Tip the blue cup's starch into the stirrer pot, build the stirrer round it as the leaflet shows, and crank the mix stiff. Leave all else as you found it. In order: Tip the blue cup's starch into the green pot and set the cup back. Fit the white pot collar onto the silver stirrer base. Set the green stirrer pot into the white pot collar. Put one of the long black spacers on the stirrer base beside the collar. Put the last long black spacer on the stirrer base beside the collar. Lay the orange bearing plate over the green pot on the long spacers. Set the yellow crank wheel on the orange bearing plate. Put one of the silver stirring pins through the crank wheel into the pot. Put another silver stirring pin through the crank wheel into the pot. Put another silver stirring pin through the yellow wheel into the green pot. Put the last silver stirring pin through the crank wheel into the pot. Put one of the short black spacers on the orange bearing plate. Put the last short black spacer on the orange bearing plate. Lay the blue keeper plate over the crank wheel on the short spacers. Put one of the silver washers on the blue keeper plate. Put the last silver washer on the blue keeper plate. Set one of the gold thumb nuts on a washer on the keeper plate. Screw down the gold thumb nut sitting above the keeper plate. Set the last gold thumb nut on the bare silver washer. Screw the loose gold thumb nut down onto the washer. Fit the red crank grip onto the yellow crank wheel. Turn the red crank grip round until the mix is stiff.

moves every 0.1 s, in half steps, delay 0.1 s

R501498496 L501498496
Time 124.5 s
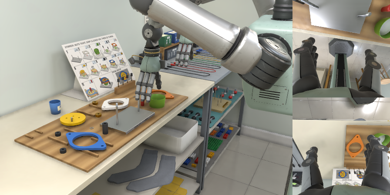C522 R554597620500600499456499410126t500425645i523574647m500574647r477574647e626502616 L509606531500600500545500589126t500576645i523426647m500426647r477426647e504512459

R501494496 L501494496
R501482498e494484500 L501484498e499486502
R501466498e494468500 L501468498e499470504
R501454496e494458498 L501456496e499460502
R501446496e497456497 L503448497e502456501
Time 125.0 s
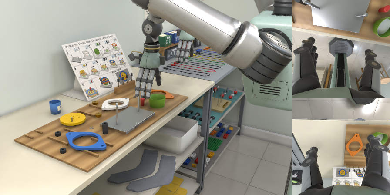C522 R554591620500600499456499410126t500425645i523574647m500574647r477574647e627496616 L509599531500600500545500589126t500576645i523426647m500426647r477426647e504506459

R501446496e497454497 L502446499e502456501
R501456498e494458498 L501454498e499460502
R502462499e494462500 L501462496e499464502
R501462498e494462500 L501464498e499464502
R501460496e494460500 L501460498e499462502
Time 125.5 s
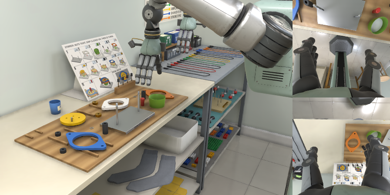C522 R554579621500600499456499410126t500425645i523574647m500574647r477574647e627485616 L509587531500600500545500589126t500576645i523426647m500426647r477426647e504495459

R501458496e494460500 L501458496e499460502
R503456497e494460500 L501458496e499460502
R503462497e493462502 L501464496e499464504
R501474498e493468504 L501474496e496470505
R501488498
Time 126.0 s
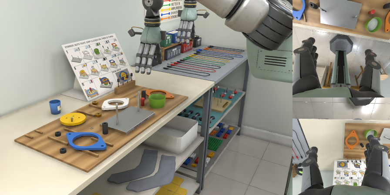C522 R554569621500600499456499410126t500425645i523574647m500574647r477574647e626474616 L509577531500600500545500589126t500576645i523426647m500426647r477426647e504484459

L501498498
hold
hold
hold
hold
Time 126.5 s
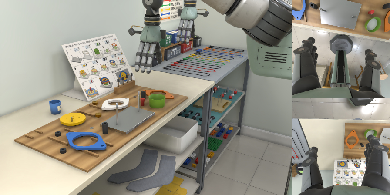C522 R554569621500600499456499410126t500425645i523574647m500574647r477574647e627474616 L509577531500600500545500589126t500576645i523426647m500426647r477426647e504484459

B506502498
B516504494
B527507490
B536509487
B543511484
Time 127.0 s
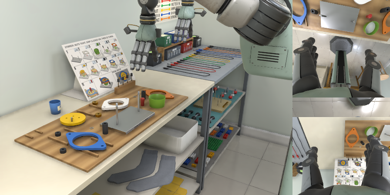C522 R548569624500600499453499412126t500425645i523574647m500574647r477574647e619474618 L500577536500600500548500588126t500576645i523426647m500426647r477426647e492484465

B546512483
B548512482
B545511483
R506496495 B539510485
B532508488
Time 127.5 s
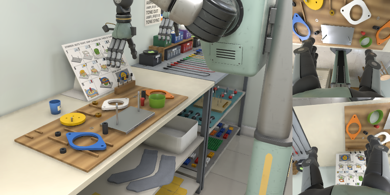C522 R531569635500600499448499415126t500425645i523574647m500574647r477574647e604474624 L478577550500600500553500585126t500576645i523426647m500426647r477426647e467484478

B522506491
B511503496
hold
hold
hold
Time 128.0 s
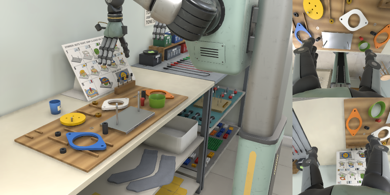C522 R529569637500600499446499416126t500425645i523574647m500574647r477574647e600474625 L474577553500600500555500584126t500576645i523426647m500426647r477426647e461484482

hold
hold
hold
L501498496
hold
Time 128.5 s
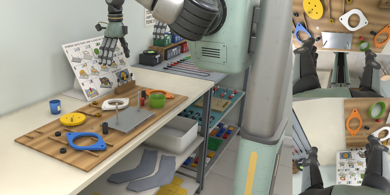C522 R528569637500600499446499416126t500425645i523574647m500574647r477574647e599474625 L473577553500600500555500584126t500576645i523426647m500426647r477426647e461484482

hold
L501500496
L492504498500494500500t500496500i500504500m500504500r500504500
L482510497500484500500t500493500i500507500m500507500r500507500e501498502
L474516495500476500500t500490500i500510500m500510500r500510500e502496501
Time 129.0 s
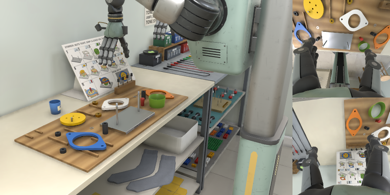C522 R528569637500600499446499416126t500425645i523574647m500574647r477574647e600474625 L472579553500600500550500587125t500572645i523430647m500430647r477430647e461484482

L468518495500472500500t500489500i500510500m500510500r500510500e498506501
L464520494500468500500t500491500i500511500m500511500r500511500e490518499
L462524493502464501500t500492500i500511500m500511500r500511500e486524498
L460526495502462501500t500494500i500511500m500511500r500511500
L462524495504464499500t500494500i500504500m500504500r500504500
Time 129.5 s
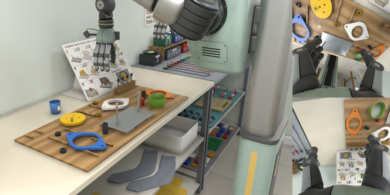C522 R528569637500600499446499416126t500425645i523574647m500574647r477574647e600474625 L462585553500600501521499598096t500559646i523446647m500446647r477446647e458488481

L462524493508464500500t500493500i500504500m500504500r500504500
L462522493510466501500t500493499i500503500m500503500r500503500
L464524494511466499500t500497500i500505500m500505500r500505500
L464524494513466499500t500502500i500501500m500501500r500501500
L465524492513466498500t500500499e479540465
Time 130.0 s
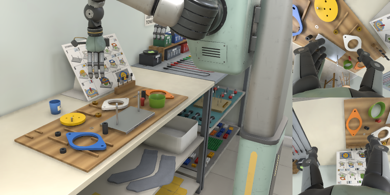C522 R528569637500600499446499416126t500425645i523574647m500574647r477574647e600474625 L451592552500600510487490599085t500554645i523452647m500452647r477452647e453496474

L465522492516468496500t500498500i500501500m500501500r500501500
L465522492518470497500t500486500i500507500m500507500r500507500
L466522494518468497500t500498500i500500499m500500499r500500499
L467522492518468495500t500499500i500498500m500498500r500498500
L467522492518470495500
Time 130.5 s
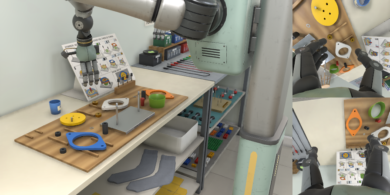C522 R528569637500600499446499416126t500425645i523574647m500574647r477574647e600474625 L441598551499597525458477588078t500549645i523453646m500453646r477453646e448505462

L466522494519470493500
L466522496519470491500
L466522494519470491500
L467524492520470489500
L466522494520470489500
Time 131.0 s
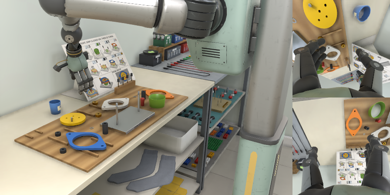C522 R528569637500600499446499416126t500425645i523574647m500574647r477574647e600474625 L432604551498591541433468567081t500550645i523451647m500451647r477451647e447516450

L466522494520470489500
L468522495518472487500
L466522494519472485500
L466522494521474485500
L466524494521474485500
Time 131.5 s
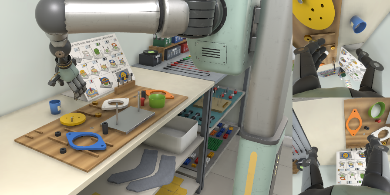C522 R528569637500600499446499416126t500425645i523574647m500574647r477574647e600474625 L422611550496583556414469541081t500550645i523451647m500451647r477451647e447526441

L466522494519474485500
L468522495520474483500
L468522497520474481500
L466524494520476481500
L466522494520478481500
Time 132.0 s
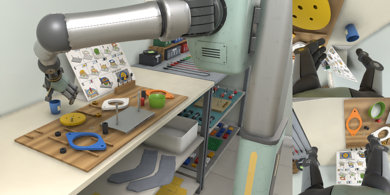C522 R528569637500600499446499416126t500425645i523574647m500574647r477574647e600474625 L412617550495572569403480513081t500550645i523451647m500451647r477451647e449536436

L466522494519478478500
L468520495518478480500
L474518497517480484500
L480514496514486487500e502522509
L486510498509490490500
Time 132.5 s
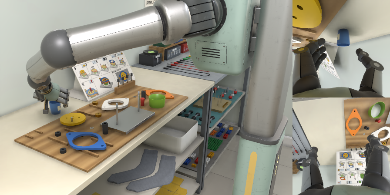C522 R528569637500600499446499416126t500425645i523574647m500574647r477574647e600474625 L404623549494562578400497494081t500550645i523451647m500451647r477451647e451544436

L494504498506496495500
hold
L501496498500500500500
hold
hold
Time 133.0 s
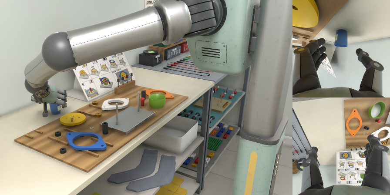C522 R528569637500600499446499416126t500425645i523574647m500574647r477574647e600474625 L403623549494560580400500492081t500550645i523451647m500451647r477451647e451545436

hold
L502498501
hold
L502496501
hold
L504496501
hold
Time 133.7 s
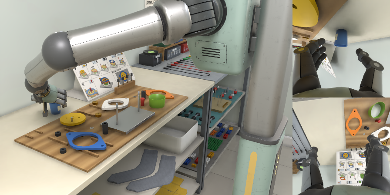C522 R528569637500600499446499416126t500425645i523574647m500574647r477574647e600474625 L403623549494560580400500492081t500550645i523451647m500451647r477451647e451545436

hold
L501508513t500499500i500501500m500501500r500501500
L500520527t500495500i500505500m500505500r500505500
L502528536t500492500i500508500m500508500r500508500
L502532538t500490500i500511500m500511500r500511500
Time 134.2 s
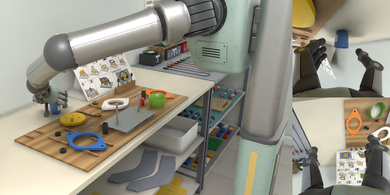C522 R528569637500600499446499416126t500425645i523574647m500574647r477574647e600474625 L403627554494560580400500492074t500547645i523455647m500455647r477455647e450548442

L501530534t500498500i500501500m500501500r500501500
L499524531t500489498i500505499m500505499r500505499
L500516523t500504500i500502500m500502500r500502500
L502512515t500501500i500504500m500504500r500504500
L500506506t500499500
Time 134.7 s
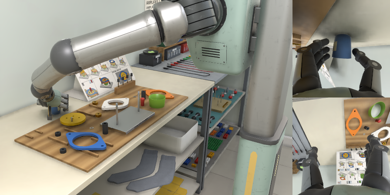C522 R528569637500600499446499416126t500425645i523574647m500574647r477574647e600474625 L402634562494560580400500492063t500542645i523462647m500462647r477462647e451552451

Lt500488499i500504500m500504500r500504500
Lt500499500i500501500m500501500r500501500
Lt500498500i500502500m500502500r500502500
Lt500503500i500499500m500499500r500499500
hold
L501498498
L501498496
hold
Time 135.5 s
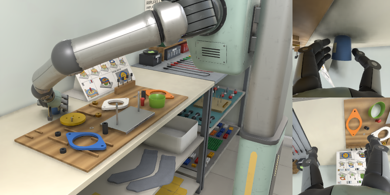C522 R528569637500600499446499416126t500425645i523574647m500574647r477574647e600474625 L402634562494560580400500492058t500539645i523463647m500463647r477463647e451553452

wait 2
Lt500497500i500504500m500504500r500504500
Lt500495500i500505500m500505500r500505500
Li500505500m500505500r500505500
Lt500495500i500505500m500505500r500505500
Lt500495500i500505500m500505500r500505500
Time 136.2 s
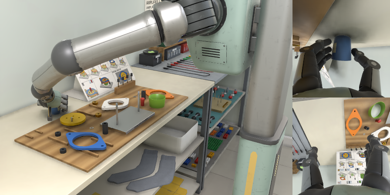C522 R528569637500600499446499416126t500425645i523574647m500574647r477574647e600474625 L402634562494560580400500492050t500535645i523468647m500468647r477468647e451553452

Lt500495500i500505500m500505500r500505500
Lt500495500i500505500m500505500r500505500
Lt500498500i500505500m500505500r500505500
Lt500501500i500501500m500500499r500505500
L501498498r500505500
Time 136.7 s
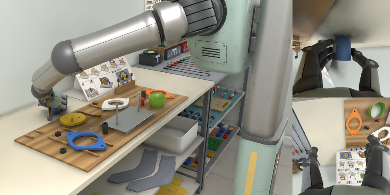C522 R528569637500600499446499416126t500425645i523574647m500574647r477574647e600474625 L402634562494560580400500492042t500532645i523473647m500472647r477475647e451553452

Lm500499500r500505500
Lt500499500r500505500
Lr500505500
Lt500498500i500502500m500501500r500501500
Lt500494499i500503499m500503499r500502499
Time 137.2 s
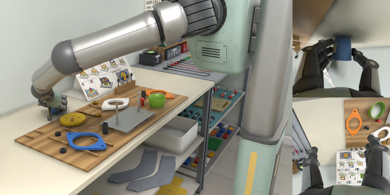C522 R528569637500600499446499416126t500425645i523574647m500574647r477574647e600474625 L402634562494560580400500492044t500533645i523473647m500471647r477480647e451553452

Lt500491498i500505499m500504499r500503499
L502488499t500491498r500504498
L502468499t500491498i500505499m500504499r500505498
L513446499501498498500
L532432503502494494500r500504499
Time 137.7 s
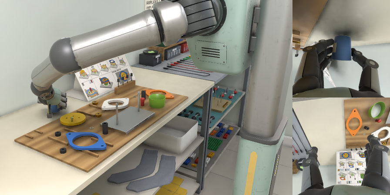C522 R528569637500600499446499416126t500425645i523574647m500574647r477574647e600474625 L403628562493560580400501491041t500531645i523474647m500473646r477481646e450550449

L550426506503492490500
L562426510502492486500
L572438510503492484500e498476472
L582450513503490482500
L588472513504488480500
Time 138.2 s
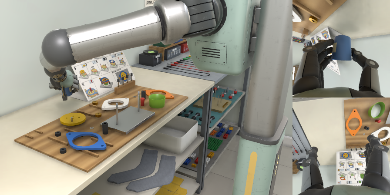C522 R528569637500600499446499416126t500425645i523574647m500574647r477574647e600474625 L420611565494559580402514483041t500531645i523474647m500473646r477481646e450543438

L594482515504488478500
L592496512504488478500
L596500515504488478500
L596500515504488480500
L599498516502488478500
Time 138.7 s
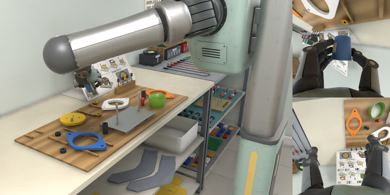C522 R528569637500600499446499416126t500425645i523574647m500574647r477574647e600474625 L446609569496557582410534472041t500531645i523474647m500473646r477481646e452548436

L597498516502488478500e502516515
L596498515504488478500
L596500513504488478500
L596500513502488478500
L594498515502488480500
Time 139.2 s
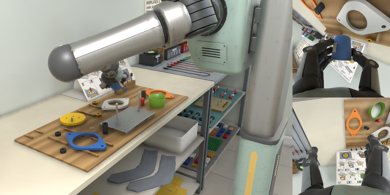C522 R528569637500600499446499416126t500425645i523574647m500574647r477574647e600474625 L472609573498556583423552463041t500531645i523474647m500473646r477481646e453555440

L598498514502488478500
L596498513502488478500e511534534
L596498515502488478500e512536539
L594500515502490480500e517542540
L594504513502490480500e524548540
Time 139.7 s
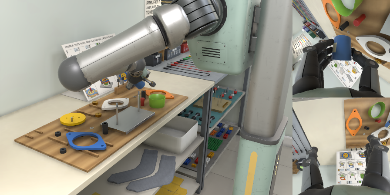C522 R528569637500600499446499416126t500425645i523574647m500574647r477574647e600474625 L498609578501555584440567456041t500531645i523474647m500473646r477481646e457565450

L596504513504488478500e530552542
L594510513502488478500e534554541
L592518512502490480500e541556539
L582530511503490482500e545554532
L566534509503492484500
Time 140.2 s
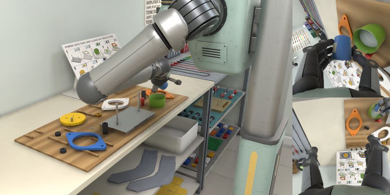C522 R528569637500600499446499416126t500425645i523574647m500574647r477574647e600474625 L523614582502553585460578452041t500531645i523474647m500473646r477481646e467580461

L549532504501494488500
L527522500
hold
hold
hold
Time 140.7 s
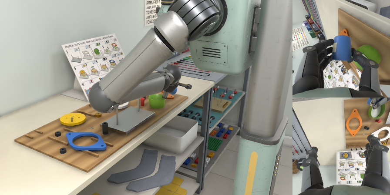C522 R528569637500600499446499416126t500425645i523574647m500574647r477574647e599474625 L530619583503553585465580451041t500531645i523474647m500473646r477481646e472585463

L501498498
hold
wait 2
L499496498500496494500
L496492499500492485500
L496490501502488480500
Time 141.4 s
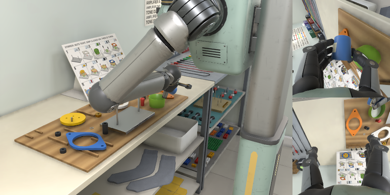C522 R528569637500600499446499416126t500425645i523574647m500574647r477574647e599474625 L529618583503553585469581451041t500531645i523474647m500473646r477481646e472586462

L494490500502486478500
L492492500501484473500
L490496497502482471500
L490500497503482470500
L490500497503482470500
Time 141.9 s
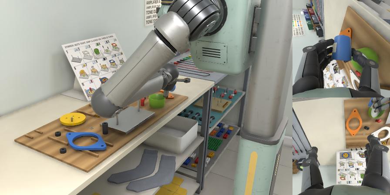C522 R528569637500600499446499416126t500425645i523574647m500574647r477574647e599474625 L527617584503551586497586449041t500531645i523474647m500473646r477481646e476589457

L492500498501482469500
L494500498500482471500e509508490
L492500498502482471500
L492502498503484470500
L493502496503484470500
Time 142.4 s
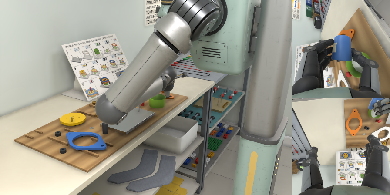C522 R528569637500600499446499416126t500425645i523574647m500574647r477574647e599474625 L525617584503549587530583453041t500531645i523474647m500473646r477481646e479592453

L491500495503484470500
L491502495503484470500
L492502493501484469500
L492502493500482471500
L492502493503482470500
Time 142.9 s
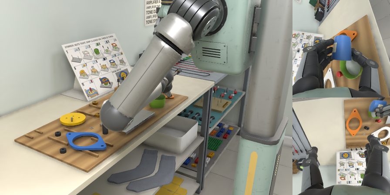C522 R528569637500600499446499416126t500425645i523574647m500574647r477574647e599474625 L522618583504547588560570461041t500531645i523474647m500473646r477481646e483595449

L493502494503484470500
L492500493505486470500e506504485
L492498491509486469500e508504479
L492498491511486470500
L495498490513488470500
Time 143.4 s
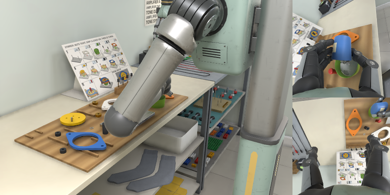C522 R528569637500600499446499416126t500425645i523574647m500574647r477574647e599474625 L519619582504541591582550474041t500531645i523474647m500473646r477481646e487597443

L495498490515488471500
L495498488517488471500
L495498490517490471500
L497500489515492471500
L497500489515492471500
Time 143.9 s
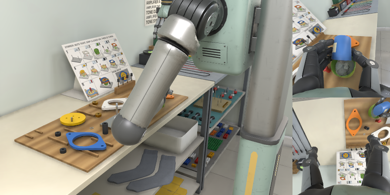C522 R528569637500600499446499416126t500425645i523574647m500574647r477574647e599474625 L518618580504527596595528489041t500531645i523474647m500473646r477481646e493599436

L498502491515494471500
L498500491514494473500
L500500494510496480500e506500493
L500500494506498487500
L499498496504498493500
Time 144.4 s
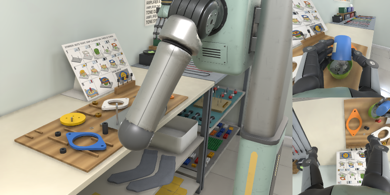C522 R528569637500600499446499416126t500425645i523574647m500574647r477574647e599474625 L517619579504515599600506495041t500531645i523474647m500473646r477481646e496600433

hold
hold
hold
hold
hold
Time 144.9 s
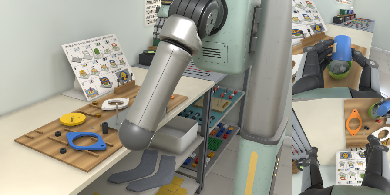C522 R528569637500600499446499416126t500425645i523574647m500574647r477574647e599474625 L517618578503514599600503496041t500531645i523474647m500473646r477481646e497600433

hold
hold
hold
L502498501496502505500
L502498501494504513500
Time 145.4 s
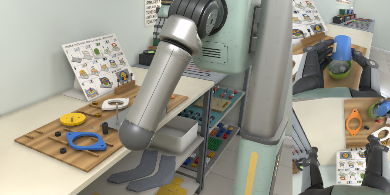C522 R528569637500600499446499416126t500425645i523574647m500574647r477574647e599474625 L517619578503514599600504496041t500531645i523474647m500473646r477481646e496600433

L501496502491504522500
L503498503488506528500
L505496506485508531500
L506496508484508533500
L506496508484508533500
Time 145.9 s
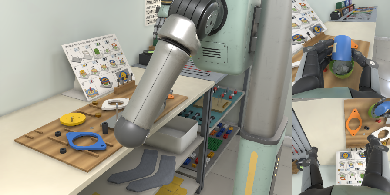C522 R528569637500600499446499416126t500425645i523574647m500574647r477574647e599474625 L518618580504526597596526489041t500531645i523474647m500473646r477481646e492599437

L507498506482510532500
L507498504482512532500
L509500505485514531500e472488531
L509500505487514532500e472488531
L507498504491514533500
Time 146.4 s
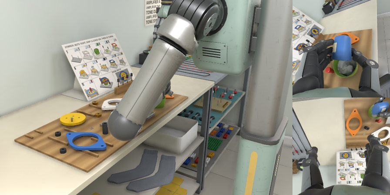C522 R528569637500600499446499416126t500425645i523574647m500574647r477574647e599474625 L520619582503541591582551474041t500531645i523474647m500473646r477481646e486597445

L510496503494516534500
L510494501497518532500
L510494501499518533500
L510494501499518533500
L512494501499518533500
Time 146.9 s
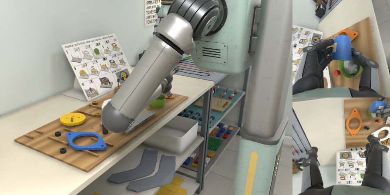C522 R528569637500600499446499416126t500425645i523574647m500574647r477574647e599474625 L522618583503547588557572460041t500531645i523474647m500473646r477481646e482594450

L510496501499518533500
L511496499499518531500e482486520
L511494497499518531500e480484519
L509494498499518531500e482486520
L509496498499518533500e484488518
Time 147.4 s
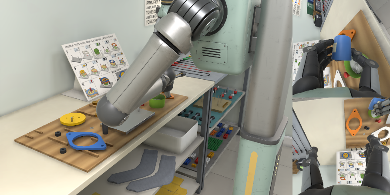C522 R528569637500600499446499416126t500425645i523574647m500574647r477574647e599474625 L525617584504549587525584452041t500531645i523474647m500473646r477481646e478591455

L509498496499518533500e486486519
L511496497499518533500
L511498497497520532500
L511498497497520530500
L511500497499520531500
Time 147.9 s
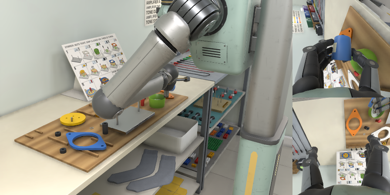C522 R528569637500600499446499416126t500425645i523574647m500574647r477574647e599474625 L528617584503552586489585449041t500531645i523474647m500473646r477481646e474588460

L506496495499518531500
L479476492500516529500
L448458487499514525500
L418462482497514524500t500491498i500506499e443436475
L400474479497514524500t500490498m500504500r500505499e444430463
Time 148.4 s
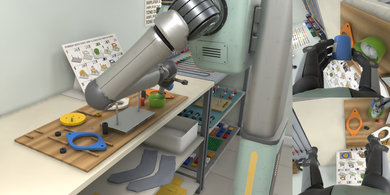C522 R528569637500600499446499416126t500425645i523574647m500574647r477574647e599474625 L521611582502553585459578452041t500531645i523474647m500473646r477481646e464577459

L396488478497512524500t500489498m500505500e455436456
L393492480499514525500t500492498i500505499m500504499r500504499e463442454
L393496480499514525500m500504499e470446454
L392498479497514524500e477450456
L396498478497514524500e484454462
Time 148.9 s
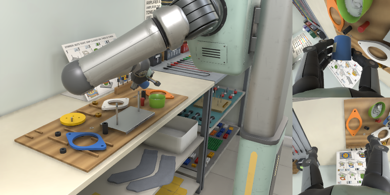C522 R528569637500600499446499416126t500425645i523574647m500574647r477574647e600474625 L492609577500555584436564458040t500531645i523474647m500473646r477481647e455562446

L394498478497512524500e485456465
L393500480497512524500e488460469
L393498480499514525500e491464474
L395498480497514524500
L393498480497514524500
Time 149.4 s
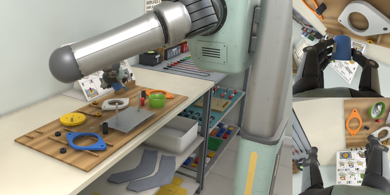C522 R528569637500600499446499416126t500425645i523574647m500574647r477574647e600474625 L462609572498557582418546466040t500531645i523474647m500473646r477481646e452551438

L395498480497514524500
L396498478497514524500
L396498478497514524500
L393498480497514526500
L397504481497514524500e491478518
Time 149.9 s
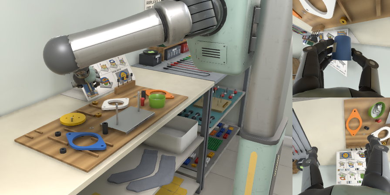C522 R528569637500600499446499416126t500425645i523574647m500574647r477574647e600474625 L433609567496558581406524478040t500531645i523474647m500473646r477481646e451546436

L401514482496514522500e493486525
L411540483496512520500e497506532
L423566484497510518500e498522543
L439574487497508516500e498528549
L449570489498506514500
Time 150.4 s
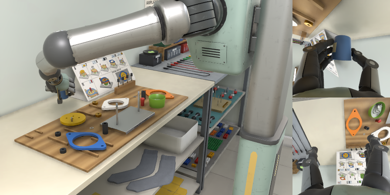C522 R528569637500600499446499416126t500425645i523574647m500574647r477574647e600474625 L408620563494560580401505489040t500531645i523474647m500473646r477481646e450547445

L471556494t500491498i500506498m500505499r500505498
L489546495
L499530498499500502500t500490498
L503520497i500506499
L502508499
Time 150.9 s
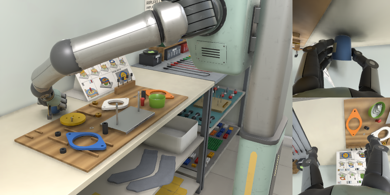C522 R528569637500600499446499416126t500425645i523574647m500574647r477574647e600474625 L402633562493560579400500491040t500531645i523474646m500473646r477481646e451553451

hold
L502500499
Lt500489498m500505499r500505499
Lt500492498i500505499m500504499r500504499
Lt500497500i500502500m500501500r500501500
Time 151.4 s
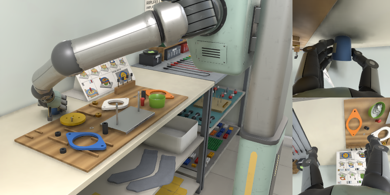C522 R528569637500600499446499416126t500425645i523574647m500574647r477574647e600474625 L402634562493560579400500491040t500531645i523474647m500473646r477481646e451553451

L502500499500498500500t500501500i500499500m500499500r500500499
Lr500499500
L502500499500502500500t500501500i500499500m500499500
L501498498i500499500m500499500r500499500
L501496498502498501500t500503500i500497500m500497500r500497500
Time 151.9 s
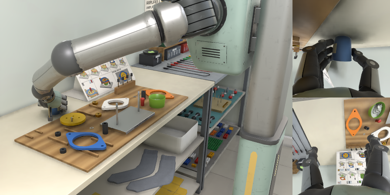C522 R528569637500600499446499416126t500425645i523574647m500574647r477574647e600474625 L402634562493561579400500491043t500533645i523472647m500472646r477479646e451553451

L502496499502498501500t500507500i500493500m500493500r500491500
L503496497500502500500t500510500i500490500m500490500r500484500
L502484486t500512500i500488500m500488500r500482500
L505468474t500512500i500488500m500488500r500483500
L513452464498500499500t500512500i500488500m500488500r500485500
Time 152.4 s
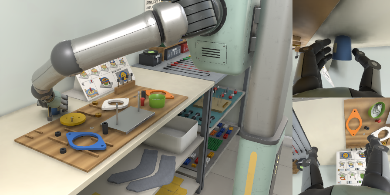C522 R528569637500600499446499416126t500425645i523574647m500574647r477574647e600474625 L402632560493561579400500492064t500542645i523461647m500461647r477463647e451551447

L525446464495502503500t500513500i500488500m500488500r500487500
L543456481486508506500t500513500i500488500m500488500r500487500
L557474504474512509500t500513500i500488500m500488500r500488500
L565484521469514512500t500513500i500488500m500488500r500488500
L571490529469516512500t500512500i500488500m500488500r500488500
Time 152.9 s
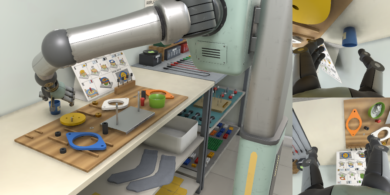C522 R528569637500600499446499416126t500425645i523574647m500574647r477574647e600474625 L413622555494570571400494498099t500560645i523444647m500443647r477443647e449541442

L573492529470518510500t500513500i500488500m500489500r500488500
L573492527470518510500t500510500i500491500m500489500r500489500e490466570
L573492527468518509500i500492500r500492500e493462581
L571492529471518508500m500496500e498468587
L571492529469518506500r500499500
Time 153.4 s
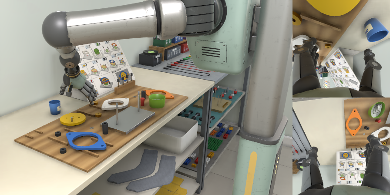C522 R528569637500600499446499416126t500425645i523574647m500574647r477574647e600474625 L432621563496587549403486517126t500575645i523427647m500427647r477426647e447532459

L571490529469518506500
L573490529470520504500
L573492527470520504500
L571492527470520502500
L571492529470520502500
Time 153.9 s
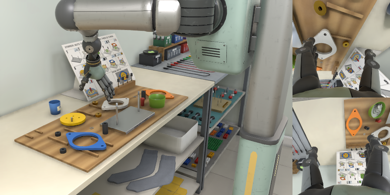C522 R528569637500600499446499416126t500425645i523574647m500574647r477574647e600474625 L452620571498597524408489538126t500576645i523426647m500426647r477426647e452525486

L566494525473518500500
L558494523477516500500
L545494517482514499500e547478574
L533496509487510501500e540472555
L516496503494504500500
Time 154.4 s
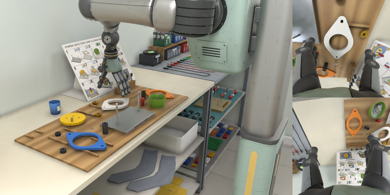C522 R528569637500600499446499416126t500425645i523574647m500574647r477574647e600474625 L467619577500600502416499554126t500576645i523426647m500426647r477426647e464519507

hold
hold
hold
L502498499
hold
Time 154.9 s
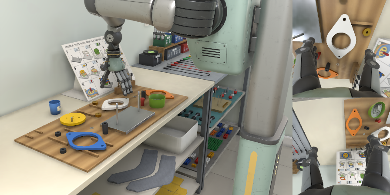C522 R528569637500600499446499416126t500425645i523574647m500574647r477574647e600474625 L468619577500600500416500554126t500576645i523426647m500426647r477426647e465519508

hold
hold
hold
hold
L499500496
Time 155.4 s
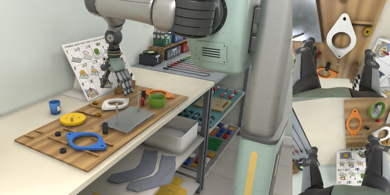C522 R528569637500600499446499416126t500425645i523574647m500574647r477574647e600474625 L468619577500600500416500554126t500576645i523426647m500426647r477426647e465519508

hold
hold
L501498496
hold
hold
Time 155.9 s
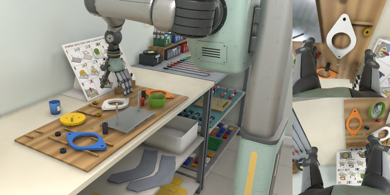C522 R528569637500600499446499416126t500425645i523574647m500574647r477574647e600474625 L468619577500600500416500554126t500576645i523426647m500426647r477426647e464519508

L501518498498504501500t500497500i500504500m500504500r500503500
L502538501495506503500t500498500i500501500m500501500r500501500
L503552503494506505500t500495502i500502501m500502501r500502501
L503556503494506505500t500499499i500501499m500501499r500501499
L504550501t500499500i500500499m500501500r500501500
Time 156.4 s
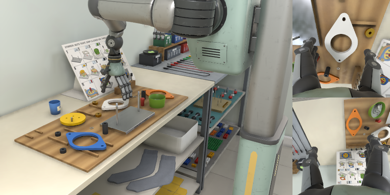C522 R528569637500600499446499416126t500425645i523574647m500574647r477574647e600474625 L468628578498600496418501558126t500572646i523428648m500428647r477428647e469526514

L501536498t500496501i500501500m500502500r500502500
L499526496t500500499i500500499m500501500r500501500
L501516496t500499500i500501500m500501500r500501500
Lt500496501i500503501m500503501r500503501
L501500498t500501499i500499500m500499500r500499500
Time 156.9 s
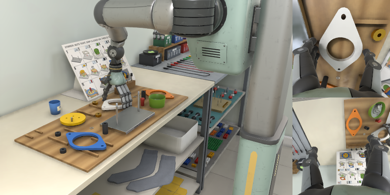C522 R528569637500600499446499416126t500425645i523574647m500574647r477574647e600474625 L468636578498600495419501558122t500570646i523430647m500431647r477430647e471530515

Lt500498500i500502500m500501500r500501500
Lt500502498i500500499m500499499r500499499
Lt500498500i500501500m500501500r500501500
Lt500501499m500500499r500500499
L501496496t500497500i500503500m500503500r500503500
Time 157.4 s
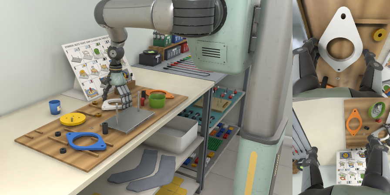C522 R528569637500600499446499416126t500425645i523574647m500574647r477574647e600474625 L468636578497600495419501558120t500569645i523431647m500431647r477431647e471530515

Lt500496500i500504500m500504500r500504500
Lm500505500r500504500
Li500504500m500504500r500504500
Lt500503500m500499500r500504500
Li500504500r500504500
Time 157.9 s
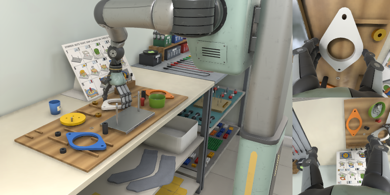C522 R528569637500600499446499416126t500425645i523574647m500574647r477574647e600474625 L468636578497600495419501558114t500566645i523436647m500435646r477437647e471530515

Li500503499r500504499
Li500503500r500504500
Li500504500r500504500
Li500505500r500501500
hold
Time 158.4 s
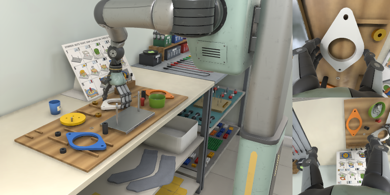C522 R528569637500600499446499416126t500425645i523574647m500574647r477574647e600474625 L468636578497600495419501558119t500569645i523442647m500433647r477441647e471530515

Li500504500r500499500
Lt500486502m500505501r500506501
Lt500474503i500509501m500512502r500512501
Lt500465502i500515501m500517503r500517501
L501494496i500518501r500518501
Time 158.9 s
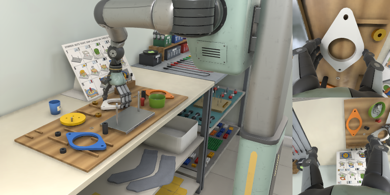C522 R528569637500600499446499416126t500425645i523574647m500574647r477574647e600474625 L468636578497600495419501558111t500565646i523443647m500437647r477442647e471530515

L501488496t500468501i500520501m500515502r500521501
L501482498
L501474496
L503458488
L504440480
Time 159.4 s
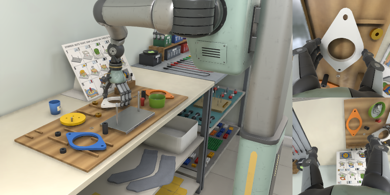C522 R528569637500600499446499416126t500425645i523574647m500574647r477574647e600474625 L469632578497600495419501559110t500565646i523443647m500438647r477442647e469526514

L505422468
L506410458e474426461
L509414440502498499500e471418448
L512430424
L515456406501496498500e462456422
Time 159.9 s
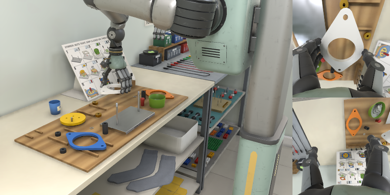C522 R528569637500600499446499416126t500425645i523574647m500574647r477574647e600474625 L470611567497600497418500558110t500565645i523443647m500438647r477442647e460508499

L516482396501496496500e464464417
L517496392503496497500e467480413
L517498390503496497500e468492408
L517498397503496497500e474498411
L515500406
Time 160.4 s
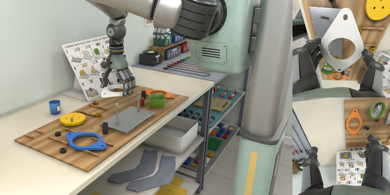C522 R528569637500600499446499416126t500425645i523574647m500574647r477574647e600474625 L474607539499600500416500555110t500565645i523443647m500438647r477442647e451503475

L511500426
L508498450
L505498474500498500500
L503498490
L502498499498500499500
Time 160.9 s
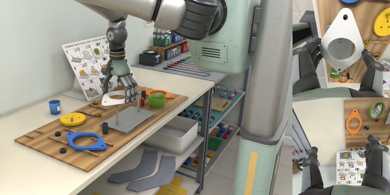C522 R528569637500600499446499416126t500425645i523574647m500574647r477574647e600474625 L476607525500600500415500553110t500565645i523443647m500438647r477442647e449503464

hold
hold
hold
hold
hold
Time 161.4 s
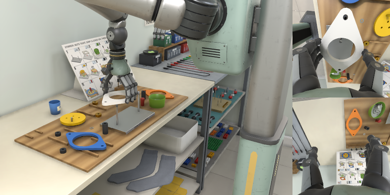C522 R528569637500600499446499416126t500425645i523574647m500574647r477574647e600474625 L477607525500600499416501554110t500565645i523443647m500438647r477442647e449503465

hold
hold
hold
L513502514
L523504529502498501500
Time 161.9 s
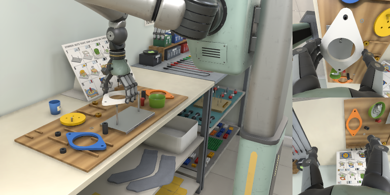C522 R528569637500600499446499416126t500425645i523574647m500574647r477574647e600474625 L477607525500600499416501554110t500565645i523443647m500438647r477442647e449503467

L531504538
L534506541
L531506536500498500500
L523504528
L513502514
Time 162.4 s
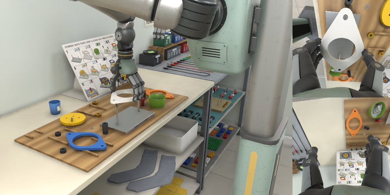C522 R528569637500600499446499416126t500425645i523574647m500574647r477574647e600474625 L485609536500600500415500552110t500565645i523443647m500438647r477442647e452505479

L503504503502500501500
L501506496
L501506496e503498505
L501506498
L501504498
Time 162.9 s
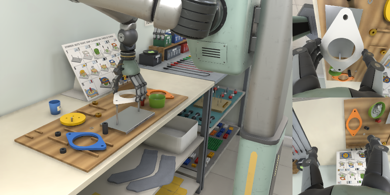C522 R528569637500600499446499416126t500425645i523574647m500574647r477574647e600474625 L486611537500600500415500552110t500565645i523443647m500438647r477442647e452506481

hold
hold
hold
L501508496
L501518496
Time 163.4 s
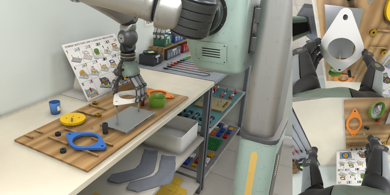C522 R528569637500600499446499416126t500425645i523574647m500574647r477574647e600474625 L486612537500600500415500552110t500565645i523443647m500438647r477442647e452506481

L501520498
L501514498
hold
hold
hold
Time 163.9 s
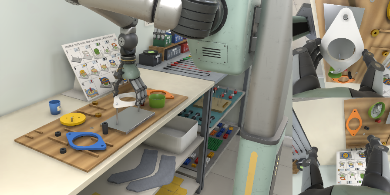C522 R528569637500600499446499416126t500425645i523574647m500574647r477574647e600474625 L486615537500600501415499552110t500565645i523443647m500438647r477442647e452508482

L501502498
L501496498
L501496498
L500496500
L499496498500498500500
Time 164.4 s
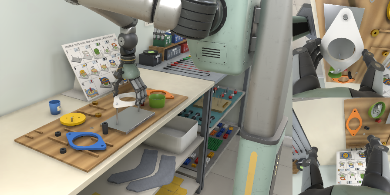C522 R528569637500600499446499416126t500425645i523574647m500574647r477574647e600474625 L486614537500600500415500552110t500565645i523443647m500438647r477442647e452508482

hold
L501498496
hold
L503498497500502500500
L504498499
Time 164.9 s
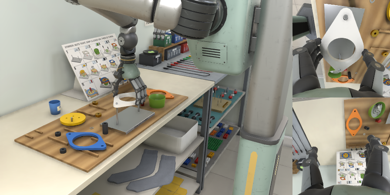C522 R528569637500600499446499416126t500425645i523574647m500574647r477574647e600474625 L486614537500600500414500552110t500565645i523443647m500438647r477442647e452508481

hold
L502498501500498500500
hold
L500500500
hold
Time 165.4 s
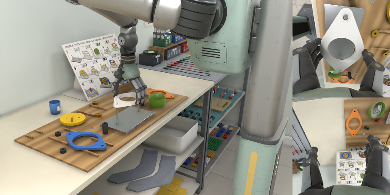C522 R528569637500600499446499416126t500425645i523574647m500574647r477574647e600474625 L486614537500600500414500552110t500565645i523443647m500438647r477442647e452508482

L498498499502502501500
L499498498
hold
L501498496500498500500
hold
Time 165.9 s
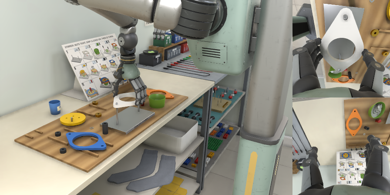C522 R528569637500600499446499416126t500425645i523574647m500574647r477574647e600474625 L486614537500600500415500552110t500565645i523443647m500438647r477442647e452508481

L503500497
hold
L502504499
L501510498
hold
hold
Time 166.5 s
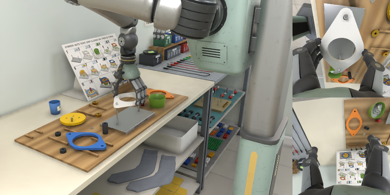C522 R528569637500600499446499416126t500425645i523574647m500574647r477574647e600474625 L486615537500600500414500552110t500565645i523443647m500438647r477442647e452508481

hold
hold
L501502498
L501496498
L501496498
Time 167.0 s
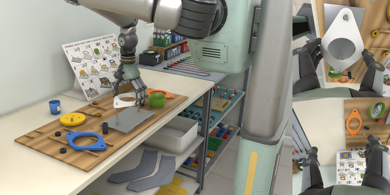C522 R528569637500600499446499416126t500425645i523574647m500574647r477574647e599474625 L486614537500600500414500552110t500565645i523443647m500438647r477442647e452508481

L499496496
L501498496
L503498497500498500500
L505498497500500500500
L504498499
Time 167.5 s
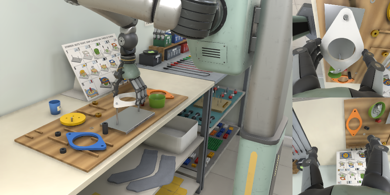C522 R528569637500600499446499416126t500425645i523574647m500574647r477574647e600474625 L486614537500600500414500552110t500565645i523444647m500438647r477442647e452508481

L502498501500502500500
L501498502
L499498502
L500498500502498501500
L498500499
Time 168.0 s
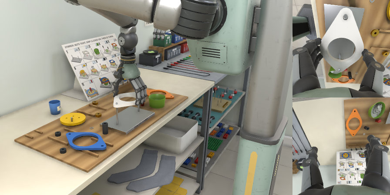C522 R528569637500600499446499416126t500425645i523574647m500574647r477574647e600474625 L486614537500600500415500552110t500565645i523443647m500438647r477442647e452508482

L499500498500498500500
L499498496500500500500
L501498496
hold
L503500497
L505500497
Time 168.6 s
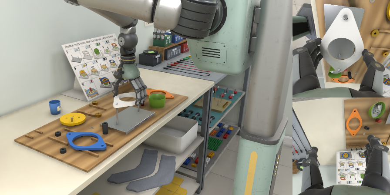C522 R528569637500600499446499416126t500425645i523574647m500574647r477574647e600474625 L486614537500600500415500552110t500565645i523443647m500438647r477442647e452508481

L504498499500498500500
L502498501i500520501m500513502r500520501
L501498502500500500500
L502504501
L501508498
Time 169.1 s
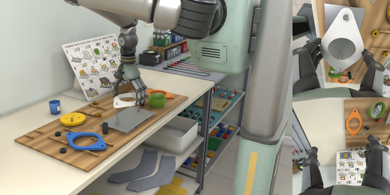C522 R528569637500600499446499416126t500425645i523574647m500574647r477574647e600474625 L486615537500600500414500552110t500565645i523443647m500438647r477442647e452509482

L501506498
hold
hold
hold
L501514498
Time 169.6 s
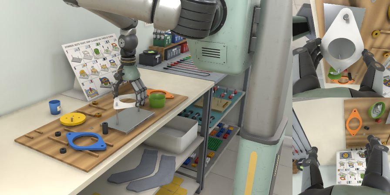C522 R528569637500600499446499416126t500425645i523574647m500574647r477574647e600474625 L486616537500600500414500552110t500565645i523444647m500438647r477442647e452509482

L501528498
L501536498
L501538498
L501538498e501522511
L502538499
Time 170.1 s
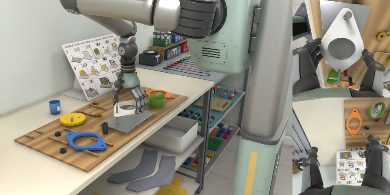C522 R528569637500600499446499416126t500425645i523574647m500574647r477574647e600474625 L486626537500600500414500552110t500565645i523444647m500438647r477442647e452516484

L501536498
L501536498
L501528498
L501518498
hold
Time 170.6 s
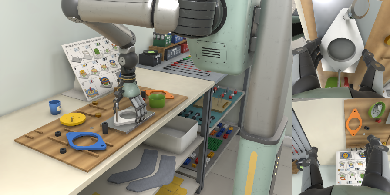C522 R528569637500600499446499416126t500425645i523574647m500574647r477574647e600474625 L486634538500600500414500552110t500565645i523443647m500438647r477442647e452521486

L501506498
hold
hold
L501506496501502502500t500484502i500510501m500506501r500510501
Lt500499500i500500501m500500501r500500501
Lt500501500i500499500m500499500r500499500
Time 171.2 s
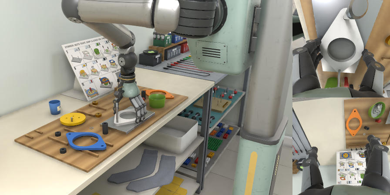C522 R528569637500600499446499416126t500425645i523574647m500574647r477574647e600474625 L486634538501600500415501552111t500566645i523443647m500437647r477442647e452521486

hold
Lt500501500i500499500m500499500r500499500
hold
Lt500504500i500495500m500495500r500495500
Lt500507500i500488500m500491500r500488500
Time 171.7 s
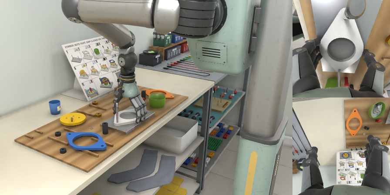C522 R528569637500600499446499416126t500425645i523574647m500574647r477574647e600474625 L486634538501600500415501552116t500568645i523441647m500435647r477440646e452521486

Lt500507500i500486500m500490499
Li500490500m500495499r500492500
Li500493499r500496500
Li500499500m500501500r500499500
hold
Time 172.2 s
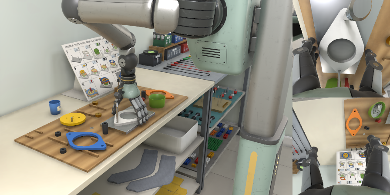C522 R528569637500600499446499416126t500425645i523574647m500574647r477574647e600474625 L486635538500600500415500552126t500575645i523425646m500425646r477426646e452522486

Lt500499500
L501498498i500502500m500501500
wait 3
L501498498500498500500t500498500i500501500r500501500
L501496498t500495502i500503501m500502501r500503501
L501482496t500499500i500501500m500501500r500502500
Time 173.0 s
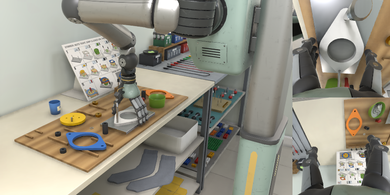C522 R528569637500600499446499416126t500425645i523574647m500574647r477574647e600474625 L486635538500600500414500552126t500573645i523428646m500427647r477427646e452522486

L502462499m500502500
L511446512
L523442529
L539456551500498500500e526474553
L555474570500496500500
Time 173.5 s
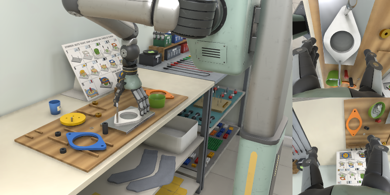C522 R528569637500600499446499416126t500425645i523574647m500574647r477574647e600474625 L489623542500600500414500551126t500573645i523429646m500429647r477429646e454514491

L561488578500496500500
L563492579500496500500
L562492580502496501500
L561492576502496501500
L557494571500496500500
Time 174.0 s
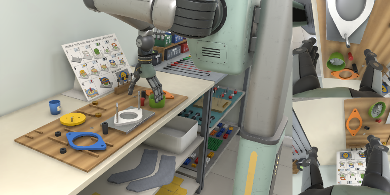C522 R528569637500600499446499416126t500425645i523574647m500574647r477574647e600474625 L506620564500600500412500548126t500573645i523429646m500429647r477429646e468516512

L550494564500496500500e558500558
L538494548
L526494533502498501500
L515496515
L504498501
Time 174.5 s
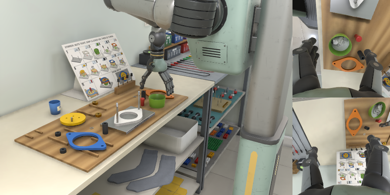C522 R528569637500600499446499416126t500425645i523574647m500574647r477574647e599474625 L517619578500600500411500546126t500573645i523429646m500429647r477429646e479516523

hold
hold
hold
L502518499t500498500i500502500m500501500r500502500
L504538499t500495500i500506500m500505500r500506500
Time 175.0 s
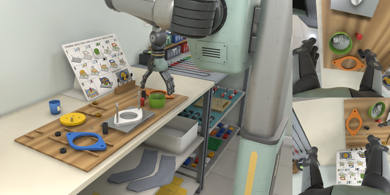C522 R528569637500600499446499416126t500425645i523574647m500574647r477574647e599474625 L517619579500600500411500546126t500573645i523429646m500429647r477429646e479518523

L505548497500502500500t500491500i500509500m500508500r500509500
L503548497t500489500i500510500m500510500r500510500
L501536498t500490500i500511500m500510500r500510500
L501522498t500493500i500505500m500509500r500505500
L501510496t500494500i500505500m500504500r500505500
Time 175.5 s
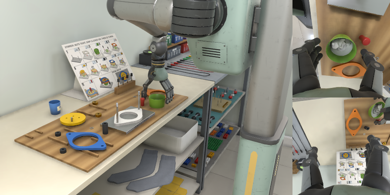C522 R528569637500600499446499416126t500425645i523574647m500574647r477574647e599474625 L517631579500600500411500546101t500560645i523443646m500442647r477442647e481525524

Lt500499500i500501500m500499500r500501500
Lt500497501i500506500m500503500r500506500
Lt500503499i500502500m500500499r500501500
Lt500499499m500503499r500502500
Lt500496499i500503500m500504500r500503500
Lt500495500i500505500m500505500r500505500
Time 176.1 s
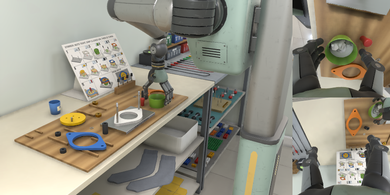C522 R528569637500600499446499416126t500425645i523574647m500574647r477574647e599474625 L517632579500600500411500546094t500558645i523447646m500446646r477447647e481525524

Lt500495500i500505500m500506500r500505500
Lt500496500i500505500m500505500r500505500
Lt500496500i500505500m500505500r500505500
Li500505500m500505500r500505500
Lt500496500i500505500m500505500r500505500
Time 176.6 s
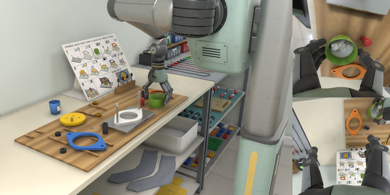C522 R528569637500600499446499416126t500425645i523574647m500574647r477574647e599474625 L517632579500600500411500546080t500552645i523455646m500454646r477455646e481525524

Lt500496500i500505500m500505500r500505500
Lt500495500i500505500m500505500r500505500
Lt500495500i500505500m500500501r500505500
Lt500501500i500505500m500499500r500505500
Lt500501500i500505500r500505500
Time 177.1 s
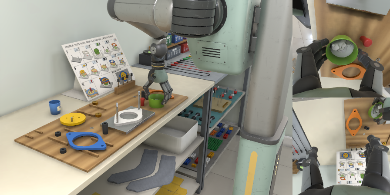C522 R528569637500600499446499416126t500425645i523574647m500574647r477574647e599474625 L517632579500600500411500546074t500548645i523462646m500456647r477461646e481525524

Li500505500r500505500
Li500505500r500499500
Li500505500r500499500
Lt500492500i500502500m500503500r500503500
Lt500486500i500504500m500506500r500507500
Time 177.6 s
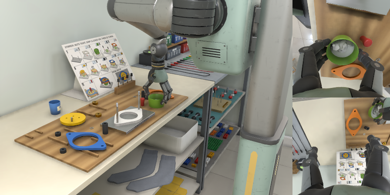C522 R528569637500600499446499416126t500425645i523574647m500574647r477574647e599474625 L517632579500600500411500546075t500549645i523465647m500457647r477463647e481525524

Lt500483499i500505499m500507500r500508499
L501496498t500485499i500507499
L501492498t500485499i500508499m500507500r500508499
L501484498
L501478496
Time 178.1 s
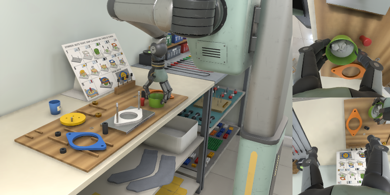C522 R528569637500600499446499416126t500425645i523574647m500574647r477574647e599474625 L517630579500600500411500546071t500546645i523465647m500458647r477464647e481524524

L498462493
L493444488
L485422479
L481406472
L474404461e472416459
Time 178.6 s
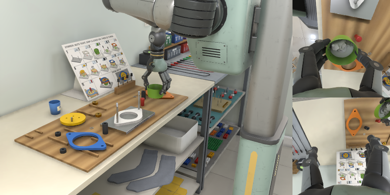C522 R528569637500600499446499416126t500425645i523574647m500574647r477574647e599474625 L514613575500600500411500546071t500546645i523465647m500458647r477464647e475513519

L466410451500502500500e471410448
L452430434500504500500e459434434
L444466419498506499500e447470424
L434488410498506499500e445486417
L431498407498508499500e448492412
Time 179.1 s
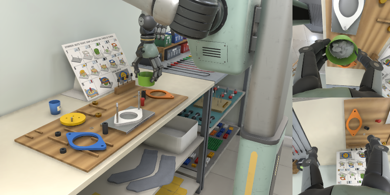C522 R528569637500600499446499416126t500425645i523574647m500574647r477574647e599474625 L501599557500600500413500550071t500546645i523465647m500458647r477464647e463499500

L438516413e455502418
L442538419498506499500
L454560435
L468576451
L477570466499500502500
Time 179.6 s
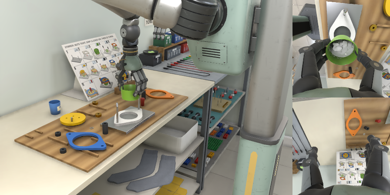C522 R528569637500600499446499416126t500425645i523574647m500574647r477574647e600474625 L486612538500600499415501553071t500546645i523465647m500458647r477464647e453505482

L486550477e485544485
L492526485
L498510491
hold
hold
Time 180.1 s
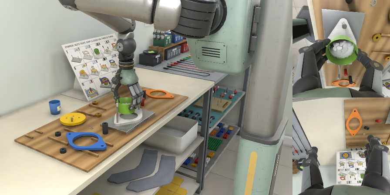C522 R528569637500600499446499416126t500425645i523574647m500574647r477574647e600474625 L484619535500600499415500553071t500546645i523465647m500458647r477464647e451512480

hold
L507504510498502499500
L513514518497502497500
L513524514
L507528504
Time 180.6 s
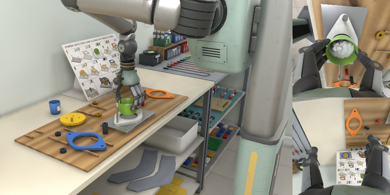C522 R528569637500600499446499416126t500425645i523574647m500574647r477574647e600474625 L486623538501600498416502554071t500546645i523465647m500458647r477464647e452514485

L502524499
L501518496
L501514496
L501512498
hold
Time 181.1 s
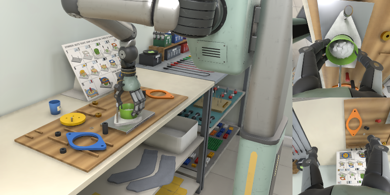C522 R528569637500600499446499416126t500425645i523574647m500574647r477574647e600474625 L486628538501600498416502554071t500546645i523465647m500458647r477464647e452518486

hold
hold
hold
hold
L501500498500498500500t500491499i500506499m500505499r500506499
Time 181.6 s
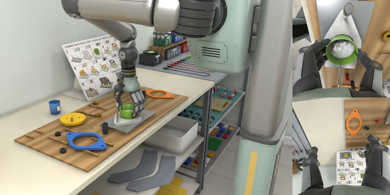C522 R528569637500600499446499416126t500425645i523574647m500574647r477574647e600474625 L486628538501600498416502554071t500546645i523465647m500458647r477464647e452518486

Lt500498500i500501500m500501500r500501500
Lt500501500i500499500m500499500r500499500
L501500496500502500500
L501500496500500500500t500501500i500499500m500499500r500499500
Lt500501500i500499500m500499500r500499500
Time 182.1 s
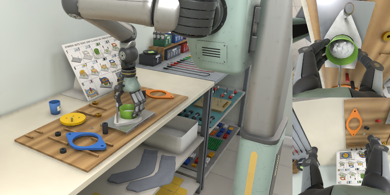C522 R528569637500600499446499416126t500425645i523574647m500574647r477574647e600474625 L486629538501600498416502554074t500548645i523463647m500456647r477462647e452518486

L501498498t500504500i500496500m500496500r500496500
L501496498500502500500t500508500i500490500m500493500r500490500
L501486498t500509500i500484500m500490500r500486500
L501474498t500506500i500487500m500493500
L501460498t500502500m500497500
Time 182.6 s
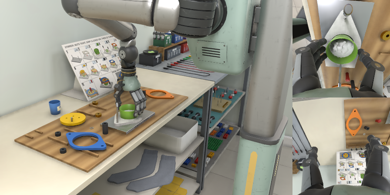C522 R528569637500600499446499416126t500425645i523574647m500574647r477574647e600474625 L486626538501600498416502554091t500556645i523450647m500447647r477450647e452517486

L501450496t500499500
L501450496
L501456498e504466495
L501474496
L501490498
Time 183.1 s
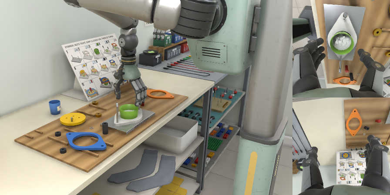C522 R528569637500600499446499416126t500425645i523574647m500574647r477574647e600474625 L487615538501600498416502554090t500555645i523447647m500447647r477448647e452509483

hold
hold
Lr500499500
Lt500503501i500492499m500497500r500491500
Lt500510502i500475496m500490501r500480497
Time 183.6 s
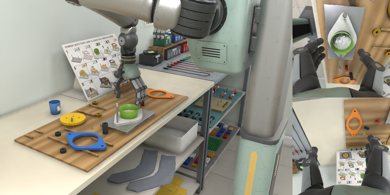C522 R528569637500600499446499416126t500425645i523574647m500574647r477574647e600474625 L486615538501600498416502554091t500555645i523446647m500447647r477446647e452509483

Lt500516501i500460489m500483500r500463491
Lt500514500i500461485m500483499r500463486
Lt500509500i500477488m500489499r500474487
Lt500507499i500488491r500487491
L501498496t500505499m500498500r500492494
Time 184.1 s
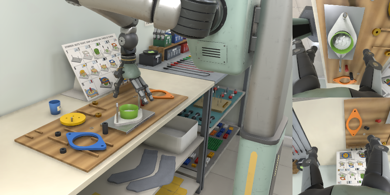C522 R528569637500600499446499416126t500425645i523574647m500574647r477574647e600474625 L486615538501600498416502554126t500572646i523403634m500427647r477403633e452509483

hold
L499498496t500500499i500496496m500502500r500496497
L490502485500498500500t500495500m500506500
L478508469t500491500m500509500
L466514451502498501500t500490500i500496496m500510500
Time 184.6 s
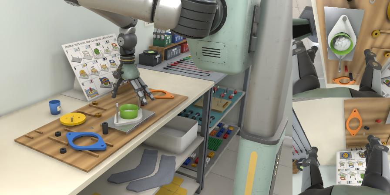C522 R528569637500600499446499416126t500425645i523574647m500574647r477574647e600474625 L484616535501600498415502553121t500570645i523402633m500432647r477397629e451509480

L456516437502496501500t500490500m500510500
L448518429502494501500t500492500m500510500
L446520426502494501500t500493499m500511499
L448518429502496501500t500494499m500511499e492506419
L454516435502496501500t500494499m500511500
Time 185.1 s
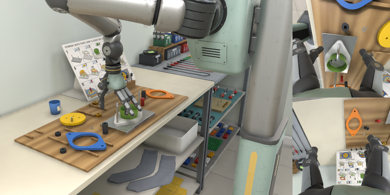C522 R528569637500600499446499416126t500425645i523574647m500574647r477574647e600474625 L470621517500600499413501550092t500558645i523402633m500448646r477397629e447512458

L464512452t500493500m500511501
L475510466500498500500t500492500m500511501
L489504482t500491500m500512500
Lt500491500m500512500
Lt500491500m500511500
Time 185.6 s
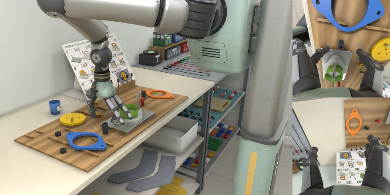C522 R528569637500600499446499416126t500425645i523574647m500574647r477574647e600474625 L464623509500600500412500548066t500548645i523402633m500464647r477397629e447513448

Lt500491500m500505500
L501498498t500491500m500504500
Lt500491500
Lt500490500
Lt500498500m500504499
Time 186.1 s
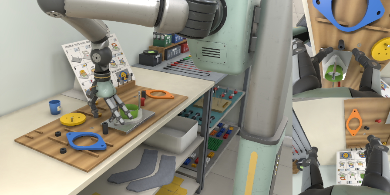C522 R528569637500600499446499416126t500425645i523574647m500574647r477574647e600474625 L464623509500600500412500548048t500536645i523402633m500471647r477397629e447513448

Lt500499500m500501500
L502508501t500498500m500503500
L503522503t500495500
L504530501500502500500
L504532499t500494500
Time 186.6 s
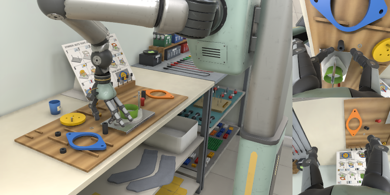C522 R528569637500600499446499416126t500425645i523574647m500574647r477574647e600474625 L464627510500600500413500549040t500532645i523402633m500474647r477397629e447516450

L502526499t500498500m500502500
L501520496t500495499i500496497m500508498r500502501
L501510498t500497500i500495496m500500499r500501500
Lm500498500
Lt500499500m500496501
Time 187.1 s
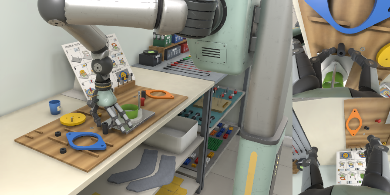C522 R528569637500600499446499416126t500425645i523574647m500574647r477574647e600474625 L464632510500600500413500549033t500527645i523399630m500477646r477399630e446519451

Lr500499500
Lt500499500r500499500
Lt500495500m500504500
Lm500505500
Lt500495500m500505500
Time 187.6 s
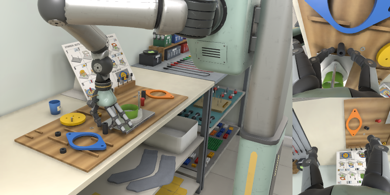C522 R528569637500600499446499416126t500425645i523574647m500574647r477574647e600474625 L464632510500600500413500549029t500524645i523398630m500478647r477397629e446519451

Lt500495500m500505500
Lt500495500m500505500
Lt500495500m500505500
Lt500495500m500505500
Lt500496499i500499499m500506498
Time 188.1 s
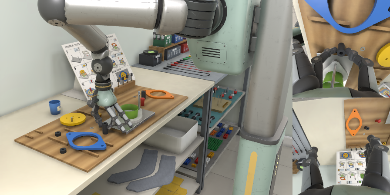C522 R528569637500600499446499416126t500425645i523574647m500574647r477574647e600474625 L464632510500600500413500549019t500519645i523398630m500483647r477397629e446519451

Lt500491496i500502502m500515494r500503503
Lt500485493i500505504m500523489r500507506
L501496498t500485493i500508506m500523489r500508506
L501492498t500484494i500507506m500524489r500507506
L502486499t500485494i500507505r500506505
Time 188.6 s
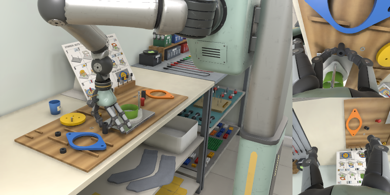C522 R528569637500600499446499416126t500425645i523574647m500574647r477574647e600474625 L464631510500600500413500549015t500517644i523406636m500484646r477405635e446518451

L502478499i500507504r500507504
L502466501i500507504e502478499
L506454502i500507504r500503502e504468501
L508436507i500507504e504460495
L513418512i500507504e507452498
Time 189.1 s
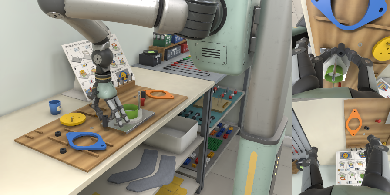C522 R528569637500600499446499416126t500425645i523574647m500574647r477574647e600474625 L465620511500600500413500549015t500517644i523416642m500484646r477414642e447511449

L520414518e509450511
L528418527500502500500e510450522
L536440540500506500500
L544468548500508500500
L542490543500506500500
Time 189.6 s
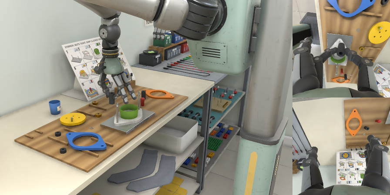C522 R528569637500600499446499416126t500425645i523574647m500574647r477574647e600474625 L473603520500600500415500552015t500517644i523420645m500484646r477414642e449500457

L532496534500504500500
L518498518
L507500504
hold
hold
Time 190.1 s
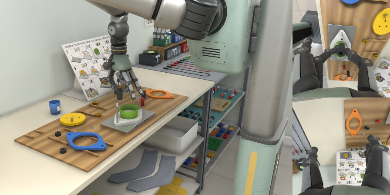C522 R528569637500600499446499416126t500425645i523574647m500574647r477574647e600474625 L478603525500600500416500554015t500517644i523420645m500484646r477413642e450500464

hold
hold
hold
L495500488501500498500
L489500480499500496500
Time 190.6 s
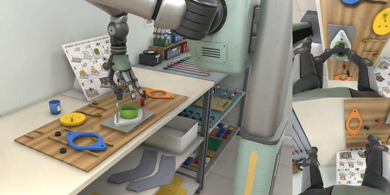C522 R528569637500600499446499416126t500425645i523574647m500574647r477574647e600474625 L477603524501600500416500554015t500517644i523420645m500484646r477413642e450500463

L488502478499500496500
L487502480499500496500
L493504488
L499504498
L504506501
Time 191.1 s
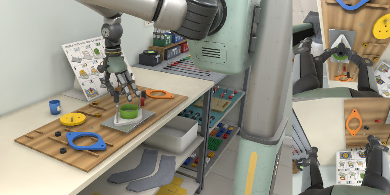C522 R528569637500600499446499416126t500425645i523574647m500574647r477574647e600474625 L475604521504600499416503554015t500517644i523420645m500484646r477413642e449502458

L504506501
L502506499
L501506498
hold
hold
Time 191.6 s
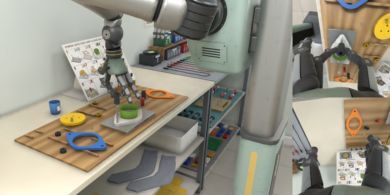C522 R528569637500600499446499416126t500425645i523574647m500574647r477574647e600474625 L475606521504600499416503554015t500517644i523420645m500484646r477413642e449503459

hold
L502514499
L501532496
L501540496e497518512
L501540498
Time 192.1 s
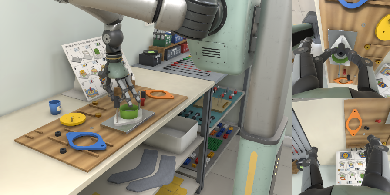C522 R528569637500600499446499416126t500425645i523574647m500574647r477574647e600474625 L475612521504600499416503554015t500517644i523420645m500484646r477413641e448506461

L501540498
L501542496
L501542496
L501540498
L501530498
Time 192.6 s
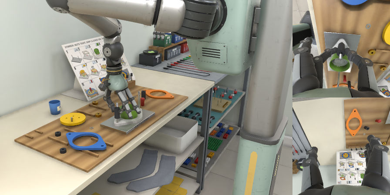C522 R528569637500600499446499416126t500425645i523574647m500574647r477574647e600474625 L475623521504600499416503554015t500517644i523420645m500484646r477413641e447513463

L501520498
L501510498
hold
hold
Lt500489496m500519492r500499499
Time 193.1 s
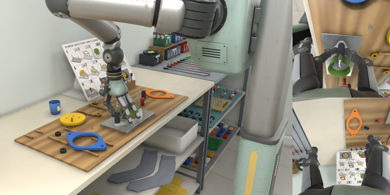C522 R528569637500600499446499416126t500425645i523574647m500574647r477574647e600474625 L475626521504600499416503553015t500517644i523420645m500484646r477413641e447515464

Lt500496499m500507498r500499500
Lt500501500m500499500
Lr500499499
Lt500501500
L501496498m500500499r500501501
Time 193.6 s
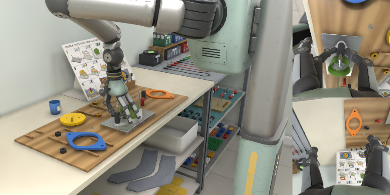C522 R528569637500600499446499416126t500425645i523574647m500574647r477574647e600474625 L475626521504600499416503554019t500518645i523420645m500482647r477414641e447515464

L501478498t500503500m500498500r500502502
L501456498t500508500i500492496m500493500r500495497
L501432498t500508500i500487492m500493500r500491494
L497414495t500506500i500483489m500495500r500489492e509442482
L476412489i500485489r500494495
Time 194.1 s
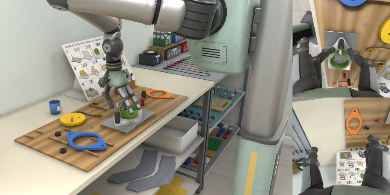C522 R528569637500600499446499416126t500425645i523574647m500574647r477574647e600474625 L474612521503600500416503554033t500525645i523409638m500475647r477407637e448506460

L451422482i500489492r500496497
L427456473500500500500i500494495r500496496
L408484467499500502500i500497497r500495496
L400498463499500502500i500498498
L400500465r500495496
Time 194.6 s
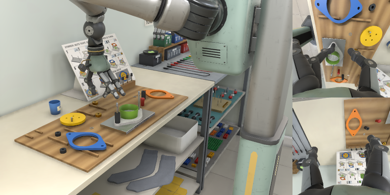C522 R528569637500600499446499416126t500425645i523574647m500574647r477574647e600474625 L454601514503600499416502554034t500527645i523399630m500475647r477405636e450501446

L398500464501500502500e503500474
L404498466
L408496467r500496496
L415500469r500496496
L436500477501500504500
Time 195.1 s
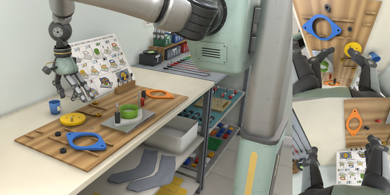C522 R528569637500600499446499416126t500425645i523574647m500574647r477574647e600474625 L427602506502600500416502554034t500527645i523398629m500475647r477401632e450502441

L457498483
L479498492
L497498497
hold
hold
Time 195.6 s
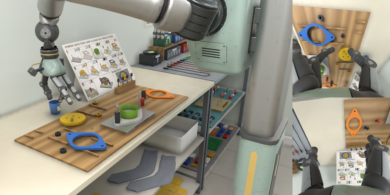C522 R528569637500600499446499416126t500425645i523574647m500574647r477574647e600474625 L421601504500600500416500554034t500527645i523398629m500475647r477401633e450502440

hold
hold
hold
L504498499
hold
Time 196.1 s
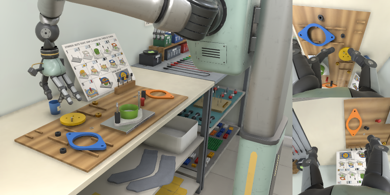C522 R528569637500600499446499416126t500425645i523574647m500574647r477574647e600474625 L421602504500600500416500554034t500527645i523398629m500475647r477401633e450502440

hold
hold
hold
R504498501
R507496504499502502500
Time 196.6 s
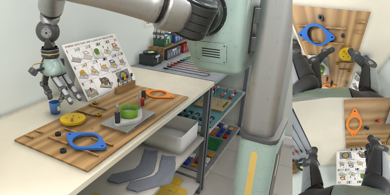C522 R528569637500600499446499416126t500425645i523574647m500574647r477574647e600474625 L421601504500600500416500554034t500527645i523398629m500475647r477401633e450502440

R512496508499504502500
R517496513501506502500
R520494516501506502500e517500499
R524494517499506504500e521498498
R527494520498508506500e527502500
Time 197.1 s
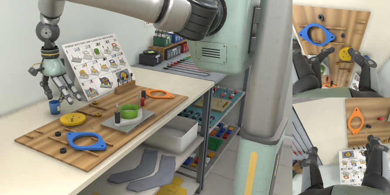C522 R532568641498600499442498418126t500425645i523574647m500574647r477574647e606475625 L421601504500600500416500554034t500527645i523398629m500475647r477401633e450502440

R531496523500510506500e532506499
R535498525500510506500e535510500
R535498523498510506500e537514500
R538500521496512507500e540516499
R538504519495512509500e544520500
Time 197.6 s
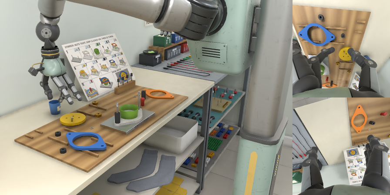C522 R541568648491600497435492425126t500425645i523574647m500574647r477574647e617478625 L421602504500600500416500554034t500527645i523398629m500475647r477401633e450502440

R539508517495512509500e548526501
R537514515495510509500e544528500
R535520510493510510500e544534500
R530524505490510512500e545542503
R525528499490508512500e543548504
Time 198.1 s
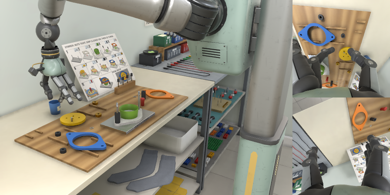C522 R550572652481598492429480432126t500425645i523574647m500574647r477574647e631488625 L421601504500600500416500554034t500527645i523398629m500475647r477401633e450502440

R519532493490506514500e536552504
R510536486488504513500 L501500498
R502540480486502513500
R491542472485500515500e518564509
R481542465485498515500e515576513
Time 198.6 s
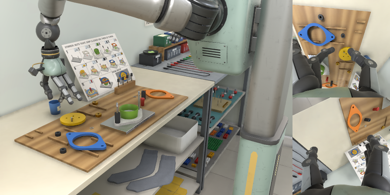C522 R551583648468593481430463438126t500425645i523574647m500574647r477574647e640503627 L421602504500600500416500554034t500527645i523398629m500475647r477401633e450502441

R470540458485494515500e504578516
R460538451485492515500e493574517
R453536447486490513500e482572520
R443532438488486513500
R440524435488484513500e463566520 Le499502504
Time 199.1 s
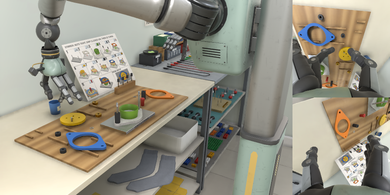C522 R539594634459584466442447439126t500425645i523574647m500574647r477574647e638522631 L421602504500600500416500554034t500527645i523398629m500475647r477401633e450502440

R435520429488480511500e452564523
R431514428491478510500e441552523
R431506424495476511500e435538525
R432502420495474509500e429532521
R437500421498474508500e425524520
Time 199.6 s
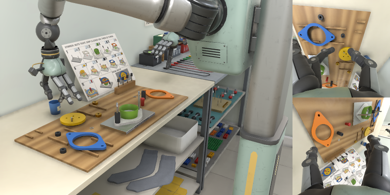C522 R520597614460577450461437433126t500425645i523574647m500574647r477574647e623535637 L421601504500600500416500554034t500527645i523398629m500475647r477401633e450502440

R443496425500472506500e422514517
R447494424505470506500e418500516
R455494431507472504500e421492513
R461492434510472503500e420482510
R469492443512472501500e421474506
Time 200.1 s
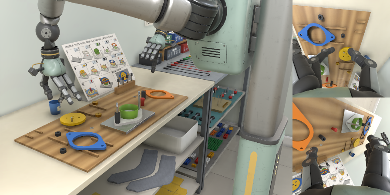C522 R506596594472578444483439423126t500425645i523574647m500574647r477574647e602534640 L421602504500600500416500554034t500527645i523398629m500475647r477401633e450502440

R473492449514474502500e424466505
R479494457515476500500e429460500
R485494466517476499500e432452499
R488494476520476497500e436446492 Le500494508
R494496484521478498500e441444489
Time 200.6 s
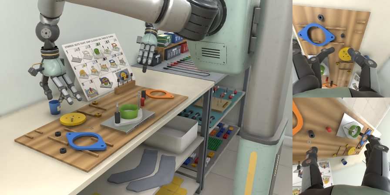C522 R500595584485586451503451413126t500425645i523574647m500574647r477574647e583522640 L421602504500600500416500554034t500527645i523398629m500475647r477401633e450502440

R496496493521480498500e448442487
R498496501522484496500e453444484
R500494508524486497500e457444481
R501494513524486497500e461440478
R503492518522488496500e467444478
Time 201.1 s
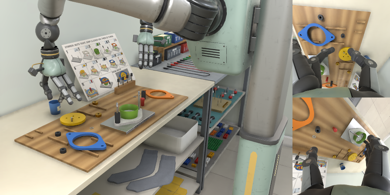C522 R500595585494595469517471406126t500425645i523574647m500574647r477574647e571506635 L421602504500600500416500554034t500527645i523398629m500475647r477401633e450501440

R503490524521490498500e470448475
R503490526521492498500e476450476
R503488526520494497500e479454477
R505488526518494497500e481460478
R505488526517494499500e484462477
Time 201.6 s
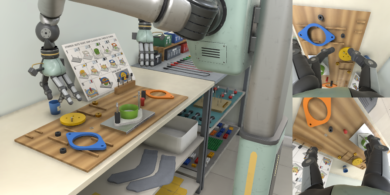C522 R500592593498599487524488404126t500425645i523574647m500574647r477574647e566493630 L421602504500600500416500554034t500527645i523398629m500475647r477401633e450501441

R504488522515496498500e487468480
R505488520513498498500e489472482
R505490518511498499500e490478485
R504492516508498500500e493482488
R504494509506500500500
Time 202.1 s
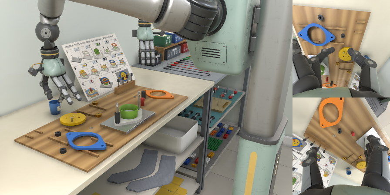C522 R500590599500600498526499404126t500425645i523574647m500574647r477574647e565485625 L421602504500600500416500554034t500527645i523398629m500475647r477401633e450502440

R502494507
hold
hold
hold
hold
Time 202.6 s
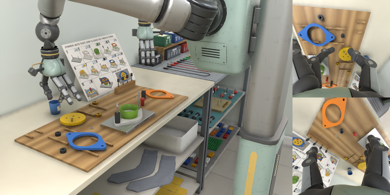C522 R500589600500600500526500403126t500425645i523574647m500574647r477574647e565485625 L421602504500600500416500554034t500527645i523398629m500475647r477401633e450502440

hold
R504498499
R507498498
R504498499
hold
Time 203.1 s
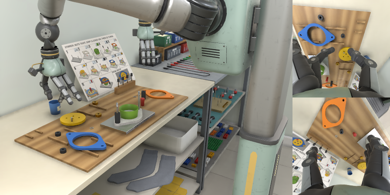C522 R501589599500600500526500403126t500425645i523574647m500574647r477574647e565485625 L421602504500600500416500554034t500527645i523398629m500475647r477401633e450502440

hold
hold
Ri500503499r500503499
Ri500512495r500512495
Ri500518491r500518491
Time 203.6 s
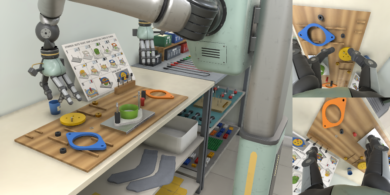C522 R501589600500600500526500403126t500425645i523577646m500574647r477577646e565485625 L421602504500600500416500554034t500527645i523398629m500475647r477401633e450502440

Ri500518490r500518490
Ri500518487r500518487
Ri500513490r500513490
hold
Ri500504496r500504496
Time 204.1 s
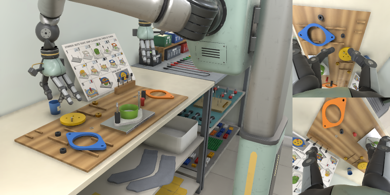C522 R501589600500600500526500403126t500424645i523600631m500574647r477600631e565485625 L421602504500600500416500554034t500527645i523398629m500475647r477401633e450502440

Rt500501500i500502498r500502498
R502510499t500504500m500496500
R502526499t500508500m500493500
R502548501t500510500m500490500e482544513
R502564501t500511500m500490500e479556517
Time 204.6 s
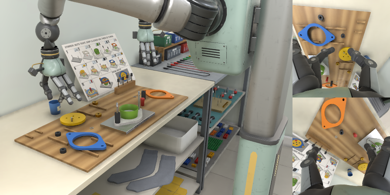C522 R501595599500600500526500403117t500432645i523602630m500566647r477602630e563489626 L421602504500600500416500554034t500527645i523398629m500475647r477401633e450502440

R502580501t500509500m500489500e472554511
R502586501t500508500m500489500
R502584499t500506499m500489499
R502576499t500506499m500489499e477564506
R502560501t500506500m500489500e484560506
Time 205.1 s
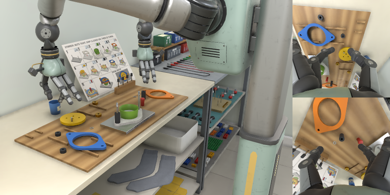C522 R501617599500600500526500403089t500443645i523602630m500550646r477602630e557504629 L421602504500600500416500554034t500527645i523398629m500475647r477401633e450501440

R502544501t500507500m500489500e491538504
R502524501t500508500m500489500e492520500
Rt500509500m500488500e494510498
Rt500509500m500488500
Rt500509500m500495500
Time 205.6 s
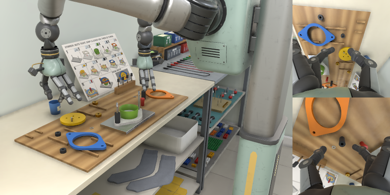C522 R501624600500600500526500403063t500453645i523602630m500534647r477602630e556509630 L421602504500600500416500554034t500527645i523398629m500475647r477401633e450502440

R502498499t500509500m500495500
Rt500509500m500497500
Rt500510500
Rt500511500
Rt500505499i500499501m500490498r500499501
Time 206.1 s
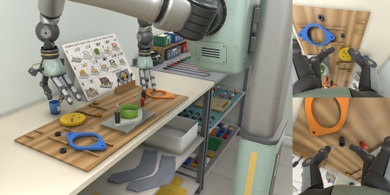C522 R501624599500600500526500403046t500465645i523602630m500529647r477602630e556509630 L421602504500600500416500554034t500527645i523398629m500475647r477401633e450501440

R501506498500498500500t500501499i500501499m500499500r500501499
R499518496t500502500m500498501
R499530496t500505500i500501499m500501501r500501499
R501534498t500505500
R502530501t500502500m500498500
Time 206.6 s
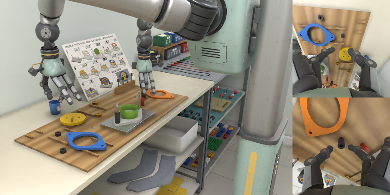C522 R500630599500600500527500404037t500471645i523603629m500525647r477603629e554513629 L421602504500600500416500554034t500527645i523398629m500475647r477401633e450501440

R502520501t500509498i500497503m500485496r500497503
R502512499t500502500i500500501m500500499r500500501
R502504499m500503500
hold
Ri500501499m500504501r500501499
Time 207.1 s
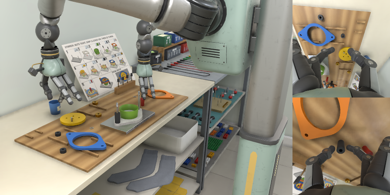C522 R500633599500600500527500404032t500474645i523601630m500523646r477601630e553515629 L421602504500600500416500554034t500527645i523398629m500475647r477401633e450501440

hold
Rt500503500m500498500
Rt500505500m500496500
hold
Rt500505500m500496500
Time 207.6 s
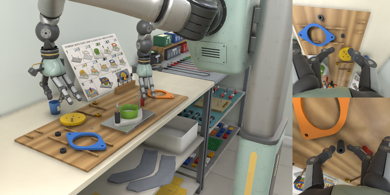C522 R500633599500600500527500404027t500477645i523601630m500522646r477601630e553515629 L421602504500600500416500554034t500527645i523398629m500475647r477401633e450501440

Rt500505500m500496500
Rm500496500
Rt500505500m500496500
Rt500499500m500499500
Rt500505498i500500499m500492497r500500499
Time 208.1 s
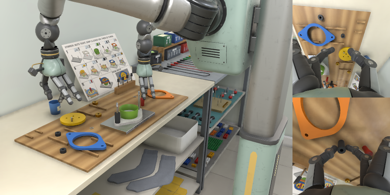C522 R500633599500600500527500404020t500481645i523601630m500519647r477601630e553515629 L421602504500600500416500554034t500527645i523398629m500475647r477401633e450501440

Rt500510496i500497502m500483493r500497502
Rt500516494i500494505m500477490r500494505
Rt500515494i500494505m500479491r500494505
Rt500516494i500495503m500479491r500495503
R502494501t500515494i500496502r500496503
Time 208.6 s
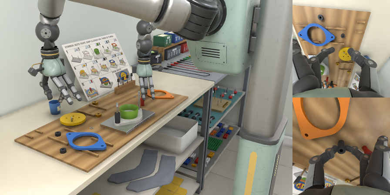C522 R500633599500600500527500404015t500483644i523592638m500516645r477593637e553515629 L421602504500600500416500554034t500527645i523398629m500475647r477401633e450501440

R502488501i500497502
R502480501i500493504r500494504
R501470496500498500500r500498501
R501458490
R501442482500498500500i500496502r500499501
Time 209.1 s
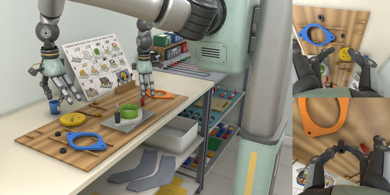C522 R500627598500600500528500404015t500483644i523584642m500516646r477588640e554512629 L421602504500600500416500554034t500527645i523398629m500475647r477401633e450501440

R498424470500496500500i500496502r500496502e497452489
R497418462501496498500
R495418453501494498500i500497501r500499500
R495432444500488500500i500497501r500498501
R493458438500476500500r500496502
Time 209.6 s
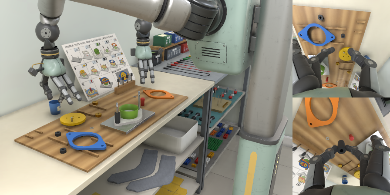C522 R499606587500600500534500406015t500483644i523579645m500516646r477585642e553499625 L421602504500600500416500554034t500527645i523398629m500475647r477401633e450501441

R490480433500468500500
R490494428500466500500e453488461
R491498424500466500500
R491498424500468500500r500498501
R491500422500470500500
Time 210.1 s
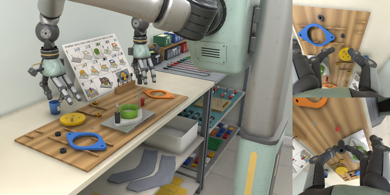C522 R495604567500600500561500421015t500483644i523578645m500516646r477581644e541496615 L421602504500600500416500554034t500527645i523398629m500475647r477401633e450501441

R491500424500476500500
R492500435500484500500
R496498451498490501500
R499498468
R501498488
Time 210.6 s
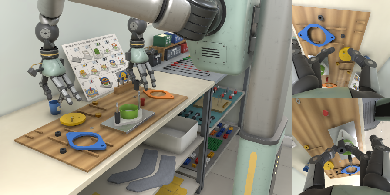C522 R493604551500600500572500430015t500483644i523578645m500516646r477579645e532497606 L421602503500600500416500554034t500527645i523398629m500475647r477401633e450501441

R502498499500500500500
hold
hold
hold
hold
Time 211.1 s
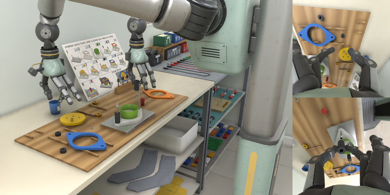C522 R493604551500600500572500430015t500483644i523578645m500516646r477579645e531497605 L421602504500600500416500554034t500527645i523398629m500475647r477401633e450501441

hold
hold
hold
hold
hold
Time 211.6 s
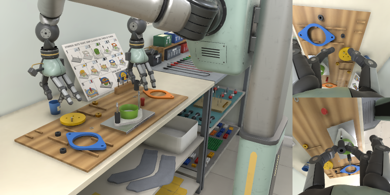C522 R493604551500600500572500430015t500483644i523578645m500516646r477579645e532497605 L421602504500600500416500554034t500527645i523398629m500475647r477401633e450501441

R513502512499500498500e508498509
R522506519497500497500e515500519
R517506513497500497500
R507504504
R501506498
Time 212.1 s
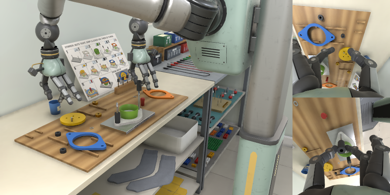C522 R496605554502600498571497430015t500483644i523578645m500516646r477579645e533497608 L421602504500600500416500554034t500527645i523398629m500475647r477401633e450501441

R501506498
R502506499
R504506501
hold
hold
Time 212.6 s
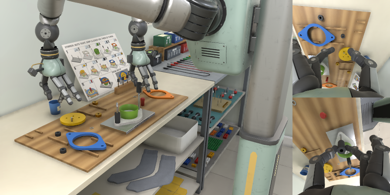C522 R495607553503600498571497430015t500483644i523578645m500516646r477579645e533498608 L421602504500600500416500554034t500527645i523398629m500475647r477401633e450501441

hold
hold
R502514501
R502532501
R502540501
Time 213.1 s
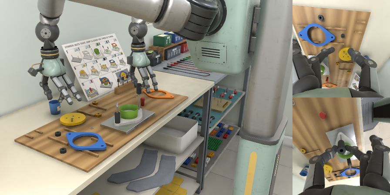C522 R495610553502600498572497430015t500483644i523578645m500516646r477579645e532501607 L421602503500600500416500554034t500527645i523398629m500475647r477401633e450501441

R504542501
R504540501
R503540503
R503540503
R503538503
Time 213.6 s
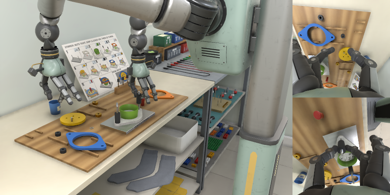C522 R495622553502600498572497430015t500483644i523578645m500516646r477579645e529509607 L421602503500600500416500554034t500527645i523398629m500475647r477401633e450501441

R503532503
R503522503
R503510503
hold
hold
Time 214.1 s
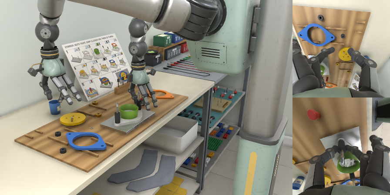C522 R495627553502600498572497430015t500483644i523578645m500516646r477579645e528513607 L421602503500600500416500554034t500527645i523398629m500475647r477401633e450501441

R503498503500498500500t500511496m500483494
Rt500504499m500494499e499494498
Rt500499500m500501500
R504500501500502500500
R504500501500500500500t500499500m500500499 L504498501
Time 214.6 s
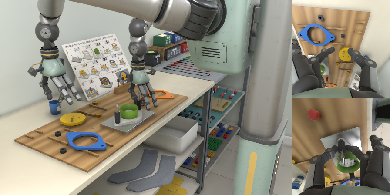C522 R496627554503600498572497430019t500482644i523578645m500519646r477579645e528512606 L421602504500600500416500554034t500527645i523398629m500475647r477401633e450501441

R502494501t500499500
R502478501t500497500m500502500
R504456499500502500500t500492500i500508496m500506500r500508496
R506434502500510500500i500514492m500508500r500514492
R505422510500520500500i500514492m500505500r500517489
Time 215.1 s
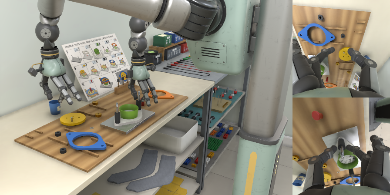C522 R496619554503600498570497428029t500477645i523584642m500523646r477586642e530507608 L421602504500600500416500554034t500527645i523398629m500475647r477401633e450501441

R512434524502528501500i500513491m500502500r500514490
R519456541502534501500t500498500i500511492r500509493e539472532
R526478555500538500500i500509493r500507494e545488540
R529492565500538500500e549498546
R532500570502538501500i500504497
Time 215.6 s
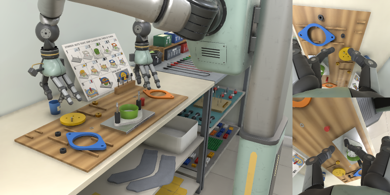C522 R500608566502600498544497410034t500474645i523600631m500526646r477601630e542500617 L421602504500600500416500554034t500527645i523398629m500475647r477401633e450501441

R530500569502538501500
R529498567500536500500
R529498567500536500500
R531498567502536501500
R529498567502536501500e554502528
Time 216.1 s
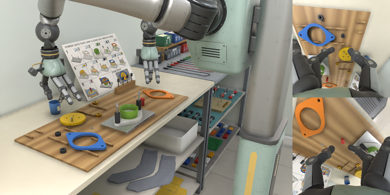C522 R508608585501600499510499400035t500473645i523603629m500526646r477602629e558502629 L421602504500600500416500554034t500527645i523398629m500475647r477401633e450501441

R529500567502538501500e552502523
R529500567500538500500
R529498565500536500500
R529498567502536501500
R527502564502538501500
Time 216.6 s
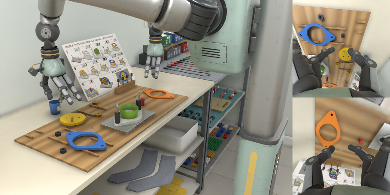C522 R515608604500600499474499403035t500473645i523603629m500526646r477602629e574504636 L421602504500600500416500554034t500527645i523398629m500475647r477401633e450502441

R524510559502536501500
R522530548502534501500e524518509
R514548529500530500500
R506552514500522500500
R503544503502512501500
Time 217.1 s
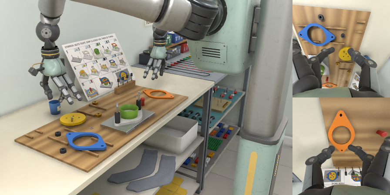C522 R520618615500600500447500415035t500473645i523603629m500526646r477602629e580510639 L421602504500600500416500554034t500527645i523398629m500475647r477401633e450501441

R501524498502506501500e491520502
Re496512501
hold
hold
hold
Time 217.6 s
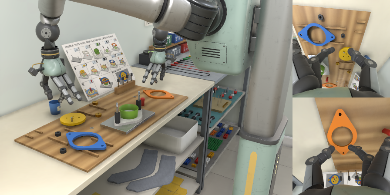C522 R520621615500600500445500416035t500473645i523603629m500526646r477602629e580513639 L421602504500600500416500554034t500527645i523398629m500475647r477401633e450502441

hold
R501498498
hold
R501498496
hold
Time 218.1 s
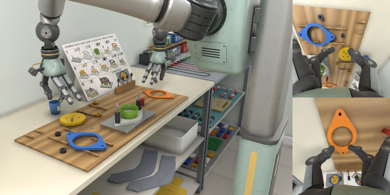C522 R519621614500600500445500416035t500473645i523603629m500526646r477602629e580513639 L421602504500600500416500554034t500527645i523398629m500475647r477401633e450502441

hold
hold
Rt500497501i500498501m500502501r500499501
Rt500486504i500492506m500513504r500492506
Rt500472505i500483512m500526504r500482513
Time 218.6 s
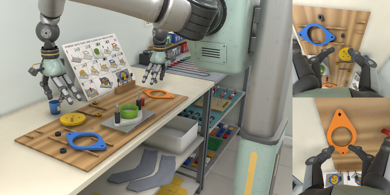C522 R519621614500600500445500416041t500470646i523600631m500529648r477601631e580513639 L421602504500600500416500554034t500527645i523398629m500475647r477401633e450502441

Rt500460501i500477514m500540500r500476515
Rt500463498i500479512m500537497r500479512
Rt500475496i500486507
Rt500486496m500511497
Rt500493497
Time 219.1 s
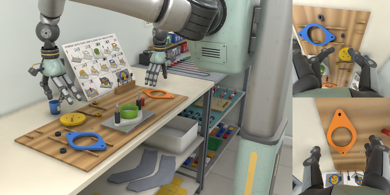C522 R519621614500600500445500416126t500428647i523575646m500573647r477575646e580513639 L421602504500600500416500554034t500527645i523398629m500475647r477401633e450502441

hold
R502508499t500498499i500499500r500499500
R501526498t500504501i500496501m500497501r500496501
R501542498t500501500i500498500m500499500r500498500
R501550498t500503501i500498500m500498500r500499500
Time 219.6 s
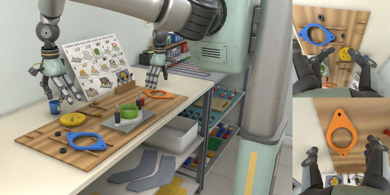C522 R519626614500600500445501416126t500427646i523572647m500572647r477572647e578516639 L421602504500600500416500554034t500527645i523398629m500475647r477401633e450502441

R501552498499500502500t500509503i500496502m500495502r500496502e493540502
R501550498t500501500i500499500m500499500r500501500e494548500
R502540499t500505502i500497501m500498501r500497501
R502526499500500500500t500508502i500495501m500496501r500495501
R500512500t500509502
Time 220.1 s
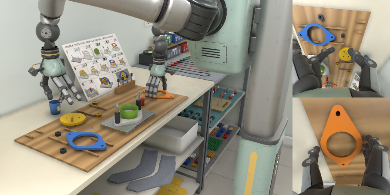C522 R519638614500600500445500416119t500433648i523568648m500569648r477569648e576524639 L421602504500600500416500554034t500527645i523398629m500475647r477401633e450502441

Rt500494497i500503498m500503498r500503498
Rt500491496i500505498m500504498
Rt500490496i500506498m500505498r500505498
Rr500504498
Rt500499500
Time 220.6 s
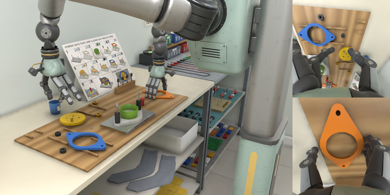C522 R519639614500600500445500416126t500425644i523572646m500572646r477572646e576525639 L421602504500600500416500554034t500527645i523398629m500475647r477401633e450502441

R501500496
R501502498t500502501r500499501
Rm500499500
R502500499r500498501
hold
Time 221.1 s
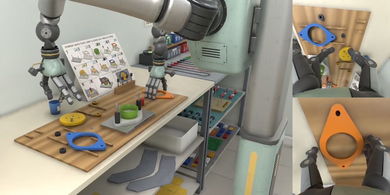C522 R519639614500600500445499416126t500427645i523573646m500572646r477573646e576525639 L421602504500600500416500554034t500527645i523398629m500475647r477401633e450502441

Ri500499500
Rt500501500i500498501m500497501r500497501
Rt500505500i500494500m500494500r500494500
hold
Rt500504500i500494500m500494500r500495500
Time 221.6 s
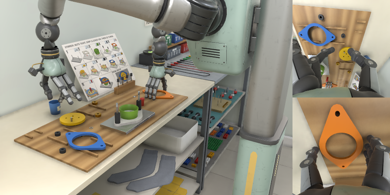C522 R519639614500600500445499416121t500429645i523569646m500568646r477568646e576525639 L421602504500600500416500554034t500527645i523398629m500475647r477401633e450502441

Rt500498500i500494500m500493500r500494500
Ri500493501m500493501r500494501
Ri500493501m500493501r500494501
Ri500493501m500499501r500494501
Rr500494500
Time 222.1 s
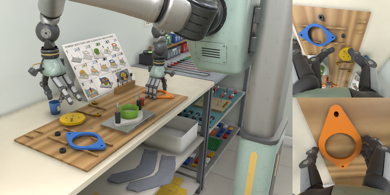C522 R519639614499600499445499416118t500427645i523563646m500563646r477563646e576525639 L421602504500600500416500554034t500527645i523398629m500475647r477401633e450502441

Ri500494500
Ri500494500r500495500
Rt500501500i500494500r500494500
Ri500493501r500494500
Ri500493501r500494500
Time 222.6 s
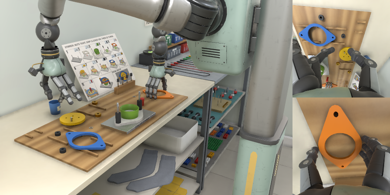C522 R519639614499600499445499416118t500428645i523558646m500563647r477557646e577525639 L421602504500600500416500554034t500527645i523398629m500475647r477401633e450502441

Ri500493501r500499501
hold
Ri500493501
Ri500494500
Ri500494500
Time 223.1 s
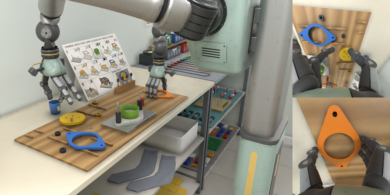C522 R519639614499600499445499417118t500428645i523555646m500563647r477556647e577525639 L421602504500600500416500554034t500527645i523398629m500475647r477401633e450502441

Rt500502501i500499501
Rt500510502i500498501m500497501r500497501
Rt500516503i500495501m500495501r500494501
Rt500519503i500492501m500493501r500491500
R502500499i500490501r500490501
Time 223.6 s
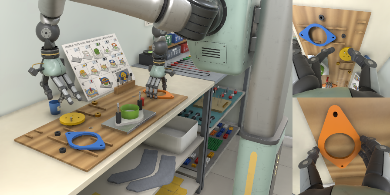C522 R519639614499600499445499416112t500432645i523555646m500561647r477556647e577525639 L421602504500600500416500554034t500527645i523398629m500475647r477401633e450502441

R502496499t500516502i500488501m500493501r500488500
R502488499m500493501
R501476498
R500458494500498500500
R498442487500494500500
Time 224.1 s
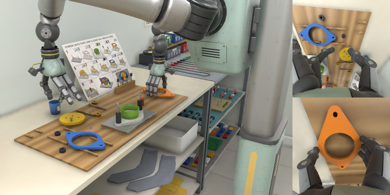C522 R519635614500600500445500416111t500431644i523554647m500560647r477555646e577524639 L421602504500600500416500554034t500527645i523398629m500475647r477401633e450502441

R494422477500492500500t500517503m500495501r500491501e497458497
R490408470500490500500e490450493
R486402463502484501500e488448492
R488410457501482498500e482454491
R486436456501474498500e470464487
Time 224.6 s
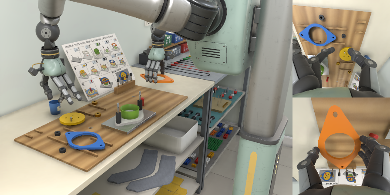C522 R516610605499600500456500410111t500431644i523554647m500560647r477555647e576510638 L421601504500600500416500554034t500527645i523398629m500475647r477401633e450501441

R486466456501468498500
R484488456500464500500
R484496456498462499500
R484498456498462499500
R484498456500464500500
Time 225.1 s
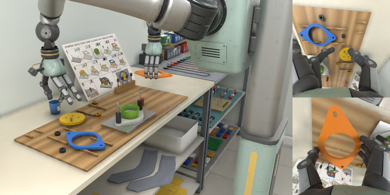C522 R511606593500600499488499401111t500431644i523554647m500560647r477555647e566506634 L421602504500600500416500554034t500527645i523398629m500475647r477401633e450501441

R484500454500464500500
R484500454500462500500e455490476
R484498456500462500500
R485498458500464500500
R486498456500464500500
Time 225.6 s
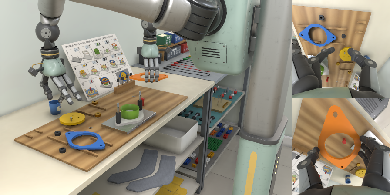C522 R506606581501600499524499403111t500431644i523554647m500560647r477555647e555504628 L421602504500600500416500554034t500527645i523398629m500475647r477401633e450501441

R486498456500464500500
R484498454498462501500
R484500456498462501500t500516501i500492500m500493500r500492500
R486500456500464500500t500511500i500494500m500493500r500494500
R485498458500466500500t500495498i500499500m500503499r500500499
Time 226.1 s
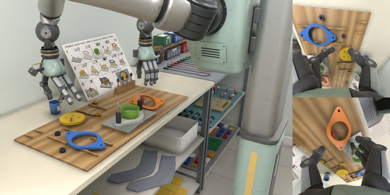C522 R501606568501600499556499417085t500450647i523543647m500552648r477545647e544504621 L421602504500600500416500554034t500527645i523398629m500475647r477401633e450501441

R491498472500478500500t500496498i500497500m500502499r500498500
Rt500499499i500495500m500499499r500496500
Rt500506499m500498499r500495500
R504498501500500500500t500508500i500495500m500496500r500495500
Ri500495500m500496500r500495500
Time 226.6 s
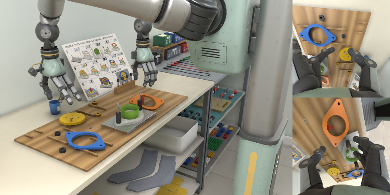C522 R500606565501600499564498423084t500450645i523537647m500552647r477540647e541503618 L421602504500600500416500554034t500527645i523398629m500475647r477401633e450501441

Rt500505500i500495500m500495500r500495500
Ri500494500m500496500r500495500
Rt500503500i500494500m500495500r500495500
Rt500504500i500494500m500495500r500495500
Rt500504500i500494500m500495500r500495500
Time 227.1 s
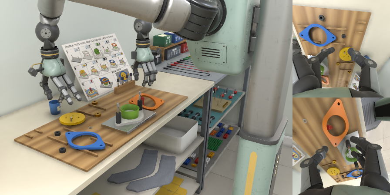C522 R500606565501600499564498423072t500456645i523529647m500545647r477533647e541503618 L421602504500600500416500554034t500527645i523398629m500475647r477401633e450501441

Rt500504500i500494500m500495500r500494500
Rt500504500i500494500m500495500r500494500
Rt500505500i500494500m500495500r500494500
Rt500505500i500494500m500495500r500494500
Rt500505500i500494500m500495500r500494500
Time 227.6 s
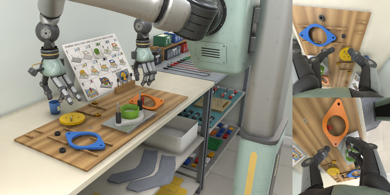C522 R500606565501600499564498423059t500461645i523521647m500538647r477525647e541503618 L421602504500600500416500554034t500527645i523398629m500475647r477401633e450501441

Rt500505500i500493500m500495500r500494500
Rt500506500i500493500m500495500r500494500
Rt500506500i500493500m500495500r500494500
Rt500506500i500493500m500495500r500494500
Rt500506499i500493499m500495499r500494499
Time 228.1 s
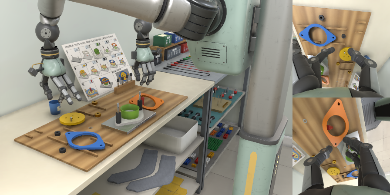C522 R500606565501600499564498423045t500468646i523511647m500531647r477517647e541503618 L421602504500600500416500554034t500527645i523398629m500475647r477401633e450501441

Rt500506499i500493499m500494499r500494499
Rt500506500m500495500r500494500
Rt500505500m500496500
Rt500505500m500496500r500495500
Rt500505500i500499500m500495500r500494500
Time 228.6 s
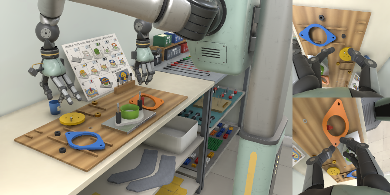C522 R500606565501600499564498423031t500476645i523505646m500525646r477509647e541503618 L421602504500600500416500554034t500527645i523398629m500475647r477401633e450501441

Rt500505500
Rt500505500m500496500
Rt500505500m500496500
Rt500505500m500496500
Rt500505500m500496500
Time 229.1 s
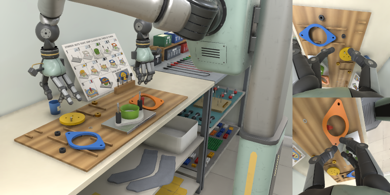C522 R500606565501600499564498423019t500482645i523504646m500519646r477504647e541503618 L421602504500600500416500554034t500527645i523398629m500475647r477401633e450501441

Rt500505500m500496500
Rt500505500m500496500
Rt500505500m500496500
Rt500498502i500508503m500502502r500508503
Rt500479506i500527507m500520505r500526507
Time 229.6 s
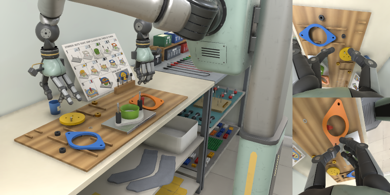C522 R500606565501600499564498423009t500488645i523505647m500514647r477506647e541503618 L421602504500600500416500554034t500527645i523398629m500475647r477401633e450501441

Rt500458506i500563502m500542505r500563502
Rt500446500i500580488m500549500r500579488
Rt500455496i500565482m500537496r500566481
Rt500469493i500537483m500525494
Rt500483495i500516490r500516489
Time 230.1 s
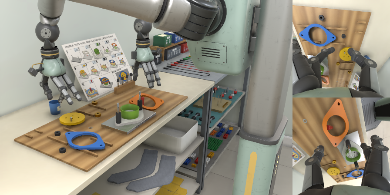C522 R500606565501600499564498423116t500433648i523590639m500567649r477591639e541503618 L421602504500600500416500554034t500527645i523398629m500475647r477401633e450501441

Rt500492497i500512491r500511492
Rt500496498i500509493m500501499r500509493
R505502504501506502500t500501499m500496500
R508508509500512506500t500505499m500492500
R513512514501518511500t500509500m500490500
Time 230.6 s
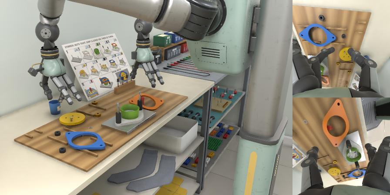C522 R500607566499600499560500420123t500428645i523602630m500569647r477603629e542504619 L421602504500600500416500554034t500527645i523398629m500475647r477401633e450501441

R516514517503522511500t500511499m500490499
R516514517503524511500t500509499m500490499
R514516517503524511500t500508500m500490500
R514516517502524513500t500506500m500489500
R514516517502524513500t500506500m500489500
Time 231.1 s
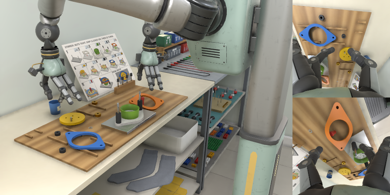C522 R503611570489599504541508409095t500441645i523602630m500553647r477603629e547508624 L421602504500600500416500554034t500527645i523398629m500475647r477401633e450501441

R514516517503524511500t500507500m500488500
R514516517503524511500t500508499m500488500
R514516517503524511500t500508499m500488500
R514516517503524511500t500509500m500488500
R514514517503524511500t500509500m500488500e503510503
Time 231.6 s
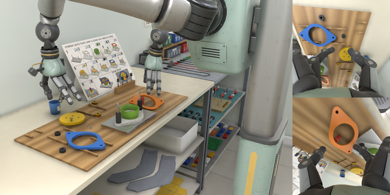C522 R506616575480597510518514403067t500451645i523602630m500536647r477603629e550512627 L421602504500600500416500554034t500527645i523398629m500475647r477401633e450501441

R516516517502524513500t500509500m500494500e503510503
R514516517502524513500t500509500m500495500
R514516517503524511500t500509500m500496500
R514516517503524511500t500511500
R514516517503524511500t500512500
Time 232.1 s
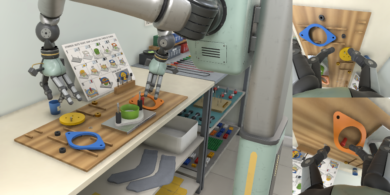C522 R509621580472594518493517402046t500463645i523602630m500527647r477603629e550516627 L421602504500600500416500554034t500527645i523398629m500475647r477401633e450501441

R513514514503522511500t500502500m500495499
R510510509502518509500t500501500m500499500
R507506506501512504500t500502500m500501500
R503502503501504502500m500499500
Rt500507499i500499501m500491498r500498502
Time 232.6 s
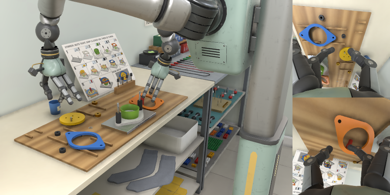C522 R511623583469592524479518404039t500469645i523602630m500525646r477603629e549519627 L421602504500600500416500554034t500527645i523398629m500475647r477401633e450501441

R502498499t500502500i500501499m500501500r500499500
Rt500502500
Ri500501499r500501499
R502498499r500504496
Rr500504496
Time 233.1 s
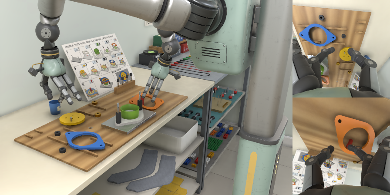C522 R511623583469592524479518404036t500472645i523601630m500525646r477599632e549519627 L421602504500600500416500554034t500527645i523398629m500475647r477401633e450501441

Rr500504496
hold
hold
R504500501
hold
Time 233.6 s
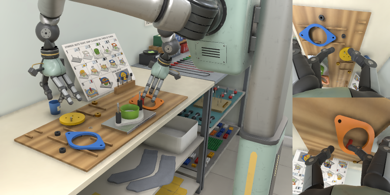C522 R511623583469592524479518404036t500472645i523601630m500526646r477599632e549519627 L421602504500600500416500554034t500527645i523398629m500475647r477401633e450501441

hold
R499512504t500501500r500503497
R493528508t500504500m500497500
R492534512t500503499i500501499
R493530510t500507499i500499501m500490498r500501499
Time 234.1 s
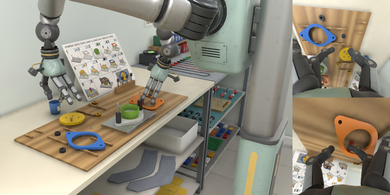C522 R509628584469592524479518404032t500474645i523601631m500524646r477599633e550523628 L421602504500600500416500554034t500527645i523398629m500475647r477401633e450501441

R494522507t500502500i500501498m500499500r500504496
R497516503t500503500m500497500r500504497
Rt500499500i500503497m500502501r500503498
Rr500504496
hold
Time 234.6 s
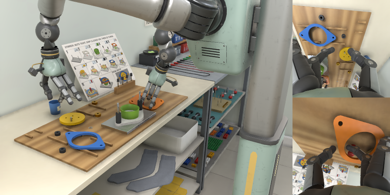C522 R508632586469592524479518404027t500477644i523599632m500521646r477600631e551525628 L421602504500600500416500554034t500527645i523398629m500475647r477401633e450501441

Rr500503497
Rt500501500i500503497m500499500r500503497
Rt500504500m500496500
R501500498
Rm500496500
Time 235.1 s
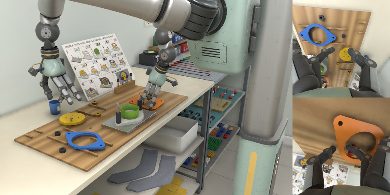C522 R508632585469592524479518404022t500478644i523600632m500519646r477599633e551526628 L421602504500600500416500554034t500527645i523398629m500475647r477401633e450501441

R502498499t500504500i500503497m500496500
Rm500496500
Rt500504500m500496500
Rm500496500
Rt500504500m500496500
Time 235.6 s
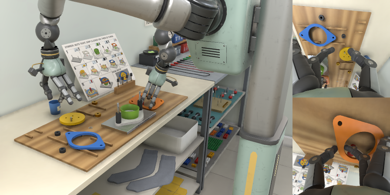C522 R508632585469592524479518404014t500483644i523599632m500514647r477599633e551525628 L421602504500600500416500554034t500527645i523398629m500475647r477401633e450501441

Rt500503499m500493498
Rt500513495i500501499m500479490r500501499
Rt500521489i500498502m500467480r500498502
R502500501501500498500t500524488i500495504m500465478r500495504
R502498501497500495500t500525487i500494504r500494504
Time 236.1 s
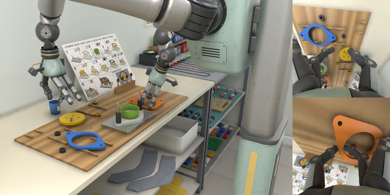C522 R508632585470592524479518404009t500484644i523597634m500511646r477596635e551525628 L421602504500600500416500554034t500527645i523398629m500475647r477401633e450501441

R501496498494500492500t500524488i500494504r500494504e503488503
R501496498491500489500i500494504r500494504
R501494498489500486500i500493504r500493504
R499494498489500486500
R499496496491500489500i500493504m500465478r500494504
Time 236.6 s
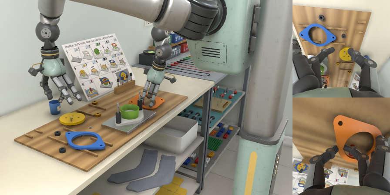C522 R508632585479597516481512403009t500485644i523587640m500511646r477587640e553523629 L421602504500600500416500554034t500527645i523398629m500475647r477401633e450501441

R502496494492500491500i500493504r500493504
R502496494494500492500
R501496496494500492500i500495503r500497501
R501496496495500494500i500496502r500498501
R501496498497500495500r500498501
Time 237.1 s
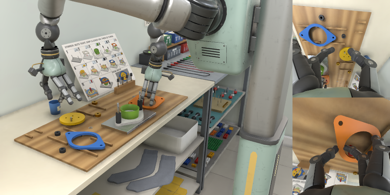C522 R508631584487599510481508402009t500485644i523581644m500512646r477582644e553522630 L421602504500600500416500554034t500527645i523398629m500475647r477401633e450501441

R501492498497500495500m500464477r500497501
R502482501494500492500
R501474502491502489500
R499472502487502486500
R499476502487500486500
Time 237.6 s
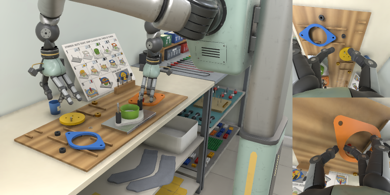C522 R508627584496600503481503402009t500485643i523580645m500512646r477578645e554519630 L421602504500600500416500554034t500527645i523398629m500475647r477401633e450501441

R499484502492500491500
R502494501497500497500
hold
hold
hold
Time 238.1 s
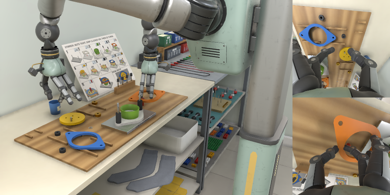C522 R507625584500600500481500402009t500485643i523580645m500512646r477578645e554518630 L421602504500600500416500554034t500527645i523398629m500475647r477401633e450501441

R490492505494500500500
R474486511489498501500
R456486516487492502500e499492498
R441490518489488503500
R432492518491484502500
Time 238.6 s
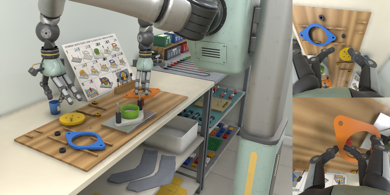C522 R498623587499600491486491401009t500485643i523580645m500512646r477578645e554517630 L421602504500600500416500554034t500527645i523398629m500475647r477401633e450502441

R430496517493482502500
R432498518495480503500
R430500517495480503500
R431508515495480503500
R434520512497480503500
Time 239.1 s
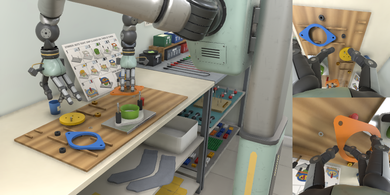C522 R478623592500599485505485401009t500485643i523580645m500512646r477578645e543518623 L421602504500600500416500554034t500527645i523398629m500475647r477401633e450502440

R436528511497480503500e442518448
R439534509497480503500
R446538507499482504500
R457540506499484504500
R476534503499490502500
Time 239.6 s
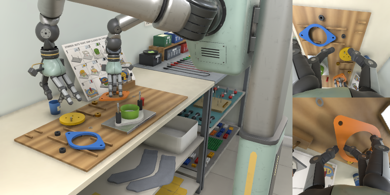C522 R462633594501598483523483404009t500485643i523579645m500512646r477578645e529525609 L421602504500600500416500554034t500527645i523398629m500475647r477401633e450501440

R493528502
R502520501
R504514501
R504506499
Rt500521490i500499500m500463476r500499500
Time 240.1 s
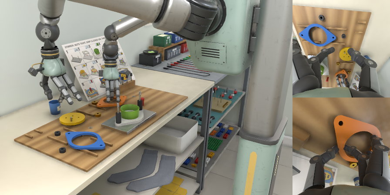C522 R461638594501599483524483404009t500486643i523579645m500512646r477578645e527529607 L421602504500600500416500554034t500527645i523398629m500475647r477401633e450501440

hold
R504502499500500500500
Rt500516493i500499500m500471483
Rt500506498i500500501m500489496
R504502499500498500500t500499500i500501500m500500501
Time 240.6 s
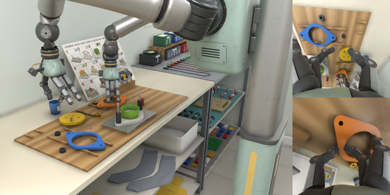C522 R461638594501599483524484404009t500486643i523578645m500513647r477577645e527529607 L421602504500600500416500554034t500527645i523398629m500475647r477401633e450502440

R504502499500500500500m500500499
Rt500498500m500499499
Rm500499499
R506500500t500496500m500501499
R506486500t500490501i500508496m500507499r500509496
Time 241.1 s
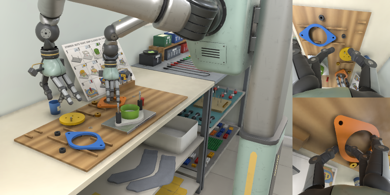C522 R461638594501599484525484404014t500484643i523579645m500516647r477577645e527529607 L421602504500600500416500554034t500527645i523398629m500475647r477401633e450502440

R505470497500498500500t500484502i500514492m500512499r500516492
R505464491501490502500t500488502i500514492m500509500r500515492
R509468484505478504500t500494501i500512492m500505500r500513491
R508472479509472505500t500500501i500509493m500501500r500511492
R507474477509470505500i500508493r500509493
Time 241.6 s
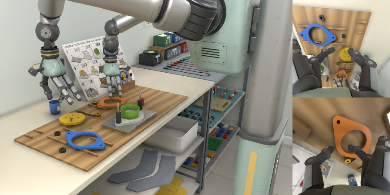C522 R462631591500599487538488408036t500472645i523596635m500525646r477597634e528522608 L421602504500600500416500554034t500527645i523398629m500475647r477401633e450501440

R509476478508468502500i500507494
R509476478510468503500i500507494r500502498
R509476478510468503500i500504496
R507474477508468502500e489468480
R506476479508470502500r500503497
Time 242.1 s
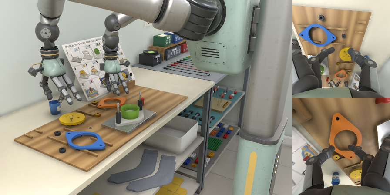C522 R463625585500600496564496423035t500473645i523602630m500525646r477600632e527513605 L421602504500600500416500554034t500527645i523398629m500475647r477401633e450501440

R507480481508474500500
R506484485506480500500
R505488491504486501500
hold
R504498499
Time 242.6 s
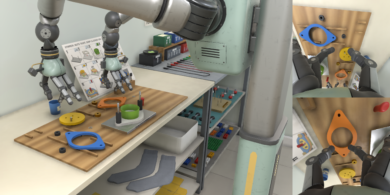C522 R463621582500600501576501435035t500473645i523602629m500525646r477600631e526509603 L421602504500600500416500554034t500527645i523398629m500475647r477401633e450501441

hold
hold
hold
Rt500493502i500496503m500507502r500499500
Rt500477505i500488510m500522504r500492506
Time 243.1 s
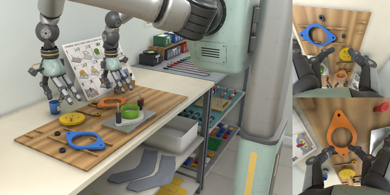C522 R463621581500600500576501435037t500472645i523602630m500526647r477600632e526509603 L421602504500600500416500554034t500527645i523398629m500475647r477401633e450501440

Rt500461503i500478515m500534503r500482512
Rt500461499i500476514m500541498r500479511
Rt500469495r500485507
Rt500481495i500490504m500517496
Rr500498500
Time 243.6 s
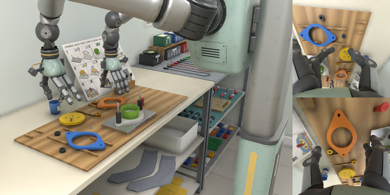C522 R463621581500600500576500435125t500429647i523576646m500572647r477575647e526509603 L421602504500600500416500554034t500527645i523398629m500475647r477401633e450501440

hold
R504502501t500500499i500497500m500499500r500498500
R504516501498498499500t500503501i500498501r500498501
R504534501496496501500t500510503i500495502m500494502r500495502
R502548499495496503500t500501500i500499500m500500499r500500499
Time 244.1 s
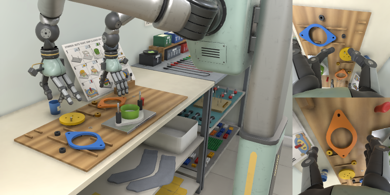C522 R464625581500600499577499436126t500428646i523572647m500572647r477572647e525512603 L421602504500600500416500554034t500527645i523398629m500475647r477401633e450501440

R502554501494498505500t500506502i500496501m500497501r500497501
R502550501497498503500t500496498i500501499m500502499r500502499
R504544499t500497498r500501499e496546501
R504532499e496538499
R504520501e496526499
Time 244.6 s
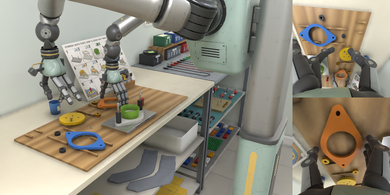C522 R464638581498600496578499437126t500428645i523571647m500571647r477571647e525522604 L421602504500600500416500554034t500527645i523398629m500475647r477401633e450501440

hold
hold
hold
R502500501
hold
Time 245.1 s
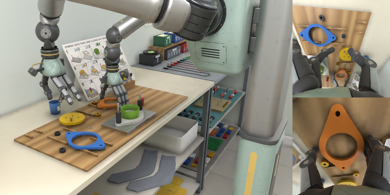C522 R464639581498600496578499437126t500427645i523571647m500572647r477572646e525523604 L421602504500600500416500554034t500527645i523398629m500475647r477401633e450502440

hold
R504502499
hold
hold
Rt500502500i500498500m500499500r500498500
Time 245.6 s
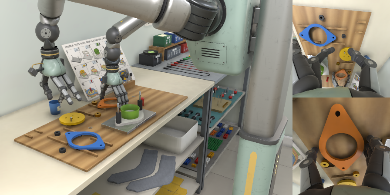C522 R464639581498600496578499437126t500427645i523572646m500572647r477572646e525523604 L421602504500600500416500554034t500527645i523398629m500475647r477401633e450502440

Rt500506500i500495500m500495500r500494500
Ri500494500
R502500501i500493500m500495500r500495500
Rt500505501i500493501m500495500r500495500
Ri500493501m500495500r500495500
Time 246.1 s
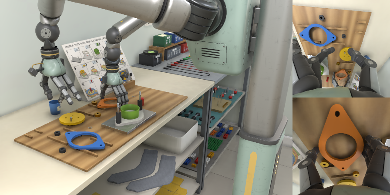C522 R464639581498600496578499437117t500431644i523567646m500566646r477564647e525523603 L421602504500600500416500554034t500527645i523398629m500475647r477401633e450502440

Ri500492501m500494500r500495500
Rt500504500m500494500r500495500
Rt500499500i500492501m500499500r500495500
Ri500492501r500495500
Ri500492501r500499500
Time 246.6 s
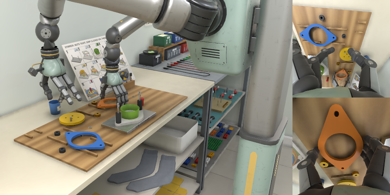C522 R464639581499600496578499437115t500431644i523564645m500563646r477558646e525524603 L421602504500600500416500554034t500527645i523398629m500475647r477401633e450502440

Ri500492501
Ri500492501
Ri500492501
Ri500492501
Ri500492501
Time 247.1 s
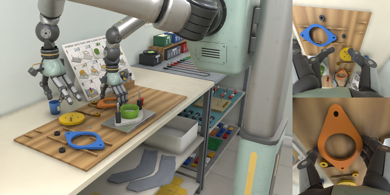C522 R464639581499600496578499437116t500430644i523561645m500563646r477558646e525523603 L421602504500600500416500554034t500527645i523398629m500475647r477401633e450502441

Ri500492501
Ri500491501
hold
hold
Ri500491501
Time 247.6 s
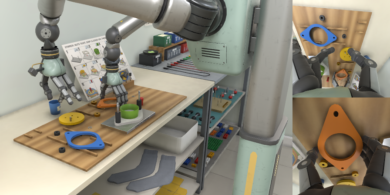C522 R464639581499600496578499437116t500430644i523558645m500563646r477558646e525523603 L421602504500600500416500554034t500527645i523398629m500475647r477401633e450502441

hold
hold
Rt500509502i500494502m500496501r500497501
Rt500523503i500488502m500489502r500490501
Rt500535502i500481501m500483502r500484501
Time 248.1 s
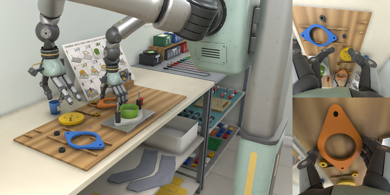C522 R464639581499600496578499437112t500432645i523557646m500562646r477557647e525523603 L421602504500600500416500554034t500527645i523398629m500475647r477401633e450502441

Rt500537501i500478501m500481502r500481501
R504498501t500536501i500477501m500479502r500479501
R504494501
R504486501
R502476499
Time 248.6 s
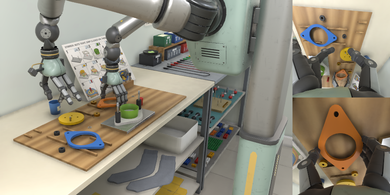C522 R464638581498600496578499437110t500434645i523556646m500561647r477557647e525522604 L421602504500600500416500554034t500527645i523398629m500475647r477401633e450502440

R506462495
R510446493
R519430485
R525416478
R529414473500498500500
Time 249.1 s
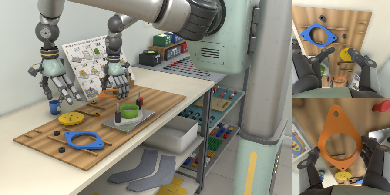C522 R467622578498600497578500437110t500434645i523556646m500561647r477557647e529512608 L421602504500600500416500554034t500527645i523398629m500475647r477401633e450502440

R535416466501498498500e516440503
R547434453503494497500
R559458440505490497500
R565482433506488495500
R566496432504488495500
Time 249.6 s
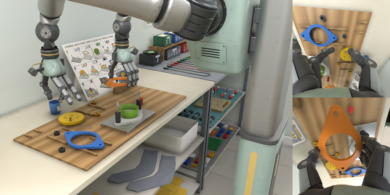C522 R478607566499600499581500442110t500434645i523556646m500561647r477557647e532501608 L421602504500600500416500554034t500527645i523398629m500475647r477401633e450501440

R565504433503490497500
R558510442502494499500
R546510455501496498500
R534508468
R518504482e493500490
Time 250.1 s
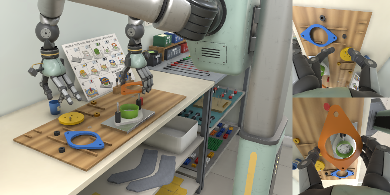C522 R493609550502600502585500447110t500434645i523556646m500561647r477557647e528502604 L421602504500600500416500554034t500527645i523398629m500475647r477401633e450501441

hold
hold
hold
R504498501
R504498501
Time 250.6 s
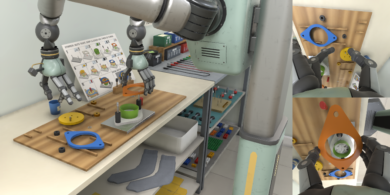C522 R494610549502600502585499447110t500434645i523556646m500561647r477557647e528501603 L421602504500600500416500554034t500527645i523398629m500475647r477401633e450501441

hold
hold
R494500486502500501500
R484502470
R476504460
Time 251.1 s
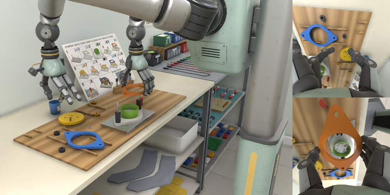C522 R492610546502600502585500447110t500434645i523556646m500561647r477557647e526502600 L421602504500600500416500554034t500527645i523398629m500475647r477401633e450501441

R475504457502500501500
R478504460
R484502470
R492502483
R501504498
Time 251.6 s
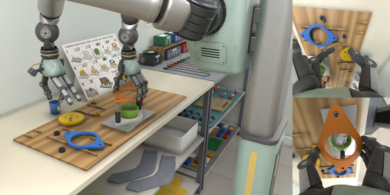C522 R486611537502600503585500447110t500434645i523556646m500561647r477557647e520504591 L421602504500600500416500554034t500527645i523398629m500475647r477401633e450501441

R504506501
R504506501
R502506501
R502504501
R502502501
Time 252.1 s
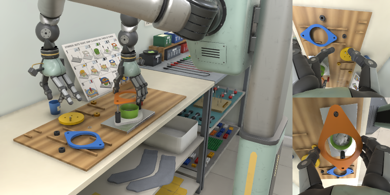C522 R486613537502600503585500447110t500434645i523556646m500561647r477557647e520505591 L421602504500600500416500554034t500527645i523398629m500475647r477401633e450501441

hold
hold
R504498501
hold
hold
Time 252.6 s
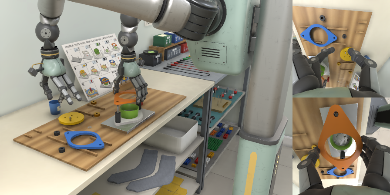C522 R486614537502600503585500447110t500434645i523556646m500561647r477557647e520505591 L421602504500600500416500554034t500527645i523398629m500475647r477401633e450501441

R504508501
R504518499
R502518501
R502512501
R504506501
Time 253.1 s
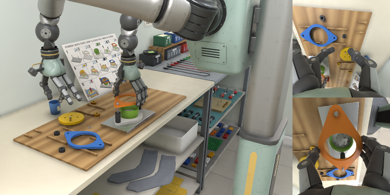C522 R486617537502600503585500447110t500434645i523556646m500561647r477557647e519508590 L421602504500600500416500554034t500527645i523398629m500475647r477401633e450501441

hold
hold
R504512501
R504526501
R502526501
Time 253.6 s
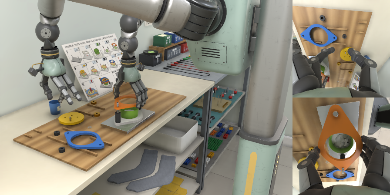C522 R486621537502600503585500447110t500434645i523556646m500561647r477557647e518510590 L421602504500600500416500554034t500527645i523398629m500475647r477401633e450501441

R502518501
hold
hold
hold
R502500501t500527503i500484501m500485502r500485501 L506508516
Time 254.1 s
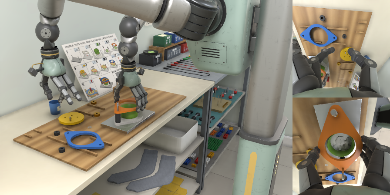C522 R486623537502600503585500447110t500434645i523556646m500561647r477557647e518512590 L421602504500600500416500554034t500527645i523398629m500475647r477401633e450501441

R502500501500498500500t500509502i500495501m500495501r500495501 L507518533500498500500
Rt500499500i500501500m500501500r500501500 L508530552500496500500
R504498501500500500500 L512540568499494502500
Ri500501500m500501500r500501500 L513546577499494502500
Rt500500501m500501500r500501500 L513548583500494500500
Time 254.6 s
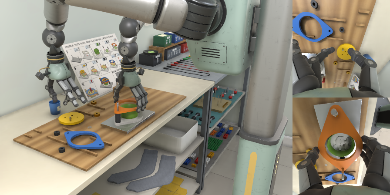C522 R486623537502600503585500448114t500431644i523558646m500563647r477558647e518512590 L423611519500600500414500551034t500527645i523398629m500475647r477401633e448507456

Rt500498500i500503500m500503500r500503500 L513546577500492500500
R502496501t500495500i500509500m500507500r500509500 L513542568
R503480503t500494500i500511501m500508501r500511500e502482499 L510530553501496502500
R505462512t500497500i500509500m500506500r500509500 L508520536
R511460543i500505500m500502500 L505508518
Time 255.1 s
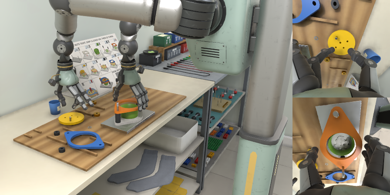C522 R486619538502600503585500448126t500426644i523569647m500572647r477570647e519508590 L425621535500600500411500546034t500527645i523398629m500475647r477401633e448515472

R517466578t500501501m500499500 L505500506500500500500
R519476599t500501500
R520480610
R519482607498500501500t500501500
R519480607e566482567
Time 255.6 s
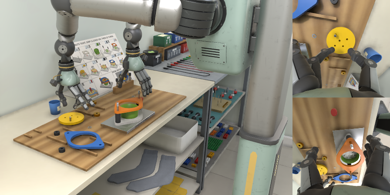C522 R490613564501600502585500448126t500427645i523571646m500571647r477571647e533502610 L425622536500600500411500546034t500527645i523398629m500475647r477401633e448515473

R521480608e565480556
R519480606e563484549 L502498499
R517482605e562488545
R519482606498500499500e560490538
R519480607
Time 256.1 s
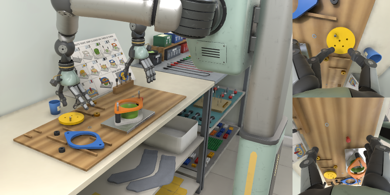C522 R495608594501600501585500448126t500427645i523571646m500571647r477571647e552498624 L425622536500600500411500546034t500527645i523398629m500475647r477401633e448515473

R519480607e558506536
R519480607499502502500e556520535
R519482606e549512527
R517482601
R515484592
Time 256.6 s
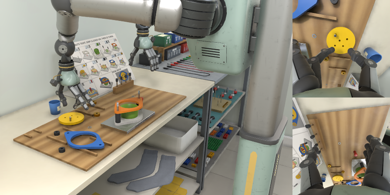C522 R499603624500600500585500447126t500427645i523571646m500571647r477571647e567499632 L426622536500600500411500546034t500527645i523398629m500475647r477401633e448515473

R513488568
R508488546
R504492522500500500500
hold
hold
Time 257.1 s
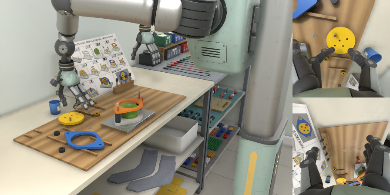C522 R501601636500600500585500447126t500427645i523571646m500571647r477571647e571499633 L426622536500600500411500546034t500527645i523398629m500475647r477401633e448515473

hold
hold
hold
R501498496
hold
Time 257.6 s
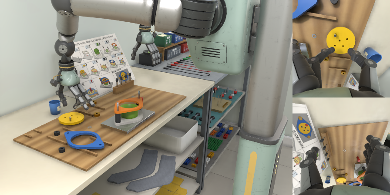C522 R501601636500600500585500447126t500427645i523571646m500571647r477571647e571499633 L426622536500600500411500546034t500527645i523398629m500475647r477401633e448515473

hold
hold
Lt500503501i500501501m500498501r500497498
Lt500514504i500508506m500486503r500504503
Lt500528505i500518513m500469504r500514509
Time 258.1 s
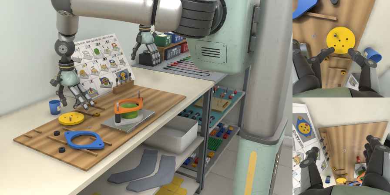C522 R501601635500600500585500447126t500427645i523571646m500571647r477571647e570499633 L426622536500600500411500546041t500530646i523399631m500472648r477401632e448515473

Lt500540501i500524515m500462501r500522513
Lt500537497i500521512m500465497r500521511
Lt500525496m500478496
Lt500515496m500488497
Lt500508497i500503501
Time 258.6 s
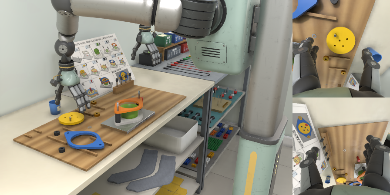C522 R501601635500600500585500447126t500427645i523571646m500571647r477571647e570499633 L426622536500600500411500546126t500572647i523425646m500428648r477425646e448515473

Lt500504498
L503506497t500498499i500504500m500503499r500504500
L503520497t500496499i500505500m500505499r500506500
L503534497t500496500i500505500
L503542497t500496500i500504500m500504500r500504500
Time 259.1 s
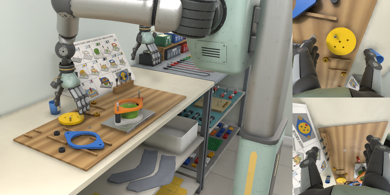C522 R501601635500600500585500447126t500427645i523571646m500571647r477571647e570499633 L426626536500600500411500546122t500571645i523431647m500431647r477431647e448518474

L505542497t500499500i500501500m500501500r500501500
L502536499t500493502i500503501m500504501r500504501
L502526499t500499500i500501500m500502500r500501500
L502518499t500497501m500502501r500502501
L501510498t500492502i500505501m500505501r500505501e503506511
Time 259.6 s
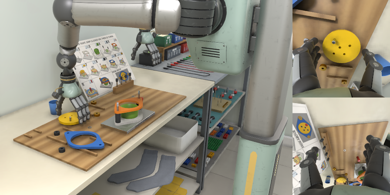C522 R501601635500600500585500447126t500427645i523571646m500571647r477571647e570499633 L426635536500600500411500546115t500567646i523434647m500435647r477434647e449524476

L501502498t500501500i500499500m500500499r500499500e501498511
Lt500496500i500502500m500503500r500502500
Lt500504498i500498499m500497499r500497499
hold
hold
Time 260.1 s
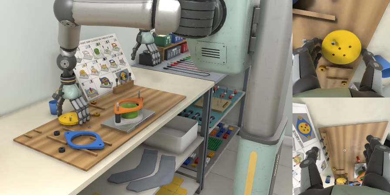C522 R501601635500600500585500447126t500427645i523571646m500571647r477571647e571499633 L426636536500600500411500546113t500566646i523435647m500435647r477435647e449523476

hold
L501498496
hold
hold
hold
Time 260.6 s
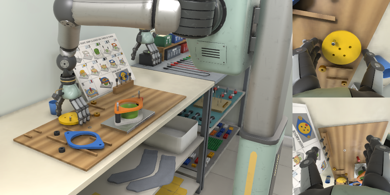C522 R501601635500600500585500447126t500427645i523571646m500571647r477571647e571499633 L426636536500600500411500546116t500567645i523434647m500434647r477434647e449523476

Lt500496500i500503500m500504500r500503500
Lt500494500i500505500m500505500r500505500
Lm500505500
Li500504500m500505500r500504500
Li500504500m500505500r500504500
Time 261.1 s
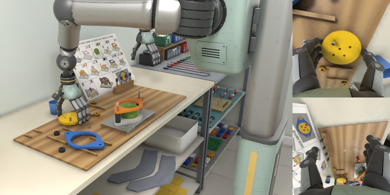C522 R501601635500600500585500447126t500427645i523571646m500571647r477571647e571499633 L426636536500600500411500546105t500562645i523439647m500440647r477439647e449523476

Lt500499500i500504500m500505500r500505500
Lt500498500i500504500m500505500r500505500
Lt500497500i500505500m500506500r500505500
Lt500500499i500505500m500500501r500505500
Lt500501500i500505500r500505500
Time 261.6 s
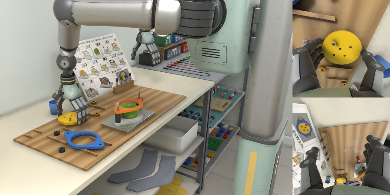C522 R501601635500600500585500447126t500427645i523571646m500571647r477571647e571499633 L426636536500600500411500546100t500561645i523446647m500444646r477446647e449523476

Li500505500r500505500
Li500505500r500505500
Li500505500m500499500r500499500
Lt500494500i500501500m500500499r500501500
Lt500486501i500503500m500503500r500504500
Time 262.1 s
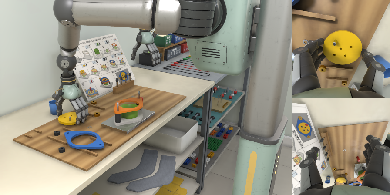C522 R501601635500600500585500447126t500427645i523571646m500571647r477571647e571499633 L426636536500600500411500546102t500562645i523450647m500443647r477449647e449523476

Lt500480501i500507500m500507500r500508500
Lt500480501i500510500m500508501r500510500
L503492497t500480500i500512500m500510501r500512500
L503486497i500513500r500513500
L501478498
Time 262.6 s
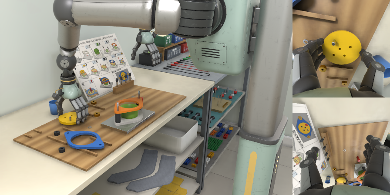C522 R501601635500600500585500447126t500427645i523571646m500571647r477571647e571499633 L426635536500600500411500546097t500558645i523449646m500444647r477449646e449522475

L504468499
L511452499
L521436498
L530420498
L540412497
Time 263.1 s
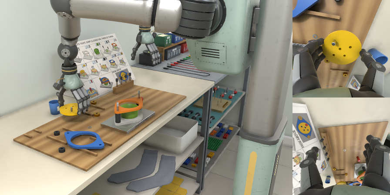C522 R501601635500600500585500447126t500427645i523571646m500571647r477571647e571499633 L430621536500600500411500546097t500559645i523450647m500444647r477449647e448514471

L549412496
L564428496
L582454497498504499500e506470495
L593478496498506499500e504482501
L597492497500506500500e502494507
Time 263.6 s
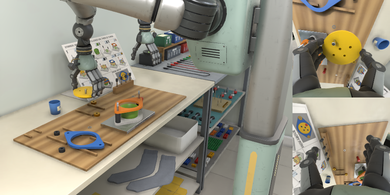C522 R501601635500600500585500447126t500427645i523571646m500571647r477571647e570499633 L449605535499600500413500549097t500559645i523450647m500444647r477449647e449504467

L601498496501506498500e502498513
L601500496501506498500
L597502495
L587506494498502499500
L572508496498502499500
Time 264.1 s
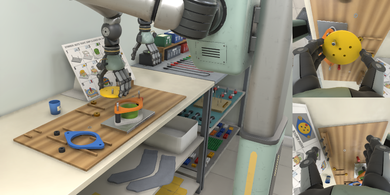C522 R501601635500600500585500447126t500427645i523571646m500571647r477571647e570499633 L475606534500600499415500552097t500559645i523450647m500444647r477449647e450504472

L553508497
L534506497501502498500
hold
hold
hold
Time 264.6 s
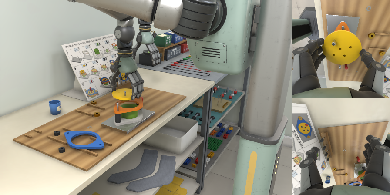C522 R501601635500600500585500447126t500427645i523571646m500571647r477571647e570499633 L483607534500600499415501553097t500559645i523450647m500444647r477449647e451505475

hold
hold
L510508509
L515520519
L517530521
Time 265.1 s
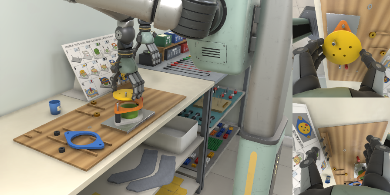C522 R501601635500600500585500447126t500427645i523571646m500571647r477571647e570499633 L485610536501600499415501553097t500559645i523450647m500444647r477449647e451507478

L513534518
L508532509
L504526501e501514511
L501518496
L499512496
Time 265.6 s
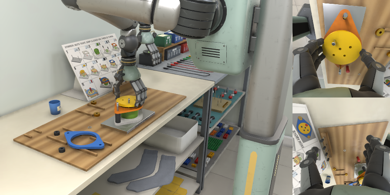C522 R501601636500600500585500447126t500427645i523571646m500571647r477571647e570499633 L486618539501600499415501553097t500559645i523450647m500444647r477449647e452512483

L501506496
hold
L501500498
hold
hold
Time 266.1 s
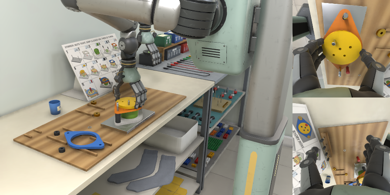C522 R501601635500600500585500447126t500427645i523571646m500571647r477571647e570499633 L486619539501600499415501553097t500559645i523450647m500444647r477449646e452513483

hold
Ri500503499r500503499
Rt500499500i500510496m500501500r500511495
Rt500498500i500522490m500502500r500518492
Rt500497500i500524487m500503500r500521489
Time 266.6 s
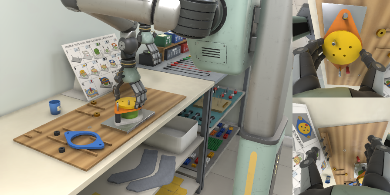C522 R501601635500600500585500447126t500426645i523581643m500572647r477580643e570499633 L486619539501600499415501553097t500559645i523450647m500444647r477449646e452513483

Ri500520488r500522487
Ri500513491r500515489
Rr500509493
hold
Rt500501500m500499500 Lt500482501i500511500m500508500r500511500
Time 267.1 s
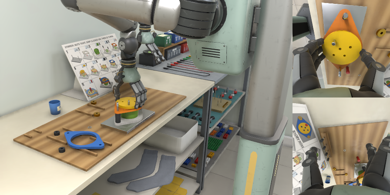C522 R501601635500600500585500447126t500424645i523601630m500574647r477602629e570499633 L486619539501600499415501553097t500559645i523450647m500444647r477449646e452513483

R488502492t500505500m500495500 Lt500492501i500505500m500503500r500505500
R473508484t500508500m500492500 L501500498500498500500t500501500i500499500m500499500r500499500
R453514476t500510500m500490500
R434520468t500511500m500490500 Li500499500m500499500r500499500
R419524462t500509500m500490500 Lt500501500i500499500m500499500r500499500
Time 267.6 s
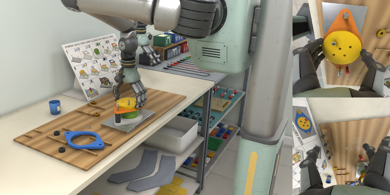C522 R491605631500600500585500447111t500435645i523601631m500563647r477603629e560501630 L486619539501600499415501552100t500561644i523448646m500443647r477448646e452513483

R414526458t500508499m500490499e408520452 Lt500502500i500498500m500498500r500498500
R419524462502502501500t500506499m500490499 Lt500505500i500493500m500494500r500493500
R423522463t500506500m500490500 L503498497500502500500t500508500i500489500m500490500r500487500
R438518470t500507500m500490500 L501486496t500508500i500489500m500491500
R458514480t500508500m500489500 L499468496t500503500m500495500r500494500
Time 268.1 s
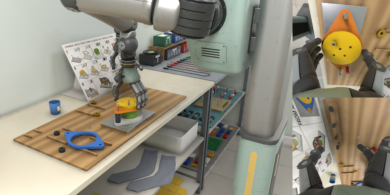C522 R470612621501600500585500447086t500444645i523601631m500548647r477603629e539508617 L486618539501600499415501553117t500568644i523438647m500433647r477436647e452512483

R479506488t500509500m500488500 L485462479i500497500m500500499
Rt500509500m500488500 L463468456t500498501m500502500
Rt500508500m500488500 L446474436m500502500
Rt500508500m500495500 L438482426e486482406
Rt500508500m500495500 L431484422m500501500e491484402
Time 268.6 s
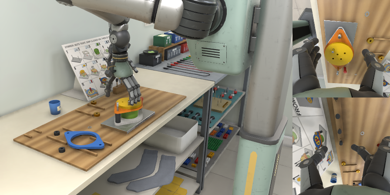C522 R467613620500600500585500447059t500455645i523601631m500532647r477603629e536509615 L475610526501600499415501553116t500567645i523435647m500434647r477435647e448507465

Rt500509500m500496500 L434484425e496492405
Rt500510500 L436484427e501494404
Rm500499500 L434484425e507494410
Rt500508498i500500499m500486496r500498502 L436484427
Rt500501500i500502498m500499500r500500501 L436484427
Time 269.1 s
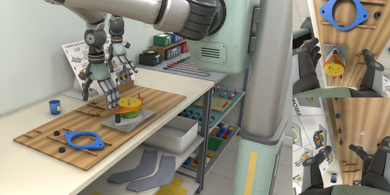C522 R467613620500600500585500447043t500466645i523601631m500527646r477602629e536509615 L456606506501600500415501553115t500567645i523435647m500435647r477435647e450505439

Rt500503500i500502498 L434486425502500501500
Rt500503501i500503498 L434484425
Rt500503500i500504496 L439484430e521502443
Ri500503497r500501499 L444486436e519500457
Rm500501500 L456488450
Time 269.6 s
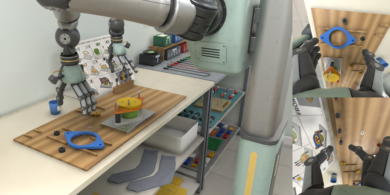C522 R467613620500600501585500447040t500470645i523602629m500527647r477601631e536509615 L438603486500600501415500553115t500567645i523435647m500435647r477435647e456506419

L469490464
Rr500502498 L485494481
hold
L502498501
hold
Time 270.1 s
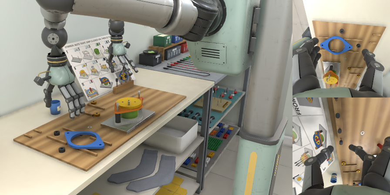C522 R467613620500600500585500447040t500470645i523603629m500528647r477601631e536509615 L433602481500600500415500553115t500567645i523435647m500435647r477435647e457507415

hold
hold
hold
R504498501
R505498504 L505496504
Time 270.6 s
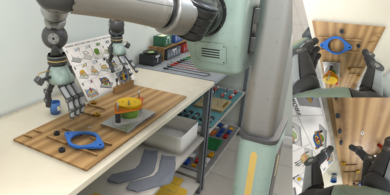C522 R467613620500600501585500447040t500470645i523603629m500528647r477601631e536509615 L433602481500600500415500553115t500567645i523435647m500435647r477435647e457507415

hold
hold
hold
R501514498t500502500m500497500r500502498
R499528496t500505500m500495500
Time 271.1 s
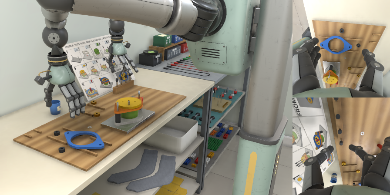C522 R467614620500600500585500447040t500470645i523603629m500528647r477601631e536510615 L433601482500600500415500553115t500567645i523435647m500435647r477435647e457507416

R499534496m500495500
R501530498t500505500m500495500
R504524501t500505500m500496500
R504514501t500503499i500499501m500495498r500502498
R504506501t500512496i500495504m500482493r500499500
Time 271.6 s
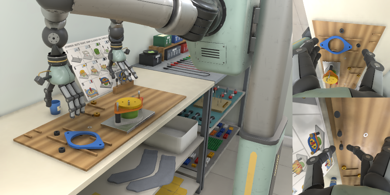C522 R466621620500600501585500447026t500477645i523603629m500520646r477600631e534515614 L433601482500600500415500553115t500567645i523435647m500435647r477435647e457507415

Rt500502500i500500501m500499500r500502498
Rt500506498i500498501m500492498r500502498
Rt500496502i500503498m500508504r500503498
Rt500498501m500503502r500505496
Rt500501502m500501502
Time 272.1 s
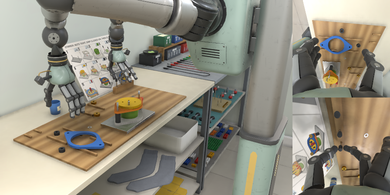C522 R466622620500600501585500447018t500480644i523603629m500516646r477600632e534515614 L433601482500600500415500553115t500567645i523435647m500435647r477435647e457507415

Rm500497501
Rt500504500m500496500
Rt500505500m500495500
Rt500505500m500495500
Rt500505500m500495500
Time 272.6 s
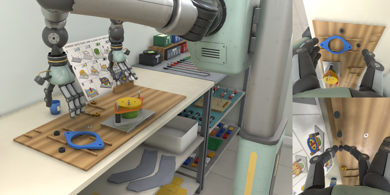C522 R466622620500600501585500447009t500485645i523602629m500512647r477601630e535515614 L433601482500600500415500553115t500567645i523435647m500435647r477435647e457507415

Rt500501500m500499500
Rt500504498i500499501m500492496r500500499
Rt500509496i500496503m500484492r500497502
Rt500513494i500493506m500479489r500494505
R502494499t500513494i500493505r500494505
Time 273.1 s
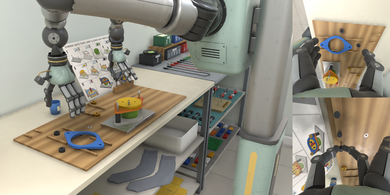C522 R466622620500600501585500447003t500487644i523599633m500508645r477596635e535515614 L433601482500600500415500553115t500567645i523435647m500435647r477435647e457507416

R502490499t500511495i500494505m500485493r500495504
R502482499t500509497i500494505m500488495r500496503
R499472496t500509496i500493504m500488495
R498456493i500495504m500490495
R502440492t500508497i500496502m500488494
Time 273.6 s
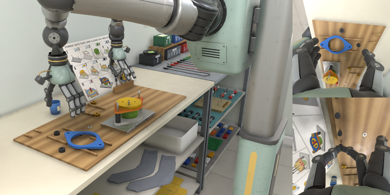C522 R466616620500600500585500447000t500491643i523589640m500503644r477590639e535511615 L433601482500600500415500553115t500567645i523435647m500435647r477435647e457507415

R509426478t500497502i500514489m500504503r500512490
R516420461t500500502i500514489m500501503
R518426439t500502501 L504498501
R521442419r500507494
R523468407t500505500
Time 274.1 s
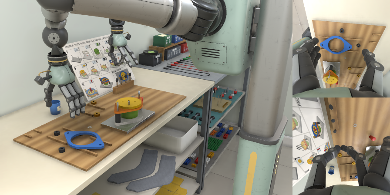C522 R468599609500600501585501447000t500490645i523602630m500506647r477598633e539501616 L433601482500600500415500553115t500567645i523435647m500435647r477435647e457507415

R518486422t500505498i500499501m500490496r500503497
R511498462t500510496i500494505m500483492r500498501
Rt500503498m500493497r500493506
Ri500494505r500496503
R503502505500500500500t500502499i500496503m500496498r500501500
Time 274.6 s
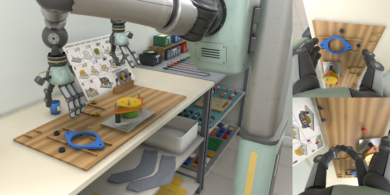C522 R471596596500600501585500447000t500491645i523597634m500504647r477594637e540498615 L433602482500600500415500553115t500567645i523435647m500435647r477435647e457507416

R499512518t500495499i500499500m500505499r500503497
R494524536t500485500i500505496m500517500r500507494
R490540557t500480500i500508494m500523500r500504497
R488548571
R488552576t500489500r500504497
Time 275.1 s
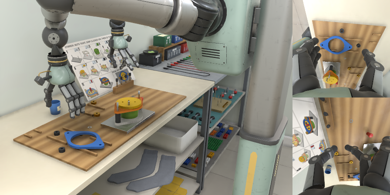C522 R469604607501600501585500447031t500475645i523602630m500524647r477598633e538504616 L433602482500600500415500553115t500567645i523435647m500435647r477435647e457507416

R486548569499500502500t500495500r500504496
R491536554
R496522534r500504497
R499510516r500502498
Rr500504496
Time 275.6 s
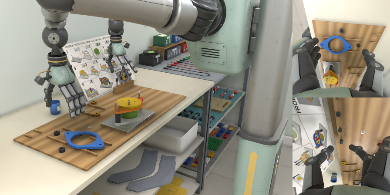C522 R466613620500600500585500447040t500470645i523602630m500528647r477601631e536511615 L433602482500600500415500553115t500567645i523435647m500435647r477435647e457507415

Rr500502498
hold
R504498501
hold
hold
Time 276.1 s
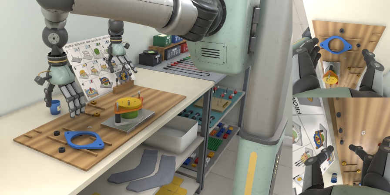C522 R466613620500600500585500447040t500470645i523602630m500528647r477603629e536511615 L433602482500600500415500553115t500567645i523435647m500435647r477435647e457507416

R504512499t500501500m500499500
R505526497498500499500t500505500m500495500
R504532499
R504530501t500505500m500495500
R504524499m500498500
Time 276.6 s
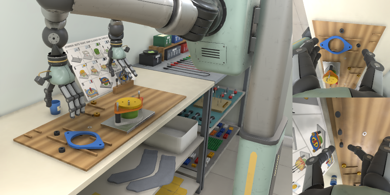C522 R466620620500600500585499447032t500474645i523602630m500524647r477603629e535515615 L433602482500600500415500553115t500567645i523435647m500435647r477435647e457507416

R502514499t500505499m500493498r500498501
R502506499t500501500m500498500r500500501
Rt500503499m500496499
Rt500509497i500498501m500488496r500498502
Rt500501500i500501499m500498500r500501500
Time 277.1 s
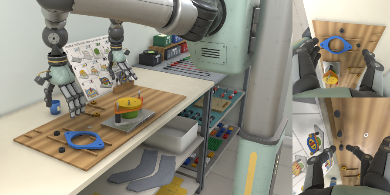C522 R466622620500600500585500447021t500479644i523601631m500517645r477602630e534516615 L433602482500600500415500553115t500567645i523435647m500435647r477435647e457507416

R504498501t500505499i500499500m500493498r500497503
Rt500499502i500504497m500503503r500501499
Rt500502501m500499502r500501499
Rt500502501m500499502
Rt500504500m500496500
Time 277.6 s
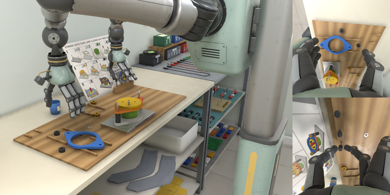C522 R466622620500600500585500447015t500482645i523600631m500514647r477602630e535516615 L433602482500600500415500553115t500567645i523435647m500435647r477435647e457507416

Rt500504500m500495500
Rt500504500m500495500
Rt500504500m500495500
Rt500502499m500496498
Rt500505497i500499501m500490495r500496504
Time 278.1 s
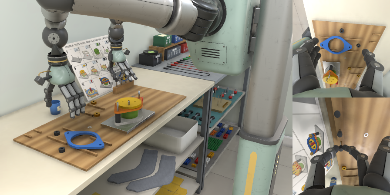C522 R466622620500600500585500447007t500485645i523601631m500510647r477602629e535516615 L433602482500600500415500553115t500567645i523435647m500435647r477435647e457507416

Rt500508496i500495504m500486493r500494505
R504494499i500493506r500494505
R504490499t500509497i500493506m500487494r500494505
R502482501i500494505m500486494r500494505
R502476501i500495504r500493505
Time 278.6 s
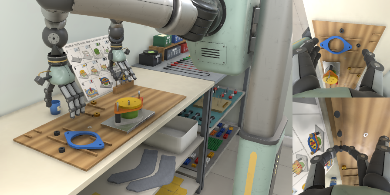C522 R466620620500600500585500447005t500486644i523593637m500509646r477595636e535515615 L433602482500600500415500553115t500567645i523435647m500435647r477435647e457507416

R504460499r500494504
R506442495t500506498i500497502m500491496
R509424478t500504499m500495498r500495503
R514418458t500505498i500501499m500493497e513446498
R516430436t500498502i500515488m500504503r500514489
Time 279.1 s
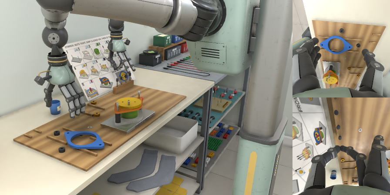C522 R467604615500600500585500447000t500490644i523587641m500503644r477587641e538505616 L433602482500600500415500553115t500567645i523435647m500435647r477435647e457507416

R520442418t500501501m500501502
R523468407t500502501m500500502
R524486403t500504501
R523496405498498499500t500505500
R516498438t500503499m500496498
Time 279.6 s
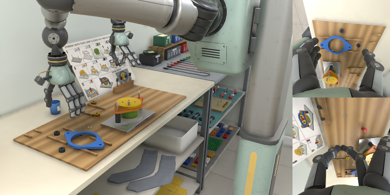C522 R472595590500600500585500447000t500490646i523599632m500506647r477602629e539499615 L433602482500600500415500553115t500567645i523435647m500435647r477435647e457507416

R508500479t500508496i500501499m500488494r500495504
Rt500504498i500498502m500493497r500494505
R503500503500500500500i500497502r500494505
Rr500494504
Rr500494504
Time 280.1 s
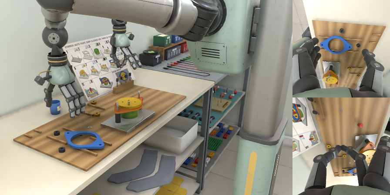C522 R473596588500600499585499447000t500491645i523596635m500505647r477596634e539499614 L433602482500600500415500553115t500567645i523435647m500435647r477435647e457507416

R503500505t500502499i500499500m500495498
R499508518t500495500i500502499m500504500r500501499
R496518536t500484500i500505496m500517500r500507496
R493528554t500480500i500507495m500523500r500510492
R488536569
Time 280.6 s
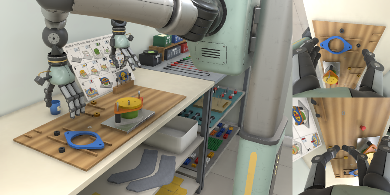C522 R471600595500600499585499447019t500481645i523599633m500517647r477598633e539501615 L433602482500600500415500553115t500567645i523435647m500435647r477435647e457507416

R486540577
R485542581i500504497m500504500
R487538575501502502500r500501500
R489532566i500502498
R494524548
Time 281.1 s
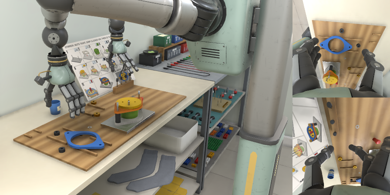C522 R467611615500600500584500446040t500471645i523603629m500528647r477603629e537509616 L433602482500600500415500553115t500567645i523435647m500435647r477435647e457507416

R495516532
R500506515
hold
R504498499
hold
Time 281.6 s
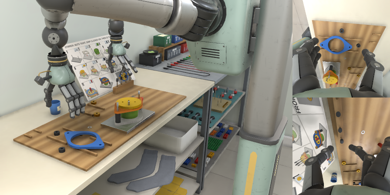C522 R466613619500600500585500447040t500470645i523603629m500528647r477602629e536511616 L433602482500600500415500553115t500567645i523435647m500435647r477435647e457507415

hold
R506512502t500501500m500499500
R508526502t500505500m500495500
R508534502t500506500
R504530501500500500500m500495500
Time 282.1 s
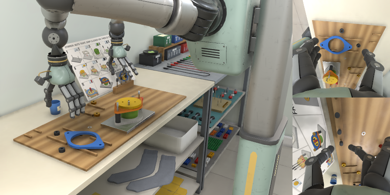C522 R467618620500600500584500447033t500474645i523603629m500524647r477602629e536514616 L433602482500600500415500553115t500567645i523435647m500435647r477435647e457507416

R504524499t500502499m500498499
R504516499t500506499i500498502m500491498r500499501
Rt500502500i500499500m500498500r500500499
R502500501t500503499i500499501m500496499
R502498501500500500500t500509497i500497503m500488496r500498502
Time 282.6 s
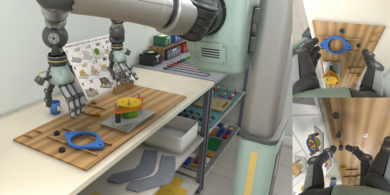C522 R467622620500600500584500447023t500478645i523601630m500519646r477600631e536516616 L433602482500600500415500553115t500567645i523435647m500435647r477435647e457507416

Rt500500501i500501499m500501501r500504496
Rt500499501m500502502r500504497
Rt500500502m500502503
Rt500504501m500497501
Rm500495500
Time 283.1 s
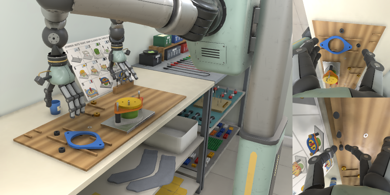C522 R467622620500600500584500447017t500481645i523602629m500516647r477602630e535517616 L433602482500600500415500553115t500567645i523435647m500435647r477435647e457507416

Rt500505500m500494500
Rt500506500m500494500
Rt500506500m500494500
Rt500504498m500494497r500499500
Rt500509495i500497503m500485492r500496504
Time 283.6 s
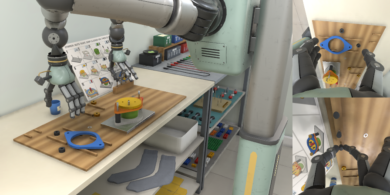C522 R467622620500600500584500447008t500486646i523602629m500512648r477602629e535516616 L433602482500600500415500553115t500567645i523435647m500435647r477435647e457507416

Rt500514493i500494505m500477487r500494505
Rt500515492i500494505m500476487r500494505
R504494499t500516493i500494505r500492506
R504490499t500515493i500494505m500477488r500494504
R504482501t500513495i500493505m500480491r500497502
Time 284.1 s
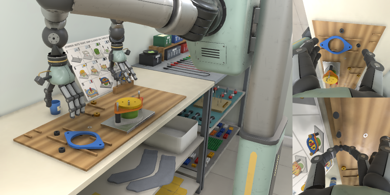C522 R467621620500600500585500447006t500487644i523595635m500510646r477589640e536516616 L433602482500600500415500553115t500567645i523435647m500435647r477435647e457507416

R504474501t500508497i500493505m500487494
R502460499t500506498i500493504m500489496r500502499
R504444495i500493504
R509424478i500494503e506452495
R514416458i500494503
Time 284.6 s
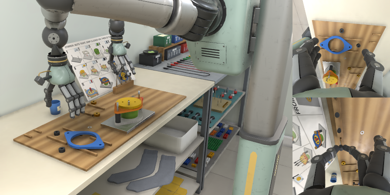C522 R467608618500600500584500446007t500486645i523585642m500511647r477588641e538508616 L433602482500600500415500553115t500567645i523435647m500435647r477435647e457507416

R516426436
R520444418t500508497i500495502m500487494
R521466406499498498500i500496502m500486494
R522486402t500509496m500485493
R523496400t500510496m500484493e483492480
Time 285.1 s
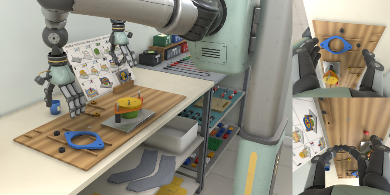C522 R472596596501600500585499447007t500486645i523578645m500511647r477589640e540499615 L433602482500600500415500553115t500567645i523435647m500435647r477435647e457507416

R524500397499500498500e478478469
R524500397e473480463
R523500400501498498500t500511496m500483492
R523500400
R523500400
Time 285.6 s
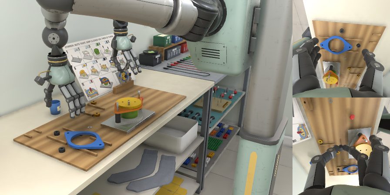C522 R477596567502600500585498448006t500487645i523578645m500510647r477589640e533496607 L433602481500600500415500553115t500567645i523435647m500435647r477435647e457507416

R523500398498500499500
R523498400499498498500t500507497i500499500m500489495
R522498404
R521500414e472500454
R517500434498500499500i500501500m500488495e481490459
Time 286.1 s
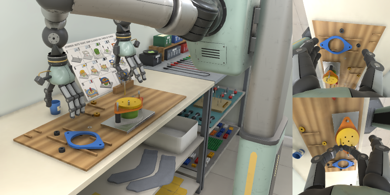C522 R482596540503600500586497449007t500486645i523577645m500511647r477589640e525497594 L433602482500600500415500553115t500567645i523435647m500435647r477435647e457507416

R512498458e489482466
R508498479e495486480
hold
hold
hold
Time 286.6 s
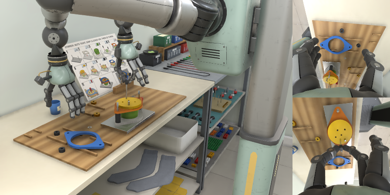C522 R484596535504600499586497449007t500486645i523578645m500511647r477589640e523494590 L433602482500600500415500553115t500567645i523435647m500435647r477435647e457507416

hold
hold
hold
R512504508
R519510512
R516516509
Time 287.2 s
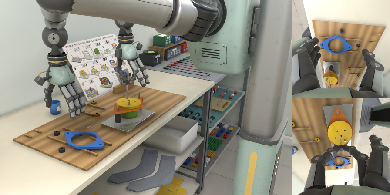C522 R485597536504600499586497449007t500486645i523578645m500511647r477589640e524494592 L433602482500600500415500553115t500567645i523435647m500435647r477435647e457507416

R510518501
R505514497
R501508496
R501506498
R502506499
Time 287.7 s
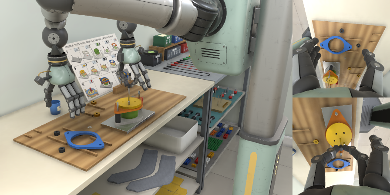C522 R486600536504600499586497449007t500486645i523578645m500511647r477589640e523496592 L433602482500600500415500553115t500567645i523435647m500435647r477435647e457507416

R502504501
R502504501
hold
hold
hold
R502514501501500498500
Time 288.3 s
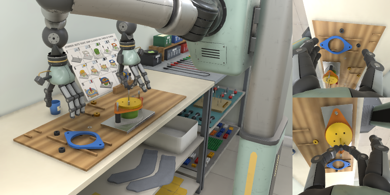C522 R486602535504600499586497449007t500486645i523578645m500511647r477589640e523497591 L433602482500600500415500553115t500567645i523435647m500435647r477435647e457507416

R498530499502500494500
R498538499
R500540500
R503540503
R503538503
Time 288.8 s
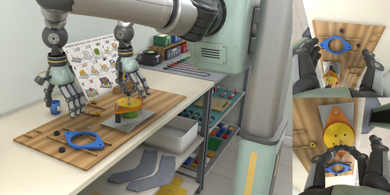C522 R485611535507600500586494449007t500486645i523578645m500511647r477589640e519504589 L433602482500600500415500553115t500567645i523435647m500435647r477435647e457507416

R504526501
R502518499
R502508499
R502502501
Rt500508497m500486494
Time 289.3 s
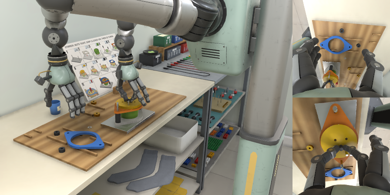C522 R485617535506600500586495449007t500487645i523578645m500511647r477589640e518507589 L433602482500600500415500553115t500567645i523435647m500435647r477435647e457507416

Rt500510496m500483492
hold
Rt500504499m500493498
R502500501500498500500t500499500m500501500
hold
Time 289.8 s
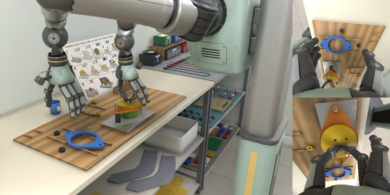C522 R485617535506600500586495449007t500486645i523578645m500511647r477589640e518507589 L433602482500600500415500553115t500567645i523435647m500435647r477435647e457507416

R504500501500500500500t500499500m500501500
Rt500499500
Rt500497500m500502500
R503484503t500493500i500506497m500507500r500503498
R502468509t500493500i500514492r500506495
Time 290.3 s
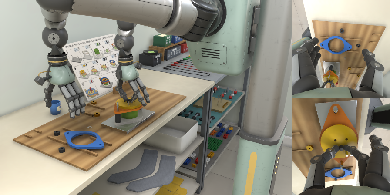C522 R486617536507600500586494449012t500484645i523578645m500514647r477589640e519507589 L433602482500600500415500553115t500567645i523435647m500435647r477435647e457507416

R498470537t500496500i500515491m500504500r500505496
R494482571499502502500t500499500i500513491r500510492e524482538
R490494593i500512491r500511491e530482546
R489498601i500509493r500509493e533492551
R489500601499500502500r500507494e534496549
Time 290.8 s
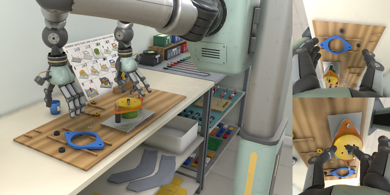C522 R483612552506600500585495448022t500479645i523597633m500519647r477596635e526502600 L433602482500600500415500553115t500567645i523435647m500435647r477435647e457507416

R488502601i500504497r500504496
R487500602501502502500r500504496
R489500603501502502500
R488502605r500502498
R488502605499500504500
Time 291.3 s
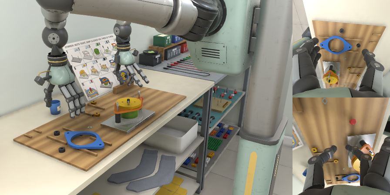C522 R479612580504600500585497448022t500479645i523603629m500519647r477598633e535502611 L433602482500600500415500553115t500567645i523435647m500435647r477435647e457507416

R488500601
R489500603501502502500r500505495e518518524
R489502603501502502500e515522521
R488502605e511526518
R489500597501500502500e508530515
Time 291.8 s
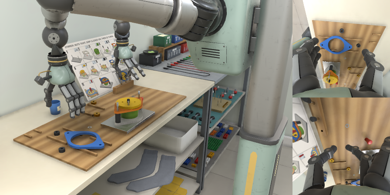C522 R475613609502600500585498447022t500479645i523603629m500519647r477598633e541506618 L433602482500600500415500553115t500567645i523435647m500435647r477435647e457507416

R489500588501502502500
R492500571501502502500
R494498548e496524501
R499498527501500502500
hold
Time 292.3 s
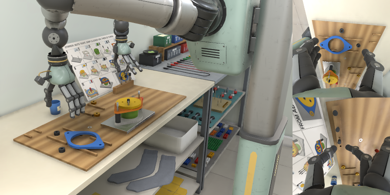C522 R472614628500600500584500446022t500479645i523603629m500519647r477598633e541511620 L433602482500600500415500553115t500567645i523435647m500435647r477435647e457507415

hold
hold
hold
hold
R501512496m500501500
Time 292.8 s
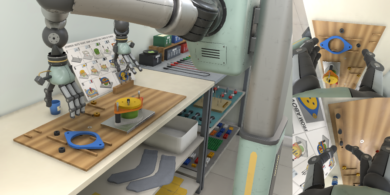C522 R472614629500600500584500446022t500479645i523603629m500519647r477598633e541511620 L433602482500600500415500553115t500567645i523435647m500435647r477435647e457507416

R498526493t500499500
R499532496
R501532498
R504526499
R504514499
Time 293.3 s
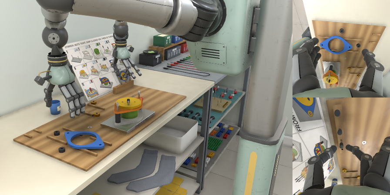C522 R471621628500600500584500447024t500479645i523603629m500520647r477598633e539516619 L433602482500600500415500553115t500567645i523435647m500435647r477435647e457507416

R504506501
R502500501
hold
R502498499
Rt500502500m500497500
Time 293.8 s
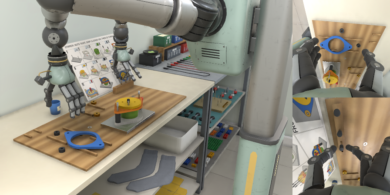C522 R471623628500600500584500446024t500478645i523603629m500520647r477598633e539517619 L433602482500600500415500553115t500567645i523435647m500435647r477435647e457507416

Rt500505500m500494500
hold
Rt500505500m500494500
Rt500505500m500494500
Rt500505500m500494500
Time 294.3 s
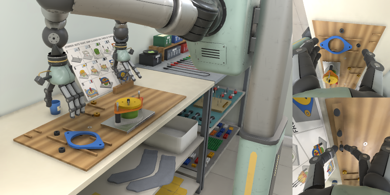C522 R471623628500600500584500446012t500483645i523603629m500513647r477598633e539517619 L433602482500600500415500553115t500567645i523435647m500435647r477435647e457507416

Rt500505500m500494500
Rt500505498i500499501m500491496r500504497
Rt500511495i500496504m500482491r500501499
Rt500515492i500494505m500475486r500497502
Ri500493506r500493505
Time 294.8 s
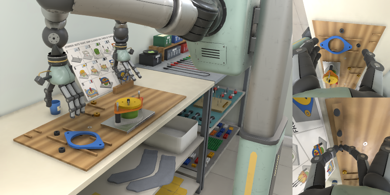C522 R471623628500600500584500446007t500486645i523601631m500510647r477599632e539517619 L433602482500600500415500553115t500567645i523435647m500435647r477435647e457507416

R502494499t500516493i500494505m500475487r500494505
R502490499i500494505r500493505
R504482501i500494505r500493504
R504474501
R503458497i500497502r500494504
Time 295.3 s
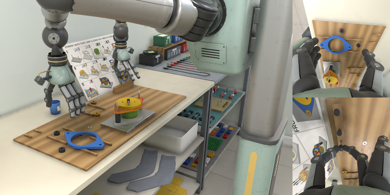C522 R471620628500600500584500447006t500486645i523591638m500510647r477588640e540515620 L433602482500600500415500553115t500567645i523435647m500435647r477435647e457507416

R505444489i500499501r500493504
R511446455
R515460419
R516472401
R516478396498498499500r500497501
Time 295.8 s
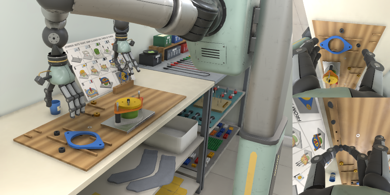C522 R473608616500600500584501446006t500486645i523589640m500510647r477581644e543507621 L433602482500600500415500553115t500567645i523435647m500435647r477435647e457507416

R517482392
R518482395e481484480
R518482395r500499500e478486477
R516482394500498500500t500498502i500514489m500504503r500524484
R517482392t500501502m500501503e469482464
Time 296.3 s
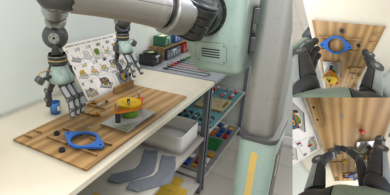C522 R477603586500600500585500447000t500490643i523589640m500503644r477578645e539504616 L433602482500600500415500553115t500567645i523435647m500435647r477435647e457507416

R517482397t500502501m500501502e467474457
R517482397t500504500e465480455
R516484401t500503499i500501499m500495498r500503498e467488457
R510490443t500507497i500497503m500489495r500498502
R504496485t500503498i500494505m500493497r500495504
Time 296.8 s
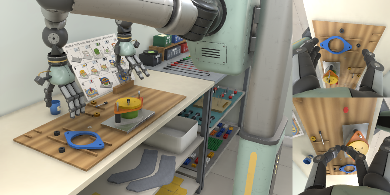C522 R480599558500600500585500448000t500491645i523602630m500505647r477603629e531498606 L433602481500600500415500553115t500567645i523435647m500435647r477435647e457507416

Rr500494505
R503498503500500500500m500495498r500494504
R504500516t500499499i500499500m500500499r500498502
R502506536t500490500i500503497m500512500r500503498
R500512565t500482500i500506495m500522500r500506496
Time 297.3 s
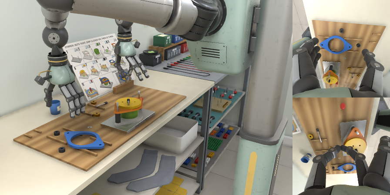C522 R480599561500600500585500448000t500489645i523596634m500505646r477596634e533499607 L433602482500600500415500553115t500567645i523435647m500435647r477435647e457507416

R500516587t500482500m500522500r500506495
R499518604t500487500m500515500
R498518606i500501499r500501499
R498518608500502500500r500502498
R498518608e528508527
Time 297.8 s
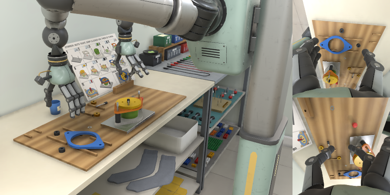C522 R479604586500600500585500448038t500471645i523602629m500527646r477601631e541502618 L433602482500600500415500553115t500567645i523435647m500435647r477435647e457507416

R498518606e523508521
R500518608e518512518
R500520608e511518514
R498520608499502502500e505520510
R497518603e504526509
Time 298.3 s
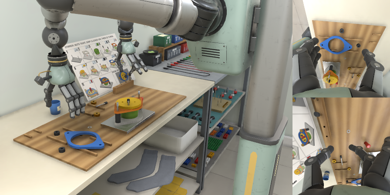C522 R478610616500600500585500447040t500471645i523602629m500528646r477601631e546505623 L433602482500600500415500553115t500567645i523435647m500435647r477435647e457507416

R499516596e494534505
R500514579e490530499
R501510554e490522497
R502502530
hold
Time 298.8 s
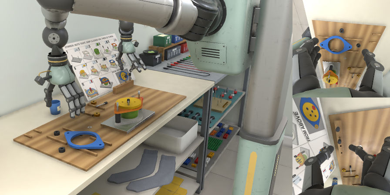C522 R477614637500600499585500447040t500471645i523602629m500528646r477601631e546511624 L433601482500600500415500553115t500567645i523435647m500435647r477435647e457507416

hold
hold
hold
R499512496t500501500m500499500r500502498
R496526491t500504500m500496500
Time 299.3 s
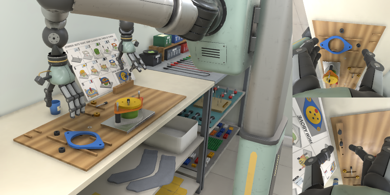C522 R477614638500600500585500447040t500471645i523602629m500528646r477601631e546512624 L433602482500600500415500553115t500567645i523435647m500435647r477435647e457507416

R498532491t500505500m500495500
R501530496t500505500
R502524501t500505500m500495500
R502516501t500502500m500497500r500502498
Rt500507498i500497503m500489497r500500499
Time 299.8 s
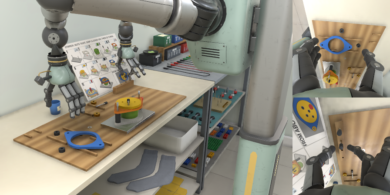C522 R476622636500600500585500447028t500476645i523602629m500522646r477600631e544517623 L433602482500600500415500553115t500567645i523435647m500435647r477435647e457507416

R504500499t500502500i500501500m500498500r500502498
Rt500505499i500499501m500494498r500502498
Rt500499501i500501499m500504502r500503498
Rt500500501m500501501r500504496
Rt500502501m500498502
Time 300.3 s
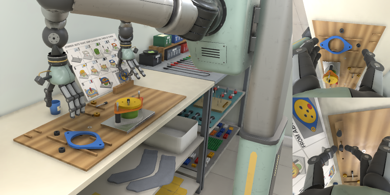C522 R476623636500600500585500447020t500480644i523601631m500517646r477599632e544517623 L433602482500600500415500553115t500567645i523435647m500435647r477435647e457507416

Rt500504500m500496500
Rt500505500m500495500
Rt500505500m500494500
Rt500505500
Rt500505500m500495500
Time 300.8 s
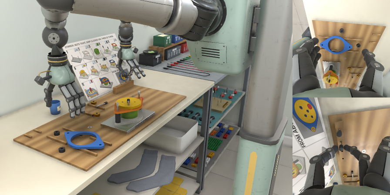C522 R476623636500600500585500447011t500484645i523601631m500513647r477602629e544517623 L433602482500600500415500553115t500567645i523435647m500435647r477435647e457507416

Rt500501499m500497498
Rt500504498i500500499m500491496r500498502
Rt500508496i500496503m500486493r500495504
Rt500509496i500493505m500485493r500494505
R502494501i500494505m500486494r500494505
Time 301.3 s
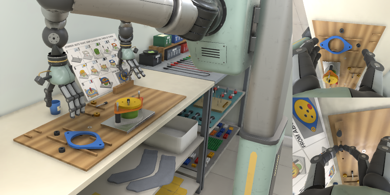C522 R476623636500600500585500447007t500486644i523596635m500511646r477600631e544517623 L433602482500600500415500553115t500567645i523435647m500435647r477435647e457507416

R502490501i500496503r500494505
R502482499r500493505
R504474499i500499501r500493504
R504464499r500493504
R502460499i500499501r500493504
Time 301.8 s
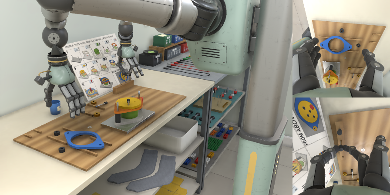C522 R476619636500600500585500447007t500486644i523590640m500511646r477590639e545513624 L433602482500600500415500553115t500567645i523435647m500435647r477435647e457507416

R502462499r500493504
R502466499501500498500
R502474501r500494503
R502486499r500495503
hold
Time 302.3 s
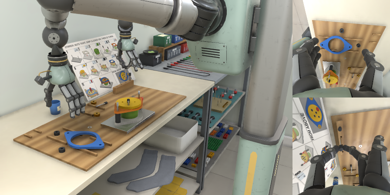C522 R476610636500600500584500446007t500486644i523588641m500511646r477581643e546509623 L433602482500600500415500553115t500567645i523435647m500435647r477435647e457507416

hold
R504498501
hold
hold
hold
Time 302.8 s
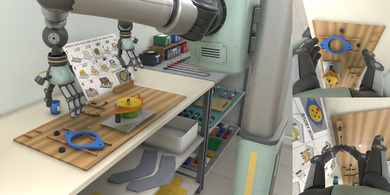C522 R476610636500600500584500446007t500486644i523588641m500511646r477578645e546509623 L433602482500600500415500553115t500567645i523435647m500435647r477435647e457507416

R505488476
R506478450
R508478423
R509484403
R510486395e496486493
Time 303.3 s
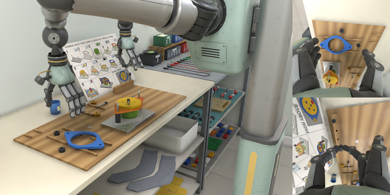C522 R477606624500600500584500446007t500486644i523588641m500511646r477578645e547506624 L433601482500600500415500553115t500567645i523435647m500435647r477435647e457507416

R511486391498498501500e489486488
R510486393
R511486391
R510488393
R508488392
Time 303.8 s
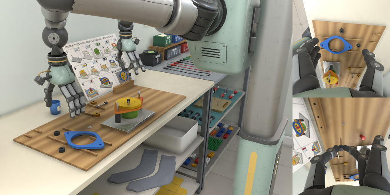C522 R479603594499600500585500447007t500486644i523588641m500511646r477578645e543503620 L433602482500600500415500553115t500567645i523435647m500435647r477435647e457507416

R508486392500498500500e461488462
R511486391e460470451
R510486393e459476448
R510486393e458492450
R511486399e460496451
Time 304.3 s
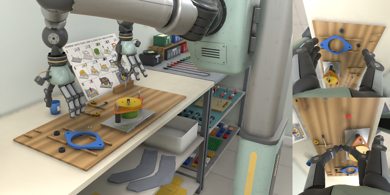C522 R481599563499600500585500448007t500486644i523588641m500511646r477578645e533498608 L433602481500600500415500553115t500567645i523435647m500435647r477435647e457507416

R508488407e463496450
R507490427
R506492452
R505494476498498501500
R504498493
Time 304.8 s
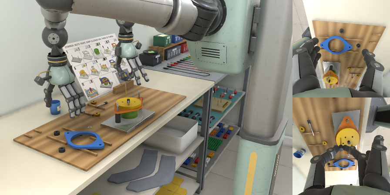C522 R482597543499600500585500448007t500486644i523588641m500511646r477578645e526497598 L433602481500600500415500553115t500567645i523435647m500435647r477435647e457507416

hold
hold
hold
hold
hold
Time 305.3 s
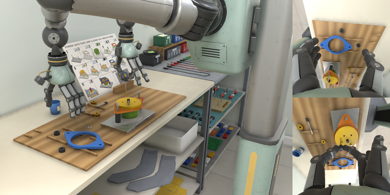C522 R482597543499600499586500448007t500486644i523588641m500511646r477578645e526498598 L433602482500600500415500553115t500567645i523435647m500435647r477435647e457507416

hold
R515504498
R524510495
R521514493
R512518493
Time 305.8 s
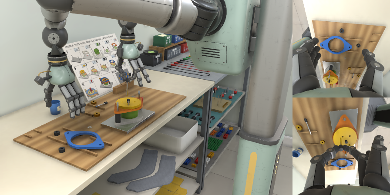C522 R485598542499600499586500449007t500486644i523588641m500511646r477578645e526499599 L433602482500600500415500553115t500567645i523435647m500435647r477435647e457507416

R506514495
R501508496
R501506498
R502506499
R502504501
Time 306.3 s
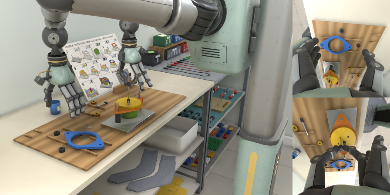C522 R486602541499600499586500449007t500486644i523588641m500511646r477578645e525501598 L433602482500600500415500553115t500567645i523435647m500435647r477435647e457507416

R502504501
hold
hold
hold
R501510502499500496500
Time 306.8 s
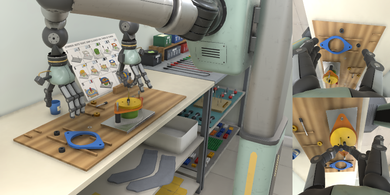C522 R485603541499600499586500449007t500486644i523588641m500511646r477578645e525501598 L433602482500600500415500553115t500567645i523435647m500435647r477435647e457507416

R498524506496500493500
R499530504
R499530502
R502532499500500500500
R504530499
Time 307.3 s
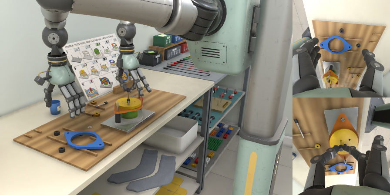C522 R485610541503600497586496449007t500486644i523588641m500511646r477578645e523507598 L433602482500600500415500553115t500567645i523435647m500435647r477435647e457507416

R504528501
R503526503
R502520501
R502514501
hold
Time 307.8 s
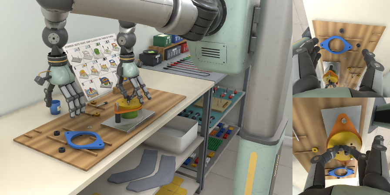C522 R485617541503600497586496448007t500486644i523588641m500511646r477578645e522512597 L433602482500600500415500553115t500567645i523435647m500435647r477435647e457507416

hold
hold
hold
hold
hold
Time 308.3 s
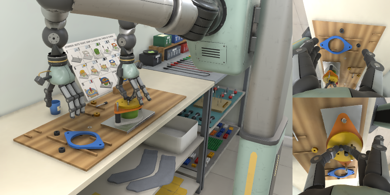C522 R485617541503600497586496448007t500486644i523588641m500511646r477578645e522512597 L433602482500600500415500553115t500567645i523435647m500435647r477435647e457507416

hold
hold
hold
hold
hold
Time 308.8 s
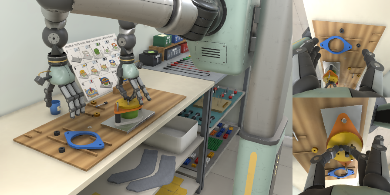C522 R485617541503600497586496448007t500486644i523588641m500511646r477578645e522512597 L433602482500600500415500553115t500567645i523435647m500435647r477435647e457507416

hold
hold
hold
hold
hold
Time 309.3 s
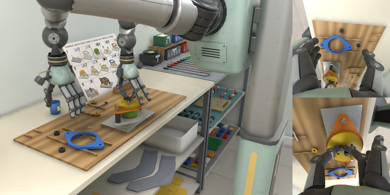C522 R485617541503600497586496448007t500486644i523588641m500511646r477578645e522512597 L433602482500600500415500553115t500567645i523435647m500435647r477435647e457507416

hold
hold
hold
hold
hold
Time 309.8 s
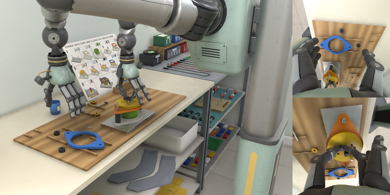C522 R485617541503600497586496448007t500486644i523588641m500511646r477578645e522512597 L433602482500600500415500553115t500567645i523435647m500435647r477435647e457507416

hold
hold
hold
hold
hold
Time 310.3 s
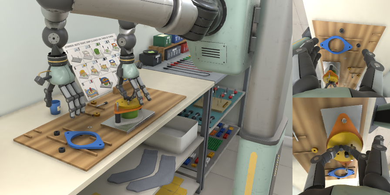C522 R485617541503600497586496448007t500486644i523588641m500511646r477578645e522512597 L433602482500600500415500553115t500567645i523435647m500435647r477435647e457507416

hold
hold
hold
hold
hold
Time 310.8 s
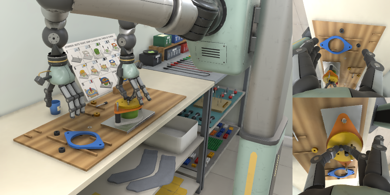C522 R485617541503600497586496448007t500486644i523588641m500511646r477578645e522512597 L433602482500600500415500553115t500567645i523435647m500435647r477435647e457507416

hold
hold
hold
hold
hold
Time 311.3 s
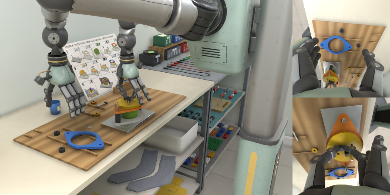C522 R485617541503600497586496448007t500486644i523588641m500511646r477578645e522512597 L433602482500600500415500553115t500567645i523435647m500435647r477435647e457507416

hold
hold
hold
hold
hold
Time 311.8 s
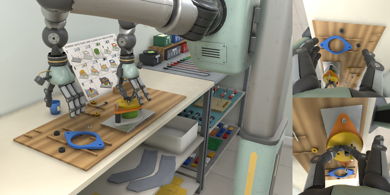C522 R485617541503600497586496448007t500486644i523588641m500511646r477578645e522512597 L433602482500600500415500553115t500567645i523435647m500435647r477435647e457507416

hold
hold
hold
hold
hold
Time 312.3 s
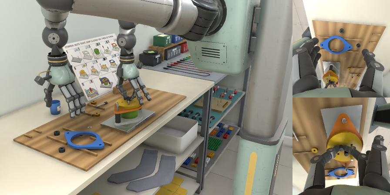C522 R485617541503600497586496448007t500486644i523588641m500511646r477578645e522512597 L433602482500600500415500553115t500567645i523435647m500435647r477435647e457507416

hold
hold
hold
hold
hold
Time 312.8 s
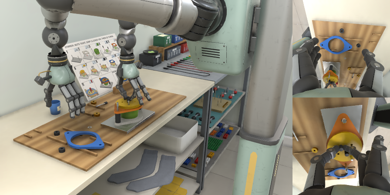C522 R485617541503600497586496448007t500486644i523588641m500511646r477578645e522512597 L433602482500600500415500553115t500567645i523435647m500435647r477435647e457507416

hold
hold
hold
hold
hold
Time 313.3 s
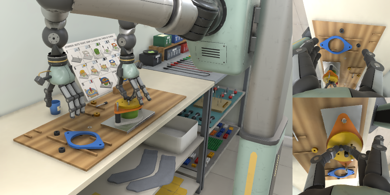C522 R485617541503600497586496448007t500486644i523588641m500511646r477578645e522512597 L433602482500600500415500553115t500567645i523435647m500435647r477435647e457507416

Rt500505498i500501500m500491497
R502502501500498500500t500501500m500498500
Rt500499500m500501500
R504502501500502500500
R504502501500502500500t500499500m500501500
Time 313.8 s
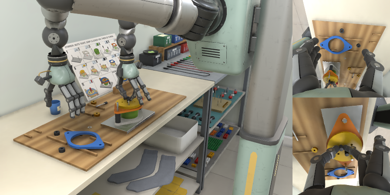C522 R485617541503600497586496449009t500486644i523588641m500512647r477578645e522512597 L433601482500600500415500553115t500567645i523435647m500435647r477435647e457507416

R504498501500498500500t500498500m500501500
R503484503t500495500m500504500
R503470511500502500500t500494500m500504499
R502472542t500496500i500502499m500504500r500506497e521476527
R503484576t500499500i500508494m500503500r500514492e533478543
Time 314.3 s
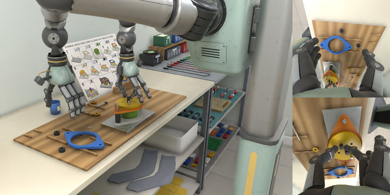C522 R485614543503600497586496448017t500481644i523588640m500516646r477578645e524508600 L433602482500600500415500553115t500567645i523435647m500435647r477435647e457507416

R501492596t500500501i500510492r500515491
R502498602499500502500t500500501i500509493r500513491
R502500602i500509493r500512491
R502500602502502501500r500509493
R500500600
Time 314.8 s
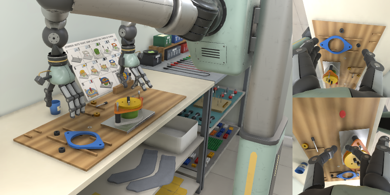C522 R484613570502600497585497448020t500480645i523599633m500518646r477598633e536506614 L433601482500600500415500553115t500567645i523435647m500435647r477435647e457507416

R500500602i500503497r500503497
R502500602501500502500e535494529
R501500604
R502500602i500504497r500501499
R501500604502502501500r500501500
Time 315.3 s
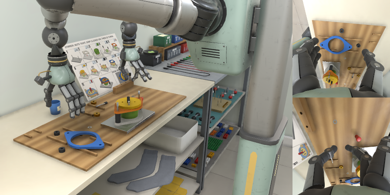C522 R484613599502600498585498448020t500480645i523599632m500518646r477602629e546505623 L433601482500600500415500553115t500567645i523435647m500435647r477435647e457507416

R500500600i500503497
R500500602i500501499
R500500602501500502500e509518511
R500500602e507524510
R503500597502502501500
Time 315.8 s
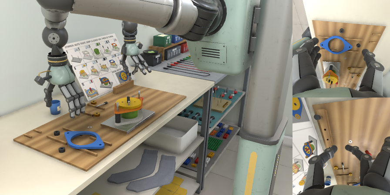C522 R483614627501600499585499447020t500480645i523603629m500518646r477603629e551508627 L433602482500600500415500553115t500567645i523435647m500435647r477435647e457507416

R502500586e494524500
R500498565e494526500
R502500544e492518498
R502498521502500501500e491506495
R503498505e495500496
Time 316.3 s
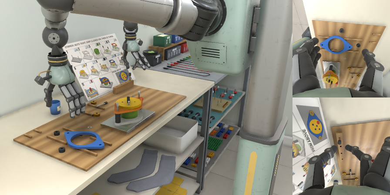C522 R483614646501600500584499446020t500480645i523603629m500518646r477603629e550512627 L433602482500600500415500553115t500567645i523435647m500435647r477435647e457507416

hold
hold
hold
hold
hold
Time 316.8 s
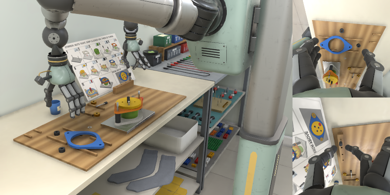C522 R483614646500600500584500446020t500480645i523603629m500518646r477603629e550512627 L433602482500600500415500553115t500567645i523435647m500435647r477435647e457507416

R497512495t500498500m500502500
R493526494
R497532495
R501530498
R502524499
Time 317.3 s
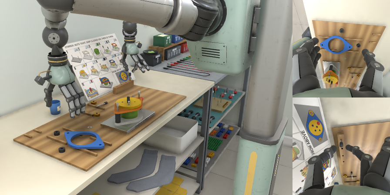C522 R482620645501600500584499446024t500479645i523603629m500520646r477603629e548516626 L433602482500600500415500553115t500567645i523435647m500435647r477435647e457507416

R504516499
hold
R502500501
hold
R502500499
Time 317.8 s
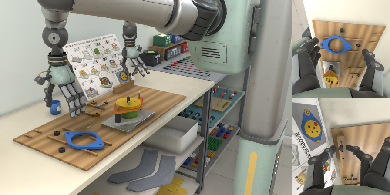C522 R481623645500600500584500446024t500478645i523603629m500520646r477603629e547518626 L433601482500600500415500553115t500567645i523435647m500435647r477435647e457507416

hold
hold
Rt500504500m500497500
Rt500506500m500496500
Rm500496500
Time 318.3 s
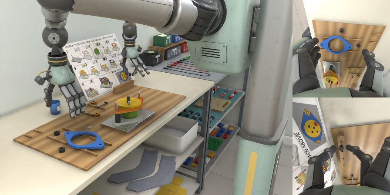C522 R482623645501600500584500446022t500480645i523603629m500519646r477603629e547518626 L433602482500600500415500553115t500567645i523435647m500435647r477435647e457507416

Rt500505500m500496500
Rt500505500m500496500
Rt500505500m500496500
Rt500505500m500496500
Rt500501499m500499499
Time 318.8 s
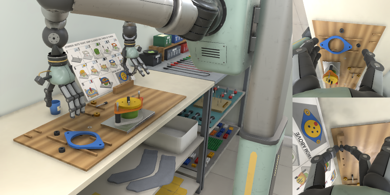C522 R481623645501600500584500446010t500486645i523603629m500514647r477603629e547518626 L433602482500600500415500553115t500567645i523435647m500435647r477435647e457507416

Rt500504498i500498502m500493497r500499501
Rt500507496i500494505m500488495r500496504
Rt500509496m500486494r500492506
Ri500494505r500493506
R502496499i500494505r500494505
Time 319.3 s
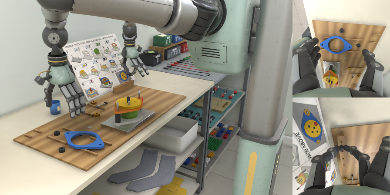C522 R481623645501600500584500446007t500488644i523598633m500512646r477597634e547518626 L433602482500600500415500553115t500567645i523435647m500435647r477435647e457507416

R502492499i500494505r500493505
R502484499i500493505
R504476499
R504466499r500495503
R504456499i500497502r500495503
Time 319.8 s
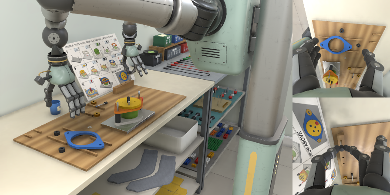C522 R482619645501600500584500446007t500488644i523589640m500512646r477589640e549515626 L433602482500600500415500553115t500567645i523435647m500435647r477435647e457507416

R502448499
R503442497i500497502r500496502
R504436480500502500500
R504430457500504500500
R502432434500508500500r500497501
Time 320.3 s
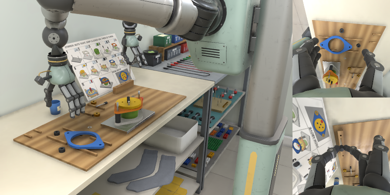C522 R482604642500600500584500445007t500488644i523586642m500512646r477583643e552506627 L433602482500600500415500553115t500567645i523435647m500435647r477435647e457507416

R501446417500512500500
R501466404500512500500i500501499r500497501e497470489
R500486398498512499500r500497501e489468482
R500496398498514499500i500500499
R502498394498514499500i500498501
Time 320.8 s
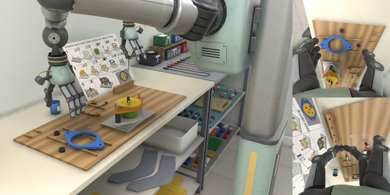C522 R481594618500600500577500437007t500488644i523586641m500512646r477579645e552498624 L433602482500600500415500553115t500567645i523435647m500435647r477435647e457507416

R503500397498514499500i500496502
R503500397498514499500i500494503e469484472
R500500400500514500500e463480464
R500498398500514500500e461496468
R501498396498512499500i500497501e459504467
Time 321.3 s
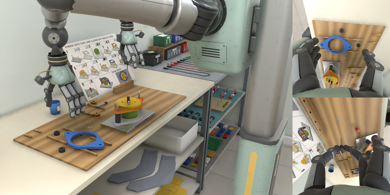C522 R481594589500600500568500427007t500488644i523580644m500512646r477578645e544496617 L433602482500600500415500553115t500567645i523435647m500435647r477435647e457507416

R502500401498512499500e458504465
R502500401499514502500e458500459
R502498401499514502500e459486448
R501498396498514499500e457486442
R501500396498514499500
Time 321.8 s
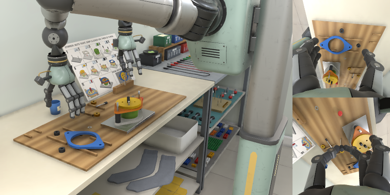C522 R480594561500600500559500419007t500488644i523578645m500512646r477578645e533493605 L433602482500600500415500553115t500567645i523435647m500435647r477435647e457507416

R501504402500512500500
R501508411500512500500
R501510425498510501500
R502508444498506501500
R503506470
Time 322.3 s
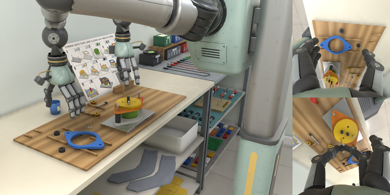C522 R480596537500600499549499413007t500488644i523578645m500512646r477578645e523497592 L433602482500600500415500553115t500567645i523435647m500435647r477435647e457507416

R503502488
R504498499
hold
hold
R502498501
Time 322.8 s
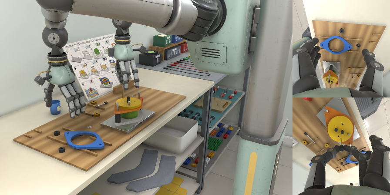C522 R480596534500600499549499413007t500488644i523578645m500512646r477578645e522497591 L433602482500600500415500553115t500567645i523435647m500435647r477435647e457507416

hold
hold
hold
R504506509
R503512518
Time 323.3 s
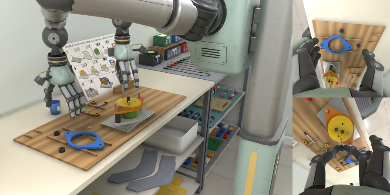C522 R480597534500600499549499413007t500488644i523578645m500512646r477578645e522498591 L433602482500600500415500553115t500567645i523435647m500435647r477435647e457507416

R500516515
R498518506
R500514500
R501508498
R500504500502502501500
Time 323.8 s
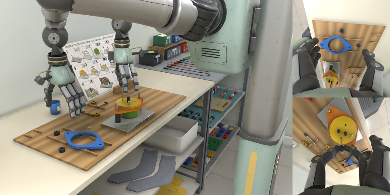C522 R479601537500600499549499413007t500488644i523578645m500512646r477578645e522500592 L433602482500600500415500553115t500567645i523435647m500435647r477435647e457507416

R500506500
R502506501
R502504501
hold
R504500501
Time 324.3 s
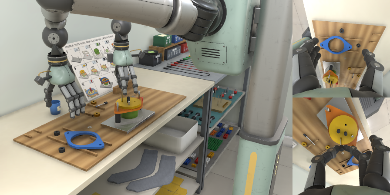C522 R479603536500600500548500412007t500488644i523578645m500512646r477578645e521501591 L433602482500600500415500553115t500567645i523435647m500435647r477435647e457507416

hold
hold
R501514502497500497500
R498530506493500494500e494522500
R499538504e492524498
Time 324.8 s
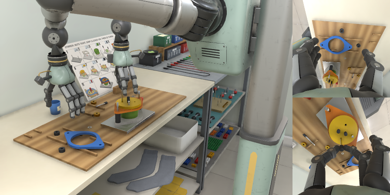C522 R479605537502600498548498412007t500488644i523578645m500512646r477578645e521504591 L433601482500600500415500553115t500567645i523435647m500435647r477435647e457507416

R499538502e492526498
R504538499e492524493
R504536499
R504528501
R502520501
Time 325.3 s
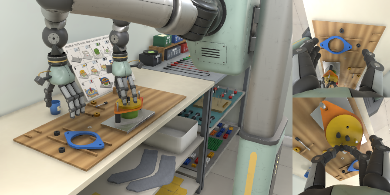C522 R479616537503600497548496413007t500488644i523578645m500512646r477578645e519509591 L433602482500600500415500553115t500567645i523435647m500435647r477435647e457507416

hold
R502502501
hold
hold
hold
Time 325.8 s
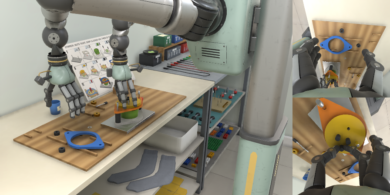C522 R478618537503600497548496413007t500488644i523578645m500512646r477578645e519510590 L433602482500600500415500553115t500567645i523435647m500435647r477435647e457507416

hold
hold
hold
hold
hold
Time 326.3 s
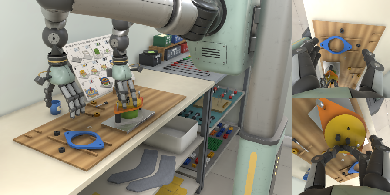C522 R478618537503600497548496413007t500488644i523578645m500512646r477578645e519510590 L433602482500600500415500553115t500567645i523435647m500435647r477435647e457507416

hold
hold
hold
hold
hold
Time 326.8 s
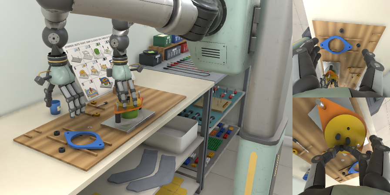C522 R478618537503600497548496413007t500488644i523578645m500512646r477578645e519510590 L433602482500600500415500553115t500567645i523435647m500435647r477435647e457507416

hold
hold
hold
hold
hold
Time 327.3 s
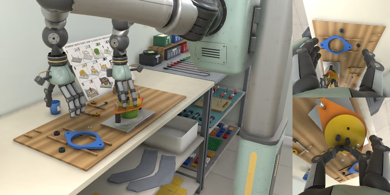C522 R478618537503600497548496413007t500488644i523578645m500512646r477578645e519510590 L433602482500600500415500553115t500567645i523435647m500435647r477435647e457507416

hold
hold
hold
hold
hold
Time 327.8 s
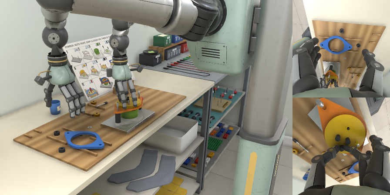C522 R478618537503600497548496413007t500488644i523578645m500512646r477578645e519510590 L433602482500600500415500553115t500567645i523435647m500435647r477435647e457507416

hold
hold
hold
hold
hold
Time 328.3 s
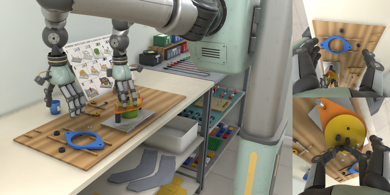C522 R478618537503600497548496413007t500488644i523578645m500512646r477578645e519510590 L433602482500600500415500553115t500567645i523435647m500435647r477435647e457507416

hold
hold
hold
hold
hold
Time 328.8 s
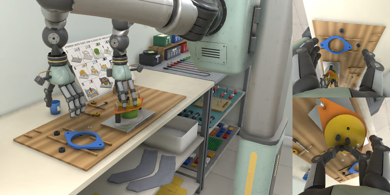C522 R478618537503600497548496413007t500488644i523578645m500512646r477578645e519510590 L433602482500600500415500553115t500567645i523435647m500435647r477435647e457507416

hold
hold
hold
hold
hold
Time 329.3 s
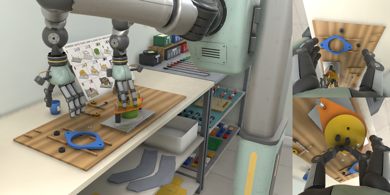C522 R478618537503600497548496413007t500488644i523578645m500512646r477578645e519510590 L433602482500600500415500553115t500567645i523435647m500435647r477435647e457507416

hold
hold
hold
hold
hold
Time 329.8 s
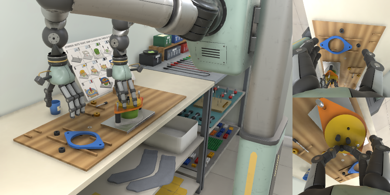C522 R478618537503600497548496413007t500488644i523578645m500512646r477578645e519510590 L433602482500600500415500553115t500567645i523435647m500435647r477435647e457507416

hold
hold
hold
hold
hold
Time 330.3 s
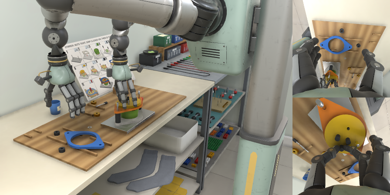C522 R478618537503600497548496413007t500488644i523578645m500512646r477578645e519510590 L433602482500600500415500553115t500567645i523435647m500435647r477435647e457507416

hold
hold
hold
hold
hold
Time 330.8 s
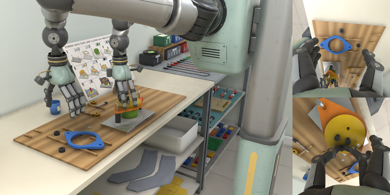C522 R478618537503600497548496413007t500488644i523578645m500512646r477578645e519510590 L433602482500600500415500553115t500567645i523435647m500435647r477435647e457507416

hold
hold
Rt500507497m500490496
R504500501500498500500t500503499m500496499
Rt500499500m500501500
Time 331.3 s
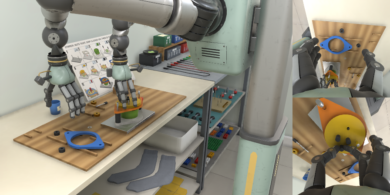C522 R478618537503600497548496413007t500488644i523578645m500512646r477578645e519510590 L433602482500600500415500553115t500567645i523435647m500435647r477435647e457507416

R502500501500500500500
Rt500499500m500501500
R504498501t500499500m500501500
R504486501t500497500m500503500
R502470501t500495500m500504500
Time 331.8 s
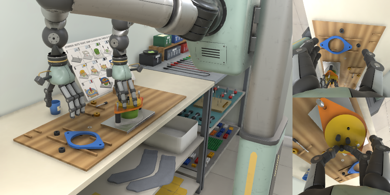C522 R478617537503600497549496413011t500486645i523578645m500515646r477578645e519510591 L433602482500600500415500553115t500567645i523435647m500435647r477435647e457507416

R502456499i500502499r500502499
R504454499t500496500i500512494r500512494
R504470501i500514492m500501501r500517491
R502488501i500514492r500514492
Rt500499500i500513491r500512491
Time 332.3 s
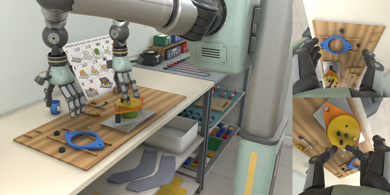C522 R478608537503600497549496413020t500481645i523589639m500518646r477591639e520505591 L433601482500600500415500553115t500567645i523435647m500435647r477435647e457507416

Ri500511492r500508493
Ri500508494r500507494
Rt500493503m500507502r500505496
Rt500476506m500524505
Rt500461504i500501499m500542503
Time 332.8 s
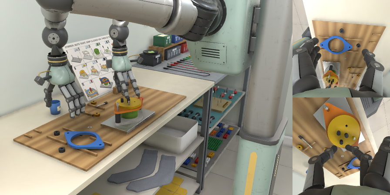C522 R478609537503600497549496413026t500478646i523602630m500522648r477602630e520505591 L433602482500600500415500553115t500567645i523435647m500435647r477435647e457507416

Rt500455499m500546498
Rt500461495m500535495
Rt500476494
Rt500487496
hold
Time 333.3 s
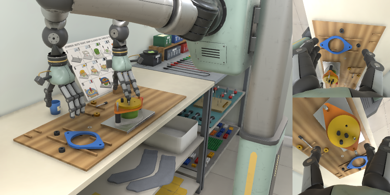C522 R478609537503600497549496413126t500428646i523601630m500573647r477603629e520505591 L433602482500600500415500553115t500567645i523435647m500435647r477435647e457507416

hold
R493498517499500502500t500502500m500497500
R484498535499498502500t500506500m500493500
R473498557497492503500t500510500m500491500
R465498571494484507500t500511499m500490499
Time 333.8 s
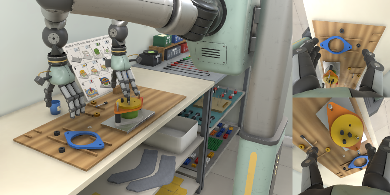C522 R475609542502600497550496414122t500429646i523601630m500569647r477603629e522505595 L433602482500600500415500553115t500567645i523435647m500435647r477435647e457507416

R460498582491478510500t500510499m500490499
R459498584488472511500t500508499m500489499e528496541
R460506582490470514500t500506500m500489500
R464518573492472514500t500506500m500489500
R469546564495480511500t500506500m500489499
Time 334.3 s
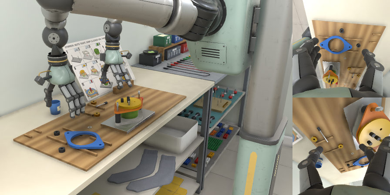C522 R464610563494599487569495428093t500442645i523601630m500553646r477602629e529505606 L433602482500600500415500553115t500567645i523435647m500435647r477435647e457507416

R472570552496492505500t500507500m500489494
R480578540499498502500t500508500m500489490
R485576531499498502500t500509500m500489487
R490558520t500509496m500490489
R496538515t500509493m500490493
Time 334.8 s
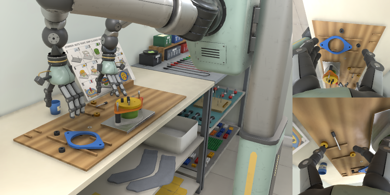C522 R457629575492598484575495434065t500451645i523601630m500534635r477602629e526519605 L433602482500600500415500553115t500567645i523435647m500435647r477435647e457507416

R499518510t500509490m500490497
R503506503t500509488m500494499
Rt500510489m500495500
Rt500510493m500496500
Rt500508497
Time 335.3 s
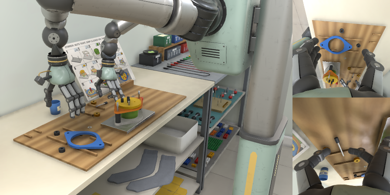C522 R456633577492598484575496433039t500467631i523601630m500523630r477602629e526521605 L433602482500600500415500553115t500567645i523435647m500435647r477435647e457507416

Rt500507499
Rt500506500
Rt500504500i500501499m500499499
R502500501500498500500t500500501m500499500
R501508504500494500500t500503500
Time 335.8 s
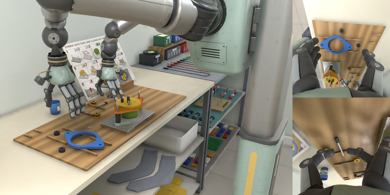C522 R456633577492598484575496434028t500475629i523601631m500521630r477602629e526521605 L433602482500600500415500553115t500567645i523435647m500435647r477435647e457507416

R501518511500490500500t500501500m500498500
R502522513499488502500t500503498i500499500m500495498r500497503
R502524513499488502500t500502500i500502498m500500501r500500499e495526496
R504524509500492500500t500502500i500502498m500498500r500499501e494528492
R503520505500496500500i500503498m500503501r500501499e495522490
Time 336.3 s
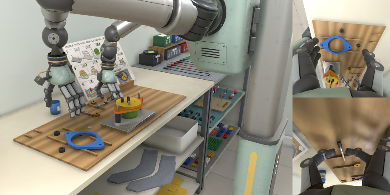C522 R456638580493598483581496441023t500477628i523599633m500518630r477601631e525526604 L433602482500600500415500553115t500567645i523435647m500435647r477435647e457507416

R503518503i500504496r500503497
R502516501r500503497
R502508501i500502498
Rr500503497
hold
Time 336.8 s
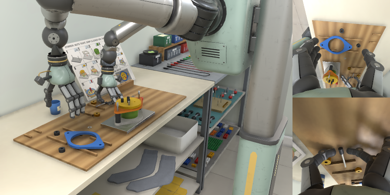C522 R456643580493598483581496442025t500478629i523602629m500520630r477600631e525528603 L433602482500600500415500553115t500567645i523435647m500435647r477435647e457507416

hold
hold
hold
Rt500501500m500499500r500502498
Rt500504500m500496500
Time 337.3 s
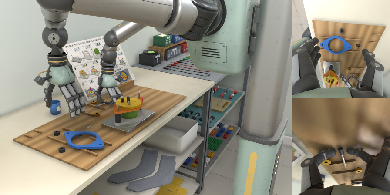C522 R456642580493598483581496442024t500478629i523602629m500520630r477600631e525528603 L433602482500600500415500553115t500567645i523435647m500435647r477435647e457507416

Rt500505500m500495500
Rm500495500r500503497
Rt500503500m500495500
Rt500503500m500495500
Rt500503500m500495500
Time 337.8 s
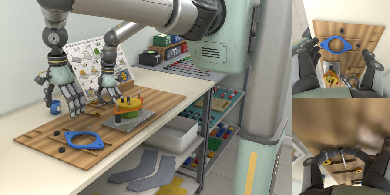C522 R456642580493598483581496442014t500483629i523602629m500514630r477599632e525528603 L433602482500600500415500553115t500567645i523435647m500435647r477435647e457507416

Rt500503500m500495500
Rt500504500m500498500
Rt500500499m500498499r500503497
Rt500502498i500495504m500495497r500501499
Ri500494505m500494496r500496503
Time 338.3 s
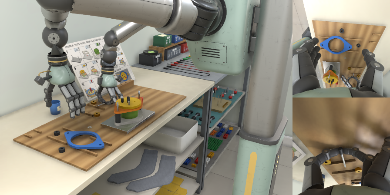C522 R456642580493598483581496442009t500485629i523602629m500511631r477599632e525528603 L433602482500600500415500553115t500567645i523435647m500435647r477435647e457507416

Rt500504498i500494505m500493497r500494504
Ri500494505r500494504
Ri500494505r500497502
R502488501i500494505
R502474501i500494505r500501499
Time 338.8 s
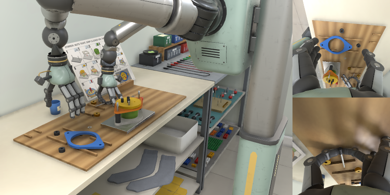C522 R456642580494598483581495442007t500485629i523597634m500510630r477588641e525528603 L433602482500600500415500553115t500567645i523435647m500435647r477435647e457507416

R504466501i500493505
R504462501
R504460499
R502460499
R502464501
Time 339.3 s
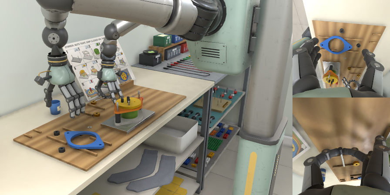C522 R456633580493598483581496442007t500485629i523589640m500510631r477584643e526521605 L433602482500600500415500553115t500567645i523435647m500435647r477435647e457507416

R504468501i500498501
R504478501500498500500
hold
Ri500497501
hold
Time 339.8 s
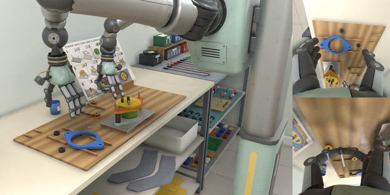C522 R456628580493598484582496442007t500485629i523586641m500510631r477584643e527518606 L433602482500600500415500553115t500567645i523435647m500435647r477435647e457507416

Ri500496502
Ri500495502
hold
hold
Ri500497501
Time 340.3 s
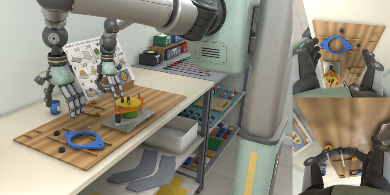C522 R456628580493598483582496442007t500485629i523580644m500510631r477584643e527518606 L433602482500600500415500553115t500567645i523435647m500435647r477435647e457507416

hold
hold
hold
hold
hold
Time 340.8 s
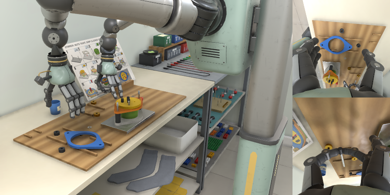C522 R456628580493598483582496442007t500485629i523578645m500510631r477584643e527518606 L433602482500600500415500553115t500567645i523435647m500435647r477435647e457507416

R508478509501496504500
R511456518500490508500
R516434532500484515500
R522422540501478519500
R522430540503474520500
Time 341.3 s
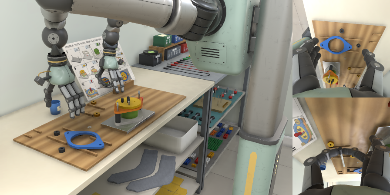C522 R458617585487598483587503450007t500485629i523577645m500510631r477584643e536509615 L433602482500600500415500553115t500567645i523435647m500435647r477435647e457507416

R520448537504472522500
R518474530505470524500e547478532
R515492527505470524500
R513498527505470524500
R513500527505472524500e546524536
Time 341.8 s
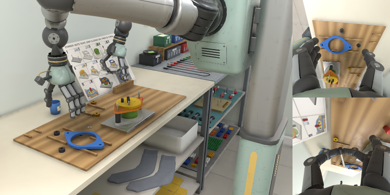C522 R461608594471594482594525476007t500485629i523577645m500510631r477584643e550503625 L433602482500600500415500553115t500567645i523435647m500435647r477435647e457507416

R515500527507474525500e552528538
R517500528510474524500
R516498525512472524500
R514498525511474526500e549526527
R514500525511474526500e552536528
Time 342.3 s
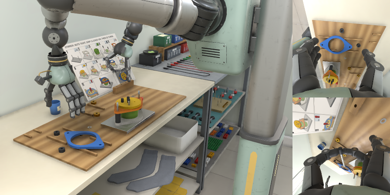C522 R464608601455587480588547503007t500485629i523577645m500510631r477584643e564509634 L433601482500600500415500553115t500567645i523435647m500435647r477435647e457507416

R515502527514474525500e550530523
R513500527516476525500e550532521
R514500525516478525500e549534518
R514498525516476525500e544524513
R514500525517476526500
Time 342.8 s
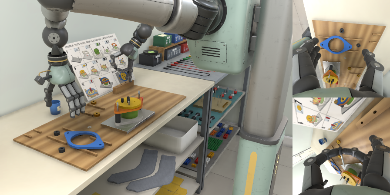C522 R467608609440577479571564529007t500485629i523577645m500510631r477584643e578516639 L433601482500600500415500553115t500567645i523435647m500435647r477435647e457507416

R513498527517478526500e547530510
R514498525517480526500e544534506 Le497500503
R514500525519480526500 L502498499
R513498527521480527500
R514504525520482525500
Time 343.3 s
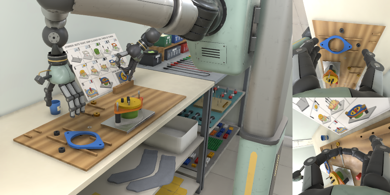C522 R470608616427565478546570554007t500485629i523577645m500510631r477584643e590523641 L433601482500600500415500553115t500567645i523435647m500435647r477435647e457507416

R512500524521482527500
R514500525523482528500e531530501 Le498498506
R513500527524484526500e525532499
R513498527524486526500
R514500525524486526500
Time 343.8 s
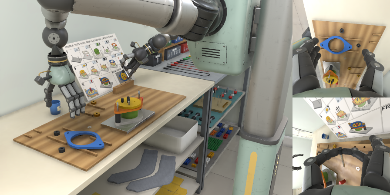C522 R473608623417551477519564574007t500485629i523577645m500510631r477584643e599529641 L433601482500600500415500553115t500567645i523435647m500435647r477435647e457507416

R512502524524488526500
R512500524526488526500
R513500527526490526500
R513500527526490526500
R514500525526492526500
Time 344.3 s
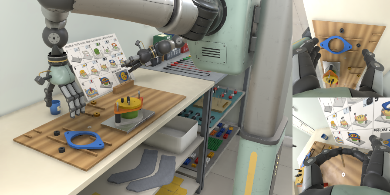C522 R476609631409535477496546589007t500485629i523577645m500510631r477584643e601534640 L433602482500600500415500553115t500567645i523435647m500435647r477435647e457507416

R511500526526492526500e486520498
R513502533526492526500e471510500
R516502538526494526500e456506500
R517500542526496524500e457512498
R517502542525498522500e462524495
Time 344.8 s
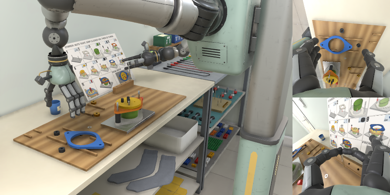C522 R479609640404518477481520596007t500485629i523577645m500510631r477584643e595537640 L433601482500600500415500553115t500567645i523435647m500435647r477435647e457507416

R514512529516498515500e471534494
R509520513508498509500
R505514504503500505500
hold
R501498498
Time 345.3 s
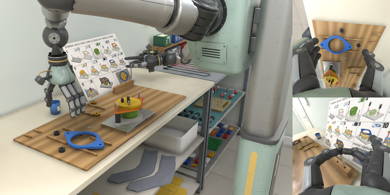C522 R482612646403511477477507597007t500485629i523577645m500510631r477584643e591543639 L433601482500600500415500553115t500567645i523435647m500435647r477435647e457507416

hold
hold
hold
hold
hold
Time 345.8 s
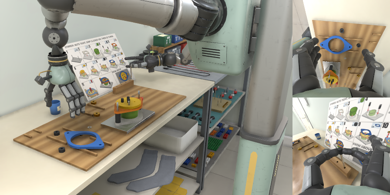C522 R481612645403510477478508597007t500485629i523577645m500510631r477584643e591544639 L433601482500600500415500553115t500567645i523435647m500435647r477435647e457507416

R501496498
Rt500503499m500494496
hold
hold
R497512497
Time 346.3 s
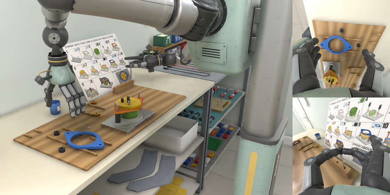C522 R481612645403510477478508597007t500485629i523577645m500509630r477584643e591543639 L433601482500600500415500553115t500567645i523435647m500435647r477435647e457507416

R492524498498500501500
R492522498
R497510497
R499504498
R499504496
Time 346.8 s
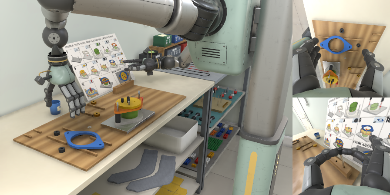C522 R480617645403510477478509597006t500485629i523577645m500509630r477584643e588549637 L433602482500600500415500553115t500567645i523435647m500435647r477435647e457507416

R499506496
R501506498
hold
hold
R502498499
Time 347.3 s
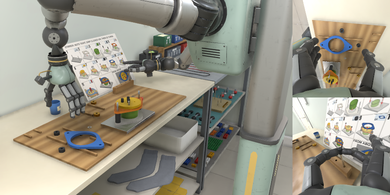C522 R479618645403510477478509597007t500485629i523577645m500509630r477584643e587550637 L433601482500600500415500553115t500567645i523435647m500435647r477435647e457507416

hold
R502500499
R502508499
R501520498
R501524498t500504498m500494497
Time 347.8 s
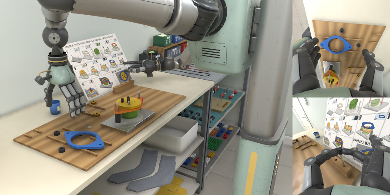C522 R479620645403510477478509597007t500485629i523577645m500509630r477584643e586552636 L433601482500600500415500553115t500567645i523435647m500435647r477435647e457507416

R502520499
R502514499
R502512499
hold
R501500498
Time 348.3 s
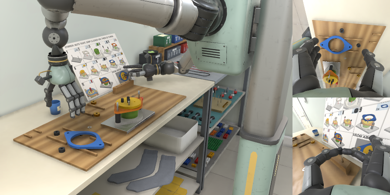C522 R480625645403510477478509597006t500485629i523577645m500509630r477584643e585557634 L433601482500600500415500553115t500567645i523435647m500435647r477435647e457507416

hold
hold
Rt500502499m500497499r500503499
Rt500499500m500499500r500501500
Rm500501500
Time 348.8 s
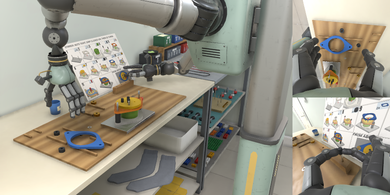C522 R480625645403510477478509597007t500485629i523577645m500509630r477585643e585557634 L433601482500600500415500553115t500567645i523435647m500435647r477435647e457507416

Rt500499500r500498501
Rt500499500m500501500r500499500
R502496499t500499500i500502499m500502500r500501500
R512484501t500495500i500506497m500507500r500505497
R526470503t500490500i500515492m500511500r500511493
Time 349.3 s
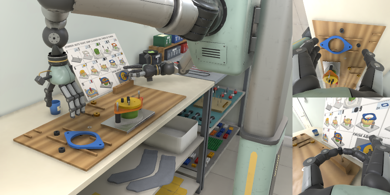C522 R480625645403510477478509597011t500483629i523578645m500512630r477585643e586555635 L433602482500600500415500553115t500567645i523435647m500435647r477435647e457507416

R536460506t500493500i500515492m500509500r500511492
R538460507t500497500i500517489m500505500r500509493
R524474503i500512492r500508494
R509488498i500508494r500508494
Ri500504497
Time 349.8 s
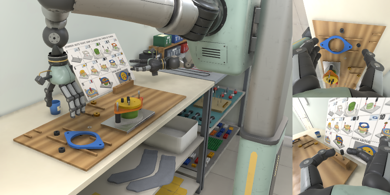C522 R487617647403510477478509597026t500477629i523600632m500521630r477598633e593547638 L434601482500600500415500553115t500567645i523435647m500435647r477435647e457507416

hold
Rm500500501
R502498499t500494506i500502498m500506506r500502498
Rt500480515m500522515
Rt500461517m500541516
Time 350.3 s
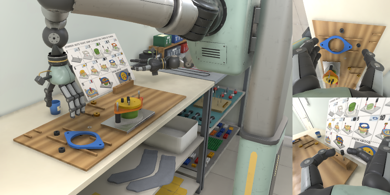C522 R487617647403510477478509597032t500475632i523601631m500524634r477601631e593547638 L433601482500600500415500553115t500567645i523435647m500435647r477435647e457507416

Rt500457511m500545509r500503497
Rm500532502
Rt500481499m500516498
Rt500489498
hold
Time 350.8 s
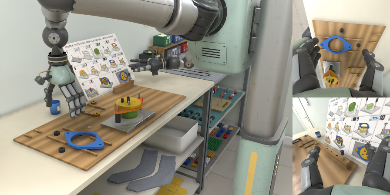C522 R487617647403510477478509597126t500428646i523601631m500573647r477601631e593548638 L433601482500600500415500553115t500567645i523435647m500435647r477435647e457507416

Rt500500499m500498500r500502498
R501498498495502494500t500506499m500494500
R501496498491502489500t500509499m500491500
R501494498484504483500t500510500m500490500e517470507
R499494498480506475500t500510500m500490500e529464508
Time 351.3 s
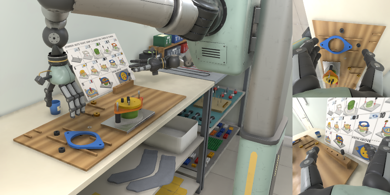C522 R487617647404514477480515597116t500432645i523601631m500566647r477600632e595543639 L433601482500600500415500553115t500567645i523435647m500435647r477435647e457507416

R499494498479506473500t500509500m500489500
R499494496477506471500t500507500m500489500e526468505
R499494496477508471500t500506500m500489500
R499492498477508471500t500506500m500489500e518470503
R497494497479510471500t500507499m500488500e514476502
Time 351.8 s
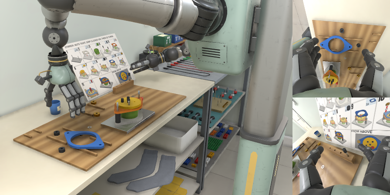C522 R486616646408534479493539592089t500443646i523601631m500550647r477600632e603534640 L434601482500600500415500553115t500567645i523435647m500435647r477435647e457507416

R497494497480514469500t500508499m500488500
R499494498479514471500t500508500m500488500e504482501
R499494498479514471500t500508500i500502498m500488500
R497496497479514471500t500509500m500494500
R495494496481516472500t500509500m500495500
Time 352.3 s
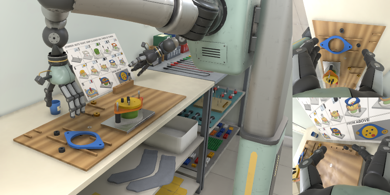C522 R485616646418554482518555582062t500453645i523601631m500533647r477600632e604529641 L434601482500600500415500553115t500567645i523435647m500435647r477435647e457507416

R497496497484518470500t500509500i500502498m500496500
R497494497484520470500t500510500
R499494498483520472500t500511500e477492502
R499496498483520472500t500502500i500502498m500494499r500502498
R498496499485522473500t500501500m500499500r500503497
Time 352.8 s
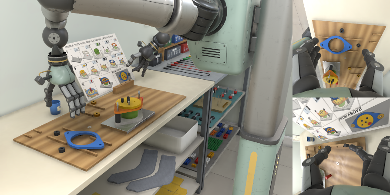C522 R484615646432571484547559566045t500466645i523600631m500528647r477600632e599525641 L433602482500600500415500553115t500567645i523435647m500435647r477435647e457507416

R494494498487524473500t500502500
R497496497487524471500m500501500r500503497
R497496497489524472500t500506499i500501499m500494499r500502499
R497494497491526474500t500503500i500503497m500501500r500503497
R497496497491526474500i500504496
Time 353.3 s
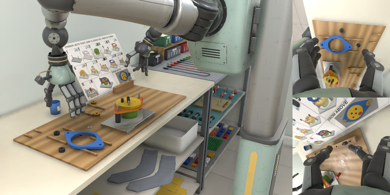C522 R483615646449585489574550545038t500469645i523599632m500525646r477600632e588520641 L433602482500600500415500553115t500567645i523435647m500435647r477435647e457507416

R496496499491526474500t500501500i500504496
R497496497493528475500
R497496497495528474500
R497496497495528474500
R497496497497530474500
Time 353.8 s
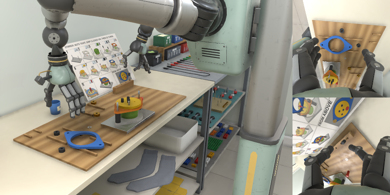C522 R483614645468595493593532520040t500470645i523599632m500527646r477602629e573517638 L433601482500600500415500553115t500567645i523435647m500435647r477435647e457507416

R498496499498530477500
R496496499500530477500
R497498497501528475500
R499498498500528477500
R498498499502526480500
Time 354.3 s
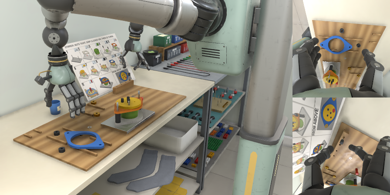C522 R482614645489599498599510492040t500470645i523599632m500527646r477602629e557515631 L433601482500600500415500553115t500567645i523435647m500435647r477435647e457507416

R500498500503520484500
R501498498501514490500
hold
R502498499501502498500
hold
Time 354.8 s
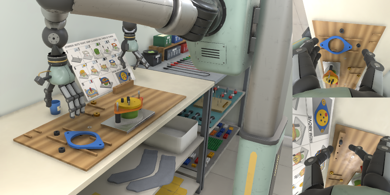C522 R481614645500600500598500478040t500470645i523599632m500527646r477602629e550516627 L433602482500600500415500553115t500567645i523435647m500435647r477435647e457507415

hold
hold
R500512500t500502500i500503497m500499500
R498528499t500505500m500495500
R501534498
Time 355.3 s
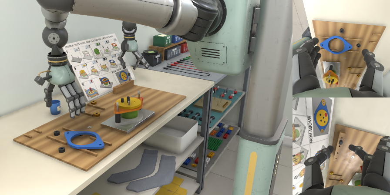C522 R481616645500600500598500478039t500471645i523599633m500527646r477602629e548518626 L433602482500600500415500553115t500567645i523435647m500435647r477435647e457507415

R501530498t500505500i500504496m500495500
R502522501t500505500m500496500
R504514501t500503499i500504497m500495499r500499501
R504508499t500501500i500504496m500499500r500501500
Rt500501500m500499500
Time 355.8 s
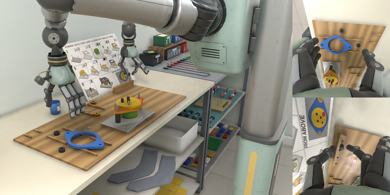C522 R480623645500600500598500478025t500477645i523600632m500520646r477602629e547521626 L433602482500600500415500553115t500567645i523435647m500435647r477435647e457507415

Rt500504499i500501499m500495498r500497502
Rt500500501i500502499m500500501r500499501
Rt500503499i500499501m500495499r500500499
Rt500501500i500500499m500500501r500504497
Rt500504500m500496500
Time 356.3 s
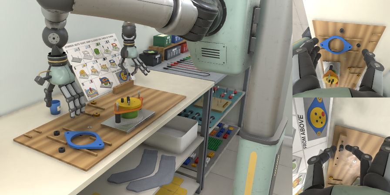C522 R480623645500600500598500478021t500479645i523601631m500517646r477600631e547521626 L433602482500600500415500553115t500567645i523435647m500435647r477435647e457507415

Rm500497501
Rt500504501m500496501
Rt500504500m500496500
Rt500505500m500495500
Rt500505500m500497500
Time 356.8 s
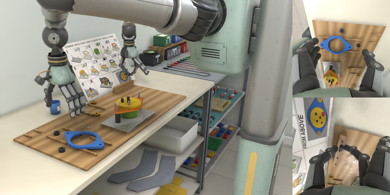C522 R481623645500600500598500478012t500484645i523598633m500513647r477603629e547521626 L433602482500600500415500553115t500567645i523435647m500435647r477435647e457507415

Rt500505500m500499500
Rt500501499i500504496m500495498
Rt500504498i500502498m500489496r500496503
Rt500507496i500499501m500483492r500494505
R502498499t500509496i500496503r500494505
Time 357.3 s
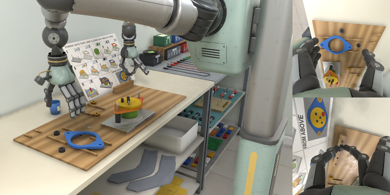C522 R481623645500600500598500478008t500486645i523597634m500512647r477601631e547521626 L433602482500600500415500553115t500567645i523435647m500435647r477435647e457507416

R502494499i500495504m500484493r500494505
R502488499i500494504r500494505
R502480499i500494504r500493505
R502472499r500493504
R502462499i500495503r500493504
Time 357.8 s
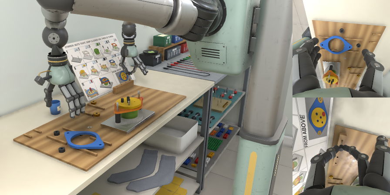C522 R480620645500600500598500478007t500486644i523590639m500511646r477592638e548519626 L433602482500600500415500553115t500567645i523435647m500435647r477435647e457507415

R504452499i500495503m500485494r500493504
R503444497r500493504
R505440491i500496502r500493504
R507430469500504500500e509454498
R509428446500510500500e515444498
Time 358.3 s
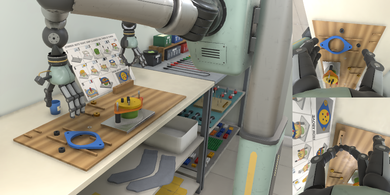C522 R481606643500600500597500478007t500486644i523584643m500511647r477581644e551510627 L433602482500600500415500553115t500567645i523435647m500435647r477435647e457507415

R511440426500516500500i500497501r500498501e514444494
R514458410500520500500e510454493
R514478402500522500500e504470493
R513492398500524500500i500497501r500499500e496478491
R514500400500524500500e489488488
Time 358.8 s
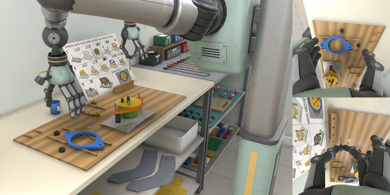C522 R483594623499600501593501463007t500486644i523580644m500511647r477579645e555499626 L433601482500600500415500553115t500567645i523435647m500435647r477435647e457507416

R515500398499522502500e484496489
R514498396499524502500e477498485
R512498399498524501500e475484478
R514500396498524499500e467484472
R514498400500524500500e464496473
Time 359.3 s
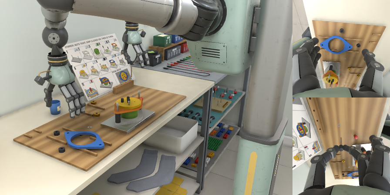C522 R486594593499600501581502442007t500486644i523578645m500511647r477578645e549495621 L433602482500600500415500553115t500567645i523435647m500435647r477435647e457507416

R514500400499522502500e462504472
R514500400499522502500e458504467
R514498400499524502500e455490456
R514500400500524500500e454480445
R515500398500524500500e452490444
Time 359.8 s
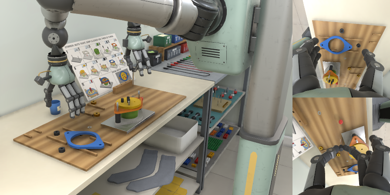C522 R489594565498600502567503426007t500486644i523578645m500511647r477578645e538492610 L433602482500600500415500553115t500567645i523435647m500435647r477435647e457507416

R515502398499524502500e451504446
R512506408498522501500e455510447
R511508418498518501500
R510508436499512502500
R508508457500508500500
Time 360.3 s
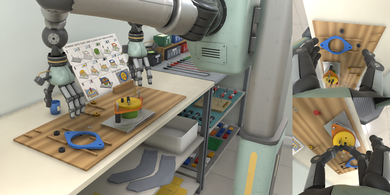C522 R492595539498600502551503414007t500486644i523578645m500511647r477578645e526494596 L433602482500600500415500553115t500567645i523435647m500435647r477435647e457507416

R504504478
R504500495498502501500
hold
R504498501500500500500
hold
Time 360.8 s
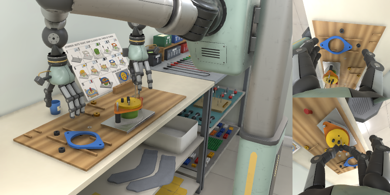C522 R493597535498600502548503413007t500486644i523578645m500511647r477578645e525495594 L433602482500600500415500553115t500567645i523435647m500435647r477435647e457507416

hold
hold
hold
hold
hold
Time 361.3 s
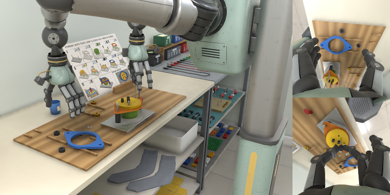C522 R493596535498600502549503413007t500486644i523578645m500511647r477578645e525495594 L433602482500600500415500553115t500567645i523435647m500435647r477435647e457507416

R504500501
R503500503
hold
hold
hold
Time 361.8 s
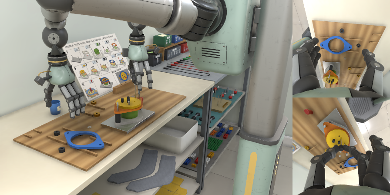C522 R493597535498600502549503413007t500486644i523578645m500511647r477578645e525495594 L433602482500600500415500553115t500567645i523435647m500435647r477435647e457507416

R504506509
R504512516
R501516513
R496516505
R498512501
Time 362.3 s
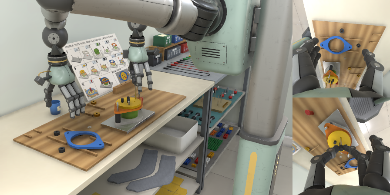C522 R492600538498600502549503413007t500486644i523578645m500511647r477578645e525497596 L433602482500600500415500553115t500567645i523435647m500435647r477435647e457507416

R500506500
R500506500
R500506500
R502506501
R504504501
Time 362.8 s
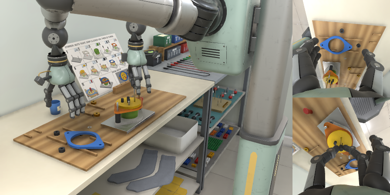C522 R491602537498600502549503413007t500486644i523578645m500511647r477578645e524499595 L433602482500600500415500553115t500567645i523435647m500435647r477435647e457507416

hold
hold
hold
R501514502496500499500
R502532507492500500500
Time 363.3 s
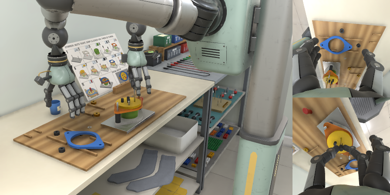C522 R492603537498600502549503413007t500486644i523578645m500511647r477578645e524500596 L433602482500600500415500553115t500567645i523435647m500435647r477435647e457507416

R502540507
R503538503
R502536499
R502538499500500500500
R502530501
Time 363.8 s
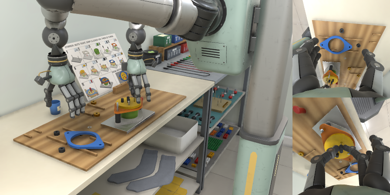C522 R492614538498600499549500413007t500486644i523578645m500511647r477578645e523508597 L433602482500600500415500553115t500567645i523435647m500435647r477435647e457507416

R503518503e497508497
R503508503
hold
R502504501
hold
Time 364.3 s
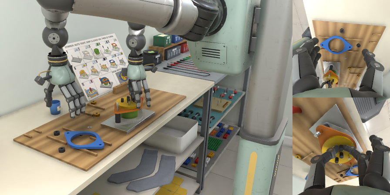C522 R492617538498600499549500413007t500487644i523578645m500511647r477578645e522509597 L433601482500600500415500553115t500567645i523435647m500435647r477435647e457507416

hold
hold
hold
hold
hold
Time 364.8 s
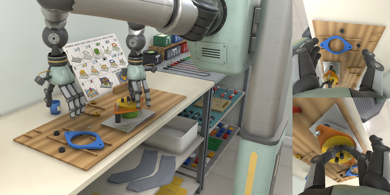C522 R491617538498600499549500413007t500487644i523578645m500511647r477578645e522509597 L433602482500600500415500553115t500567645i523435647m500435647r477435647e457507416

hold
hold
hold
hold
hold
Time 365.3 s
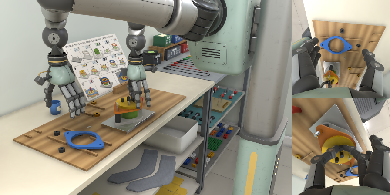C522 R491617538498600499549500413006t500487644i523578645m500511647r477578645e522509597 L433602482500600500415500553115t500567645i523435647m500435647r477435647e457507416

hold
hold
hold
hold
hold
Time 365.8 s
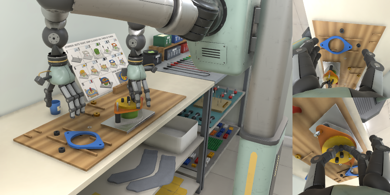C522 R491617538498600499549500413006t500487644i523578645m500511647r477578645e522509597 L433602482500600500415500553115t500567645i523435647m500435647r477435647e457507416

hold
hold
hold
hold
hold
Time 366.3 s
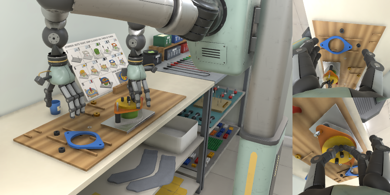C522 R491617538498600499549500413006t500487644i523578645m500511647r477578645e522509597 L433602482500600500415500553115t500567645i523435647m500435647r477435647e457507416

hold
hold
hold
hold
hold
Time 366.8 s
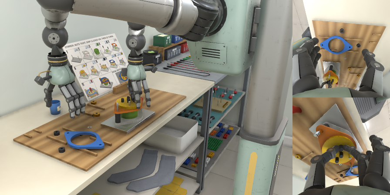C522 R491617538498600499549500413006t500487644i523578645m500511647r477578645e522509597 L433602482500600500415500553115t500567645i523435647m500435647r477435647e457507416

hold
hold
hold
hold
hold
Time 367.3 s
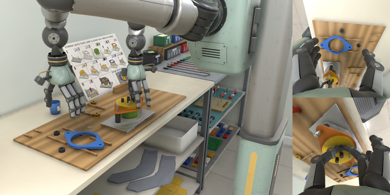C522 R491617538498600499549500413006t500487644i523578645m500511647r477578645e522509597 L433602482500600500415500553115t500567645i523435647m500435647r477435647e457507416

hold
hold
Rm500484493r500499500
hold
hold
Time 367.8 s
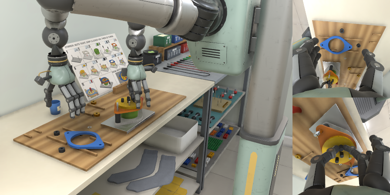C522 R491617538498600499549500413006t500487644i523578645m500511647r477578645e522509597 L433602482500600500415500553115t500567645i523435647m500435647r477435647e457507416

hold
hold
hold
hold
hold
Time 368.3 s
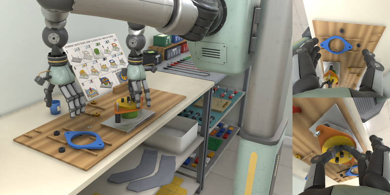C522 R491617538498600499549500413006t500487644i523578645m500511647r477577645e522509597 L433602482500600500415500553115t500567645i523435647m500435647r477435647e457507416

hold
hold
hold
hold
hold
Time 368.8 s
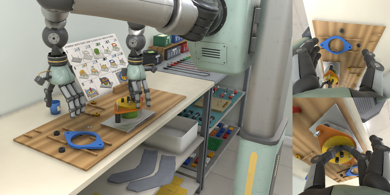C522 R491617538498600499549500413006t500487644i523578645m500511647r477577645e522509597 L433602482500600500415500553115t500567645i523435647m500435647r477435647e457507416

hold
hold
hold
hold
hold
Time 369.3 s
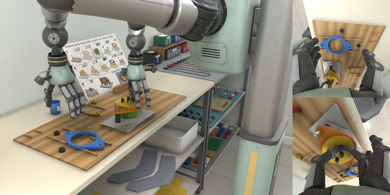C522 R491617538498600499549500413006t500487644i523578645m500511647r477577645e522509597 L433602482500600500415500553115t500567645i523435647m500435647r477435647e457507416

hold
hold
Li500497499r500497500
Lt500503500i500487497m500497500r500487497
Lt500506500i500478492m500494500r500478492
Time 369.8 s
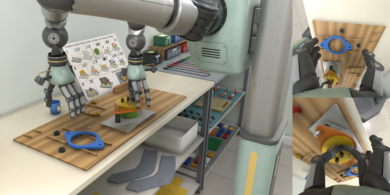C522 R491617538498600499549500413006t500487644i523578645m500511647r477577645e522509597 L433602482500600500415500553115t500567645i523434646m500435647r477433646e457507416

Lt500508500i500470487m500492500r500470486
Li500477488m500494500r500478488
Lr500487492
Li500493494r500492494
hold
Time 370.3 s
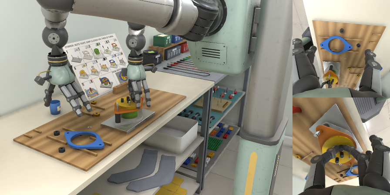C522 R491617538498600499549500413006t500487644i523578645m500511647r477577645e522509597 L433602482500600500415500553126t500575645i523401633m500426646r477402633e457507416

hold
Rt500506498m500486494 L501516498t500499500m500502500
R504502501500498500500t500503499m500494498 L498536493500498500500t500495500m500505500
Rt500499500m500501500 L493560490t500492500m500508500
R502504501500502500500 L489574486500498500500t500490499m500510500
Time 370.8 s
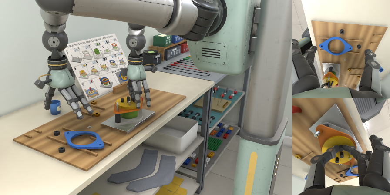C522 R491617538498600499549500413007t500486644i523578645m500511647r477577645e522509597 L433607481500600500415500552126t500573646i523398629m500430647r477397629e456510416

R502504501500502500500t500499500m500501500 L490580485499496502500t500490499m500510500
R504500501500498500500t500498500 L492578485t500492499m500511500e491542508
R505482504500498500500t500497500i500502499m500503500r500502499 L495560490t500493500m500511500e494546507
R505460512500502500500t500493500i500507497m500507500r500507497 L496538493500498500500t500494500m500511500e497538503
R509440534t500494501i500515492r500516492 L499518496t500493500m500511500
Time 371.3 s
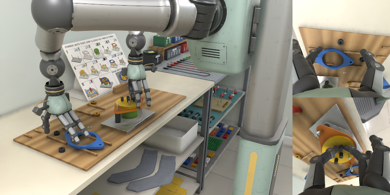C522 R491615539498600499549500413012t500484644i523579645m500514647r477578645e524506598 L430627477500600500414500551097t500560645i523398629m500446647r477397629e455520417

R514434560t500496501i500516490m500504500r500514492 Lt500493500m500511500
R517446584t500499501i500514490m500501500r500513491 Lt500492500m500512500
R517464599i500511492r500511491e561472562 Lt500492500m500512500
R517482607501500498500r500509493e564482560 Lt500491500m500512500
R516494609i500505496e563492556 Lt500491500m500511500
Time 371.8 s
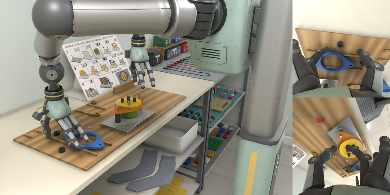C522 R494602559498600499548500413022t500480645i523599632m500519647r477598633e540497614 L429628477500600500413500550070t500550645i523398629m500462647r477397629e455521417

R518500611r500503498 Lt500491500m500505500
R518498611r500502499 Lt500491500m500505500
R520498612i500501499 L504498499t500491500
R519498607 Lt500490500
R518500609e551500525 Lt500497500
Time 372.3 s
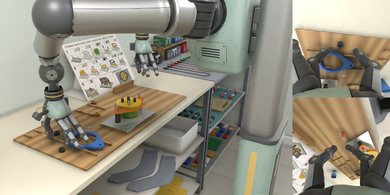C522 R499602590499600499549499413021t500480645i523602629m500519647r477603629e558498628 L429628477500600500413500550050t500539645i523398629m500471647r477397629e455521417

R516498609502500499500 Lt500496499i500501501m500508498r500501501
R515498606 Li500499500m500500499r500501500
R516498609 Lt500495499m500499500
R516498603 Lt500495499i500501501m500503499
R516500594 Lt500490498i500504503m500513496r500501501
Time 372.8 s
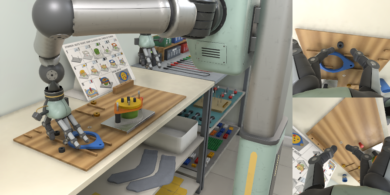C522 R502601620500600499549500413021t500480645i523602629m500519647r477602630e571499634 L429628477500600500413500550042t500533645i523398629m500474646r477401632e455521417

R514500575e512500503 Lt500499501i500499499m500498501r500496496
R511498549 Lt500500501i500497497m500494502r500497498
R505496526 Li500496496r500496496
Li500496496r500496496
Lr500497497
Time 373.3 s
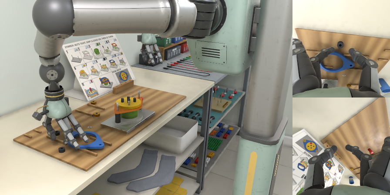C522 R505602635500600500549500413021t500480645i523602629m500519647r477602630e574499634 L429628477500600500413500550039t500530645i523401632m500473647r477400631e455521417

Li500496496
hold
hold
hold
Li500496496
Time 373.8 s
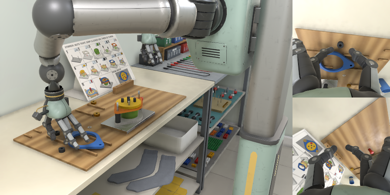C522 R505602635500600500549500413021t500480645i523602629m500519647r477602630e574499634 L429628477500600500413500550040t500530645i523401633m500472647r477398629e455521417

R501500496
hold
Li500496496
hold
hold
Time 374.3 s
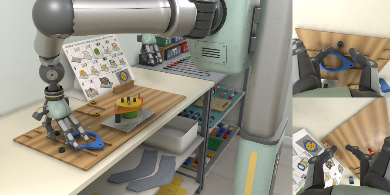C522 R504602634500600500549500413021t500480645i523602629m500519647r477602630e574499634 L429628477500600500413500550040t500530645i523402633m500472647r477398629e455521417

L506512500t500497500m500503500
L509528498t500496499i500496497m500507498r500501501
L507534498t500499500i500496496m500501500r500499500
L502532499t500497499m500504499
L502524501t500499500m500498501
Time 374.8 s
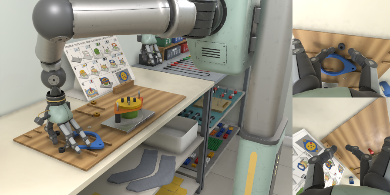C522 R504602634500600500549500413021t500480645i523602629m500519647r477602630e574499634 L430634477500600500413500550034t500528645i523400631m500476646r477397629e454524418

L502516501
L502506501i500499499
hold
Lt500501501
hold
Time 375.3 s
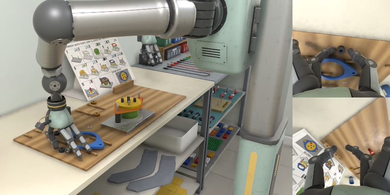C522 R505602634500600500549500413021t500480645i523602629m500519647r477602630e574499634 L430637477500600500413500550033t500526644i523398629m500476646r477399630e454525419

hold
Lt500498500m500503500
L503500497t500496500m500505500
hold
Lt500496500m500505500
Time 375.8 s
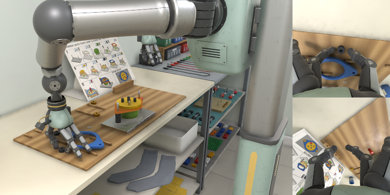C522 R505602634500600500549500413021t500480645i523602629m500519647r477602630e574499634 L430637477500600500413500550029t500525645i523398629m500478646r477399630e454525419

Lt500496500m500505500
Lt500496500m500505500
Lt500496500m500505500
Lt500496500m500505500
L502498499t500499500m500502499
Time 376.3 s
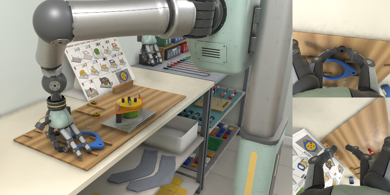C522 R505602634500600500549500413021t500480645i523602629m500519647r477602630e574499634 L430637477500600500413500550020t500522645i523398629m500484647r477399630e454525419

L502494499t500495499i500502502m500508497r500501500
L502488499t500491497i500504504m500513494r500503503
L502480499t500489496i500506505m500515493r500506505
L507464504t500489496i500506505m500516494r500506505
L512446510i500506505r500507505
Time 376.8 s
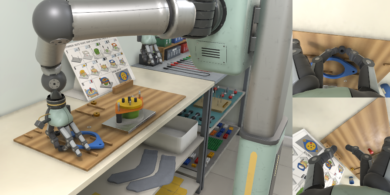C522 R504602634500600500549500413021t500480645i523602629m500519647r477602630e574499634 L430634477500600500413500550017t500520645i523402633m500486646r477403634e454523418

L518426518t500491497i500506505m500513495r500506504
L526410526t500495498i500507505m500508497r500504503
L539410538500502500500i500507504m500507498r500499499e497462512
L551420552t500494498m500509497r500497498e490460528
L563448564t500492498i500505503m500511496r500498499e483456551
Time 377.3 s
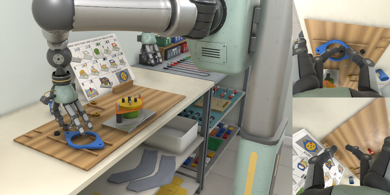C522 R504602634500600500549500413021t500480645i523602629m500519647r477602630e574499634 L438613484500600500414499551018t500521644i523412640m500485646r477412641e455514418

L571476573498502499500t500494498i500507504m500510496e477464572
R502498501 L575492578t500493498i500507504m500512496r500499499e475480580
L578498583500502500500t500494498m500510496e476490591
L579500579500502500500t500496499i500502501m500507497e480492596
L577498579502502501500i500499499r500501500
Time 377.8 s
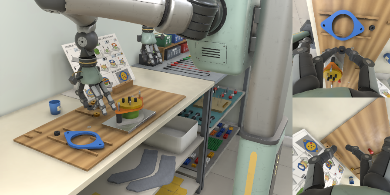C522 R504602634500600500549500413021t500480645i523602629m500519647r477602630e574499634 L457608505500600499414500552017t500520645i523419644m500485647r477412640e449508441

L574498576502502501500i500498499
L573500573i500497498r500502501
L558500558501502498500r500503501e505490585
L544500544e510476567
L526498526e509480542
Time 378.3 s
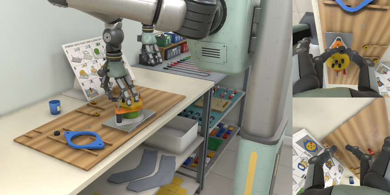C522 R505602635500600500549500413021t500480645i523602629m500519647r477602630e574499634 L476608524500600500415500553018t500521645i523417642m500485646r477415641e449505465

hold
hold
hold
hold
hold
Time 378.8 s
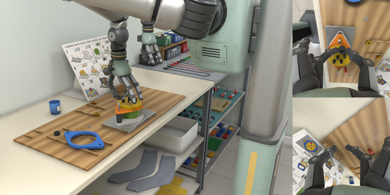C522 R505602634500600500549500413021t500480645i523602629m500519647r477602630e574499634 L478608526500600500415500553018t500521645i523416642m500485646r477416642e449504466

L502498499
hold
hold
hold
hold
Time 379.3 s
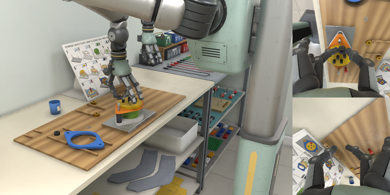C522 R505602635500600500549500413021t500480645i523602629m500519647r477602630e574499634 L478608526500600500415500553018t500521645i523416642m500485646r477416642e449504466

hold
L499500496
hold
hold
L501498496
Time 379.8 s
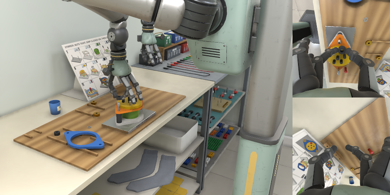C522 R505602635500600500549500413021t500480645i523602629m500519647r477602630e574499634 L477608526500600500415500553018t500521645i523416642m500485646r477416642e449504466

L499500487499500502500
L498502477
L499502475
L498502477
L500504485
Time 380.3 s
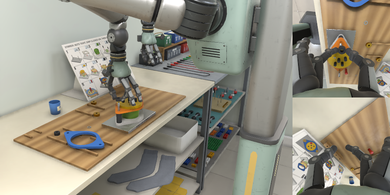C522 R505602635500600500549500413021t500480645i523602629m500519647r477602630e574499634 L477609522499600500415500553018t500521645i523416642m500485646r477416642e448505462

L502506494
L504506501
L503506503
L502506501
L501506498t500495498m500508498
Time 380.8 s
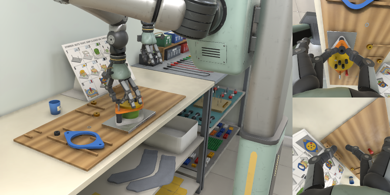C522 R505602635500600500549500413021t500480645i523602629m500519647r477602630e574499634 L477610522499600500415500553018t500521645i523416642m500485646r477416642e448506463

L501504498r500501501
Lm500507498
Lt500496499
hold
L501500498
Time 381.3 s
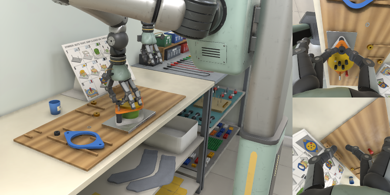C522 R505602635500600500549500413021t500480645i523602629m500519647r477602630e574499634 L477611522499600500415500553018t500520644i523416642m500485647r477416642e448507463

L501510498
L501522498
L501528496
L501528496
L501522496
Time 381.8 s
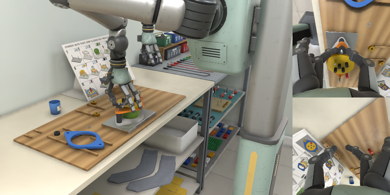C522 R505602635500600500549500413021t500480645i523602629m500519647r477602630e574499634 L477616522500600500415500553018t500520645i523416642m500485647r477417642e448510464

L501514496t500495498m500508497r500499500
L501506498t500495499m500507498r500501500
Lm500507498
Lt500494498i500502501m500509497r500502501
Lt500492497i500504502m500510496r500502501
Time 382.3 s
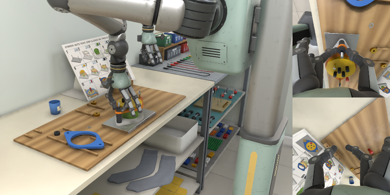C522 R505602634500600500549500413021t500480645i523602629m500519647r477602630e574499634 L477619522499600500415500553017t500521645i523416642m500486646r477418643e447512464

Lt500494498i500503502m500508497
Lt500498499i500499500m500503499r500501500
Lt500501500i500497499m500500501r500499499
Lt500501500m500499500
Lt500501500i500499499
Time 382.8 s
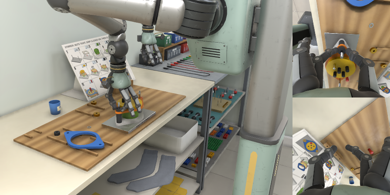C522 R505602635500600500549500413021t500480645i523602629m500519647r477602630e574499634 L477619522499600500415500553018t500521645i523417643m500485646r477419643e447512464

Lt500501500m500498500
L501498498t500504500m500496500
L499482498t500507500i500494496m500490501r500493497
L493466496500498500500t500505500i500488493m500489501r500489494
L468474489500488500500t500502500i500485490m500493501r500488492e502480478
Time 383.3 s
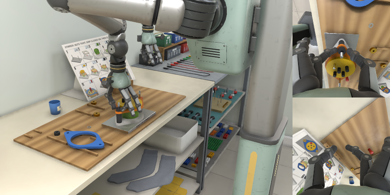C522 R505602635500600500549500413021t500480645i523602629m500519647r477602630e574499634 L476616522500600500415500553029t500526645i523414641m500479646r477414641e448510463

L443498481500474500500i500488491m500498500r500487491
L423512480500466500500t500499500i500492494r500490493
L415520475500464500500i500495496r500493495
L412522474502464501500
L412522474502464501500r500499499
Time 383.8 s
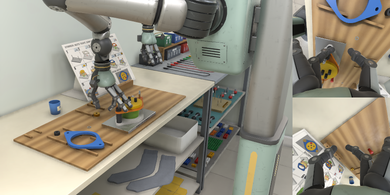C522 R504602634500600500549500413021t500480645i523602629m500519647r477602630e574499634 L458618517500600499404500529034t500527645i523398630m500475646r477399630e447512452

L415522477499464502500i500499499r500499499
L415522477499464502500
L413522477502464501500e500514494
L413522477502464501500
L419518479499466502500
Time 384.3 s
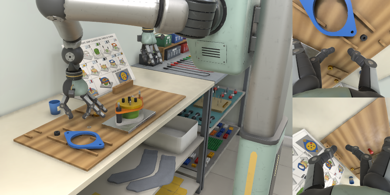C522 R505602634500600500549500413021t500480645i523602629m500519647r477602630e574499634 L433624511500600500400500494034t500526645i523399631m500475646r477398629e447516447

L427518479499470502500
L444514484499476502500
L462508489499482502500
L483502495
L497500497502498501500
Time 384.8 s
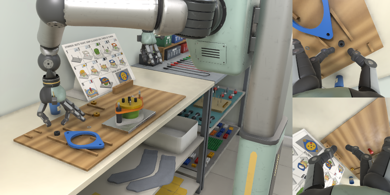C522 R504602634500600500549500413021t500480645i523602629m500519647r477602630e574499634 L417628507500600499404500472034t500526645i523399631m500475646r477398629e446520449

hold
hold
hold
L500498500
hold
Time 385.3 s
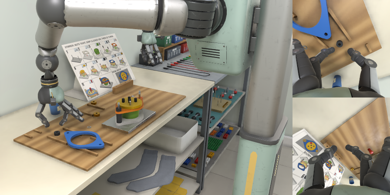C522 R505602634500600500549500413021t500480645i523602629m500519647r477602630e574499634 L417628507500600500404500472034t500526645i523399631m500475646r477398629e446520448

L504506499
L511518497
L513530498
L509534498
L503530497
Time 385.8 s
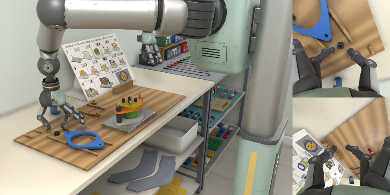C522 R505602634500600500549500413021t500480645i523602629m500519647r477602630e574499634 L418633507500600500404500472034t500526645i523399631m500475646r477398629e446523449

L501520498
L502512499
hold
Lt500501500
L502502499498500499500
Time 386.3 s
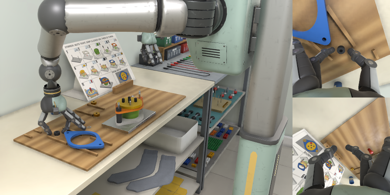C522 R505602634500600500549500413021t500480645i523602629m500519647r477602630e574499634 L418637507499600500404500472033t500526645i523399631m500475646r477398629e446525450

Lm500499501
hold
Lt500499501m500500501
Lt500496501m500504501
Lt500496500
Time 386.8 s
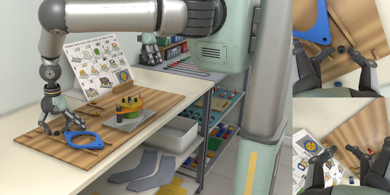C522 R505602634500600500549500413021t500480645i523602629m500519647r477602630e574499634 L418637507500600500404500472033t500527645i523399631m500476646r477398629e446525450

Lt500495500m500505500
L501502496t500494500m500506500
Lt500494500m500506500
Lt500494500
Lt500494500m500507500
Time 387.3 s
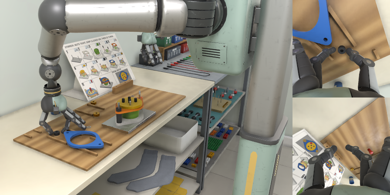C522 R505602635500600500549500413021t500480645i523602629m500519647r477602630e574499634 L419637507500600500404500472024t500520645i523399631m500479647r477398629e446525450

Lt500494500
Lt500494500m500507499
Lt500498499m500504498
Lt500495498i500499499m500510496r500502501
Lt500492496i500503502m500517494r500505504
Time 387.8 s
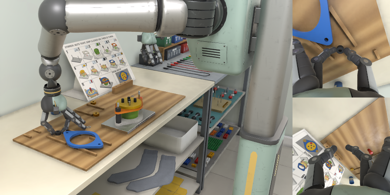C522 R505602635500600500549500413021t500480645i523602629m500519647r477602630e574499634 L418637507500600500404500472018t500515645i523399631m500480647r477398629e446525450

Lt500490496i500506505m500519493r500506505
Li500507506r500506505
L503498497i500505504r500506505
L503492497i500504503r500507505
L501484496t500490496i500504502r500507504
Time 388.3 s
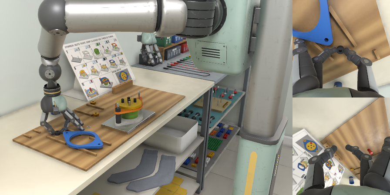C522 R505602634500600500549500413021t500480645i523602629m500519647r477602630e574499634 L418637507500600500404500472015t500515645i523407638m500482647r477406636e446524450

L502474499i500503502r500507504
L509458505500502500500r500507504
L514444508i500504503r500507504e501466498
L523426515500504500500i500503502r500507504e502456499
L534412520500508500500i500501501r500506503e504452499
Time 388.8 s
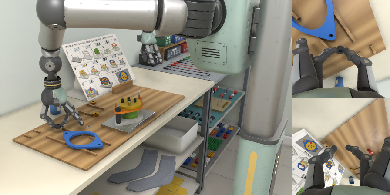C522 R504602634500600500549500413021t500480645i523602629m500519647r477602630e574499634 L420626508500600500404499473015t500515645i523412641m500482647r477416642e447517448

L547414530500512500500
L558426538500514500500
L570456545500520500500
L582478555501526498500
L586494556499528498500
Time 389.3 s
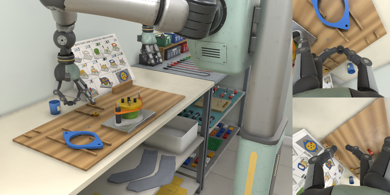C522 R505602634500600500549500413021t500480645i523602629m500519647r477602630e574499634 L436609518499600500401499487015t500515645i523412641m500482647r477421645e447508452

L588498557500528500500e503492563
L589498559500528500500
L588498557500528500500
L588500557500528500500
L586500556501528498500
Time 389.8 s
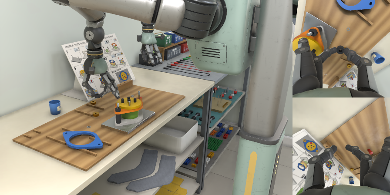C522 R505602635500600500549500413021t500480645i523602629m500519647r477602630e574499634 L459608534499600500401499514015t500515645i523412641m500482647r477421645e449507469

L586498556501528498500e519498578
L586498556502526501500e525494580
L587498559502526501500
L588500557500526500500
L581500553500524500500
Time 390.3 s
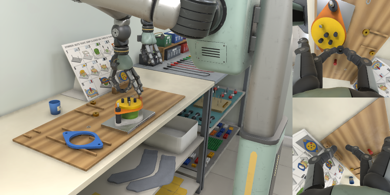C522 R505602635500600500549500413021t500480645i523602629m500519647r477602630e574499634 L483608550499600500408499539015t500515645i523412641m500482647r477421645e456507492

L572498546502520499500
L555498533502516499500
L539498522500510500500
L520498510500504500500
hold
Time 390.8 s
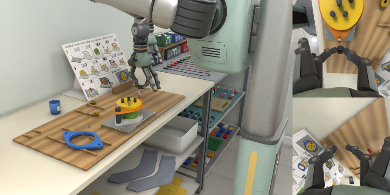C522 R505602635500600500549500413021t500480645i523602629m500519647r477602630e574499634 L499608561499600500415499552015t500515645i523412641m500482647r477421645e463507504

hold
hold
hold
hold
hold
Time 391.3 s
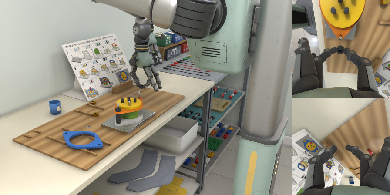C522 R505602635500600500549500413021t500480645i523602629m500519647r477602630e574499634 L499608561499600500415499552015t500515645i523412641m500482647r477421645e463507503

L494500484
L487502471498500499500
L484502468499500498500
L487502471499500498500
L492502483
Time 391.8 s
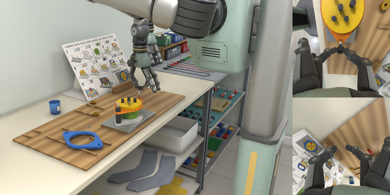C522 R505602635500600500549500413021t500480645i523602629m500519647r477602630e574499634 L496609556500600499415501552015t500515645i523412641m500482647r477421645e459508498

L499504496
L504506501
L504506501
L502506499e505498506
L501506496e505498506
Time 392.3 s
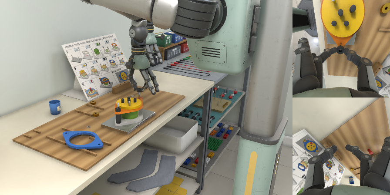C522 R505602635500600500549500413021t500480645i523602629m500519647r477602630e574499634 L496611555501600499415501552015t500515645i523412641m500482647r477421645e460508499

Le501502502
hold
hold
L499510498
L499524498
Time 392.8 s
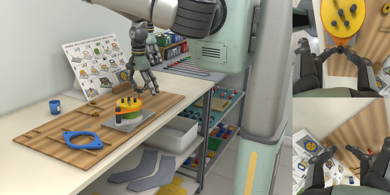C522 R505602635500600500549500413021t500480645i523602629m500519647r477602630e574499634 L496612555501600499415501552015t500515645i523412641m500482647r477421645e460509499

L501528496
L501526496
L501522498
L501514498
L501506496
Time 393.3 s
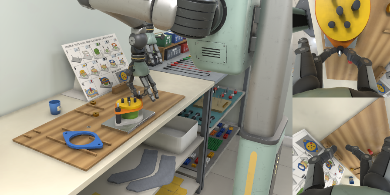C522 R505602635500600500549500413021t500480645i523602629m500519647r477602630e574499634 L496619555501600499415501552015t500515645i523412641m500482647r477421645e460513500

hold
hold
Lt500492497i500499499m500513496r500501500
Lt500497499i500499500m500504499
Lt500501500m500499500r500499500
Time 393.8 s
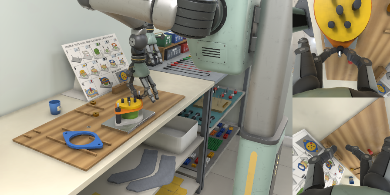C522 R505602635500600500549500413021t500480645i523602629m500519647r477602630e574499634 L496619555500600499415501552015t500515645i523412641m500482647r477422645e460513500

Lr500499500
Lt500501500i500501501
L501500496t500502500m500499500
L499482496t500504500m500497500
L496462491500498500500t500511500i500495496m500493500r500492496
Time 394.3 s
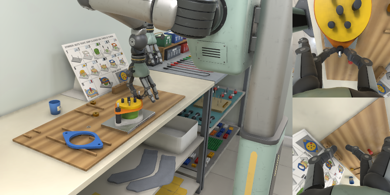C522 R505602635500600500549500413021t500480645i523602629m500519647r477602630e574499634 L496618555501600499415501552019t500516645i523413641m500480647r477421645e460513500

L480452469500488500500t500511500i500493495m500493500r500486492
L463456448500474500500t500508500i500492494m500496500r500485491
L456468437500466500500t500503500i500490492m500501500r500487491
L455482439500462500500i500491493m500502500r500489492e475486435
L459492447500462500500r500492494e486474446
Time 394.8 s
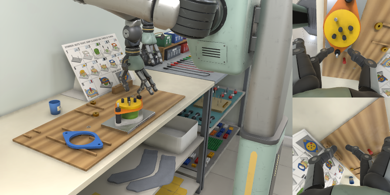C522 R505602634500600500549500413021t500480645i523602629m500519647r477602630e574499634 L487608545501600499406501534034t500526645i523403634m500474647r477404635e453507484

L463496450499462502500i500496497e488478449
L464498450499462502500r500498498e486492446
L464498450500464500500e486500442
L463500448500462500500r500498498
L463500448500462500500i500499499r500497497
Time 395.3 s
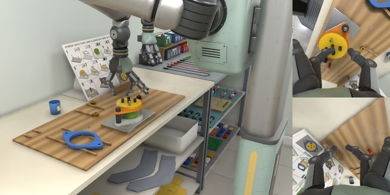C522 R505602635500600500549500413021t500480645i523602629m500519647r477602630e574499634 L477608531501600500400501499033t500526645i523398630m500475647r477400632e450504468

L463500450499462502500
L464498450499462502500
L464498450500462500500
L463498450500462500500
L463500450499464502500e501502446
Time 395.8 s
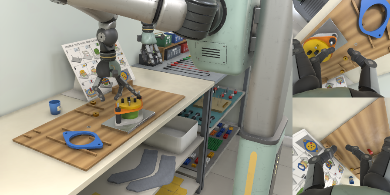C522 R505602635500600500549500413021t500480645i523602629m500519647r477602630e574499634 L466608518501600500407500463033t500526645i523399630m500475647r477400631e448506451

L463500448499464502500i500498498e504500445
L464498450500462500500
L464498450500462500500
L463504450499462502500
L463512450499462502500
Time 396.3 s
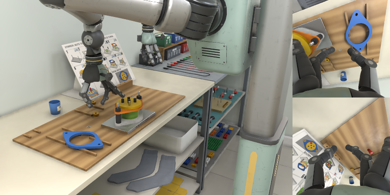C522 R505602634500600500549500413021t500480645i523602629m500519647r477602630e574499634 L456608504500600500426500433033t500526645i523399631m500475647r477400631e450508435

L461528447500466500500
L463544448500472500500
L471544456500480500500
L480534469499486502500
L490518485
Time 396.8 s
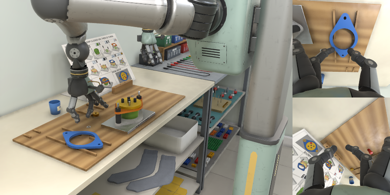C522 R504602634500600500549500413021t500480645i523602629m500519647r477602630e574499634 L446617492500600500446500416033t500526645i523399631m500475647r477400631e452515425

hold
hold
hold
hold
L502498501
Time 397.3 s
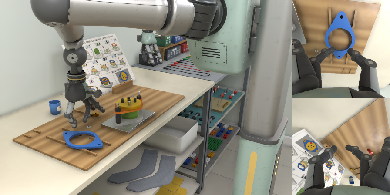C522 R505602634500600500549500413021t500480645i523602629m500519647r477602630e574499634 L445619491500600500448499415033t500526645i523399631m500475647r477400631e452515425

L503498503
hold
hold
hold
Lt500502501i500499499m500498501r500498498
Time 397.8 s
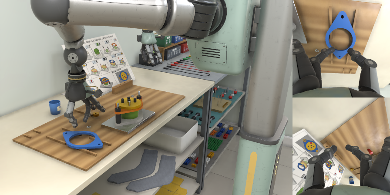C522 R505602634500600500549500413021t500480645i523602629m500519647r477602630e574499634 L445619491499600500448499415033t500526645i523399631m500475647r477400631e452515425

Lt500514504i500506504m500486503r500504503
Lt500528505i500512509m500468504r500513509
Lt500541501i500518511m500462500r500521512
Lt500538498i500519510m500464497
Lt500525496r500509504
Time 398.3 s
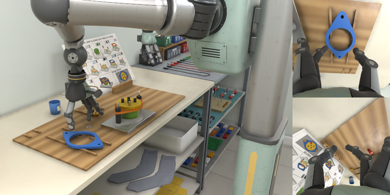C522 R505602634500600500549500413021t500480645i523602629m500519647r477602630e574499634 L445619491499600500448499415095t500555650i523415643m500443650r477417644e452515425

Lt500515496m500488497r500506502
Li500503501
Lt500504498r500503501
L502508501t500501499
L504524501502500499500t500497501i500503501m500502501r500503501
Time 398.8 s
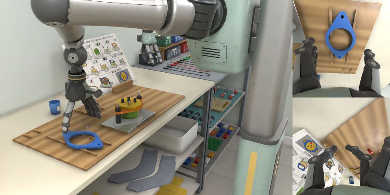C522 R505602634500600500549500413021t500480645i523602629m500519647r477602630e574499634 L445619491499600500448499415126t500574646i523426647m500426647r477426647e452516425

L504540499t500500499i500501500m500502500r500502500
L505550497504500501500t500499500i500501500
L504550499t500495502i500503501m500503501r500502501
L502546499t500501500i500499500m500499500r500499500
L502538499t500496501i500501500m500501500r500502500
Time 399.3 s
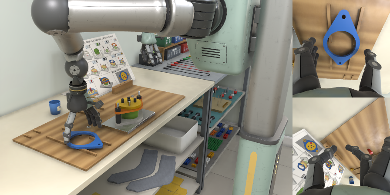C522 R504602634500600500549500413021t500480645i523602629m500519647r477602630e574499634 L445631492500600502448501415126t500572646i523428647m500429647r477428647e451522427

L502524501t500493502i500503501m500503501r500504501
L502512499t500489503i500505502m500505502r500506502
L502504499t500504498i500499499m500499499r500498499
hold
hold
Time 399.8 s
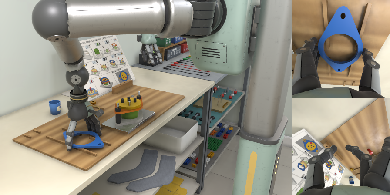C522 R505602634500600500549500413021t500480645i523602629m500519647r477602630e574499634 L446636492500600502448501415119t500567647i523430648m500431648r477431648e450524427

Lt500500498i500500499m500500499r500501499
Lt500496500i500504500m500504500r500505500
Lt500495500m500505500
Lt500496500i500504500m500505500r500505500
Li500504500m500504500r500504500
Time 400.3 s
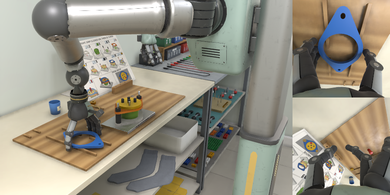C522 R505602634500600500549500413021t500480645i523602629m500519647r477602630e574499634 L446636492500600502448501415117t500568645i523433647m500433647r477434647e450524427

Lt500498500i500504500m500504500r500504500
Lt500503500i500504500m500499500r500504500
Li500504500r500504500
Lr500504500
Li500503500r500504500
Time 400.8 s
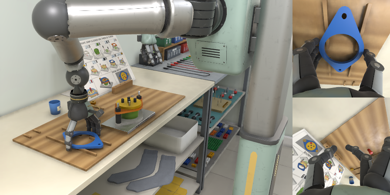C522 R505602634500600500549500413021t500480645i523602629m500519647r477602630e574499634 L446636492500600502448501415118t500569645i523439647m500434647r477440647e450524427

Li500503500r500504500
Li500504500r500505500
Lr500499500
Li500504500r500499500
Li500504500
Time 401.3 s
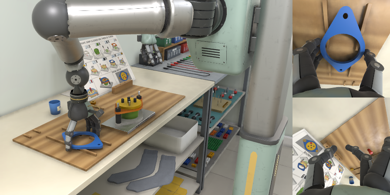C522 R505602634500600500549500413021t500480645i523602629m500519647r477602630e574499634 L446636492500600502448501415119t500570645i523443647m500434647r477442647e450524427

Lt500490501i500502500m500503501r500504500
Lt500477503i500508501m500510502r500511501
Lt500465502i500515501m500517503r500517501
L502496499t500465501i500520501m500516502r500520501
L502492499t500465501i500522501m500517502r500522501
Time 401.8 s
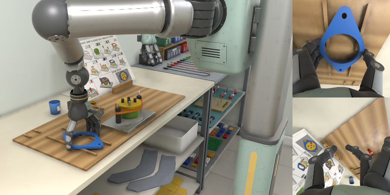C522 R504602634500600500549500413021t500480645i523602629m500519647r477602630e574499634 L446636492500600502448501415110t500565646i523442647m500437648r477442647e450524427

L502486501
L502480501
L503466503500502500500
L510448509500506500500e500472500
L520430518500510500500e499464510
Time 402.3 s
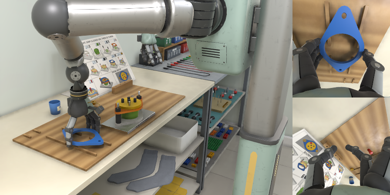C522 R504602634500600500549500413021t500480645i523602629m500519647r477602630e574499634 L446630492500600502447502415110t500565646i523442647m500438648r477443647e451520426

L528412527500512500500e499458510
L533412530498518499500e497458518
L533426530498526499500e496462528
L528452527500532500500e497472526
L522476523500536500500
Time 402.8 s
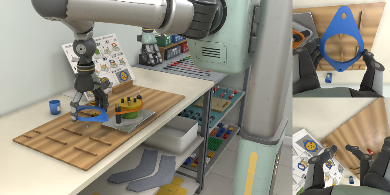C522 R505602634500600500549500413021t500480645i523602629m500519647r477602630e574499634 L453610499500600502432501426110t500565645i523442647m500438648r477443647e451510430

L521494521500538500500
L520500518500538500500
L520500518500538500500
L520498518500538500500
L522498519500538500500
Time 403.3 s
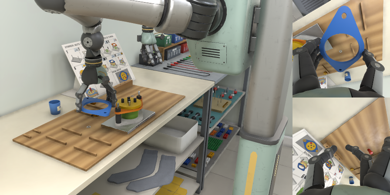C522 R504602634500600500549500413021t500480645i523602629m500519647r477602630e574499634 L459608505500600501411501455110t500565645i523442647m500438648r477443647e449509437

L522498519500538500500
L522498519500538500500e497490532
L520498518500536500500
L520498518500538500500
L520498516500538500500
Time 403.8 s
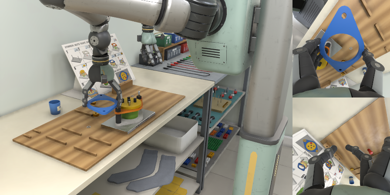C522 R505602634500600500549500413021t500480645i523602629m500519647r477602630e574499634 L464608511500600501401500489110t500565645i523442647m500438648r477443647e448507445

L520498516500538500500
L520498518500538500500
L521498521500538500500
L523498521500538500500
L528498525500536500500e501490540
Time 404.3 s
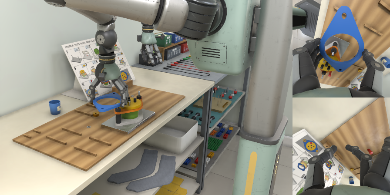C522 R505602634500600500549500413021t500480645i523602629m500519647r477602630e574499634 L469608516500600501404500526110t500565645i523442647m500438648r477443647e448506453

L535498531500534500500
L536498535500530500500
L534498535500522500500
L525500522500512500500
L512500508
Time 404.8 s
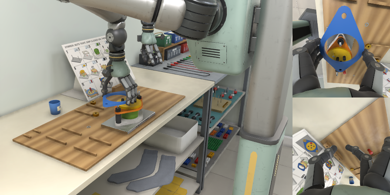C522 R505602635500600500549500413021t500480645i523602629m500519647r477602630e574499634 L478608525500600500414500551110t500565645i523442647m500438648r477443647e449505465

hold
hold
hold
hold
hold
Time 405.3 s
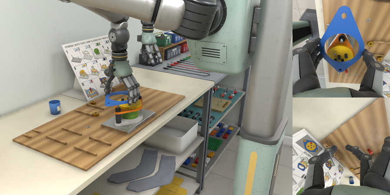C522 R505602634500600500549500413021t500480645i523602629m500519647r477602630e574499634 L479608525501600500414500551110t500565645i523442647m500438648r477443647e449505466

hold
hold
hold
L500498494
hold
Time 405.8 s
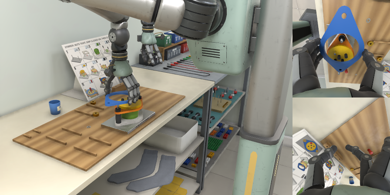C522 R505602635500600500549500413021t500480645i523602629m500519647r477602630e574499634 L479608525501600500414500551110t500565645i523442647m500438648r477443647e449505465

hold
hold
L511500514500502500500
L522504531
L530504542500502500500
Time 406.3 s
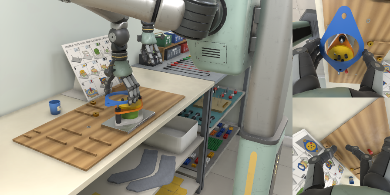C522 R505602634500600500549500413021t500480645i523602629m500519647r477602630e574499634 L480609527501600500415501552110t500565645i523442647m500438648r477443647e449506469

L529504544500502500500
L526504539500502500500e511504549
L521504529e510500538
L513502514502502499500
L505504504
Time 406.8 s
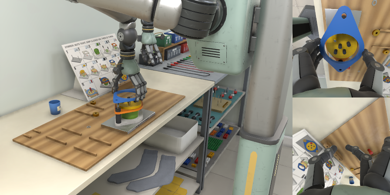C522 R505602635500600500549500413021t500480645i523602629m500519647r477602630e574499634 L486610538501600500415501553110t500565645i523442647m500438648r477443647e452506480

L501506498
L499506496
L501506496
L501506496
hold
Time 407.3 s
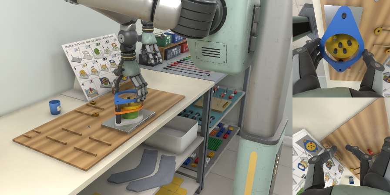C522 R505602635500600500549500413021t500480645i523602629m500519647r477602630e574499634 L487612538501600501416501554110t500565645i523443647m500438648r477443647e451508481

hold
hold
hold
L501510496
L501522496
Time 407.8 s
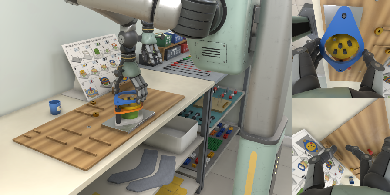C522 R505602635500600500549500413021t500480645i523602629m500519647r477602630e574499634 L487613538501600501416501554110t500565645i523443647m500438648r477443647e451509481

L499522498t500466501i500522501m500516502
L499516498
L499510496
hold
hold
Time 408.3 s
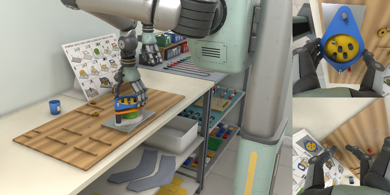C522 R505602635500600500549500413021t500480645i523602629m500519647r477602630e574499634 L487617538501600501416501554110t500565645i523443647m500438648r477443647e451511482

hold
hold
Rt500496502m500504502
Rt500481505m500519504
Rt500464505m500539504
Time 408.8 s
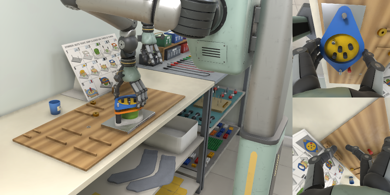C522 R505602635500600500549500413025t500478646i523602629m500521648r477602630e574499634 L487617538501600501416501554110t500565645i523443647m500438648r477443647e451511482

Rt500450499m500547499
Rt500461496m500538495
hold
Rt500486495
hold
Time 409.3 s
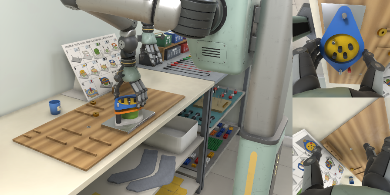C522 R505602635500600500549500413124t500430647i523602629m500572647r477602630e574499634 L487617538501600501416501554110t500565645i523443647m500438648r477443647e451511482

Rt500497499m500500499 Lt500471502i500520501m500514502r500520501
R493508488500496500500t500503499m500496500 Lt500486502i500509501m500506501r500509501
R484524475500490500500t500507500m500492500e477530502 L499500498499498502500t500501500i500499500m500499500r500499500
R474542461500482500500t500509499m500490500e461536497 L499500498
R465560448501474498500t500510499m500489500e445538490 L499500498500502500500i500499500m500499500r500499500
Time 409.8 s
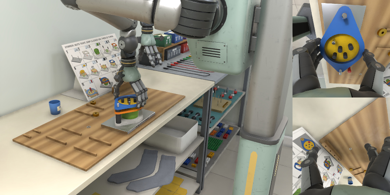C522 R502606631500600500553500415119t500430645i523602629m500567647r477602630e570503634 L487618538501600500415501553113t500567645i523442647m500437647r477442647e451511482

R458568442502470501500t500509500m500489500e434538483 Lt500500501m500499500
R454574435502470501500t500508500m500489500e426536474 L501498496500498500500t500501500i500499500m500498500r500499500
R456570437500470500500t500507500m500489500 L501498496500498500500t500504500i500493500m500494500r500494500
R460568438500470500500t500506500m500489500 L501498498500502500500t500507500i500489500m500492500r500487500
R468554451499478502500t500507500m500489496 L501486498t500505500i500490500r500489500
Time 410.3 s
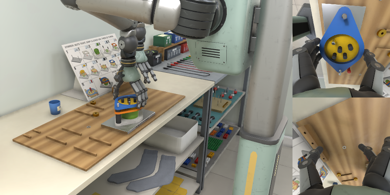C522 R490625615501600500575499434091t500442645i523602629m500551647r477602630e551513627 L486618538501600500415501553121t500570645i523437647m500432647r477437647e451511482

R477540464499484502500t500508500m500488491 L499466496t500502500r500494500
R489522480t500509500m500488487 L481460480t500499500
R498506491502496501500t500509498m500489488 L452468459m500501499r500501500e489472438
Rt500509495m500490492 L433476443m500502499
Rt500509492m500490496 L420480437
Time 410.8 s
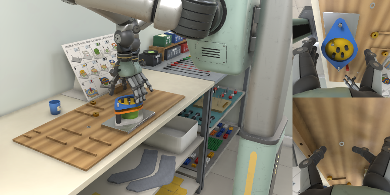C522 R486633609500600500582500442061t500453645i523602629m500532633r477602630e546517625 L479610532501600500416501554126t500573645i523429647m500428647r477429647e449505469

Rt500509489 L421486435
Rt500509487 L419486435
Rt500510491m500498500 L419484435
Rt500509495 L421484435e506492429
Rt500508498 L423484436e509492434
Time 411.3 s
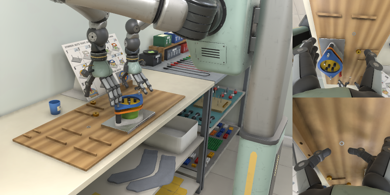C522 R486633609500600500581500442038t500468629i523602629m500523630r477602630e546517625 L456606515501600500416501554126t500573645i523429647m500429646r477429646e449503445

Rt500500502 L422484438e510494443
Rt500501501 L424484438
Rt500503500 L431486445
L444488455
L461490468
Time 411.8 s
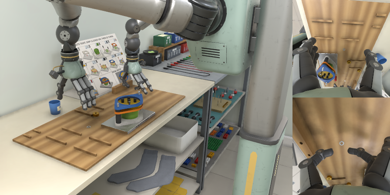C522 R486633608500600500581500442033t500473629i523602629m500523631r477602630e546517625 L435602498501600500416501554126t500573645i523429647m500429646r477429646e452503431

L478494483
hold
L502498501
hold
hold
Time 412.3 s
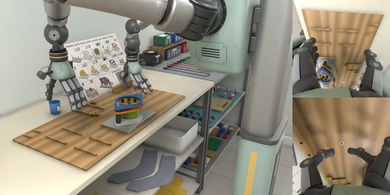C522 R486633609500600500581500442031t500475629i523602629m500523631r477602630e546517625 L431602495501600500416501554126t500573645i523429647m500429646r477429646e452503429

hold
hold
L504498501
L505496504
hold
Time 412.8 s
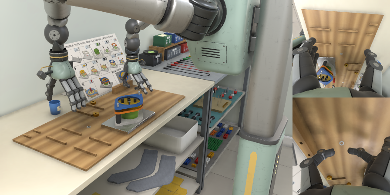C522 R486633608500600500581500442031t500475629i523602629m500523631r477602630e546517625 L431602495500600500416500554126t500573645i523429647m500429646r477429646e452503430

hold
hold
R502516499t500501500m500498500
R503532497t500500499
R503538497t500502499i500498502m500495498r500499501
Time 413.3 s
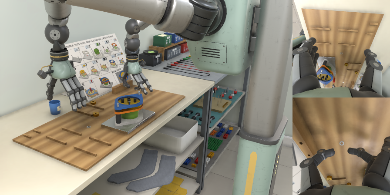C522 R486635608500600500581500442030t500475629i523602629m500522631r477602630e545519624 L431601496500600500416500554126t500573645i523429647m500429646r477429646e452503430

R502538499t500502500i500501500m500499500r500501499
R502528501t500501500i500500501m500498499r500500499
R502518501t500503499i500497503m500495498r500499501
Rt500499501i500499500m500501501r500501499
Rt500502500i500499500m500498500r500501499
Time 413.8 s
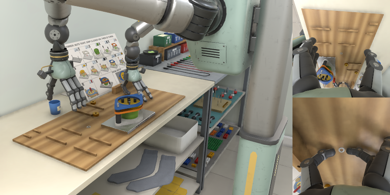C522 R486643608500600500581500442023t500477628i523602630m500518629r477601631e544524623 L431601496500600500416500554126t500573645i523429647m500429646r477429646e452503430

R502502499499500502500t500501501i500501498m500503502r500502498
Ri500502499
Rm500500501
Rt500504501m500496501
R504500499t500505501
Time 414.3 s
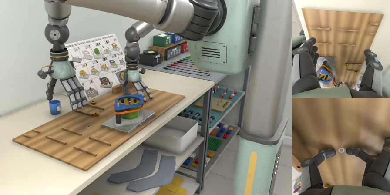C522 R486643608500600500581500442023t500478629i523603628m500519630r477601631e544524623 L431601496500600500416500554126t500573645i523429647m500429646r477429646e452503430

Rt500505500m500495500
Rt500504500m500495500
Rt500504500m500495500
Rm500495500
Rt500504500m500495500
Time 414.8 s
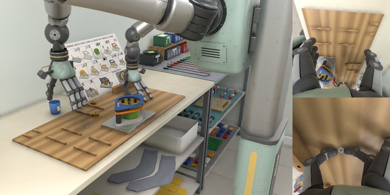C522 R486643608500600500581500442011t500483629i523603629m500512630r477601630e544524624 L431601496500600500416500554126t500573645i523429647m500429646r477429646e452503430

Rt500504500m500495500
Rt500500499m500499499
Rt500502498i500498502m500496497r500499500
Ri500494505m500495496r500496503
Rt500504498i500494505m500494497r500494505
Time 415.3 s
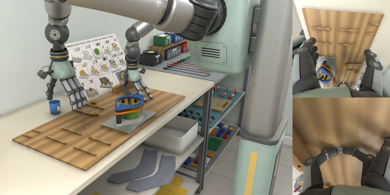C522 R486643608500600500581500442009t500484629i523602630m500510630r477600631e544524624 L431601496500600500416500554126t500573645i523429647m500429646r477429646e452503430

R502500499i500494505r500494505
R502496501i500494505m500495498r500494505
R502492501
R502490501i500494505r500495504
R502484501
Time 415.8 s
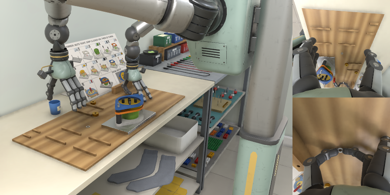C522 R486642608500600499581499442009t500484629i523596635m500510631r477595636e544523624 L431601496500600500416500554126t500573645i523429647m500429646r477429646e452503430

R502478501
R504466495
R504452487
R504434478e504456499
R507422469
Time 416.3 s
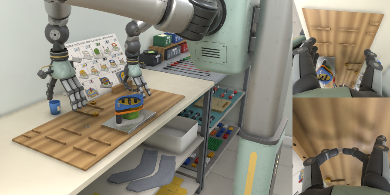C522 R486633606500600500581500442009t500484629i523591638m500510631r477592638e546516625 L431601496500600500416500554126t500573645i523429647m500429646r477429646e452503430

R510416453
R513424441501498498500
R513444427501496498500
R513470412500494500500
R513490406500494500500
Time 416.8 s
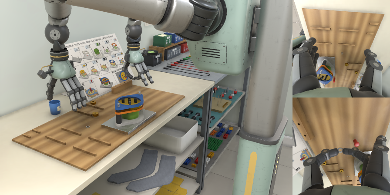C522 R489614591500600500582500443009t500484629i523591639m500510631r477592638e546506622 L431601496500600500416500554126t500573645i523429647m500429646r477429646e452503430

R514496400500494500500e458494465
R514498400499496498500
R514498402498494499500
R515500406500494500500
R514500415
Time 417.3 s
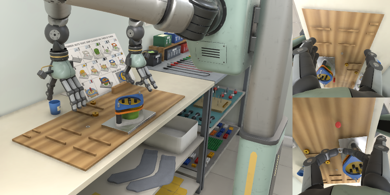C522 R492613563500600500586500448009t500484629i523591639m500510631r477592638e534506612 L431601496500600500416500554126t500573645i523429647m500429646r477429646e452503430

R513500433498498499500
R510500453
R505500474 L504498501
hold
R502498501500500500500
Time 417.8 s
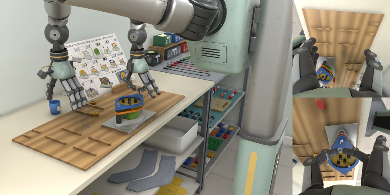C522 R494614549500600500586499449009t500484629i523591639m500510631r477592638e528507606 L431602495500600500416500554126t500573645i523429647m500429646r477429646e452503430

hold
hold
hold
hold
hold
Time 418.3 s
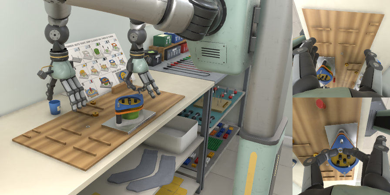C522 R494614549501600500586499449009t500484629i523591639m500510631r477592638e528507606 L431602495500600500416500554126t500573645i523429647m500429646r477429646e452503430

hold
R504498501
hold
R504498501
hold
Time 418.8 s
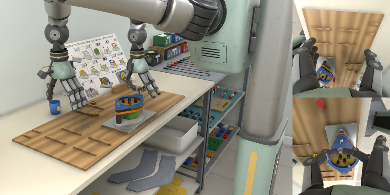C522 R494614550501600500586499449009t500484629i523591639m500510631r477592638e529507606 L431602495500600500416500554126t500573645i523429647m500429646r477429646e452503430

hold
R510500509
R518500516499500502500
R522500519
R518500516498500501500
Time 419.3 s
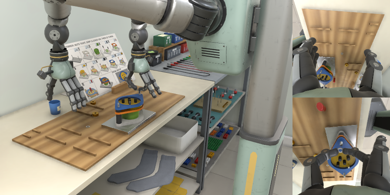C522 R496614552500600500586500449009t500484629i523591639m500510631r477592638e531507609 L431602495500600500416500554126t500573645i523429647m500429646r477429646e452503430

hold
R504504501
R499506496
R499506496
R502506499
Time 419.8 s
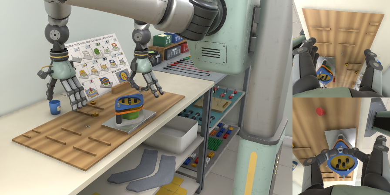C522 R497615553500600499586500449009t500484629i523591639m500510631r477592638e532508610 L431602495500600500416500554126t500573645i523429647m500429646r477429646e452503430

R504506501
R504504501
hold
Rm500494497r500499501
hold
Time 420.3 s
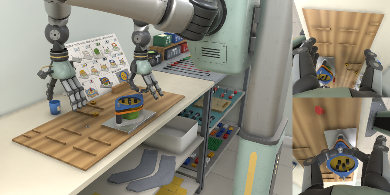C522 R497616553500600499586500449009t500484629i523591639m500510631r477592638e531509610 L431602495500600500416500554126t500573645i523429647m500429646r477429646e452503430

hold
R504504501
R504510501
R503510503
R501508502
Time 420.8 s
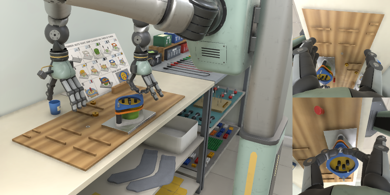C522 R497618553500600499586500449009t500484629i523591639m500510631r477591639e531510610 L431602495500600500416500554126t500573645i523429647m500429646r477429646e452503430

hold
hold
hold
R504500501 Li500498499r500498500
Lt500501500i500490496m500499500r500491497
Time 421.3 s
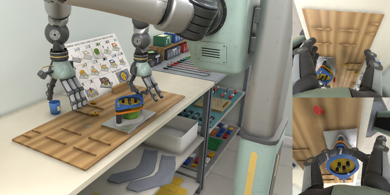C522 R497619553500600499586500449008t500484629i523591639m500510631r477591639e531511610 L431602495500600500416500554126t500573645i523429647m500429646r477429646e452503430

Lt500502500i500481491m500498500r500483492
Lt500502500i500477488m500497500r500473485
Lt500502500i500479487r500479488
Li500485490r500486490
Li500493494r500494495
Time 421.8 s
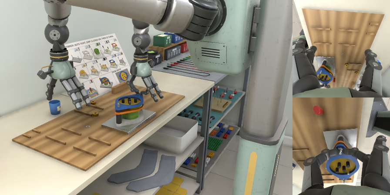C522 R497619553500600499586500449008t500484629i523591639m500510631r477591639e531511610 L431602495500600500416500554126t500576645i523403634m500426646r477402633e452503430

Li500496497
hold
Rt500502499m500497498 L506506508t500496500m500505500r500499499
R502498501500498500500t500501500m500499500 L513520518499502502500t500493500m500508500
Rt500499500m500501500 L523536534499504502500t500490500m500511500
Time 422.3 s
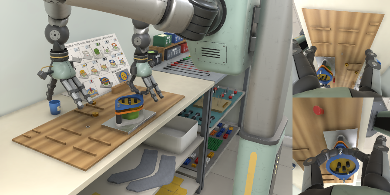C522 R497619553500600499586500449008t500484629i523591639m500510631r477591639e531511610 L432603497500600500416500554126t500574645i523397629m500429646r477398629e452504432

L532552549500504500500t500489500m500510500
Rt500498500m500502500 L535564558502506501500t500490500m500511500
Rt500497500i500503498m500504500r500503498 L540572564502508501500t500492500m500511500e483530572
R504488501t500494500i500506495m500508500r500507495e501486496 L540570562500508500500t500494500m500511500
R503470503t500494500i500505496m500508500e506474500 L538566557500506500500t500494499m500511500
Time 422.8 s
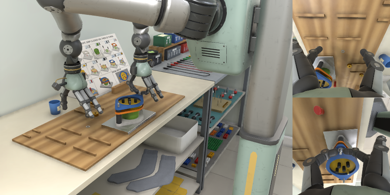C522 R497618553500600499587500450013t500482629i523592638m500513631r477592638e531509609 L440620511500600500419500559097t500560645i523397629m500445646r477398629e447511449

R504462522500502500500t500497500i500504497r500505496 L533556551502506501500t500493500m500511497
R505466556i500505496r500504497 L526542539t500492499m500512492
R504474587i500504497r500504497 L516524523499502502500t500492500m500512488
R506480602i500504497r500504496 Lt500491499m500511487
R505484604i500504497r500504496 L504498501t500491496m500510491
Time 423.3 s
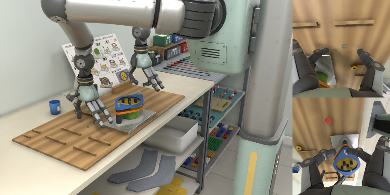C522 R497610567500600499586500449024t500478629i523596635m500520631r477599633e542504619 L447632522500600500421500562069t500551645i523397629m500464637r477398629e446518460

R503484603i500504496 L502498499t500490493m500510496
R502484601502500501500i500504496r500502498e553488532 Lt500491490m500508499
R503484603i500504497e550486527 Lt500490488m500504500
R503486603e547492524 Lt500490490m500503500
R503486603r500502498e542496520 Lt500491494
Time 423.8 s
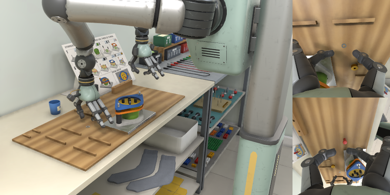C522 R498607596500600499586500449024t500478629i523602630m500520631r477597634e558501629 L447632522500600500421500562042t500535633i523397629m500476631r477398629e446518460

R503484603e537498517 Lt500493497
R502484601r500504497e530498513 Lt500494500
R503486599e521498508 Lt500498500i500501501m500507497r500501501
R502486592e512496503 Lt500497501i500501500m500500499r500499500
R502486578r500504497 Lt500498500m500499500
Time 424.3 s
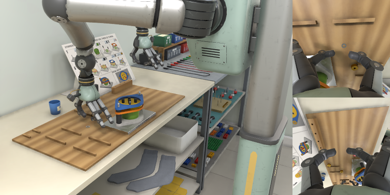C522 R498603624500600499586500449024t500478629i523603629m500520631r477598633e567500632 L447632522500600500421500562029t500527629i523397629m500480630r477398629e446518460

R503490555r500504496 Li500499499
R501494534 Li500496496
R501496513 Li500496496
hold
Li500498498
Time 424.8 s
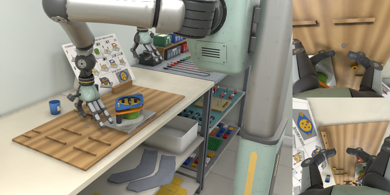C522 R498602635500600499586500449024t500478629i523603629m500520631r477602629e568500633 L447632522500600500421500562030t500525629i523400632m500478630r477399630e446518460

hold
Li500498498
hold
hold
hold
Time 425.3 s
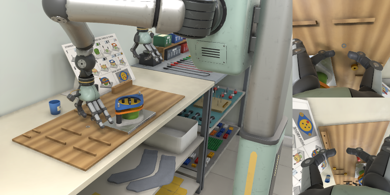C522 R498602635500600500586500449024t500478629i523603629m500520631r477603629e568500633 L447632522500600500421500562030t500525629i523402633m500478630r477399630e446518460

Li500497498
R502498494 L501498496
Li500496496
Li500497497
L501500498
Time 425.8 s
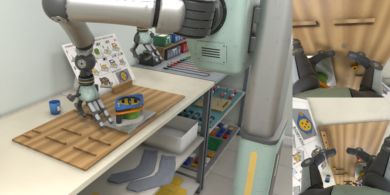C522 R498602635500600500586500449024t500478629i523603629m500520631r477603629e568500633 L447632521500600500421500562030t500525629i523399631m500478630r477399630e446518460

hold
L501502498t500498500m500501500r500499499
L495514503t500498499m500503499
L491528508t500494497i500504503m500509496r500501501
L494536507t500500499i500499500m500501500r500498498
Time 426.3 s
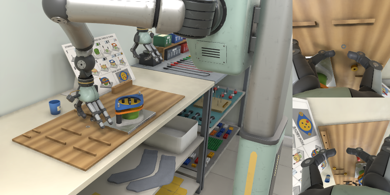C522 R498601635500600500586500449024t500478629i523603629m500520631r477603629e568500633 L446634522500600500421500562027t500524629i523398629m500479630r477399631e446520462

L497536503t500496499i500502502m500506498r500500499
L501530498t500501502i500498498m500497503r500498498
L502518499502500501500i500499499m500497502r500497497e500524500
L502508499t500501501r500496496
Lr500495495
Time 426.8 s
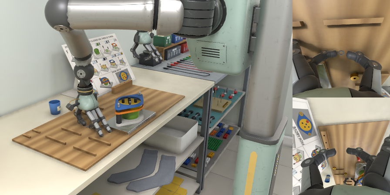C522 R498601635500600500586500449024t500478629i523603629m500520631r477603629e568499633 L445641523500600500421500562022t500521628i523398630m500481630r477400632e446525462

Lr500495495
Lm500498501
Lt500500501m500499501r500497497
L503502497t500496501m500503501r500498498
Lm500504501
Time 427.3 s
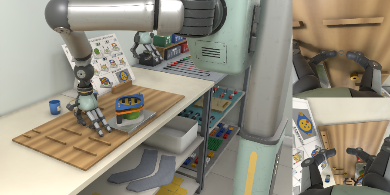C522 R498602635500600500586500449024t500478629i523603629m500520631r477603629e568500633 L445642523500600500421500562022t500521628i523398629m500481630r477399631e446525462

Lt500496501
Lt500496500m500505500r500498498
R501498498 Lm500505500
Lt500497500m500505500
Lt500497500m500504500
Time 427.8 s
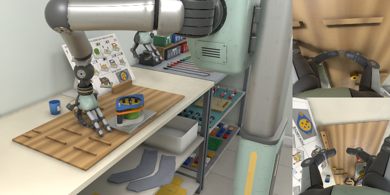C522 R498602635500600500586500449024t500478629i523603629m500520631r477603629e568499633 L445641523500600500421499562013t500517628i523398629m500487630r477399631e446525462

Lt500497500m500504500
Lt500496500m500504500
Lt500501500m500500501
Lt500499499i500502502m500503498r500499499
Lt500498498i500505505m500505497r500503502
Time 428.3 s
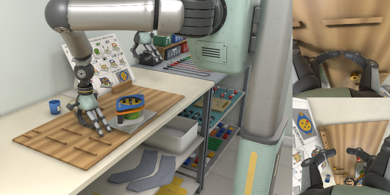C522 R498602635500600500586500449024t500478629i523603629m500520631r477603629e568499633 L445641523500600500421499562009t500516629i523398629m500489631r477399631e446525462

L501500496i500506505r500505504
L501496496t500497499i500506505r500506505
L501492498i500506505r500506505
L501488498i500506505
L501484498t500496499i500506505r500504503
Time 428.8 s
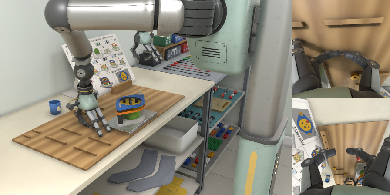C522 R498602635500600500586500449024t500478629i523603629m500520631r477603629e568500633 L445640523500600500421500562009t500516629i523404635m500489630r477405636e446525462

L501478498
L504466499
L512454501
L521438500
L527424500
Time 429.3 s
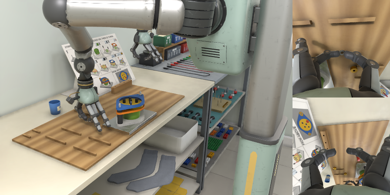C522 R498602635500600500586500449024t500478629i523603629m500520631r477603629e568499633 L446632523500600500421499562009t500516629i523409639m500489630r477408638e446519459

L539420501500498500500e504454493
L552422500500496500500e506454500
L566444501498492499500
L583468501501486498500
L585486502500484500500
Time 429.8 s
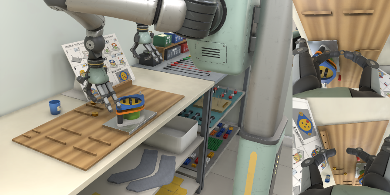C522 R498601635500600500586500449024t500478629i523603629m500520631r477603629e568499633 L460613523499600500419499558009t500516629i523409639m500489630r477408638e447509458

L580496503500488500500
L566500502500494500500
L548500501
L527500500
L509500498501500498500
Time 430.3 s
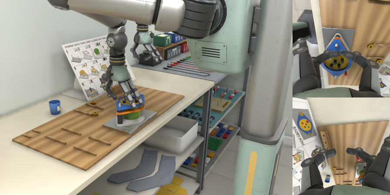C522 R498602635500600500586500449024t500478629i523603629m500520631r477603629e568500633 L478612524499600501414499552009t500516629i523409639m500489630r477408638e448510465

L503498497
hold
hold
hold
hold
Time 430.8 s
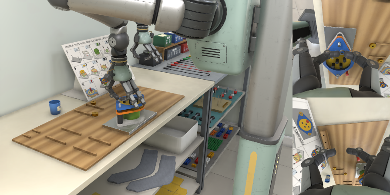C522 R498602635500600500586500449024t500478629i523603629m500520631r477603629e568500633 L478612524500600501414500552009t500516629i523409639m500489630r477408638e448510464

L501500488t500496497m500504499r500501501
L500500477
L501500475
L500500477502498501500
L502502486m500506497
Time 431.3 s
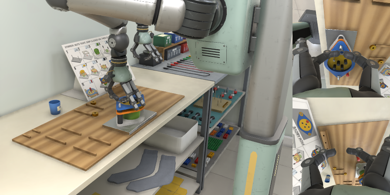C522 R498602635500600500586500449024t500478629i523603629m500520631r477603629e568500633 L478613520500600501414500552009t500515628i523409639m500489631r477410639e447511460

L503504497
L503506503
L503508503
L502506501e502498509
L501506498
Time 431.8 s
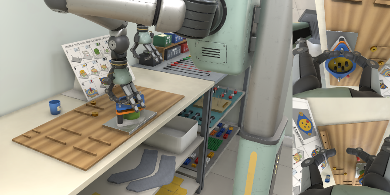C522 R498602635500600500586500449024t500478629i523603629m500520631r477603629e568500633 L479614520500600501414499551008t500515628i523409639m500489631r477410639e447511460

hold
hold
hold
L502506499
L501510498
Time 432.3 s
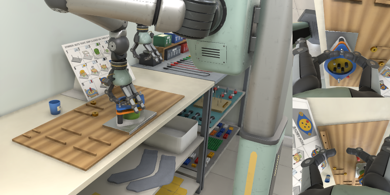C522 R498602635500600500586500449024t500478629i523603629m500520631r477603629e568500633 L478615520500600502414499551008t500515628i523409639m500489631r477410639e447512461

L501510498
L501508498
hold
Lt500498500m500507496
hold
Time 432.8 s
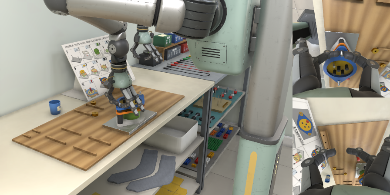C522 R498602635500600500586500449024t500478629i523603629m500520631r477603629e568500633 L478618520500600501414499551008t500515628i523409639m500489631r477410639e447513461

hold
Rt500498502m500502502
Rt500487512m500513511
Rt500469518m500533517
Rt500456515m500542514
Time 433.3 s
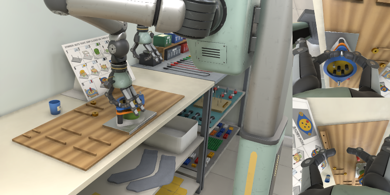C522 R498602635500600500586500449037t500472636i523603629m500527638r477603629e568500632 L478618520500600501414499551008t500515629i523409639m500490631r477410639e447513461

Rt500458506m500537506
Rm500525499
Rt500485497m500513498
hold
hold
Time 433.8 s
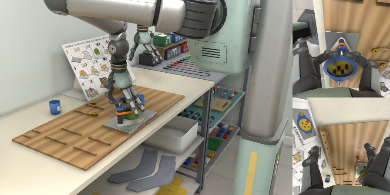C522 R498602635500600500586500449126t500426646i523603629m500573647r477603629e568500632 L478618520500600502414499551008t500515629i523409639m500490631r477410639e447513461

R487498486t500503500m500497500 Lt500498499m500503498
R471498471t500507500m500493500 L501500498499498502500t500501500m500501500
R455498456t500509500m500490500 L501500498m500499500
R441498445502498501500t500510499m500490499 L501500498500502500500m500499500
R431498436t500509499m500490499 Lt500502500m500498500
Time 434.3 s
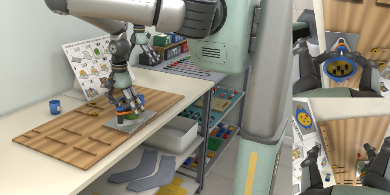C522 R490602628500600500586500449115t500432646i523603629m500565647r477603629e558500629 L478618520499600501414499550009t500516629i523409639m500489631r477410639e447513462

R426496431500498500500t500508499m500490499 L501496498500498500500t500502500m500498500
R427496429t500506500m500489500 L499478498500498500500t500505500i500499499m500494500r500498499
R428498431t500506500m500489500e423504442 L493462496t500506500i500494495m500492500r500494495
R426498431500498500500t500507500m500488501 L463460485500502500500t500504500i500492494r500494496
R426496431t500508499m500488500 L428468475i500491493r500492494
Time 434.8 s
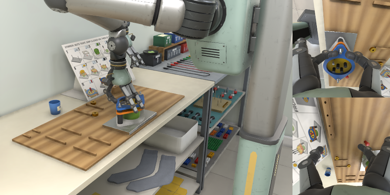C522 R470602610500600500587500451089t500443645i523603629m500549646r477603629e538501614 L476613520499600501414499551020t500521629i523407637m500483631r477407637e447509457

R424498430t500508500m500488500 L409476469i500493494r500492494
R426502433501498502500t500509500m500488500 L401480467r500494495
R431516436t500509500m500489500 L399482467498500499500i500497497m500500499e506488456
R438536442500498500500t500509500m500495500 L401482469r500497498
R451562454t500509500m500495500 L400480471i500497497
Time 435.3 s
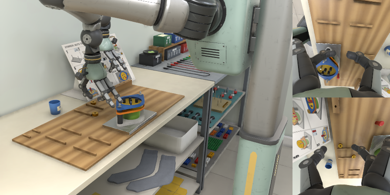C522 R449604591500600500588500452061t500454645i523603629m500532647r477603629e520509593 L450607511500600501414500551024t500522629i523401632m500480631r477399630e449506442

R467580470t500509500 L405482470
R477586479t500510500m500497500 L408482473
R482578484t500511500 L415482475i500497498
R487560488t500502500i500499501m500494499r500499502 L435484481
R493540490t500501500i500500499m500499500r500500501 L456490485i500496496
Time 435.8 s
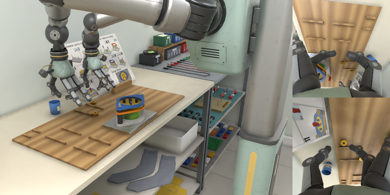C522 R441625583501600500588499453044t500466645i523603629m500528647r477603629e513528577 L424602504500600500414500551024t500522629i523401632m500480630r477399630e450506438

R499518496t500503500i500500499 L479494492
Ri500501499m500502500
R508498502
Ri500500501
Ri500499501
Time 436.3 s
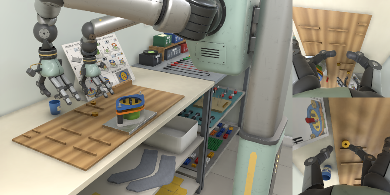C522 R439629582500600500588500453041t500469645i523603628m500528646r477602630e512531574 L420602502499600500414499551024t500522629i523398629m500480630r477399630e450505438

Ri500499501
hold
hold
hold
hold
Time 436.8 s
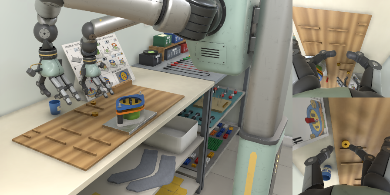C522 R439629582500600500588500453041t500470645i523602629m500528646r477602630e512531574 L420602502499600500414499551024t500522629i523397629m500480630r477399630e450506438

L504498501
R510496503 L505498504
R512496503
hold
hold
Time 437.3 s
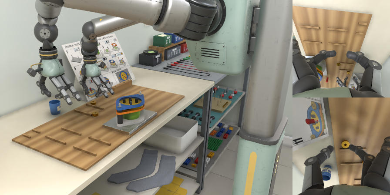C522 R440629583500600500588500453041t500470645i523602629m500528646r477602630e512530576 L420602503499600500414499551024t500522629i523397629m500480630r477399630e450506439

hold
R512508487500498500500
R517520476499496502500
R516530482
R510534493500498500500 L504496501
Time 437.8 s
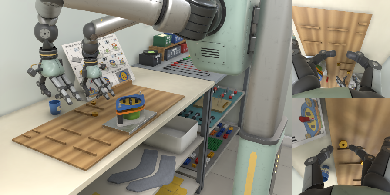C522 R441632580500600500589500454041t500470645i523602629m500528646r477602630e513531578 L420602503499600500414499551024t500522629i523397629m500480630r477399630e450506439

R507528496
R505518497
hold
R506502500
hold
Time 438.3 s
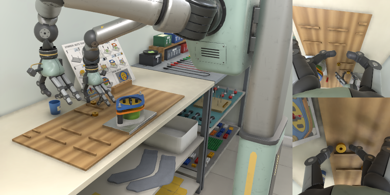C522 R442638579500600500589500455041t500470645i523602629m500528646r477602630e513535575 L420602503499600500414499551024t500522629i523397629m500480630r477399630e450505439

hold
Rt500503499m500499500
R506496500t500506499m500495500
Rt500506500
Rt500505500m500495500
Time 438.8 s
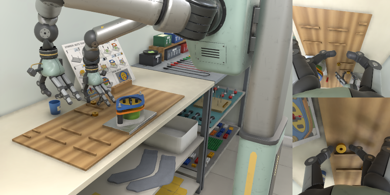C522 R442638579500600500589500455035t500473645i523602629m500526646r477602630e513535575 L420602503499600500414499551024t500522629i523397629m500480630r477399630e450505439

Rt500505500m500495500
Rt500505500m500495500
Rt500505500m500495500
Rt500505500m500495500
Rt500503499m500495498
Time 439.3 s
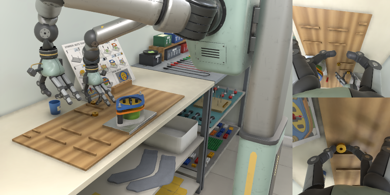C522 R442638579500600500589500455024t500478645i523602629m500520647r477602630e513535575 L420602503499600500414499551024t500522629i523397629m500480630r477399630e450505439

Rt500508497i500496504m500486495r500496504
Rt500514494i500494505m500478490r500494505
Rt500515494i500494505m500477490r500494505
Rt500516494i500494505m500476490r500494505
R506494500i500494505r500494505
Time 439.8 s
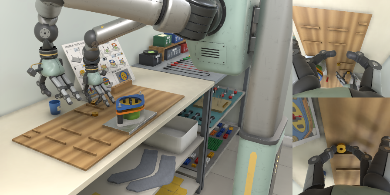C522 R442638579500600500589500455020t500480644i523597634m500518646r477597634e513535575 L420602503499600500414499551024t500522629i523397629m500480630r477399630e450505439

R506488500i500493505r500493505
R506482500
R508474500
R513460498i500496502r500496502
R521442493i500495503r500496502
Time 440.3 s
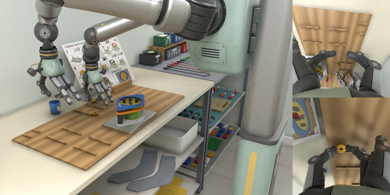C522 R442634579500600500589500455020t500480644i523589640m500518646r477589640e513530579 L420602503499600500414499551024t500522629i523397629m500480630r477399630e450505439

R531424488i500495503r500495503
R539410482i500495503r500495503
R551412473500498500500
R564426466e530436546
R579454458500496500500
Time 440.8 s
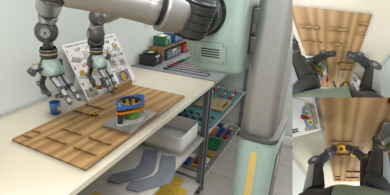C522 R451613574499600500590501456020t500480644i523583643m500518646r477582644e521510595 L420602503499600500414499551024t500522629i523397629m500480630r477399630e450505439

R589480453499494498500
R592494450499494498500
R594498448498494499500
R594500448500494500500
R596500449501494498500
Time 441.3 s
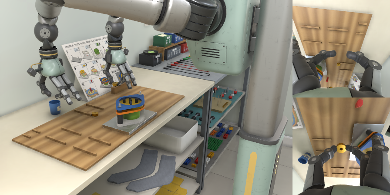C522 R475608561499600500592501460020t500480644i523582644m500518646r477582644e529507606 L420602503499600500414499551024t500522629i523397629m500480630r477399630e450505439

R589500453e509496511
R579502458498496499500
R562500466
R544500477
R524500490
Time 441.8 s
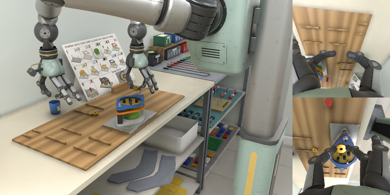C522 R495609549499600500593501463020t500480644i523582644m500518646r477582644e530507608 L420601503499600500414499551024t500522629i523397629m500480630r477399630e450506439

R509498496
hold
hold
hold
hold
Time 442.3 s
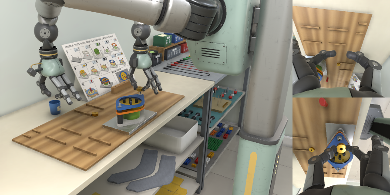C522 R497609548500600500593500463020t500480644i523582644m500518646r477582644e530507608 L420602503499600500414499551024t500522629i523397629m500480630r477399630e450506439

hold
hold
R502500501
R500500500
R500500500
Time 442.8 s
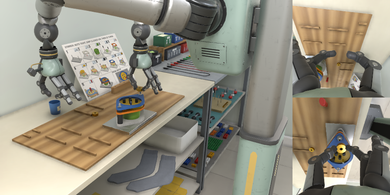C522 R497609548500600500593500463020t500480644i523582644m500518646r477582644e530507608 L420602503499600500414499551024t500522629i523397629m500480630r477399630e450506439

hold
R502498501
hold
hold
R508500515496500501500
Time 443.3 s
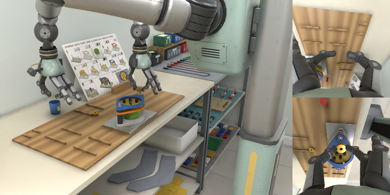C522 R496609548500600500593500463020t500480644i523582644m500518646r477582644e530507607 L420602503499600500414499551024t500522629i523397629m500480630r477399630e450506439

R513504533491500502500
R511506528491500502500
R507504512
R501504498
R500506494
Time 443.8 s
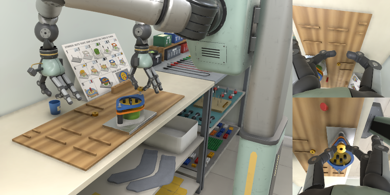C522 R498610553499600495593499463020t500480644i523582644m500518646r477582644e535509614 L420601503499600500414499551024t500522629i523397629m500480630r477399630e450506439

R502506494
R502504499
R502504501
hold
hold
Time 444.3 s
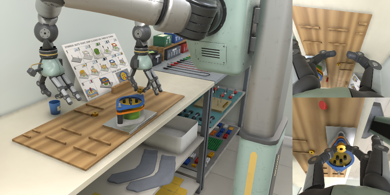C522 R497612553499600495593499463020t500480644i523582644m500518646r477582644e534510613 L420601503499600500414499551024t500522629i523397629m500480630r477399630e450506439

R502498501
hold
R504502499502502501500t500514495m500478491
R504506499504506501500t500513495m500479491
R504506499504538501500m500480492
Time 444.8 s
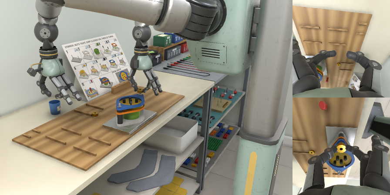C522 R497612553499600496592500462020t500480644i523582644m500518646r477582644e534510613 L420601503499600500414499551024t500522629i523397629m500480630r477399630e450506439

R502502499500578500500e496516499
R502500499499600498500
R502500499497606497500e499496498
R501500498496608499500
R501500498498606499500e499508502
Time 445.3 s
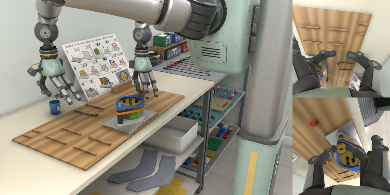C522 R497613553498600497539498408020t500480644i523582644m500518646r477582644e533512613 L420602503499600500414499551024t500522629i523397629m500480630r477399630e450506439

R500500500496604499500e499498498
R500500500497604497500e499492498
R500500500497606497500
R500500500498604499500e501510504
R501500502498606499500e501490498
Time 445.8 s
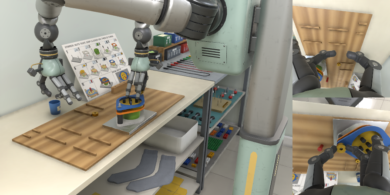C522 R497613552499600497444497417020t500480644i523582644m500518646r477582644e533512613 L420602503499600500414499551024t500522629i523397629m500480630r477399630e450505439

R501500502496606499500 Le500496508
R501498502497606497500t500512496m500481493
R501500502497604497500
R501500502498568499500
R501500502500528500500
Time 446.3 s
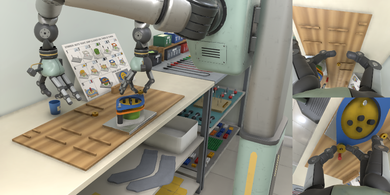C522 R497613552499600497400498497020t500480644i523582644m500518646r477582644e534515614 L420602503499600500414499551024t500522629i523397629m500480630r477399630e450505439

hold
hold
Rt500511497m500484494
R502500501500494500500t500504499m500493498
R502498501502484501500t500499500m500500501
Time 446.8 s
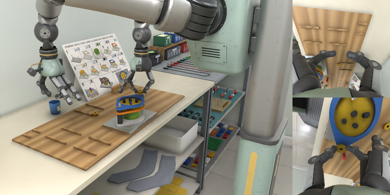C522 R497613552499600497400499503021t500480645i523582644m500518646r477582644e533515613 L420601503499600500414499551024t500522629i523397629m500480630r477399630e450505439

R502494501501470502500m500501500e499484496
R502496501501440502500
R504496501501412502500t500500499m500501499
R504498501501400502500t500499499m500502499
R502498501503398503500t500495500i500505497m500507500r500505497e496476491
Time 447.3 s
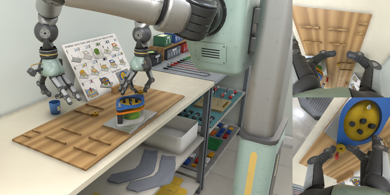C522 R497612552498600497413497452026t500477645i523582644m500520646r477582644e533511613 L420601503499600500414499551024t500522629i523397629m500480630r477399630e450505439

R502498501503398503500t500493500i500511493m500507500r500511493
R502498499502396501500t500495500i500512492r500515490
R504500499502396501500i500512492m500502500r500515490e496480491
R504500501503398503500i500511492r500511492
R504498501503398503500i500508493r500506495
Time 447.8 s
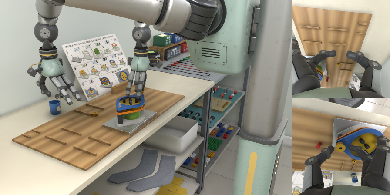C522 R497613552498600497491497400038t500471645i523596635m500527646r477598633e532504610 L420601503499600500414499551024t500522629i523397629m500480630r477399630e450505439

R506498500501400502500r500503497e499480489
R504498499501400502500i500503497
R504498501503398503500i500502498
R502498501503396503500r500501499e498478487
R504500501502400501500
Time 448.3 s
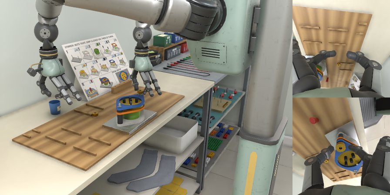C522 R497612552498600497577500436038t500471645i523598633m500527646r477602630e532499607 L420602503499600500414499551024t500522629i523397629m500480630r477399630e450505439

R504498501501398502500i500502498
R504498501501398502500e498476485
R502498501503398503500
R502498501503398503500i500503498
R504500501501398502500e499480483
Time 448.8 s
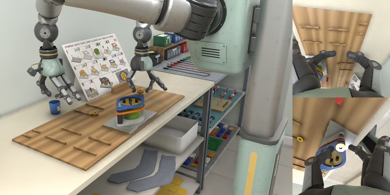C522 R497612552498600498596502527038t500471645i523596635m500527646r477602629e532492603 L420601503499600500414499551024t500522629i523397629m500480630r477399630e450505439

R504500501501398502500i500504497
R504498501501396502500i500505496
R504498501503398503500
R502500501503396503500e495478476
R502502501501396502500
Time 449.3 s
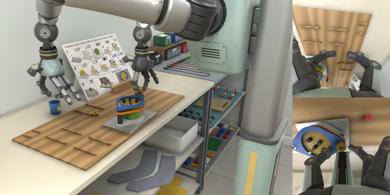C522 R497613552498600498533503594038t500471645i523602630m500527646r477602629e531486598 L420601503499600500414499551024t500522629i523397629m500480630r477399630e450505439

R502500501501396502500e499500498
R502500501503396503500
R501500502503396503500
R502500501501404502500
R504500499502442501500
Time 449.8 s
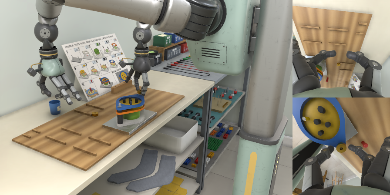C522 R497613553498600497440501580038t500471645i523603629m500527646r477602629e531483594 L420602503499600500414499551024t500522629i523397629m500480630r477399630e450505439

R504498499500480500500
hold
hold
R501500502500502500500t500501500m500499500
R499500502500504500500t500504500m500496500
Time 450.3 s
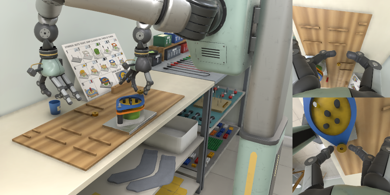C522 R497613553498600497428501569038t500471645i523603629m500527646r477602629e531483594 L420601503499600500414499551024t500522629i523397629m500480630r477399630e450505439

R502498501500504500500
R502498501500506500500t500504500m500496500
R502498501500514500500t500504500m500496500
R504500501500526500500t500504500m500496500
R504500501498558499500t500504500m500496500
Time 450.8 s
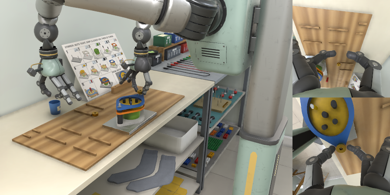C522 R497613553499600497434501575028t500476644i523603629m500522646r477602629e531484595 L420602503499600500414499551024t500522629i523397629m500480630r477399630e450505439

R504498499498586499500t500504500m500496500
R504498501499600498500t500501500m500498500e501520519
R502500501499604498500t500504498i500498502m500492497r500498502
R502500501499602498500t500508497i500494505m500486495r500494505
R502498499498600499500t500510496m500485494
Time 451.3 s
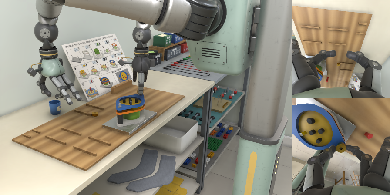C522 R497613553499600498512503599023t500478644i523602630m500519646r477602630e531490600 L420602503499600500414499551024t500522629i523397629m500480630r477399630e450505439

R502498499498602499500t500510497i500494505m500485495r500494505e502524521
R502498499496604499500i500494505r500494505
R502498501496602499500i500494505r500493505e502520515
R504498501499604498500i500493505r500493505
R502498501499602498500r500494504
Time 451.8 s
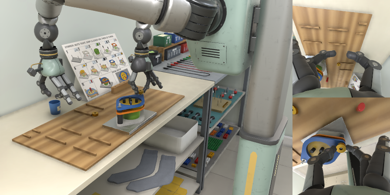C522 R497613553498600497588503547021t500479644i523593637m500518646r477592638e532496605 L420601503499600500414499551024t500522629i523397629m500480630r477399630e450505439

R502498501498602499500r500494504
R502498501496604499500i500497502
R502498501497604497500e501522511
R502498501499602498500
R502498499499600498500
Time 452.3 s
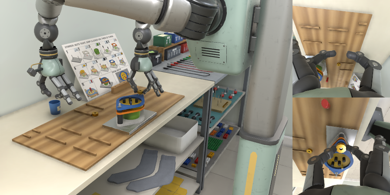C522 R497613552499600497589500453021t500479644i523588641m500518646r477585642e532502609 L420601503499600500414499551024t500522629i523397629m500480630r477399630e450505439

R502498501498604499500e503522511
R502498501498602499500
R502498501496600499500
R502498501497604497500e502522509
R502498501499602498500
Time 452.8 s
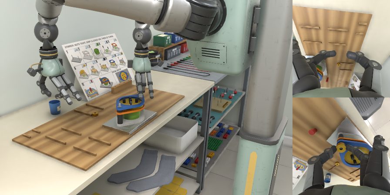C522 R497614552498600497512497401021t500480644i523587641m500518646r477585642e533509612 L420601503499600500414499551024t500522629i523397629m500480630r477399630e450505439

R502498499499602498500
R502498501496604499500e503518505
R502498501496604499500
R502498501498602499500e499496498
R502500501498604499500
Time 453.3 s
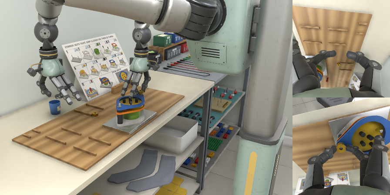C522 R497614552498600497425497434021t500479644i523587641m500518646r477585642e533512612 L420602503499600500414499551024t500522629i523397629m500480630r477399630e450505439

R502498499497602497500e501508502
R502498501496594499500
R502498501498558499500
R502498499500520500500
hold
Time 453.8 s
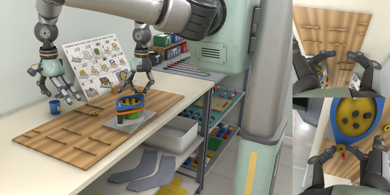C522 R497614553498600497400499503021t500479644i523587641m500518646r477585642e533514613 L420601503499600500414499551024t500522629i523397629m500480630r477399630e450505439

hold
Rt500507498m500489496
R502498501500496500500t500502500m500496499
R502496501500486500500t500499500m500501500
R502494499499470502500
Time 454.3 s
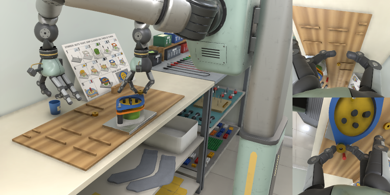C522 R497614553499600498400499501022t500479645i523587641m500518647r477585642e533514613 L420601503499600500414499551024t500522629i523397629m500480630r477399630e450505439

R502494499501440502500t500499500m500501500
R504496501501412502500m500501500e498480493
R504498501501400502500t500498500m500503500
R504500501503398503500t500494500i500505497m500508500r500506496
R502500501503396503500t500492500i500508494r500509494e497476489
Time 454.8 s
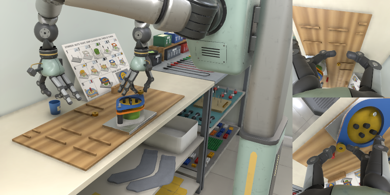C522 R497613552498600497423497436028t500476645i523587641m500521647r477585642e533509612 L420601503499600500414499551024t500522629i523397629m500480630r477399630e450504439

R504498501504396501500t500495500i500511492m500505500r500513491
R504498499502400501500t500499500i500511492r500512491
R504498499501398502500i500508493
R504498501501398502500i500505496r500505495e498478491
R503498503503398503500i500504496r500503497
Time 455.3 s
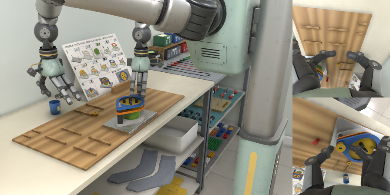C522 R497613552498600497510497401039t500471645i523599633m500527647r477600632e533503609 L420601503499600500414499551024t500522629i523397629m500480630r477399630e450505439

R504500501503400503500i500503497
R504500499501398502500i500504496r500504496e498478487
R504498501501396502500r500504496
R501498502503400503500i500504496
R504498501503398503500
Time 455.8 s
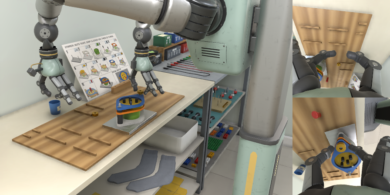C522 R497613553498600497588500452038t500471645i523599632m500527647r477599632e532497606 L420602503499600500414499551024t500522629i523397629m500480630r477399630e450505439

R502498501501398502500e497474480
R502498501502398501500
R502498501503398503500
R504498501501398502500
R504498501501396502500i500504496
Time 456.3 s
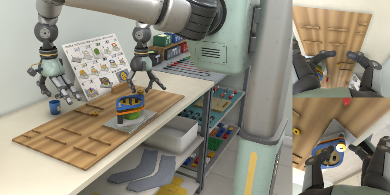C522 R497613552498600497589503545038t500471645i523599633m500527647r477599632e532491601 L420602503499600500414499551024t500522629i523397629m500480630r477399630e450505439

R504500501501398502500e496478478
R502500501503398503500
R502500501503400503500
R502500501501400502500i500504496e499500498
R502500501501400502500
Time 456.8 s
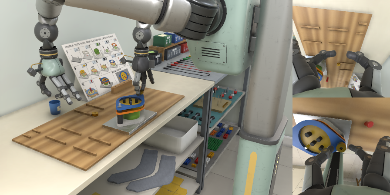C522 R497613553498600498515503599038t500471645i523598633m500527647r477599632e531486597 L420602503499600500414499551024t500522629i523397629m500480630r477399630e450505439

R501500502501396502500e499506502
R504500501501398502500e499508504
R502500501501406502500i500504496
R502500501501442502500
hold
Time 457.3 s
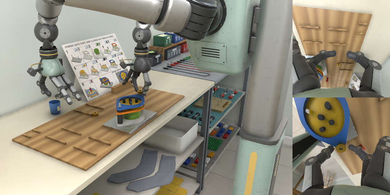C522 R497613553498600497431501572038t500471645i523598633m500527647r477599632e531485596 L420601503499600500414499551024t500522629i523397629m500480630r477399630e450505439

Ri500506494
R504498501500500500500
hold
Rt500502500i500504496m500498500r500504497
Rt500505500m500494500
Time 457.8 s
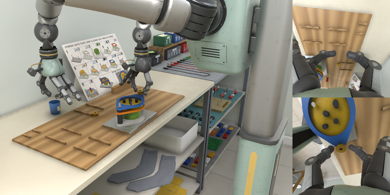C522 R497614553498600497428501569038t500471645i523599632m500527647r477599632e531485596 L420602503499600500414499551024t500522629i523397629m500480630r477399630e450505439

R502498501500502500500t500505500
R502498501500504500500t500505500m500494500
R502500501500506500500t500505500m500494500
R504500501500512500500t500505500i500504496m500494500
R504498501500526500500t500502500m500494500
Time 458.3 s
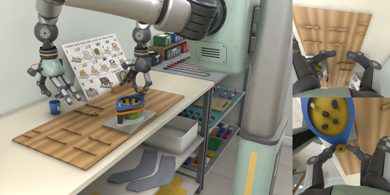C522 R497614553498600497431501572024t500477645i523598633m500519647r477603629e531485596 L420602503499600500414499551024t500522629i523397629m500480630r477399630e450505439

R502498501498558499500t500502499m500496498
R502500501499586498500t500506498i500502498m500490496r500497502
R504500499499600498500t500511496i500499501m500485493r500494505
R504498499498604499500t500512496i500496503m500484494r500494505
R504498499498604499500i500495504m500484494r500494505e503522520
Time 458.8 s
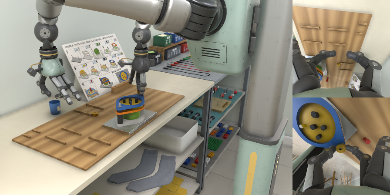C522 R497614553499600498493502600021t500479645i523596635m500518646r477599632e531491601 L420602503499600500414499551024t500522629i523397629m500480630r477399630e450505439

R504498499497600497500i500495504r500494505
R502498499497602497500i500494504r500493505
R502498501498602499500i500496503r500493504
R502498501498602499500r500493504e502518513
R502498499499604498500i500497501r500493504
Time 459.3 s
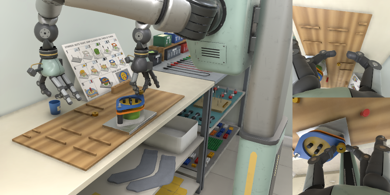C522 R497614553498600497577503563021t500479645i523590640m500518646r477589639e532497606 L420601503499600500414499551024t500522629i523397629m500480630r477399630e450505439

R502498501499604498500i500499500r500493504
R502498501498602499500i500499500r500493504
R502498501498602499500i500495502m500483494
R502498501496604499500e503522511
R502498501496602499500i500493503r500498501
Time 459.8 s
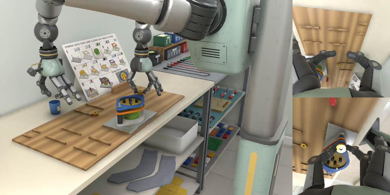C522 R497614553498600498596501472021t500479645i523585642m500518647r477580644e532504609 L420601503499600500414499551024t500522629i523397629m500480630r477399630e450505439

R502498501499604498500i500494503
R502498501499604498500
R502498501498604499500e502522509
R502498501498604499500
R502498501497602497500
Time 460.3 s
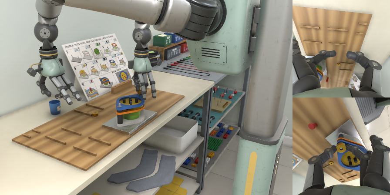C522 R497614552498600498531498405021t500480645i523578645m500518647r477579645e533510612 L420601503499600500414499551024t500522629i523397629m500480630r477399630e450505439

R502498501497604497500e501520504
R502498501498604499500
R502498501498604499500e499498498
R502498501496604499500e499492496
R502498501497602497500
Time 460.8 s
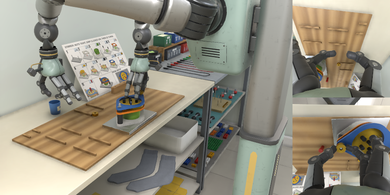C522 R497614552498600497439497421021t500480645i523578645m500518647r477579645e533512612 L420601503499600500414499551024t500522629i523397629m500480630r477399630e450505439

R502498501497602497500e500504500
R502498501498604499500e499492498
R502498501498596499500
R502498501498558499500
R502498501500520500500
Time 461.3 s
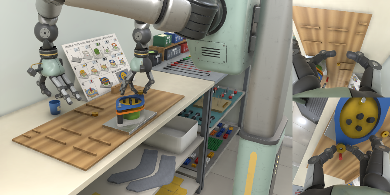C522 R497614552498600497400498499021t500479645i523578645m500518647r477579645e533513613 L420601503499600500414499551024t500522629i523397629m500480630r477399630e450505439

R502498501500504500500
hold
Rt500508497m500487495
Rt500503499m500496498
R502498499500496500500t500499500m500501500
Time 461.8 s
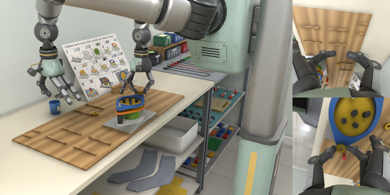C522 R497614552499600497400499503021t500479645i523578645m500518647r477579645e533513613 L420602503499600500414499551024t500522629i523397629m500480630r477399630e450505439

R502496499500486500500e499486496
R504494501501470502500m500501500
R504494501501440502500t500499500m500501500
R504496501501412502500t500497500m500503500
R504498499502400501500t500493500i500508496m500507500r500508496
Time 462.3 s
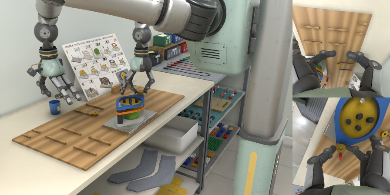C522 R497613552498600497405497469026t500477645i523578645m500520647r477579645e533510612 L420601503499600500414499551024t500522629i523397629m500480630r477399630e450505439

R504498501504396501500t500492500i500514492m500507500r500514492e495480490
R502498501503396503500t500495500i500514492r500517489e496476491
R502500499501400502500t500499500i500513491r500515489
R504500499501398502500i500511492r500510492e498480491
R506498502501396502500i500509494r500507495
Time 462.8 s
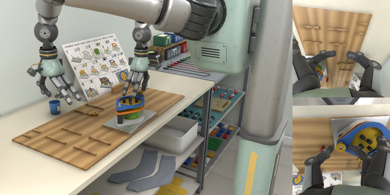C522 R497613552498600497471497404039t500470645i523594636m500527647r477597634e532504610 L420602503499600500414499551024t500522629i523397629m500480630r477399630e450505439

R504498501501396502500r500504497e498476487
R504500501503396503500i500504497
R502498501503396503500
R504498501502400501500e498478487
R504498501501398502500
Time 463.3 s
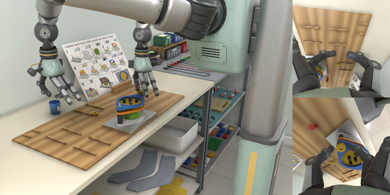C522 R497613552498600497563499422039t500471645i523603629m500527647r477602630e532497606 L420602503499600500414499551024t500522629i523397629m500480630r477399630e450505439

R504498501501398502500
R501498502503398503500e497478482
R502498501503398503500
R502498501501396502500e497476480
R504500501501398502500
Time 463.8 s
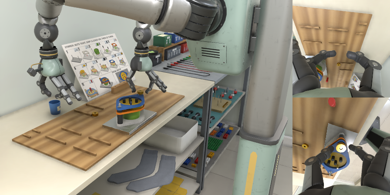C522 R497613553498600498600502508039t500471645i523603629m500527647r477602630e531491602 L420602503499600500414499551024t500522629i523397629m500480630r477399630e450505439

R502498501501400502500
R502498501501400502500e496480478
R502500501503396503500
R504500501503396503500e497492489
R502500501501398502500e499504502
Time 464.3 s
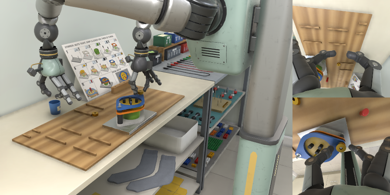C522 R497613553498600498550503586039t500471645i523603629m500527647r477602630e531486597 L420601503499600500414499551024t500522629i523397629m500480630r477399630e450505439

R502500501501396502500
R504500501501400502500e499506502
R502500501501398502500
R502500501501398502500
R502500501503406503500
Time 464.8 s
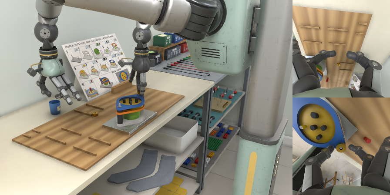C522 R497614553498600497457502590039t500471645i523603629m500527647r477602630e531485596 L420602503499600500414499551024t500522629i523397629m500480630r477399630e450505439

R504500499502442501500
R502500499500478500500
hold
hold
R502498501500504500500t500502500m500497500
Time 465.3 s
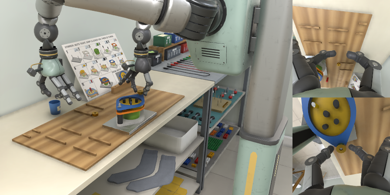C522 R497614553499600497428501569039t500471645i523603629m500527647r477602630e530484594 L420602503499600500414499551024t500522629i523397629m500480630r477399630e450505439

R502498501t500505500m500494500
R502498501500504500500t500505500
R502498501500504500500t500505500m500494500
R502498501499512502500t500505500m500494500
R504498501500528500500t500505500m500494500
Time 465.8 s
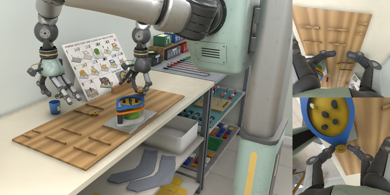C522 R496614553499600497431501572027t500476645i523603629m500521647r477602630e530484594 L420602503499600500414499551024t500522629i523397629m500480630r477399630e450505439

R504500501498558499500t500501500m500494500
R502500501498586499500t500502499m500496498
R504498501499598498500t500506498i500498501m500490496r500499501
R504500499497604497500t500511496i500495504m500485493r500495504e501522519
R502500499496604499500t500512496i500494505m500483493r500492507
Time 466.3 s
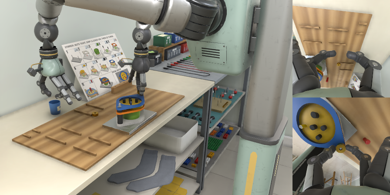C522 R497614553499600497492502600023t500477645i523601630m500518647r477602630e531489599 L420602503499600500414499551024t500522629i523397629m500480630r477399630e450505439

R502498499498604499500i500494505
R502498499499602498500i500494505r500494505
R502498499497602497500i500494505r500493505
R502498499496602499500i500493505e502522515
R502498501498602499500
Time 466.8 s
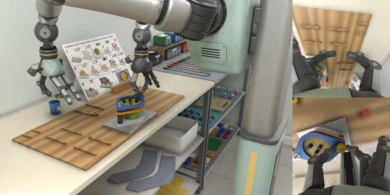C522 R497614553499600497578503562021t500479645i523593637m500518646r477591638e532495605 L420601503499600500414499551024t500522629i523397629m500480630r477399630e450505439

R502498499499602498500r500497502
R502498499499604498500i500497502r500497502
R502498501498604499500i500497502
R500498500498602499500e502522513
R500498500496602499500
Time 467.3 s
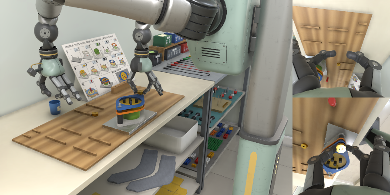C522 R497614553498600498596501471021t500479645i523587641m500518647r477587641e532502608 L420602503499600500414499551024t500522629i523397629m500480630r477399630e450505439

R500498500496602499500e502522509
R500498500499602498500
R500498500499602498500
R500498500498602499500e502518507
R500498500498604499500
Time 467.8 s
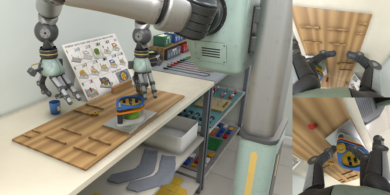C522 R497614552499600497531498405021t500479645i523586642m500518647r477587641e533508611 L420602503499600500414499551024t500522629i523397629m500480630r477399630e450505439

R500498500496604499500
R500498500496602499500
R500498500499602498500e499516504
R500498500499602498500e499506502
R500498500498602499500e500494500
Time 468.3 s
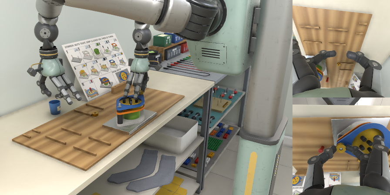C522 R497614552499600497439497421021t500479645i523586642m500518647r477587641e533513612 L420601503499600500414499551024t500522629i523397629m500480630r477399630e450505439

R500498500498604499500
R499498502496602499500e503512505
R501498502496598499500
R502498501498560499500
hold
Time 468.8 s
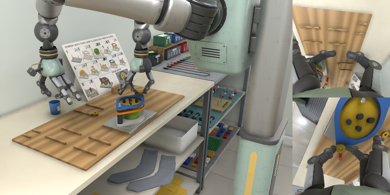C522 R497614552499600497400498500021t500479645i523586642m500517647r477587641e533515613 L420602503499600500414499551024t500522629i523397629m500480630r477399630e450505439

hold
hold
Rt500505498m500491497
R504498501500496500500t500499500m500499500
R504496501502486501500m500501500
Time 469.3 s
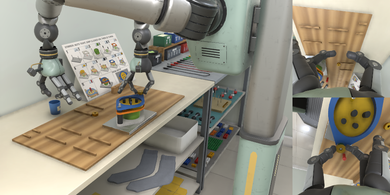C522 R497614552498600497400499503022t500478645i523586642m500517647r477587641e533515613 L420602503499600500414499551024t500522629i523397629m500480630r477399630e450505439

R504492501501470502500
R504494499501440502500t500499500m500501500e501484498
R504496499501412502500
R504498501502400501500t500495500i500501499m500505500r500501499
R504500501502400501500t500492500i500509494m500509499r500508494e496476491
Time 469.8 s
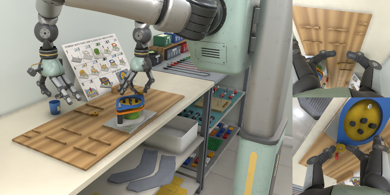C522 R497613552498600497413497452027t500476645i523586642m500520647r477587641e533511612 L420601503499600500414499551024t500522629i523397629m500480630r477399630e450505439

R504498501503398503500t500493500r500512491
R504498499503396503500t500497500i500510493m500505500
R504500499501398502500t500501500i500506495m500501500r500509493
R504500501501396502500i500505496r500506495e498480491
R503498503501396502500i500504497
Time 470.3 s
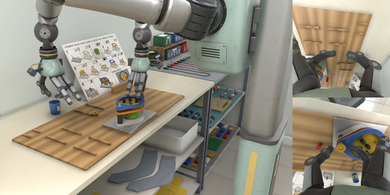C522 R497613552498600497490497401040t500470645i523596635m500528647r477599632e533505610 L420602503499600500414499551024t500522629i523397629m500480630r477399630e450505439

R504498501503398503500
R504498501503398503500i500504497r500501499e498476487
R502498501503398503500i500504496
R504498501501400502500
R504498501502398501500e497482489
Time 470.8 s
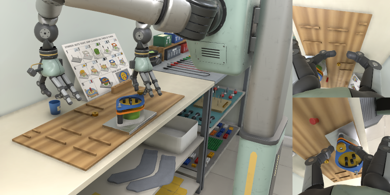C522 R497613552498600497576500435039t500471645i523600631m500528647r477602629e532499607 L420602503499600500414499551024t500522629i523397629m500480630r477399630e450505439

R501498502503398503500
R502498501503396503500i500501499e496478484
R504500501501400502500e497474480
R502498501501398502500
R502498501501398502500
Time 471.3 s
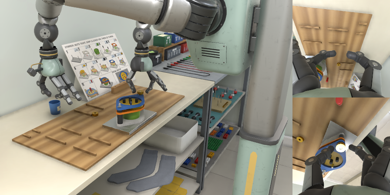C522 R497613553498600497596502526038t500471645i523602629m500528647r477602629e532492603 L420602503499600500414499551024t500522629i523397629m500480630r477399630e450505439

R502498501501398502500
R502500501503400503500e495480480
R502500501503398503500
R502500499501398502500
R502500499501396502500e497492489
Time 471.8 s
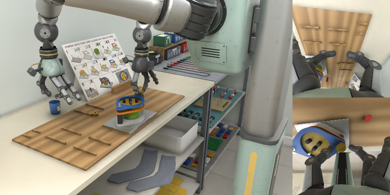C522 R497613553498600497533503594038t500471645i523602629m500528647r477602629e531487598 L420601503499600500414499551024t500522629i523397629m500480630r477399630e450505439

R504500501503398503500e497498495
R504500501501396502500
R502500501501398502500e499506504
R502500501501404502500
R502500501502440501500
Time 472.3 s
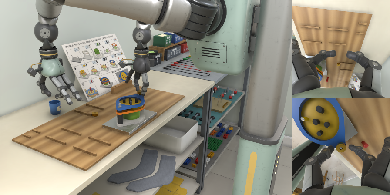C522 R497614553498600497441501581038t500471645i523602629m500528647r477602629e531486597 L420601503499600500414499551024t500522629i523397629m500480630r477399630e450505439

hold
hold
R504500501
Rt500502500m500498500
Rt500505500m500495500
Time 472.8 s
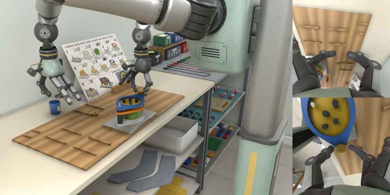C522 R497614553499600498428501570038t500472645i523602629m500528647r477602629e530486596 L420602503499600500414499551024t500522629i523397629m500480630r477399630e450505439

R501498498499502502500
Rt500505500m500495500
R502498501500504500500t500505500m500495500
R504500501500514500500t500505500m500495500
R504500501498528499500t500501500m500495500
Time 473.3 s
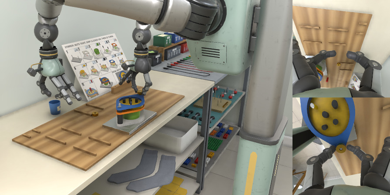C522 R497614553498600497431501572026t500477645i523602629m500521647r477602629e530486596 L420602503499600500414499551024t500522629i523397629m500480630r477399630e450505439

R502498501498558499500t500499500m500498500
R502498501499586498500t500508498i500498502m500488496r500498502
R504500501499600498500t500516494i500496504m500477490r500494505
R504500501496604499500t500523490i500494505m500469484
R506498502496602499500i500494505m500470485r500494505
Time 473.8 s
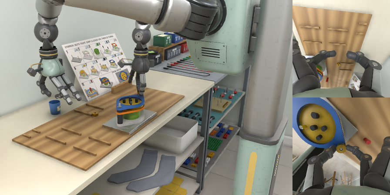C522 R497614553498600497492503600022t500479645i523600631m500518646r477599632e531492602 L420602503499600500414499551024t500522629i523397629m500480630r477399630e450505439

R506498500499604498500i500494505m500470485r500494505e502522515
R504498499499602498500t500521491i500494505r500493505
R504498499499600498500i500493505r500493505
R504498499497602497500e502522515
R504498499496602499500r500494503
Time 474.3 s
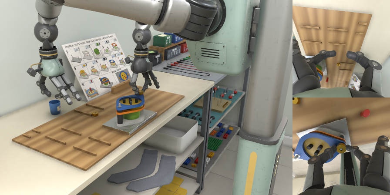C522 R497614553498600498578503563021t500480644i523591639m500518646r477590639e532498606 L420601503499600500414499551024t500522629i523397629m500480630r477399630e450505439

R504498499496604499500i500496503
R504498499499604498500i500495503r500496502
R502498499499604498500i500496502r500494503e500520508
R503498497496602499500i500500499r500494503
R503498497496600499500i500499500
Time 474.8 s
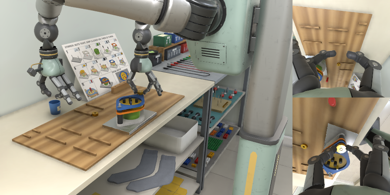C522 R497614553498600497596501471021t500480644i523584642m500518646r477582643e533505610 L420602503499600500414499551024t500522629i523397629m500480630r477399630e450505439

R502498499497604497500i500496502r500496501
R501498498499602498500i500494503r500498501e498520506
R501498498498602499500
R501498498498602499500
R501498498496602499500i500497501e501516502
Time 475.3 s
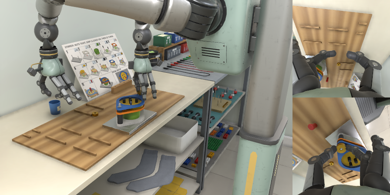C522 R497614553498600497530498405020t500480644i523580644m500518646r477578645e533511612 L420601503499600500414499551024t500522629i523397629m500480630r477399630e450505439

R501498498496600499500
R501498498497604497500
R498498499497604497500e499514502
R498498499498602499500e498496499
R500498500498602499500e500500500
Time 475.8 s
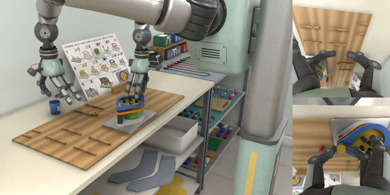C522 R497614552499600497439497421020t500480644i523577645m500518646r477578645e533514613 L420601503499600500414499551024t500522629i523397629m500480630r477399630e450505439

R500498500496602499500
R500498500496602499500e503516505
R500498500498596499500e499504502
R500498500498560499500
R500498500500522500500
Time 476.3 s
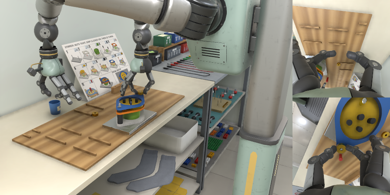C522 R497615552498600497400498499020t500480644i523577645m500518646r477578645e533516613 L420601503499600500414499551024t500522629i523397629m500480630r477399630e450504439

hold
hold
R501498502499498502500t500516494m500477490
R501496502499494502500t500505498m500492497
R501494502499484502500t500499500m500501500
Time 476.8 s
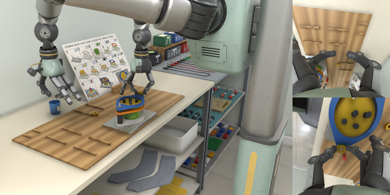C522 R497615552498600497400499503020t500480644i523577645m500518646r477578645e533516613 L420602503499600500414499551024t500522629i523397629m500480630r477399630e450504439

R502492501502470501500e500486500
R504494501502440501500e498476493
R504496501501410502500t500500499m500501500
R504498501503396503500t500497500m500503500
R504500501503394503500t500493500i500508496m500507500r500508496
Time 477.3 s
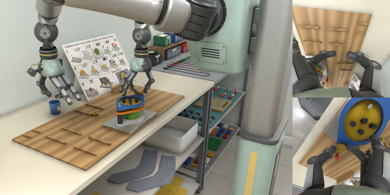C522 R497614552498600497413497451026t500477644i523577645m500520646r477578645e533511612 L420602503499600500414499551024t500522629i523397629m500480630r477399630e450505439

R502498501501392502500t500492500i500514492m500508500r500514492e496480491
R504498501501396502500t500496500i500514492m500505500r500516491
R504498499503396503500i500513491m500502500r500515490e497474489
R504500499503396503500i500510493r500512491
R504498501503396503500i500508495r500506495
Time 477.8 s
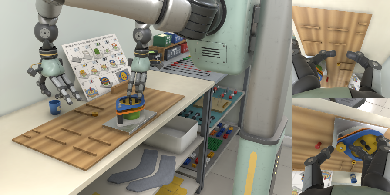C522 R497614552498600497495497400039t500471645i523593636m500527646r477597634e533505610 L420602503499600500414499551024t500522629i523397629m500480630r477399630e450505439

R504498501501396502500i500505497e498478491
R504498501503394503500i500505496r500504496
R504498501503394503500r500503497
R504500501501394502500r500503497e499476487
R502500501501396502500i500503497r500504496
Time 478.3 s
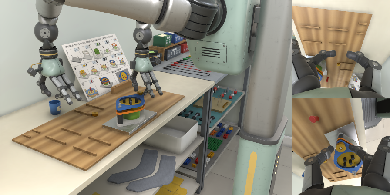C522 R497614552498600497581500441039t500471645i523600631m500527646r477600632e532499607 L420602503499600500414499551024t500522629i523397629m500480630r477399630e450505439

R502498501503394503500
R504498501503396503500
R502498501503396503500e497476482
R503498503503394503500i500504497
R502498501501396502500
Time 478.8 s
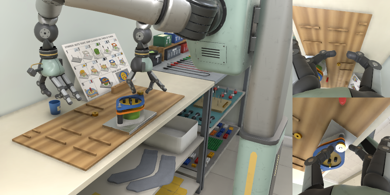C522 R497614553498600497593503536039t500471645i523600631m500527646r477600632e532492602 L420602503499600500414499551024t500522629i523397629m500480630r477399630e450505439

R502498501501394502500i500502498e497478480
R502500501503396503500
R502500501503394503500
R502500501501394502500
R502500501501394502500e499498496
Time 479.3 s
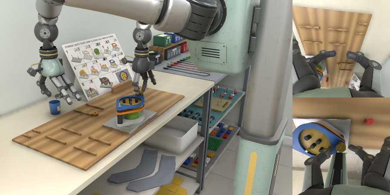C522 R497614553498600497521503598039t500471645i523603629m500527646r477600632e531486597 L420602503499600500414499551024t500522629i523397629m500480630r477399630e450505439

R502500501503396503500
R504500501503396503500e498506501
R502500501501394502500
R502502501501402502500
R502500501501440502500
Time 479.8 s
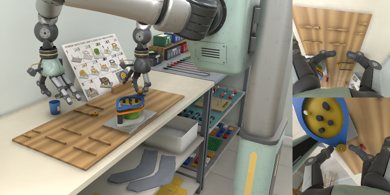C522 R497614553498600497430501571039t500471645i523603629m500527646r477600632e530486596 L420601503499600500414499551024t500522629i523397629m500480630r477399630e450505439

R504498499502480501500
hold
hold
hold
Rt500503500m500497500r500503497
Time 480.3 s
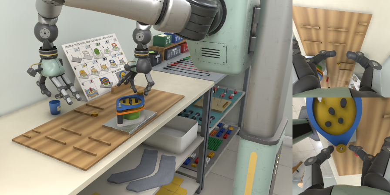C522 R497614553498600498418500558039t500471645i523603629m500527646r477600632e530485595 L420602503499600500414499551024t500522629i523397629m500480630r477399630e450505439

R502498499498502499500t500504500m500495500
Rt500504500
R502498501500502500500t500504500m500495500r500503497
R502500501500504500500t500504500m500495500
R502500501500504500500t500504500
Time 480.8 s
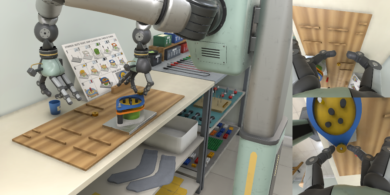C522 R497614553499600497419501559030t500475644i523603629m500523646r477599632e530485595 L420602503499600500414499551024t500522629i523397629m500480630r477399630e450505439

R504498501500512500500t500504500m500495500
R504498501500524500500t500504500m500495500
R504498501498552499500t500503499m500493498
R504500501498578499500t500514495i500495504m500477490r500501499
R504500501498590499500t500524489i500494505m500463479r500498502
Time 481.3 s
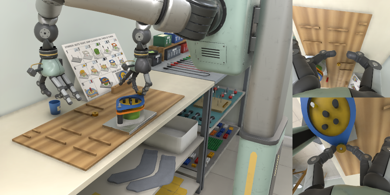C522 R497614553498600497440502580023t500479645i523603629m500519647r477599632e531488598 L420602503499600500414499551024t500522629i523397629m500480630r477399630e450505439

R504498499499590498500t500527487i500494505m500460476r500495504
R504498499497592497500t500528487i500494505m500460476r500494504
R504498499497594497500i500494505r500494504
R504498499499592498500t500527487i500493505r500494504e500522515
R504498499498586499500i500493504r500493504
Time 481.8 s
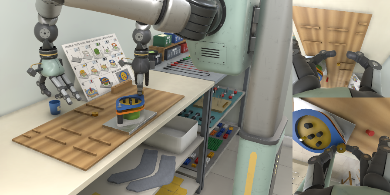C522 R497615553499600497522503597019t500480644i523594637m500517646r477591638e531494603 L420602503499600500414499551024t500522629i523397629m500480630r477399630e450505439

R504498499498552499500i500494504r500493504
R504498499498518499500i500493504
Ri500493504r500495503
Ri500495502r500495502
R504498499500506500500i500496502r500496502
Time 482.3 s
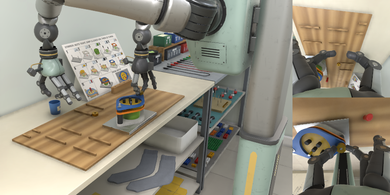C522 R497615553498600497552503585019t500480644i523583643m500517646r477583643e531496605 L420602503499600500414499551024t500522629i523397629m500480630r477399630e450505439

R504498499498544499500i500497501r500497501
R504498499498584499500i500496502r500497501e502518513
R504498499496602499500
R504498499497600497500
R504498499498562499500
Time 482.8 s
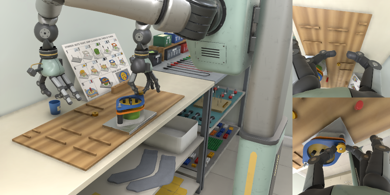C522 R497615553498600497592503540019t500480644i523578645m500517646r477577645e532501608 L420602503499600500414499551024t500522629i523397629m500480630r477399630e450505439

R504498499500524500500
hold
hold
R504498499498544499500e501502502
R504496499498588499500
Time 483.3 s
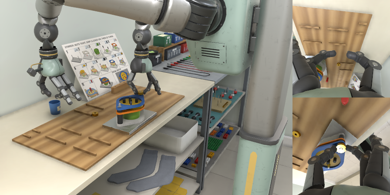C522 R497615553499600497598502517019t500480644i523578645m500517646r477577645e532501608 L420602503499600500414499551024t500522629i523397629m500480630r477399630e450505439

R502496499498604499500
R502498499496600499500
R502498499498564499500
R502498501500524500500
hold
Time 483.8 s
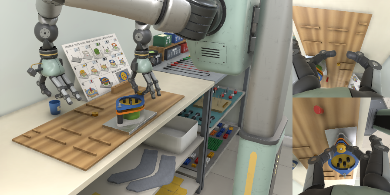C522 R497615553498600497584500446019t500480644i523578645m500517646r477577645e532506610 L420601503499600500414499551024t500522629i523397629m500480630r477399630e450505439

hold
R502496501500508500500
R502496499498546499500
R502498499498586499500e502514507
R502498501496602499500
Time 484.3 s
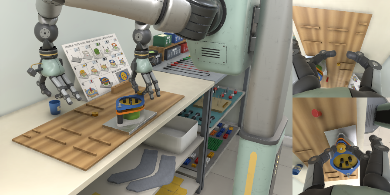C522 R497615552498600497569499428019t500480644i523578645m500517646r477577645e533508611 L420602503499600500414499551024t500522629i523397629m500480630r477399630e450505439

R502496501497600497500
R502496501499564498500
hold
hold
hold
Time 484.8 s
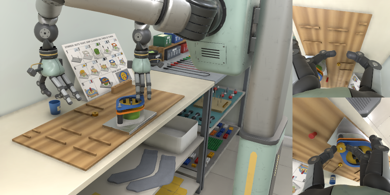C522 R497615552499600497520497402020t500480644i523578645m500518646r477577645e533511612 L420602503499600500414499551024t500522629i523397629m500480630r477399630e450505439

hold
hold
hold
hold
R502496501500546500500
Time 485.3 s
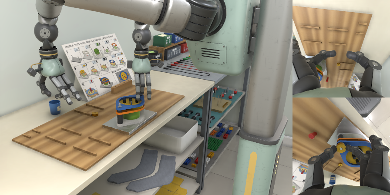C522 R497615552499600497520497402020t500480644i523578645m500518646r477577645e533511612 L420602503499600500414499551024t500522629i523397629m500480630r477399630e450505439

R502496501498582499500
R502496501498560499500
hold
hold
L506496500500500500500
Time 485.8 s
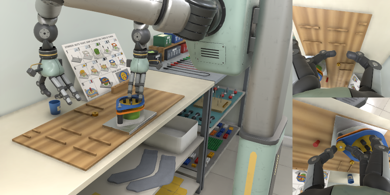C522 R496614553498600497481496402018t500481644i523578645m500516646r477577645e533514613 L420602503500600500414500551024t500522629i523397629m500480630r477399630e450505439

hold
hold
hold
hold
hold
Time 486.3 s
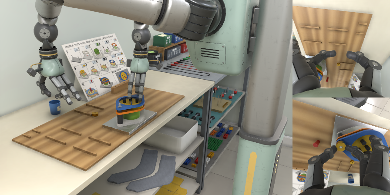C522 R496614553498600497480496402018t500481644i523578645m500516646r477577645e533514613 L420602503500600500414500551024t500522629i523397629m500480630r477399630e450505439

hold
hold
hold
hold
hold
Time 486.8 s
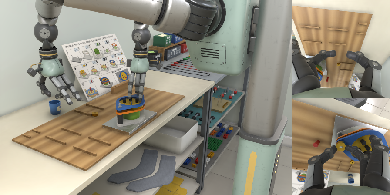C522 R496614553498600497480496402018t500481644i523578645m500516646r477577645e533514613 L420602503500600500414500551024t500522629i523397629m500480630r477399630e450505439

hold
hold
hold
hold
hold
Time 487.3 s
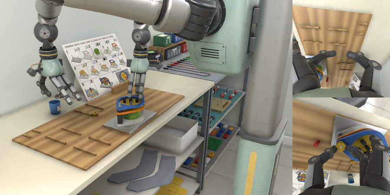C522 R496614553498600497480496402018t500481644i523578645m500516646r477577645e533514613 L420602503500600500414500551024t500522629i523397629m500480630r477399630e450505439

hold
hold
hold
hold
hold
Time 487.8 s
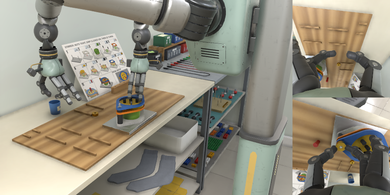C522 R496614553498600497480496402018t500481644i523578645m500516646r477577645e533514613 L420602503500600500414500551024t500522629i523397629m500480630r477399630e450505439

hold
hold
hold
hold
hold
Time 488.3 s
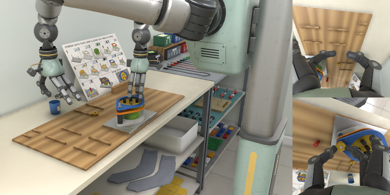C522 R496614553498600497480496402018t500481644i523578645m500516646r477577645e533514613 L420602503500600500414500551024t500522629i523397629m500480630r477399630e450505439

hold
hold
Rt500519492m500471485
R513496498500496500500t500506498m500491497e499494498
R513496498500486500500t500499500m500500501e499492498
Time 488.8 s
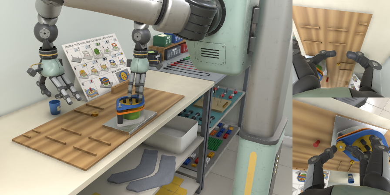C522 R496614553498600497481496402019t500480644i523578645m500517646r477577645e533513613 L420602503500600500414500551024t500522629i523397629m500480630r477399630e450505439

R513496499501470498500m500501500e499492498
R511498499502440501500t500500499e498486493
R508500500504418501500m500499499
R506500502502442501500t500498500m500501499
R502500501500478500500t500493500i500509495m500508499r500510495
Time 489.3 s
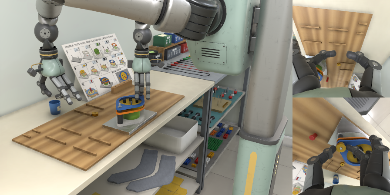C522 R497614552498600497526498404024t500478644i523578645m500519647r477577645e533510612 L420601503500600500414500551024t500522629i523397629m500480630r477399630e450505439

R502498501t500491500i500514492m500509499r500517491
Rt500493500i500514492m500507500r500517491 L502498501
Rt500498500i500513491m500502500r500515490
Ri500511492r500510492
Ri500509493
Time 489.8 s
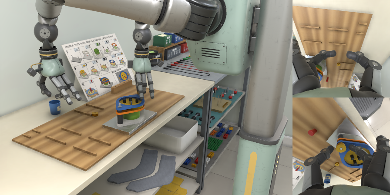C522 R497614552498600497531497405039t500470644i523594636m500527646r477597634e533510612 L420602503500600500414500551024t500522629i523397629m500480630r477399630e450505439

Rr500504496
R502500501i500504497
hold
hold
R504500501
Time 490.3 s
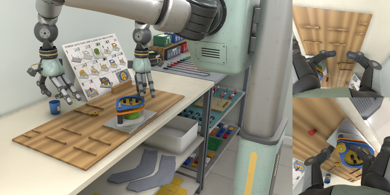C522 R497614552498600497530497405039t500471644i523603629m500527646r477602629e533510612 L420602503500600500414500551024t500522629i523397629m500480630r477399630e450505439

hold
hold
Rt500503500m500497500
Rt500504500m500496500
R504498499500502500500
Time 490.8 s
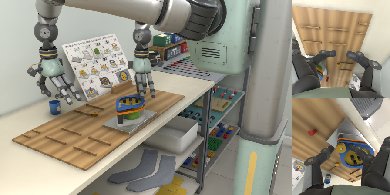C522 R497614553498600497530497405036t500472644i523603629m500526646r477602629e533510612 L420602503500600500414500551024t500522629i523397629m500480630r477399630e450505439

R504498499500504500500t500504500m500496500
Rt500504501m500496501
R502500501500504500500m500496501
R502500501500512500500t500504500m500496500
R502498501500522500500t500505500m500494500
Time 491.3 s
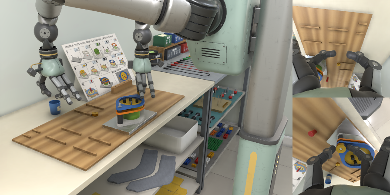C522 R497615552499600497527497404026t500477645i523603629m500520647r477602629e533510612 L420602503500600500414500551024t500522629i523397629m500480630r477399630e450505439

R502498501500530500500t500501500m500494500
R502498501498534499500t500505498m500492497
R504498501498524499500t500516493i500497503m500476488r500497503
Rt500527488i500494505m500463478r500495505
Rt500529486i500494505m500460475r500494505
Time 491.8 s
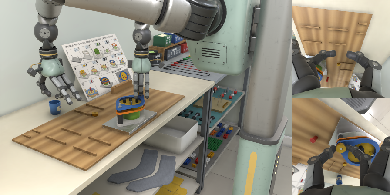C522 R497615552499600497504497400021t500479645i523601630m500518647r477601630e533512613 L420602503500600500414500551024t500522629i523397629m500480630r477399630e450505439

Rt500529486i500494505m500459475r500494505
Ri500494505r500494505
Ri500494505r500493505
Ri500494504
Ri500496503r500495503
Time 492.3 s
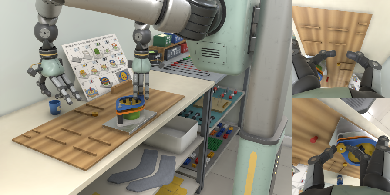C522 R497615552499600497504497400020t500480644i523592638m500517646r477592638e533512613 L420602503500600500414500551024t500522629i523397629m500480630r477399630e450505439

R504496499i500497502r500495503
Ri500497502r500494503
Ri500499501r500494503
hold
R504496499500510500500r500495502
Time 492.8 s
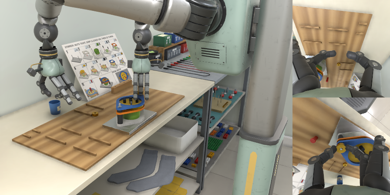C522 R497615552499600497504497400020t500480644i523589640m500517646r477583642e533512613 L420602503500600500414500551024t500522629i523397629m500480630r477399630e450505439

R502496499500534500500r500495502
R502496499500548500500
R502496499500532500500
R498496501499514502500
hold
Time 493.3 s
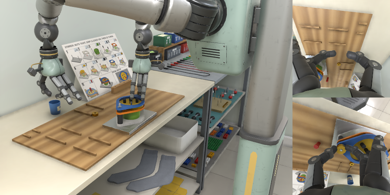C522 R498615552499600497480497402018t500481644i523587641m500516646r477579644e533514613 L420601503500600500414500551024t500522629i523397629m500480630r477399630e450505439

hold
hold
hold
hold
hold
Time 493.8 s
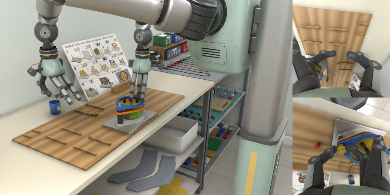C522 R498615552499600497479497402018t500481644i523587641m500517646r477578644e533514613 L420601503500600500414500551024t500522629i523397629m500480630r477399630e450505439

hold
hold
hold
hold
hold
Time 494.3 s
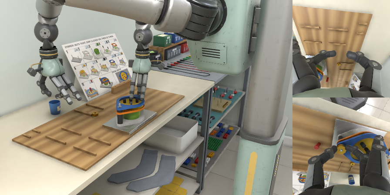C522 R498615552499600497479497402018t500481644i523587641m500517646r477578644e533514613 L420601503500600500414500551024t500522629i523397629m500480630r477399630e450505439

hold
hold
hold
hold
hold
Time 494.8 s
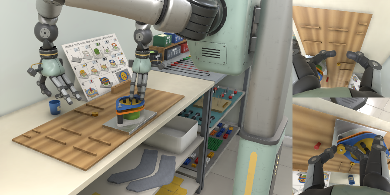C522 R498615552499600497479497402018t500481644i523587641m500517646r477578644e533514613 L420601503500600500414500551024t500522629i523397629m500480630r477399630e450505439

hold
hold
hold
hold
hold
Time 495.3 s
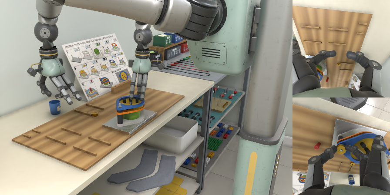C522 R498615552499600497479497402018t500481644i523587641m500517646r477578644e533514613 L420601503500600500414500551024t500522629i523397629m500480630r477399630e450505439

hold
hold
hold
hold
hold
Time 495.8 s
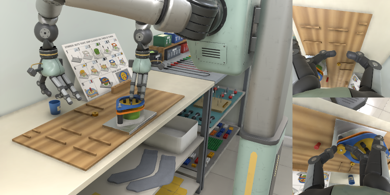C522 R498615552499600497479497402018t500481644i523587641m500517646r477578644e533514613 L420601503500600500414500551024t500522629i523397629m500480630r477399630e450505439

hold
hold
hold
hold
hold
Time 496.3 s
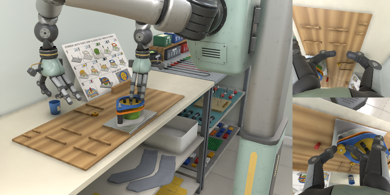C522 R498615552499600497479497402018t500481644i523587641m500517646r477578644e533514613 L420601503500600500414500551024t500522629i523397629m500480630r477399630e450505439

hold
hold
hold
hold
hold
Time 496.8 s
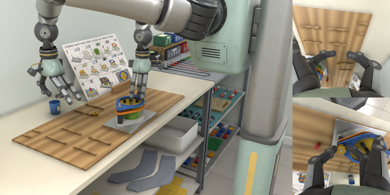C522 R498615552499600497479497402018t500481644i523587641m500517646r477578644e533514613 L420601503500600500414500551024t500522629i523397629m500480630r477399630e450505439

hold
hold
hold
hold
hold
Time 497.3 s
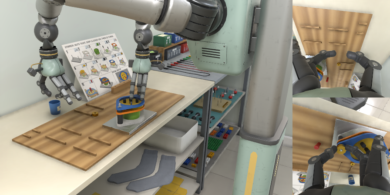C522 R498615552499600497479497402018t500481644i523587641m500517646r477578644e533514613 L420601503500600500414500551024t500522629i523397629m500480630r477399630e450505439

hold
hold
hold
hold
hold
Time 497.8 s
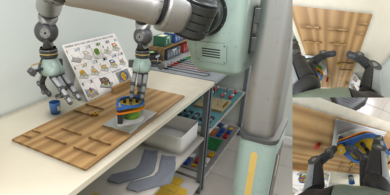C522 R498615552499600497479497402018t500481644i523587641m500517646r477578644e533514613 L420601503500600500414500551024t500522629i523397629m500480630r477399630e450505439

hold
hold
hold
hold
Rt500526487m500460474r500499501
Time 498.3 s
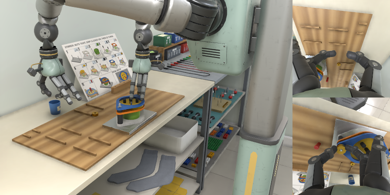C522 R498615552499600497479497402018t500481644i523587641m500517646r477578644e533514613 L420601503500600500414500551024t500522629i523397629m500480630r477399630e450505439

hold
hold
hold
hold
hold
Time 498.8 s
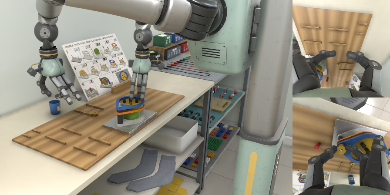C522 R498615552499600497479497402018t500481644i523587641m500516646r477578645e533514613 L420601503500600500414500551024t500522629i523397629m500480630r477399630e450505439

Lt500502503m500497503
Lt500514512m500485512
Lt500533518m500465518
Lt500546514m500455513
Lt500539506m500461504
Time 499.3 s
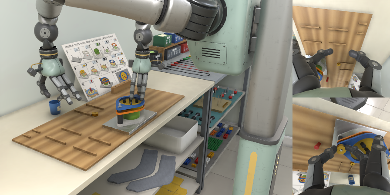C522 R498615552499600497479497402018t500481644i523587641m500516646r477578645e533514613 L420601503500600500414500551066t500541644i523397629m500457646r477399630e450505439

Lt500527499
Lt500513497m500490498
hold
hold
Rt500523490m500464479 L511506514500502500500t500500499m500501500
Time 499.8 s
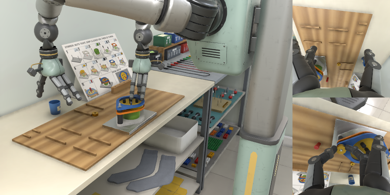C522 R498615552499600497479497402018t500481644i523587641m500516646r477578645e533514613 L420601503500600500414500551126t500574645i523397629m500426647r477399630e450505439

R496496501500498500500t500510497m500484494 L521516529500506500500t500497500m500505500
Rt500499500i500501500m500500501 L532526549500510500500t500493500m500508500
R496496501499502502500m500501500 L540534564500512500500t500490500m500510500
R498496501501502502500 L544540571500514500500t500489500m500510500
R499494502t500500499m500500499 L547540574500516500500t500491500m500511500
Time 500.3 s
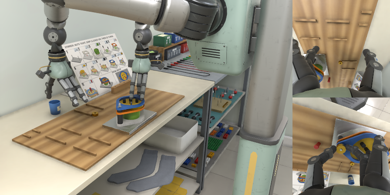C522 R498614552499600497479496402023t500478645i523587641m500519647r477578645e533514613 L427608514500600500418500558113t500566645i523397629m500436647r477399630e448508451

R501478504t500499499i500499501m500501499e506480502 L551540577500516500500t500493500m500511500e496520578
R505460512t500495500i500503498m500506499r500506497e514464508 L549542575500514500500t500494500m500511500e501520582
R517450536t500491500i500509494m500509499r500514492e536440521 L551542577500516500500t500494500m500511500
R527450564t500493501i500507495m500507500r500519488e558444538 L549540575501516502500t500493499m500511500
R532460584t500496500i500512491r500515490e574464553 L548538570501514502500t500492499m500511500
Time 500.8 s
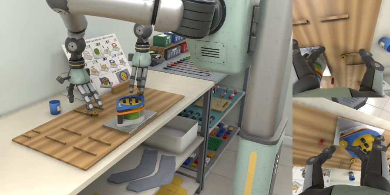C522 R499606558498600498480497402035t500473644i523591639m500526646r477586641e541503618 L440620535500600500428501569086t500556646i523397629m500452647r477399630e448515472

R535476594501500498500r500511492e578484554 L540532562500512500500t500492499m500512500
R537488602i500507494r500507495e581496551 L531526551500510500500t500492500m500512500
R535496602r500505496e582502547 L522518533502508501500t500491500m500511500
R535500602502500499500i500504496e581504542 L513508514t500491500m500505500
R536500600r500501499e579506535 Lt500491500m500505500
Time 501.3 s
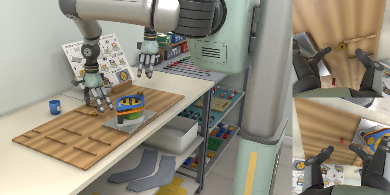C522 R508601585499600497480497402039t500471644i523600632m500528646r477601630e564501631 L449628549500600500435500576059t500546645i523397629m500469647r477399630e451519484

R534498597r500503497 Lt500491500
R536498600502500499500i500504496 Lt500490500
R533498593i500504496 Lt500499500m500503499
R529498586 Lt500496499i500503503m500507498r500501500
R523498565e536504506 Lt500498500i500500501m500499500r500499499
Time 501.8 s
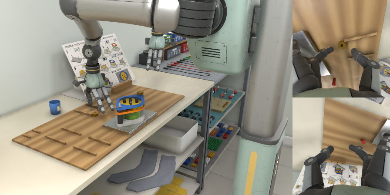C522 R517601613499600499480499402040t500471644i523599632m500528646r477600631e585504638 L449628549500600500435500576045t500536645i523398629m500473646r477399630e451519484

R515498542e518498501 Lt500495500m500498501
R508498521 Lt500495500i500499499
Lt500499500m500502500
L501498498t500497500i500498498m500499500r500497497
Lt500498500
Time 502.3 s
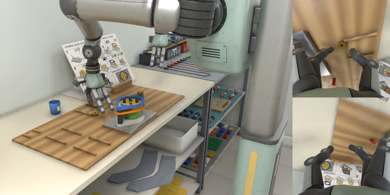C522 R520602621499600499480499402040t500471644i523599632m500528646r477600631e588504638 L449628549500600500435500576041t500532645i523399631m500473647r477400631e451519484

hold
Lr500497497
hold
hold
Lr500497498
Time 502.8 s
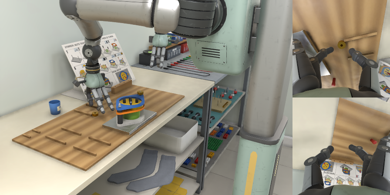C522 R520602621500600499480499402040t500471644i523599632m500528646r477600631e588504638 L449628549500600500435500576040t500530645i523399631m500472647r477400631e451519484

hold
R497498495 L497500495
hold
R499498496 L499498496
L501498496
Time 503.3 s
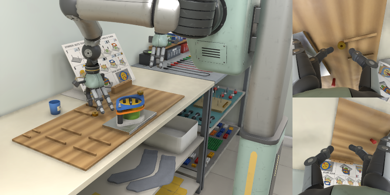C522 R520602621500600499480499402040t500471644i523599632m500528646r477600631e588504638 L448628549500600500435500576040t500530645i523399631m500472647r477398629e451519483

hold
hold
L502510499
L504524501
L502532501
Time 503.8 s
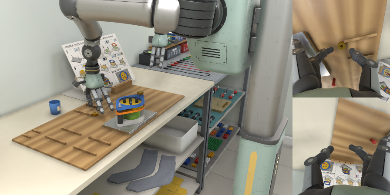C522 R520602621500600499480499402040t500471644i523599632m500528646r477600631e588504638 L449630549500600500435500576040t500530645i523399631m500472647r477397629e451521484

L501530498
L501524496
L501516498500500500500
L501508498
hold
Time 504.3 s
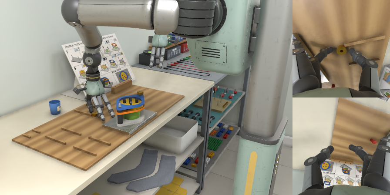C522 R520602621500600499480499402040t500471644i523599632m500528646r477600631e588504638 L449637549500600500435500576040t500530645i523399631m500472647r477397629e452525486

hold
hold
Lt500497500i500498498m500504500
Lt500495500m500505500
Lm500505500
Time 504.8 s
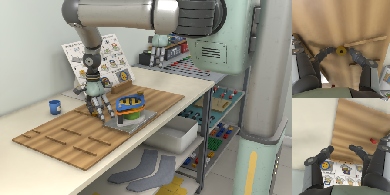C522 R520602621500600499480499402040t500471644i523599632m500528646r477600631e588504638 L449637549500600500435500576038t500529645i523400631m500473647r477397629e452525486

Lt500495500m500505500
Lt500495500m500505500
Lt500495500m500505500
Lt500495500m500505500
Lt500498500m500504499
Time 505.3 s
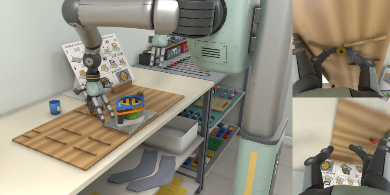C522 R520602621500600499480499402040t500471644i523599632m500528646r477600631e588504638 L449637549500600500435500576026t500523645i523400632m500480647r477397629e452525486

Lt500493497i500499499m500513495r500503503
Lt500487495i500503502m500521491r500506505
L501498496t500484493i500506505m500524489
L501494498t500484494i500506505r500506505
L501486498i500504503r500506505
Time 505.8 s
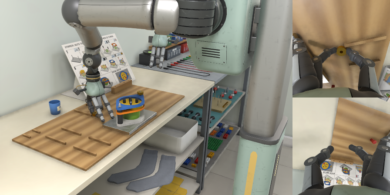C522 R520602621500600499480499402040t500471644i523599632m500528646r477600631e588504638 L449637549500600500435500576022t500521644i523406636m500482646r477403634e452525486

L502480499i500504503r500507505
L501468498r500507505
L501452498
L501432498500498500500i500502501r500505503
L503414497500496500500
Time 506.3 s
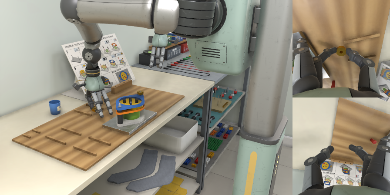C522 R520602621500600499480499402040t500471644i523599632m500528646r477600631e588504638 L449628549500600500435500576021t500521644i523410639m500482646r477411640e451518483

L511408491500492500500
L526416476500486500500i500503501r500503502e499450475
L545438459498480499500i500504502r500503502
L564468444498474499500i500505503
L575488436500470500500i500506503r500501500e492490456
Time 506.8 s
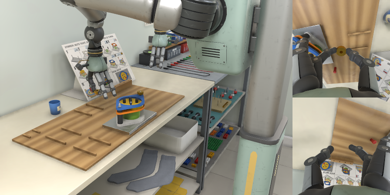C522 R520602621500600499480499402040t500471644i523599632m500528646r477600631e588504638 L456608543500600500426500567021t500521644i523415642m500482646r477416643e450508474

L578498433500468500500e496482463
L577498435500468500500e497486468
L572500440501470498500i500502501r500502501e496496470
L558498452501474498500i500502501r500503501e497502476
L534498470498480499500e498508493
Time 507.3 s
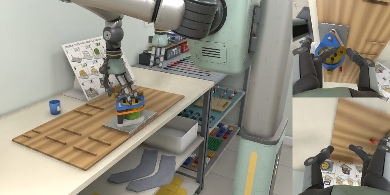C522 R520602621500600499480499402040t500471644i523599632m500528646r477600631e588504638 L476608527500600500410500543021t500521644i523420645m500482646r477417643e449505465

L515500485498488499500e498506499
R501500498 Li500501500r500503501
L501498498500498500500
hold
hold
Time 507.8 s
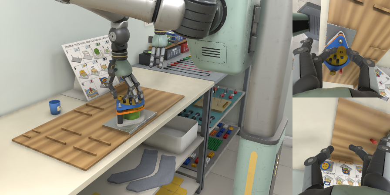C522 R520602621500600499480499402040t500471644i523599632m500528646r477600631e587504638 L479608524500600500406500535021t500521644i523422645m500482646r477422645e448506464

hold
hold
hold
L499502487
L498504477
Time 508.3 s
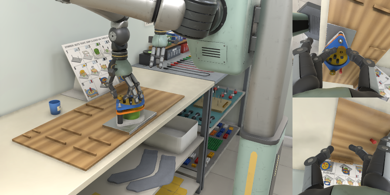C522 R520602621500600499480499402040t500471644i523599632m500528646r477600631e587504638 L479608524500600500407500535021t500521644i523422645m500482646r477422645e448506464

L497504474502500499500
L498502479
L499504487
L501504496
L503506503
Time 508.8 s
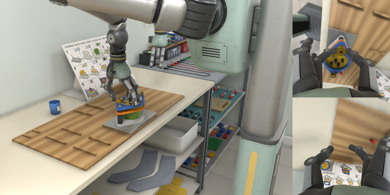C522 R520602621500600499480499402040t500471644i523599632m500528646r477600631e587504638 L478609519500600501406500535021t500521644i523422645m500482646r477422645e448507459

L503506503
L502506501
L501504498
L501502496
hold
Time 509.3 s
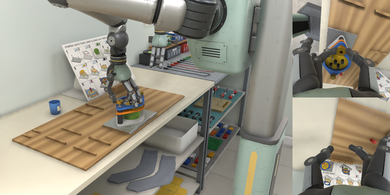C522 R520602621500600499480499402040t500471644i523599632m500528646r477600631e587504638 L478611520500600501406500535021t500521644i523422645m500482646r477422645e448508460

hold
hold
L502504499502502499500t500486495m500522491
L502508499505512497500
L502506499504546499500t500487496m500520492
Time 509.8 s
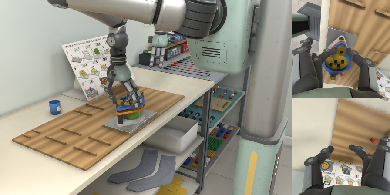C522 R520602621500600499480499402040t500471644i523599632m500528646r477600631e587504638 L478612520501600502407500537022t500521644i523422645m500482646r477422645e447509458

L502500499504582501500e503492503
L502498499501600502500
L502498499501604502500m500519493
L502498499501604502500e501488502
L503498497502604501500
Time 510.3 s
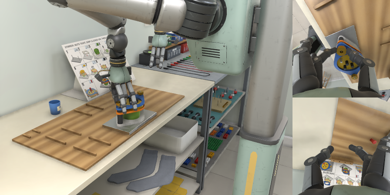C522 R520602621500600499480499402040t500471644i523599632m500528646r477600631e588504638 L478612520502600503463498593022t500522645i523422645m500482646r477422645e448507459

L503498497501602502500e504488509
L505498497501602502500
L505498497502606501500e504486507
L503498497502606501500
L503498497503602503500
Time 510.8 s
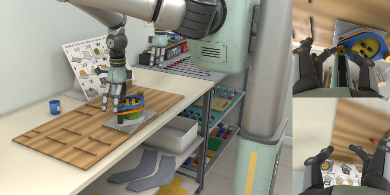C522 R520602621500600499480499402040t500471644i523599632m500528646r477600631e588504638 L478612520502600502556497583021t500521645i523422645m500482646r477422645e449503460

L503498497503604503500e505484506
L503498497501604502500
L503498497501606502500
L503498497502604501500
L501498496502596501500e506488508
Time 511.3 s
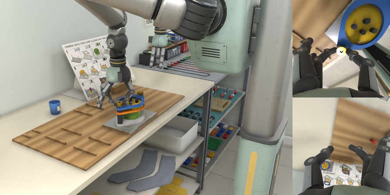C522 R520602621500600499480499402040t500471644i523599632m500528646r477600631e588504638 L478612520501600503600499500021t500521645i523422645m500482646r477422645e450500462

L501498496502560501500
L501498496500520500500
hold
L501498496500500500500
Lt500491497m500514495
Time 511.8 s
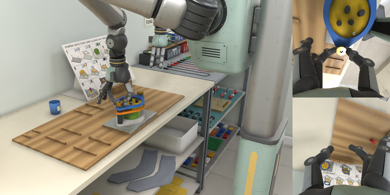C522 R520602621500600499480499402040t500471644i523599632m500528646r477600631e588504638 L478612520502600503593499464021t500521645i523422645m500482646r477422645e450498463

L501500498500498500500t500497499m500505499
L502498499500496500500t500501500m500499500
L501496498500486500500
L501494498500470500500t500501500
L501494498499438498500t500501500m500500499
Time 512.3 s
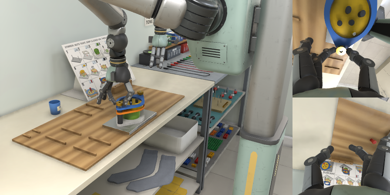C522 R520602621500600499480499402040t500471644i523599632m500528646r477600631e587504638 L478612520502600503596499472025t500522645i523422645m500480647r477422645e450498462

L501498498499408498500t500503500m500498500
L501500498499394498500t500507500i500492496m500493500r500492496e497514497
L501498496498392499500t500506500i500484491r500486493
L503498497498392499500t500504500i500483490m500495500r500486492
L502500499499392498500i500484490r500487491
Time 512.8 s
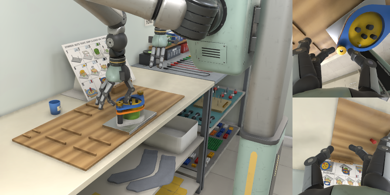C522 R520602621500600499480499402040t500471644i523599632m500528646r477600631e587504638 L478611520501600503582497557037t500528645i523412640m500474647r477413640e449502461

L501500498499390498500i500490492r500488491e497512497
L501498498499392498500i500493494
L503498497499392498500
L503500497499392498500i500497498r500497497
L502500499499394498500e498510499
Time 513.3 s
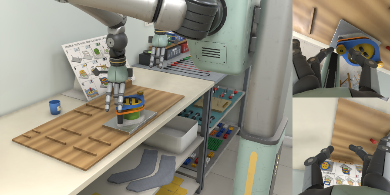C522 R520602621500600499480499402040t500471644i523599632m500528646r477600631e587504638 L478612520502600503493497600039t500529645i523399630m500473647r477399631e448506459

L501498498499392498500
L501498498496392499500
L503500497497392497500r500499500
L502498499499390498500e499510502
L501498498499392498500
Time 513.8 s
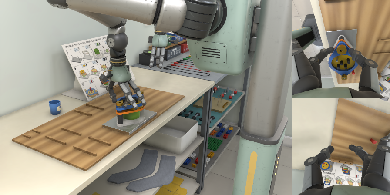C522 R520602621500600499480499402040t500471644i523599632m500528646r477600631e587504638 L478612520502600503411501546039t500529645i523397629m500473647r477397628e447509458

L501498498499392498500
L501500498498392499500
L501500498498394499500e498510499
L502500499499390498500
L501500498499390498500
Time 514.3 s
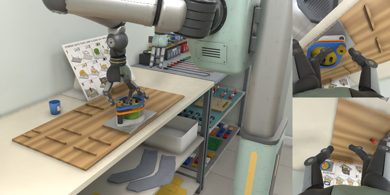C522 R520602621500600499480499402040t500471644i523599632m500528646r477600631e587504638 L478612520501600503415503448039t500529645i523397629m500473647r477397629e447513457

L501500498499394498500e501502504
L501500498499394498500e502482507
L501500498499390498500
L501502498499392498500e500506500
L501502498499400498500
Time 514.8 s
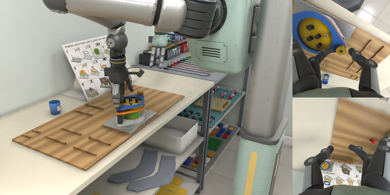C522 R520602621500600499480499402040t500471644i523599632m500528646r477600631e587504638 L478612520502600503500503400039t500529645i523397629m500473647r477397629e447512457

L501500496499436498500
hold
hold
hold
hold
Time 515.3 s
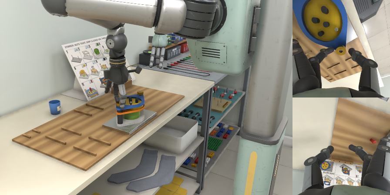C522 R520602621500600499480499402040t500471644i523599632m500528646r477600631e587504638 L478612520502600503537502407039t500529645i523397629m500473647r477397629e447514457

L502498501t500498500m500502500
L502498501499502502500t500494500m500505500
L502498501m500505500
L502498499502504501500t500494500m500505500
L502498499502514501500t500494500m500506500
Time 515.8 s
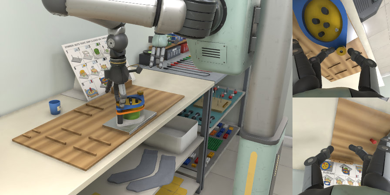C522 R520602621500600499480499402040t500471644i523599632m500528646r477600631e587504638 L478612521501600503536502407030t500524645i523397629m500477647r477397629e447513458

L501498498500528500500t500494500m500505500
L501498498499560502500t500499500m500506500e500490506
L501500498501590502500t500498499m500502499
L501500498501606502500t500494498i500501501m500508497r500501501
L501500498501610502500t500489496i500504504m500513495r500505504e501484502
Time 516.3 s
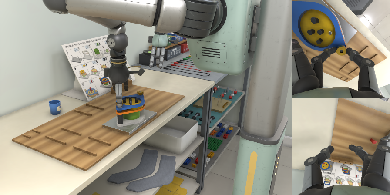C522 R520602621500600499480499402040t500471644i523599632m500528646r477600631e587504638 L478612521501600503483503402023t500522645i523398629m500481647r477397629e447512458

L502498499502608501500t500487496i500508506m500516494r500508507
L502498499501608502500t500488496i500507506
L501498498503610503500i500506505r500506505e503490505
L502498499501608502500i500507505r500507505
L502498499501608502500
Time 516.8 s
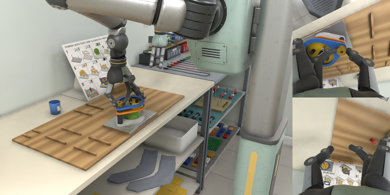C522 R520602621500600499480499402040t500471644i523599632m500528646r477600631e587503638 L478612520501600503407502464021t500521645i523405636m500482646r477406636e448508459

L502498499502608501500e503486503
L502498499502608501500i500505503r500504502
L502498499501610502500
L502498499503610503500i500505503r500504503e505484506
L502498499503608503500i500504502r500505503
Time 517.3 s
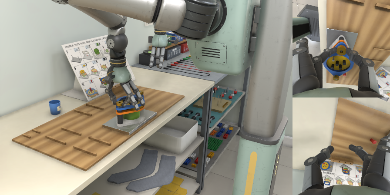C522 R520602621500600499480499402040t500471644i523599632m500528646r477600631e587504638 L478612520501600503421500561021t500521645i523414641m500482646r477413641e448504460

L502498499501610502500
L502498499501608502500i500502501r500500499
L502498499501608502500i500503501r500500499e504482507
L502498499501610502500r500501500
L502498499501610502500i500503501r500505502
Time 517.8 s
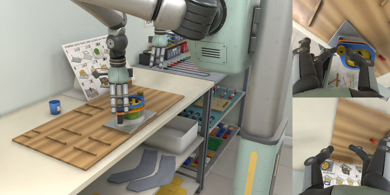C522 R520602621500600499480499402040t500471644i523599632m500528646r477600631e588504638 L478612520501600503511497599021t500520645i523419644m500482646r477417642e450500462

L502498499501608502500i500503501r500506503
L502498499502608501500e506484508
L502498499504610501500
L502498499503608503500
L502498499501608502500e505484510
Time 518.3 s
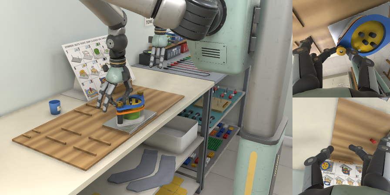C522 R520602621500600499480499402040t500471644i523599632m500528646r477600631e588504638 L478613520501600503591497542021t500520645i523422645m500482646r477423645e451497464

L502498499501608502500
L502498501501602502500
L500498500502562501500
L501498498500522500500
hold
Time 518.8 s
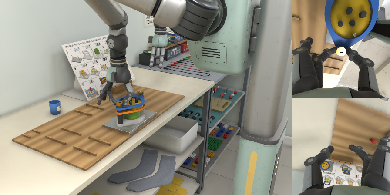C522 R520602621500600499480499402040t500471644i523599632m500528646r477600631e587504638 L478613520501600503594500465021t500520645i523422645m500482646r477423645e452494466

L500498500500500500500
hold
L501498498t500491497m500512496
Lt500497499m500504499
L501498498500496500500t500501500m500499500
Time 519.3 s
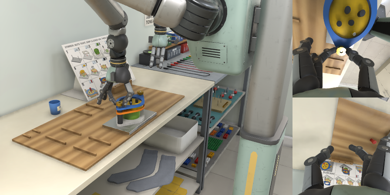C522 R520602621500600499480499402040t500471644i523599632m500528646r477600631e587504638 L478613520501600503593500464021t500520645i523422645m500482646r477423645e452494466

L501494498500486500500
L501492498501470498500t500501500m500499500e501496496
L501494498501438498500m500499500
L501498496499408498500t500503500m500497500
L503500497499394498500t500506500i500492496m500494500r500492496
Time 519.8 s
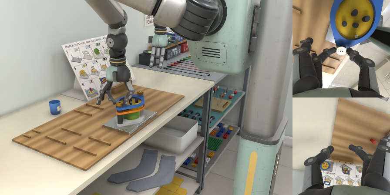C522 R520602621500600499480499402040t500471644i523599632m500528646r477600631e587504638 L478612521501600503600499500026t500523645i523422645m500480647r477423645e452495464

L501500496499392498500t500507499i500486492m500493499r500485492e495514496
L501500496499394498500t500504500i500486492m500495500r500483491
L501500496499390498500i500487491r500485490
L503498497499392498500i500490493r500489492
L502498499499394498500i500492494r500492493e497512497
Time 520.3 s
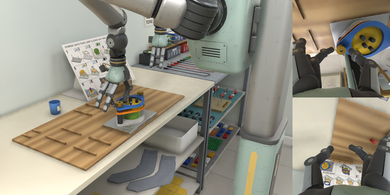C522 R520602621500600499480499402040t500471644i523599632m500528646r477600631e587504638 L478612520502600503553496585038t500529645i523406636m500473647r477405635e450500462

L502500499499390498500
L501498498499392498500i500496497r500498498
L501498496499392498500i500497498r500496496e497510495
L501500496499392498500i500497498r500496496
L502500499497392497500
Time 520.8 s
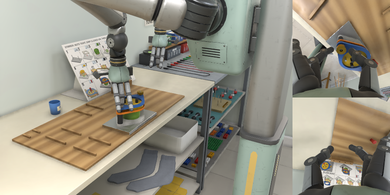C522 R520602621500600499480499402040t500471644i523599632m500528646r477600631e587504638 L478612520502600503455498589039t500529645i523398630m500473647r477401632e449503460

L502498499497392497500r500496496
L502498499498394499500r500496496e496512499
L501498498498392499500
L501500498499390498500e497512497
L501500498499394498500r500496496
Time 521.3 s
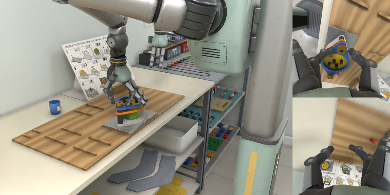C522 R520602621500600499480499402040t500471644i523599632m500528646r477600631e587504638 L478612520501600503400501507039t500529645i523397629m500473647r477402633e448507459

L501500498499392498500
L502500501499390498500e498512499
L500500500499390498500
L501500498498392499500r500496496
L501500498498390499500e498514501
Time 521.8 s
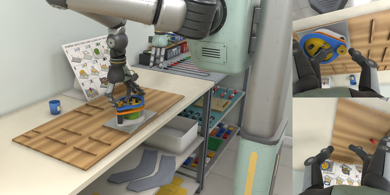C522 R520602621500600499480499402040t500471644i523599632m500528646r477600631e587504638 L478612521502600503442503418039t500529645i523397629m500473647r477402633e447511458

L502500499499392498500
L502502499501394498500e499512498
L501502498499400498500r500494494
L501500496499438498500
L501498496500480500500r500496496
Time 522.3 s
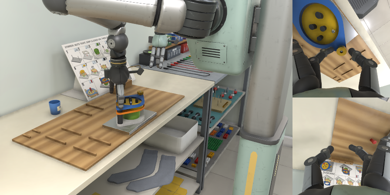C522 R520602621500600499480499402040t500471644i523599632m500528646r477600631e587504638 L478613521502600503534502406039t500529645i523397629m500473647r477402633e447514458

Lr500496496
hold
Lt500497500m500502500r500496496
Lt500494500m500505500
L501500498500502500500m500505500
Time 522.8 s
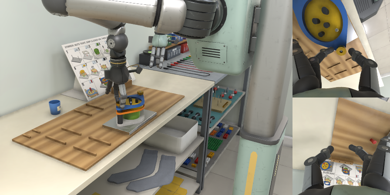C522 R520602621500600499480499402040t500471644i523599632m500528646r477600631e587504638 L478612520501600503537502407037t500528645i523397629m500473647r477402633e447513458

Lt500494500m500505500
L501498496500504500500t500494500m500505500
L502498499502514501500t500494500m500505500
L502498499502528501500t500499500m500505500
L501500498502560501500t500496499m500504499e503490505
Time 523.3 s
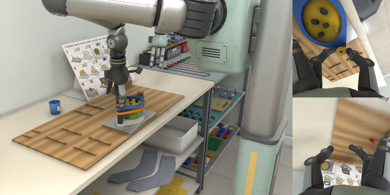C522 R520602621500600499480499402040t500471644i523599632m500528646r477600631e587504638 L478612520502600503529503404024t500521646i523397629m500480647r477402633e447513457

L501500498501592502500t500492497i500502502m500510496r500498498
L501498498501606502500t500488496i500506505m500515494r500501501
L501498498501610502500t500488495i500508506m500516493r500504503
L501498498501608502500t500487495i500507506m500516494r500505504e504486509
L502498499501608502500i500506505r500505504
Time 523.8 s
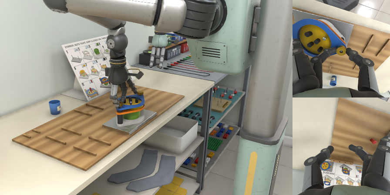C522 R520602621500600499480499402040t500471644i523599632m500528646r477600631e587504638 L478613520502600503444503417021t500520645i523404634m500481646r477405636e447510459

L502498499503608503500t500488496i500507505r500506504
L502498499503610503500r500504502e503486503
L502498499501610502500
L502498499501608502500i500505503r500504502
L502498499501610502500i500505503r500507504e502488507
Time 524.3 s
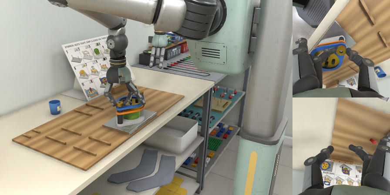C522 R520602621500600499480499402040t500471644i523599632m500528646r477600631e588504638 L478613520501600503400501504021t500520645i523411640m500481646r477412640e448507459

L503498497501608502500
L503498497501610502500i500503502r500506503e504484507
L503498497501610502500
L503498497501610502500
L503498497501610502500r500503501e503486505
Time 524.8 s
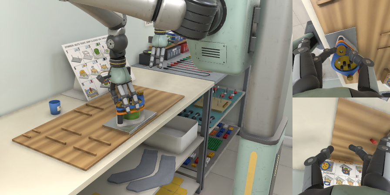C522 R520602621500600499480499402040t500471644i523599632m500528646r477600631e588504638 L478613520501600503451498587021t500520645i523416643m500481646r477420644e449503461

L503498497501610502500i500499499
L503498497501608502500
L503498497502608501500e505484506
L503498497502608501500i500502501
L501498498503608503500
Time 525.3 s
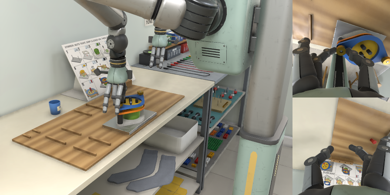C522 R520602621500600499480499402040t500471644i523599632m500528646r477600631e588504638 L478613520502600503550497586021t500520645i523416642m500481646r477422645e450499463

L501498498503606503500
L503498497501610502500
L501498498501608502500e498506499
L501498498501610502500
L501498498501602502500
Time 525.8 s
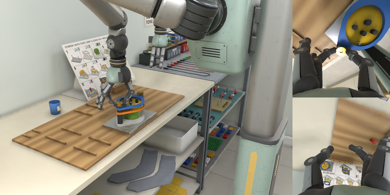C522 R520602621500600499480499402040t500471644i523599632m500528646r477600631e587504638 L478613520501600503600499502021t500520645i523418644m500481646r477422645e450498463

L501498498502562501500
L501498498500522500500
hold
hold
L501498498500498500500t500491497i500501500m500512496
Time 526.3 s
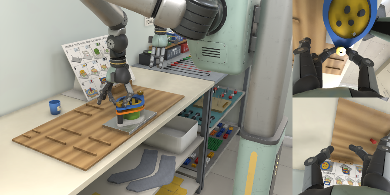C522 R520602621500600499480499402040t500471644i523599632m500528646r477600631e587504638 L478613520501600503593500464021t500520645i523418644m500481646r477422645e451497464

L501496498500496500500t500497499m500504499
L501494498500486500500t500501500i500499500m500499500
L501492498501470498500i500499500
L501494498501438498500t500501500m500499500
L501498498499408498500m500499500e497510495
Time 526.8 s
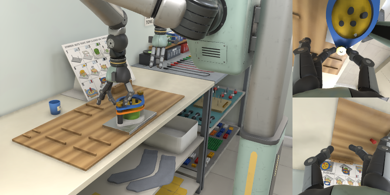C522 R520602621500600499480499402040t500471644i523599632m500528646r477600631e587504638 L478612521502600503598499481025t500522646i523417644m500480647r477422645e450498463

L503500497499392498500t500503500m500497500
L503498497499392498500t500507499i500493496m500493500r500492496
L503498497499392498500t500507499i500489493m500492500r500484491e495512494
L501500496499390498500t500505500i500489493m500496500r500483490
L501500498499390498500t500502500i500491493r500484490
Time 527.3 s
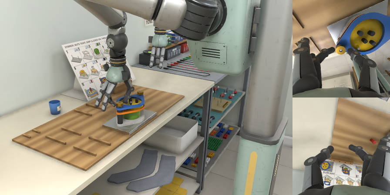C522 R520602621500600499480499402040t500471644i523599632m500528646r477600631e587504638 L478612520502600503569496573038t500528645i523411640m500473647r477412640e449501461

L502500499499392498500i500491493r500490493
L503498497499390498500i500491493r500493494e498512499
L503498497499392498500
L501500498499394498500r500497498
L501500498497390497500i500499499
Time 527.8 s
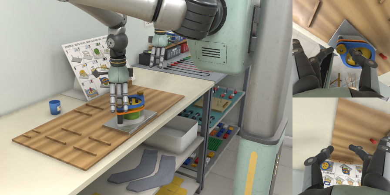C522 R520602621500600499480499402040t500471644i523599632m500528646r477600631e587504638 L478612520502600503473497596039t500529645i523398630m500472647r477399630e448506459

L501498498497392497500e499510504
L501498498498392499500
L502498499498392499500i500498498
L502500499499392498500e498512499
L501500498499392498500
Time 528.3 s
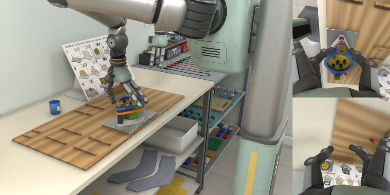C522 R520602621500600499480499402040t500471644i523599632m500528646r477600631e587504638 L478612520501600503404501527039t500529645i523399631m500472647r477397629e447509459

L501498498499392498500
L501500498499390498500e499512498
L501500498499392498500
L502500499499394498500
L502500499499392498500
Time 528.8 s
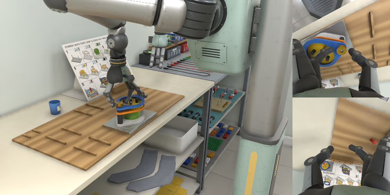C522 R520602621500600499480499402040t500471644i523599632m500528646r477600631e587504638 L478612520502600503426503432039t500529645i523399631m500472647r477397629e447513458

L501502498499390498500e499510498
L500500500498390499500e499500504
L501500498498390499500e502486509
L502500499499400498500
L501500498501436498500
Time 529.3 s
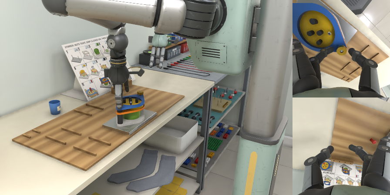C522 R520602621500600499480499402040t500471644i523599632m500528646r477600631e587504638 L478613521501600503519502402039t500529645i523399631m500472647r477398629e447513458

L501500498500478500500
L501498496500496500500
hold
Lt500498500i500498498m500502500
L501500498500502500500t500495500m500505500
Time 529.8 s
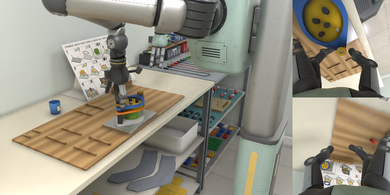C522 R520602621500600499480499402040t500471644i523599632m500528646r477600631e587504638 L478613521502600503538502407039t500529645i523399631m500473647r477397629e447513458

L499500498500504500500m500505500
Lt500495500i500498498m500505500
L501498496500504500500t500495500m500505500
L503498497500512500500t500495500m500505500e500492500
L502498499502528501500t500495500m500505500
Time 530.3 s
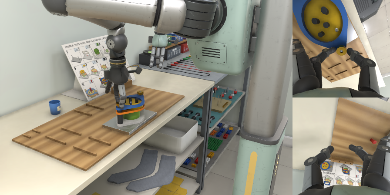C522 R520602621500600499480499402040t500471644i523599632m500528646r477600631e587504638 L478613520502600503534502406026t500523645i523400631m500479647r477397629e447513458

L502498499501560502500t500498499m500503499
L501498498501592502500t500494498i500499499m500509497r500503502e501490504
L501500498501606502500t500490496i500503502m500515494r500506505
L502500499501606502500t500489496i500506505m500517493r500506505e501486504
L502498499501610502500t500489496i500507505m500517494r500506505
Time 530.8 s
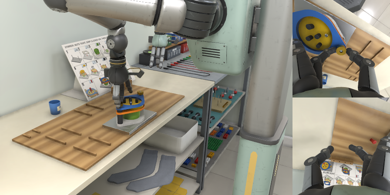C522 R520602621500600499480499402040t500471644i523599632m500528646r477600631e587504638 L478613520502600503463503407022t500521645i523403634m500481646r477401632e447510459

L502498499501610502500i500505503r500506505
L501498498501610502500i500504502r500507505e502488507
L501498496501608502500i500506504r500507504
L503498497503610503500i500507504r500507504e503484503
L501498496502608501500i500507504r500507504
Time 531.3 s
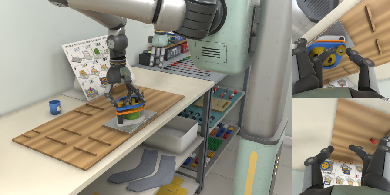C522 R520602621500600499480499402040t500471644i523599632m500528646r477600631e587504638 L478613520501600503401502484022t500521645i523412640m500482646r477411639e448506460

L501498496501606502500r500507504
L501498498501610502500i500504502r500507504e504488509
L501498498501608502500
L502498499503608503500i500504502r500504502e505484506
L501498496503608503500
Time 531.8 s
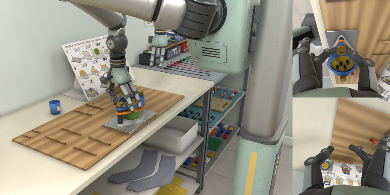C522 R520602621500600499480499402040t500471644i523599632m500528646r477600631e587504638 L478613520502600503435499576022t500521645i523419644m500482646r477420644e449503461

L501498498501608502500
L501498498501610502500e504482507
L501498498501610502500
L502498499503610503500
L501498498503610503500
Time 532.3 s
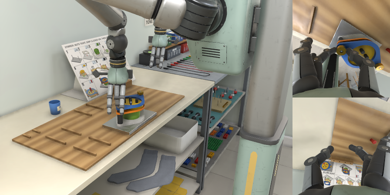C522 R520602621500600499480499402040t500471644i523599632m500528646r477600631e587504638 L478613520501600502532497595022t500521645i523421645m500482646r477421645e450499463

L501498498502608501500
L501498498501608502500e498506499
L501498498503610503500
L501498498504610501500
L501498498501608502500
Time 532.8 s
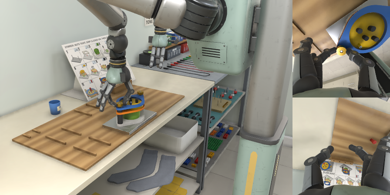C522 R520602621500600499480499402040t500471644i523599632m500528646r477600631e587504638 L478613520501600503598498522022t500521645i523421645m500482646r477421645e450498463

L501498498501600502500e507484512
L501498498502564501500
L501498498500524500500
hold
hold
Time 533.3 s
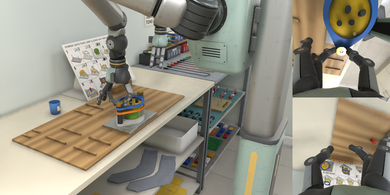C522 R520602621500600499480499402040t500471644i523599632m500528646r477600631e587504638 L478613520502600503593500464022t500521645i523421645m500482646r477421645e451496465

L501498498500498500500t500491497i500501500m500512496r500501500
L502496499500496500500t500497499m500504499
L502494499500486500500t500501500i500499500m500499500r500499500
L501492498501470498500i500499500r500499500
L501494498501438498500t500501500
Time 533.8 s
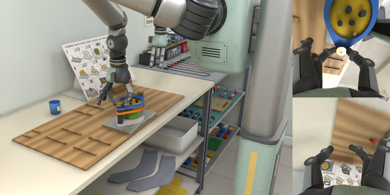C522 R520602621500600499480499402040t500471644i523599632m500528646r477600631e587504638 L478613520502600503596499472024t500522645i523421645m500480647r477421645e451496464

L501498496499408498500t500501500m500499500
L503500497499396498500t500503500m500497500e497514497
L501498496499392498500t500507500i500492496m500493500r500492496
L502498499499392498500t500507500i500487492m500493500r500486492
L503500497499390498500t500504500i500483489m500495500r500486492
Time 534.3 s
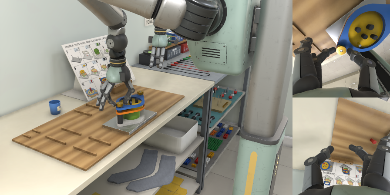C522 R520602621500600499480499402040t500471644i523599632m500528646r477600631e587504638 L478612520502600503582497557033t500526645i523417643m500476647r477418643e450500461

L503500497499390498500i500485489m500498500r500488492e496514499
L501498496497392497500i500489491r500491493
L501498498497394497500i500493494r500492493
L502500499499392498500r500493494e497514497
L502500499498392499500r500493494
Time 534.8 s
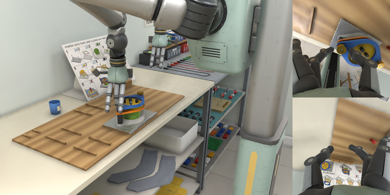C522 R520602621500600499480499402040t500471644i523599632m500528646r477600631e587504638 L478612520502600503494497600039t500529645i523399630m500473647r477403634e449504460

L502498499498392499500i500499499r500496496
L501498498499390498500r500498498e497514495
L501500498499392498500
L501500498499394498500i500499500
L501498498499392498500e497508495
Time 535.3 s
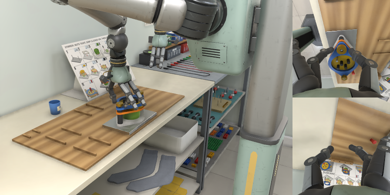C522 R520602621500600499480499402040t500471644i523599632m500528646r477600631e587504638 L478612520502600503411500546039t500529645i523398629m500473647r477398629e448508459

L501498498499392498500
L502498499499392498500
L502500499499392498500
L501500498499392498500e499512502
L501500498499392498500
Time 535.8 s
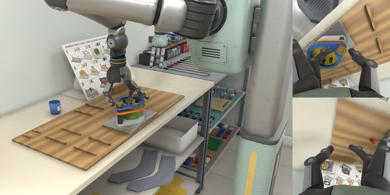C522 R520602621500600499480499402040t500471644i523599632m500528646r477600631e587504638 L478612520502600503415503448039t500529645i523397629m500473647r477398629e447511458

L501502498499392498500
L501502498499392498500e499512502
L501500498499392498500
L501500498499392498500
L501500498499398498500
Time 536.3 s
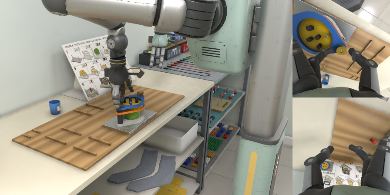C522 R520602621500600499480499402040t500471644i523599632m500528646r477600631e587503638 L478613521502600503489503401039t500529645i523397629m500473647r477398629e447513457

L502500499499436498500
L502500499500480500500
hold
L503498497500500500500
hold
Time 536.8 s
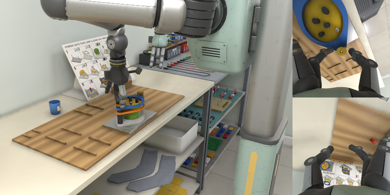C522 R520602621500600499480499402040t500471644i523599632m500528646r477600631e587503638 L478613521502600503537503407039t500529645i523397629m500473647r477398629e446516457

L501498498t500498500m500502500
L501498498500502500500t500495500m500505500
Lm500505500e502492507
L502500499500502500500t500495500m500505500
L502500499500504500500t500495500m500505500
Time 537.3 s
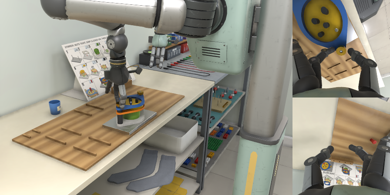C522 R520602621500600499480499402040t500471644i523599632m500528646r477600631e587503638 L478613520502600503536502407031t500525645i523397629m500477647r477398629e446515457

L501500498500514500500t500495500m500505500
L501498498500528500500t500495500m500505500
L501498498501560502500t500496499m500506498
L501498498503592503500t500489496i500503502m500518493r500504504
L501498498501606502500t500481492i500506505m500528487r500506505e501488502
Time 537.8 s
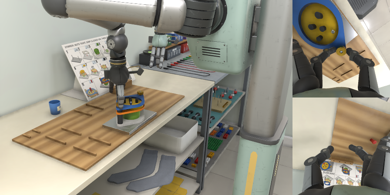C522 R520602621500600499480499402040t500471644i523599632m500528646r477600631e587503638 L478613520502600503502503400024t500522645i523397629m500480647r477398629e447514458

L501498498501606502500t500479490i500506505m500531484r500506505
L501498498501610502500t500478491i500506505m500531485r500506505e502484507
L498498499502608501500i500506505r500506505
L499498502504608501500i500507505r500507505
L499496502503610503500i500507505e503486505
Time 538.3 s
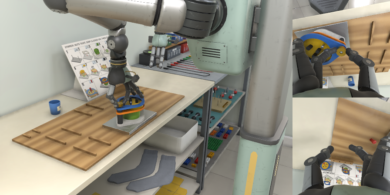C522 R520602621500600499480499402040t500471644i523599632m500528646r477600631e587504638 L478613520502600502416503446020t500520645i523406636m500482646r477406637e447511458

L501496502503608503500
L501498502501610502500i500505503r500504503
L503496503501610502500i500503502r500505503e502486509
L504496501503608503500
L504498501504610501500i500502501r500501500e505482506
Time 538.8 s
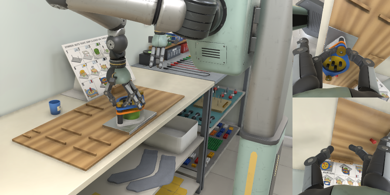C522 R519602621500600499480499402040t500471644i523599632m500528646r477600631e587504638 L478613520501600502410500544021t500520645i523413641m500482646r477414642e448508459

L506498502502608501500i500501500r500501500
L506496502501608502500r500502501
L506498502503608503500i500502501r500504502
L506498500504608501500i500504502r500504502e505482506
L506496500502610501500
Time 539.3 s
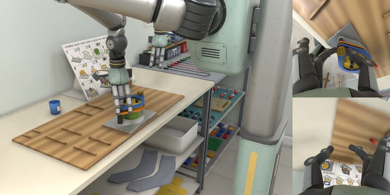C522 R520602621500600499480499402040t500471644i523599632m500528646r477600631e588504638 L477613520501600503490497599021t500520645i523416642m500482646r477417643e449503461

L507498498501610502500r500503501
L507498498502610501500i500503501
L507498498502610501500r500503501
L507498496502612501500e505482510
L506496495501608502500i500502501
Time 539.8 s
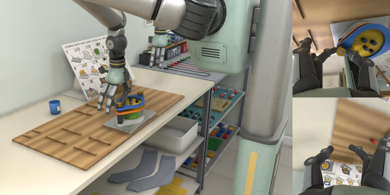C522 R520602621500600499480499402040t500471644i523599632m500528646r477600631e588504638 L478614521501600503580497560020t500520645i523421644m500482646r477422645e450499463

L506498495501608502500
L504498495502610501500
L502498494502602501500e507484506
L502498494502562501500
L502496494500524500500
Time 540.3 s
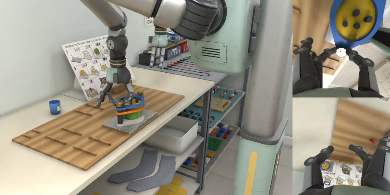C522 R520602621500600499480499402040t500471644i523599632m500528646r477600631e588504638 L478613521501600503595500468020t500520645i523422645m500482646r477422645e451496465

hold
L500498494
Lt500481492m500528487
Lt500491497m500513496
L500498494500496500500t500501500m500501500
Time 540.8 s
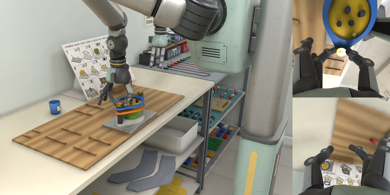C522 R520602621500600499480499402040t500471644i523599632m500528646r477600631e588504638 L478613521502600503593500464021t500520645i523422645m500482646r477422645e452496465

L500496494500486500500m500499500
L500494494498476499500
L500494494499450498500t500500499m500500499
L501496496499418498500t500501499m500500499
L501498496499400498500t500505500i500495498m500495500r500495498
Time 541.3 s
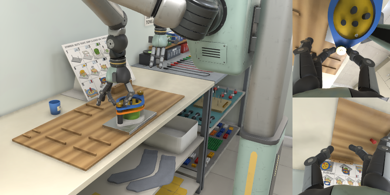C522 R520602621500600499480499402040t500471644i523599632m500528646r477600631e587504638 L478613520502600503600498493025t500522645i523422645m500480647r477422645e451497463

L501498498499396498500t500507500i500486492m500493500r500487493e497512497
L501498498498394499500t500506500i500481489r500486492
L502500499498394499500i500483489r500487492
L503500497499396498500t500501500i500489491m500499500r500488491
L502498499499396498500r500490492e495514494
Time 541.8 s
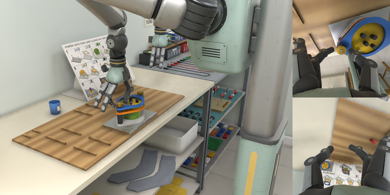C522 R520602621500600499480499402040t500471644i523599632m500528646r477600631e587504638 L478613520501600503562497579038t500529645i523403634m500473646r477407637e449501461

L501500496499394498500i500496496r500492494
L503500497499396498500
L502498499499396498500e498510499
L501498498498396499500
L501498498498398499500i500495495
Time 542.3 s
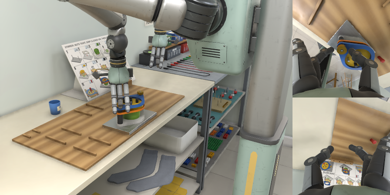C522 R520602621500600499480499402040t500471644i523599632m500528646r477600631e587504638 L478612520502600503468498595038t500529645i523403634m500473646r477397629e448504460

L502500499499396498500
L501500498499394498500e498512499
L501500496499394498500
L501498498499396498500
L502498499499396498500e499510498
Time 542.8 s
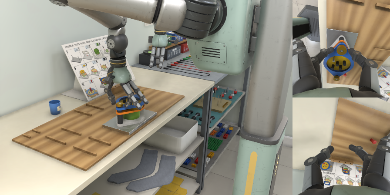C522 R520602621500600499480499402040t500471644i523599632m500528646r477600631e587504638 L478613520502600503404501526038t500529645i523402633m500473646r477397629e448508459

L502498499499394498500
L502498501499394498500
L501500498499396498500
L501500498498398499500e498510501
L501500498496396499500
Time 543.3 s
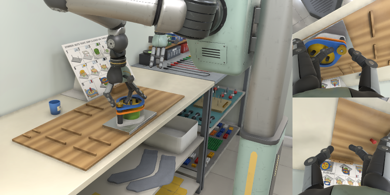C522 R520602621500600499480499402040t500471644i523599632m500528646r477600631e587504638 L478613520502600503426503433038t500529645i523402633m500473646r477397629e447512458

L501500498499398498500
L502502499499396498500e497512495
L501500498499394498500
L501500498499398498500
L501500498499396498500e499510498
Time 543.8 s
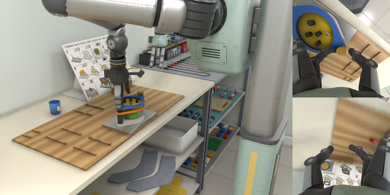C522 R520602621500600499480499402040t500471644i523599632m500528646r477600631e588504638 L478613520502600503514502401038t500529645i523402633m500473646r477398629e447515457

L501500498498428499500
L501500498500470500500
hold
hold
L502498499
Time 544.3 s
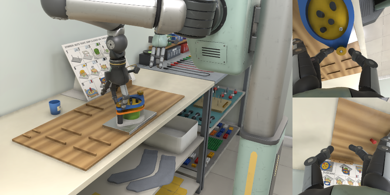C522 R520602621500600499480499402040t500471644i523599632m500528646r477600631e587504638 L478613520502600503554501416038t500529645i523402633m500473646r477398629e446516457

L502498499499502502500t500496500m500504500
L502498499499504502500t500495500m500505500
hold
L501498498500502500500t500495500m500505500
L501500498500504500500t500495500m500505500
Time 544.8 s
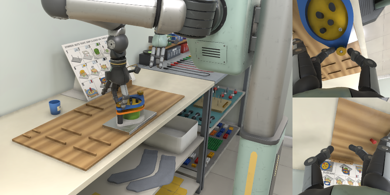C522 R520602621500600499480499402040t500471644i523599632m500528646r477600631e587504638 L478613521501600503552501415029t500524645i523402633m500477646r477398629e446515458

L501500498502512501500m500505500
L501498498502526501500t500500501m500501500
L501498498500552500500t500490496i500497497m500516494r500501501
L502500499500576500500t500479491i500499500m500531485r500504504e499490502
L502500499501588502500t500471486i500503502m500541476r500507506
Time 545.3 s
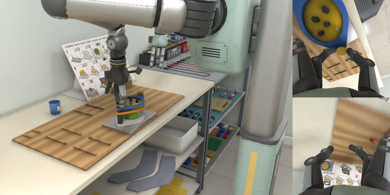C522 R520602621500600499480499402040t500471644i523599632m500528646r477600631e587504638 L478613521502600503524502403023t500522645i523403634m500481646r477398630e447515458

L501498498503592503500i500505504m500539477r500507506
L501498498501594502500t500472486i500506505m500539476r500507505e501490504
L501498498501592502500i500507505m500539477r500507505
L502498499502590501500t500474488i500505503m500536479r500506504
L502498499502586501500t500480492i500505503m500529486r500507504e501488502
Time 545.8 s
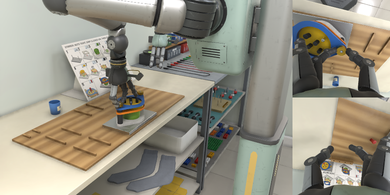C522 R520602621500600499480499402040t500471644i523599632m500528646r477600631e587504638 L478614520501600503442503418020t500520644i523410639m500483646r477408638e447512458

L502498499502552501500t500486495i500505503m500521492r500507504
L502498499499520502500t500483494i500506503m500525489r500507504
Lt500485495m500521491r500507504
Lt500482493m500526488
L501498498500504500500t500478491i500503501m500531484r500503501
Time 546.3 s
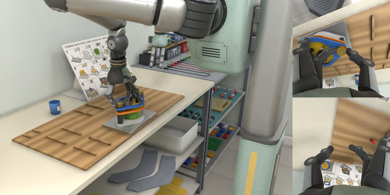C522 R520602621500600499480499402040t500471644i523599632m500528646r477600631e587504638 L478613520501600502419502441021t500521645i523418643m500482646r477418644e447511459

L501498498502526501500t500475489i500504502m500535481
L502498499502548501500t500473487m500538478r500501500
L502498499502558501500t500472486i500503501m500540476r500502501
L502498499502558501500
L502498499500536500500
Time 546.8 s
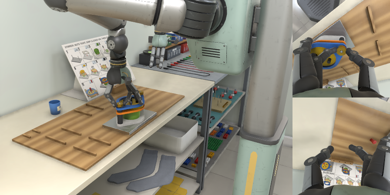C522 R520602621500600499480499402040t500471644i523599632m500528646r477600631e587504638 L478613520502600503404503472020t500520644i523422645m500482646r477421645e447510458

L502498499499512502500
hold
hold
L502498499500526500500e502492507
L502498499500552500500
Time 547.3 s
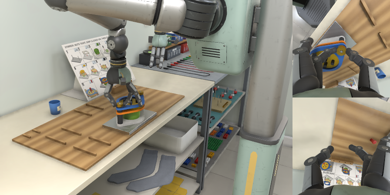C522 R520602621500600499480499402040t500471644i523599632m500528646r477600631e587503638 L478613520501600503401502484020t500520644i523423645m500482646r477422645e447510459

L502498499502562501500
L502498499502556501500
L504498501502536501500
hold
hold
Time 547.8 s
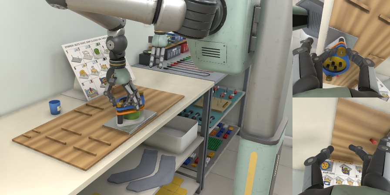C522 R519602620500600499480499402040t500471644i523599632m500528646r477600631e587503638 L478614519502600503404501527019t500520644i523423645m500484646r477422645e447509459

hold
Lt500485495m500521491
L505496506502498501500t500499500m500501500
L505494506500486500500t500501500m500499500
L505492506500470500500e501496504
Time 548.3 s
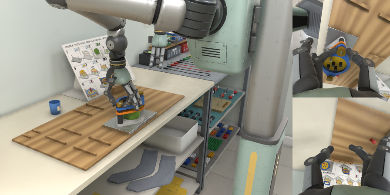C522 R520602620500600499480499402040t500471644i523599632m500528646r477600631e587503638 L478613519502600503404501526021t500521645i523423645m500483646r477422645e447509459

L503494505500442500500t500500499e501502504
L502496501499416498500t500500499m500501499
L501498498499404498500t500503499i500498499m500497499r500498499e497510495
L499500498498400499500t500507500i500488494m500493500r500487493
L499500498498402499500i500483491r500484491
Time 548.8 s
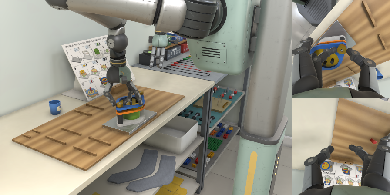C522 R520602621500600499480499402040t500471644i523599632m500528646r477600631e588504638 L478613521502600503409503459027t500524644i523422645m500480646r477421645e447510459

L501500496499404498500t500504501i500486492m500495501r500485491e499512498
L501500496499400498500t500501500i500487491r500488491
L501500498501402498500i500490492r500490492
L501502498501404498500m500499500e499510496
L499502496499404498500
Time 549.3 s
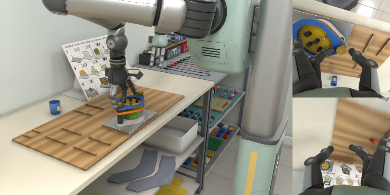C522 R520602621500600499480499402040t500471644i523599632m500528646r477600631e587504638 L478613521502600503478504403038t500529645i523401632m500474647r477401632e447513457

L501500496498400499500i500498498r500498498
L501500496498410499500
L502500499499442498500i500499499r500499499
hold
hold
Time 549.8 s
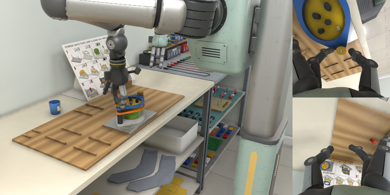C522 R520602621500600499480499402040t500471644i523599632m500528646r477600631e587504638 L478613520502600503548501412038t500529645i523398629m500473647r477398629e446516457

hold
Lt500497500m500504500
L502498501501502502500t500496500m500505500
L502498501501504502500t500496500m500505500
L501498498500504500500t500496500m500505500
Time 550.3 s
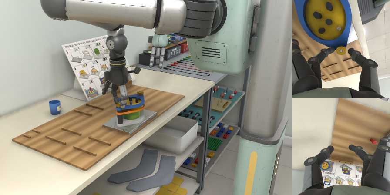C522 R520602621500600499480499402040t500471644i523599632m500528646r477600631e587504638 L478613521501600503547502412032t500526645i523398629m500477647r477397629e446516457

Lt500496500m500505500
L501500498500504500500t500496500m500505500
L502500499500512500500t500496500m500505500
L502498499500520500500t500499500m500502499e501492504
L501498498502528501500t500490497i500503502m500517493r500503503
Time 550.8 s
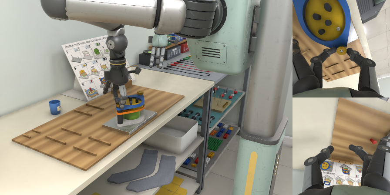C522 R520602621500600499480499402040t500471644i523599632m500528646r477600631e587504638 L478613521502600503540502408024t500522645i523398629m500481647r477397629e447515457

L501500498502532501500t500480491i500505504m500532483r500506505
L501500498500520500500t500472486i500506505m500540475r500506505
L501498496500508500500i500506505m500539476r500506505
Li500506505r500506505
Lt500474488i500507505r500507505
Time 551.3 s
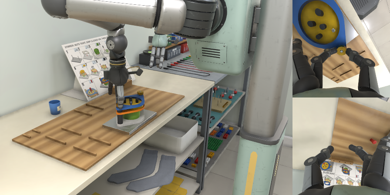C522 R520602621500600499480499402040t500471644i523599632m500528646r477600631e587504638 L478614521502600503523503403019t500520644i523404635m500483646r477404635e447515457

L502496499500504500500i500507504r500507505
L502498499499520502500i500507504r500506504
L501498498501534502500i500507504r500506504
L501496498502526501500i500507504
hold
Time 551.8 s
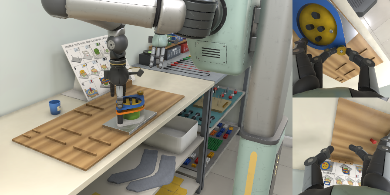C522 R520602621500600499480499402040t500471644i523599632m500528646r477600631e587504638 L478614521501600503508503400019t500520644i523414641m500483646r477413641e447515457

Li500506503
hold
hold
hold
hold
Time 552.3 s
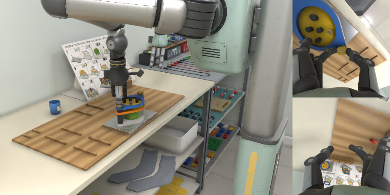C522 R520602621500600499480499402040t500471644i523599632m500528646r477600631e587504638 L478614521501600503507503400019t500520644i523421644m500483646r477415642e447515457

L502496499
hold
hold
L502496499500522500500
L502496499500538500500e502490507
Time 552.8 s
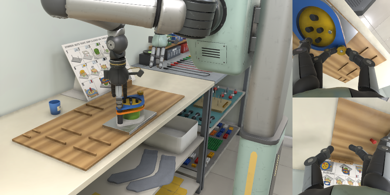C522 R520602621500600499480499402040t500471644i523599632m500528646r477600631e587504638 L478614521501600503505503400019t500520644i523421644m500483646r477415642e447515457

L502496499500528500500
hold
hold
L501496498499522502500
L502496499501538502500
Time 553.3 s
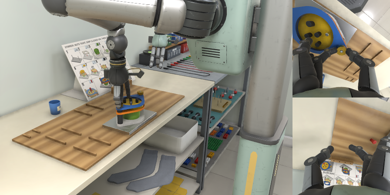C522 R520602621500600499480499402040t500471644i523599632m500528646r477600631e587504638 L478614521502600503488503401019t500520644i523421644m500483646r477415642e447513458

L502496499502528501500
L501496498500512500500
hold
hold
L501496498500522500500
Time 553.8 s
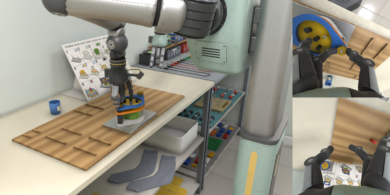C522 R520602621500600499480499402040t500471644i523599632m500528646r477600631e587504638 L478613521501600503472503404020t500520644i523421644m500483646r477415642e447513458

L501496498502538501500
L501496498502528501500
L502496499500512500500
hold
hold
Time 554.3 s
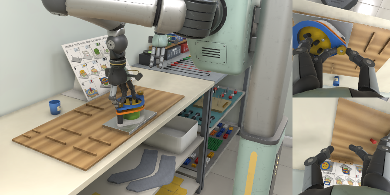C522 R520602621500600499480499402040t500471644i523599632m500528646r477600631e587504638 L478613521502600503456503410020t500520644i523421644m500483646r477415642e447513458

L502496499499522502500
L502496499501538502500
L502496499502528501500e502490501
hold
hold
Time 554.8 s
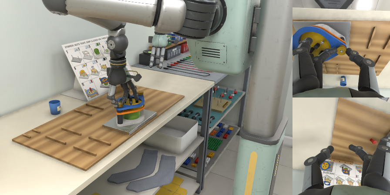C522 R520602621500600499480499402040t500471644i523599632m500528646r477600631e588504638 L478613521501600503442504419020t500521644i523421644m500483646r477415642e447512458

L501496498500504500500
hold
hold
L501496498500522500500
L502496499499538502500
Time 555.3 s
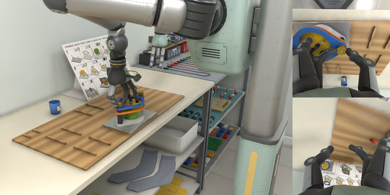C522 R520602621500600499480499402040t500471644i523599632m500528646r477600631e588504638 L478613521502600503440504420020t500520644i523421644m500483646r477415642e447512458

L502496501499530502500
hold
hold
L502496499502522501500
L502496499502540501500
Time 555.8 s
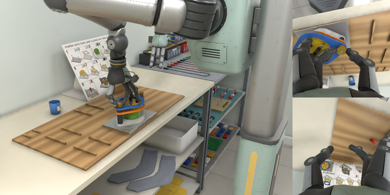C522 R520602621500600499480499402040t500471644i523599632m500528646r477600631e587504638 L478613521501600503427503431020t500521644i523421644m500483646r477415642e447511459

L505498497500530500500t500472486i500501501m500539477
L506498493498512499500
hold
hold
Lt500480491m500530485
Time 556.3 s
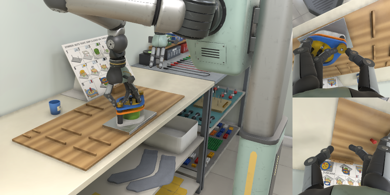C522 R520602621500600499480499402040t500471644i523599632m500528646r477600631e588504638 L477613522501600503417503445018t500519644i523422645m500484646r477415642e447511459

Lt500493497m500511496
Lt500501500m500501500
Lm500500499
Lm500500499
L504496493500498500500t500500499m500500499
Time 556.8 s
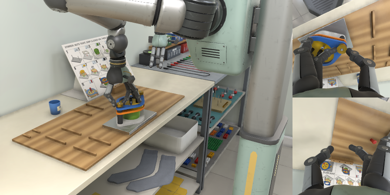C522 R520602621500600499480499402040t500471644i523599632m500528646r477600631e588504638 L478613521501600503417503445023t500522644i523422645m500482646r477415642e447511459

L504480493t500502500m500498500
L505464497498496499500t500507500i500492496m500493500r500494496
L510466509498486499500t500508500i500486492m500491500r500491494
L516474523498474499500t500506501i500486492r500487491
L524486540498466501500i500487491r500488491e507488556
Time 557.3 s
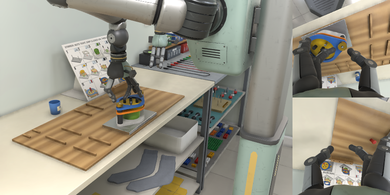C522 R520602621500600499480499402040t500471644i523599632m500528646r477600631e588504638 L479607522501600503421503438036t500528644i523413641m500474646r477409639e448507461

L529494550498464501500i500488491e514480575
L534496556498464501500i500490492r500495495e522474583
L536498556498464501500r500497497e523486579
L536500556498462501500m500500501e522502575
L534498556499462502500r500496496e522508569
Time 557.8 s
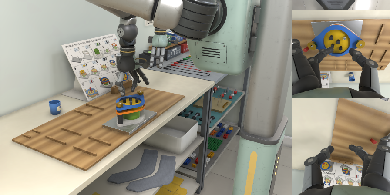C522 R520602621500600499480499402040t500471644i523599632m500528646r477600631e587504638 L488606537500600500446500416041t500530645i523399630m500472646r477401632e453503482

L534498554499464502500r500496496e528500569
L534498554499464502500e536486569
L532500549499466502500e535490560
L526504541499470502500
L516510523499476502500
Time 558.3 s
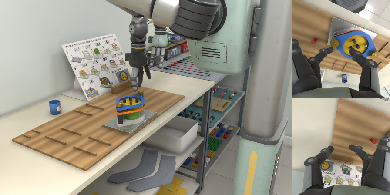C522 R520602621500600499480499402040t500471644i523599632m500528646r477600631e587504638 L497606552498600498477497403041t500530645i523398630m500472647r477401632e461502499

L505512506499482502500
L499508498
L499502496
hold
hold
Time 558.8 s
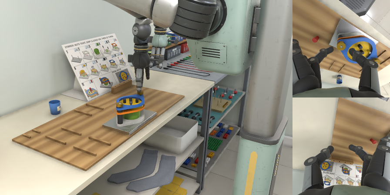C522 R520602621500600499480499402040t500471644i523599632m500528646r477600631e587504638 L497608554498600497488497401041t500530645i523398630m500472647r477401632e462504501

hold
hold
hold
L499500496
hold
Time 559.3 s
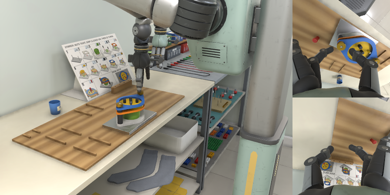C522 R520602621500600499480499402040t500471644i523599632m500528646r477600631e587504638 L498608554498600497488497401041t500530645i523398630m500472647r477401632e462504501

hold
hold
L501510498501510498500
L501522498501520498500
L501526496501524498500
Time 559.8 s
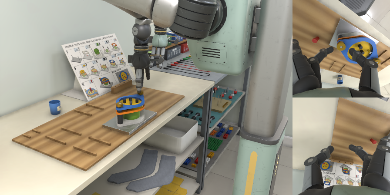C522 R520602621500600499480499402040t500471644i523599632m500528646r477600631e587504638 L498610554498600497483497402041t500530645i523398630m500472647r477401632e462506501

L501522496500522500500
L501512498500514500500
hold
hold
hold
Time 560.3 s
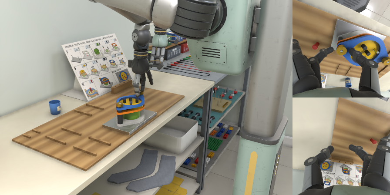C522 R520602621500600499480499402040t500471644i523599632m500528646r477600631e587504638 L498614554498600497470497405041t500530645i523398630m500472647r477401632e462507502

L503498497t500496500m500504500r500496497
L502498499500502500500t500495500m500506500
L502498499500504500500t500495500
Lt500495500m500506500
L501498496500502500500t500495500m500506500
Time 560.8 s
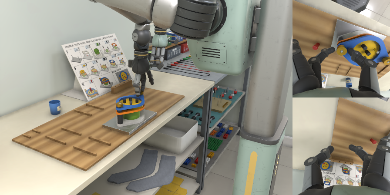C522 R520602621500600499480499402040t500471644i523599632m500528646r477600631e587504638 L498614554498600497468497405031t500526645i523398630m500477647r477398630e462507502

L501498498500504500500t500495500m500506500
L501498498500512500500t500495500m500506500
L501498498500522500500t500495498m500508497r500501500
L501500498501530498500t500484494i500504504m500524489r500504503e505490504
L501500498501532498500t500474488i500506505m500537478r500506505
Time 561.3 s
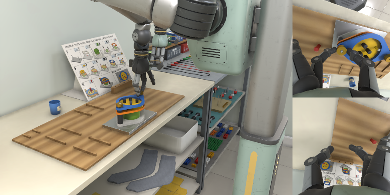C522 R520602621500600499480499402040t500471644i523599632m500528646r477600631e587504638 L498614554498600497457497410022t500522645i523398630m500482647r477398630e463506503

L501498498500520500500t500472486i500506505m500540475r500506505
L501498498500508500500t500471486i500506505r500506505
Lt500472486i500506505r500506505
Li500507505r500507505
L501496498500504500500r500507504
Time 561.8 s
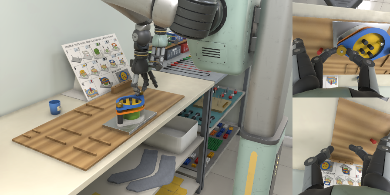C522 R520602621500600499480499402040t500471644i523599632m500528646r477600631e587504638 L498614554498600497446497416019t500520644i523406637m500484646r477406637e463505503

L501496498500520500500r500507504
L501496498500534500500i500504502r500507504
L502496499501526498500i500504503r500507504
Li500505503r500507504
L501498498500504500500
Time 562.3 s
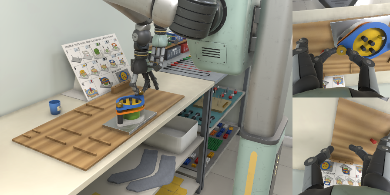C522 R520602621500600499480499402040t500471644i523599632m500528646r477600631e587504638 L498614554499600498434497425020t500521644i523413641m500483646r477417643e463504503

Li500500499
L502496499500506500500i500500499
L501496498500522500500i500502501
L501498498498536499500i500505502
L502498499498528499500
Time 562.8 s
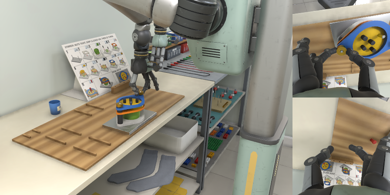C522 R520602621500600499480499402040t500471644i523599632m500528646r477600631e587504638 L498614554498600498427497432020t500521644i523417643m500483646r477421645e464503503

hold
L507496492500504500500i500502501
hold
Lt500479491m500531484
Lt500493498m500511496
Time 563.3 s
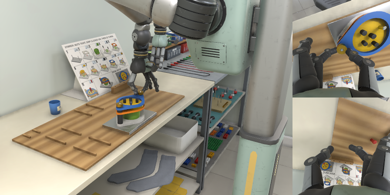C522 R520602621500600499480499402040t500471644i523599632m500528646r477600631e588504638 L497614555498600498421497439018t500520644i523422645m500484646r477421645e464503503

Lt500501500i500499499m500501500
Lm500500499
R501498496 Lt500500499m500500499
R496504486502494501500 Lt500500499m500500499
R488510476502488501500 L502496492t500502500m500499500
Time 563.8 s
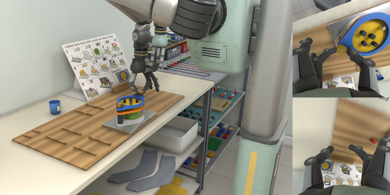C522 R520602621499600499480499402040t500471644i523599632m500528646r477600631e587504638 L498614555498600498421497439024t500523644i523421644m500481646r477421645e464503503

R480516463501480498500 L500480492t500506500i500492496m500492500r500492496
R474520453500474500500 L494460486t500509500i500485492m500490500r500486492e495470480
R470526445500468500500 L473450465t500507500i500486492m500491500r500486492e484460454
R469528443500466500500 L452452442t500503500i500486490m500496500r500489492e473462430
R467528442500466500500 L436464425501500498500i500490492r500491493e465472411
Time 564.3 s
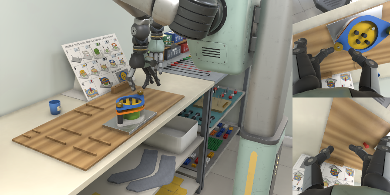C522 R513608609500600500503500400040t500471644i523599632m500528646r477600631e573505636 L494606550498600498421497439041t500530644i523407637m500472646r477408638e461495494

R467528442502464501500 L426478416i500492494m500501500r500492494e462482400
R469530443502466501500 L427490414r500493494e467492399
R469530443499466502500 L428496417500500500500e471500398
R469528443499466502500 L426500416r500498498e478500396
R471528444500466500500 L427500414500500500500r500496496e486502396
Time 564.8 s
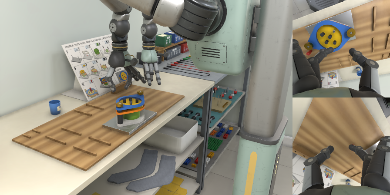C522 R504617594500600500535500407040t500471644i523599632m500528646r477600631e556508630 L474602528499600499421499439041t500530644i523398629m500472646r477400632e452493465

R472526446500468500500 L427500414501500498500r500497497e492506398
R474524453500472500500 L428500417r500496496e494520398
R481518463500478500500 L428500417502500501500i500500499e498534398
R488512476500486500500 L430500417r500496496
R495504488499492502500 L433498422i500499499
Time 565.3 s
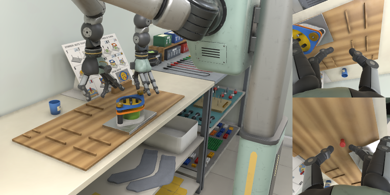C522 R497623582500600500558500419040t500471644i523599632m500528646r477600631e544511623 L453602505500600500420500439041t500530644i523399630m500472646r477400632e452498435

L439496430500500500500
L454498445
L469498462
L485498481
hold
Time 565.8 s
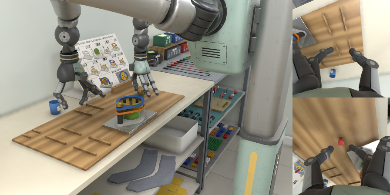C522 R496624581500600500560500420040t500471644i523599632m500528646r477600631e544511623 L439602490501600501420501439041t500530644i523397629m500472646r477400632e455502423

hold
hold
L502498501
L502498501
hold
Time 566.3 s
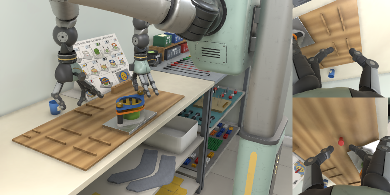C522 R496624581500600500560500420040t500471644i523599632m500528646r477600631e544511623 L439602490500600500420500439041t500530644i523397629m500472646r477400632e455502423

hold
hold
hold
R503500503 L505498504
R505500504
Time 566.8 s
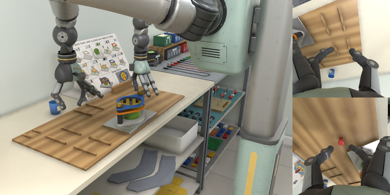C522 R496624581500600500560500420040t500471644i523599632m500528646r477600631e544511623 L439602490500600500421500439041t500530644i523397629m500472646r477400632e455501423

hold
hold
hold
R502512501500502500500t500502500i500503497m500497500r500502498
R502528501t500503500m500495499
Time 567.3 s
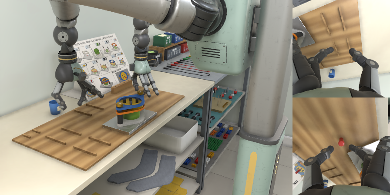C522 R497624581500600500560500420039t500471644i523599632m500528646r477600631e544512623 L439602490500600500420500439041t500530644i523397629m500472646r477400632e455501423

R502534499t500512497i500501499m500481494r500500499
R502530499t500501500i500504496m500499500r500503497
R502522501t500506499i500503497m500492498r500503498
R502514501t500496502i500504496m500509503r500506494
R502506501r500504496
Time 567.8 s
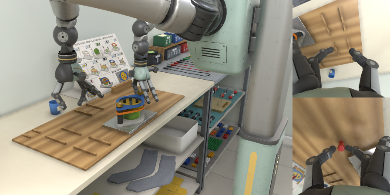C522 R496632581500600500559500420024t500477644i523598633m500518644r477600632e543517622 L439602490500600500420500439041t500530644i523397629m500472646r477400632e455501423

Ri500504496
hold
hold
Rt500502500i500505495m500499500
Rt500506500m500495500
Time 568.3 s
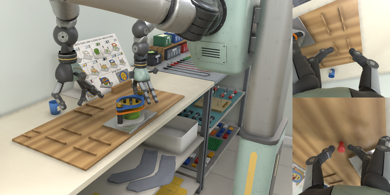C522 R496633581500600500559500420034t500473645i523597634m500525646r477602629e543518622 L439602490500600500420500439041t500530644i523397629m500472646r477400632e455501423

hold
Rt500506500m500495500
Rt500506500m500495500
Rt500506500m500495500
Rt500505500m500495500
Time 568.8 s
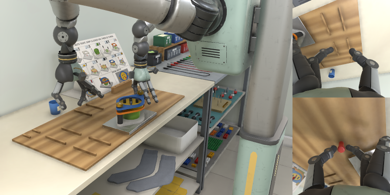C522 R496633581500600500559500420020t500481645i523598633m500518646r477602629e543517622 L439602490500600500420500439041t500530644i523397629m500472646r477400632e455501423

Rt500503500m500500501
Rt500509497i500503497m500487495r500498502
Rt500518492i500501499m500473487r500496504
Rt500525486i500497502m500462477r500494505
R502496499i500496503r500494505
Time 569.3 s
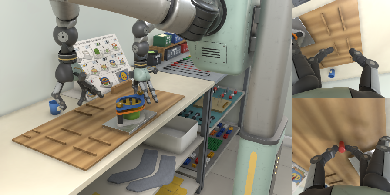C522 R497633581500600500559500420014t500484645i523596635m500516646r477601631e543517622 L439602490500600500420500439041t500530644i523397629m500472646r477400632e455501423

R502490499t500525487i500496503m500462477r500494505
R504484501t500525487i500498502m500461476r500494505
R504476501m500460475r500493505
R502456501t500526486e503466497
R502436501502498501500i500499500m500459474e507454498 Le500492508
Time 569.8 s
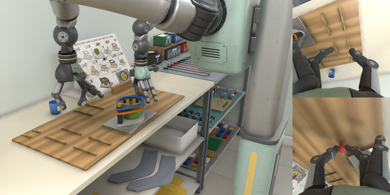C522 R497629581500600499559500420012t500486644i523590640m500516646r477591639e544513623 L439602490500600500420500439041t500530644i523397629m500472646r477400632e455502423

R504416499i500498501r500496502e515450500
R502402492500496500500i500497502r500495503e517442499 L504496501
R498408470500492500500i500495503r500495503
R492430441501488498500i500496502r500495502
R487460415501484498500
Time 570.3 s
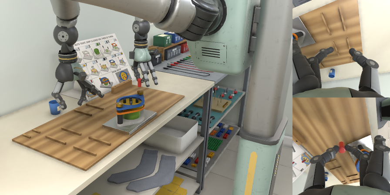C522 R496606577499600500563501423012t500486644i523586642m500516646r477584642e545499620 L440602490500600500420500439041t500530644i523397629m500472646r477400632e455500424

R482484397500482500500i500498501r500497501
R483498393500482500500i500497501r500496502e434500433
R483500393500482500500e436498427
R483500393498482499500e439502422
R484500396498484499500i500496501
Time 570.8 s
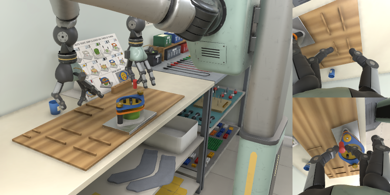C522 R491603549500600500575500434012t500486644i523581644m500516646r477579645e528498601 L439602490500600500420500439041t500530644i523397629m500472646r477400632e455500424

R485498400499484502500
R486500411499484502500
R491508439500486500500
R497516466498488499500
R501512488
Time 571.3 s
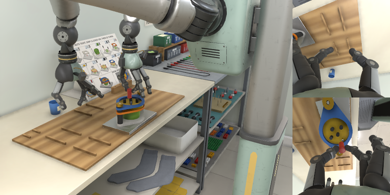C522 R487604526501600500584500446012t500486644i523577645m500516646r477578645e519500585 L439602490500600501420500439041t500530644i523397629m500472646r477400632e455500424

R502502499499498502500
hold
L502498499
hold
hold
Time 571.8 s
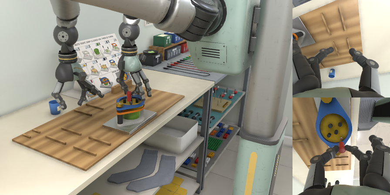C522 R487605525500600500585500447012t500486644i523577645m500516646r477578645e518501585 L439602490500600500420500439041t500530644i523397629m500472646r477400632e455500424

hold
hold
R510504515497500495500
R516506525497500489500
R511506520
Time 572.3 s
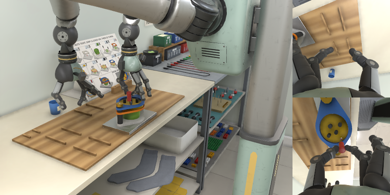C522 R488606527503600499585497448012t500486644i523577645m500516646r477578645e519501587 L439602490500600501420500439041t500530644i523397629m500472646r477400632e455500424

R504506507499500498500
R501506496
R501506496
R502506499
R502506501
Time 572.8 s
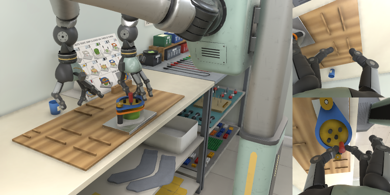C522 R488608528505600498585494448012t500486644i523577645m500516646r477578645e519503587 L439602490500600501420500439041t500530644i523397629m500472646r477400632e455500424

hold
hold
hold
R504508501
R504518501
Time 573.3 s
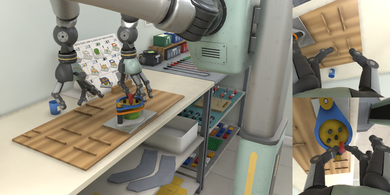C522 R488609528505600498585494448012t500486644i523577645m500516646r477578645e519504587 L439602490500600500420500439041t500530644i523397629m500472646r477400632e455500424

R502522501
R501518502
R504518501
R504522501t500525487
R504522501t500526486m500460475
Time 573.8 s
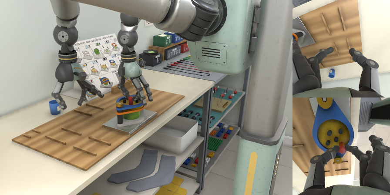C522 R488612528505600498585495447012t500486643i523577645m500516646r477578645e518506587 L440602490500600501420500439041t500530644i523397629m500472646r477400632e455500424

hold
hold
hold
R504512499
R504504499e498498493
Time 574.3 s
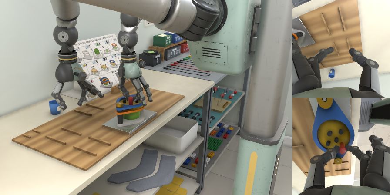C522 R488613528505600498585495447012t500487643i523577645m500517645r477578645e518506587 L439602490500600500420500439041t500530644i523397629m500472646r477400632e455500424

R504498499
R504494499
R504494499
hold
hold
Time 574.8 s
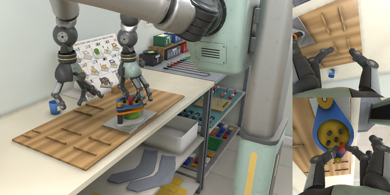C522 R488612528505600498585494448012t500486643i523577645m500516645r477578645e518505587 L439602490500600500420501439041t500530644i523397629m500472646r477400632e455500424

hold
R502496501
Rt500521489m500466482
Rt500508497m500486495
R504496501500498500500t500499500m500499500
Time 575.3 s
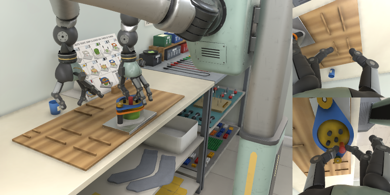C522 R488612528505600498585494448013t500486644i523577645m500517646r477578645e518505587 L439602490500600500420500439041t500530644i523397629m500472646r477400632e455500424

R504496501500500500500m500500499
Rm500500499
R502500499501502502500t500500499m500500499
R503500497502500507500t500497500i500503499m500502500r500503499
R505500497502500507500t500491500i500510496m500506500r500509495
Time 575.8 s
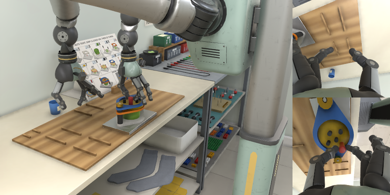C522 R488612528504600498585496447017t500484644i523577645m500519646r477578645e518505587 L439602490500600500420500439041t500530644i523397629m500472646r477400632e455500424

R507500498502500507500t500485501i500516491m500511501r500514492
R522500509t500485501i500516490m500513501r500517489
R541498518t500488501i500513491r500513491
R549498516t500493500i500509494m500505500r500511492
R553500503i500506495
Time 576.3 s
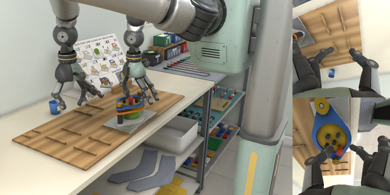C522 R494612530500600500585500447046t500468645i523596634m500532647r477596634e520504591 L439602490500600501420500439041t500530644i523397629m500472646r477400632e455500424

R546500484i500505496r500505496
R534500468
R509500463
R482498468
R456498481e489494468
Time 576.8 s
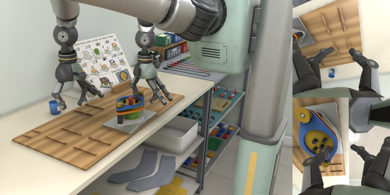C522 R500612523500600500585500447049t500466645i523603629m500533647r477602629e518505586 L439602490500600501421500439041t500530644i523397629m500472646r477400632e455500424

R437498496e491498474
R435498523e498500493
R447498547
R474498567t500498501
R507498575t500497501
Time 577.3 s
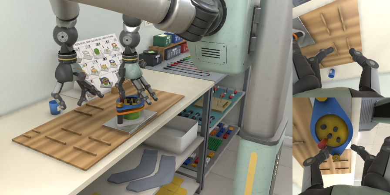C522 R485612528501600500585499447048t500467644i523603629m500533647r477602629e519504587 L439602490500600501420500439041t500530644i523397629m500472646r477400632e455500424

R541500566
R564500544
R574498511
R575498480
R554500451t500501499
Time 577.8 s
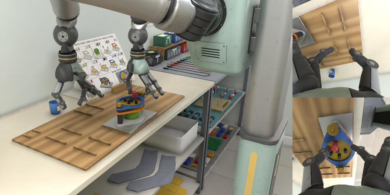C522 R498612539500600500585500447052t500463646i523603629m500533647r477602629e525503598 L439602490500600500420500439041t500530644i523397629m500472646r477400632e455500424

R530500432t500502499e471500448
R498500427t500503499e466502436
R469498435t500504499
R445498461t500503500
R431498488
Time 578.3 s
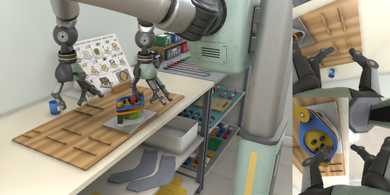C522 R499612522500600500585500447050t500465644i523603629m500533647r477602629e517504584 L439602490500600501420500439041t500530644i523397629m500472646r477400632e455500424

R433498522
R450498550
R476498568
R505498574t500498500
R539500566t500498500e530488555
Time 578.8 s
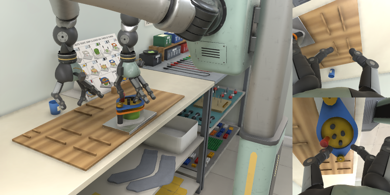C522 R486612532500600500585499447048t500468645i523603629m500533647r477602629e520504591 L439602490500600500420500439041t500530644i523397629m500472646r477400632e455500424

R564498544t500497500
R574498511
R573500479
R554500451
R530500432t500502500
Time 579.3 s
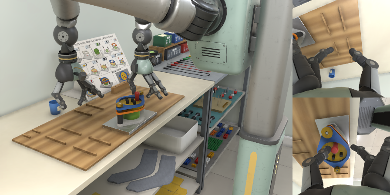C522 R502612537500600500585500447052t500463645i523603629m500533647r477602629e523503596 L439602490500600500420500439041t500530644i523397629m500472646r477400632e455500424

R497500430
R468498437t500503500
R445498461
R431498486
R433498522e500492494
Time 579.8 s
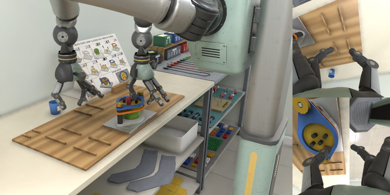C522 R495612522501600500585500447049t500466645i523603629m500533647r477602629e517505583 L439602490500600501420500439041t500530644i523397629m500472646r477400632e455500424

R450498550e508492515
R476498570t500498500
R507498577
R539498566t500497501
R563498541
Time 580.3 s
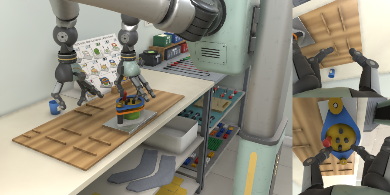C522 R487612537500600500585500447049t500466645i523603629m500533647r477602629e522503594 L439602490500600500420500439041t500530644i523397629m500472646r477400632e455500424

R574500511
R573500479
R554500449e484500475
R530500432t500502499
R498498429
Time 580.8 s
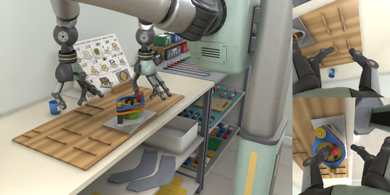C522 R503612533500600500585500447052t500463646i523603629m500533647r477602629e521503593 L439602490500600500421500439041t500530644i523397629m500472646r477400632e455500424

R468498437500500500500t500503499
R445498461
R431498486
R433498522
R446498549
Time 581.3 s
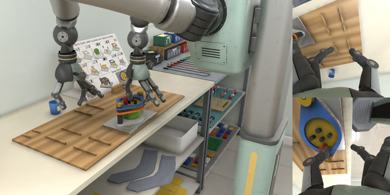C522 R491612522500600500585500447048t500467644i523603629m500533647r477602629e517504583 L439602490500600501420500439041t500530644i523397629m500472646r477400632e455500424

R476498570t500498500e518490539
R507498577t500497501e527486551
R540498564
R564498544
R574500511
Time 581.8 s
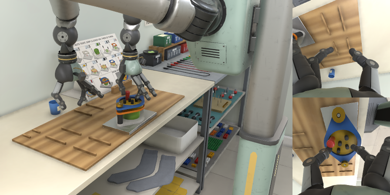C522 R490612539500600500585500447050t500465645i523603629m500533647r477602629e524502597 L439602490500600500420500439041t500530644i523397629m500472646r477400632e455500424

R573500479
R554500451
R530500432
R498498429t500502499
R468498437e472502440
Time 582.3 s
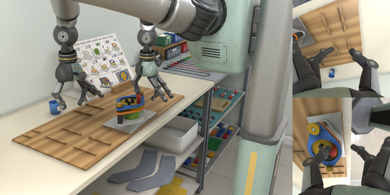C522 R503612529500600500585500447052t500463645i523603629m500533647r477602629e520503589 L439602490500600500421500439041t500530644i523397629m500472646r477400632e455500424

R445498461t500503499
R431498486
R439498516
R457498533
R478498527t500498501
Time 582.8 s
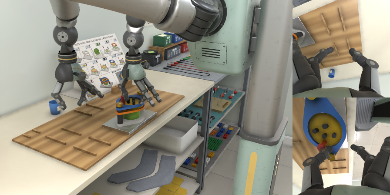C522 R488612524500600500585500447048t500467644i523603629m500533647r477602629e517503584 L439602490500600501420500439041t500530644i523397629m500472646r477400632e455500424

hold
hold
R504498501
hold
R500500508
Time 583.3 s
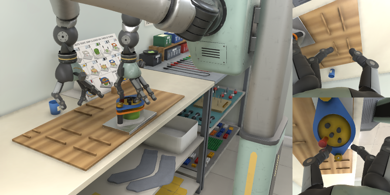C522 R486612526500600500585500447050t500465645i523603629m500533647r477602629e517503584 L439602490500600501420500439041t500530644i523397629m500472646r477400632e455500424

R495500526
R499498546
R518498561
R541498560
R562500543e527490543
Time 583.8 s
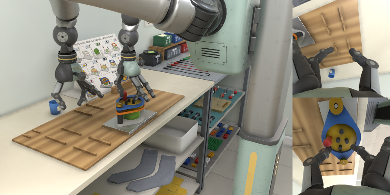C522 R487612536500600500585500447050t500466645i523603629m500533647r477602629e522502594 L439602490500600501420501439041t500530644i523397629m500472646r477400632e455500424

R573500513
R573498479
R556498452t500500499
R530500432t500501499
R498500429
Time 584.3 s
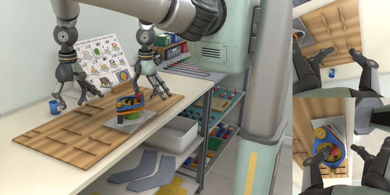C522 R503612533500600500585500447052t500464645i523603629m500533647r477602629e522502593 L439602490500600500420500439041t500530644i523397629m500472646r477400632e455500424

R466500436t500502499
R445498459t500502500
R431498488
R431498522e498498493
R448498551t500499501e508492515
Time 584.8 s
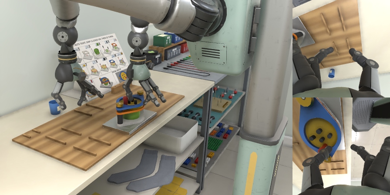C522 R491612522500600500585500447048t500467644i523603629m500533647r477602629e517503583 L439602490500600501420500439041t500530644i523397629m500472646r477400632e455500424

R476498568t500498501
R510498574
R540498564t500498500
R562498543t500498500
R573498513
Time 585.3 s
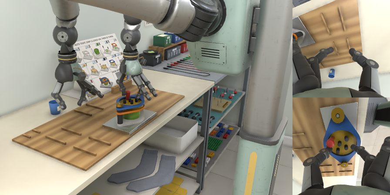C522 R491612539500600500585500447050t500466645i523603629m500533647r477602629e524501597 L439602490500600500420500439041t500530644i523397629m500472646r477400632e455500424

R571498479t500499500
R556500452e484500475
R530500432t500501500
R498500429
R467500434t500502500
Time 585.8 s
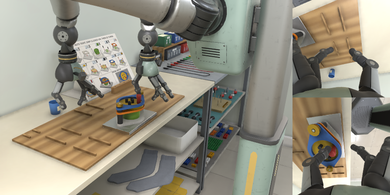C522 R504612529500600500585500447052t500463645i523603629m500533647r477602629e520502589 L439602490500600500421500439041t500530644i523397629m500472646r477400632e455500424

R445498459t500503500
R431498488
R433498522
R450498552
R476498570e518490539
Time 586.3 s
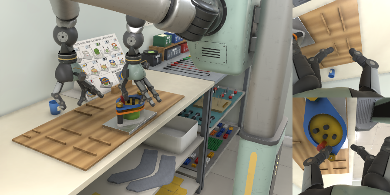C522 R488612525500600500585500447048t500467645i523603629m500533647r477602629e518503585 L439602490500600501420500439041t500530644i523397629m500472646r477400632e455500424

R508498573t500498500e527486551
R538498561
R564498544t500498500
R573498513t500498500
R573500479
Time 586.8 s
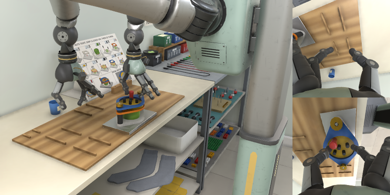C522 R494612540500600500585500447050t500465645i523603629m500533647r477602629e525501598 L439602490500600500420500439041t500530644i523397629m500472646r477400632e455500424

R556500452
R530500432
R498498427t500502499e468504439
R469498435t500503499e471500435
R445498459e480504455
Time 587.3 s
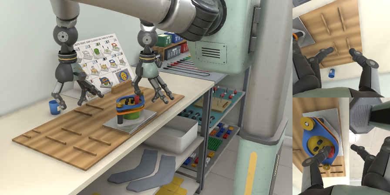C522 R502612525500600500585500447052t500464645i523603629m500533647r477602629e518502585 L439602490500600500420500439041t500530644i523397629m500472646r477400632e455500424

R430498490
R433498522
R450498550t500499501
R476498570t500498501
R508498573
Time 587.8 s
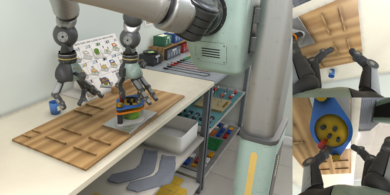C522 R486612529500600500585500447048t500467644i523603629m500533647r477602629e519502587 L439602490500600500420500439041t500530644i523397629m500472646r477400632e455500424

R538498563t500498501
R562500543t500498501e527490543
R575500513
R573498479
R554498451
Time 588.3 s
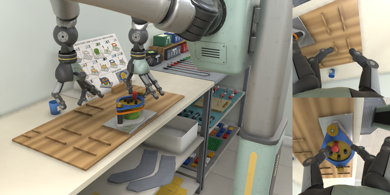C522 R499612539500600500585500447052t500464646i523603629m500533647r477602629e525500597 L439602490500600500420500439041t500530644i523397629m500472646r477400632e455500424

R528500433t500502499
R500500427
R467500434
R443498459t500502499
R431498488
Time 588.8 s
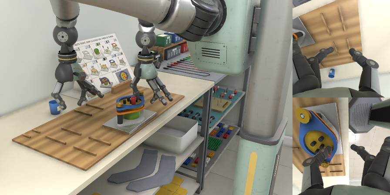C522 R499612523500600500585500447050t500465645i523603629m500533647r477602629e517503583 L439602490500600500420500439041t500530644i523397629m500472646r477400632e455500424

R435498523e499496496
R450498552
R476498568t500498501
R510498574
R538498563
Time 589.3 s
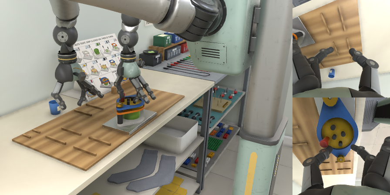C522 R486612532500600500585500447048t500467644i523603629m500533647r477602629e521501590 L439602490500600500420500439041t500530644i523397629m500472646r477400632e455500424

R562498543t500498501
R574498511
R573500479t500499500e503494503
R558500452
R530500434t500501499
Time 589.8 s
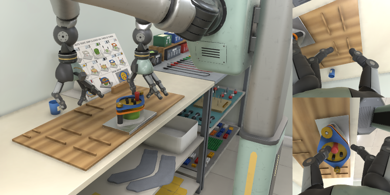C522 R502612537500600500585500447052t500463646i523603629m500533647r477602629e523500595 L439602490500600500420500439041t500530644i523397629m500472646r477400632e455500424

R498500429t500502499
R466498436t500503499
R445498459
R431498488t500502500
R434498520
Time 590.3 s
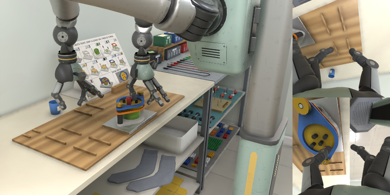C522 R495612522500600500585500447049t500466644i523603629m500533647r477602629e517502582 L439602490500600501420500439041t500530644i523397629m500472646r477400632e455500424

R450498550e508494517
R476498570
R507498575t500498501
R540498564
R563498541t500498500
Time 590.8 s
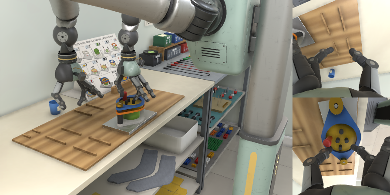C522 R487612536500600500585500447049t500466645i523603629m500533647r477602629e522500593 L439602490500600500420500439041t500530644i523397629m500472646r477400632e455500424

R572500517
R562500489t500499500
R542498479
R521498485t500501500
hold
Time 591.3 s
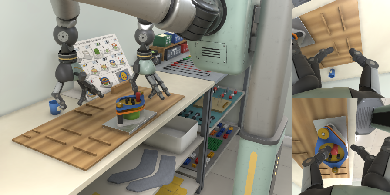C522 R502612537500600500585500447052t500464645i523603629m500533647r477602629e524500597 L439602490500600501420500439041t500530644i523397629m500472646r477400632e455500424

Rt500502500
hold
R504500501
R512500487e495496488
R521500471
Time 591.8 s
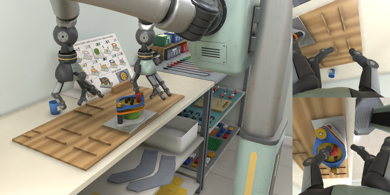C522 R502612537500600500585500447050t500465645i523603629m500533647r477602629e524500596 L439602490500600500420500439041t500530644i523397629m500472646r477400632e455500424

R513498448
R495498432
R468498437
R446498455
R433498487t500500499
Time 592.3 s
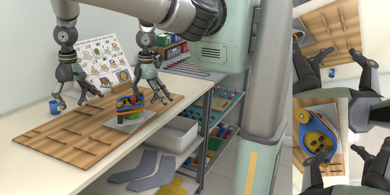C522 R499612523500600500585500447050t500465645i523603629m500533647r477603629e517502583 L439602490500600501420500439041t500530644i523397629m500472646r477400632e455500424

R432498520
R446498549t500499500
R474498569e517490536
R506498573t500498501
R537498565
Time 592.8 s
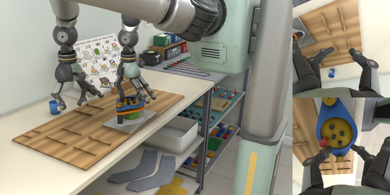C522 R485612532500600500585500447049t500467645i523603629m500533647r477602629e520500589 L439602490500600500420500439041t500530644i523397629m500472646r477400632e455500424

R560500544t500498500
R575500515
R574500482
R561500455e488500478
R530500434
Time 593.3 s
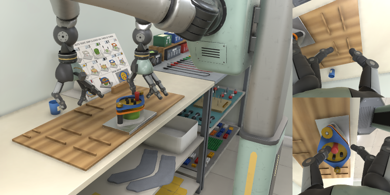C522 R502612537500600500585500447052t500463645i523603629m500533647r477602629e524500595 L439602490500600500420500439041t500530644i523397629m500472646r477400632e455500424

R501498425t500502500
R471498435t500503500
R444498455
R432498489
R432498520t500501500
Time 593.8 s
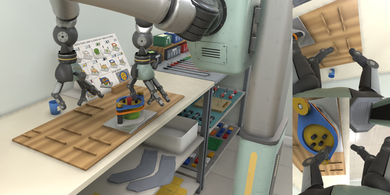C522 R495612521500600500585500447049t500466645i523603629m500533647r477603629e517502582 L439602490500600501420500439041t500530644i523397629m500472646r477400632e455500424

R449498548
R474498567t500499500e517492536
R504498572t500498500e524486547
R535498566
R562498545t500497500
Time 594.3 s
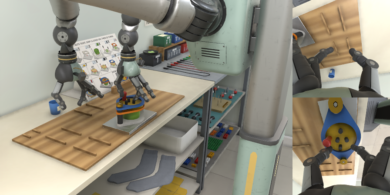C522 R487612536500600500585500447048t500467645i523603629m500533647r477602629e522499592 L439602490500600500420500439041t500530644i523397629m500472646r477400632e455500424

R576500518t500498501
R572500481
R560500453
R532500434
R503498426t500503499
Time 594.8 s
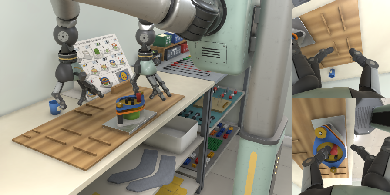C522 R504612534500600500585500447053t500463646i523603629m500533647r477603629e522500592 L439602490500600500420500439041t500530644i523397629m500472646r477400632e455500424

R470498437e472504440
R444498455t500503499e478502446
R432498489
R432498520
R449498548
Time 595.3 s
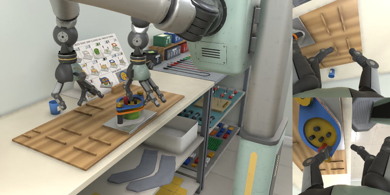C522 R491612522500600500585500447048t500467644i523603629m500533647r477602629e517501582 L439602490500600501420500439041t500530644i523397629m500472646r477400632e455500424

R472498569t500498501
R506498573
R537498567t500497501
R561500543e526490545
R576500518e520490531
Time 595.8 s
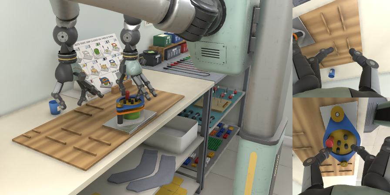C522 R490612539500600500585500447050t500465645i523603629m500533647r477602629e524499595 L439602490500600500420500439041t500530644i523397629m500472646r477400632e455500424

R573500484
R557498454
R532500434t500501499
R501500425t500502499
R469498435
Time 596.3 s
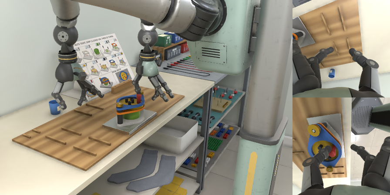C522 R504612530500600500585500447052t500463645i523603629m500533647r477603629e520500588 L439602490500600500421500439041t500530644i523397629m500472646r477400632e455500424

R446498455t500503499
R435498487e489500468
R432498518t500501500
R446498549
R470498568
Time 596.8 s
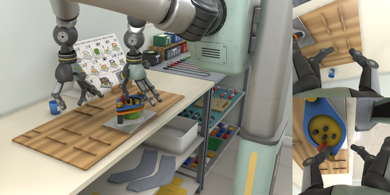C522 R488612524500600500585500447048t500468644i523603629m500533647r477603629e518500583 L439602490500600501420500439041t500530644i523397629m500472646r477400632e455500424

R506498573t500498501
R537498567
R562500545t500497501
R575500515
R572498481e503494503
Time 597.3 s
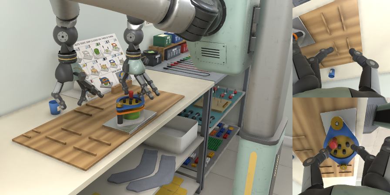C522 R494612540500600500585500447051t500465645i523603629m500533647r477603629e525499596 L439602490500600500420500439041t500530644i523397629m500472646r477400632e455500424

R559498455e488496476
R532500434t500501500
R500500427t500502499
R470498437t500503499
R447498453
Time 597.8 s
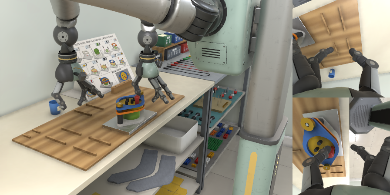C522 R502612526500600500585500447052t500464645i523603629m500533647r477603629e519500585 L439602490500600500420500439041t500530644i523397629m500472646r477400632e455500424

R433498487
R430498517
R446498549
R472498569e517490536
R505498574t500498501
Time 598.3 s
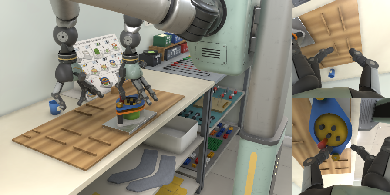C522 R486612528500600500585500447048t500468644i523603629m500533647r477603629e519500585 L439602490500600501420500439041t500530644i523397629m500472646r477400632e455500424

R537498567t500497501
R561500543
R574500517
R572498481
R561498453
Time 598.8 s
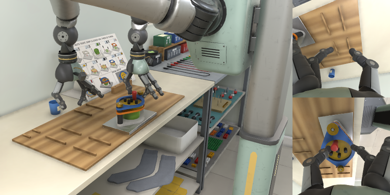C522 R498612540500600500585500447052t500464645i523603629m500533647r477603629e525498596 L439602490500600500420500439041t500530644i523397629m500472646r477400632e455500424

R532500434e474502453
R502500428t500502499
R478498439
R464498460t500503499
R472498481t500502500
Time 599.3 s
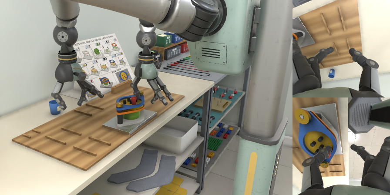C522 R500612523500600500585500447050t500465645i523603629m500533647r477603629e518500583 L439602490500600501420500439041t500530644i523397629m500472646r477400632e455500424

hold
R502500501
Rt500499500
hold
R496498499
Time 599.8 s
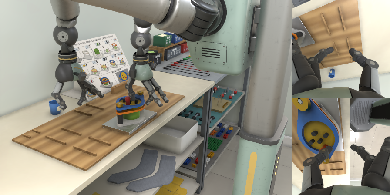C522 R498612522500600500585500447049t500466645i523603629m500533647r477603629e518500582 L439602490500600500420500439041t500530644i523397629m500472646r477400632e455500424

R478498498
R461498505
R447498524
R451498548t500498501
R472498567
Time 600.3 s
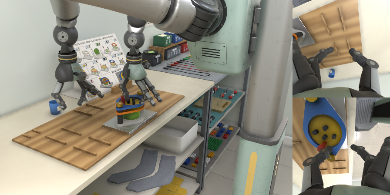C522 R488612525500600500585500447048t500467644i523603629m500533647r477603629e518500583 L439602490500600501420500439041t500530644i523397629m500472646r477400632e455500424

R504498574t500497501e523490548
R537498565e529486552
R560498544t500498500e528488548
R573498513
R573500484
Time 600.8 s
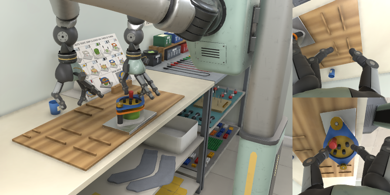C522 R494612540500600500585500447051t500464645i523603629m500533647r477603629e525497596 L439602490500600500420500439041t500530644i523397629m500472646r477400632e455500424

R559500455
R532500434t500502500
R500500427
R471498435t500503499
R446498457t500503499e480502448
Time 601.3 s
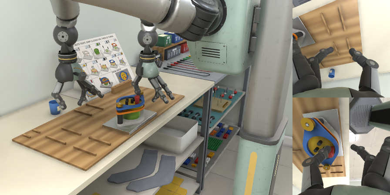C522 R502612526500600500585500447052t500463645i523603629m500533647r477603629e519500585 L439602490500600500420500439041t500530644i523397629m500472646r477400632e455500424

R432498482t500503499
R432498518t500502500
R446498549
R471498571t500499501
R504498574t500498501
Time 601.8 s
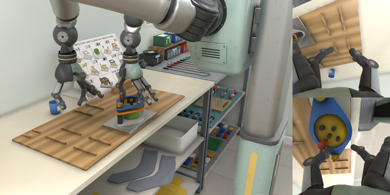C522 R486612528500600500585500447047t500468644i523603629m500533647r477603629e519499585 L439602490500600501420500439041t500530644i523397629m500472646r477400632e455500424

R538498563t500497501
R560498544
R573498515t500498500e519490528
R571500483
R559500455
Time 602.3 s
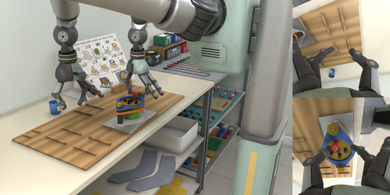C522 R498612540500600500585500447051t500464645i523603629m500533647r477603629e525497595 L439602490500600500420500439041t500530644i523397629m500472646r477400632e455500424

R533500435
R500500427t500503499
R471498433
R446498455
R434498485t500502500e489502468
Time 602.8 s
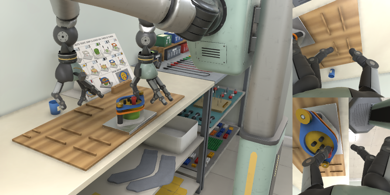C522 R499612523500600500585500447050t500465645i523603629m500533647r477603629e518500582 L439602490500600500420500439041t500530644i523397629m500472646r477400632e455500424

R432498520
R444498548
R472498569t500498500
R503498576t500497500
R537498567
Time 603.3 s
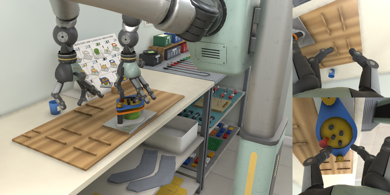C522 R486612532500600500585500447048t500468644i523603629m500533647r477603629e521499588 L439602490500600500420500439041t500530644i523397629m500472646r477400632e455500424

R560498544t500497501
R575500513e518492530
R574500482e503494503
R560500453e488500478
R533500435t500502500
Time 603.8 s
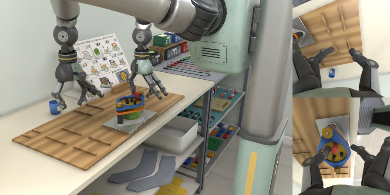C522 R501612537499600500585500447053t500463645i523603629m500533647r477603629e524497593 L439602490500600500420500439041t500530644i523397629m500472646r477400632e455500424

R500500427
R471498435t500503499
R446498455t500503499
R434498485t500503499
R434498520
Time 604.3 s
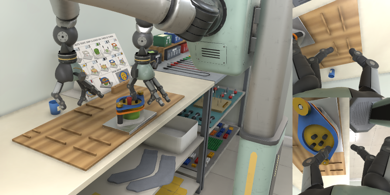C522 R495612522500600500585500447050t500466645i523603629m500533647r477603629e517500581 L439602490500600501420500439041t500530644i523397629m500472646r477400632e455500424

R445498546e506494514
R472498569
R504498574t500498501
R537498565t500497501
R559498546
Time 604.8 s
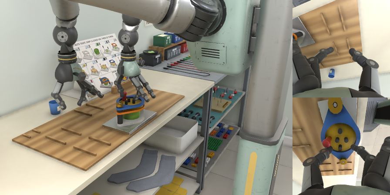C522 R487612536500600500585500447048t500467645i523603629m500533647r477603629e522498591 L439602490500600500420500439041t500530644i523397629m500472646r477400632e455500424

R575500515
R575500484t500499500
R557500454e488498478
R533500435t500501500
R501498425t500502500
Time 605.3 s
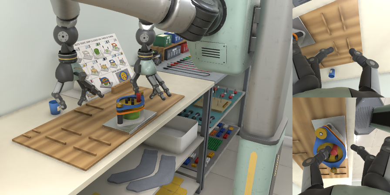C522 R503612534500600500585500447052t500463645i523603629m500533647r477603629e522497591 L439602490500600500420500439041t500530644i523397629m500472646r477400632e455500424

R471498433t500503500
R446498455
R432498484
R430498519
R446498549e506496514
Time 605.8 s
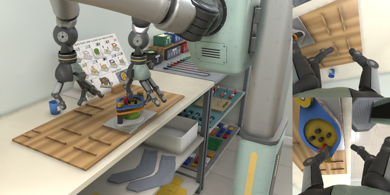C522 R492612522500600500585500447048t500467645i523603629m500533647r477603629e517499581 L439602490500600501420500439041t500530644i523397629m500472646r477400632e455500424

R472498569t500498500
R504498574
R537500567
R560498544t500498500
R573498513
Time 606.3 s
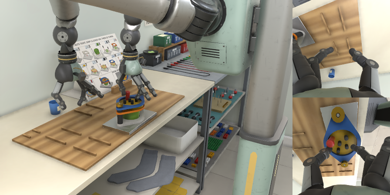C522 R490612539500600500585500447049t500466645i523603629m500533647r477603629e524497594 L439602490500600500420500439041t500530644i523397629m500472646r477400632e455500424

R574500482e505494506
R557500454
R533500435
R500498427
R471498435t500502499
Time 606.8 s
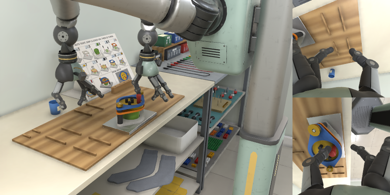C522 R504612530500600500585500447052t500463645i523603629m500533647r477603629e520497587 L439602490500600500421500439041t500530644i523397629m500472646r477400632e455500424

R446498455t500502499
R434498485t500502499
R434498520t500501500e498498491
R446498549t500499501
R472498569
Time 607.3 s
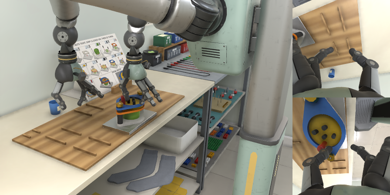C522 R488612525500600500585500447048t500467644i523603629m500533647r477603629e518498582 L439602490500600501420500439041t500530644i523397629m500472646r477400632e455500424

R500500573t500497501
R524500559
R533498537
R524498517
Rt500499500
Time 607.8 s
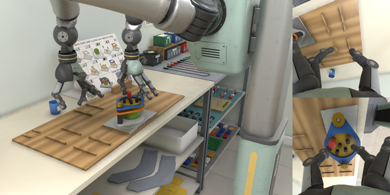C522 R490612539500600500585500447051t500465645i523603629m500533647r477603629e523497592 L439602490500600500420500439041t500530644i523397629m500472646r477400632e455500424

hold
hold
R521498508t500501500
R542498512
R559500496
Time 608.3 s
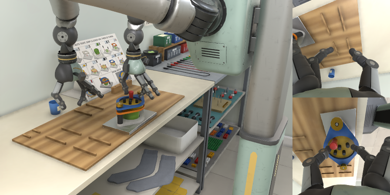C522 R492612540500600500585500447051t500464645i523603629m500533647r477603629e525497595 L439602490500600501420501439041t500530644i523397629m500472646r477400632e455500424

R567500476e499496496
R552500450t500502500
R526498431
R495500426
R466500438
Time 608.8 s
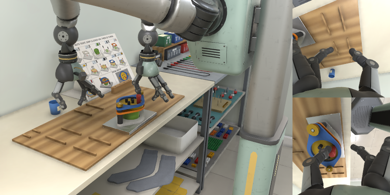C522 R504612529500600500585500447051t500465645i523603629m500533647r477603629e520497586 L439602490500600500420500439041t500530644i523397629m500472646r477400632e455500424

R442498464
R429498492
R436498527
R451498553t500499500e509494519
R480498569t500498500
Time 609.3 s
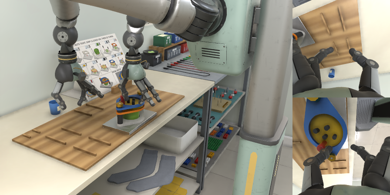C522 R488612525500600500585500447048t500468645i523603629m500533647r477603629e518498582 L439602490500600501420500439041t500530644i523397629m500472646r477400632e455500424

R510498574t500497500
R543498560
R566498540
R574498509
R571500477e501494498
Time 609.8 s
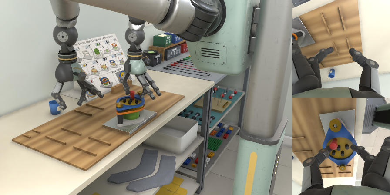C522 R495612540500600500585500447051t500464645i523603629m500533647r477603629e525496595 L439602490500600500420500439041t500530644i523397629m500472646r477400632e455500424

R552500449
R526500431
R493500429
R466498438t500502500
R442498462
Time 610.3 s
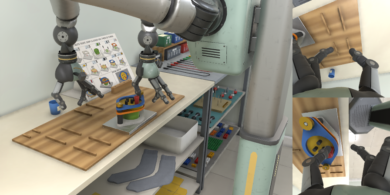C522 R502612525500600500585500447052t500464645i523603629m500533647r477603629e519497583 L439602490500600501420500439041t500530644i523397629m500472646r477400632e455500424

R432498491
R435498525t500501500
R451498553e508496517
R479498571t500499500
R509498576t500498500
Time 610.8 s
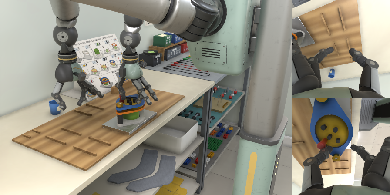C522 R486612529500600500585500447048t500467645i523603629m500533647r477603629e519497585 L439602490500600501420500439041t500530644i523397629m500472646r477400632e455500424

R543498560
R566498540t500498500
R574500509
R571500477e501496498
R552500449
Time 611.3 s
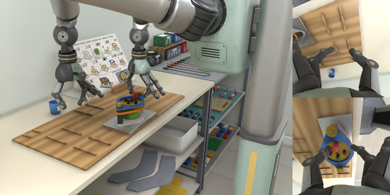C522 R499612539500600500585500447051t500464645i523603629m500533647r477603629e525495594 L439602490500600500420500439041t500530644i523397629m500472646r477400632e455500424

R528498431
R493500429
R464500437t500502500
R442498462t500502500
R432498491t500502500
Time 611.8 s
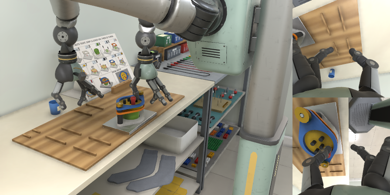C522 R499612523500600500585500447051t500464645i523603629m500533647r477603629e518498581 L439602490500600500420500439041t500530644i523397629m500472646r477400632e455500424

R435498525e499498496
R450498552
R477498571t500498500
R510498574
R543498560
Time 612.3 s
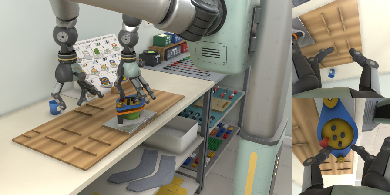C522 R486612533500600500585500447048t500467645i523603629m500533647r477603629e521497588 L439602490500600500420500439041t500530644i523397629m500472646r477400632e455500424

R565498542t500498500
R573498507
R571498477e502492499
R554500449
R526500433
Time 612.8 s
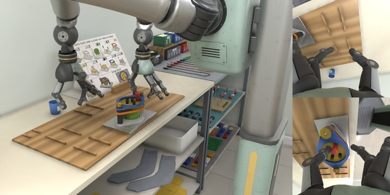C522 R502612537500600500585500447051t500464645i523603629m500533647r477603629e524495592 L439602490500600500420500439041t500530644i523397629m500472646r477400632e455500424

R494500427
R466500436t500502500
R442498462
R431498493
R436498527
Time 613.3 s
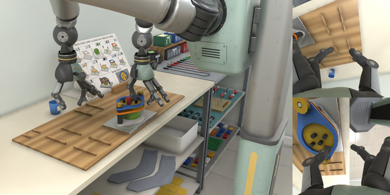C522 R495612522500600500585500447049t500466645i523603629m500533647r477603629e518498580 L439602490500600501420500439041t500530644i523397629m500472646r477400632e455500424

R450498552e508496517
R480498569
R509498576t500498501
R542498564t500498501
R564498539t500498501
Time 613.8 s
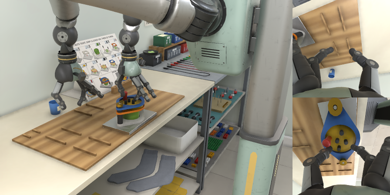C522 R488612537500600500585500447049t500466645i523603629m500533647r477603629e523496591 L439602490500600500420500439041t500530644i523397629m500472646r477400632e455500424

R575500507
R571500477e501494498
R552500449
R526498431t500501499
R494500427t500502499
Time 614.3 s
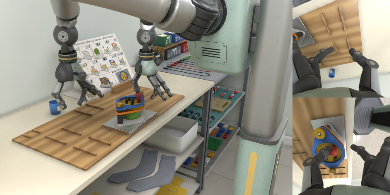C522 R504612533500600500585500447052t500464646i523603629m500533647r477603629e522495588 L439602490500600500420500439041t500530644i523397629m500472646r477400632e455500424

R465500440
R444498465
R430496490
R435498525
R450498552e508496517
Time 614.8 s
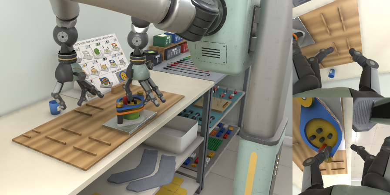C522 R491612523500600500585500447049t500467645i523603629m500533647r477603629e518498580 L439602490500600501420500439041t500530644i523397629m500472646r477400632e455500424

R480498569e517490536
R509498576t500498500e524492553
R543498560t500497500e528492554
R564498539e526490545
R574500509t500498501e516494525
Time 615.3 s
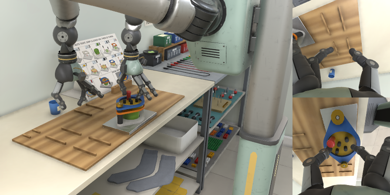C522 R491612539500600500585500447050t500465645i523603629m500533647r477603629e524495593 L439602490500600500420500439041t500530644i523397629m500472646r477400632e455500424

R571500477e500498500
R552500449
R528500433t500502500
R502500436t500503500
R485498450
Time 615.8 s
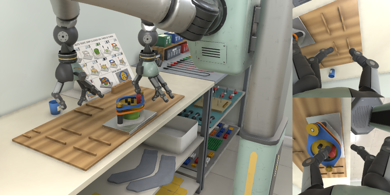C522 R504612529500600500585500447053t500463646i523603629m500533647r477603629e521495586 L439602490500600500421500439041t500530644i523397629m500472646r477400632e455500424

R485498473t500503499
R496498493t500503499
hold
hold
R507480504t500498500m500502500
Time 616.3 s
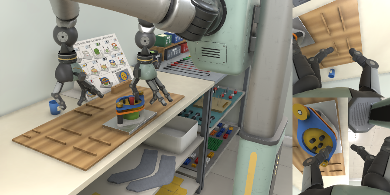C522 R502612524500600500585500447049t500466645i523603629m500533647r477603629e519496583 L439602490500600500420500439041t500530644i523397629m500472646r477400632e455500424

R512458510t500494500m500505500
R513434514t500491500m500508500
R512424522t500488500m500511500e537446523
R522442552t500487500m500512500
R534468585t500487500m500512500
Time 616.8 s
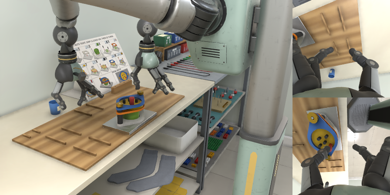C522 R504598528500600500585500447067t500458645i523603629m500542647r477603629e528485591 L439602490500600501420501439041t500530644i523397629m500472646r477400632e455500424

R538482600t500487500m500512500
R537486602t500487500m500512500e571486579
R538486600t500486500m500512500e576486574
R538484600t500488500m500512500e583492572
R538484598t500489500m500511499e588498569
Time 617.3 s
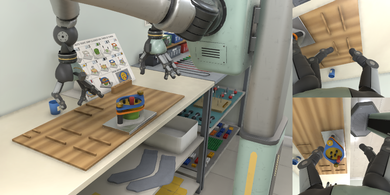C522 R513593556500600499585500447103t500439645i523603629m500560647r477603629e549481613 L439602490500600500420500439041t500530644i523397629m500472646r477400632e455500424

R538486598t500488500m500511500e592502562
R533488595t500492501m500509500e589504553
R531488586e581506542
R525490565t500496500e564506531
R518492545e541504516
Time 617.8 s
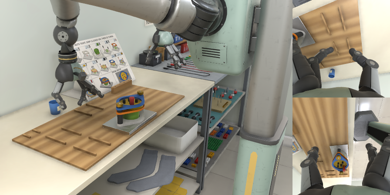C522 R522590581500600499585500447126t500426646i523603629m500574647r477603629e572483627 L439602490500600500420500439041t500530644i523397629m500472646r477400632e455500424

R508496523t500498499
R503498505
hold
hold
hold
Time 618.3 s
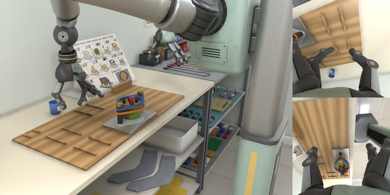C522 R523589585500600500585500447126t500424645i523603629m500574647r477603629e575483628 L439602490500600500420500439041t500530644i523397629m500472646r477400632e455500424

hold
hold
hold
hold
hold
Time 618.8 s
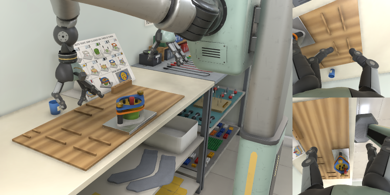C522 R523589585500600500585500447126t500424645i523603629m500574647r477603629e575483628 L439602490500600500420500439041t500530644i523397629m500472646r477400632e455500424

hold
hold
hold
hold
hold
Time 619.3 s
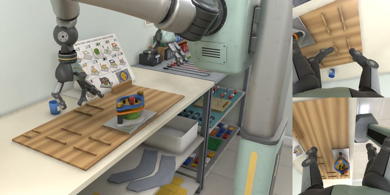C522 R523589585500600500585500447126t500424645i523603629m500574647r477603629e575483628 L439602490500600500420500439041t500530644i523397629m500472646r477400632e455500424

hold
hold
hold
hold
hold
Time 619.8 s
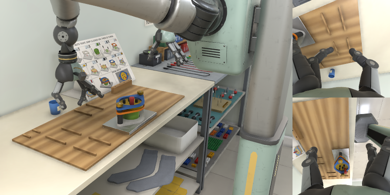C522 R523589585500600500585500447126t500424645i523603629m500574647r477603629e575483628 L439602490500600500420500439041t500530644i523397629m500472646r477400632e455500424

done
